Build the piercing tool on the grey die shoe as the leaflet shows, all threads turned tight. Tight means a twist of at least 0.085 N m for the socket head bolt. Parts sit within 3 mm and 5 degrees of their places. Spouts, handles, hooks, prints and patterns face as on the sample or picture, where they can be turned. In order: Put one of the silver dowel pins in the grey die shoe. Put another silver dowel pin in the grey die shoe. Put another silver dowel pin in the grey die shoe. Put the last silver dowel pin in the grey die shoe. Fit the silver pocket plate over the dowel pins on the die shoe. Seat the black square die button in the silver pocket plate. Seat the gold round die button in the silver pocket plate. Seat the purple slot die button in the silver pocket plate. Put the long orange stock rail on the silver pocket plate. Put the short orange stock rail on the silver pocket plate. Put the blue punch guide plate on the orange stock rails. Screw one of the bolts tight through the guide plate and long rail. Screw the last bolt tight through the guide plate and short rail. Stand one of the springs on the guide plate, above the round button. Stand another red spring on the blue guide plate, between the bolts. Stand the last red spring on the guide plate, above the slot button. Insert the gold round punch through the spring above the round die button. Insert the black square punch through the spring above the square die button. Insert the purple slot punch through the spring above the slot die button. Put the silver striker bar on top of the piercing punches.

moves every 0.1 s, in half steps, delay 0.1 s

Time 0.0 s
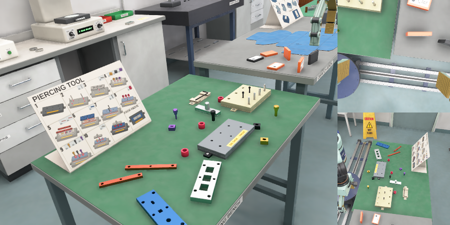C528 R645590546500600500564500577176e638406483

hold
B500503500
B500511500
B500521500
B500532500
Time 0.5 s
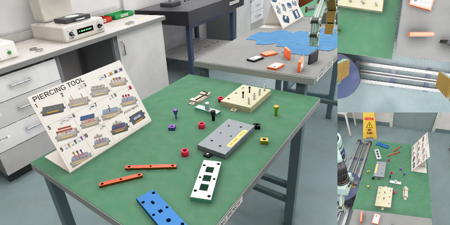C528 R642590543500600500564501577176e635406480

B500541500
B500549500
B500555500
B500559500
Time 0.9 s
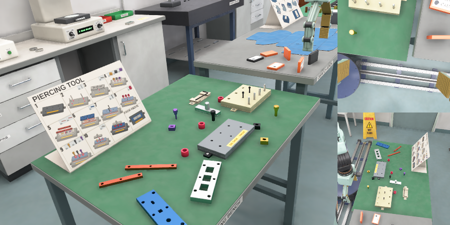C528 R629590527500600500564500577176e622406464

B500562500
B500563500
B500562500
B500560500
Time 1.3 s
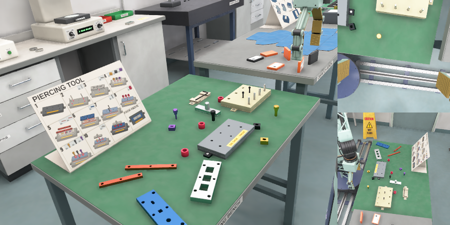C528 R612590506500600500564500577176e605406443

B500555499
B500548499
B500541500
B500532500
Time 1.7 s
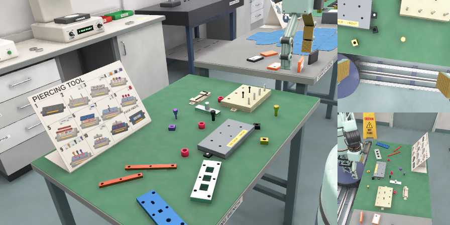C528 R598590489500600500564500577176e591406426

B500522500
B500512500
hold
hold
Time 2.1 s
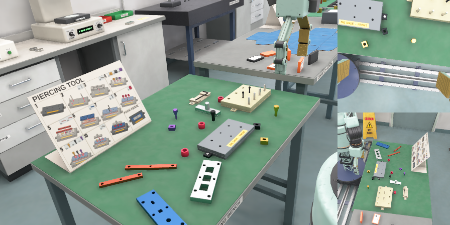C528 R594590484500600500564499577176e587406421

hold
hold
hold
R495502509500500500460
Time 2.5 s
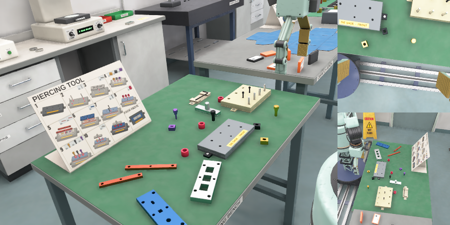C528 R594590484500600500564500577176e587406422

R486508522500500500460
R470526549500500500460
R456544576500500500460
R448562588500500500460
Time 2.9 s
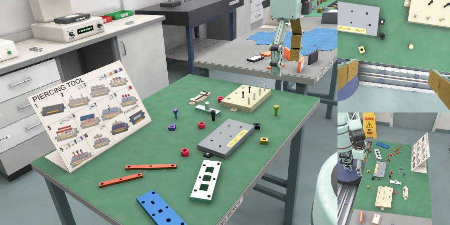C528 R588595494500600499564500577135e584412430

R447568589502500499460
R447570589503500501460
R447572589505500502460
R449570585505500502460
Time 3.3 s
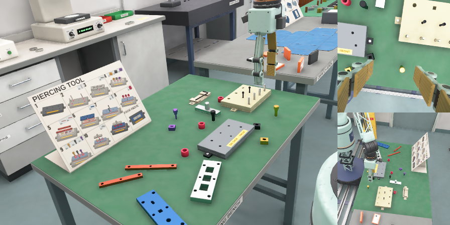C528 R577611513500600498564502577077e576430447

R451564580505500502460
R465546558505500502474
R482526533
R493508512
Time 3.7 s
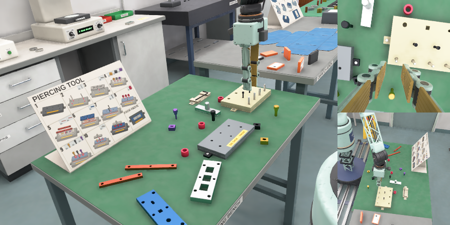C528 R569621526500600498564502577036e572443456

hold
hold
hold
hold
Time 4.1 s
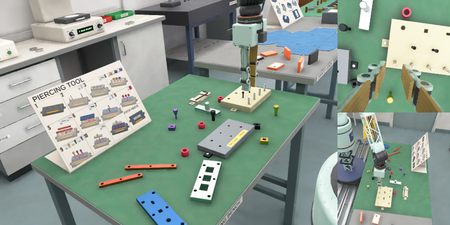C528 R569621526500600500564501577037e572442456

hold
hold
R501500502
hold
hold
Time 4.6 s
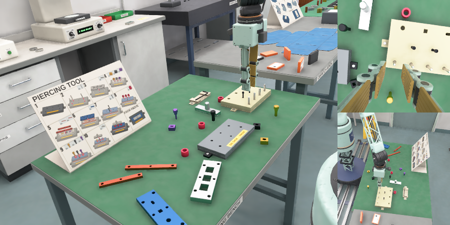C528 R569621527500600500564500577037e572442456

hold
R501512502
R501524502
R501538502
R500544500
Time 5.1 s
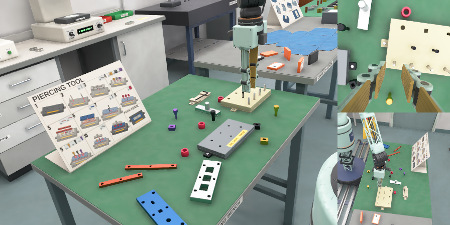C528 R569625527500600500564501577037e572445458

R500550500
R500550500
R502536499502498499500
R500524500
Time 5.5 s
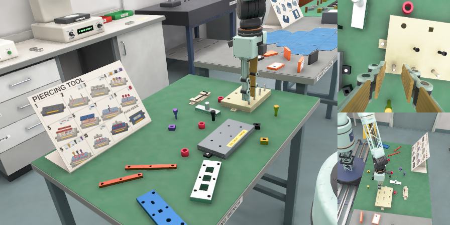C528 R569635527500600499564501577037e572453463

R499510498
hold
hold
R500498500500500500464
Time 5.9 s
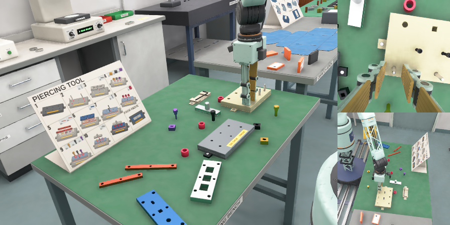C528 R569637527500600500563500577037e572453463

hold
hold
hold
hold
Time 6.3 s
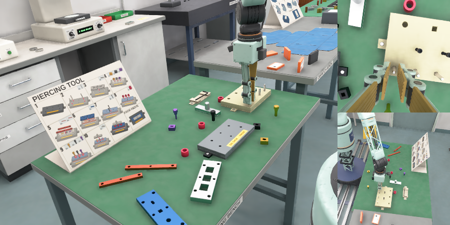C528 R569637527500600500563500577007e572453463

hold
hold
hold
hold
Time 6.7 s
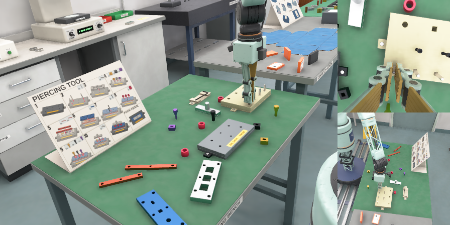C528 R569637527500600500563500577006e572453463

hold
R500486500
R500470500
R496456491
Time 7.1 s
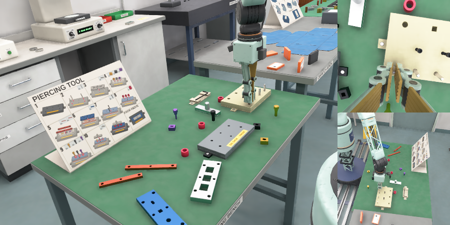C528 R569635527500600500563500577005e572451462

R487454477
R469470448
R455490422
R446502404
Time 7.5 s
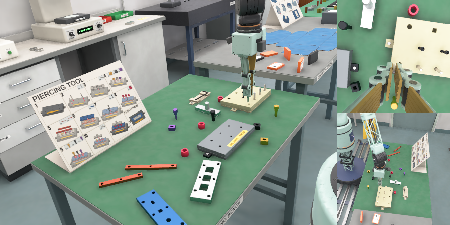C528 R565628519500600501563499577005e567442455

R443500396
R440498396
R439500394
R441500393
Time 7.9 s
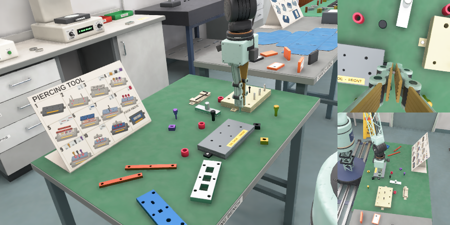C528 R552628497501600502563498577005e557434448

R442500395
R441500393
R440502396
R445504402
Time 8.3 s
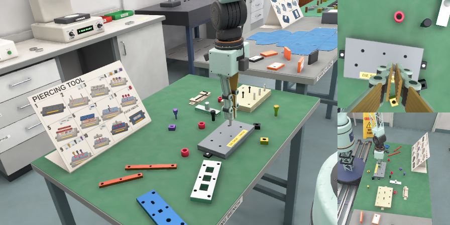C528 R539628474500600502563498577005e544429442

R454508416
R469514444
R485518472
R496514491496502500500
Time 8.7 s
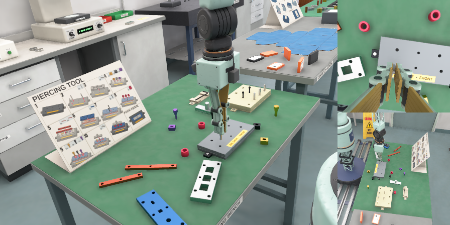C528 R530630458500600501563499577005e536429439

hold
hold
R501506502
R500510500
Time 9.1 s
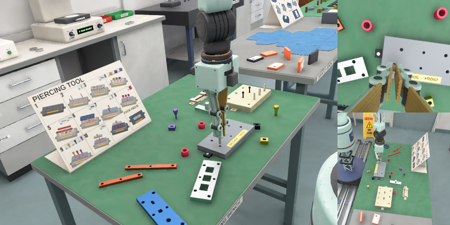C528 R530631457500600500564500577005e536430440

R500512500
R500510500
R500512500
R500516500
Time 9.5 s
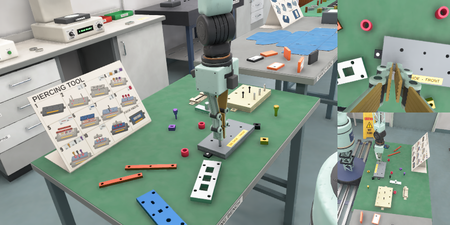C528 R530633457500600500564500577005e535432442

R500518500
R500526500
R500534500
R500532500
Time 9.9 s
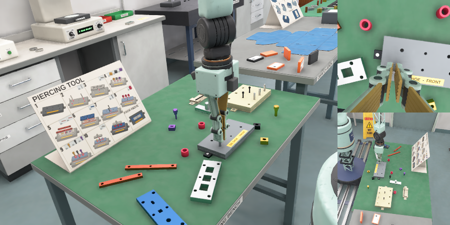C528 R530635457500600500564500577005e535434443

R502538499
R502536499
R500500500500500500500
hold
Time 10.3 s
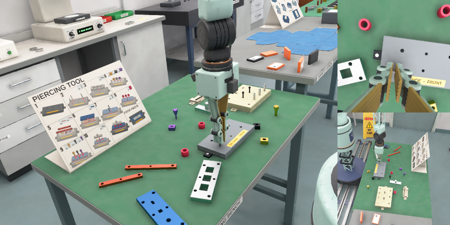C528 R530636457500600500564500577005e535434443

hold
hold
hold
R500500500500500500512
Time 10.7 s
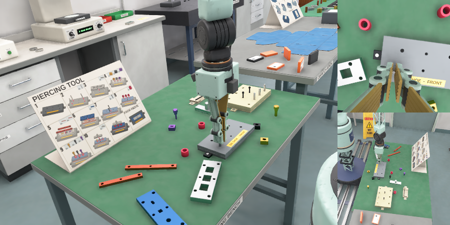C528 R530636457500600500564500577005e534434443

R500498500
R500482500
R501464502500500500511
R508454512
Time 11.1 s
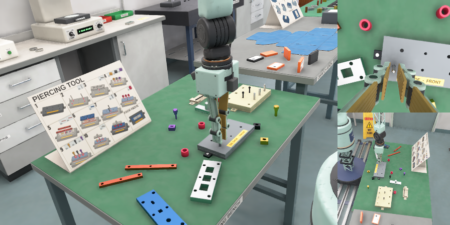C528 R530632457500600500564500577027e535431441

R516456530
R536472563
R555490594
R568502612
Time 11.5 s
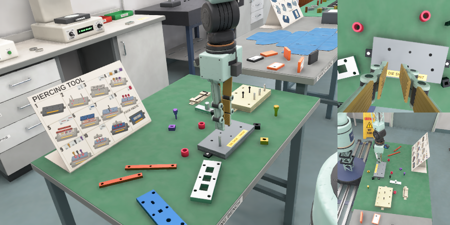C528 R537626470500600500564500577029e545427441

R569502615
R569502615
R570502617
R570500617
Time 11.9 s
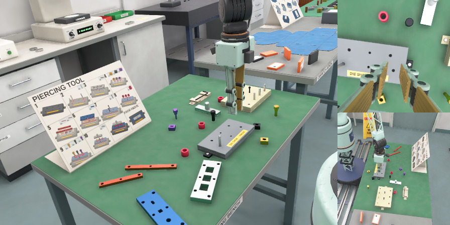C528 R552626495499600498564502577028e559434449

R570502617
R570502617
R570502617
R566502613
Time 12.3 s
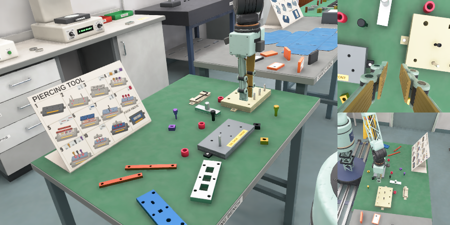C528 R567626520499600497564503577029e571443457

R561506602
R542512571
R523516540
R508512516
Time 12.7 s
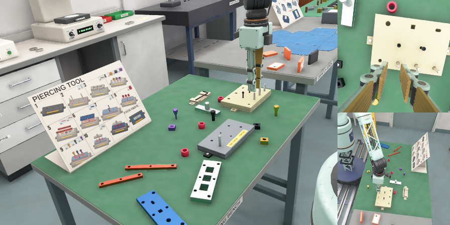C528 R577628536499600498564502577029e577452462

hold
hold
R498502501
hold
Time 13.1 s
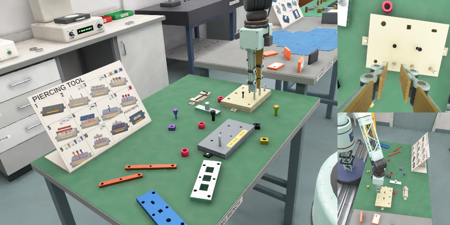C528 R577628537500600500564500577028e577452462

hold
R499500498
hold
R497500499500498500500
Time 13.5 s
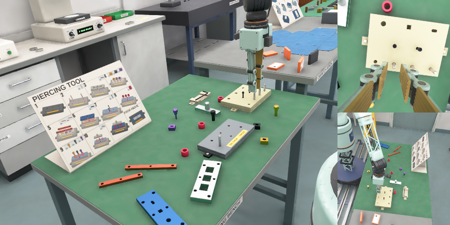C528 R577628536500600500564500577029e577452462

hold
R500500500
hold
R501506502
R501518502
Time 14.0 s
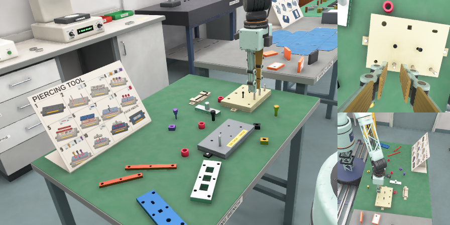C528 R577629537500600500563500577029e577452462

R501528502
R500534500
R500532500
R500526500
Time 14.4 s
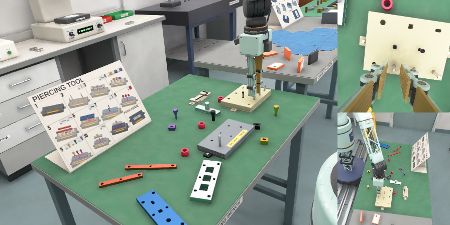C528 R577635537500600499563500577028e577457465

R500514500
hold
hold
R500500500500502500472
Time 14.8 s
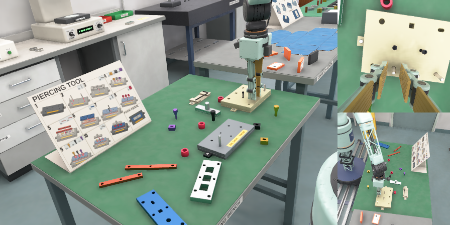C528 R577637537500600500563500577028e577458466

hold
hold
hold
hold
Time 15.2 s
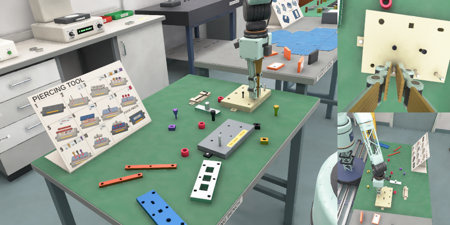C528 R577637537500600500564500577007e577458466

hold
hold
hold
hold
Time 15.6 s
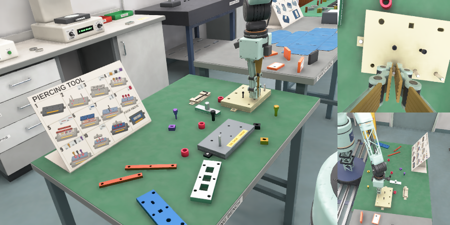C528 R577637537500600500564500577005e577458466

hold
R500484500
R499466498
R491456486
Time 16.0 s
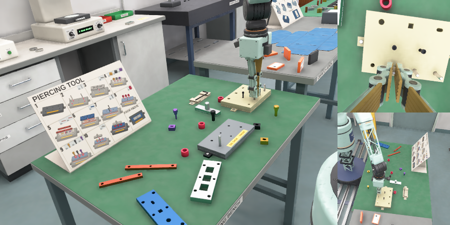C528 R577634537500600500564500577005e577456464

R480460472
R457476445
R438490419
R426500402
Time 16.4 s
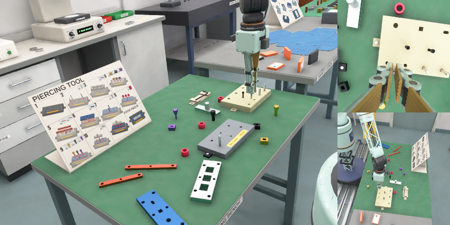C528 R569628525500600501564499577005e571446458

R421498398
R421500398496498502500
R423500397
R423500397
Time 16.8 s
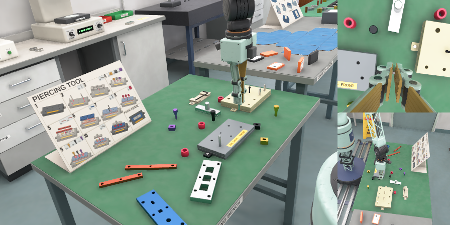C528 R551628503501600502564498577005e558437451

R421500398
R421502398
R424500399
R427502401
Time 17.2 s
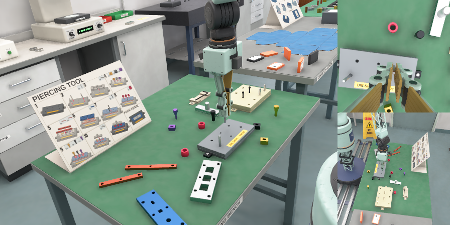C528 R534628481501600502564498577005e543431444

R433506414
R455514442
R477518469
R490514489
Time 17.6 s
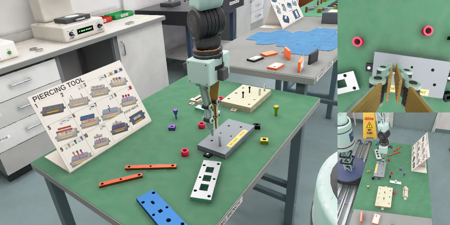C528 R524631467501600501564499577005e533431440

hold
R501500502
hold
hold
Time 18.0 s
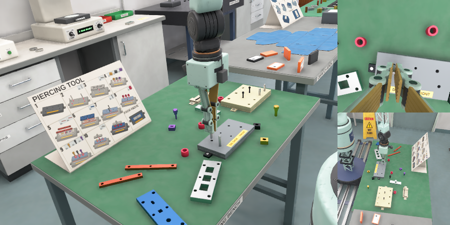C528 R524631467500600500564500577005e533432441

R500506500
R500512500
R500512500
R500510500
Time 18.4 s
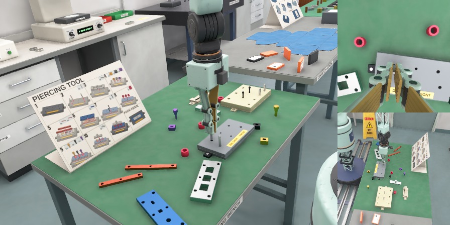C528 R524633467500600500564500577005e533433442

R502512499
R502516499
R500520500
R500528500
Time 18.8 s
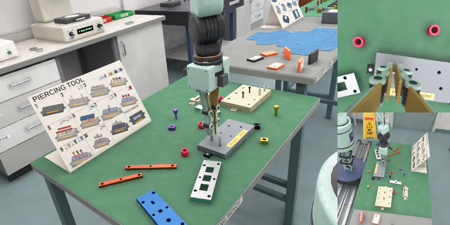C528 R524635467500600500564500577005e533435443

R499532498
R501536497
R501540497
R501538497
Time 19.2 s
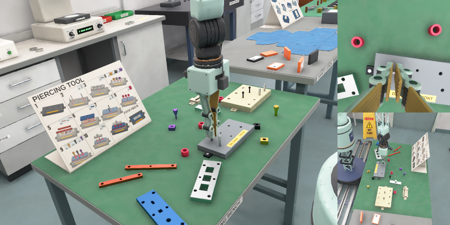C528 R524636467500600501564500577005e532436444

R501540497497500499500
hold
hold
R501528497
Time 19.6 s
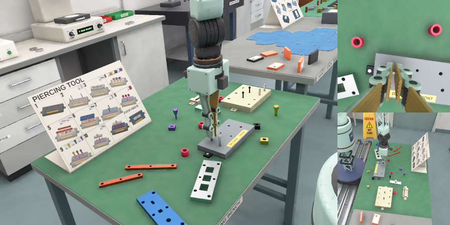C528 R524636467500600500564500577005e532436444

R500516500
R500508500
R500502500500500500512
hold
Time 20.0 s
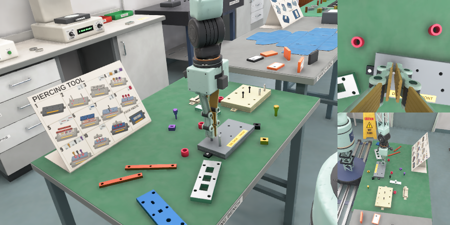C528 R524636467500600500564500577005e532436444

hold
hold
R500500500
hold
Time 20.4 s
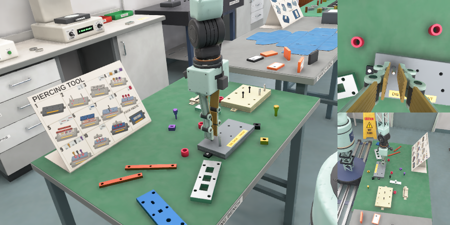C528 R524636467500600500564500577018e532436444

R500498500
R500484500
R501466502500500500510
R506452508
R516452521
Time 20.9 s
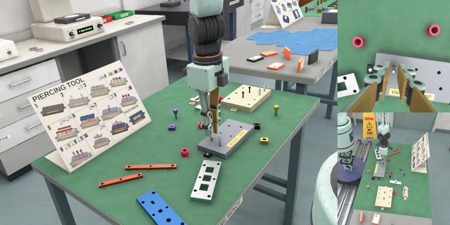C528 R524631467500600500564500577018e534431440

R539472550
R561492578
R574502596
R578500600
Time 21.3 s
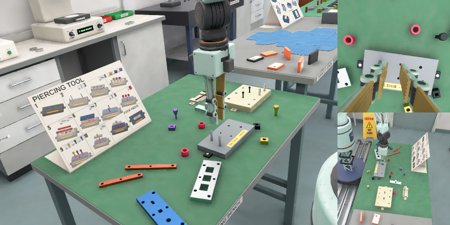C528 R534626480500600499563501577028e546431444

R579500602
R580502604
R580502604
R580502604
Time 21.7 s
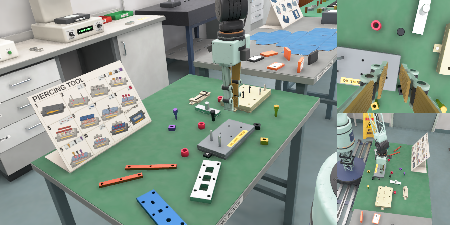C528 R551626502499600498563502577028e561437451

R580502604
R580502604
R580502604
R579502602
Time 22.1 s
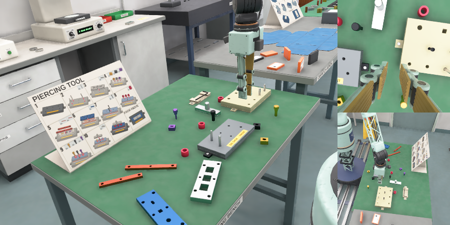C528 R568626524499600498563502577028e573446459

R574502598
R567504588
R547510562
R525516535
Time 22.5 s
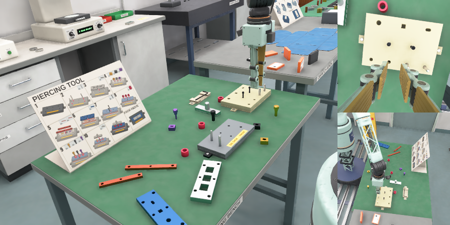C528 R583626543499600498564503577028e582457465

R509510514
R502506504
hold
hold
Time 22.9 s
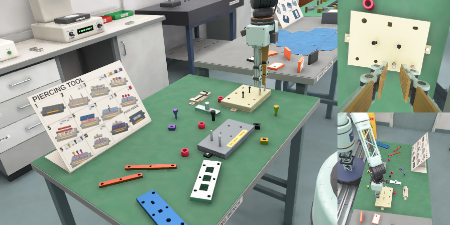C528 R585628546499600499564501577028e582458465

R499512503
R499522503
R498534501
R498534501
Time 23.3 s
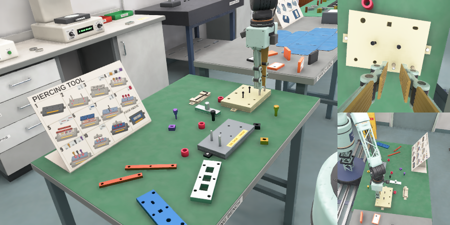C528 R585632546500600500564500577028e582461467

R500528500
R500520500
R500510500
hold
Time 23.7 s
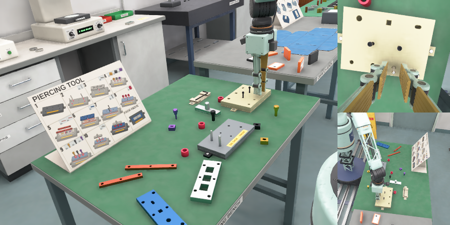C528 R585637546500600500564500577028e582464469

hold
R499498498500500500472
hold
R500500500
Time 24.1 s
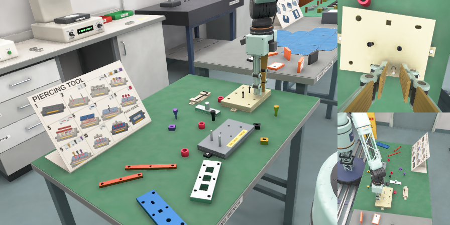C528 R585637546500600500564500577020e582464468

hold
hold
hold
hold
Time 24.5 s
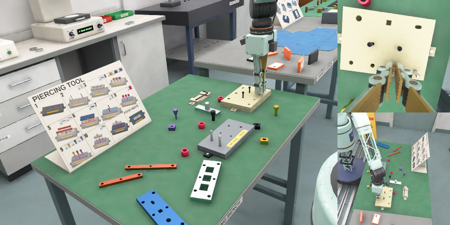C528 R585637546500600500564500577006e582464469

hold
hold
hold
R500484500
R499468498
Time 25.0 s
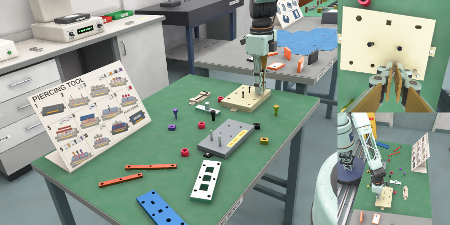C528 R585637546500600500564500577005e582463468

R492456488
R482460475
R460474448
R442490423
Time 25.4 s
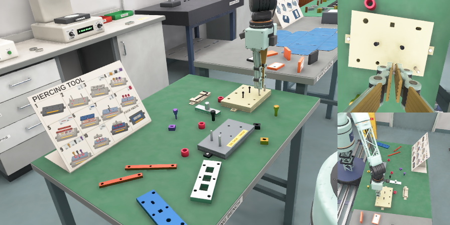C528 R582628542500600501564500577005e579454463

R430500407
R425500400
R424500399
R424500399
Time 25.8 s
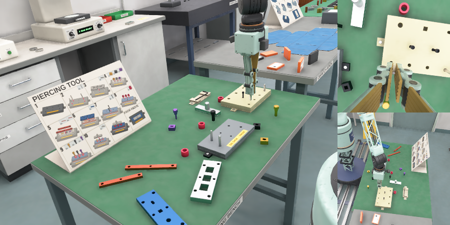C528 R567628522501600502564498577005e568443456

R425500400
R427502400
R429502405
R436506415
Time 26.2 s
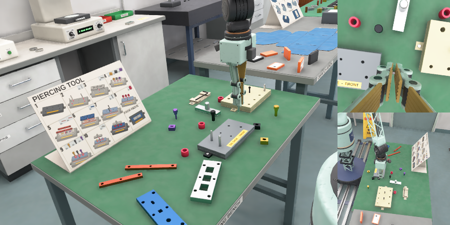C528 R550628500501600502564498577005e556436450

R457514441
R477518469
R492512488
hold
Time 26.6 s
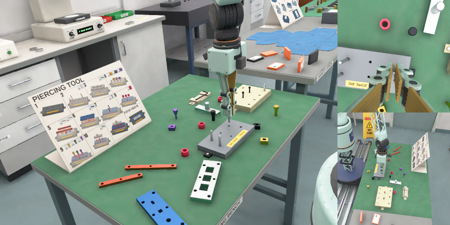C528 R542631489500600501564499577005e550436449

R501500502
hold
hold
hold
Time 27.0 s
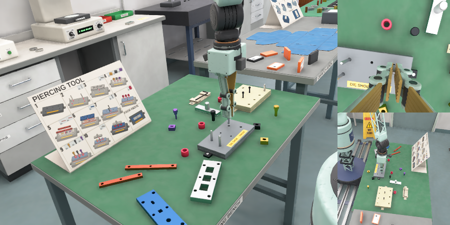C528 R542631489500600500564500577005e550436449

R500506500502500499500
R502512499
R502512499
R500510500
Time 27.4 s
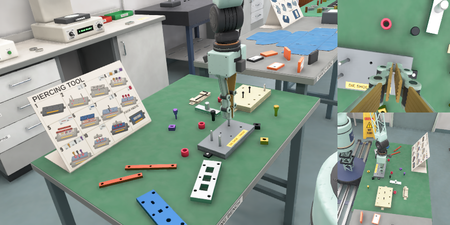C528 R542633489500600500564499577005e550437450

R499512498
R499516498
R502522499
R502530499498500501500
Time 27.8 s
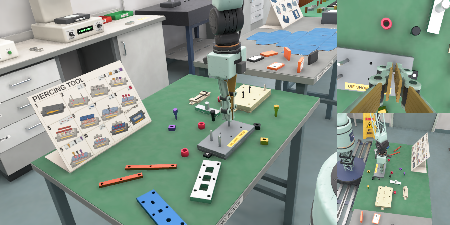C528 R542635489500600501564499577005e550438451

R501532497
R501538497
R500540496499500498500
R501540497
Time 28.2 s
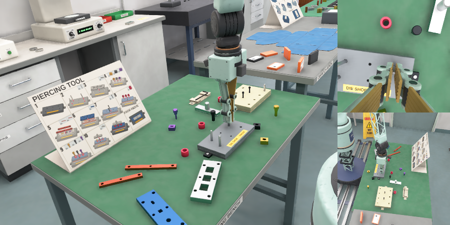C528 R542636489500600500564499577005e549440452

hold
hold
hold
R501528497
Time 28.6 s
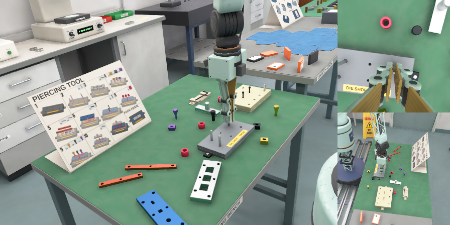C528 R542636489501600500564499577005e549440452

R499516498
R499508498500500500500
R500504500501500497512
R500502500
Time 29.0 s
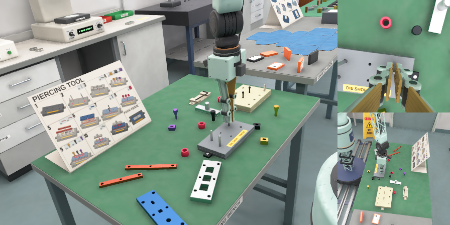C528 R542636489501600501564499577005e549440452

hold
hold
R500496500
R500484500
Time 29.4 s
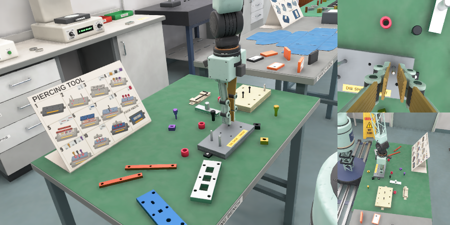C528 R542636489500600500564500577018e550440452

R501468502500500500510
R506454508
R516454519
R535470547
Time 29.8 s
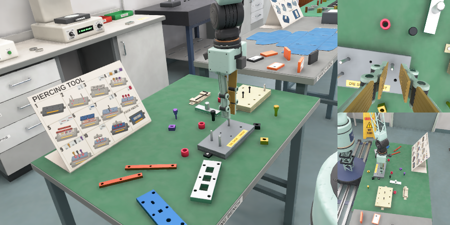C528 R544627491500600501564499577028e552433447

R556490573
R570502593
R575502600
R576500601
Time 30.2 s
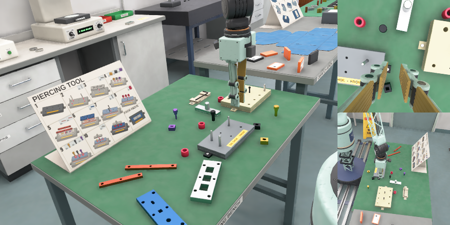C528 R558626509500600499563501577028e564438453

R578502600
R578502600
R577502603
R577502603
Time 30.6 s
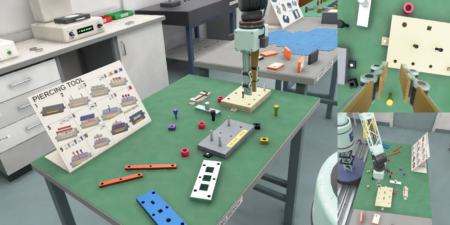C528 R574626531499600498563502577028e575448460

R578502600
R573502594
R565504587
R544510561
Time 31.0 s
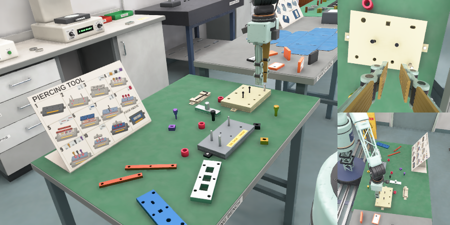C528 R590626552499600498563502577028e585461467

R524516533
hold
R499504503
hold
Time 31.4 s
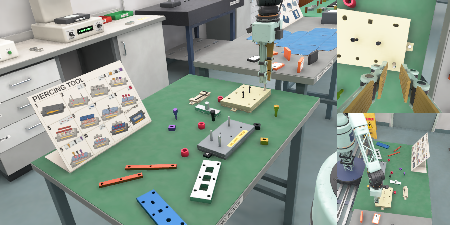C528 R593628556500600499563501577028e587465469

hold
R500512500
R501524502
R499536503
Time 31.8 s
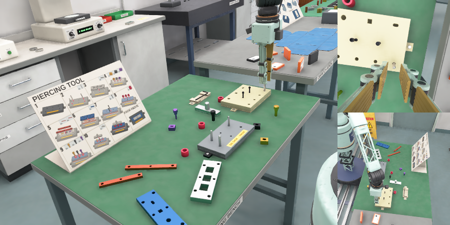C528 R593630556500600500564500577028e587466469

R498534501
R500530500
R500522500
R500510500
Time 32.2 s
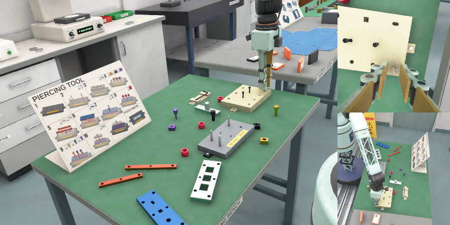C528 R593637556500600500564500577028e587471471

hold
R500500500500500500472
hold
hold
hold
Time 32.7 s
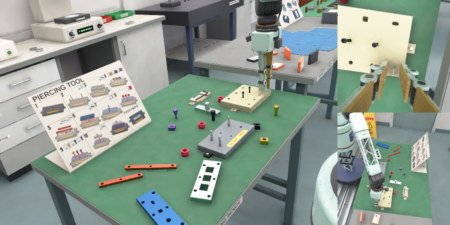C528 R593637556500600500564500577023e587471471

hold
hold
hold
hold
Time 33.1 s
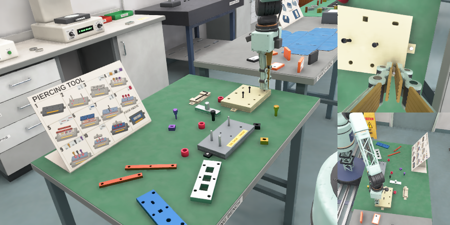C528 R593637556500600500564500577006e587471471

hold
hold
R500484500
R499468498
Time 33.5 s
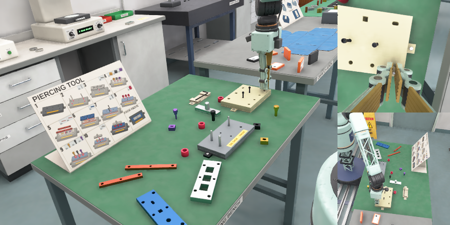C528 R593637556500600500564500577005e587470471

R495456489
R486458475
R468474446
R454490420
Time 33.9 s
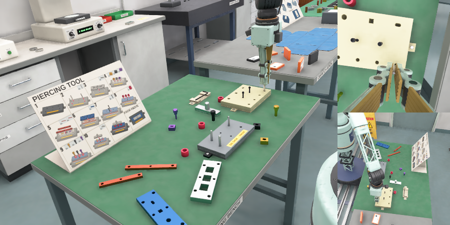C528 R591628552500600501564499577005e585460466

R444500403
R442498395
R439500394
R439502394
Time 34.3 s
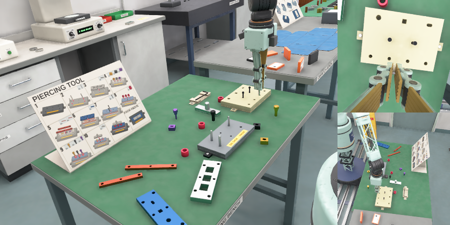C528 R579628531501600503564497577005e576446459

R439502394
R441500393
R439500394
R439502394
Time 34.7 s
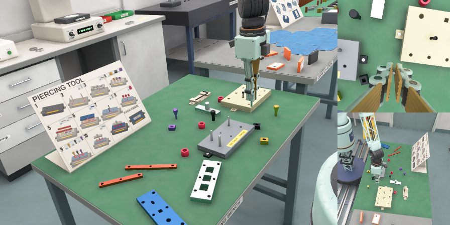C528 R567628511501600502564498577005e569439454

R444504400
R450508413496500502500
R466512441
R483516468
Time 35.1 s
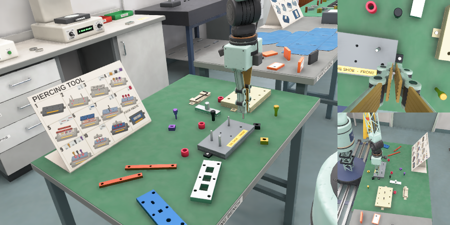C528 R554629488501600503564497577005e558433448

R495514489
hold
hold
hold
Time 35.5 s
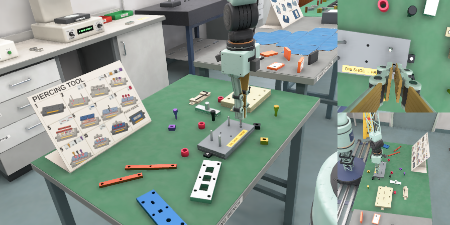C528 R552631485500600500564500577005e558434449

R500506500
R500512500
R501512502
R500510500
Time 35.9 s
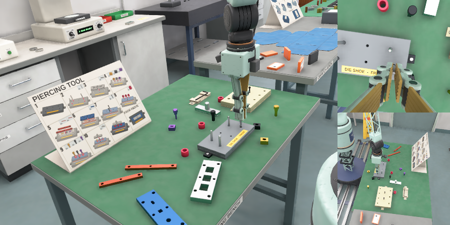C528 R552633485500600500564500577005e557436450

R502512499
R502516499
R500522500500500500500
R499530498
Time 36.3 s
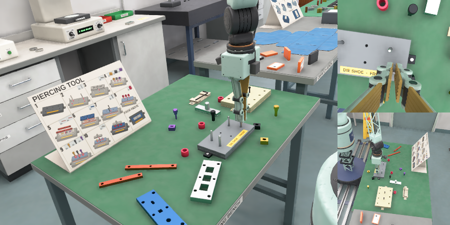C528 R553634485500600501564500577005e558437451

R501532497
R500538496
R500542496498500501500
R499502503500500500500
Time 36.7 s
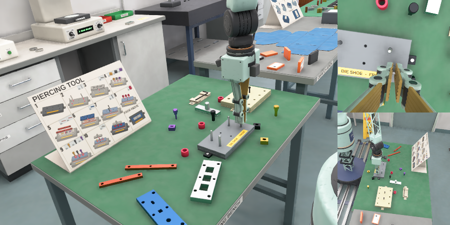C528 R553636485500600501564499577005e557438452

hold
hold
hold
hold
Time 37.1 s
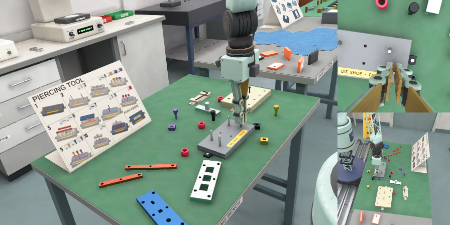C528 R553636485500600501563499577005e557438452

R500500500500500500500
hold
hold
hold
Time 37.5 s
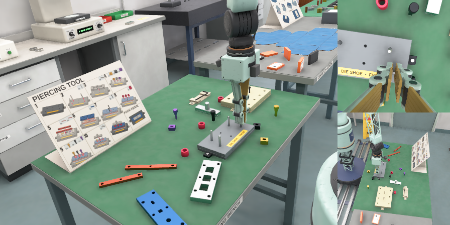C528 R553636485499600501563500577005e558438452

hold
R498500501500500500512
R498498501
R500484500
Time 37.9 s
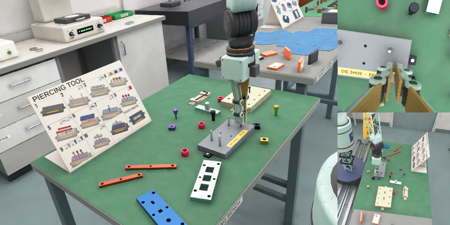C528 R552636485501600501564499577005e557438452

R499464498501500502540
R491452486500506500540
R482456471500516500540
R463472440500532500532
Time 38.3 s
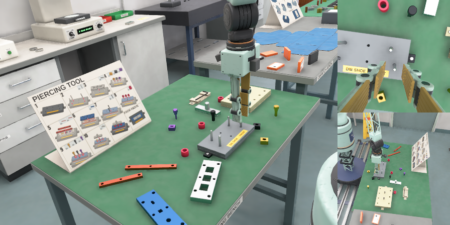C528 R551628483501600501566499575053e556430446

R449490409498546501500
R441502397498552501500
R444502400498552501500
R458500425498540501500
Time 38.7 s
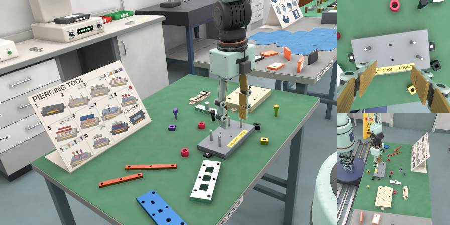C528 R540626464501600502588499548078e544426439

R479502459496520502500
R493504481496508500500
R495504489496506500500
R492502488497506499500
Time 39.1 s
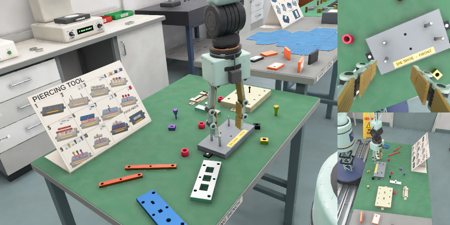C528 R535626456500600501594499534078e540425437

R494502487500506500500
R492500488500506500500
R492500488500506500500
R491502486500506500500
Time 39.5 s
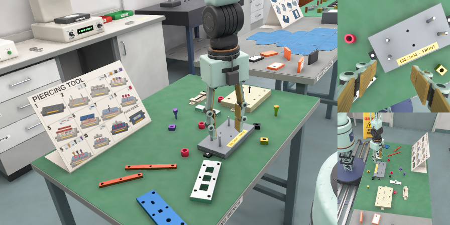C528 R534626453500600501596499529078e538425436

R493502486500506500500
R494500487500506500500
R494500487500506500500
R494502487500506500500
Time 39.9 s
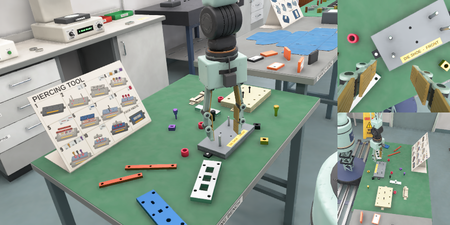C528 R532626451500600501597500525078e537425436

R494502487500506500500
R494500487499506498500
R493500486499506498500
R492502488500506500500
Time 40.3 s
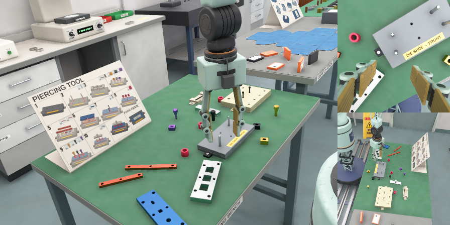C528 R531626448500600500598500520078e535424435

R494502487500506500500
R493500486500506500500
R491502485499508498500
R489504481497510499500
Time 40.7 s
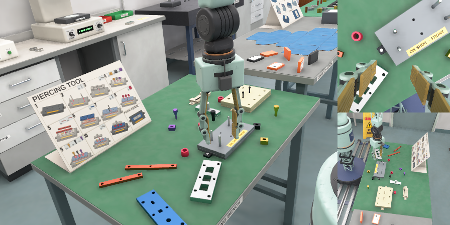C528 R529626445500600500599500515078e533424434

R491504485499508498500
R496502491500504500500
hold
hold
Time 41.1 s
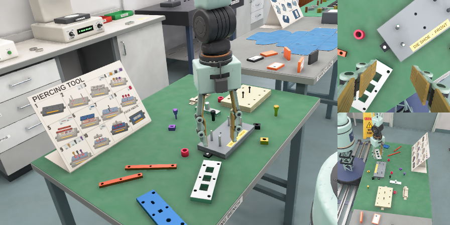C528 R527627443500600500599500511078e531425434

hold
hold
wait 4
R500498500
hold
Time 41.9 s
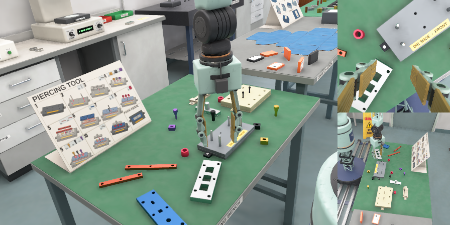C528 R528627443500600499599500511078e531425434

Re503500492
hold
Re506502484
Re509500481
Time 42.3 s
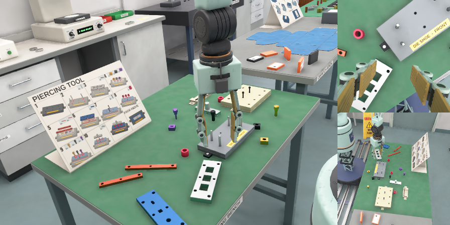C528 R528627443500600500599500511078e532425432

Re511502477
R500498500e510502475
Re511504473
Re514504469
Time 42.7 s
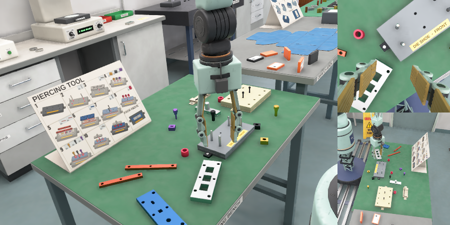C528 R527626443500600500599500511078e534425426

Re513506467
Re514506465
Re514508465
Re514508465
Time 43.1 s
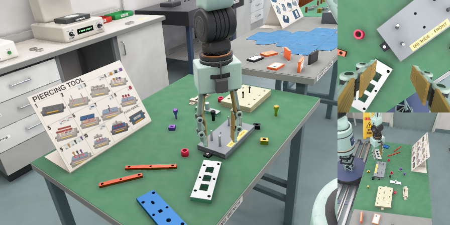C528 R528627443500600500599500511078e537427419

Re514510465
Re514510465
Re514512465
Re514512465
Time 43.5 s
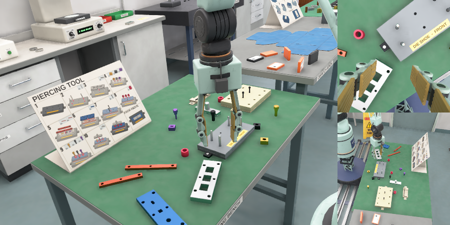C528 R528626443500600500599500511078e540429411

Re514514465
Re514514465
Re514516465
Re514518465
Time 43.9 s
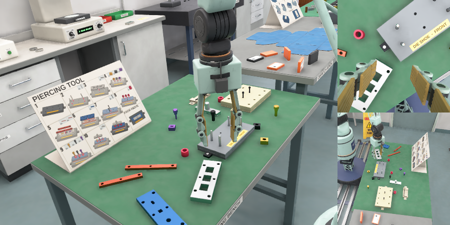C528 R528626443500600500599500511078e543432403

Re514518465
Re512516470
Re510514478
R500502500e508512483
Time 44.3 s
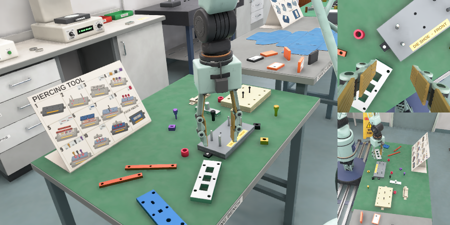C528 R528626443500600500599500511078e546435396

Re506510489
hold
Re502506495
hold
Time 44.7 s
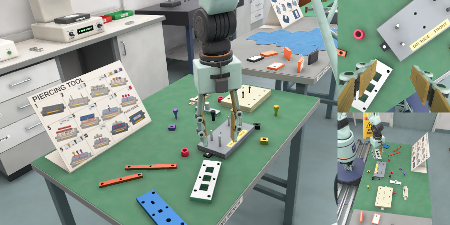C528 R528626443500600500599500511078e547436394

R500502500
hold
hold
hold
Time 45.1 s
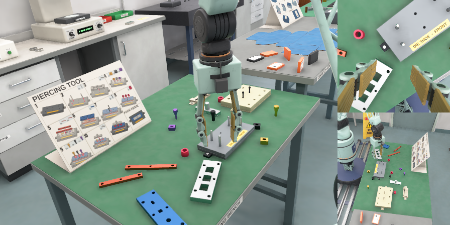C528 R528627443500600499599500511078e547437394

R496500491500504500500
R487502477500512500500
R472512449500526500500
R458526425500538500500
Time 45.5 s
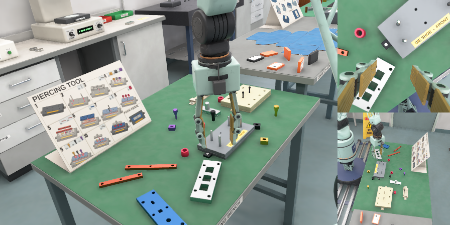C528 R524628437500600499600500500078e545436392

R450542413500544500500
R455550417501542502500
R468542442499528503500
R485522467497514504500
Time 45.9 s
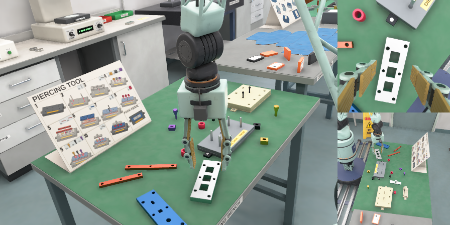C528 R515637421501600501596499472078e533439391

R495510489496506502500
hold
hold
hold
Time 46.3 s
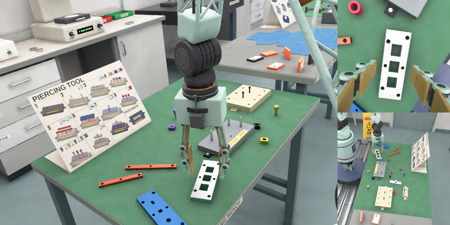C528 R515638420501600500595499469078e532440392

R500508500
R501518502
R501524502
R502524499
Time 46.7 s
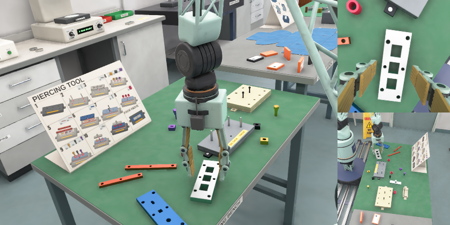C528 R515641420500600500595499469078e530442395

R500520500
R500514500
R500508500
hold
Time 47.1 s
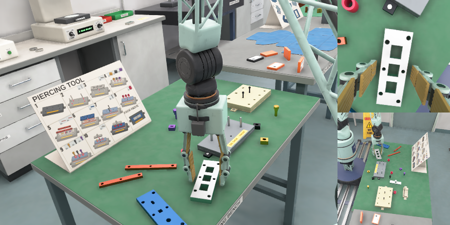C528 R515645420500600500595500469078e528445398

hold
R500500500501500502460
R500500500500500500460
R500500500500500500460
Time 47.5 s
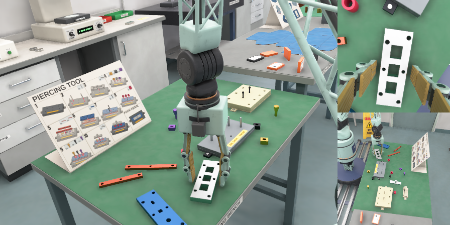C528 R515645420500600500595500469068e528445398

R498500501500500500460
R500500500500500500460
R500500500500500500490
R500500500500500500490
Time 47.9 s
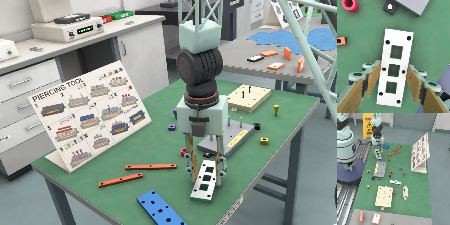C528 R515645420500600500595500469057e528445398

R500500500500500500490
hold
hold
hold
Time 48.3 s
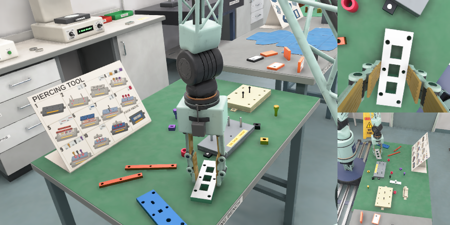C528 R515645420500600500595500469057e528445398

hold
hold
hold
hold
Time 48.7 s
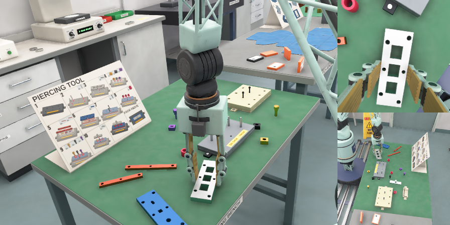C528 R515645420500600500595500469057e528445398

hold
R501484502
R504468509500502500500
R512440530500506500500
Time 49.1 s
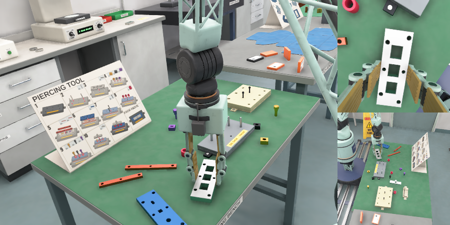C528 R515642420500600500595500469057e530443396

R521422554500510500500
R531416576500516500500
R538432595503518501500
R543458606504520500500
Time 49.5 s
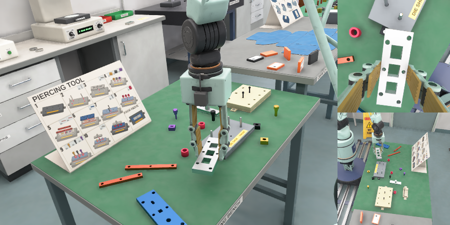C528 R521626435499600497591499459057e544436391

R546482613506522499500
R547496615505524497500
R546498613505522496500
R543498606505520497500
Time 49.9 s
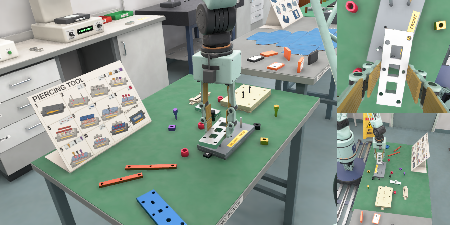C528 R531625460499600497583499444057e551441402

R538498595506518499500
R526504565506512499500
R513508533505506497500
R505506511
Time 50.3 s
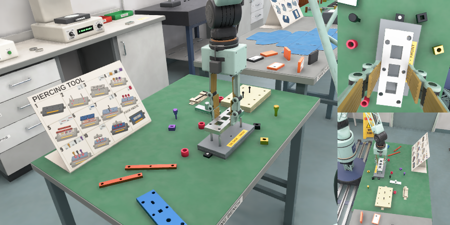C528 R537627474499600499577500437057e554445410

R501498502
hold
hold
R498502501498502501500
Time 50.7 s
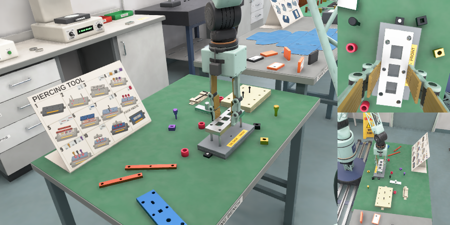C528 R537627475500600500577500437057e554445410

R498508501
R500510500
R501506497
R500512500
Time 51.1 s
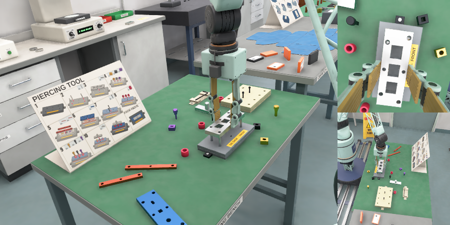C528 R537630475500600500577500436057e553447412

R500522500
R500534500
R500536500
R499536498
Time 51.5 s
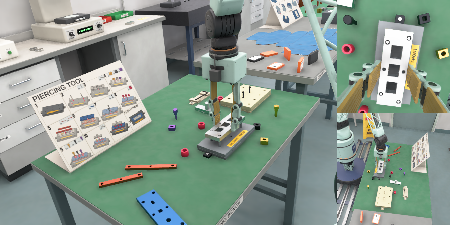C528 R537635474500600500577500436057e552449416

R500526500
R500520500
R500514500
hold
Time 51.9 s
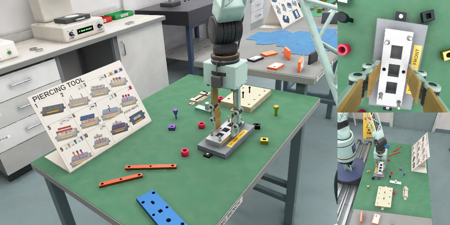C528 R537639475499600499577500436057e552452419

hold
hold
R500494500500500500500
hold
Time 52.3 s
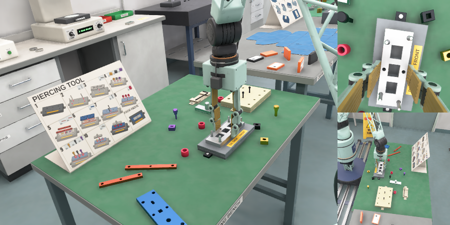C528 R537639475499600499577500436057e552452419

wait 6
R500494500500500500513
R500500500
hold
hold
hold
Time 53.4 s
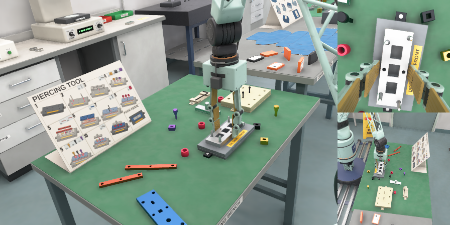C528 R537639475499600499577500436070e552452419

R500492500
R500478500502500499472
R505456502502492499500
R512436503500480500500
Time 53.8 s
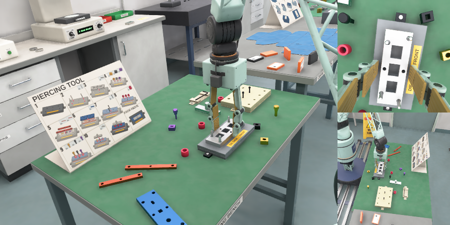C528 R537635475500600500578500437064e553449415

R525442510500462500500
R533470513499444498500
R541496516499434498500
R543502517500432500500
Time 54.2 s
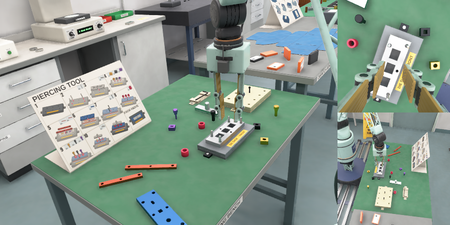C528 R543626477500600500594500466042e558445411

R544500519500432500500
R542500518499432498500
R541500516499432498500
R543502515502432499500
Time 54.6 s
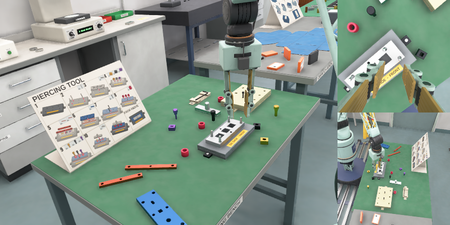C528 R552626481499600499599501517042e564446413

R543502517502432499500
R542500518502430499500
R542506518501430497500
R543514517501432497500
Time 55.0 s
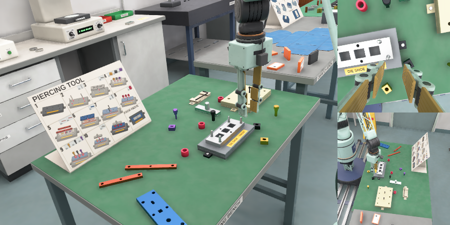C528 R561626485499600499576501565042e569447415

R539536517501436497500
R538556515502440499500
R527554511502454499500
R518536505502474499500
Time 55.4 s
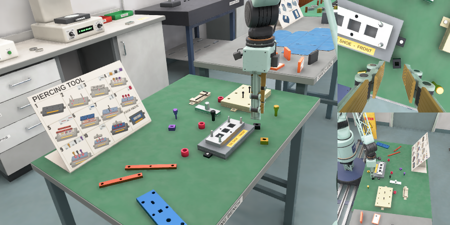C528 R570635488499600499539501592042e573453424

R504516500501490497500
hold
R498500501502500499500
hold
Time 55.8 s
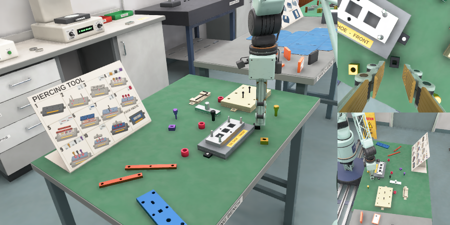C528 R571638488500600499531501595042e573454425

R500500500
hold
R500504500
R500510500
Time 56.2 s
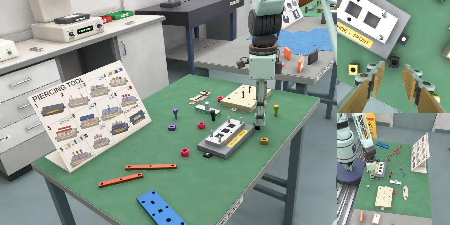C528 R571638489500600500531500595042e573454425

R500516500
R499518498
R499516498
R500512500
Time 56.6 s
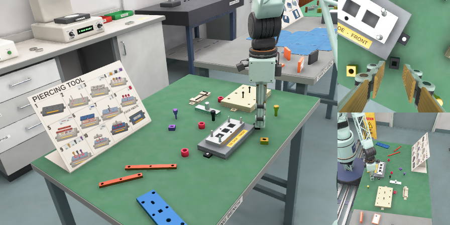C528 R571642488500600500531500595042e573456428

R501508502
hold
hold
R500500500500500500460
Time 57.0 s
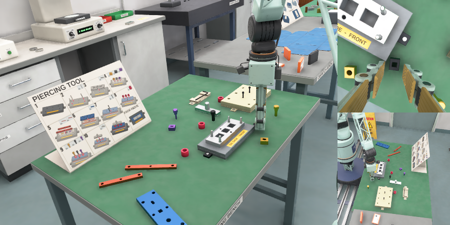C528 R571643488500600500531500595042e573457428

R500500500500500500460
R500500500500500500460
R499500498500500500468
hold
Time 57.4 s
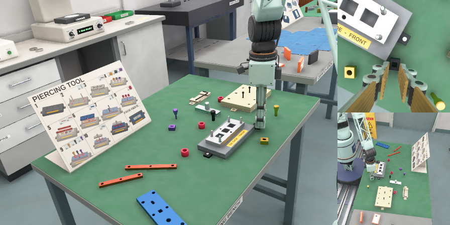C528 R571643488500600500531500595021e573457428

R500500500
hold
hold
hold
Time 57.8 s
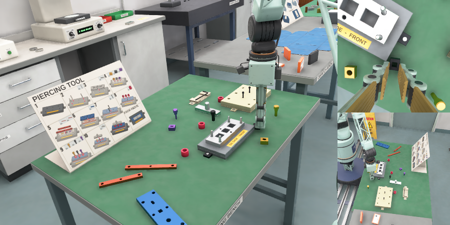C528 R571643488500600500531500595020e573457428

hold
R500482500
R497458499500498500500
R489430496500490500500
R480418494500478500500
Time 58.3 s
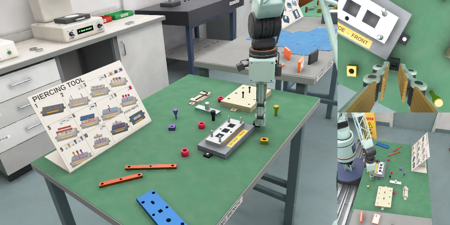C528 R571637488500600500530500595020e573452422

R463428486497458499500
R444454480497442499500
R434480478498432501500
R434494476498428501500
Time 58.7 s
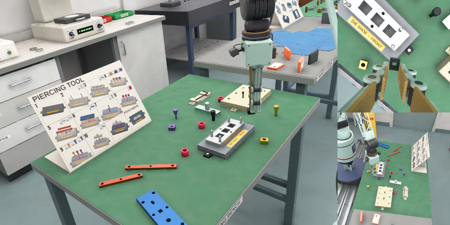C528 R561624485501600500495500600020e566445413

R434502476499428503500
R434504476499430503500
R436520477499432503500
R442536479499438503500
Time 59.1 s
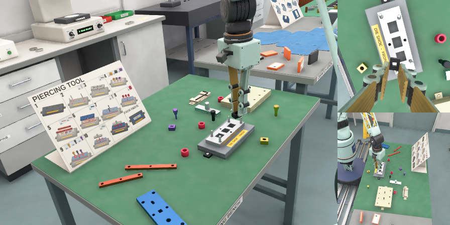C528 R547624480501600500444500583020e558445411

R460538486499458503500
R479526492499478503500
R492514497499490503500
R497506499
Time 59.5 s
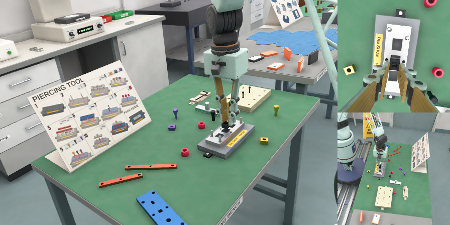C528 R539631477501600500423501564020e554448415

hold
hold
R500506500
R500512500
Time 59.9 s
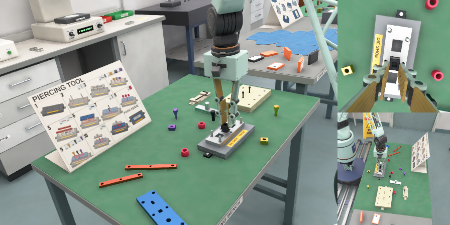C528 R539632477500600500423500564020e554448415

R500514500
R500510500501500502500
R500508500
R500508500
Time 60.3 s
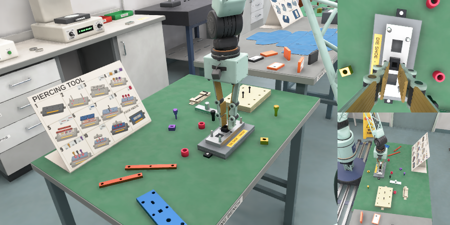C528 R539634477500600500423500564020e554450416

R500508500
R500508500
R500506500
hold
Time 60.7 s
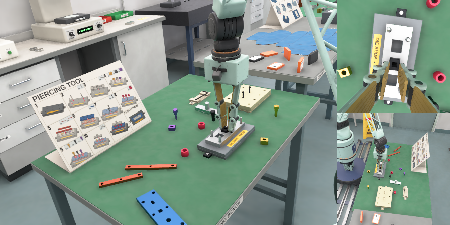C528 R539636477500600500423500564020e554450417

hold
hold
R500502500500500500510
R500502500500500500508
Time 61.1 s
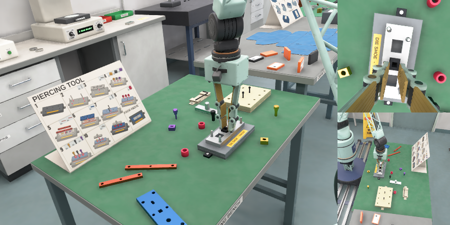C528 R539636477500600500423500564020e554450418

hold
hold
hold
hold
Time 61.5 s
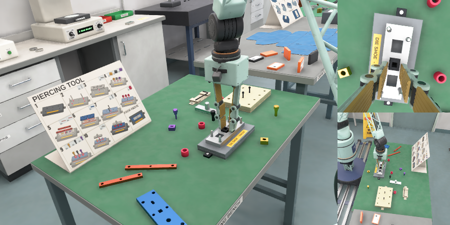C528 R539636477500600500423500564029e554451418

R499496498
R495488494
R495488494500500500483
R496494497
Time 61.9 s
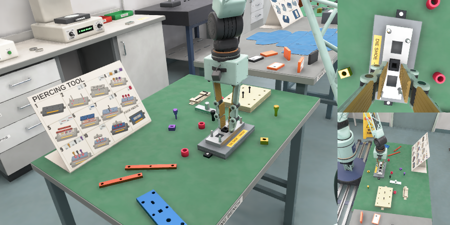C528 R538634476500600500423500564029e553449416

hold
hold
hold
hold
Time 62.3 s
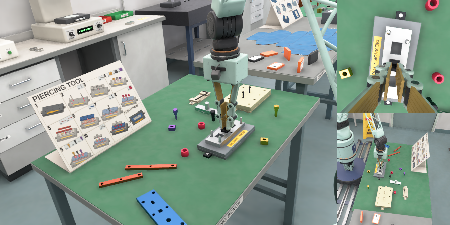C528 R538634476500600500423500564012e553449416

hold
R500504500
R500508500
R500510500
R501510497
R501510497
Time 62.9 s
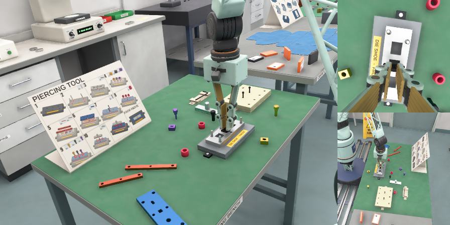C528 R538635476500600500423500564012e553450417

R499510498
R500512500
R500512500
R499516498
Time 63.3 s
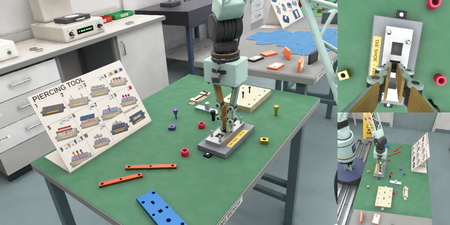C528 R538636476500600500423500564012e553450418

R499518498
hold
hold
R499502498
R504484498500504500531
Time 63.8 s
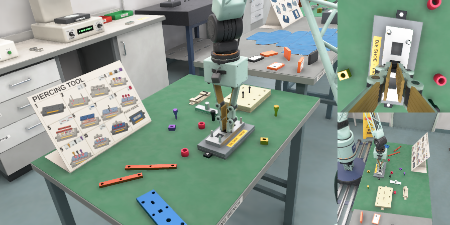C528 R538636476500600500423500564012e553450417

R513454494500514500500
R526436490500528500500
R543454484500544500500
R557482480500558500500
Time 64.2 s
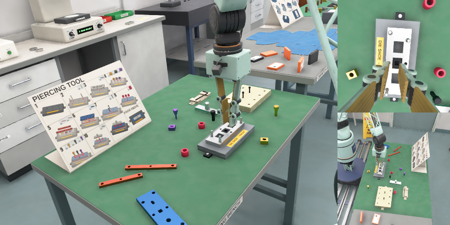C528 R542627474500600500433499575036e558444409

R564498477497564499500
R566500476497566499500
R566512476499566498500
R565526474499564498500
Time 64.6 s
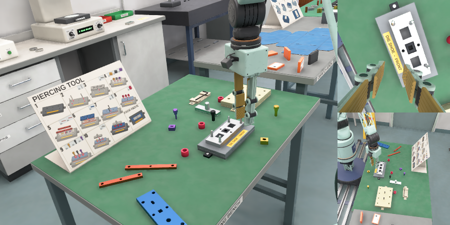C528 R556626469499600500476500597043e566442407

R561544478498560496500
R553556482498554496500
R535546486499538498500
R520526491499520498500
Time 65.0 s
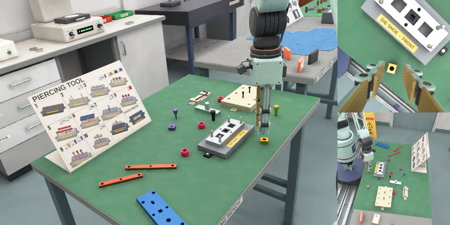C528 R568636464499600500519500598043e572446414

R507510497
R502504499
R500500500499500498500
hold
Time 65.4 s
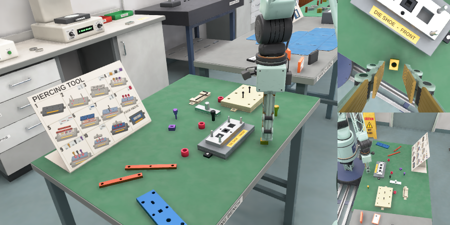C528 R570638464499600500525500597043e573446415

hold
R499506498
R499514498
R500518500502500499500
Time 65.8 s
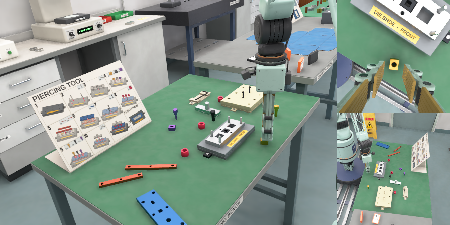C528 R570639464500600499525501597043e572447416

R500518500
R500516500
R500512500
hold
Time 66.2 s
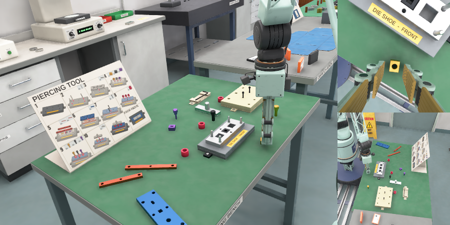C528 R570643464500600500525500597043e572449419

hold
R501500502500500500460
R501500502500500500460
R500500500500500500460
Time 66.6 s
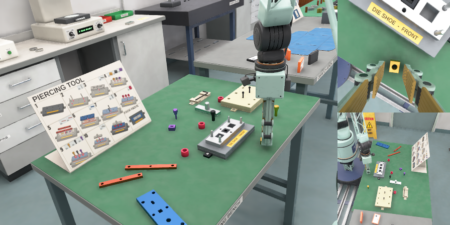C528 R570643464500600500525500597041e572449419

hold
hold
hold
hold
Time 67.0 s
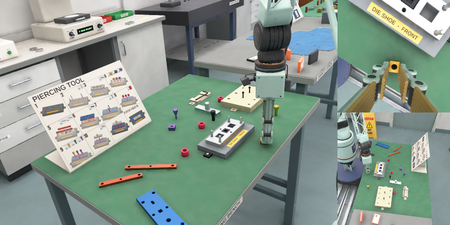C528 R570643464500600500525500597021e572449419

hold
hold
hold
R498486501500498500500
R494468501500494500500
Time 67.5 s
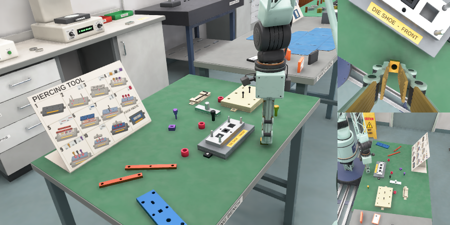C528 R570643464500600500525500597021e572449418

R477442502500480500500
R458428504500466500500
R441426506497452499500
R431440508498442501500
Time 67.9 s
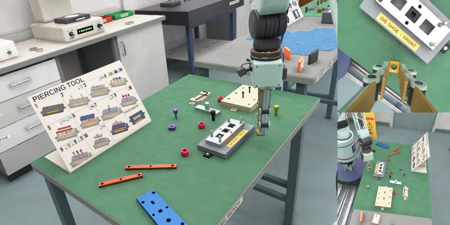C528 R564630464501600501506499600021e567441406

R425466509498438501500
R425488509499436503500
R425502509499436503500
R426502508500438504500
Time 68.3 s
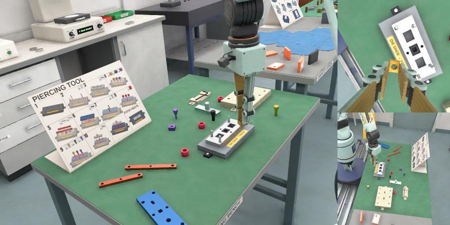C528 R548624466502600500460501592021e558440403

R429502509500442504500
R439508506499448503500
R458526504499464503500
R478540504500482504500
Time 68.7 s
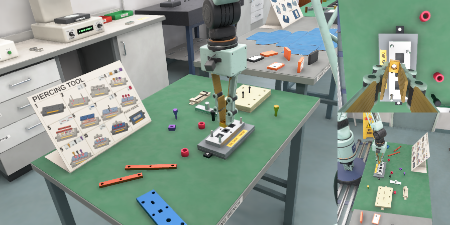C528 R534625468502600500426501568021e551443406

R492536502502494504500
R500522500501498502500
R500510500
hold
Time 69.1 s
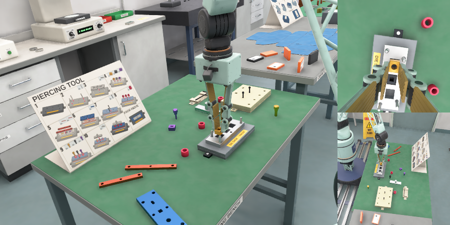C528 R532631468500600500423500564021e549446410

hold
hold
R500506500
R502514499
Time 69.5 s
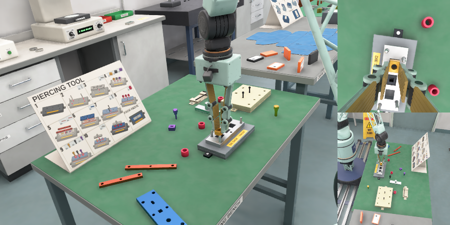C528 R532632468500600500423500564021e549446410

R501514502
R500510500
R500508500
R501510497
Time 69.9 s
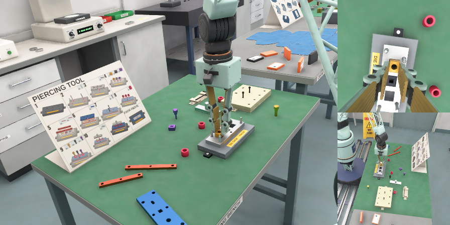C528 R532634468500600500423500564021e549447412

R499510498
R499508498
hold
hold
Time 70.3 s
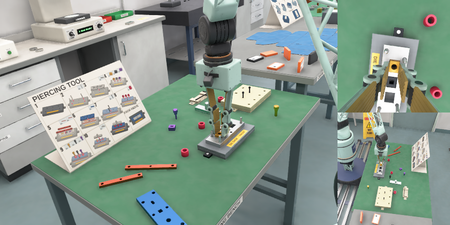C528 R532636468500600500423500564021e548448413

hold
R500500500
hold
hold
hold
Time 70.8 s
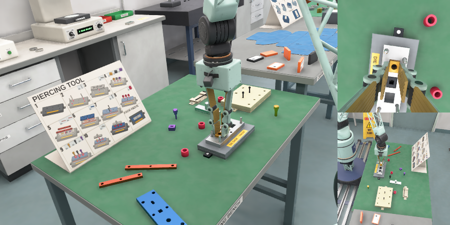C528 R532636468500600500423500564021e549448413

R500500500500500500510
R500500500500500500508
hold
hold
R500498500
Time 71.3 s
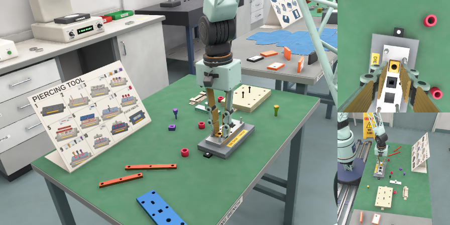C528 R532636468500600500423500564029e549448413

R499492498
R499488498500500500483
hold
hold
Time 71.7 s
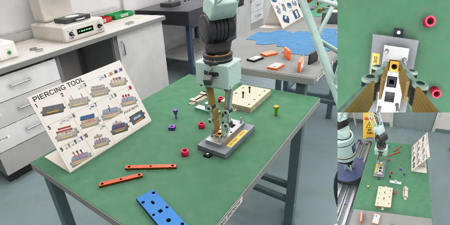C528 R532634468500600500423500564012e549447412

hold
hold
R500504500
R500508500
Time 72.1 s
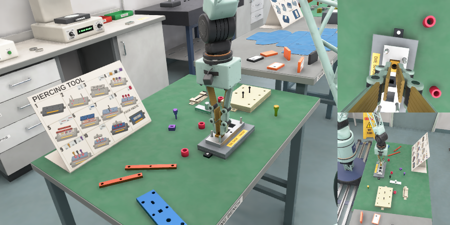C528 R532634468500600500423500564012e549447412

R500510500
R500510500
R500510500
R500510500
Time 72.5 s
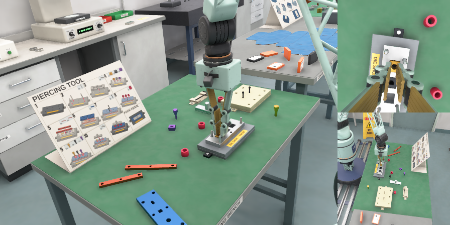C528 R532636468500600500423501564012e548448413

R500510500
R502512499
R501514497
R501516497
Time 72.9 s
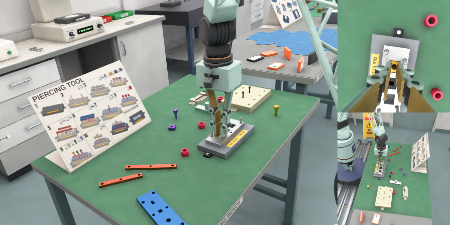C528 R532637468500600500423500564012e548449414

hold
hold
R502498499
R500478500500500500530
R495450503500502500500
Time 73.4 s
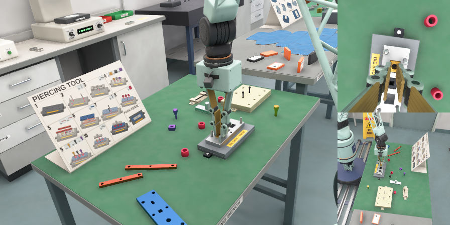C528 R532635468500600500423500564012e549448412

R485438509500510500500
R459458530500528500500
R432484552500548500500
R408500567497560499500
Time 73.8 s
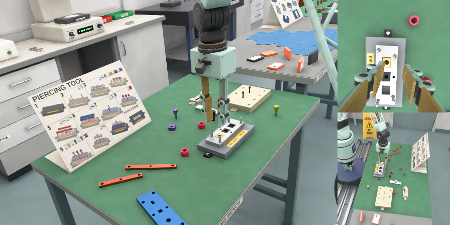C528 R526626472500600501433499574042e549444407

R401502571500566500500
R396512575501568502500
R396520575504570503500
R400542573504568503500
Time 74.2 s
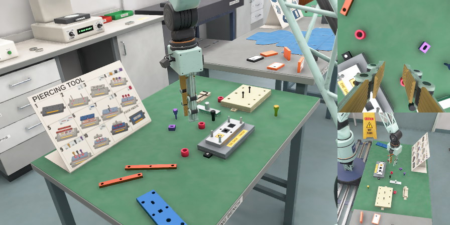C528 R502628490501600499484501599042e533456418

R407558566504560503500
R434554548504542503500
R462534527504524505500
R485512511505512506500
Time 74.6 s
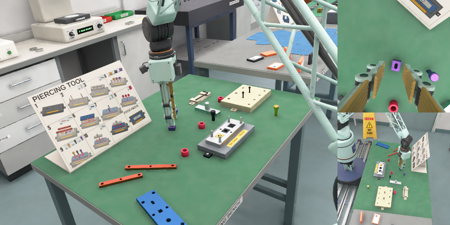C528 R488638500502600498517501598042e523469428

hold
hold
hold
R498508501500498500500
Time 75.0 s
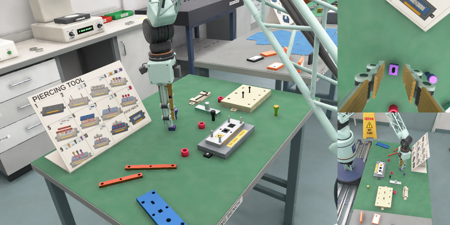C528 R487638501500600500519500598042e524468428

R498514501
R498518501
R500516500
R500516500
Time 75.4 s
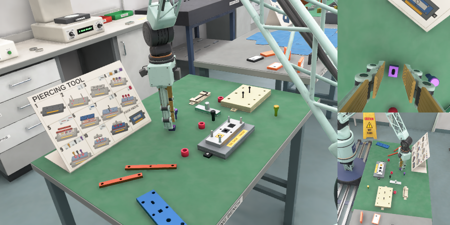C528 R487641501500600500518500598042e523470429

R502514499
hold
R500502500
hold
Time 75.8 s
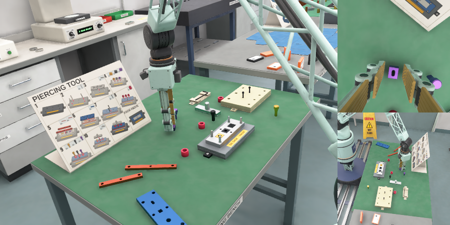C528 R487643501500600500518500598042e522471430

R500500500502500499460
hold
hold
hold
hold
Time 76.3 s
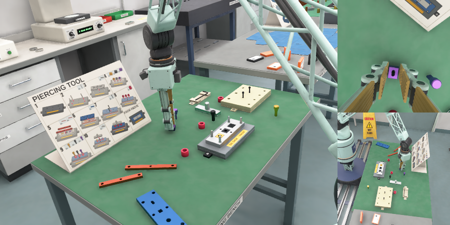C528 R487643501500600500518500598022e522471430

hold
hold
hold
hold
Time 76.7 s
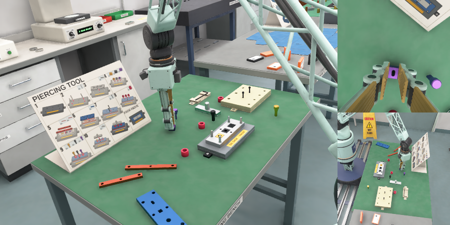C528 R487643501500600500518500598021e522471430

hold
R504486498500498500500
R511468495500494500500
R536442488498480501500
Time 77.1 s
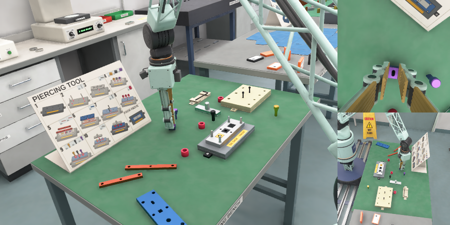C528 R488640501500600501516499599021e523469428

R561426478498466501500
R585424469498456501500
R597440466497448499500
R608466463496442497500
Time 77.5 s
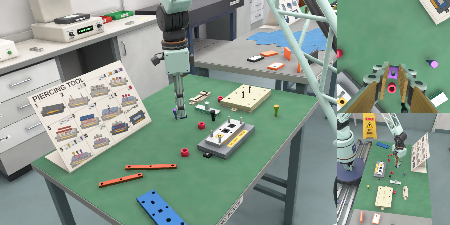C528 R505625495498600501484498599021e537455418

R614486460498438496500
R616498459498436496500
R614500460498438496500
R604504462497444495500
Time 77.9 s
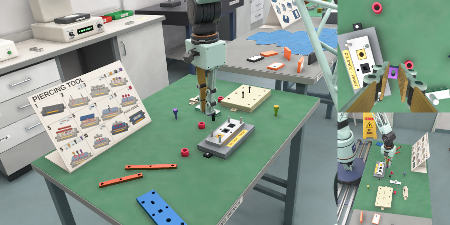C528 R529624486498600501441498581021e551447413

R587508468497454495500
R554524479497470495500
R526538490498486496500
R506536499
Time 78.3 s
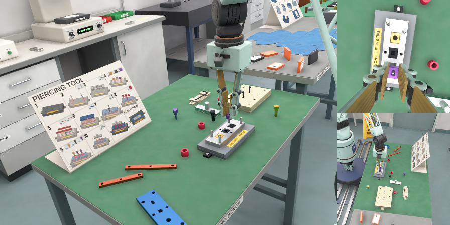C528 R542627481499600501424499564021e557446412

R501524502
R500512500
hold
R499498498500500500500
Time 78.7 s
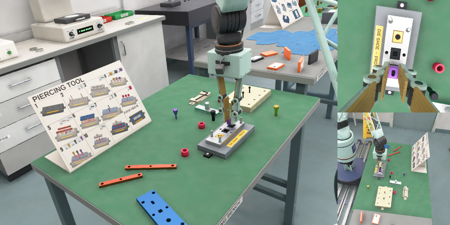C528 R542632481500600500423500564021e556449416

hold
R500502500
R500508500
R500512500
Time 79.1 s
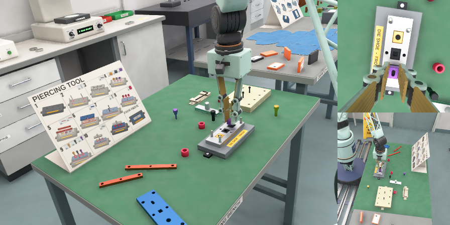C528 R542632481500600500423500564021e556449417

R500512500
R500510500
R500510500
R500508500
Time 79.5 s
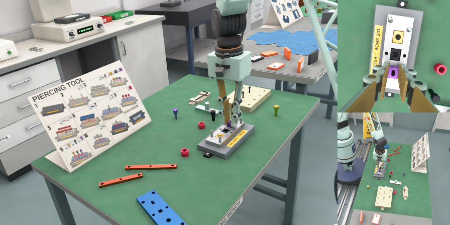C528 R542634481500600500423500564021e556451418

R500510500
R500508500
hold
hold
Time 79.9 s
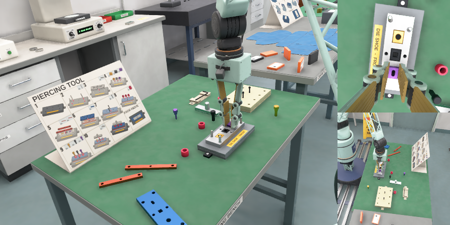C528 R542636481500600500423500564021e556451419

hold
R500502500500500500510
R500502500500500500508
hold
hold
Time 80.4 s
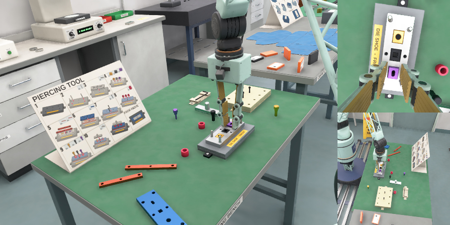C528 R542636481500600500423500564029e555452419

R500496500
R500488500
R499486498500500500483
hold
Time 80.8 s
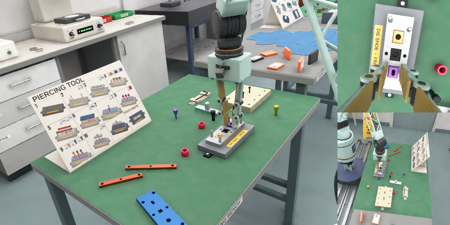C528 R542634481500600500423500564020e556450418

hold
hold
R500502500
R500506500
R500508500
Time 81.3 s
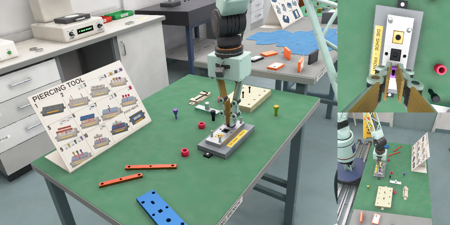C528 R542634481500600500423500564012e556451418

R500508500
R500510500
R500512500
R500510500
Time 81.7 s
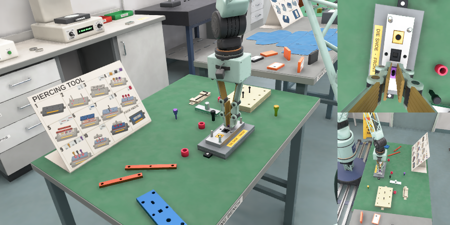C528 R542636481500600500423500564012e555452419

R500510500
R499510498
R499514498
R499516498
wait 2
R499498498
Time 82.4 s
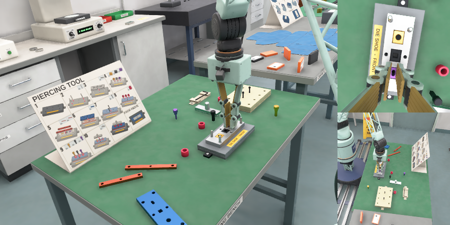C528 R542637481500600500423500564012e555452420

R494478496500502500525
R472450482500512500500
R445436468500522500500
R414458454500532500500
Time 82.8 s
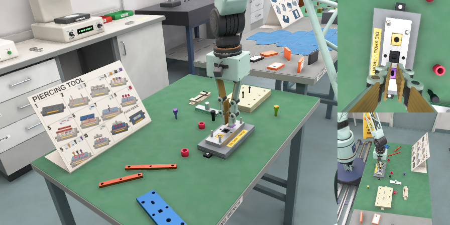C528 R538630478500600500427500568019e553446412

R393486442500540500500
R382500436498544501500
R381500434498546501500
R381502434497546504500
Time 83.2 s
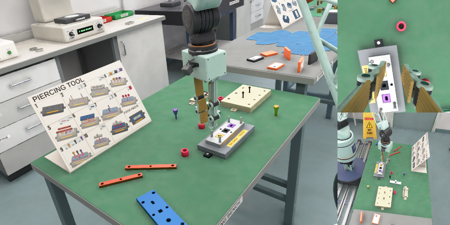C528 R515626466501600501451500587037e539444403

R381504434497546504500
R384516437497546504500
R385534439498544505500
R393552442498540505500
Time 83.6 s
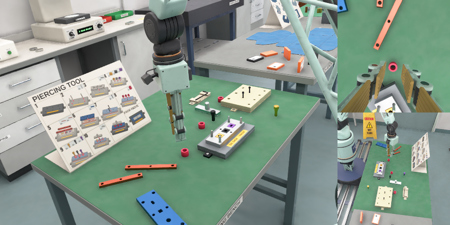C528 R490628452502600501484499599037e522446397

R405560447498536505500
R432552463498526505500
R461530478498514505500
R485512492
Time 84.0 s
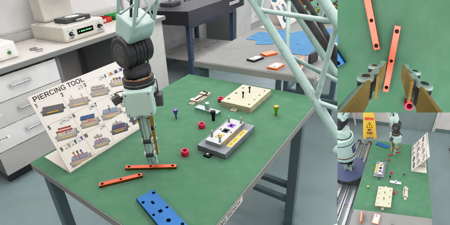C528 R472639442502600501507499600037e509452397

hold
R502500499497500504500
R500500500
hold
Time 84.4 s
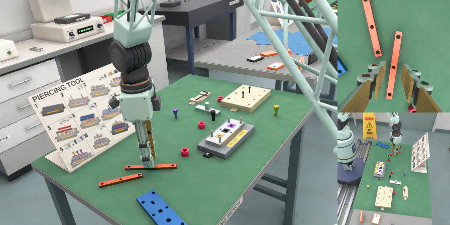C528 R471640442500600500509500600037e510452398

hold
hold
R500508500
R500514500
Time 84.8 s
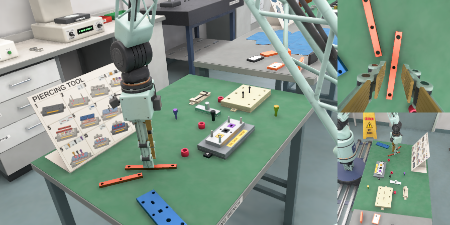C528 R471640442500600500509500600037e509453398

R500520500
R500520500
R500518500
R500512500
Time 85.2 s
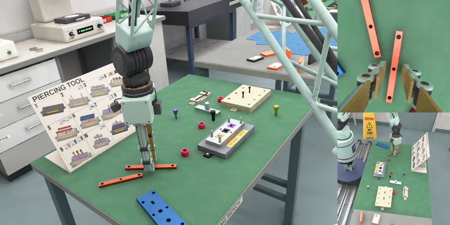C528 R471644442500600500509500600037e507455401

R500506500
hold
hold
R500500500500502500464
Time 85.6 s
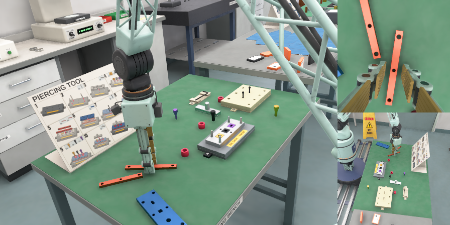C528 R471645442500600500509500600036e507456401

hold
hold
hold
hold
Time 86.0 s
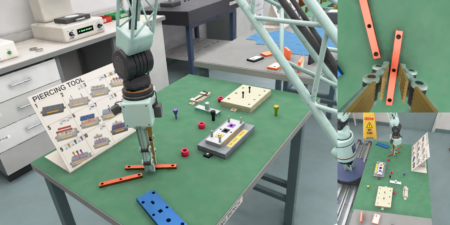C528 R471645442500600500509500600016e507456401

hold
hold
hold
hold
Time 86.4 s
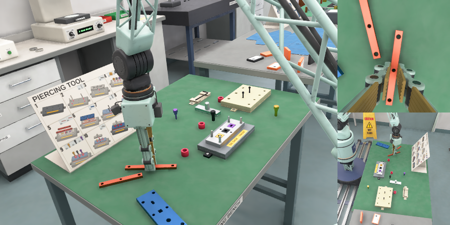C528 R471645442500600500509500600015e507456401

hold
R503484501500498500500
R511466504500494500500
R535440514500486500500
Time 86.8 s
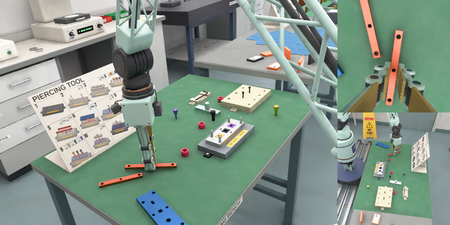C528 R472642442500600500507500600015e509454400

R561424527500476500500
R586424537500468500500
R599442542499462498500
R608468547501458497500
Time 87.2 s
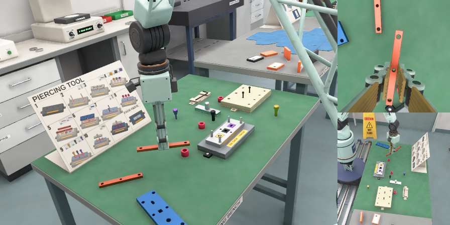C528 R489627449498600500484500599015e526444396

R612488547500456496500
R615498548502456495500
R616500550502456495500
R616500550503454496500
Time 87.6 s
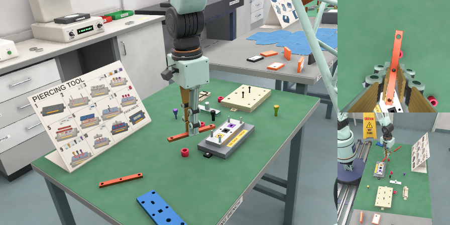C528 R513625460498600499452500588015e541442401

R614502550503454496500
R610502546502458495500
R596502541502464495500
R566508529502476495500
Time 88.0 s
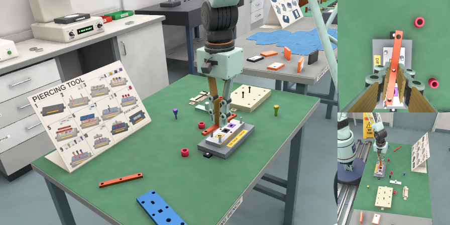C528 R537626469498600499427499568015e555443407

R535512514502486495500
R511510506
R503504501
hold
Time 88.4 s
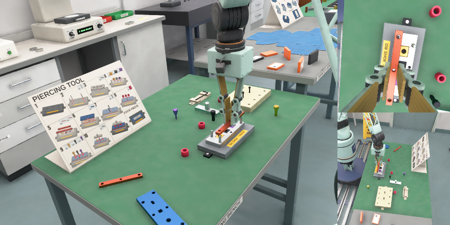C528 R541627471500600500423500564015e556444409

hold
R500506500
R500512500
R500514500
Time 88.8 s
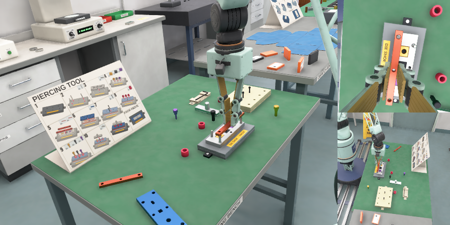C528 R541629471500600500423500564015e556445410

R502510499
R500512500
R500518500
R500524500
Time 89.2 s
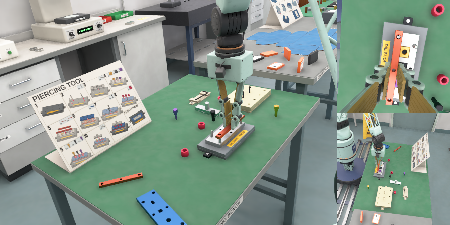C528 R541632471500600500423500564015e555446412

R499528498
R499526498
R498522496
R498518496
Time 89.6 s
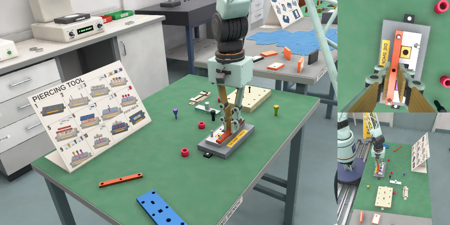C528 R541636472500600500423500564015e555448415

R500516496
hold
hold
R498516496
hold
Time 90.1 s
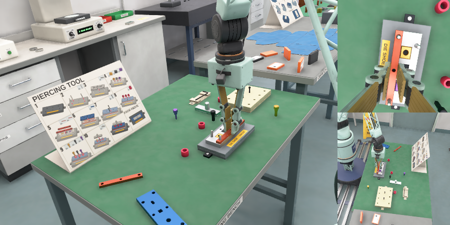C528 R541636471500600500423500564015e554448415

R498508496
R499502498498500501510
R499500498500500500509
hold
hold
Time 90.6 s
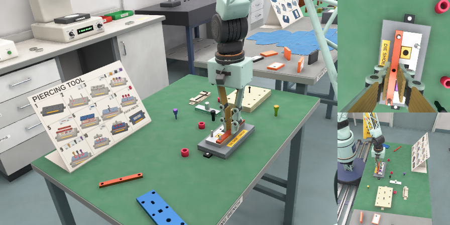C528 R541636471500600501423500564015e554448415

R499500498498500501500
hold
R500498500
R498484501
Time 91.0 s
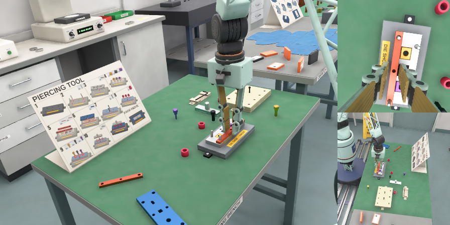C528 R541636471500600500423500564024e554448415

R495468498500500500512
R477454489500504500500
R452454478500510500500
R421470464500516500500
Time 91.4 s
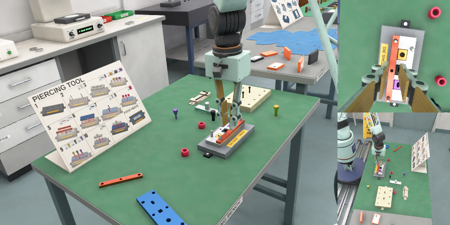C528 R536627469500600501425500567024e553443407

R398492453498518501500
R385502448498520501500
R384502446498522501500
R383502444499522503500
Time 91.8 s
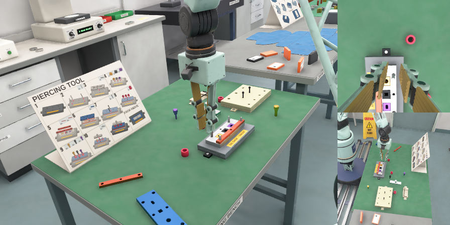C528 R513626458501600501437500577036e539442400

R385502443497522504500
R385500443497522504500
R384502446498522505500
R384502446498522505500
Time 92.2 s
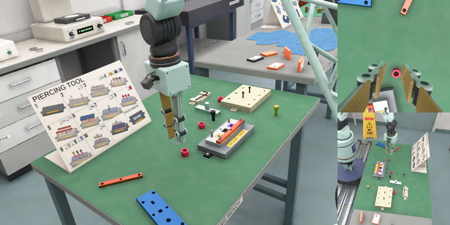C528 R488626446502600501451500587036e525443393

R384506446498522505500
R387520447497522504500
R390538450497520504500
R397556453498518505500
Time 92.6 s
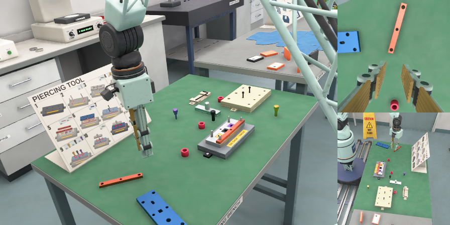C528 R464630435503600501466500594036e509447388

R409560456498516505500
R436548468498512505500
R464528484498508505500
R486512493
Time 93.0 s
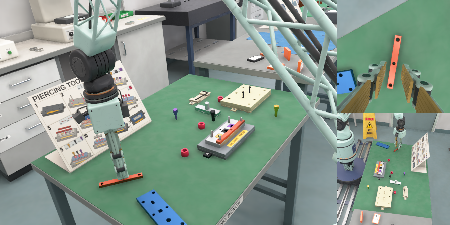C528 R449639429502600501475500597036e496455388

hold
hold
hold
R501508502
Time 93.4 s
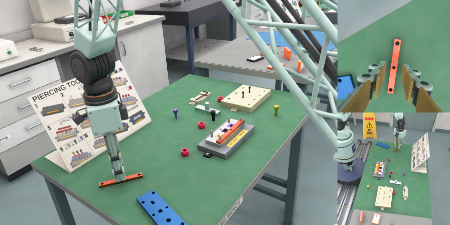C528 R449640428500600500475500597036e496455388

R501514502
R500520500
R500520500
R500518500
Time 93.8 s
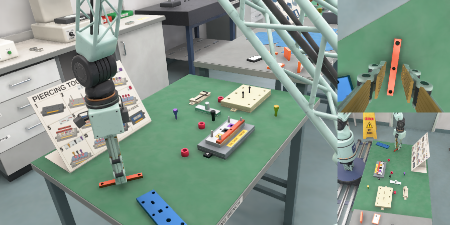C528 R449644429500600500475500597036e494457390

R500512500
R500504500
R500502500
R500500500500500500464
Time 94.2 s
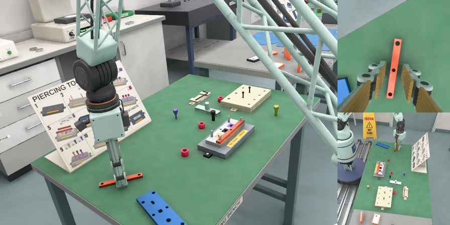C528 R449645429500600500475500597036e493458391

hold
hold
hold
hold
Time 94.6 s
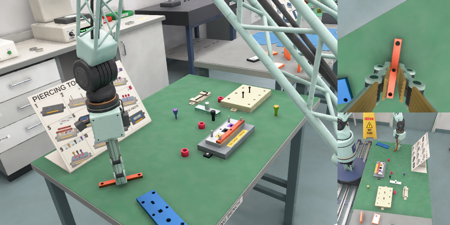C528 R449645429500600500475500597015e493458391

hold
hold
hold
hold
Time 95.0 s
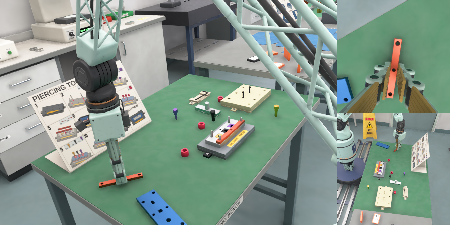C528 R449645429500600500475500597015e493458391

hold
R503482501
R510460507500498500500
R536434521500492500500
R562422537500486500500
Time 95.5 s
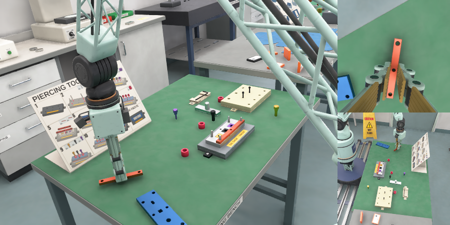C528 R451640430500600500474500596015e500453389

R587426550498482501500
R600448559499480498500
R610474566500478496500
R614490568501476497500
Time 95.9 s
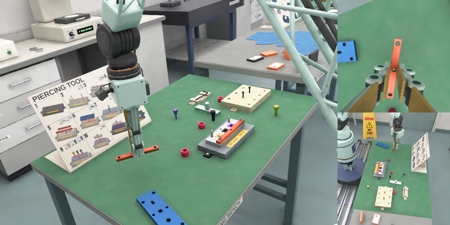C528 R470626441498600499460500592015e518445391

R616500569503476496500
R618502568502476495500
R616502569502476495500
R616502569502476495500
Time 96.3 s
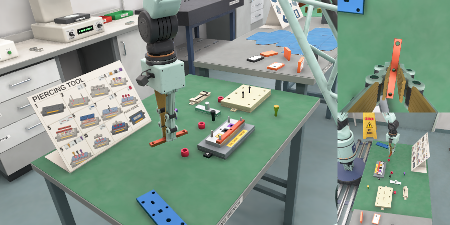C528 R495625455498600499444500583015e533444400

R616502569503476496500
R615502567505476496500
R612502565504476494500
R602502558502478495500
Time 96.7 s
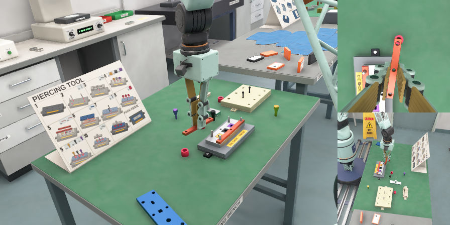C528 R519625470498600499430499571015e547445407

R573508543502486495500
R540514525503492496500
R514512511
hold
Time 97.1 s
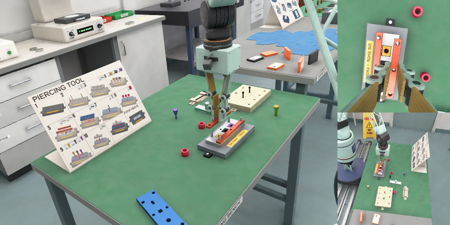C528 R533627478499600499423499564015e552447412

R499500498501500497500
hold
R500500500
R500502500
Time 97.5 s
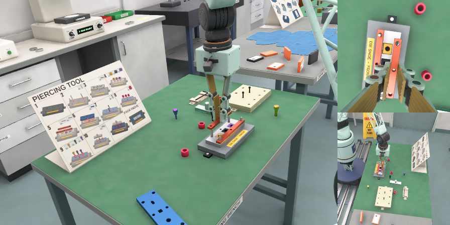C528 R533627478500600500423500564015e551447412

R500506500
R502512499
R502514499
R500512500
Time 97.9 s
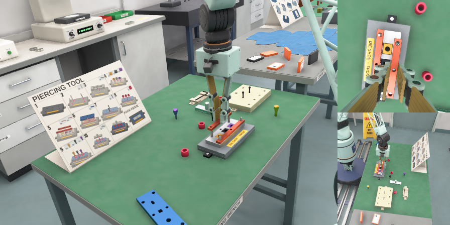C528 R533629478500600500423500564015e551448414

R500514500
R500518500
R499528498
R498532496
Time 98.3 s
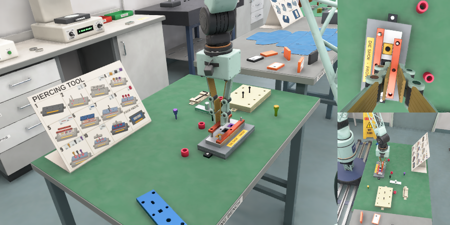C528 R534632478500600500423500563015e551449415

R499528498
R499524498
R499524498
R499520498
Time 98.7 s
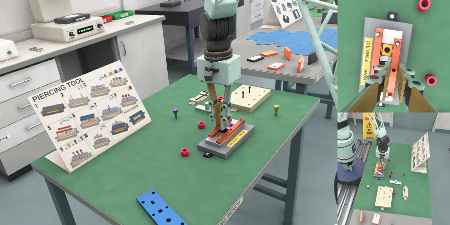C528 R533636478500600500423500564015e550451418

R499518498
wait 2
R499510498
R500502500500500500510
R500500500500500500509
hold
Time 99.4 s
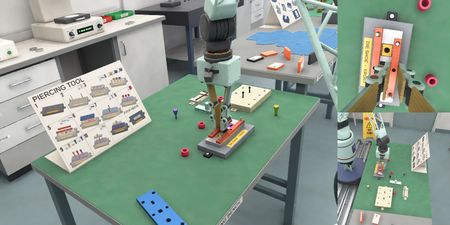C528 R533636478500600500423500564015e550451417

hold
R500498500
R500484500
R496468495500498500540
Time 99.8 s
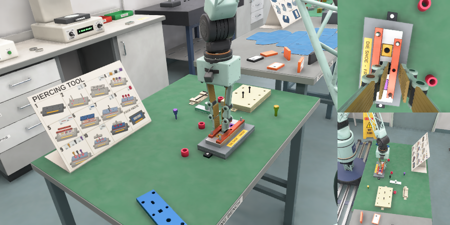C528 R533636478500600500423500564024e550450417

R487456477500490500540
R473456457500482500540
R456470430500470500539
R443490407497460499500
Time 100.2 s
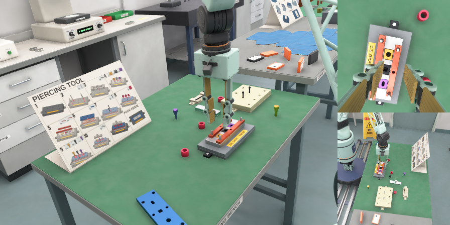C528 R529626471500600501417499556061e548443406

R437500395497456499500
R436500391498454501500
R436502391496454502500
R436502391496454502500
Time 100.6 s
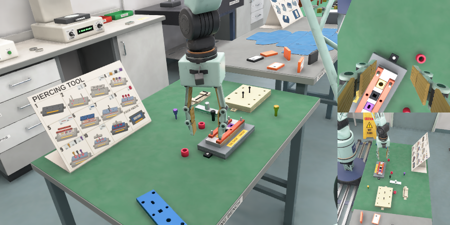C528 R516626449501600502403500525079e539438393

R436502391495454503500
R436500391495454503500
R436502391495454503500
R434504392495456503500
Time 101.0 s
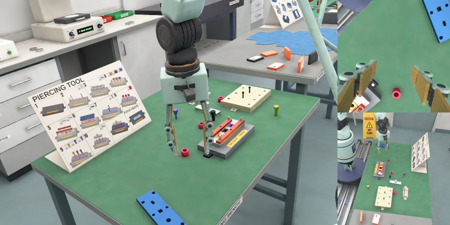C528 R501626426501600502400501491078e530435380

R436516395495456503500
R438532396495456503500
R444548403495460503500
R450556413495464503500
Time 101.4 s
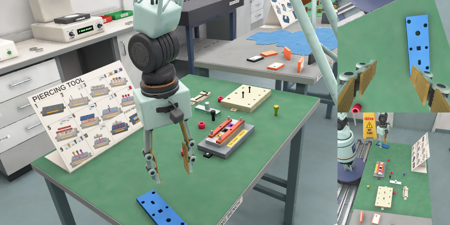C528 R488631403501600503409502459078e517437372

R463546440495474503500
R480528467495486503500
R494512487
hold
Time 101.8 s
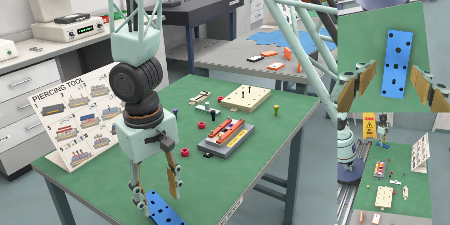C528 R481639392501600502417502445078e507441372

hold
hold
R497508499
R496516497
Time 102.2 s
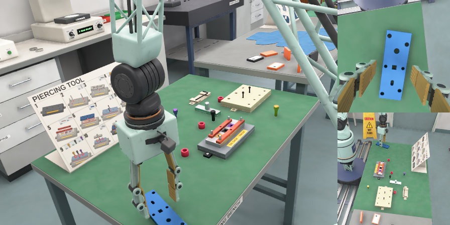C528 R481639392500600500416500445079e507442373

R497520499
R500520500
R500518500
R500514500
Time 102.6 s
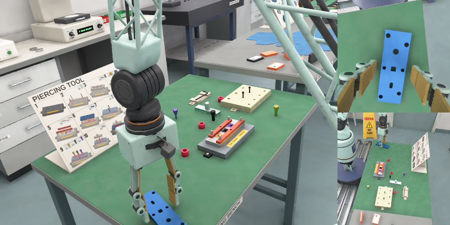C528 R481644392500600500416500445078e503445375

R500506500
hold
hold
R500500500500498500460
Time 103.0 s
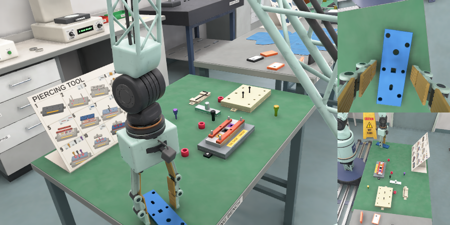C528 R481645392500600500416500445078e502445376

R500500500500498500460
R500500500500500500460
hold
hold
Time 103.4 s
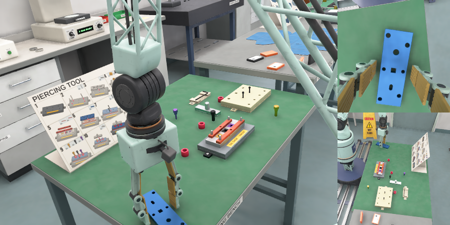C528 R481645392500600500417500445073e502445376

R500500500500500500460
R500500500500500500460
R500500500500500500490
R500500500500500500490
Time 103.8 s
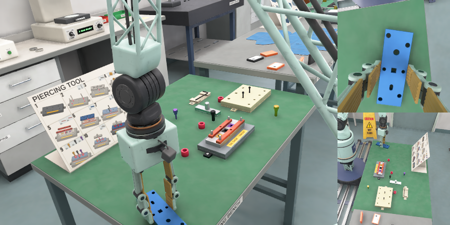C528 R481645392500600500417500445057e502445376

R500500500500500500490
hold
hold
hold
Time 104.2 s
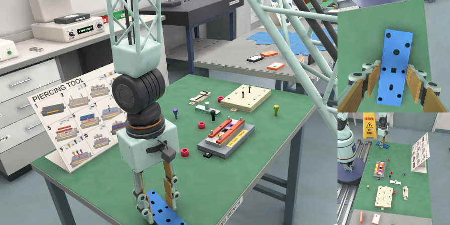C528 R481645392500600500417500445057e502445376

hold
R502482504
R505460511500504500500
R524430533501516502500
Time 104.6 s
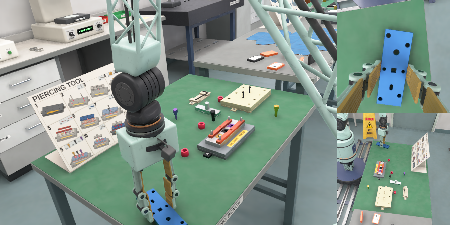C528 R481641393501600500416501446057e506443374

R540412563501528502500
R557420584500536500500
R565444596502542499500
R571472604504544498500
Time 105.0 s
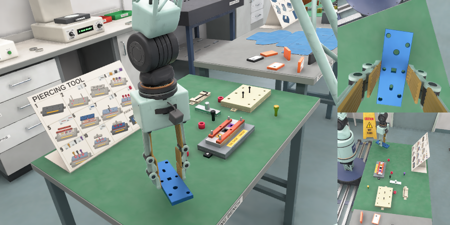C528 R492626409499600498405498469057e527434375

R574488607504546498500
R574498611505548496500
R577498612504550494500
R577496612505550496500
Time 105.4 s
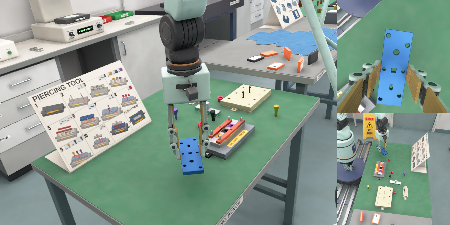C528 R508625433498600498400499505057e538436387

R578496614505550496500
R578496614505550496500
R578498614505548496500
R574498611505546496500
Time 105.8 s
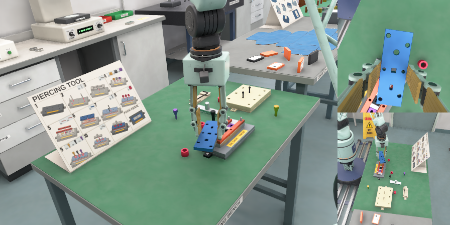C528 R525625457499600498409500541057e548440400

R569498605505546497500
R552502577505534496500
R533510546505520497500
R514508520
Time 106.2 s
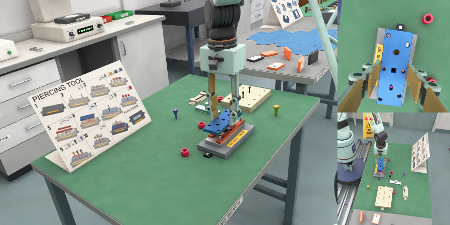C528 R536626474499600498422500563057e554445410

R504502505504502498500
R497496499
hold
hold
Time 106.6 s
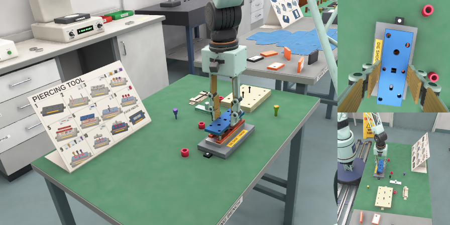C528 R537627475500600500423500563057e554445410

R500500500
R500506500
R500508500
R502506499
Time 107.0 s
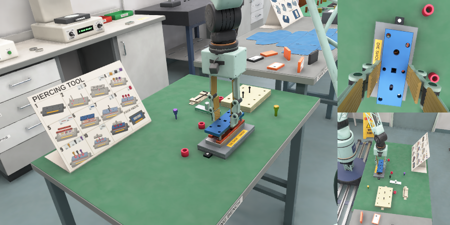C528 R537629475500600500423500563057e553446411

R502506499
R500510500
R499516498
R498520496
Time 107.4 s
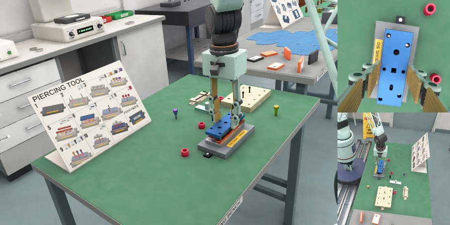C528 R537631475500600500422500563057e553447413

R498522496498502501500
R498520496
R497520495
R499526494
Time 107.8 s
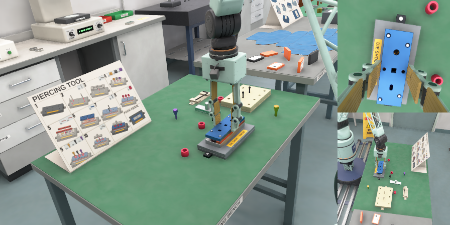C528 R537633475500600500422500563057e552448414

R499530494
R499532494
R499534494
hold
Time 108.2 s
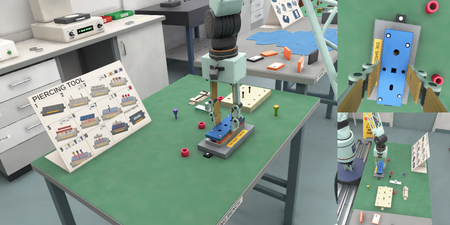C528 R537633475501600500423500563057e552448414

hold
R498522496
R498510496
R497502499
R497502499498500501513
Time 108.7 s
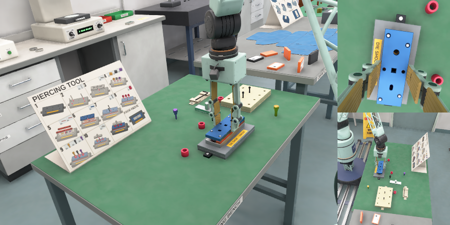C528 R537633475501600500423500564057e552448414

R497500499
hold
hold
R501498502
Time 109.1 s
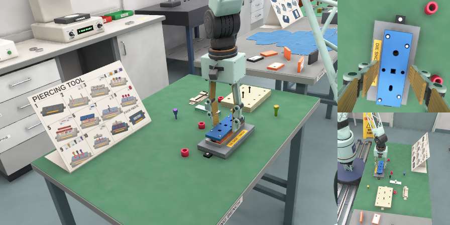C528 R537633474500600500423500563070e552448414

R501484502
R502470504501500502460
R510468522
R520476548
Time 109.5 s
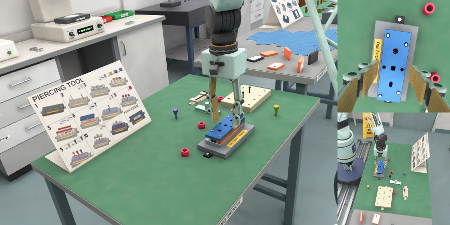C528 R538628476500600501423499563070e554446411

R533488580
R544496603
R549502614
R550502616
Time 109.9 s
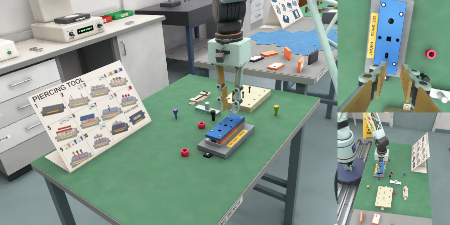C528 R546626497499600499423500563030e560452421

R550502616
R551502618
R551502618
R550504616
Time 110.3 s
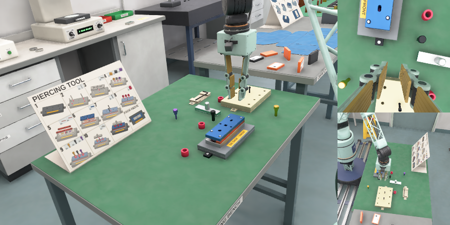C528 R557626522499600498423501563030e566464435

R547506610505500497500
R541508598
R529516566
R515520537
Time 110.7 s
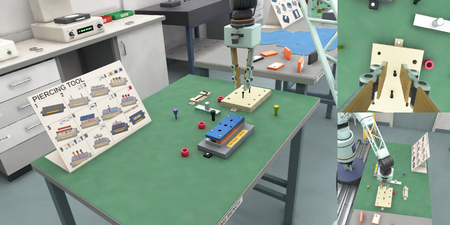C528 R566627542499600498423501563030e571476447

R505514515
hold
hold
hold
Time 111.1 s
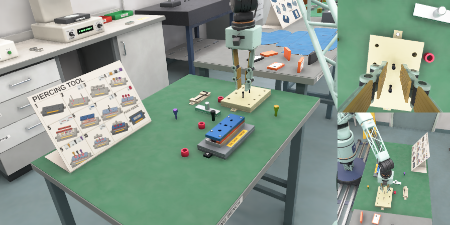C528 R567629544500600500423500563030e571477447

hold
R501504502
R501512502
R501518502
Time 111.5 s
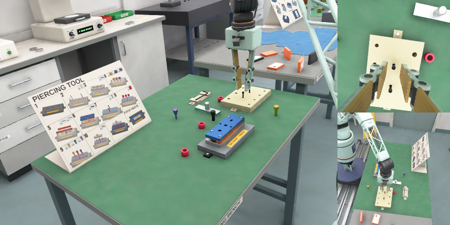C528 R567630544500600500423500563030e571477448

R500518500
R500514500
R500510500
R500506500
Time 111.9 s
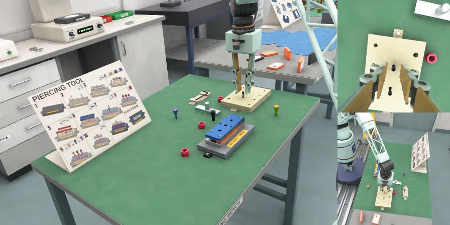C528 R567633544500600500423500564030e571479449

hold
R500500500500500500470
hold
hold
hold
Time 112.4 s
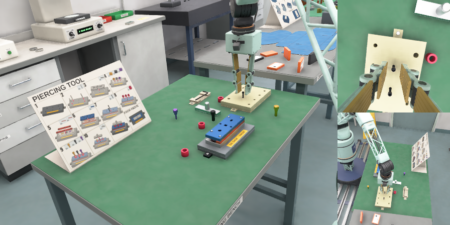C528 R567634544500600500423500563024e571479449

hold
hold
hold
hold
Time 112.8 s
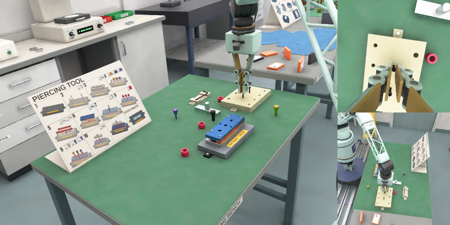C528 R567634544500600500423500564007e571479449

hold
hold
R500482500
R498462496
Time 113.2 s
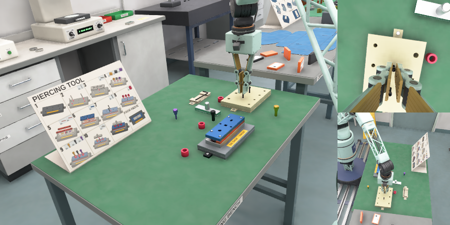C528 R567633544500600500423500563007e571478448

R494434483500496500500
R488420464500490500500
R475430428498480501500
R464458400497472499500
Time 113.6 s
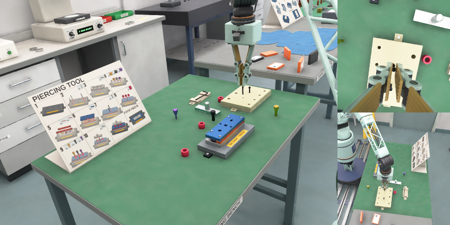C528 R565619538500600502419499559007e570466437

R458484381497468499500
R455494375496466500500
R457500374494464501500
R457500374494464501500
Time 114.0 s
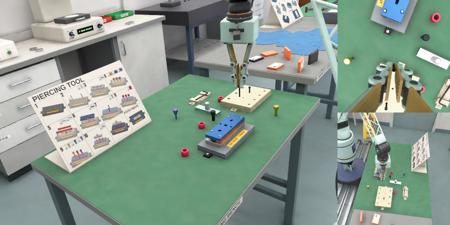C528 R556615513500600503407499538007e565451421

R456500373494466501500
R454500374494466501500
R458502381494466501500
R463504392494470501500
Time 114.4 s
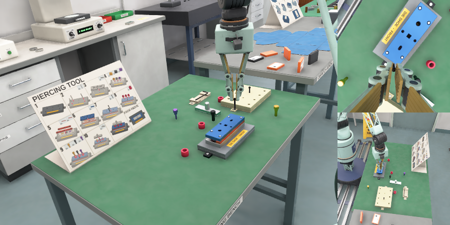C528 R546615486500600503401500512007e560441405

R473510424494478501500
R485516458494488501500
R495514485
hold
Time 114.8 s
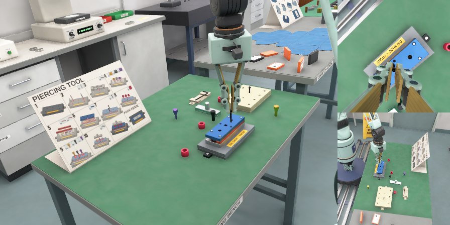C528 R541618471500600501400500499007e557439401

hold
hold
R499508498
R499514498
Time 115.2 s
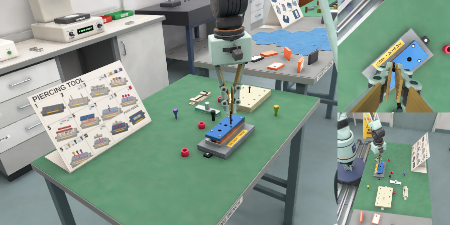C528 R541618472500600500400500499007e557440402

R500514500
R500508500
R500506500
R500506500
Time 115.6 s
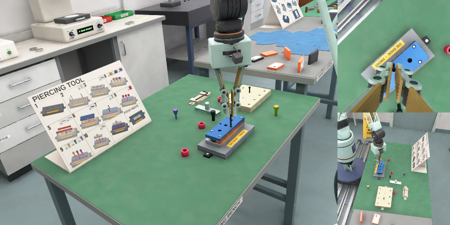C528 R541620471500600500400500499007e557441404

R500504500500498500500
hold
hold
R500508500
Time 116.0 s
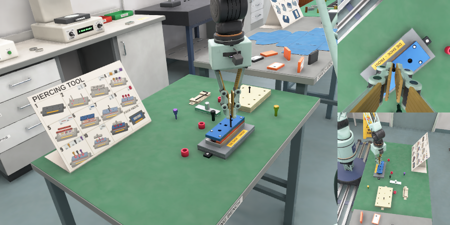C528 R541621471500600500400500498007e557441404

R502518499
R500528500
R500528500
R500526500
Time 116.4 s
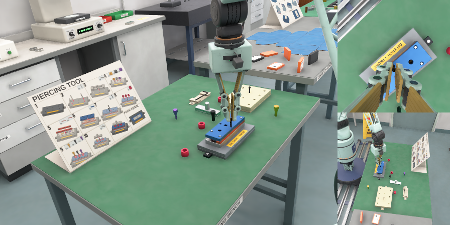C528 R541626471500600500400500498007e556443408

R501520497
R500514500
R500508500
hold
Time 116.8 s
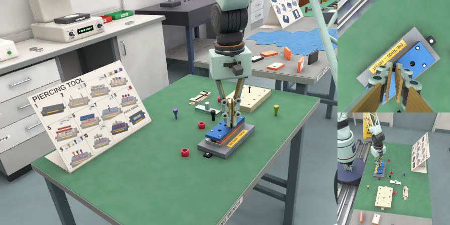C528 R541629471500600499400500498007e555445411

hold
hold
R499502498502534499500
R499502498502570499500
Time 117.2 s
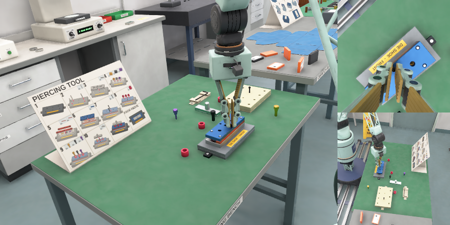C528 R541630471500600500400500501007e556445410

R499502498500582500500
R499502498500582500500
R499502498500582500500
R499502498500582500500
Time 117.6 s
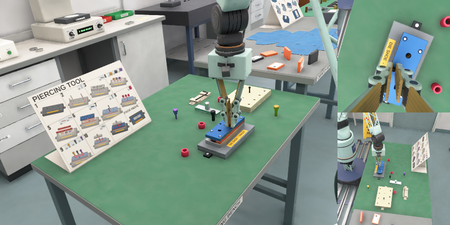C528 R541630471500600500414500552007e555445410

R499502498500582500500
R499502498498582501500
R499502498500582500500
R499502498500582500500
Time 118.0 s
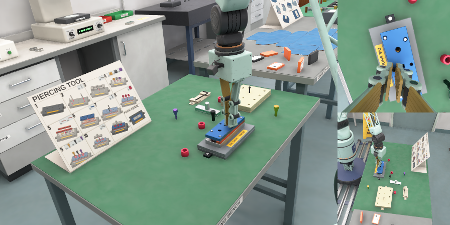C528 R541630471500600501468500595007e555445410

R498502501498580501500
R498502501500582500500
R498502501500582500500
R498502501501582502500
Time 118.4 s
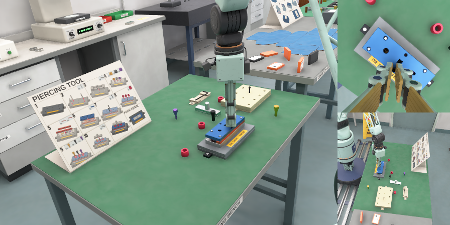C528 R541630471501600500529499596007e555445410

R498502501499580503500
R498502501500580500500
R498502501500582500500
R498502501501582502500
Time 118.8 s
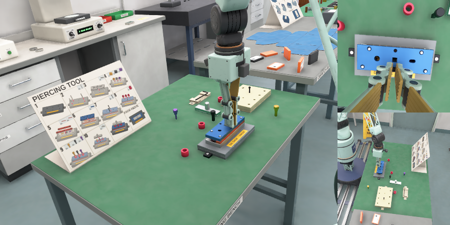C528 R541630471501600500579500562007e555445410

R500502500500582500500
R500502500500582500500
R500502500501580502500
R500502500500580500500
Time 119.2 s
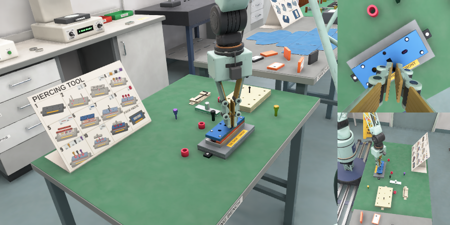C528 R541630471500600500600500504007e556445410

R500502500500580500500
R500502500501580502500
R500502500500582500500
R501502502499582498500
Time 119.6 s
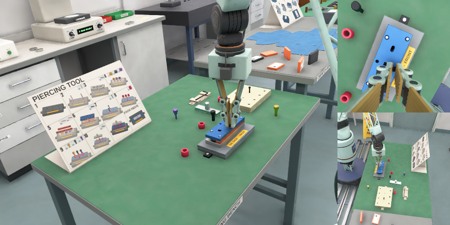C528 R541630471500600500584500446007e555445410

R500502500500582500500
R500502500500580500500
R500502500500580500500
R500502500500582500500
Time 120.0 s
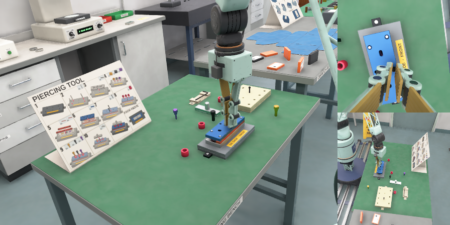C528 R541630471500600500537500407007e555445410

R500502500500580500500
R502502499500580500500
R502502499500582500500
R502502499500582500500
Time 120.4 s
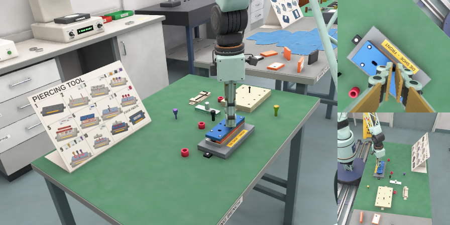C528 R541630471500600500476500403007e555445410

R500502500500580500500
R502502499498580501500
R502504499500580500500
R502504499500570500500
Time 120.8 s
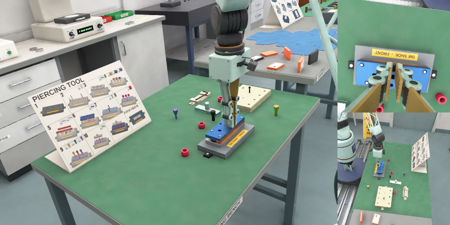C528 R541630471500600500424500435007e555445410

R500502500500540500500
hold
hold
R500500500500500500500
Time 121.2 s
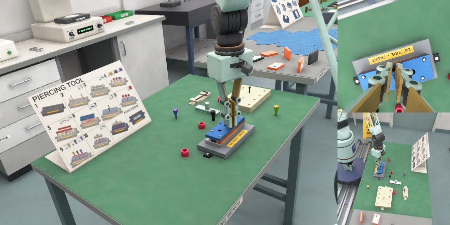C528 R541630471500600500410500457007e555445410

hold
hold
hold
hold
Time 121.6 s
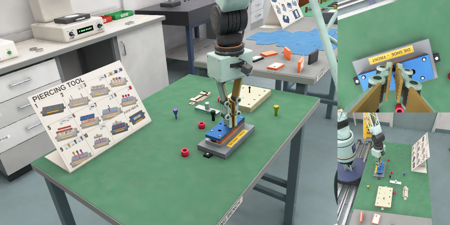C528 R541630471500600500410500457007e555445410

R500500500500500500510
R500500500500500500508
hold
hold
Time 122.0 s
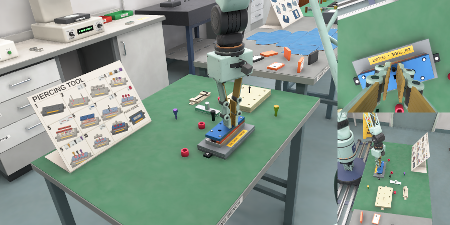C528 R541630471500600500410500457017e555445410

R500500500500482500500
R500502500500452500500
R500502500500434500500
R500502500500426500500
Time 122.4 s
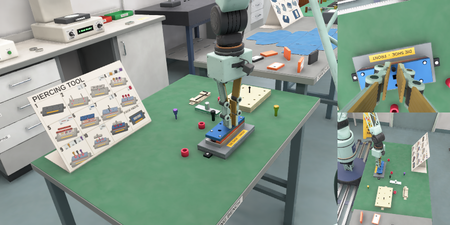C528 R541630471500600500422500437015e555445411

R502500499500422500500
R500500500500420500500
R500500500500418500500
R500500500500418500500
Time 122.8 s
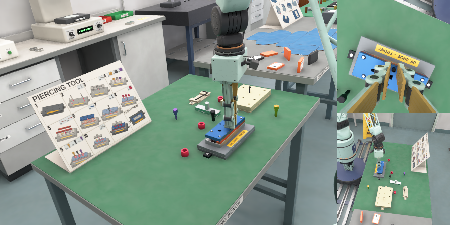C528 R541630471500600500471500404015e555445411

R500500500500420500500
R500500500500420500500
R500500500499418498500
R500500500500418500500
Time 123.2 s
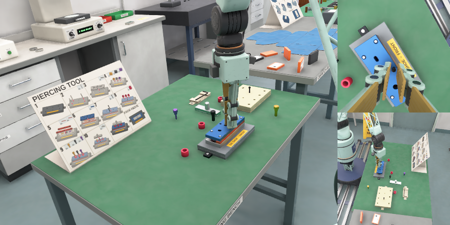C528 R541630471500600500532500405015e555445411

R500500500500420500500
R502500499500420500500
R500500500500418500500
R500500500500418500500
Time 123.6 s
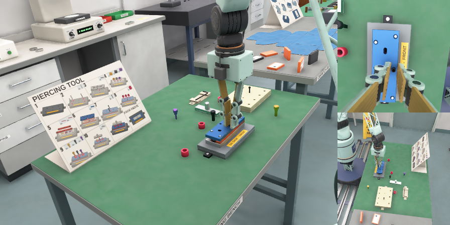C528 R541630471500600500581500442015e555445411

R498498501500420500500
R500498500500420500500
R500500500500418500500
R500502500500418500500
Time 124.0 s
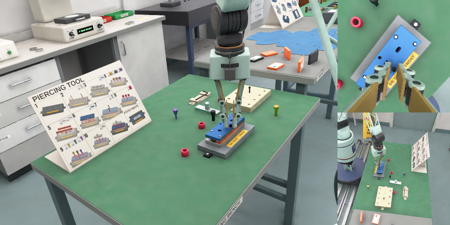C528 R541630471500600500600500500015e556445411

R500500500500420500500
R500498500500420500500
R500500500500420500500
R500500500500418500500
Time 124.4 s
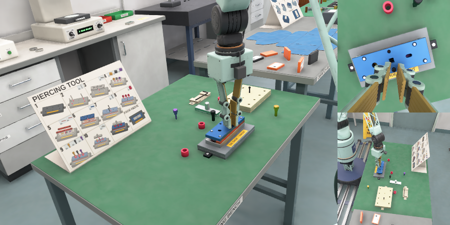C528 R541630471500600500582500558015e556445411

R500500500500418500500
R500500500502420499500
R500500500502420499500
R500500500500420500500
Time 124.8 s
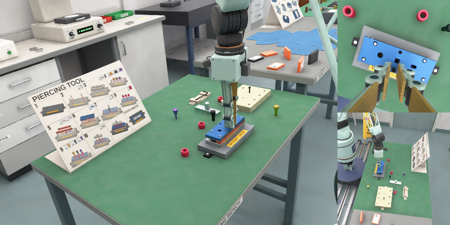C528 R541630471500600500533500595015e555445410

R500500500500418500500
R500500500500418500500
R500498500500420500500
R501500502500420500500
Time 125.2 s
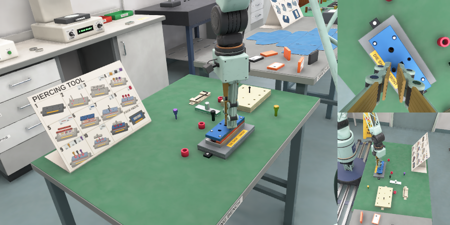C528 R541630471500600500471500596015e555445410

R500500500500420500500
R500500500500418500500
R500500500500434500500
R500500500500468500500
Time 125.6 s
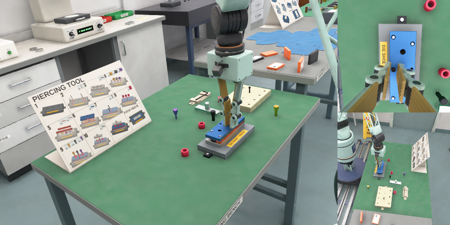C528 R541630471500600500422500562015e555445411

R500500500500492500500
hold
R500500500500502500485
hold
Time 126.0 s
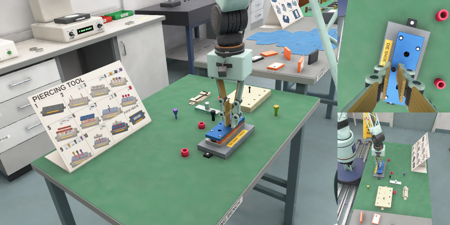C528 R541630471500600500417500556015e555445411

hold
hold
R500500500
hold
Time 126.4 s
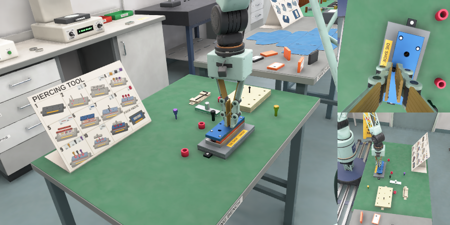C528 R541630471500600500417500556007e555445410

hold
hold
R500500500500514500500
R500500500500548500500
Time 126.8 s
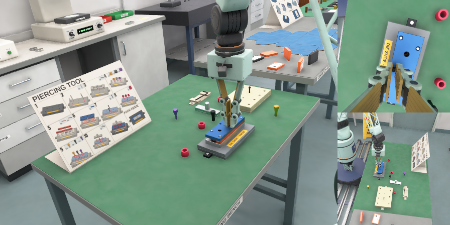C528 R541630471500600500418500557007e556445410

R500500500500572500500
R500500500500580500500
R500500500500582500500
R500500500500582500500
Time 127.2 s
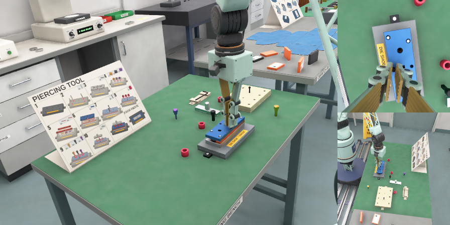C528 R541630471500600500459500591007e556445410

R500500500500580500500
R500500500500580500500
R500500500500580500500
R500500500500582500500
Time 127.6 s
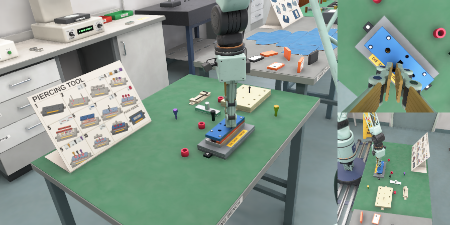C528 R541630471500600500519500598007e555445410

R500500500500582500500
R500500500500580500500
R500500500500580500500
R500500500500582500500
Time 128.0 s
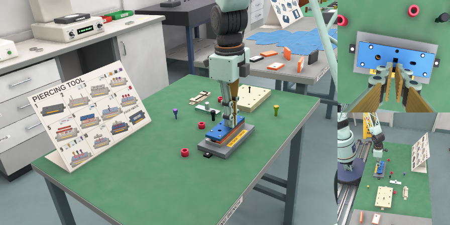C528 R541630471500600500573500569007e555445410

R500500500500582500500
R500500500500580500500
R500500500500580500500
R500500500500582500500
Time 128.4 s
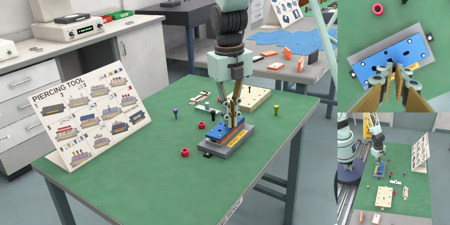C528 R541630471500600500599500514007e555445410

R500500500500582500500
R500500500500580500500
R500500500500580500500
R500500500500580500500
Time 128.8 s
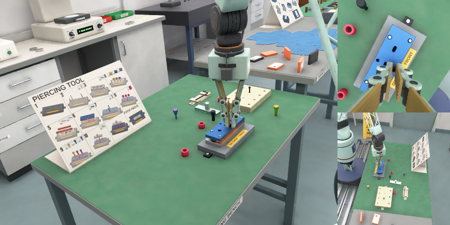C528 R541630471500600500589500454007e555445411

R500500500500582500500
R500502500500582500500
R500502500500580500500
R500502500500580500500
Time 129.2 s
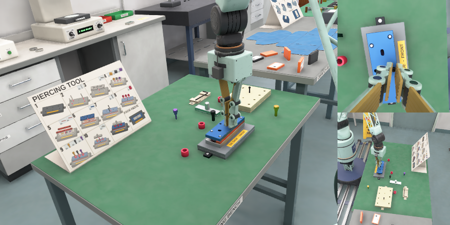C528 R541630471500600500545500411007e555445411

R500502500500582500500
R500502500500582500500
R500502500500580500500
R500502500500580500500
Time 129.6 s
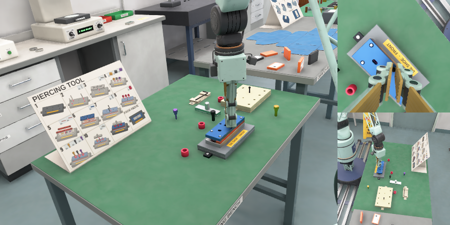C528 R541630471500600500485500401007e555445411

R500502500500580500500
R500502500500582500500
R500502500500582500500
R500502500500580500500
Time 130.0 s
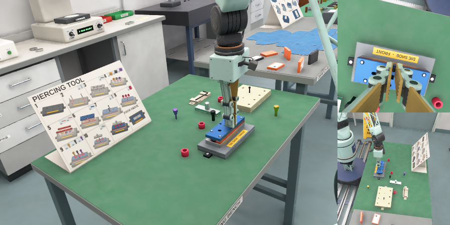C528 R541630471500600500430500428007e555445411

R500502500500558500500
R500502500500526500500
hold
hold
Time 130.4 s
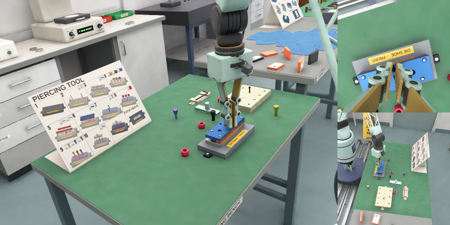C528 R541630471500600500410500457007e555445411

R500502500500500500510
R500502500500500500508
hold
hold
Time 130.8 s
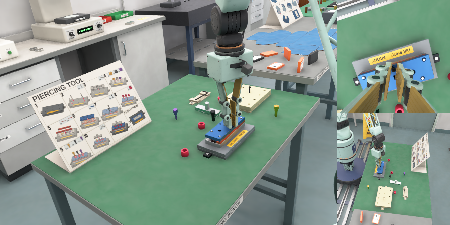C528 R541630471500600500410500457015e555445411

R500498500500490500500
R500498500500460500500
R500500500500432500500
R500500500500420500500
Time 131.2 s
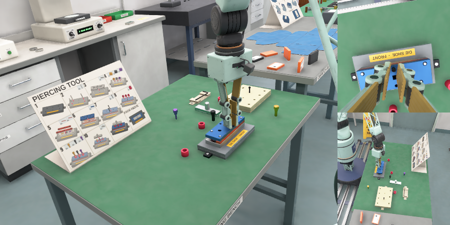C528 R541630471500600500425500434015e555445411

R500500500500420500500
R500500500500420500500
R500500500500418500500
R500500500500418500500
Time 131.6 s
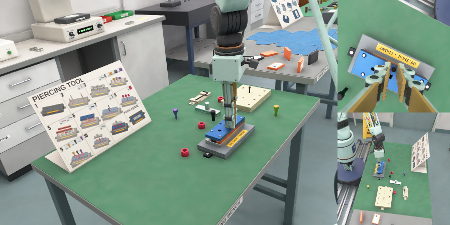C528 R541630471500600500477500403015e555445411

R500500500500420500500
R500500500500420500500
R500500500500418500500
R500500500500418500500
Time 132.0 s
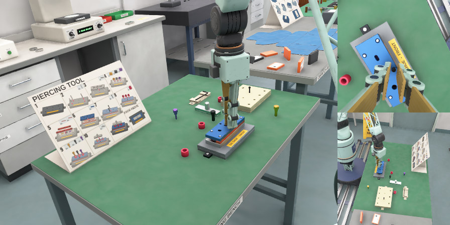C528 R541630471500600500538500408015e555445411

R500500500500420500500
R500500500500420500500
R500500500500418500500
R500500500500418500500
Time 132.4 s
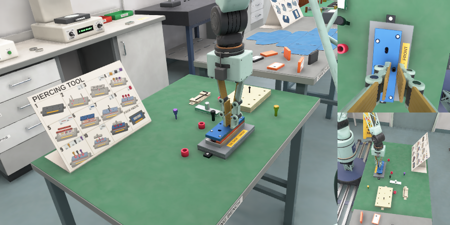C528 R541630471500600500585500447015e555445411

R500500500500420500500
R500500500500420500500
R500500500500418500500
R500500500500418500500
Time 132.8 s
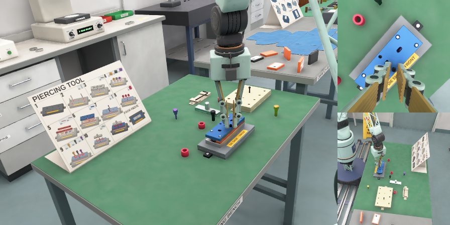C528 R541630471500600500600500506015e555445411

R500500500500420500500
R500500500500420500500
R500500500500418500500
R500500500500418500500
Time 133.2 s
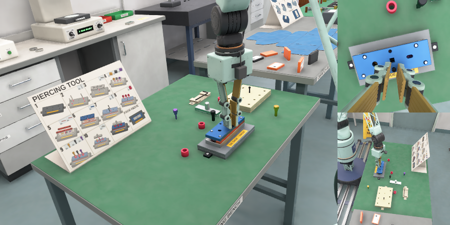C528 R541630471500600500578500563015e555445411

R500500500500420500500
R500500500500420500500
R500500500500418500500
R500500500500418500500
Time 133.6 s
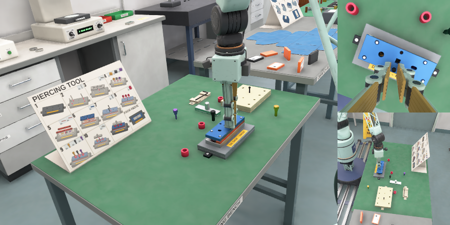C528 R541630471500600500526500596015e555445411

R500500500500420500500
R500500500500420500500
R500500500500418500500
R500500500500418500500
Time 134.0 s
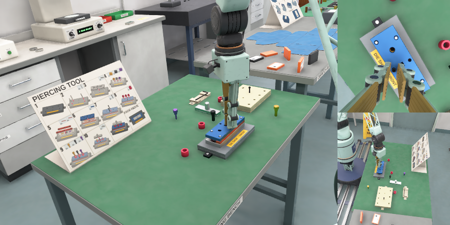C528 R541630471500600500465500594015e555445411

R500500500500420500500
R500500500500420500500
R500500500500432500500
R500500500500464500500
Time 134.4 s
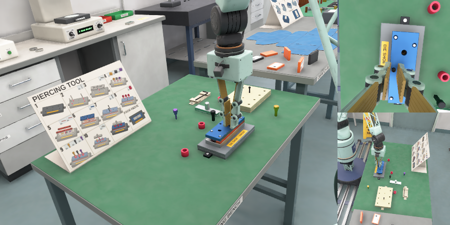C528 R541630471500600500420500560015e555445411

hold
R500500500500500500500
R500500500500500500485
hold
hold
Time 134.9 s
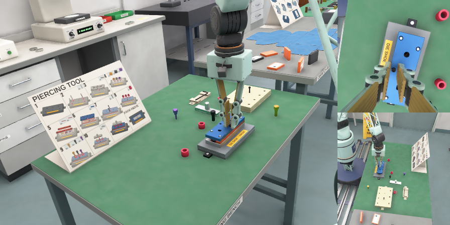C528 R541630471500600500417500556011e555445411

hold
hold
hold
hold
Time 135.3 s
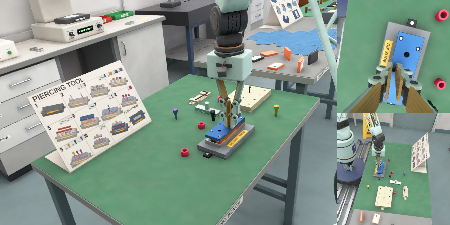C528 R541630471500600500417500556007e555445411

hold
R500500500500514500500
R500500500500544500500
R500500500500570500500
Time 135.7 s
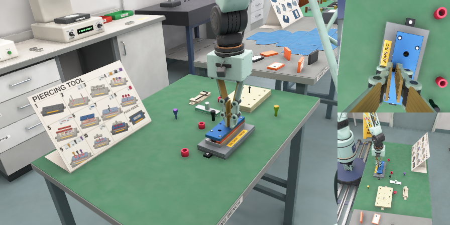C528 R541630471500600500426500568007e555445411

R500500500500580500500
R500500500500582500500
R500500500500582500500
R500500500500580500500
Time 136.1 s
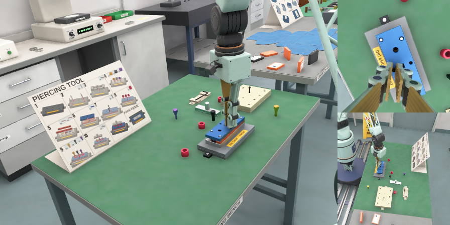C528 R541630471500600500480500598007e555445411

R500500500500580500500
R500500500500582500500
R500500500500582500500
R500500500500580500500
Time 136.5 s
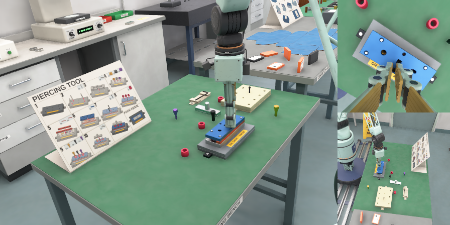C528 R541630471500600500540500592007e555445411

R500500500500580500500
R500500500500582500500
R500500500500582500500
R500500500500580500500
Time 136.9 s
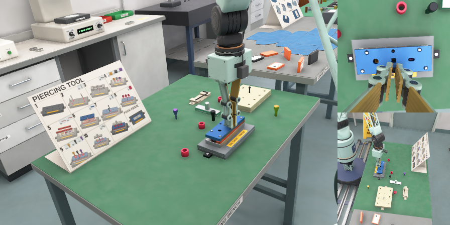C528 R541630471500600500586500551007e555445411

R500500500500580500500
R500500500500580500500
R500500500500582500500
R500500500500582500500
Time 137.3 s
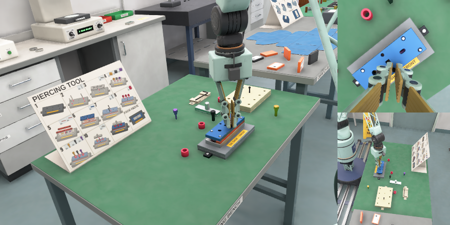C528 R541630471500600500600500492007e555445411

R500500500500580500500
R500500500500580500500
R500500500500582500500
R500500500500582500500
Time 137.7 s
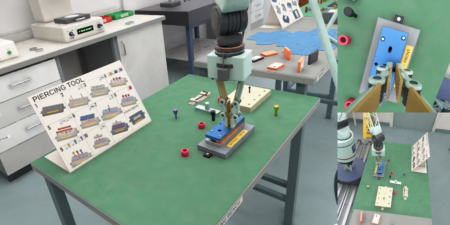C528 R541630471500600500576500436007e555445411

R500500500500580500500
R500500500500580500500
R500500500500582500500
R500500500500582500500
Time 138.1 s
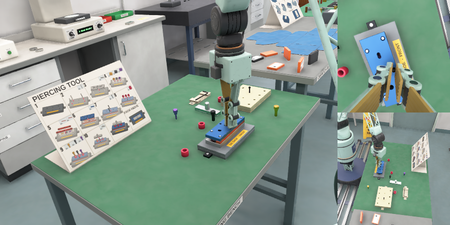C528 R541630471500600500525500403007e555445411

R500500500500580500500
R500500500500580500500
R500502500500580500500
R500502500500580500500
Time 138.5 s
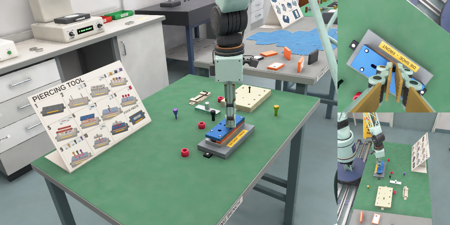C528 R541630471500600500464500407007e555445411

R500502500500582500500
R500502500500582500500
R500502500500580500500
R500502500500562500500
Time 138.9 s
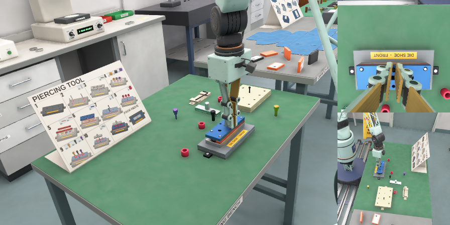C528 R541630471500600500417500445007e555445411

R500502500500530500500
hold
hold
R500502500500500500510
R500502500500500500508
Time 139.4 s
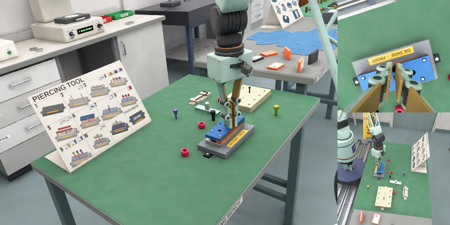C528 R541630471500600500410500457007e555445411

hold
R500502500
R500500500500492500500
R500498500500464500500
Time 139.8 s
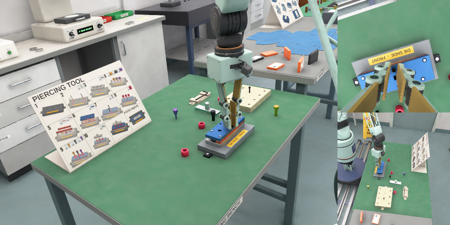C528 R541631471500600500410500456015e555446411

R500500500500434500500
R500500500500420500500
R500500500500420500500
R500500500500420500500
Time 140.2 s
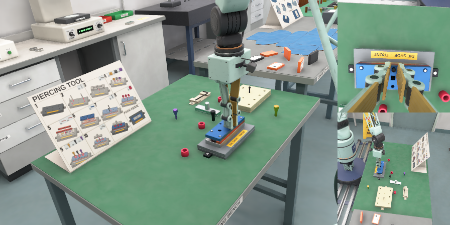C528 R541631471500600500441500419015e555445411

R500500500500418500500
R500500500500418500500
R500500500500420500500
R500500500500420500500
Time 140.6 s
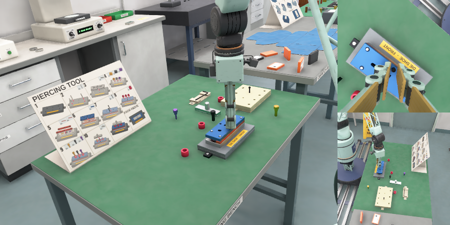C528 R541631471500600500499500400015e555445411

R500500500500418500500
R500500500500418500500
R500500500500420500500
R500500500500420500500
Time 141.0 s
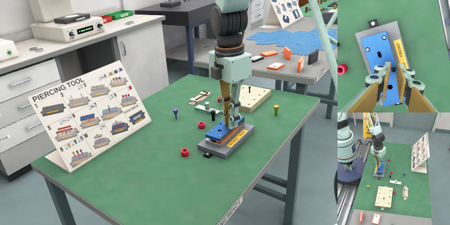C528 R541631471500600500557500418015e555445411

R500500500500418500500
R501500502500418500500
R500500500500420500500
R500500500500420500500
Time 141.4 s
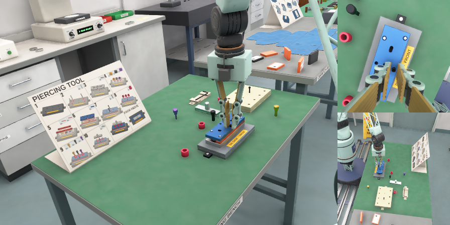C528 R541631471500600500594500467015e555445411

R500500500500420500500
R500500500499418498500
R500500500499418498500
R500500500500420500500
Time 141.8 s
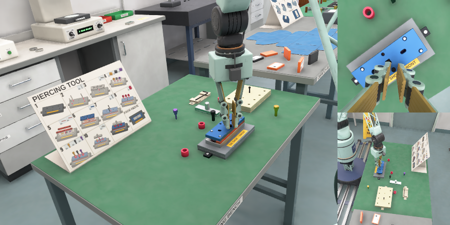C528 R541631471500600500596500528015e555445411

R500500500500420500500
R500500500500418500500
R500500500500418500500
R500500500500420500500
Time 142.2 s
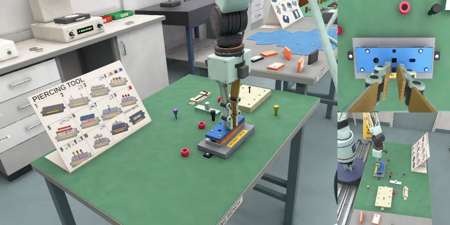C528 R541631471500600500562500578015e555445411

R500500500500420500500
R500500500500420500500
R500500500500418500500
R500500500500418500500
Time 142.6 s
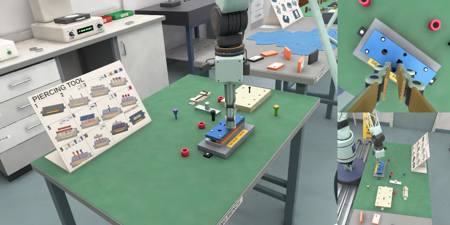C528 R541631471500600500505500600015e555445411

R500500500500420500500
R500500500500420500500
R500500500500418500500
R500500500500418500500
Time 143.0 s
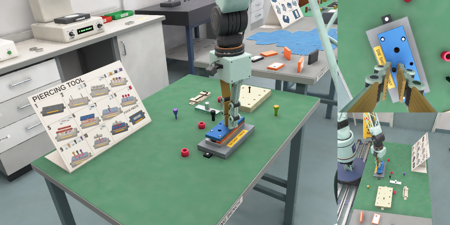C528 R541631471500600500446500584015e555445411

R500500500500430500500
R500500500500460500500
hold
hold
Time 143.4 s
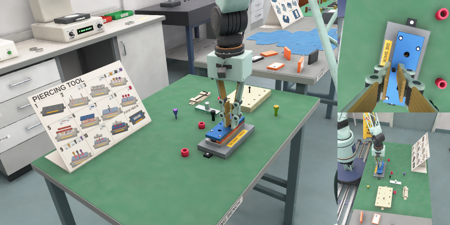C528 R541631471500600500417500555015e555445411

R500500500500502500485
hold
hold
hold
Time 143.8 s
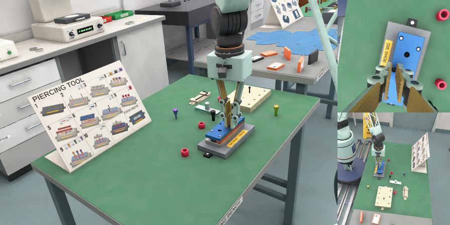C528 R541631471500600500417500556008e555445411

hold
hold
R500500500500510500500
R500500500500542500500
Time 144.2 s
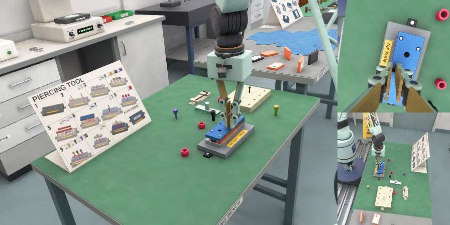C528 R541631471500600500418500557007e555445411

R500500500500570500500
R500500500500580500500
R500500500500580500500
R500500500500580500500
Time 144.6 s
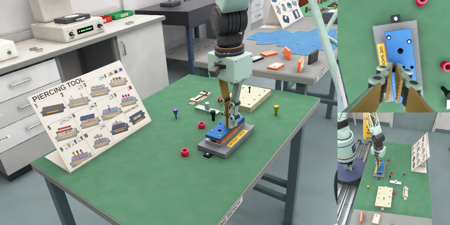C528 R541631471500600500456500590007e555445411

R500500500500580500500
R500500500500580500500
R500500500500582500500
R500500500500582500500
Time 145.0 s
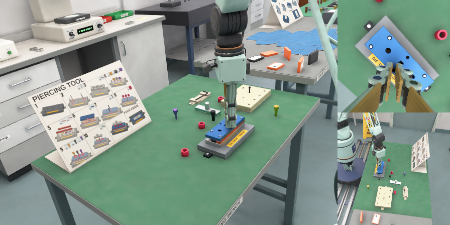C528 R541631471500600500516500599007e555446411

R500500500500580500500
R500500500500580500500
R500500500500582500500
R500500500500582500500
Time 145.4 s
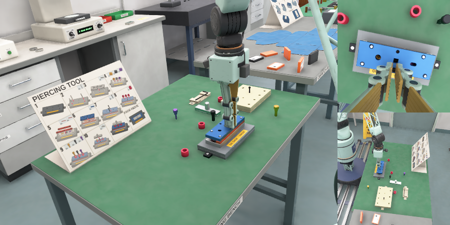C528 R541631471500600500570500571007e555446411

R500500500500580500500
R500500500500580500500
R500500500500582500500
R500500500500582500500
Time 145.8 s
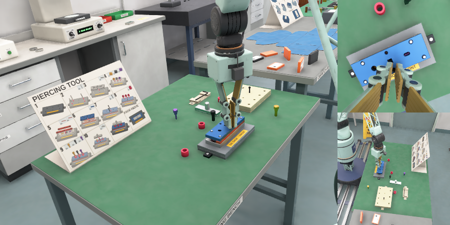C528 R541631471500600500599500517007e555446411

R500500500500580500500
R500500500500580500500
R500500500500582500500
R500500500500582500500
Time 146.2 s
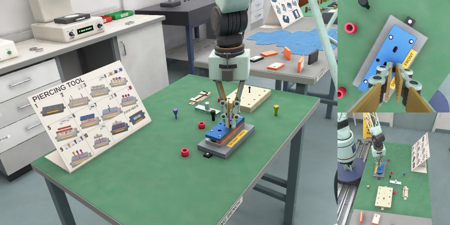C528 R541631471500600500590500456007e555446411

R500500500500580500500
R500500500500580500500
R500500500500580500500
R500500500500582500500
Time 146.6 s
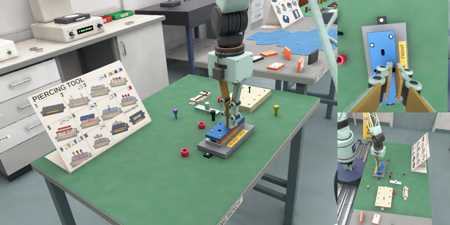C528 R541631471500600500548500412007e555446411

R500500500500582500500
R500500500500580500500
R500500500500580500500
R500500500500582500500
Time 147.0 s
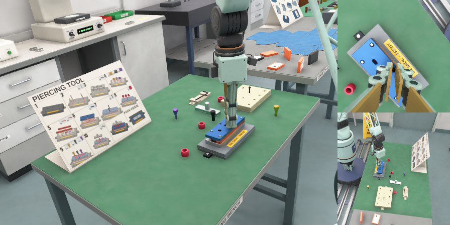C528 R541631471500600500488500401007e555446411

R500500500500582500500
R500500500500580500500
R500500500500580500500
R500500500500580500500
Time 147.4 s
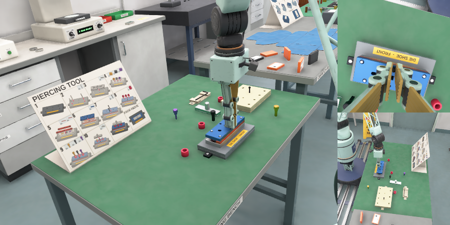C528 R541631471500600500433500426007e555446411

R500500500500566500500
R500500500500534500500
hold
hold
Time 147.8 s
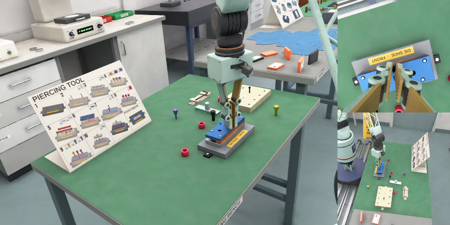C528 R541631471500600500410500457007e555446411

R500500500500500500510
R500500500500500500508
hold
hold
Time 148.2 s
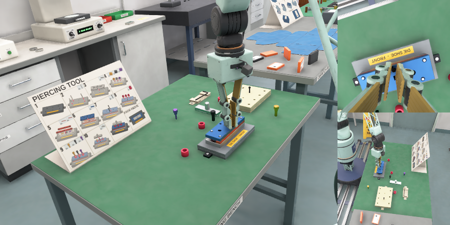C528 R541631471500600500410500457015e555446411

R500500500500496500500
R500500500500468500500
R500500500500436500500
R500500500500422500500
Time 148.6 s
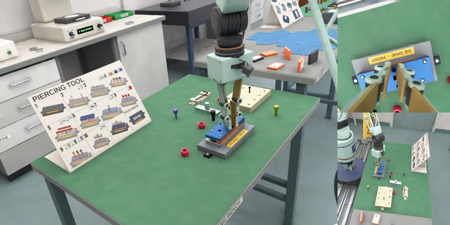C528 R541631471500600500418500442015e555446411

R500500500500420500500
R500500500500418500500
R500500500500418500500
R500500500500418500500
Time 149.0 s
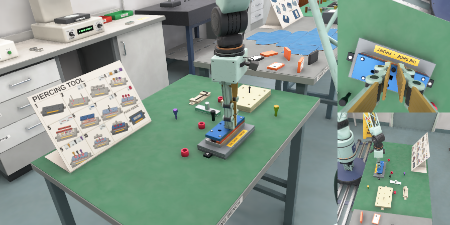C528 R541631471500600500467500406015e555446411

R500500500500420500500
R500500500500420500500
R500500500500418500500
R500500500500418500500
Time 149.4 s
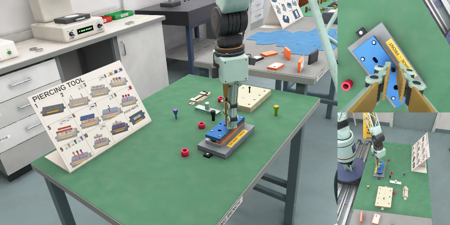C528 R541631471500600500528500404015e555446411

R500500500500420500500
R500500500500420500500
R500498500500420500500
R500498500500418500500
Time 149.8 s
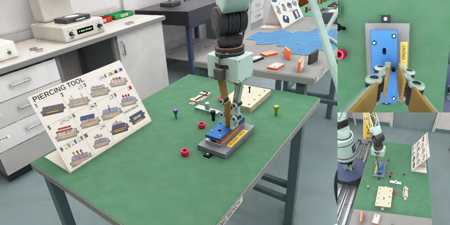C528 R541631471500600500579500438015e555445411

R501500502500418500500
R501502502500420500500
R500500500500420500500
R499498498500418500500
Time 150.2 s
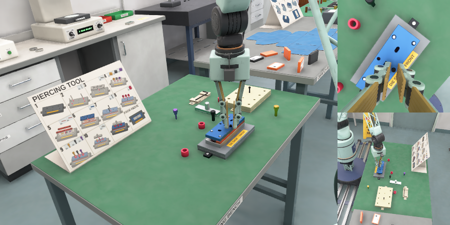C528 R541631471500600500600500495015e555446411

R500500500500418500500
R500500500500420500500
R500500500500420500500
R500500500500418500500
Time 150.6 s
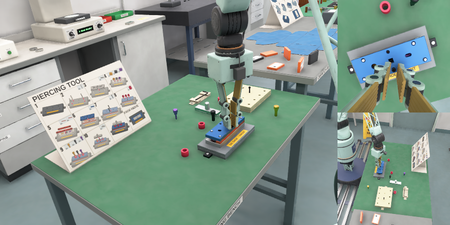C528 R541631471500600500584500554015e555445411

R500500500500418500500
R500500500500420500500
R500500500502420499500
R500500500500418500500
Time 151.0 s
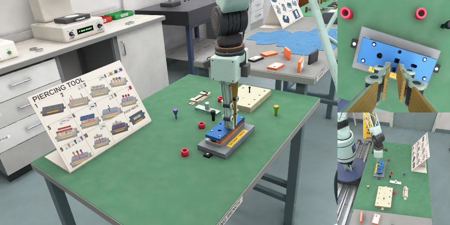C528 R541631471500600500537500593015e555446411

R500498500500420500500
R501500502500420500500
R500500500500420500500
R500500500500418500500
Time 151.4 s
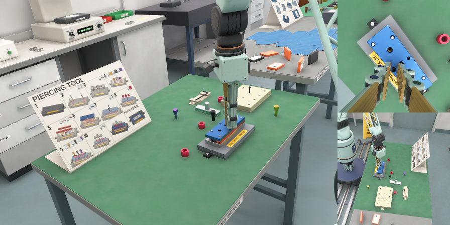C528 R541631471500600500476500597015e555446411

R500500500500418500500
R500500500500420500500
R500500500500428500500
R500500500500456500500
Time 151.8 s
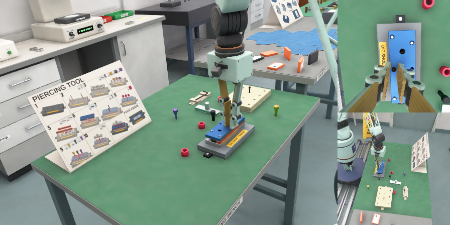C528 R541631471500600500425500566015e555446411

R500500500
hold
R500500500500502500485
hold
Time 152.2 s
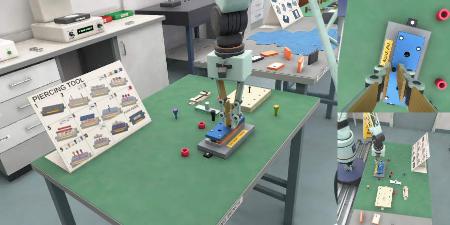C528 R541631471500600500417500556015e555446411

hold
hold
hold
hold
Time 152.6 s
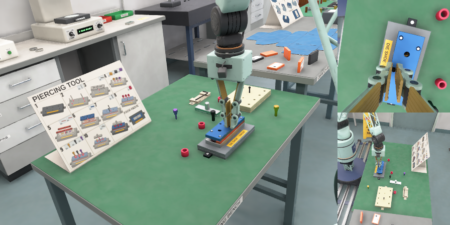C528 R541631471500600500417500556008e555446411

hold
hold
R500500500500508500500
R500500500500536500500
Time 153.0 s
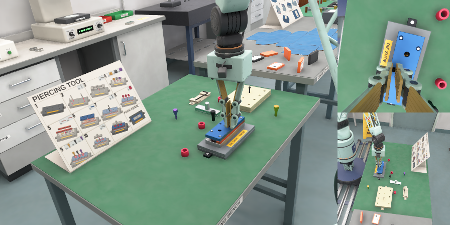C528 R541631471500600500419500558007e555446411

R500500500500564500500
R500500500500578500500
R500500500500580500500
R500500500500580500500
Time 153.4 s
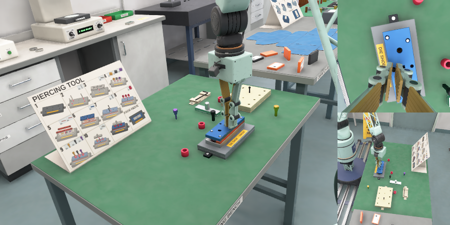C528 R541631471500600500460500592007e555446411

R500500500500580500500
R500500500500578500500
R500500500500578500500
R500500500500580500500
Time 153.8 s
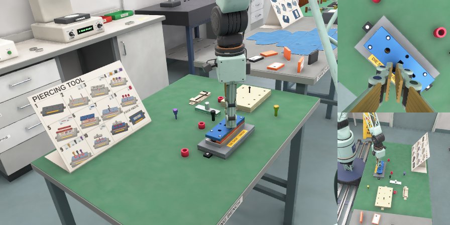C528 R541631471500600500520500598007e555446411

R500500500500580500500
R500500500500580500500
R500500500500578500500
R500500500500578500500
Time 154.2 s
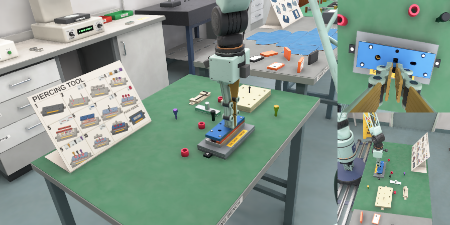C528 R541631471500600500572500569007e555446411

R500500500500580500500
R500500500500580500500
R500500500500578500500
R500500500500580500500
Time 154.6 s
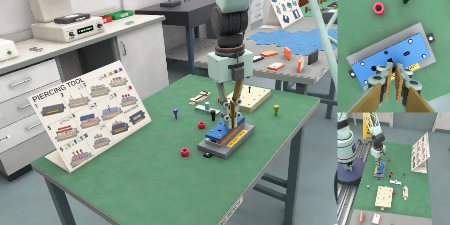C528 R541631471500600500599500516007e555445411

R500500500500580500500
R500500500500578500500
R500500500500578500500
R500500500500580500500
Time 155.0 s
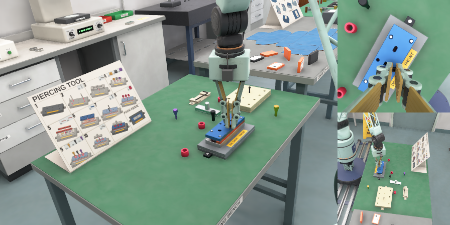C528 R541631471500600500590500457007e555445411

R500500500500580500500
R500500500500580500500
R500500500500580500500
R500500500500580500500
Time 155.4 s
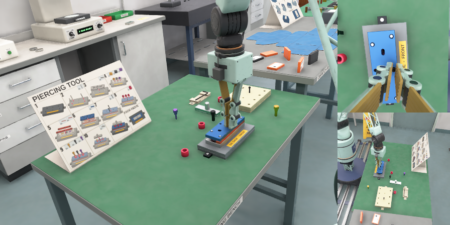C528 R541631471500600500549500413007e555445411

R500500500500580500500
R500500500500580500500
R500500500500580500500
R500500500500582500500
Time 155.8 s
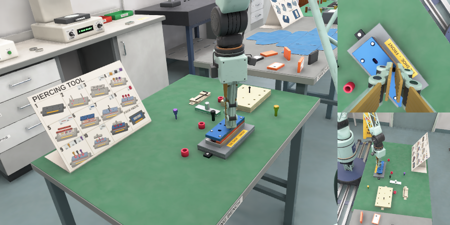C528 R541631471500600500492500400007e555446411

R500500500500574500500
R500500500500558500500
R500500500500542500500
R500500500500528500500
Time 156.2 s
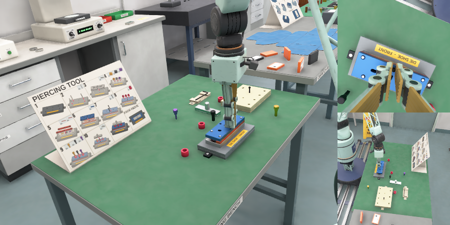C528 R541631471500600500451500413007e555446411

R500500500500516500500
hold
hold
hold
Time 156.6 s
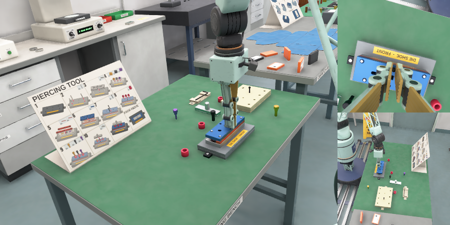C528 R541631471500600500445500416007e555446411

hold
R500500500500502500500
hold
hold
R500500500500502500511
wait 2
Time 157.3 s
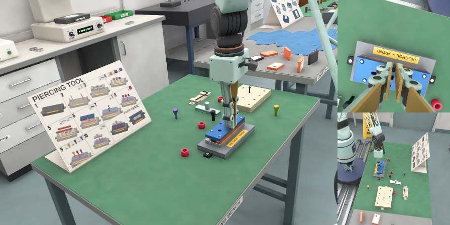C528 R541631471500600500445500417015e555446411

hold
R500494500
R502478504500498500500
R508472516500488500512
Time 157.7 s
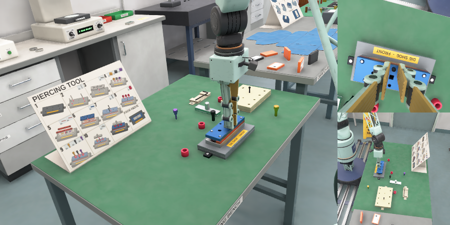C528 R541629472500600500445500417018e556445410

R518480538500472500500
R526492565498456501500
R535498585498444501500
R541500598500436500500
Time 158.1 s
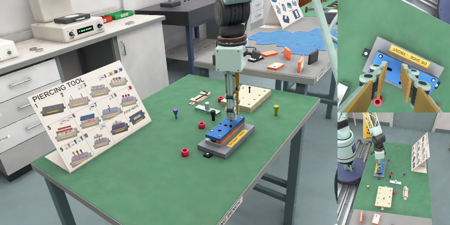C528 R547626484499600499473499404031e560447415

R542502600502432499500
R540500600504432498500
R539502599504432498500
R542500600504432500500
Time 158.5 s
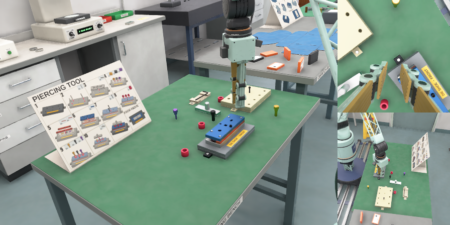C528 R556626506500600498524498403030e565456426

R543502601504432500500
R542502600504434500500
R540502600505434497500
R540502600505432497500
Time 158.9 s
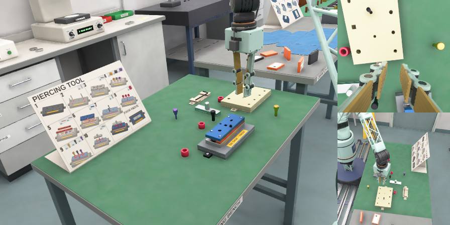C528 R564626525499600498563499423030e569464435

R540500600504432500500
R541506598504434500500
R539510592504438500500
R528516575506450499500
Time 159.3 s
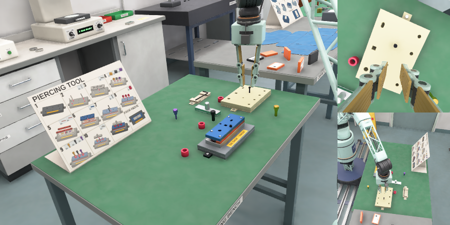C528 R574626549499600498595500469030e575480450

R518522547506470499500
R508518523505486497500
hold
R498500501504498498500
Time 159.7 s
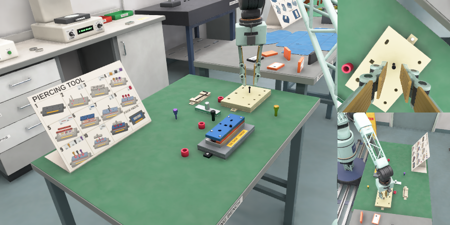C528 R576630555500600499599500484031e576486454

hold
hold
R500506500
R500512500500502500500
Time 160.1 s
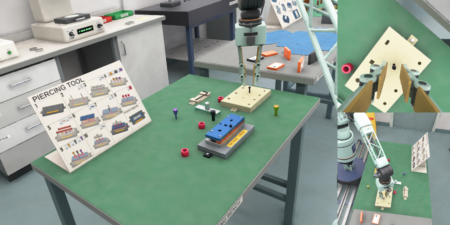C528 R576630555500600500599500484030e576485454

R500516500
R500516500
R500514500
R500510500
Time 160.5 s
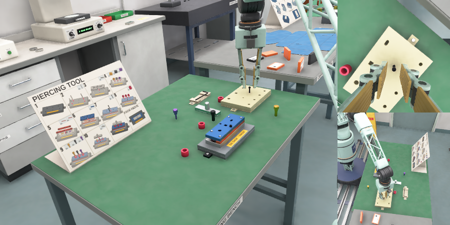C528 R576633555500600500599500483030e576487455

R500504500
R500502500500500500470
hold
hold
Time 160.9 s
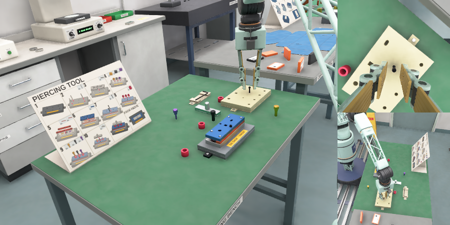C528 R576634555500600500599500483025e576487455

hold
hold
hold
hold
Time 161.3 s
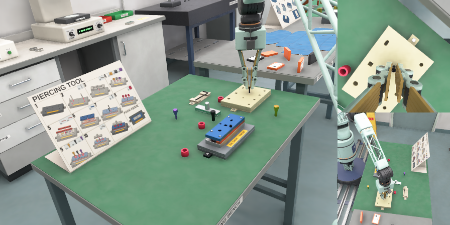C528 R576634555500600500599500483008e576487455

hold
hold
hold
R500484500
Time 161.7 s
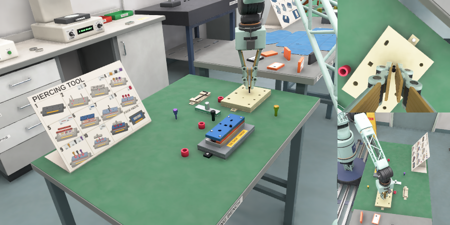C528 R576634555500600500599500483008e576487455

R499464498500498500500
R496436491500490500500
R489424481500480500500
R480432463500462500500
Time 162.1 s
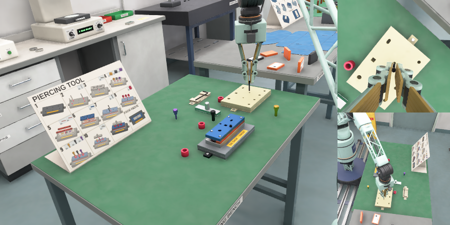C528 R575622553500600501600500491008e576480450

R472458449498446501500
R468482440497438499500
R466496436497434499500
R464500437497434499500
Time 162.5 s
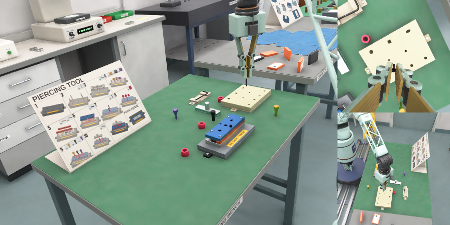C528 R568617541501600501593499536008e572469440

R464500437496434502500
R466500436496434502500
R467500438496434502500
R464498437497434499500
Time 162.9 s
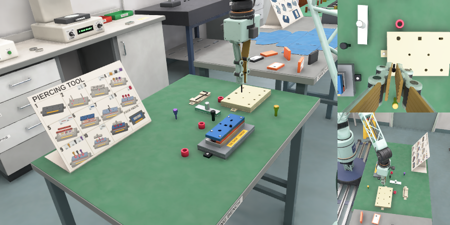C528 R561617527500600501564499577008e568461432

R464498437497434499500
R464500437497434499500
R467500438496434502500
R467500438496434502500
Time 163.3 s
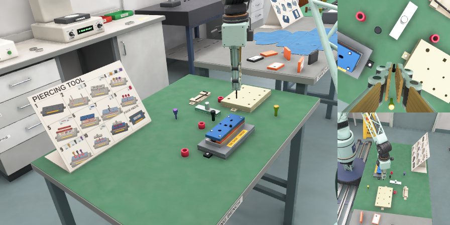C528 R553617514501600501519499598008e564454424

R466498436496434502500
R466500436497434499500
R466500436497434499500
R464500437498434501500
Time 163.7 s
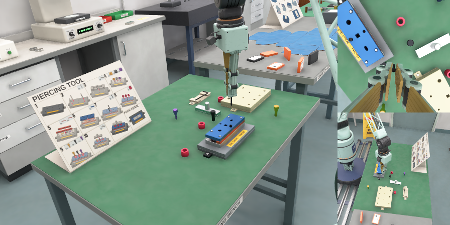C528 R545617500501600501469499595008e559449417

R467498438496434502500
R467498438496436502500
R465500439496436500500
R466500441498438501500
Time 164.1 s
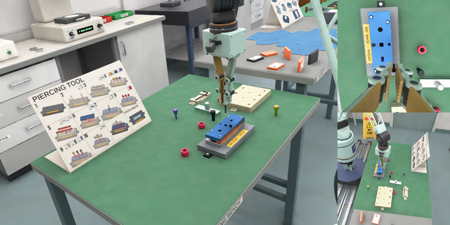C528 R538617486500600501427500568008e556444409

R471504447498444501500
R481508465496462502500
R492512482496480502500
R497512493
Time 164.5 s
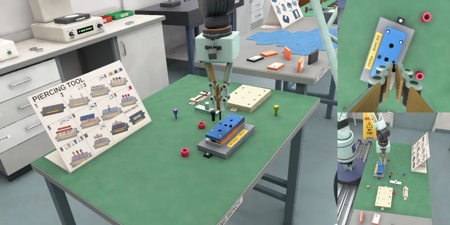C528 R533618478500600501410500543008e553442405

R499504498
hold
hold
hold
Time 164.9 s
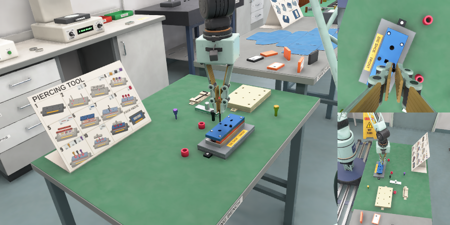C528 R533619478500600500410500543008e553443406

hold
R502506499
R502512499
R500512500
R500508500
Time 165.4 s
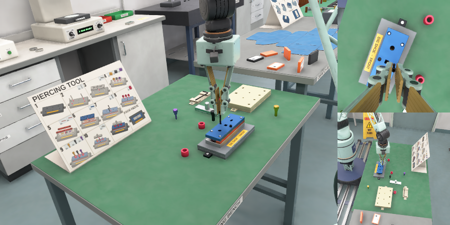C528 R533621478500600500410500543008e553443407

R500506500
R500504500
R500502500
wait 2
R498508501
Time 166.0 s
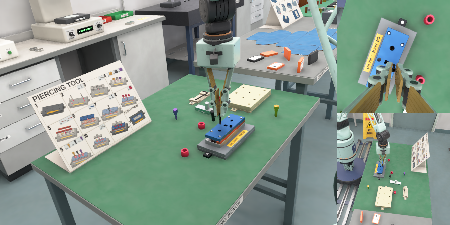C528 R533622478500600500410500543008e553444408

R498518501
R498528501
R500528500
R500526500
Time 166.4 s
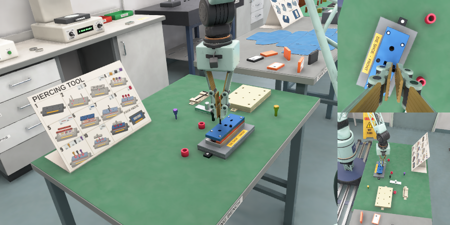C528 R533626478500600500410500543008e552446411

R499520498
R499514498
R500508500
R500504500
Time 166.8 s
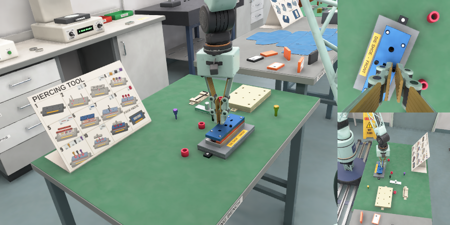C528 R533630478500600500410500543008e551448414

hold
hold
R499502498500534500500
R499502498500568500500
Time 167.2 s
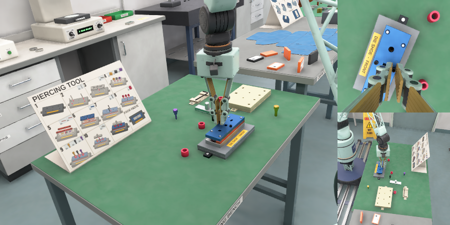C528 R533630478500600500411500546008e551448414

R499502498500580500500
R500502500500580500500
R500502500500580500500
R499502498500582500500
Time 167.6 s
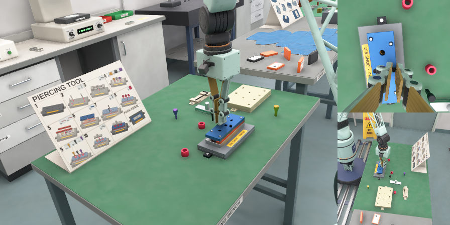C528 R533630478500600500452500588008e551448414

R499502498500582500500
R499502498500580500500
R499502498500580500500
R499502498500580500500
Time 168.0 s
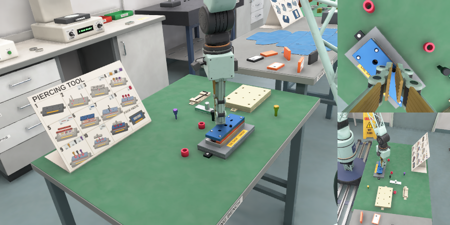C528 R533630478500600500511500599008e551448414

R499502498500580500500
R499502498500580500500
R499502498500580500500
R499502498500582500500
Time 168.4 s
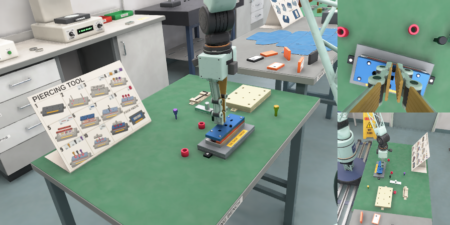C528 R533630478500600500566500575008e551448414

R499502498500582500500
R499502498500580500500
R499502498500580500500
R499502498500580500500
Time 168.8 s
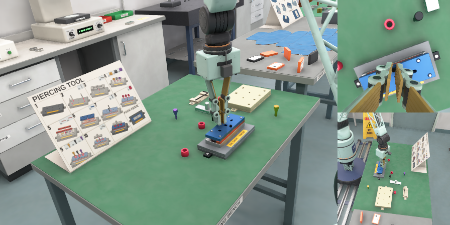C528 R533630478500600500597500524008e551448414

R499502498500580500500
R499502498500580500500
R499502498500580500500
R499502498500580500500
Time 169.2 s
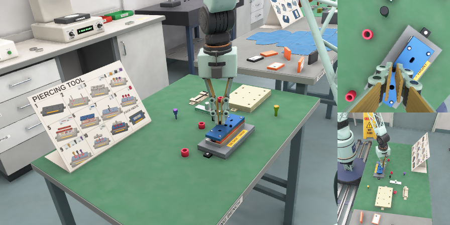C528 R533630478500600500593500464008e551448414

R499502498500580500500
R499502498500580500500
R499502498500580500500
R499502498500580500500
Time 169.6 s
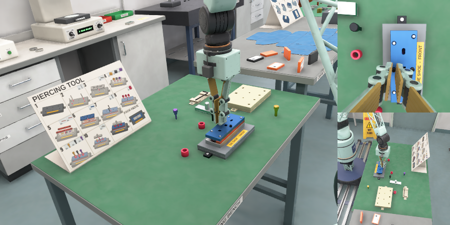C528 R533630478500600500556500417008e551448414

R499502498500582500500
R499502498500580500500
R499502498500580500500
R499502498500580500500
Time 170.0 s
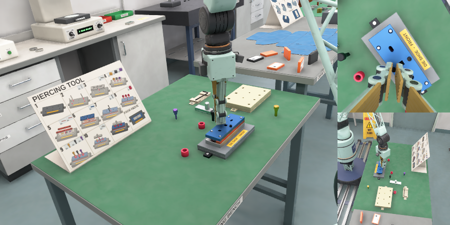C528 R533630478500600500498500400008e551448414

R499502498500580500500
R499504498500580500500
R499504498501580502500
R499504498500580500500
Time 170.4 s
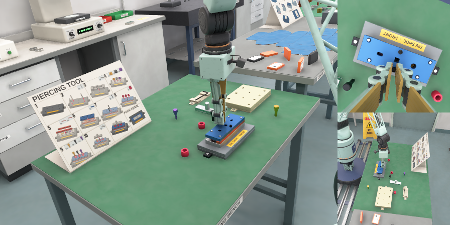C528 R533630478500600500441500419008e551448414

R499504498500576500500
R499504498500550500500
R500504500500520500500
hold
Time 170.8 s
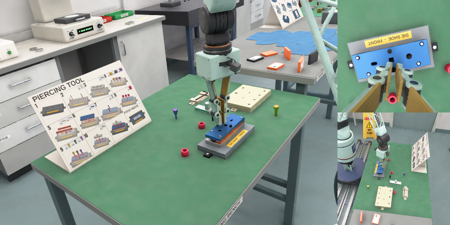C528 R533630478500600500412500453008e551448414

hold
R500500500500500500500
hold
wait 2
R500500500500500500510
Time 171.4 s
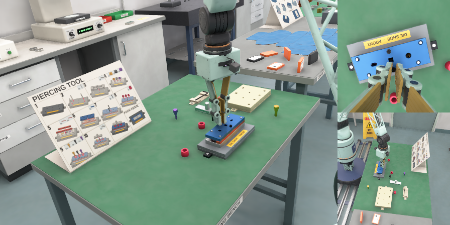C528 R533630478500600500411500453008e551448414

R500500500500500500507
hold
hold
R500502500500498500500
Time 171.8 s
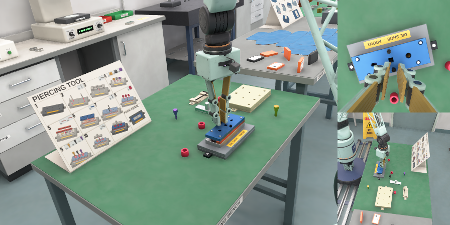C528 R533630478500600500411500454015e551448414

R500500500500478500500
R500500500500450500500
R500502500500436500500
R500502500500430500500
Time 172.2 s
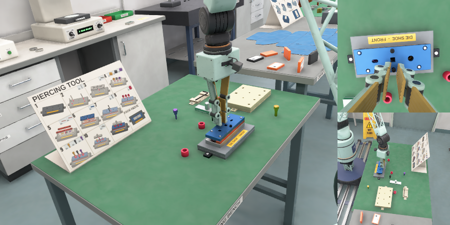C528 R533630478500600500430500429015e551448414

R500500500500422500500
R499498498500420500500
R500500500500420500500
R500500500500418500500
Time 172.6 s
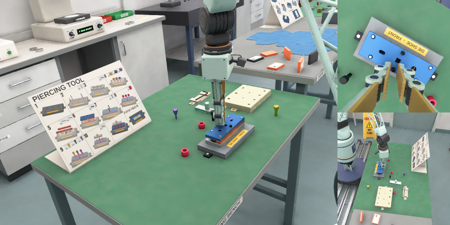C528 R533630478500600500482500402015e551448414

R500500500500418500500
R500500500500420500500
R500500500500420500500
R500500500500418500500
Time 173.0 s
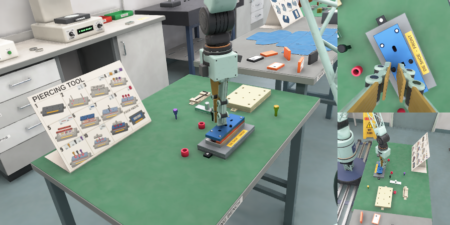C528 R533630478500600500543500410015e551448414

R500500500500418500500
R500500500500420500500
R500500500500420500500
R500498500499418498500
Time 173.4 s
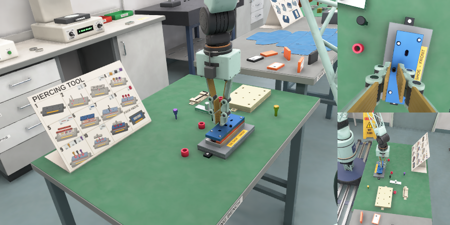C528 R533630478500600500587501451015e551448414

R500500500499418498500
R500500500500420500500
R500500500500420500500
R500498500500420500500
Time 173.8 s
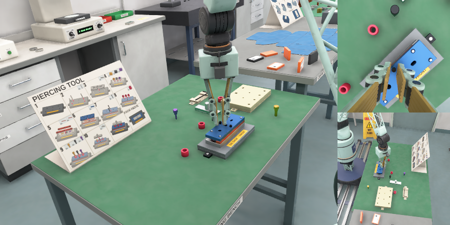C528 R533630478500600500599500511015e551448414

R500500500500418500500
R502500499500418500500
R500500500500420500500
R500500500500420500500
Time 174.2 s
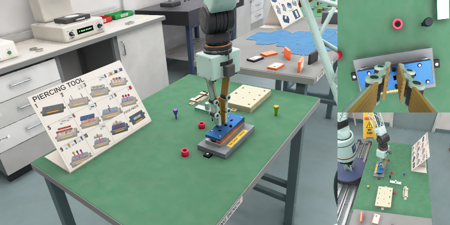C528 R533630478500600500574500567015e551448414

R500500500500418500500
R500500500500418500500
R500498500500420500500
R500500500500420500500
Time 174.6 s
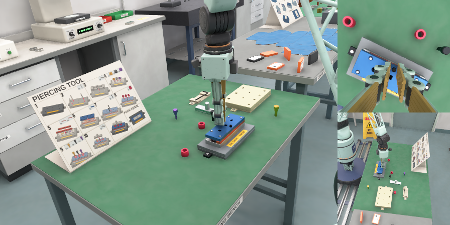C528 R533630478500600500521500598015e551448414

R500500500500420500500
R500500500500420500500
R500500500500418500500
R500500500500418500500
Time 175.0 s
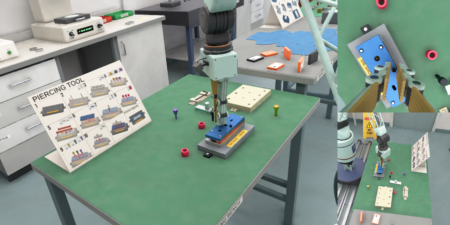C528 R533630478500600500461500592015e551448414

R500500500500420500500
R500498500500420500500
R500500500500434500500
R500500500500466500500
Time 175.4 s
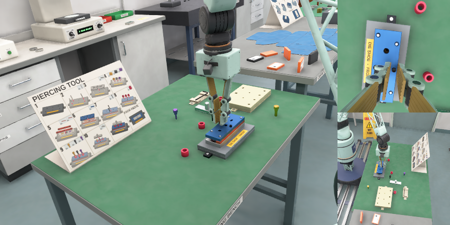C528 R533630478500600500417500556015e551448414

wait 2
R500500500500502500485
hold
R500500500500500500500
hold
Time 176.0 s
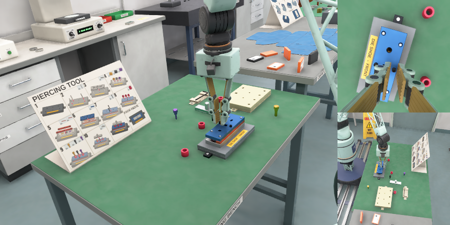C528 R533630478500600500415500553015e551448414

hold
hold
hold
hold
hold
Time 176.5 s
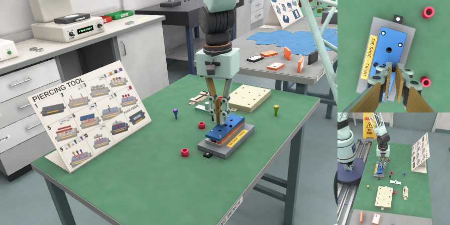C528 R533630478500600500415500553008e551448414

hold
R500500500500516500500
R500500500500548500500
R500500500500572500500
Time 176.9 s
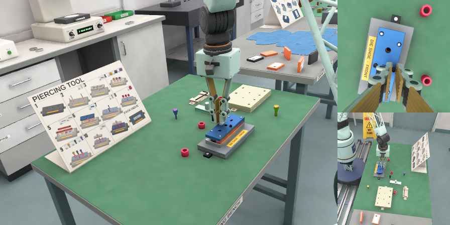C528 R533630478500600500425500566008e551448414

R500500500500580500500
R502500499500580500500
R502500499500580500500
R502500499500582500500
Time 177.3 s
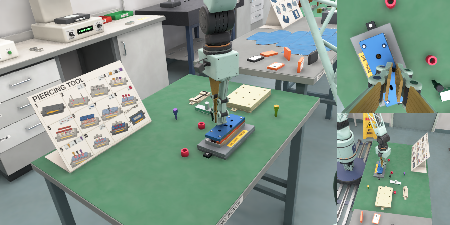C528 R533630478500600500477500597008e551448414

R502500499500582500500
R502500499500580500500
R502500499500580500500
R502500499500582500500
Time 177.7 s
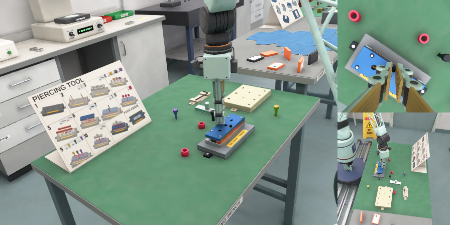C528 R533630478500600500538500593008e551448414

R502500499500582500500
R501500497500580500500
R501500497500580500500
R501500497500582500500
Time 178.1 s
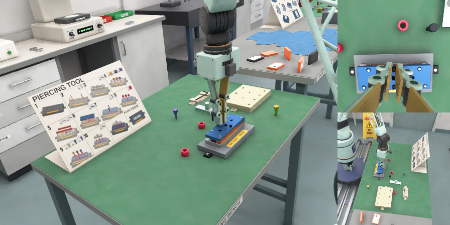C528 R533630478500600500584500553008e551448414

R501500497500582500500
R501500497500580500500
R501500497498580501500
R501500497500582500500
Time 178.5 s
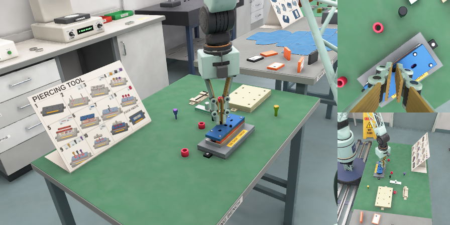C528 R533630478500600500600500494008e551448414

R501500497500582500500
R499500498498580501500
R499500498498580501500
R499500498500580500500
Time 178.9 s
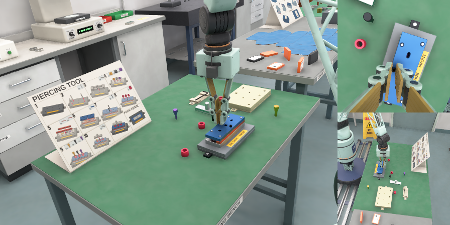C528 R533630478500600500578500437008e551448413

R499500498498582501500
R499500498498582501500
R499500498500580500500
R499500498500580500500
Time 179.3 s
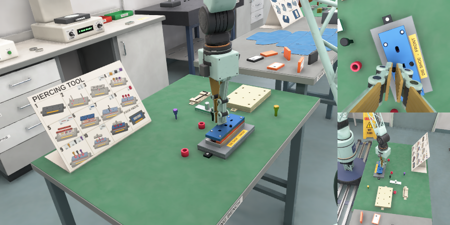C528 R533630478500600500527500404008e551448414

R499500498498580501500
R499500498501582502500
R499502498500582500500
R499502498500580500500
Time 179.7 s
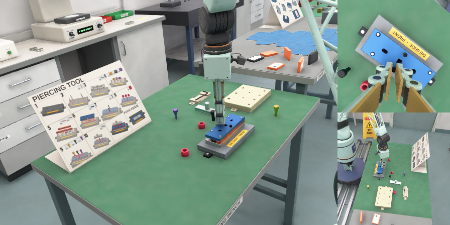C528 R533630478500600500466500406008e551448414

R500502500501580502500
R500502500500582500500
R500502500500582500500
R499502498500560500500
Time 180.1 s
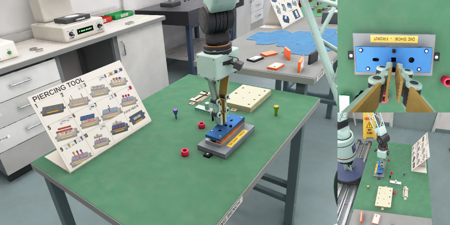C528 R533630478500600500418500443008e551448414

hold
R500502500500504500500
hold
R500502500500500500510
R500502500500500500507
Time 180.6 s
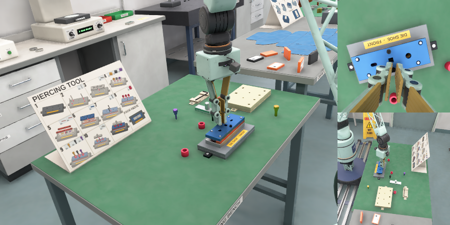C528 R533630478500600500412500453008e551448414

hold
R500500500
hold
R500498500500478500500
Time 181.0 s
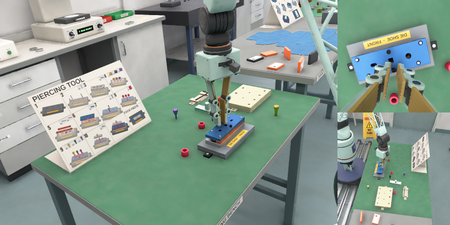C528 R533630478500600500411500453015e551448414

R500500500500444500500
R500500500500424500500
R500500500500418500500
R500500500500418500500
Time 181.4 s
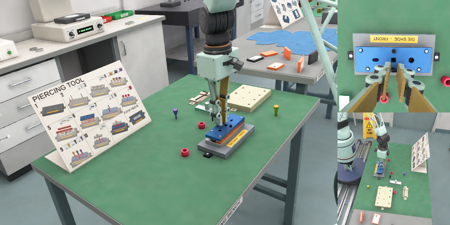C528 R533630478500600500439500421015e551448414

R500500500500418500500
R500500500500420500500
R500500500500420500500
R500500500500418500500
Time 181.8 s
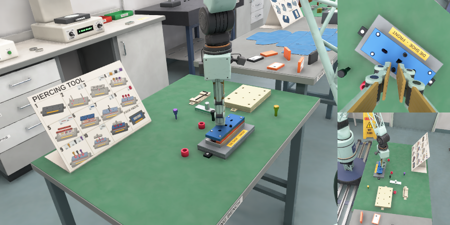C528 R533630478500600500496500400015e551448414

R500500500500418500500
R500500500500420500500
R500500500500420500500
R500500500500418500500
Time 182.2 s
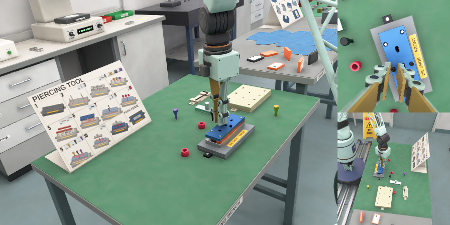C528 R533630478500600500555500417015e551448414

R500500500500418500500
R500500500500420500500
R500500500500420500500
R500500500500420500500
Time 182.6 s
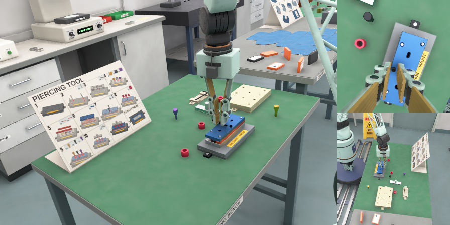C528 R533630478500600500593500464015e551448414

R500500500500418500500
R500500500499418498500
R500500500499420498500
R500500500500420500500
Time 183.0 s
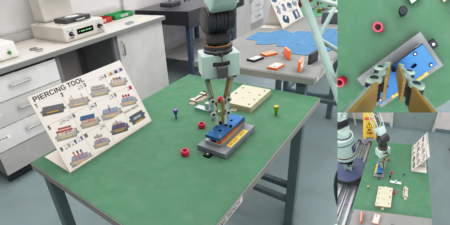C528 R533630478500600500597500525015e551448414

R500500500500418500500
R500500500500418500500
R500500500500420500500
R500500500500420500500
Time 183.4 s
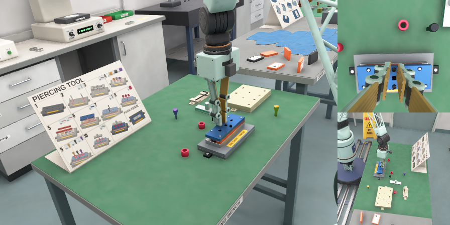C528 R533630478500600500564500577015e551448414

R500500500500418500500
R500500500500418500500
R500500500500420500500
R500500500500420500500
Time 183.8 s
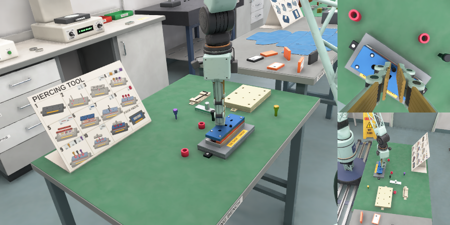C528 R533630478500600500507500600015e551448414

R500500500500420500500
R500500500500420500500
R500500500500418500500
R500500500500418500500
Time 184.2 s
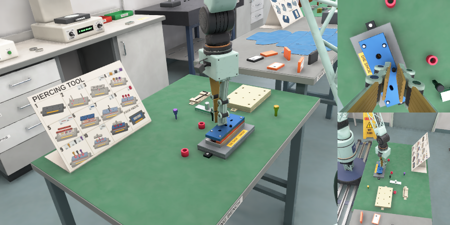C528 R533630478500600500449500586015e551448414

R500500500500422500500
R500500500500448500500
R500500500500480500500
hold
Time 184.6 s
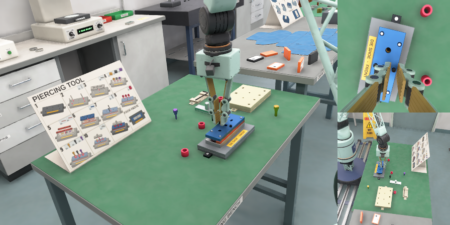C528 R533630478500600500415500553015e551448414

R500500500500500500485
hold
hold
hold
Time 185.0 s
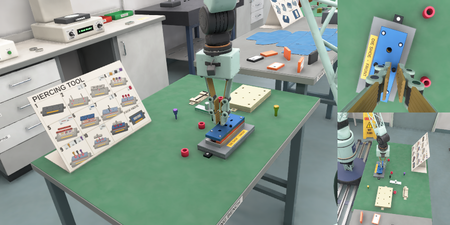C528 R533630478500600500415500553009e551448414

hold
hold
R500500500500502500500
R500500500500528500500
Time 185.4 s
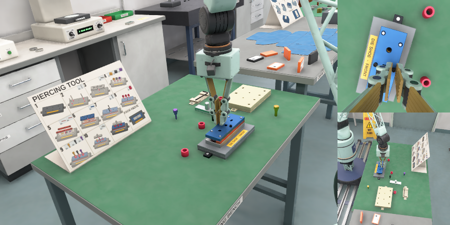C528 R533630478500600500415500553008e551448414

R500500500500562500500
R500500500500578500500
R500500500500580500500
R500500500500580500500
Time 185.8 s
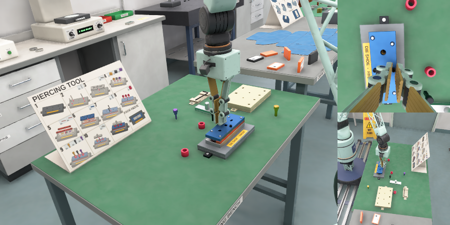C528 R533630478500600500447500585008e551448414

R502500499500582500500
R502500499500582500500
R502500499500580500500
R502500499500580500500
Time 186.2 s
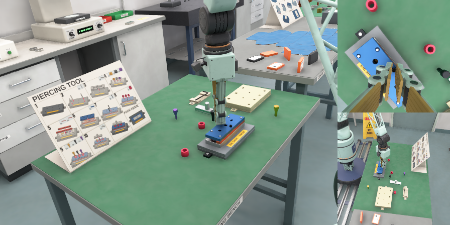C528 R533630478500600500506500600008e551448414

R502500499500582500500
R502500499500582500500
R501500497500580500500
R501500497500580500500
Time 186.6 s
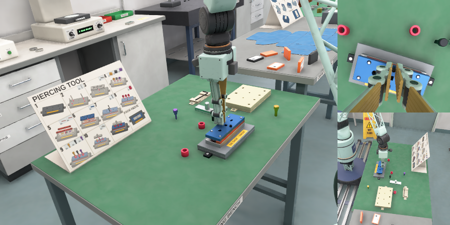C528 R533630478500600500563500577008e551448414

R501500497500580500500
R502500499500582500500
R501500497500582500500
R501500497500580500500
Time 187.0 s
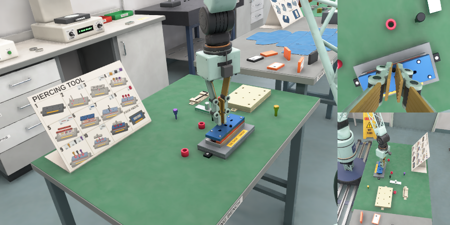C528 R533630478500600500596500526008e551448414

R501500497500580500500
R501500497500582500500
R499500498500582500500
R499500498500580500500
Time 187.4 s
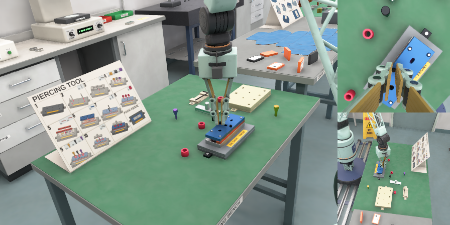C528 R533630478500600500594500465008e551448414

R499500498500580500500
R499500498500582500500
R499500498500582500500
R499500498500580500500
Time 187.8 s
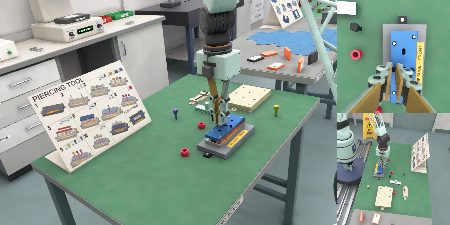C528 R533630478500600500556500417008e551448414

R499500498500580500500
R499502498500580500500
R499502498500582500500
R499502498500582500500
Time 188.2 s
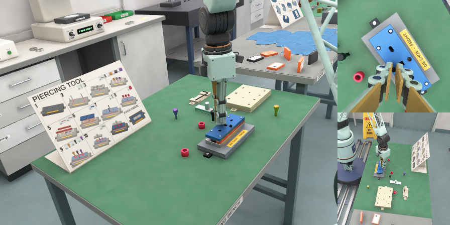C528 R533630478500600500498500400008e551448414

R499502498500580500500
R499502498500580500500
R500502500500580500500
R500502500500580500500
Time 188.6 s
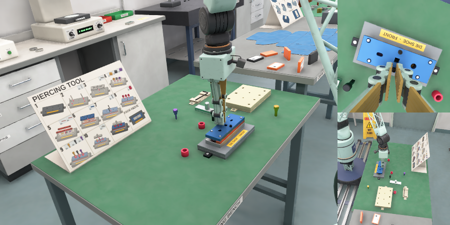C528 R533630478500600500440500420008e551448414

R500502500500576500500
R500502500500548500500
hold
hold
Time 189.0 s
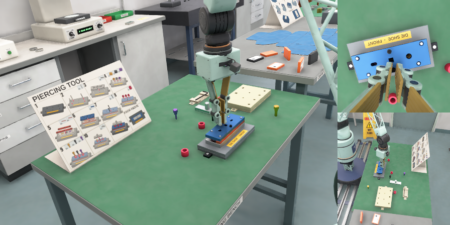C528 R533630478500600500412500453008e551448414

hold
R500502500500500500510
R500502500500500500507
hold
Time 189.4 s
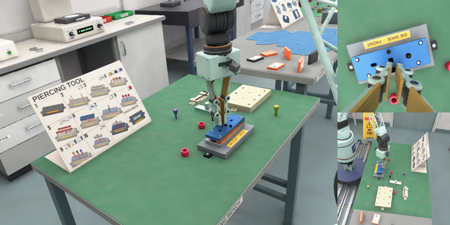C528 R533630478500600500411500454019e551448414

hold
R500498500500480500500
R500498500500448500500
R500500500500426500500
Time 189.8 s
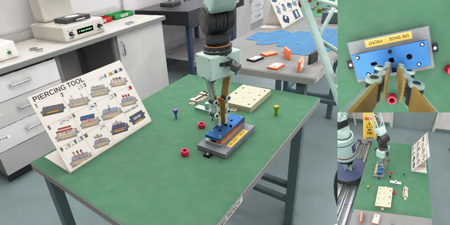C528 R533631478500600500421500438015e551448414

R500500500500418500500
R500500500500418500500
R500500500500418500500
R500500500500418500500
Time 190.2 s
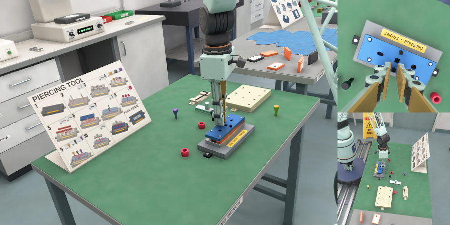C528 R533631478500600500472500404015e551448414

R500500500500420500500
R500500500500420500500
R500500500500420500500
R500500500500418500500
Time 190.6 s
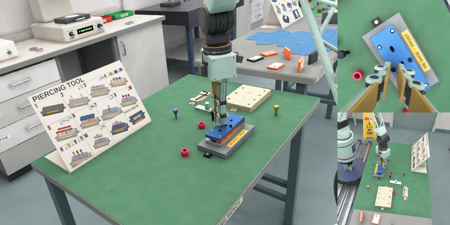C528 R533631478500600500533500406015e551448414

R500500500500418500500
R500500500500420500500
R500498500500420500500
R500500500500420500500
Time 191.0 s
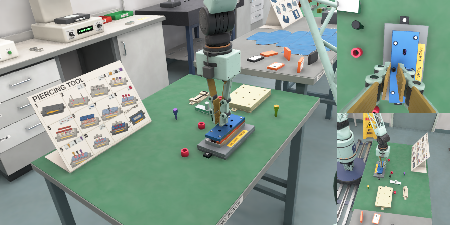C528 R533630478500600500582500442015e551448414

R500500500500418500500
R500500500500418500500
R500500500500420500500
R500500500500420500500
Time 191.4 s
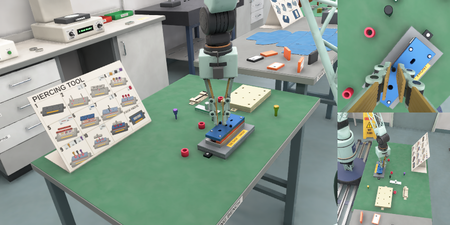C528 R533630478500600500600500501015e551448414

R500500500499418498500
R500498500500418500500
R500500500500420500500
R502500499500420500500
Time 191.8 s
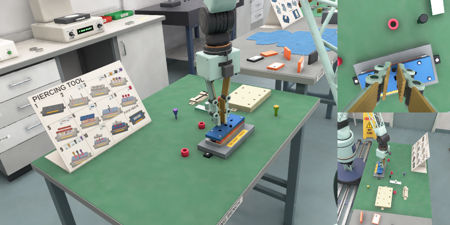C528 R533630478500600500581500559015e551448414

R499500498500420500500
R500500500500418500500
R500500500500418500500
R500500500500420500500
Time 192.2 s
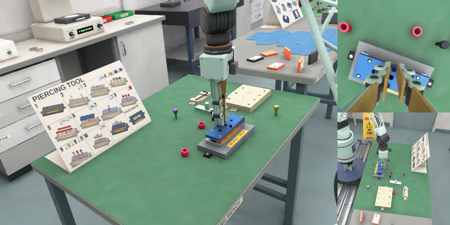C528 R533630478500600500532500595015e551448414

R500500500500420500500
R500500500500420500500
R500500500500418500500
R500500500500418500500
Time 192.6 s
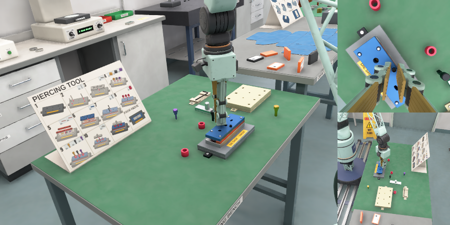C528 R533630478500600500471500596015e551448414

R500500500500420500500
R500500500500420500500
R500498500500420500500
R500500500500444500500
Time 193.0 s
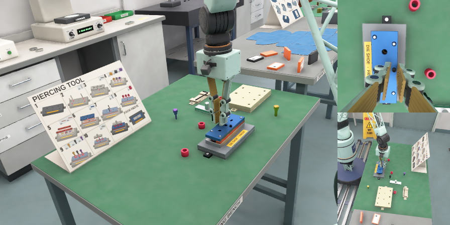C528 R533630478500600500421500561015e551448414

R500500500500476500500
hold
R500500500500502500485
hold
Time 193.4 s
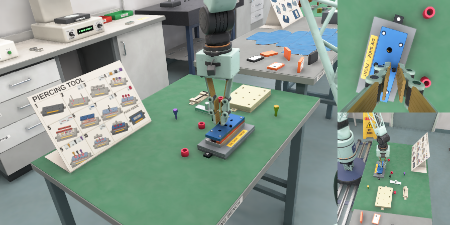C528 R533630478500600500415500553015e551448414

hold
R500500500500500500500
hold
hold
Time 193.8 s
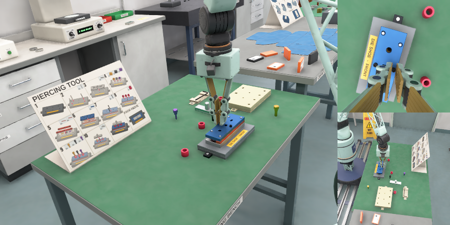C528 R533630478500600500415500553008e551448414

hold
R500500500500524500500
R500500500500558500500
R500500500500578500500
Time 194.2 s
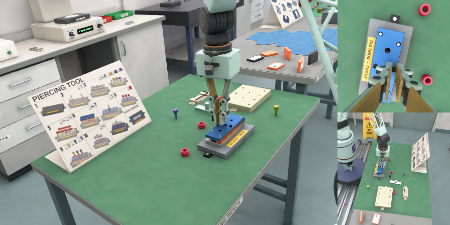C528 R533630478500600500428500569008e551448414

R502500499500580500500
R502500499500580500500
R502500499500582500500
R502500499500582500500
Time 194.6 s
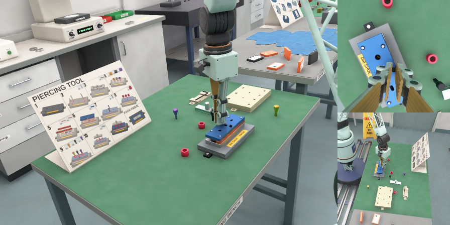C528 R533630478500600500482500598008e551448414

R502500499500580500500
R502500499500580500500
R502500499500582500500
R502500499500582500500
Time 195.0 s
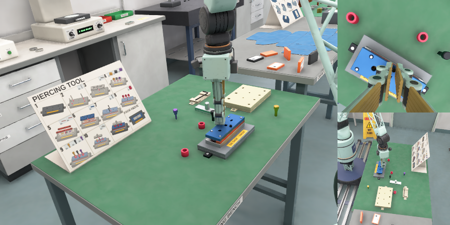C528 R533630478500600500542500591008e551448414

R501500497500580500500
R501500497500580500500
R501500497500580500500
R501500497500582500500
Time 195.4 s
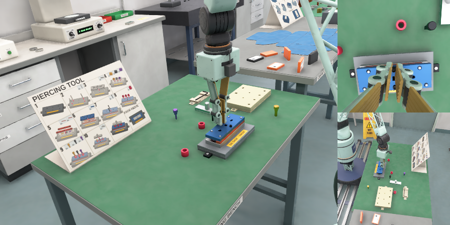C528 R533630478500600500587500550008e551448414

R501500497500582500500
R501500497500580500500
R501500497500580500500
R501500497500580500500
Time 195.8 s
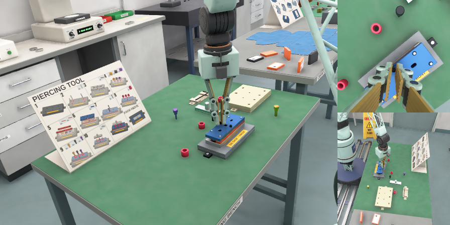C528 R533630478500600500599500490008e551448414

R501500497500582500500
R499500498500582500500
R499500498500580500500
R499500498500580500500
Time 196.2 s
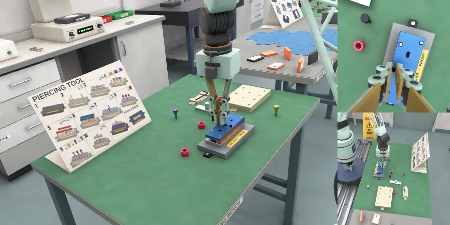C528 R533630478500600500575500434008e551448414

R499500498500582500500
R499500498500582500500
R499500498500580500500
R499500498500580500500
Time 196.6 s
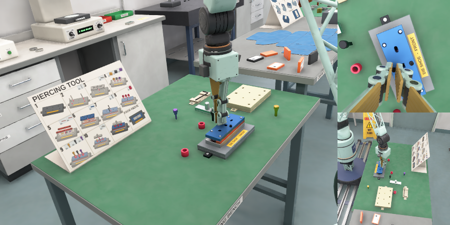C528 R533630478500600500522500403008e551448414

R499500498500580500500
R499500498500580500500
R499500498501580502500
R499500498501582502500
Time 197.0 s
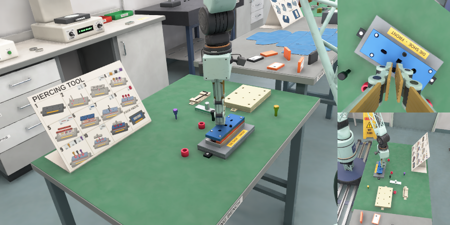C528 R533630478500600500469500405008e551448414

R500500500500582500500
R500500500500580500500
R500500500500576500500
R500500500500550500500
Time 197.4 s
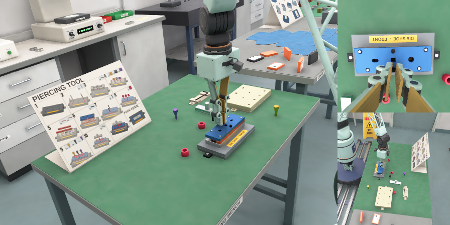C528 R533631478500600500416500446008e551448414

R500500500500518500500
hold
hold
R500500500500500500510
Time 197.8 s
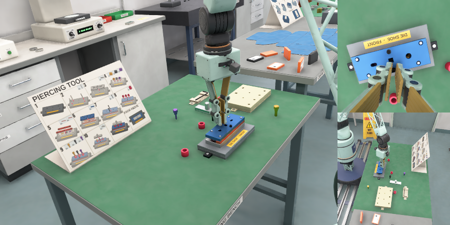C528 R533631478500600500412500453008e551448414

R500500500500500500507
hold
hold
R500500500500484500500
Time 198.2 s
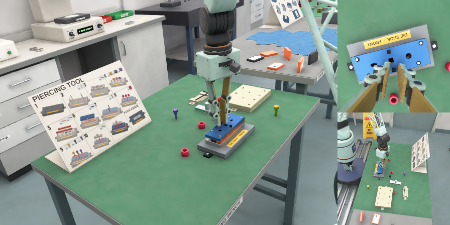C528 R533631478500600500412500453018e551448414

R500500500500452500500
R500500500500428500500
R500500500500420500500
R500500500500418500500
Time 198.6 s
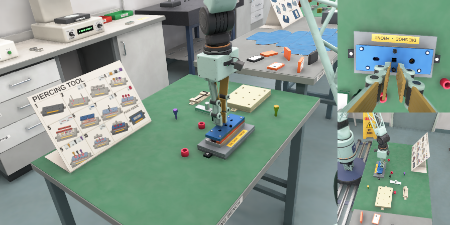C528 R533631478500600500443500418015e551448414

R500500500500418500500
R500500500500418500500
R500500500500420500500
R500500500500420500500
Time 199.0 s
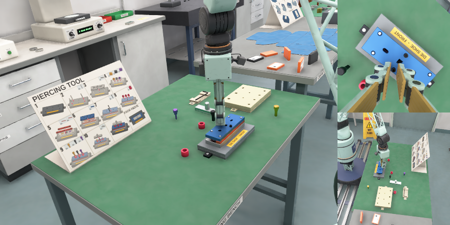C528 R533631478500600500501500400015e551448414

R500500500500418500500
R500500500500418500500
R500500500500420500500
R500500500500420500500
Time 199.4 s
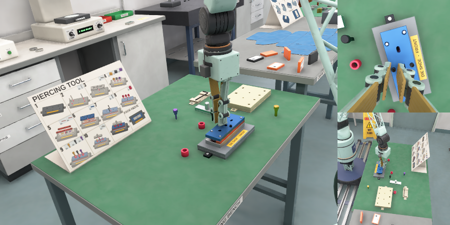C528 R533631478500600500559500419015e551448414

R500500500500420500500
R500500500500418500500
R500500500500418500500
R500500500500420500500
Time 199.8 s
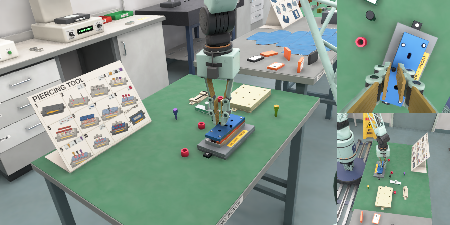C528 R533631478500600500595500469015e551448414

R500500500500420500500
R500500500500420500500
R500500500499418498500
R500500500499418498500
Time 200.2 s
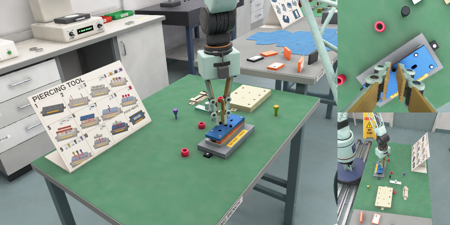C528 R533631478500600500595500530015e551448414

R500500500500420500500
R500500500500420500500
R500500500500418500500
R500500500500418500500
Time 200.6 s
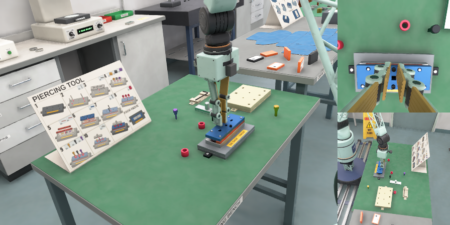C528 R533631478500600500560500580015e551448414

R500500500500420500500
R500500500500420500500
R500500500500420500500
R500500500500418500500
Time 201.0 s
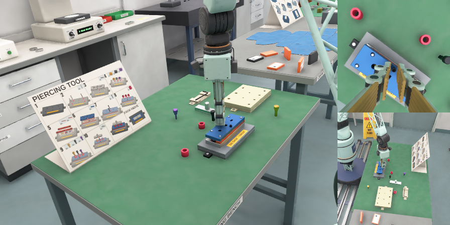C528 R533631478500600500503500600015e551448414

R500500500500418500500
R500500500500420500500
R500500500500420500500
R500500500500418500500
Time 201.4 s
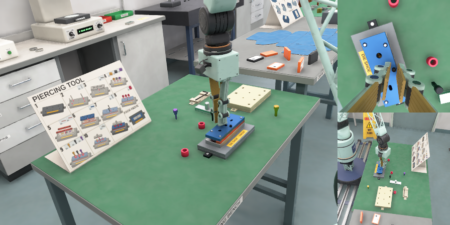C528 R533631478500600500445500583015e551448414

R500500500500418500500
R500500500500440500500
R500500500500474500500
hold
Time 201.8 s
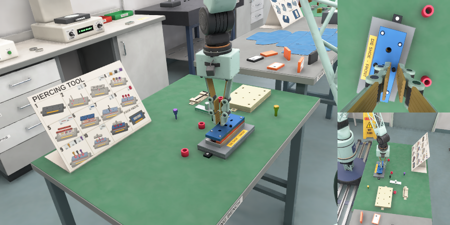C528 R533631478500600500415500552015e551448414

R500500500500502500485
hold
hold
hold
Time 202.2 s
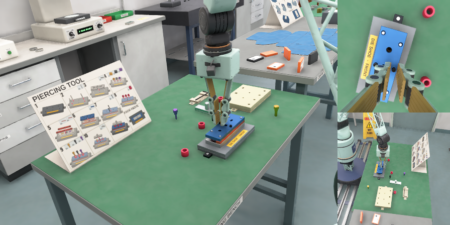C528 R533631478500600500415500553009e551448414

hold
hold
hold
R500500500500520500500
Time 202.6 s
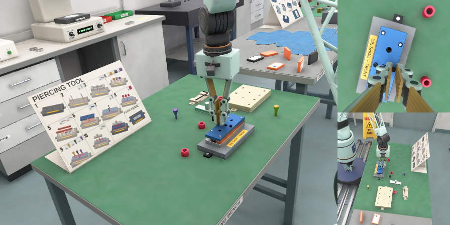C528 R533631478500600500415500553008e551448414

R500500500500554500500
R500500500500576500500
R500500500500580500500
R500500500500580500500
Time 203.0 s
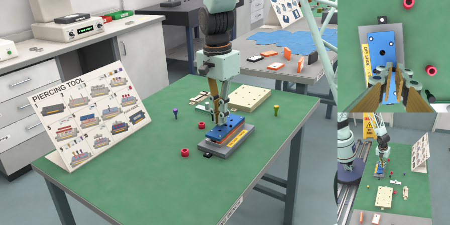C528 R533631478500600500451500587008e551448414

R500500500500582500500
R500500500500582500500
R500500500500580500500
R500500500500580500500
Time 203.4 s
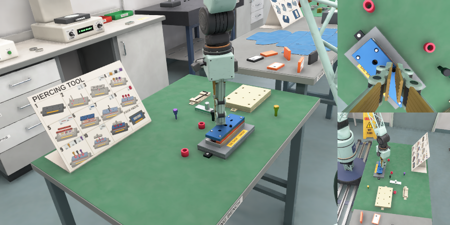C528 R533631478500600500511500599008e551448414

R500500500500580500500
R500500500500580500500
R499500498500582500500
R499500498500582500500
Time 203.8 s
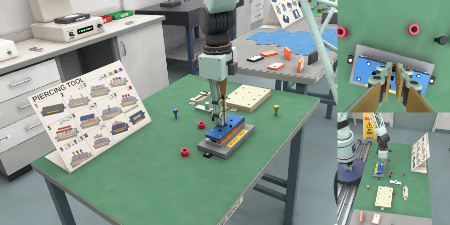C528 R533631478500600500566500575008e551448414

R500500500500580500500
R500500500500580500500
R500500500500582500500
R499500498500580500500
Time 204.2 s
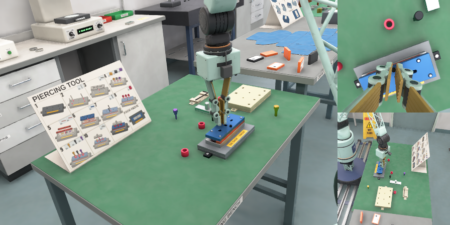C528 R533631478500600500598500522008e551448414

R499500498500580500500
R499500498500582500500
R500500500500582500500
R500500500500580500500
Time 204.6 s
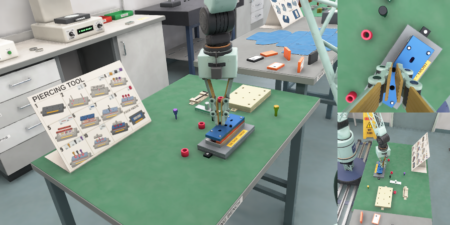C528 R533631478500600500592500461008e551448414

R499500498500580500500
R499500498500580500500
R499500498500580500500
R500500500500582500500
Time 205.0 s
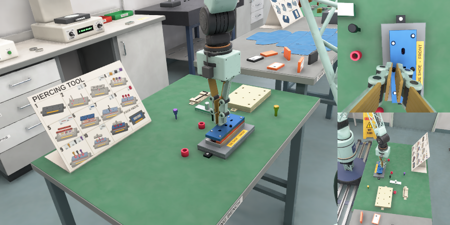C528 R533631478500600500553500415008e551448414

R500500500500582500500
R499500498500580500500
R499500498500580500500
R499500498500582500500
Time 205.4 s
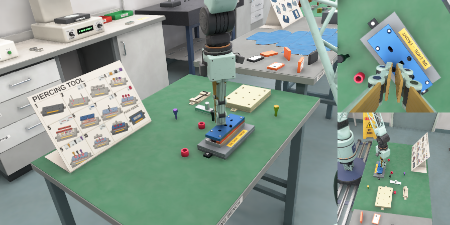C528 R533631478500600500495500400008e551448414

R500500500500582500500
R500502500500582500500
R500502500500582500500
R499502498500578500500
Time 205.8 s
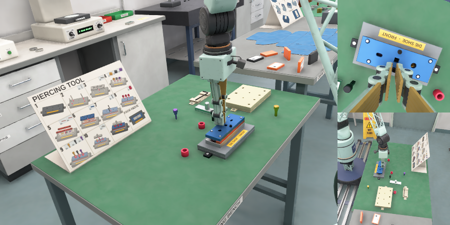C528 R533631478500600500438500421008e551448414

R500502500500562500500
R500502500500544500500
R500502500500530500500
R500502500500518500500
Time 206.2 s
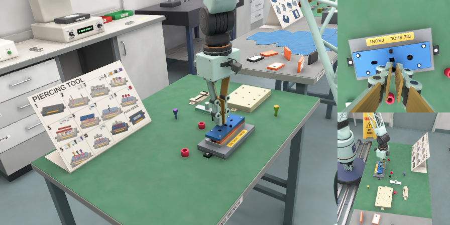C528 R533631478500600500415500447008e551448414

hold
hold
hold
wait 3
R500502500500500500510
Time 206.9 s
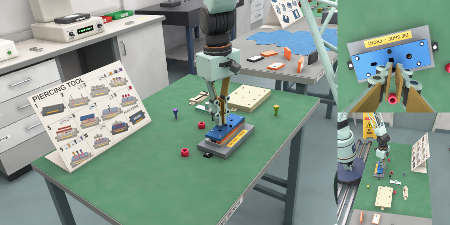C528 R533631478500600500413500450008e551448414

R500502500500500500507
hold
R500500500
R500500500500482500500
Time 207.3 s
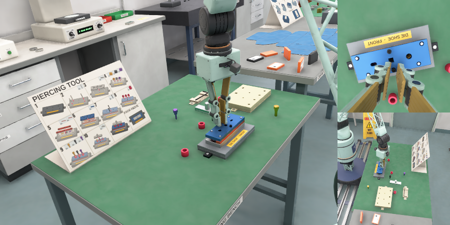C528 R533631478500600500413500450015e551448414

R500500500500450500500
R500500500500428500500
R500498500500420500500
R500498500500420500500
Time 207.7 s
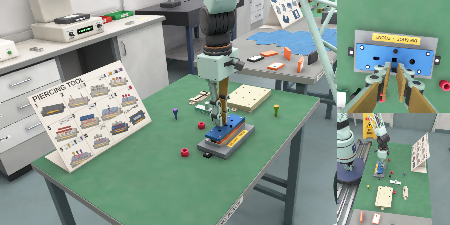C528 R533631478500600500446500416015e551448414

R500500500500420500500
R500500500500422500500
R500500500500442500500
R500500500500474500500
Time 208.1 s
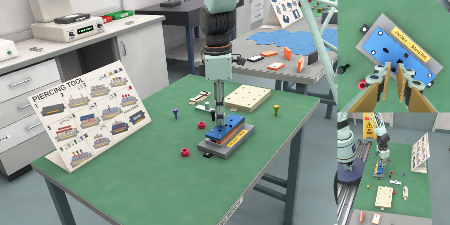C528 R533631478500600500497500400015e551448414

R500500500
R500500500500500500485
hold
R500500500
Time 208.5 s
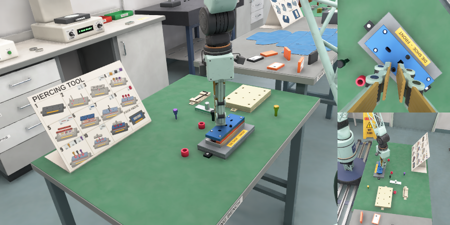C528 R533631478500600500500500400009e551448414

hold
hold
hold
hold
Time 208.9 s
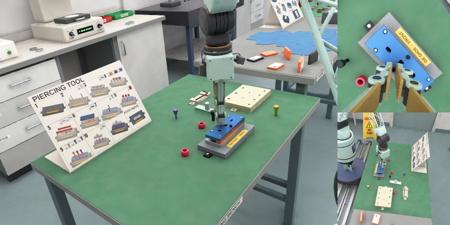C528 R533631478500600500500500400008e551448414

R500500500500518500500
R500500500500544500500
R500500500500554500500
R500500500500548500500
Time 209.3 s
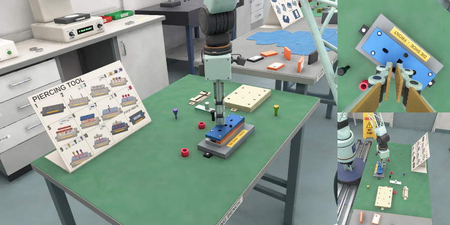C528 R533631478500600500475500403007e551448414

R500500500500534500500
R500500500500522500500
R500500500500514500500
hold
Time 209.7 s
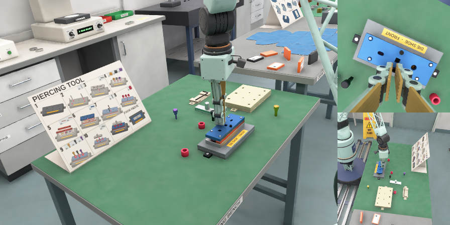C528 R533631478500600500458500409007e551448414

hold
hold
hold
R500500500500502500511
hold
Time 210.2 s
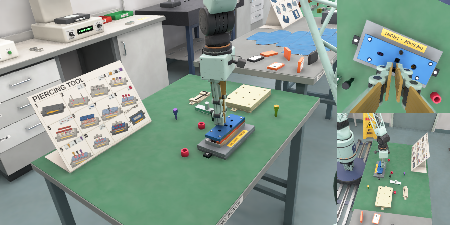C528 R533631478500600500457500410007e551448414

hold
hold
R500496500500500500527
R498482501500496500500
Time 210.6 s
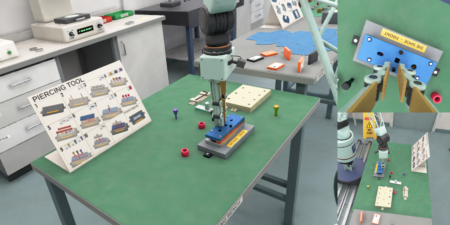C528 R533630478500600500457500410028e551448414

R493472508500490500500
R481480526500472500500
R468494546498452501500
R458508557498438501500
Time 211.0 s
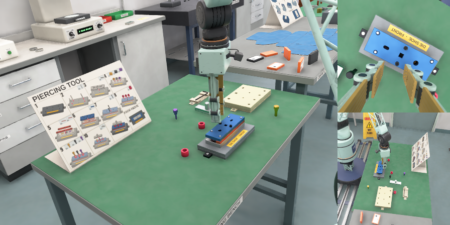C528 R529626483500600500477500403045e549448414

R454520561500432500500
R454542563502434499500
R458558557503440501500
R471550538504458503500
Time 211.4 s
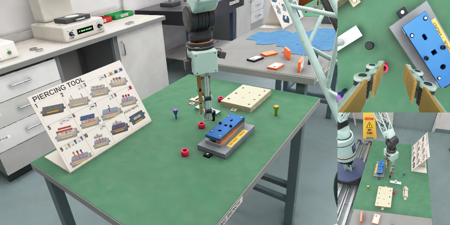C528 R520634496501600498525498403045e542459425

R485530520504478503500
R497510508504492503500
R499504503
hold
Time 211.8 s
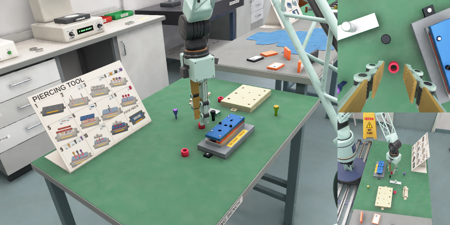C528 R518638499500600499535499406045e541462429

hold
R500506500
R500512500
R500520500
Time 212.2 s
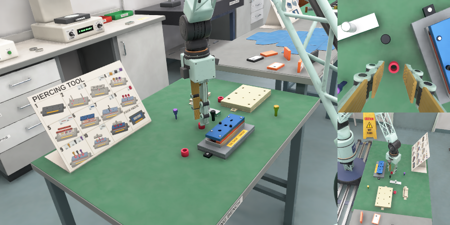C528 R518640499500600500535500406045e541463429

R499520498
R500518500
R500512500
hold
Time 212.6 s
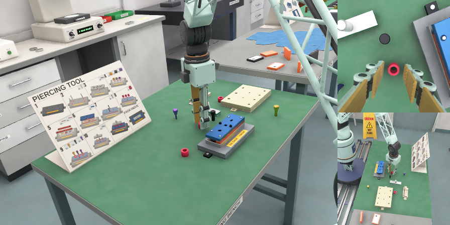C528 R518643499500600500535500406045e540465431

hold
R500500500500500500477
R500500500
hold
hold
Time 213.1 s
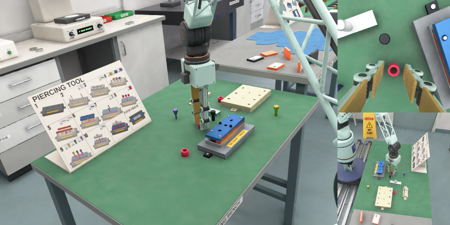C528 R518644499500600500535500406040e540465431

hold
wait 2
R500500500500500500496
hold
hold
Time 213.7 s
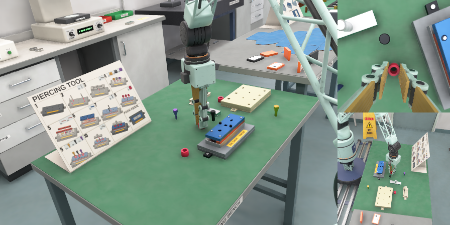C528 R518643499500600500535500406025e540465431

hold
hold
R502486495500498500500
R507468486500494500500
R517444461500482500500
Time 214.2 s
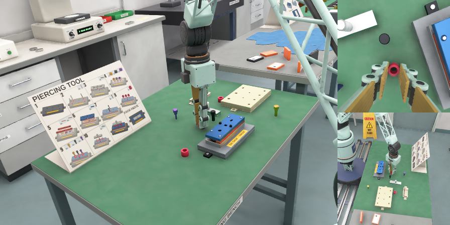C528 R518641498500600500536500407024e541462429

R526432437500470500500
R535430415499462498500
R538442407496458497500
R540468406495456498500
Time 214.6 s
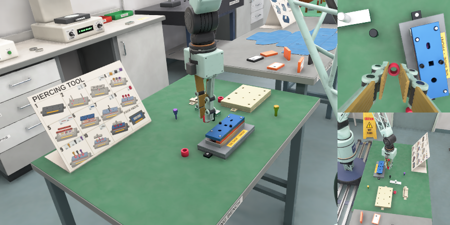C528 R524628484499600502557502418024e547447411

R538492412495458498500
R527512439495470498500
R513516467495484498500
R504512489
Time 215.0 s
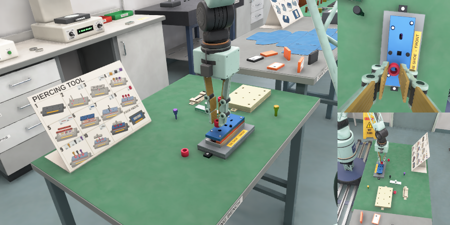C528 R531626468499600502576502436024e550443405

hold
hold
hold
hold
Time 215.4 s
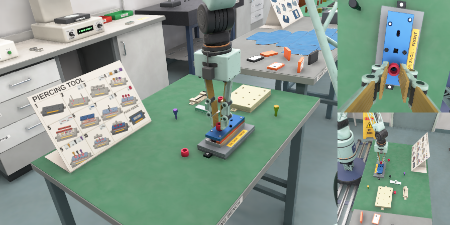C528 R531627467500600500577500436024e550443406

R500506500
R500510500
R500510500
hold
R499504498
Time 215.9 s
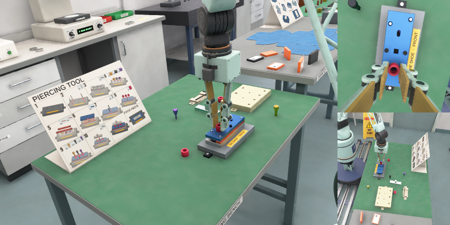C528 R531628467500600500577500436024e550444407

hold
hold
R500500500
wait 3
R500500500500500500510
R500500500500500500509
hold
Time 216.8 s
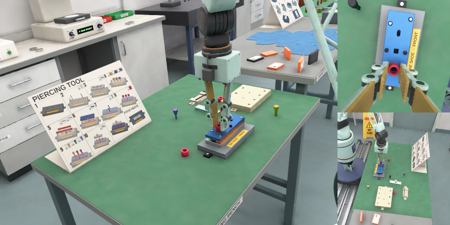C528 R531628467500600500577500436026e550444407

hold
hold
hold
R500494500
R500482500
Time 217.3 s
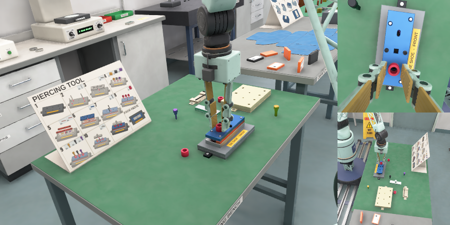C528 R531628467500600500577500436034e550444407

R501472511500504500511
R504474533500516500500
R509484562500532500500
R515494593500550500500
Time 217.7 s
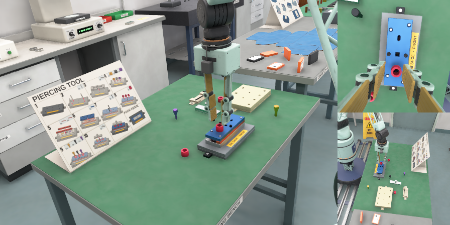C528 R532623474500600500569500427045e551443407

R516500614500560500500
R518502624500564500500
R519502626502564499500
R519502626504566498500
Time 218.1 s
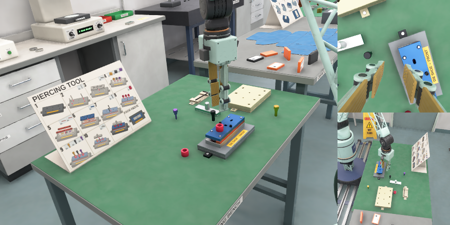C528 R536622499500600498528498404045e554453421

R517504627505566497500
R517504627506564499500
R518514624506564499500
R518532619506562499500
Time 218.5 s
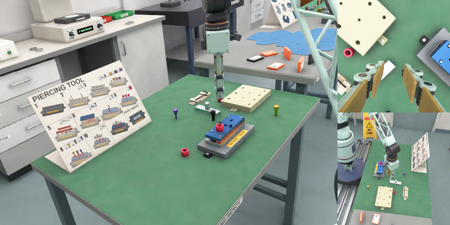C528 R540623526500600497479497402045e556467437

R516552614506558499500
R517564607506554499500
R513560589506546499500
R507542558506530499500
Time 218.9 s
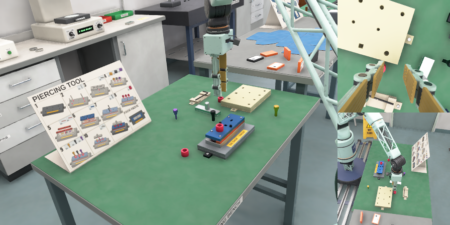C528 R543635549500600497442497419045e557486453

R503522530506514499500
R501508511506504499500
hold
R500498500504500500500
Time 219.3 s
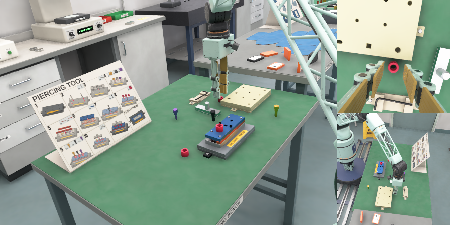C528 R544638553500600499437499423045e557489455

hold
R500502500
R500508500
R500516500
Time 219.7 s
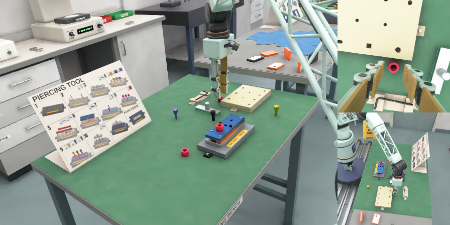C528 R544639553500600500436500423045e557489455

R500522500
R500520500
R500516500
R500510500
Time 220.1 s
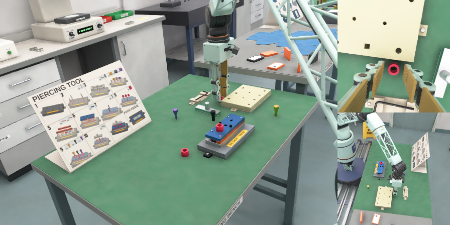C528 R544643553500600500437500423045e557491457

hold
hold
R500500500500500500477
hold
hold
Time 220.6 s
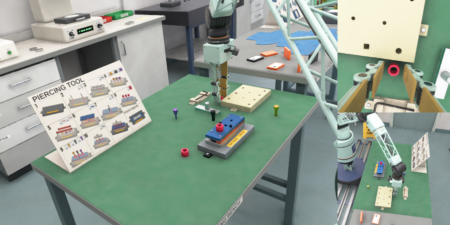C528 R544643553500600500437500423042e557491457

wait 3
R500500500500500500497
hold
hold
R499484498
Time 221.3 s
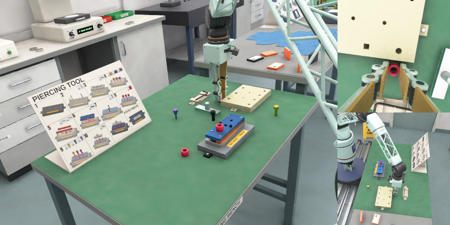C528 R544643553500600500437500423024e557491457

R500466496500498500500
R500438480500490500500
R497424460500478500500
R493424428500460500500
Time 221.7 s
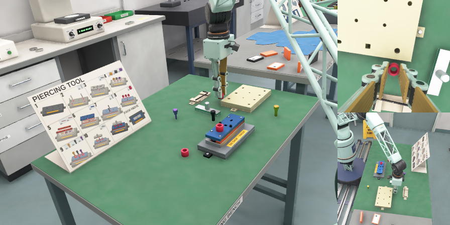C528 R544634550500600500441500419024e558482450

R491444405497444499500
R491470392497436499500
R491490385497434499500
R492500384496434500500
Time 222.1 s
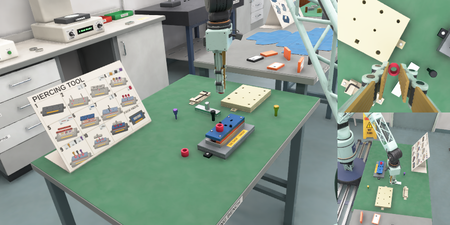C528 R542624529500600502479502402024e557464434

R491500385495434498500
R491500385495434498500
R490500383496434500500
R492502384496434500500
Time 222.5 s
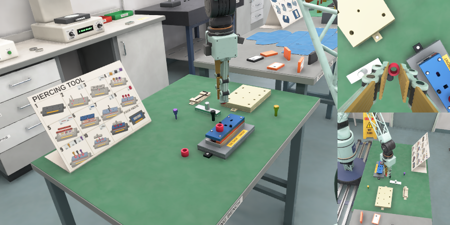C528 R539624504500600502529502404024e556452421

R491502387495436498500
R491502396493440499500
R493504409493448499500
R496512440496464500500
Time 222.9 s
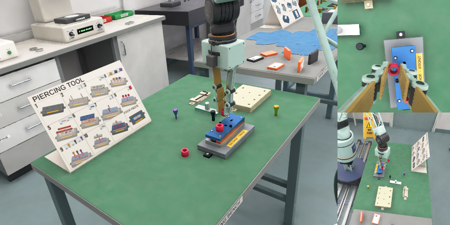C528 R538624481500600502569502427024e554444409

R496516469496482500500
R499514489
hold
hold
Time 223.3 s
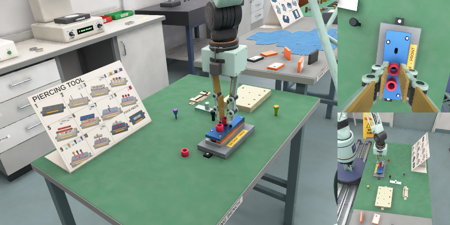C528 R537627474500600501577501436024e554445409

hold
R499506498
R499510498
R500510500
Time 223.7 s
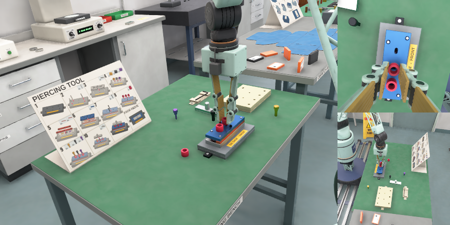C528 R537628474500600500577500436024e554445410

R500506500
hold
R500502500500498500500
hold
R500502500500500500500
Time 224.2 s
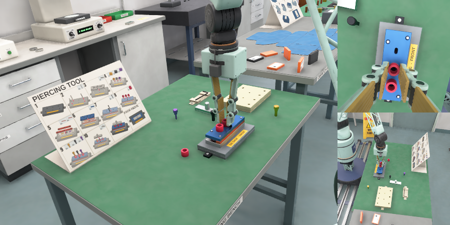C528 R537628474500600500578500437024e553446411

hold
R500502500500500500509
hold
hold
hold
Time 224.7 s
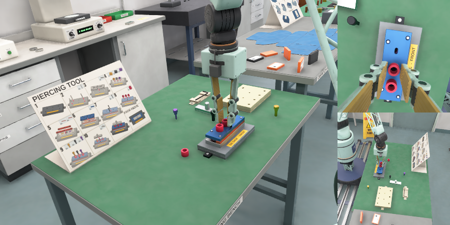C528 R537629474500600500577500437033e553446411

R500498500
R500486500
R495474498500500500512
R477472489
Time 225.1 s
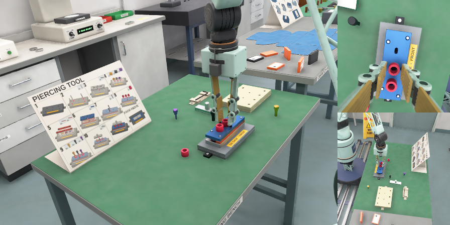C528 R537626474500600500577500437033e554444409

R455480479
R428492465
R407506453
R399526450
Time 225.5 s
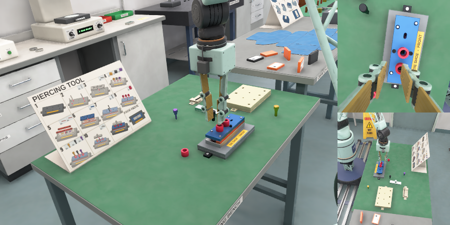C528 R522624467501600500577500437036e545443403

R404542455
R412556457
R425560462
R451544475
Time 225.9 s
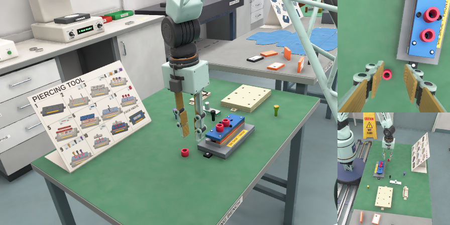C528 R503635458502600501577499437046e530448405

R474524488
R492508497
hold
hold
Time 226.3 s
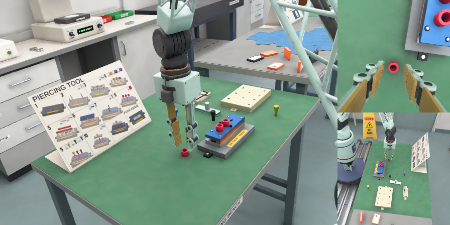C528 R500638456501600500577499437046e528450406

R500500500
R500502500
R500508500
R500516500
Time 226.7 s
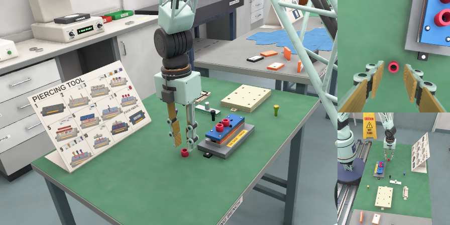C528 R500638456500600500577500437045e528450407

R499520498
R499520498
R500516500
R501512502
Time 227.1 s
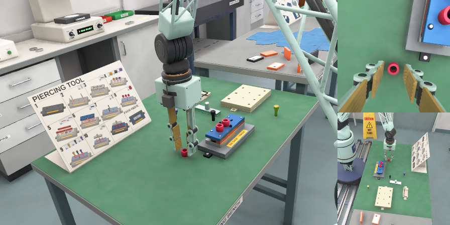C528 R500643456500600500577500437045e526453410

R500506500
hold
hold
R500500500500502500476
hold
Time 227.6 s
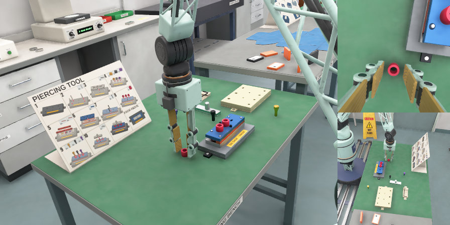C528 R500643456500600500577500437046e526453410

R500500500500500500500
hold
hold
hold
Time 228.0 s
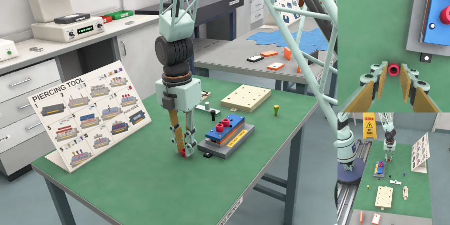C528 R500643456500600500577500436025e526453410

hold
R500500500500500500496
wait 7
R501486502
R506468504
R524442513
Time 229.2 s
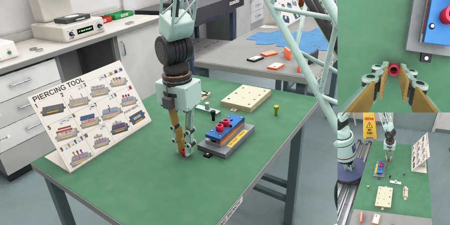C528 R500641456500600500577500436024e527451408

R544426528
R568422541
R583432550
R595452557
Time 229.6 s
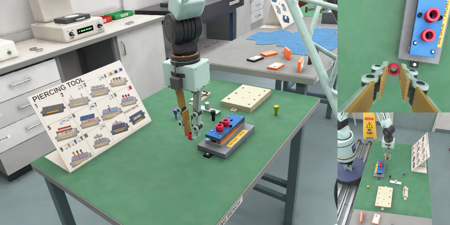C528 R511626463499600500577501436025e541443402

R601474561
R604492562
R601502561
R583516550
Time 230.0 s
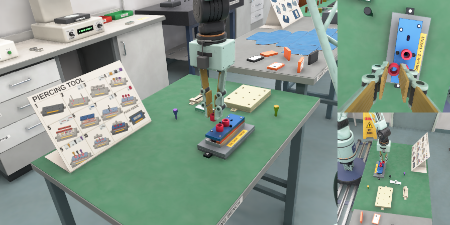C528 R533620476498600499577501436024e555443407

R561528536
R533530520
R512524507
R500514500
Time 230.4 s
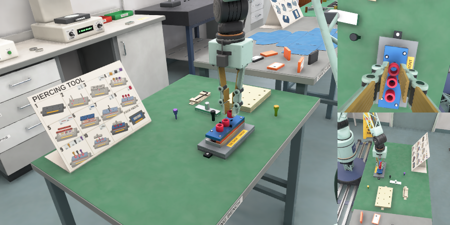C528 R544625482499600499577500436024e558447413

hold
hold
R500500500
hold
R500506500
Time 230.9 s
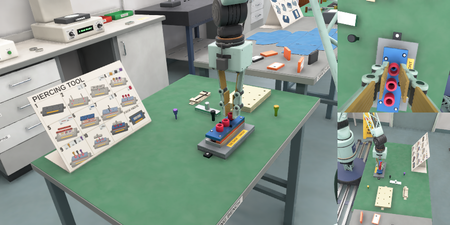C528 R544626482500600500577500436024e558447414

R500510500
R500512500
hold
R500504500
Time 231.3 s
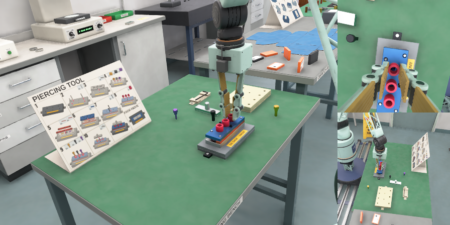C528 R544628482500600500577500436024e557448415

R500502500
hold
hold
R500502500500500500510
R500502500500500500509
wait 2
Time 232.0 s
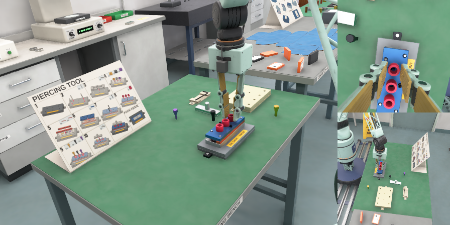C528 R544629482500600500577500436034e557448415

R501490502
R503474501
R520468510500500500506
R548478526
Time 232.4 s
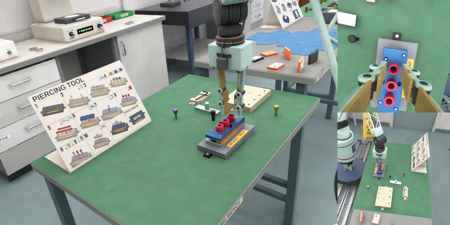C528 R545624483500600500577500436034e559446412

R578490543
R600496557
R615500566
R617504567
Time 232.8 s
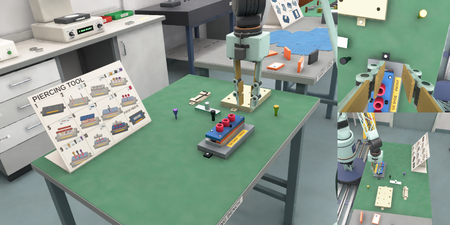C528 R565623495499600499577500436039e571449418

R614514564
R608534562
R590544551
R556536531
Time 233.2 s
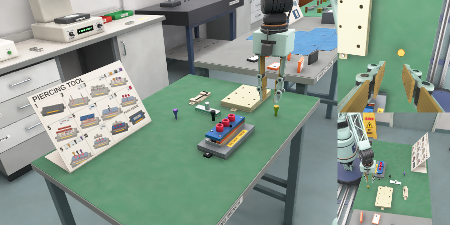C528 R588629507498600498577500436040e584457428

R525522515
R507510506
hold
hold
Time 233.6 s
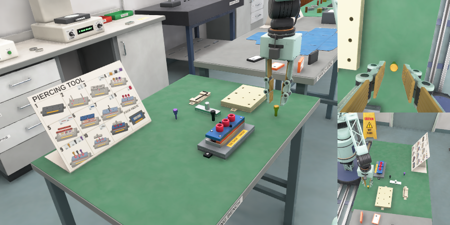C528 R592631509499600499577500436040e586459431

R500500500
R500504500
R500510500
R500518500
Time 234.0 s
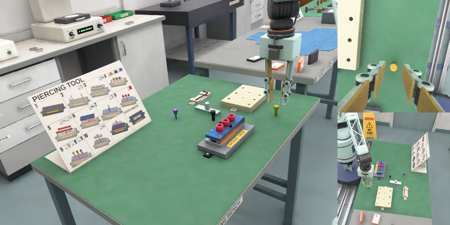C528 R592632509500600500577500436040e585460431

R500522500
R499520498
R499514498
R500508500
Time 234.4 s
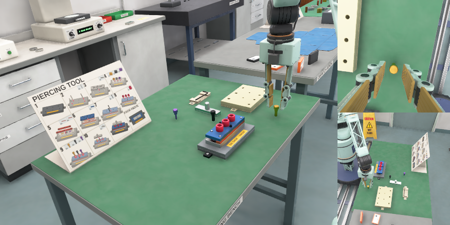C528 R592636509500600500577500436039e585462433

hold
hold
R500500500500500500461
hold
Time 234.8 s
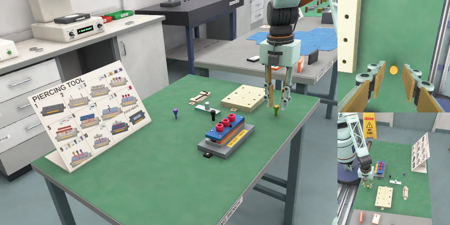C528 R592637509500600500577500436039e585462433

R500500500
hold
hold
hold
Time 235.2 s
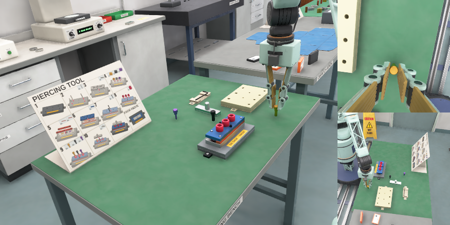C528 R592637509500600500577500436018e585462433

hold
hold
hold
hold
R494486496
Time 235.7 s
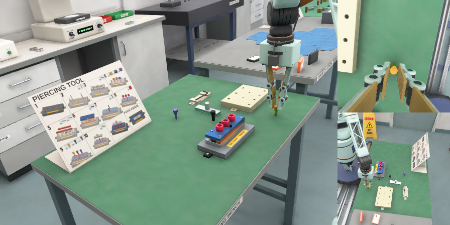C528 R592637509500600500577500436017e585462433

R484468490
R463444473
R440430457
R424426447
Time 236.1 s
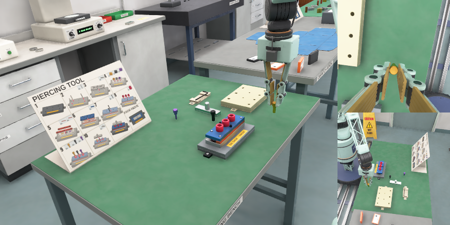C528 R586629505500600501577500436017e580454424

R418434443
R412452440
R408470435
R402488433
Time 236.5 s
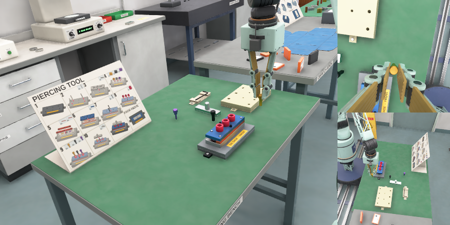C528 R568616492501600502577500436017e570443410

R401498429
R401500429
R402502431
R408500435
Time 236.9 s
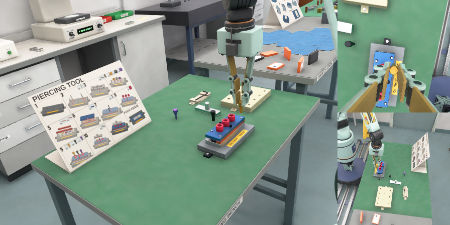C528 R546615478502600502577500436017e559439401

R418502443
R445502462
R471502480
R490500493
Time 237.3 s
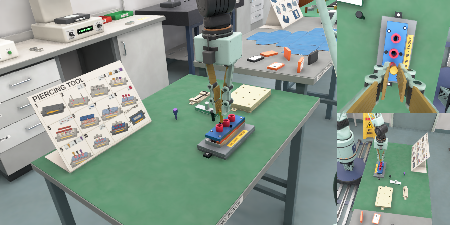C528 R532615467502600501577499436017e552437397

hold
hold
hold
hold
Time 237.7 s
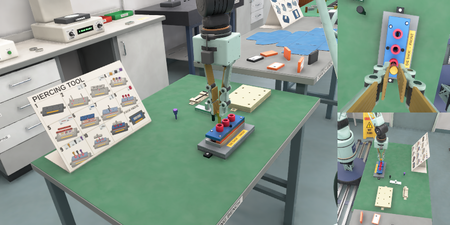C528 R531615467500600500577500436017e553438397

R500506500
R500514500
R500516500
R499514498
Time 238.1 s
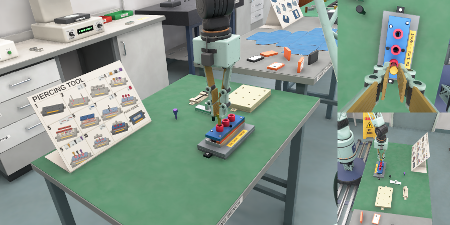C528 R531617467500600500577500436017e552439399

R499516498
R500522500
R500520500
R500514500
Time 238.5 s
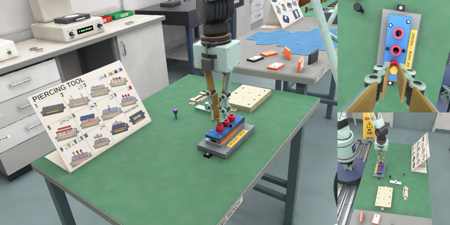C528 R531621467500600500577500436017e551441402

R500508500
R500508500
hold
hold
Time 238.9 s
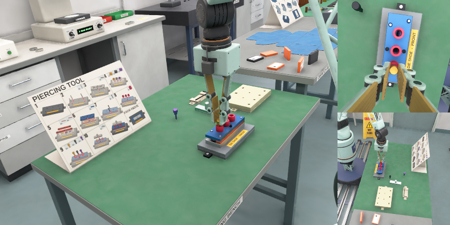C528 R531623467500600500577500436017e551441403

hold
hold
R500506500
R500512500
R500514500
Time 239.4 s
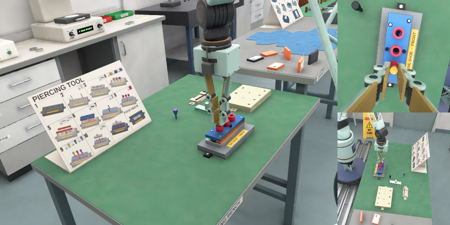C528 R531624467500600500577500436017e550442404

R500508500
R500504500
hold
hold
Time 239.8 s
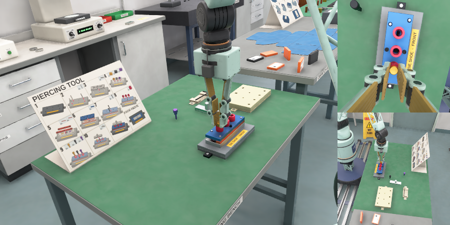C528 R531625467500600500577500436017e550442405

R500500500
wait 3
R500500500500500500511
hold
hold
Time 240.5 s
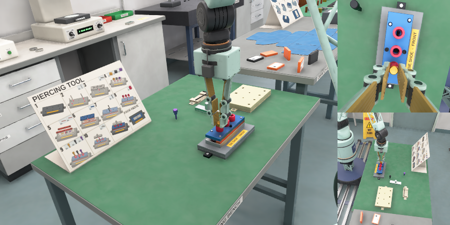C528 R531625467500600500577500436029e550442405

hold
R500494500
R499478503
R497470517500500500511
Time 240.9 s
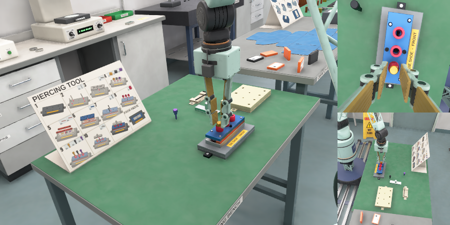C528 R531623467500600500577500436029e551441403

R493476547500502500500
R491492579500504500500
R487506610500506500500
R485522624500506500500
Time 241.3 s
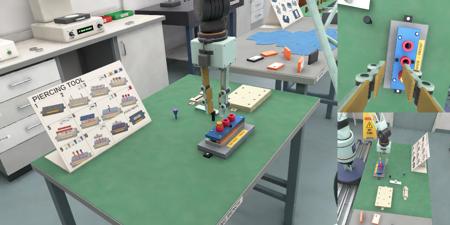C528 R529620483500600500575500434040e550446410

R484546622500506500500
R487554601503504501500
R492544568
R496524535507502501500
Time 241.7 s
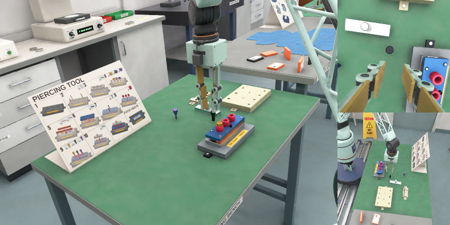C528 R526630504500600497573497432040e547460428

R498512514
hold
hold
R500498500
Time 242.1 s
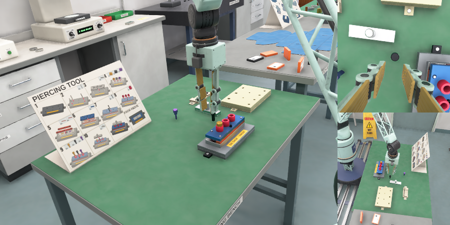C528 R526631506500600499573500431040e547461428

hold
hold
hold
hold
R509506509
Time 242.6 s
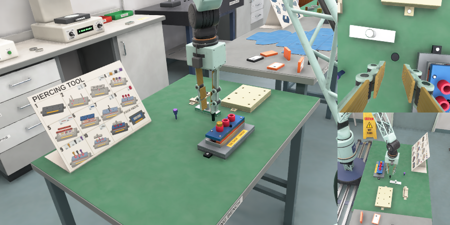C528 R526631506500600500573500432040e547460428

R517514518
R522522523
R518522520
R510518511
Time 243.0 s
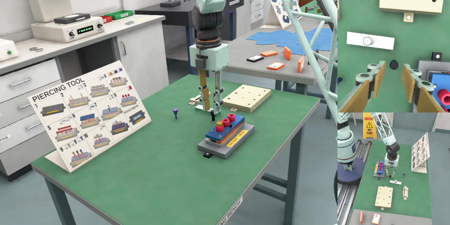C528 R530635510500600499573500432040e549464433

R502514504
R500506500
hold
hold
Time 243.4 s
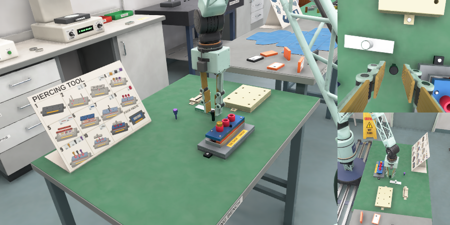C528 R530637510500600500573500432040e549465434

R500500500500500500461
R500500500
hold
hold
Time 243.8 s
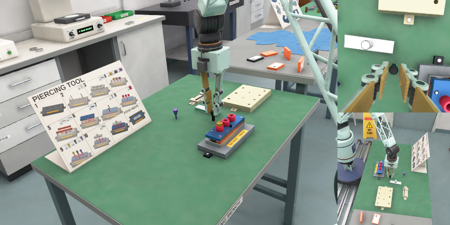C528 R530637510500600500573500432019e549465434

hold
hold
hold
hold
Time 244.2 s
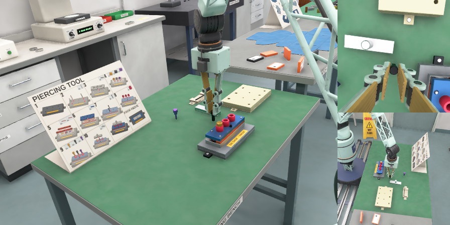C528 R530637510500600500573500432018e549465434

hold
hold
R501484493
R504466480500498500500
R510442451500496500500
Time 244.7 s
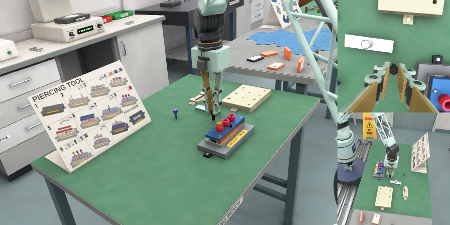C528 R531633509500600500573500432017e550462431

R515430424500496500500
R519424407500494500500
R520432402496494500500
R520452400493494499500
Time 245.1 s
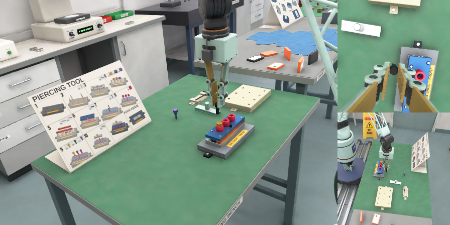C528 R534618490499600503576502435017e554446411

R520472405493494499500
R513490432495496498500
R506496462495498498500
R502502486
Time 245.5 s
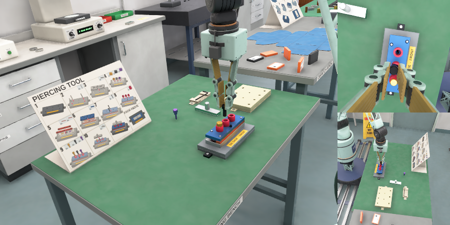C528 R537614475500600502578501437017e556439401

hold
R500502500
hold
hold
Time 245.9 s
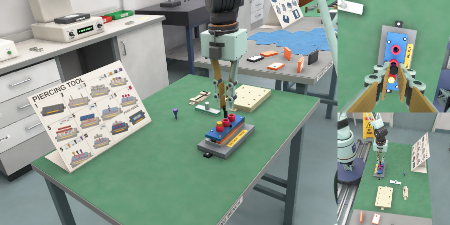C528 R538615475500600500578500437017e556439401

R499506498500498500500
R499512498
R499516498
R500514500
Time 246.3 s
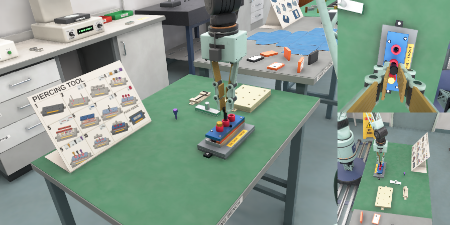C528 R537617474500600500578500438017e556440403

R500516500
R500520500
R500520500
R500516500
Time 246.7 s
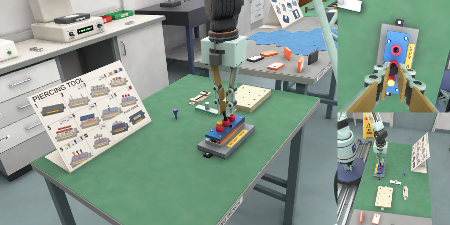C528 R537621474500600500578500438017e555442406

R500510500
R498506501
hold
R500502500
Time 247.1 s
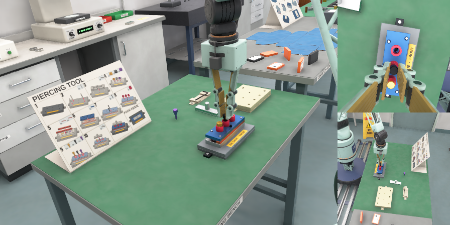C528 R537623474500600500578500438017e554443407

hold
hold
R500506500
R500512500
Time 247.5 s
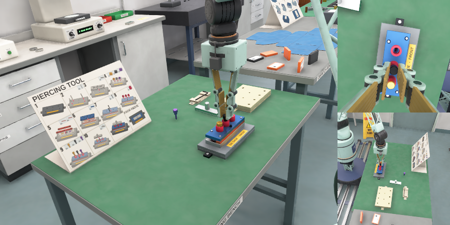C528 R537623474500600500578500438017e555443407

R500512500
R500508500
hold
hold
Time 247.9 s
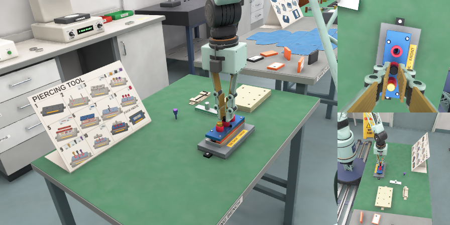C528 R537625475500600500578500438017e554444409

hold
R500502500500500500511
hold
hold
hold
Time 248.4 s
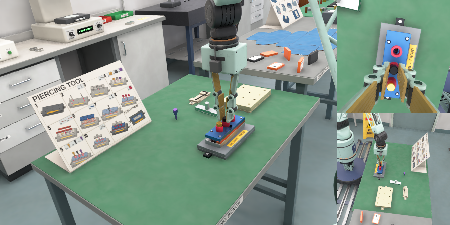C528 R537625475500600500578500438029e554444409

hold
hold
R500492500
R498476501500498500500
R487470510500492500512
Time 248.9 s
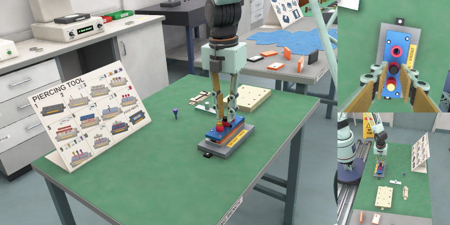C528 R537623475500600500579500438028e554443407

R469476528500482500500
R449488551500470500500
R428496569500458500500
R414502580500452500500
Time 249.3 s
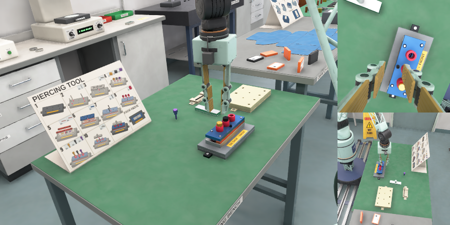C528 R527619485500600500590500457040e549446410

R409502584500448500500
R411508584501448502500
R413518583504450503500
R417536578504452505500
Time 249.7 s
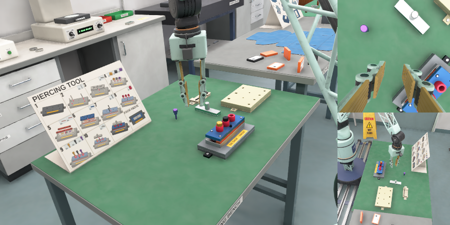C528 R508621503502600498600498494040e538458422

R424550573504454505500
R441550558504466503500
R463534535504480503500
R484516514506490504500
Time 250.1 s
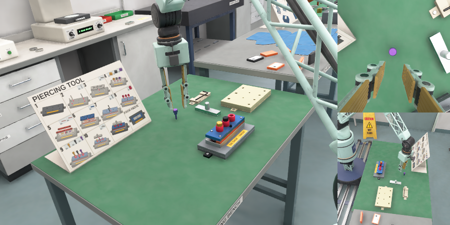C528 R495630515502600498598499520041e529471433

hold
R500502500504500503500
hold
hold
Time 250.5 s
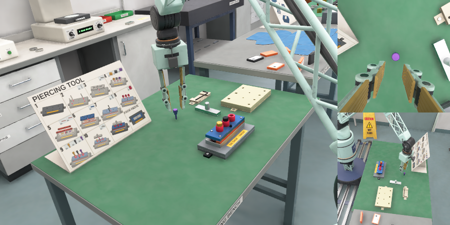C528 R494631515500600500598500522041e529470432

hold
R499508512
R496516524
R494524529
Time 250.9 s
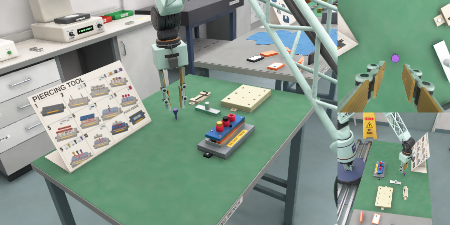C528 R494633518500600500598500522040e529472434

R495522527
R497518517
R501514506
R500506500
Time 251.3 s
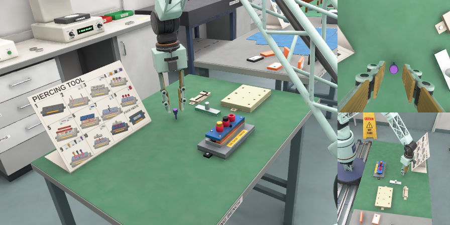C528 R493637522500600499598500522040e528477438

hold
hold
R500498500500500500460
R500500500
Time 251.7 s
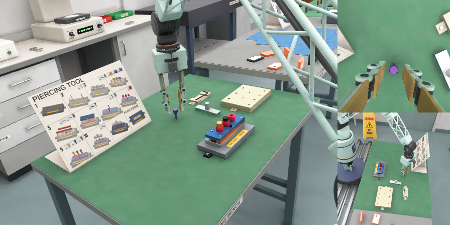C528 R493637522500600500598500522040e528477438

hold
hold
hold
hold
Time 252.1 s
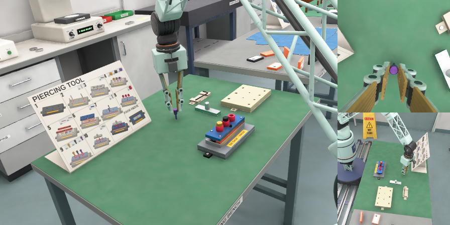C528 R493637522500600500598500522018e528477438

hold
hold
hold
hold
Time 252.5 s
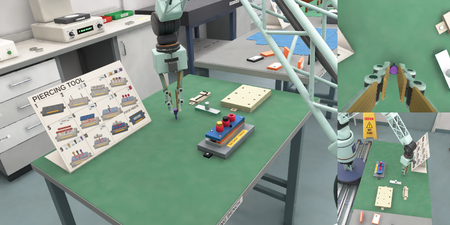C528 R493637522500600500598500522017e528477438

R506484495500504500500
R516466488500510500500
R541440470500520500500
R562428453500530500500
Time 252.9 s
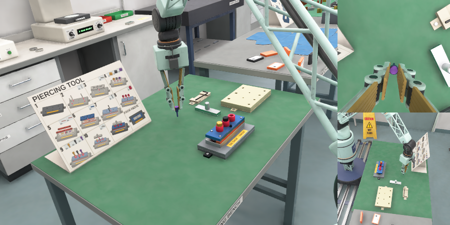C528 R497630518500600501599500514017e531470433

R576422440498538501500
R581432438497540499500
R588454433495544498500
R594472427495548498500
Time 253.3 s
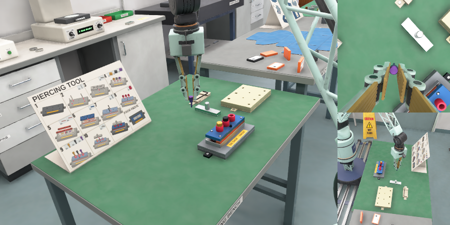C528 R515616505499600502599502483017e544453419

R598490426495548498500
R598498426495548498500
R593500430494546496500
R583500437496542495500
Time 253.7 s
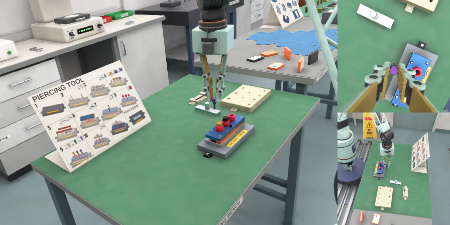C528 R535615489498600502586502449017e556444409

R557500456496530495500
R531502477496516497500
hold
R502502499
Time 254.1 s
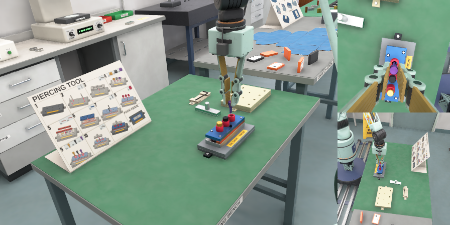C528 R544615482499600500578501437017e560441405

hold
hold
R501506502
R501512502
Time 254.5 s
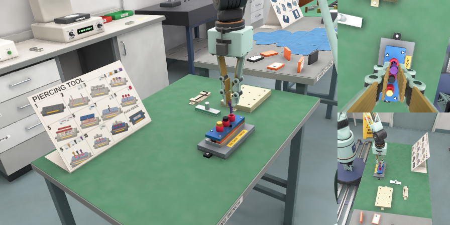C528 R544615482500600500578500437017e559442406

R501516502
R500514500
R500516500
R500520500
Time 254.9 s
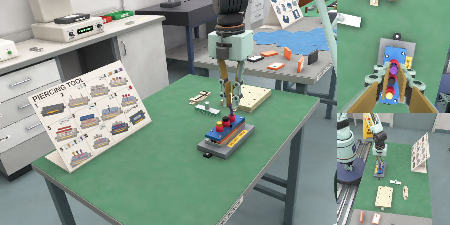C528 R544619482500600500578500437017e559443408

R500520500
R500516500
R500510500
R500508500
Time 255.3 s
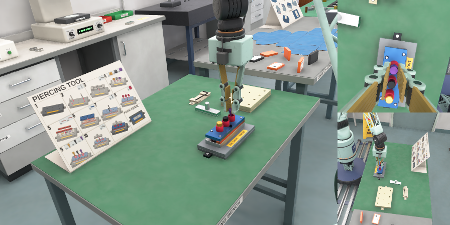C528 R544622482500600500578500437017e558445411

hold
hold
hold
R500506500
R500512500
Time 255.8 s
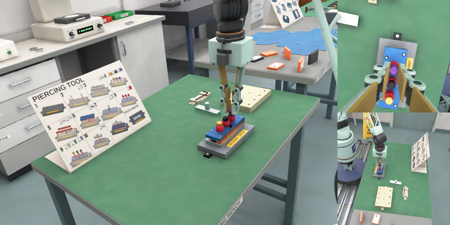C528 R544623482500600500578500437017e558445412

R500514500
R500508500
hold
hold
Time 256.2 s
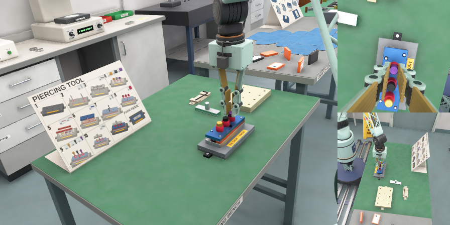C528 R544625482500600500578500437017e558446413

R500502500500500500511
hold
hold
hold
R500496500
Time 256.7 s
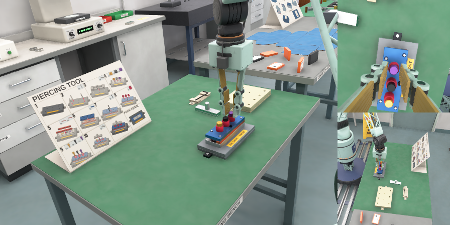C528 R544626482500600500578500437028e558446413

R500482500
R498470505500496500522
R492472521500482500500
R486484540500464500500
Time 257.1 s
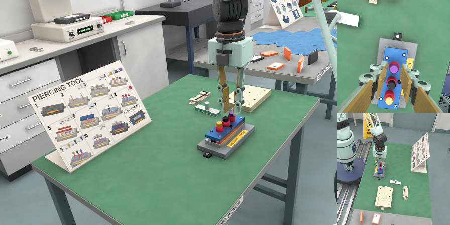C528 R543621483500600500579500439044e558445411

R479494558499448498500
R475498569500436500500
R471500575500432500500
R474502576503432501500
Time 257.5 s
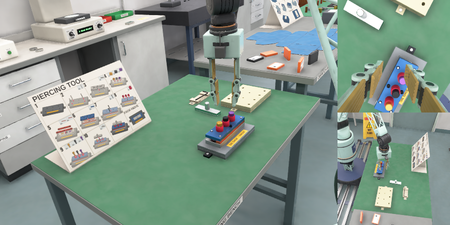C528 R539620496500600499597500477050e555451418

R471502575503432501500
R472502577503432501500
R472506577503430501500
R474516576503432501500
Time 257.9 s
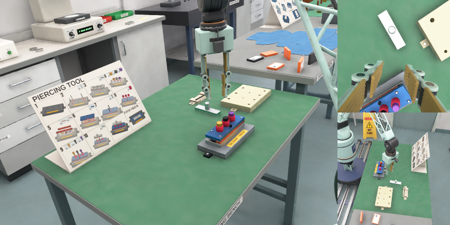C528 R533620513500600499596500529050e552459428

R474536572504436503500
R476554566504440503500
R484548547505458502500
R490532527504478500500
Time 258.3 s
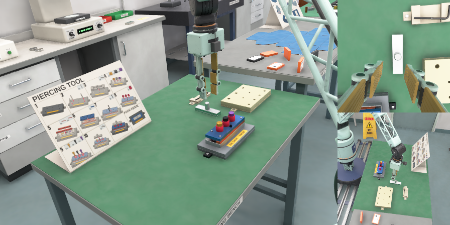C528 R527628528500600498572501569050e548472440

R497512508505492502500
R499506503
hold
R500498500502500499500
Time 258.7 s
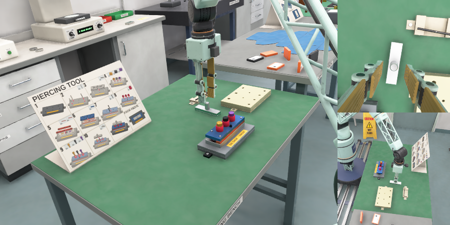C528 R527631530500600500568501574050e548472440

hold
hold
R500510500
R498520501
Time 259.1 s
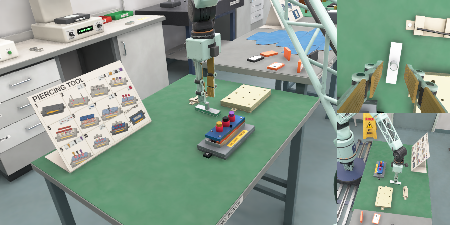C528 R527631530500600500568500574050e548472441

R498534501
R500540500
R500544500
R500542500
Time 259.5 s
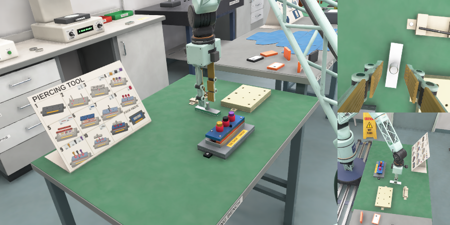C528 R527638530500600500568500574050e547477444

R500532500
R502520499
R500510500
R500504500
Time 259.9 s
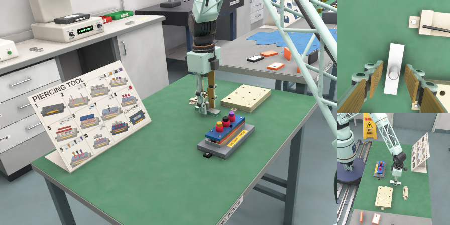C528 R527644530500600500568500574050e547479446

hold
R500500500500500500460
R500500500500500500460
R500500500500500500460
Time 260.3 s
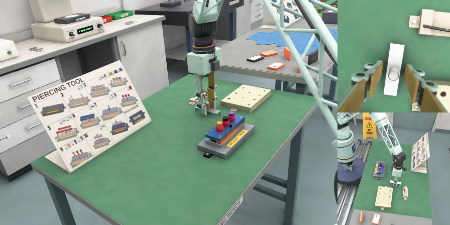C528 R527645530500600500568500574048e546479446

R500498500500500500460
R500500500500500500464
hold
hold
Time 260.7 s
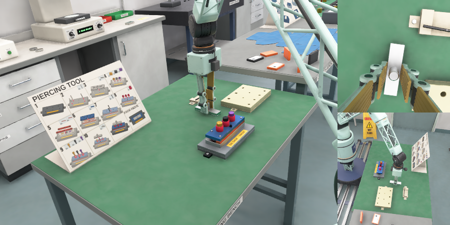C528 R527644530500600500568500574029e546479446

hold
hold
hold
R502484495500506500500
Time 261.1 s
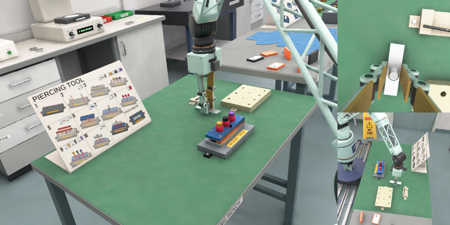C528 R527644530500600500568500574029e547479446

R502464486500512500500
R507436464500528500500
R510414442500546500500
R515404424500558500500
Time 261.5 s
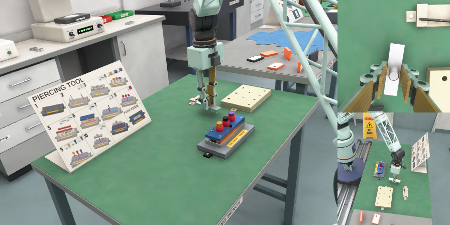C528 R528633523500600501582499558029e549468437

R517412417498562501500
R517440415496564500500
R517466415494566501500
R516486415494566501500
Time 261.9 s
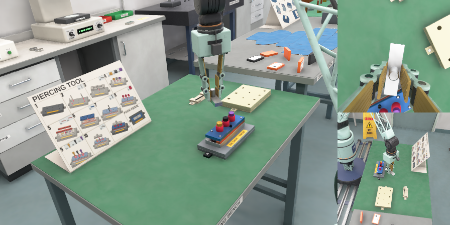C528 R532620505500600502599500513029e552453420

R516494415494566501500
R516496415496566500500
R517498417496564500500
R516496420496560500500
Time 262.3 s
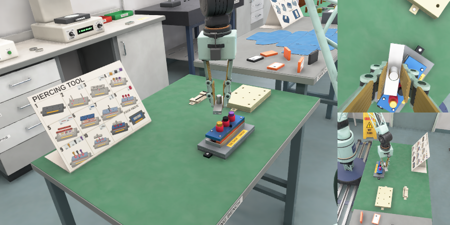C528 R535619486499600502593501463029e554445410

R513498430496554500500
R510498451495538498500
R505496473497520499500
R500498491497508499500
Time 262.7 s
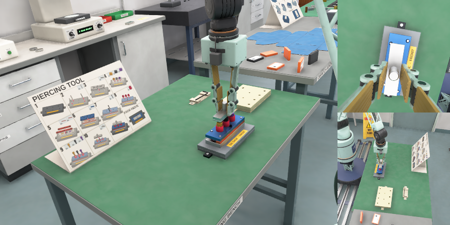C528 R537619475500600501578501437029e555441404

hold
hold
hold
R500504500
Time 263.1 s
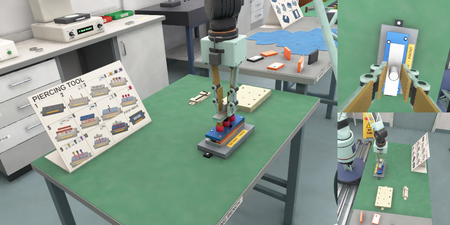C528 R537619475500600500577500437029e555441404

R500512500
R500512500
R500508500
R500504500
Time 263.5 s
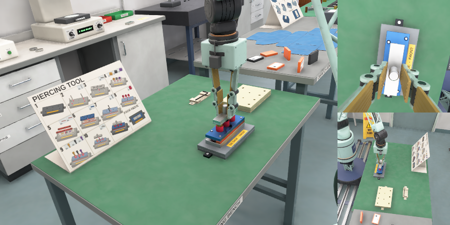C528 R537622475500600500577500437029e555443406

R500504500
R499502498
hold
hold
R500498500500500500500
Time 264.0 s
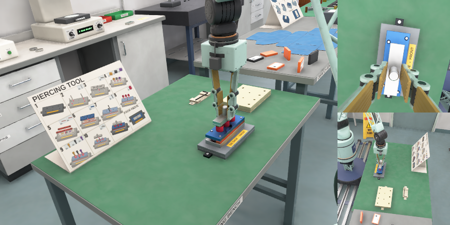C528 R537623475500600500577500437029e555443407

hold
hold
hold
R500500500500500500513
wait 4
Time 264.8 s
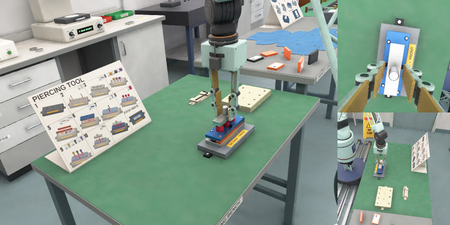C528 R537623475500600500577500437042e555443407

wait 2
R500496500
R500488500500500500538
R500466500
R500444500
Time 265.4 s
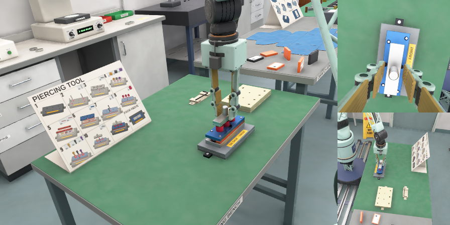C528 R537621475500600500577500437048e555441404

R502428499
R500424500
R500426500
R500430500
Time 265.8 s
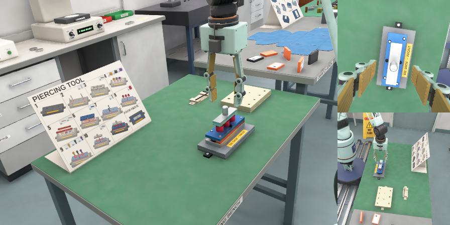C528 R537605475500600501577501437080e558435393

R500450500
R500472500
R499490503
hold
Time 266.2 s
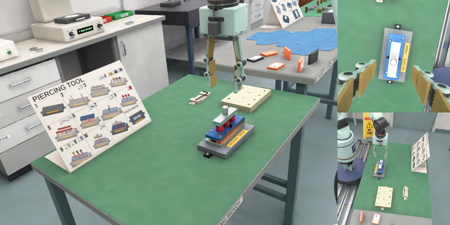C528 R537596475500600500577500437080e559433389

hold
hold
hold
hold
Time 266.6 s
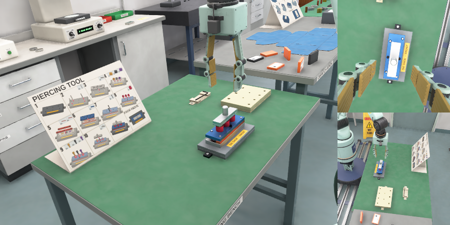C528 R537596475500600500577500437080e559433389

hold
hold
hold
hold
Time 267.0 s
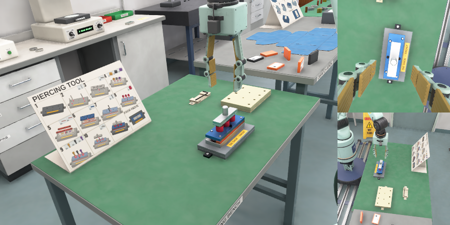C528 R537596475500600500577500437080e559433389

hold
hold
hold
hold
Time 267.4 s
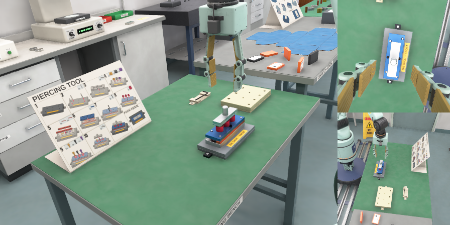C528 R537596475500600500577500437080e559433389

done
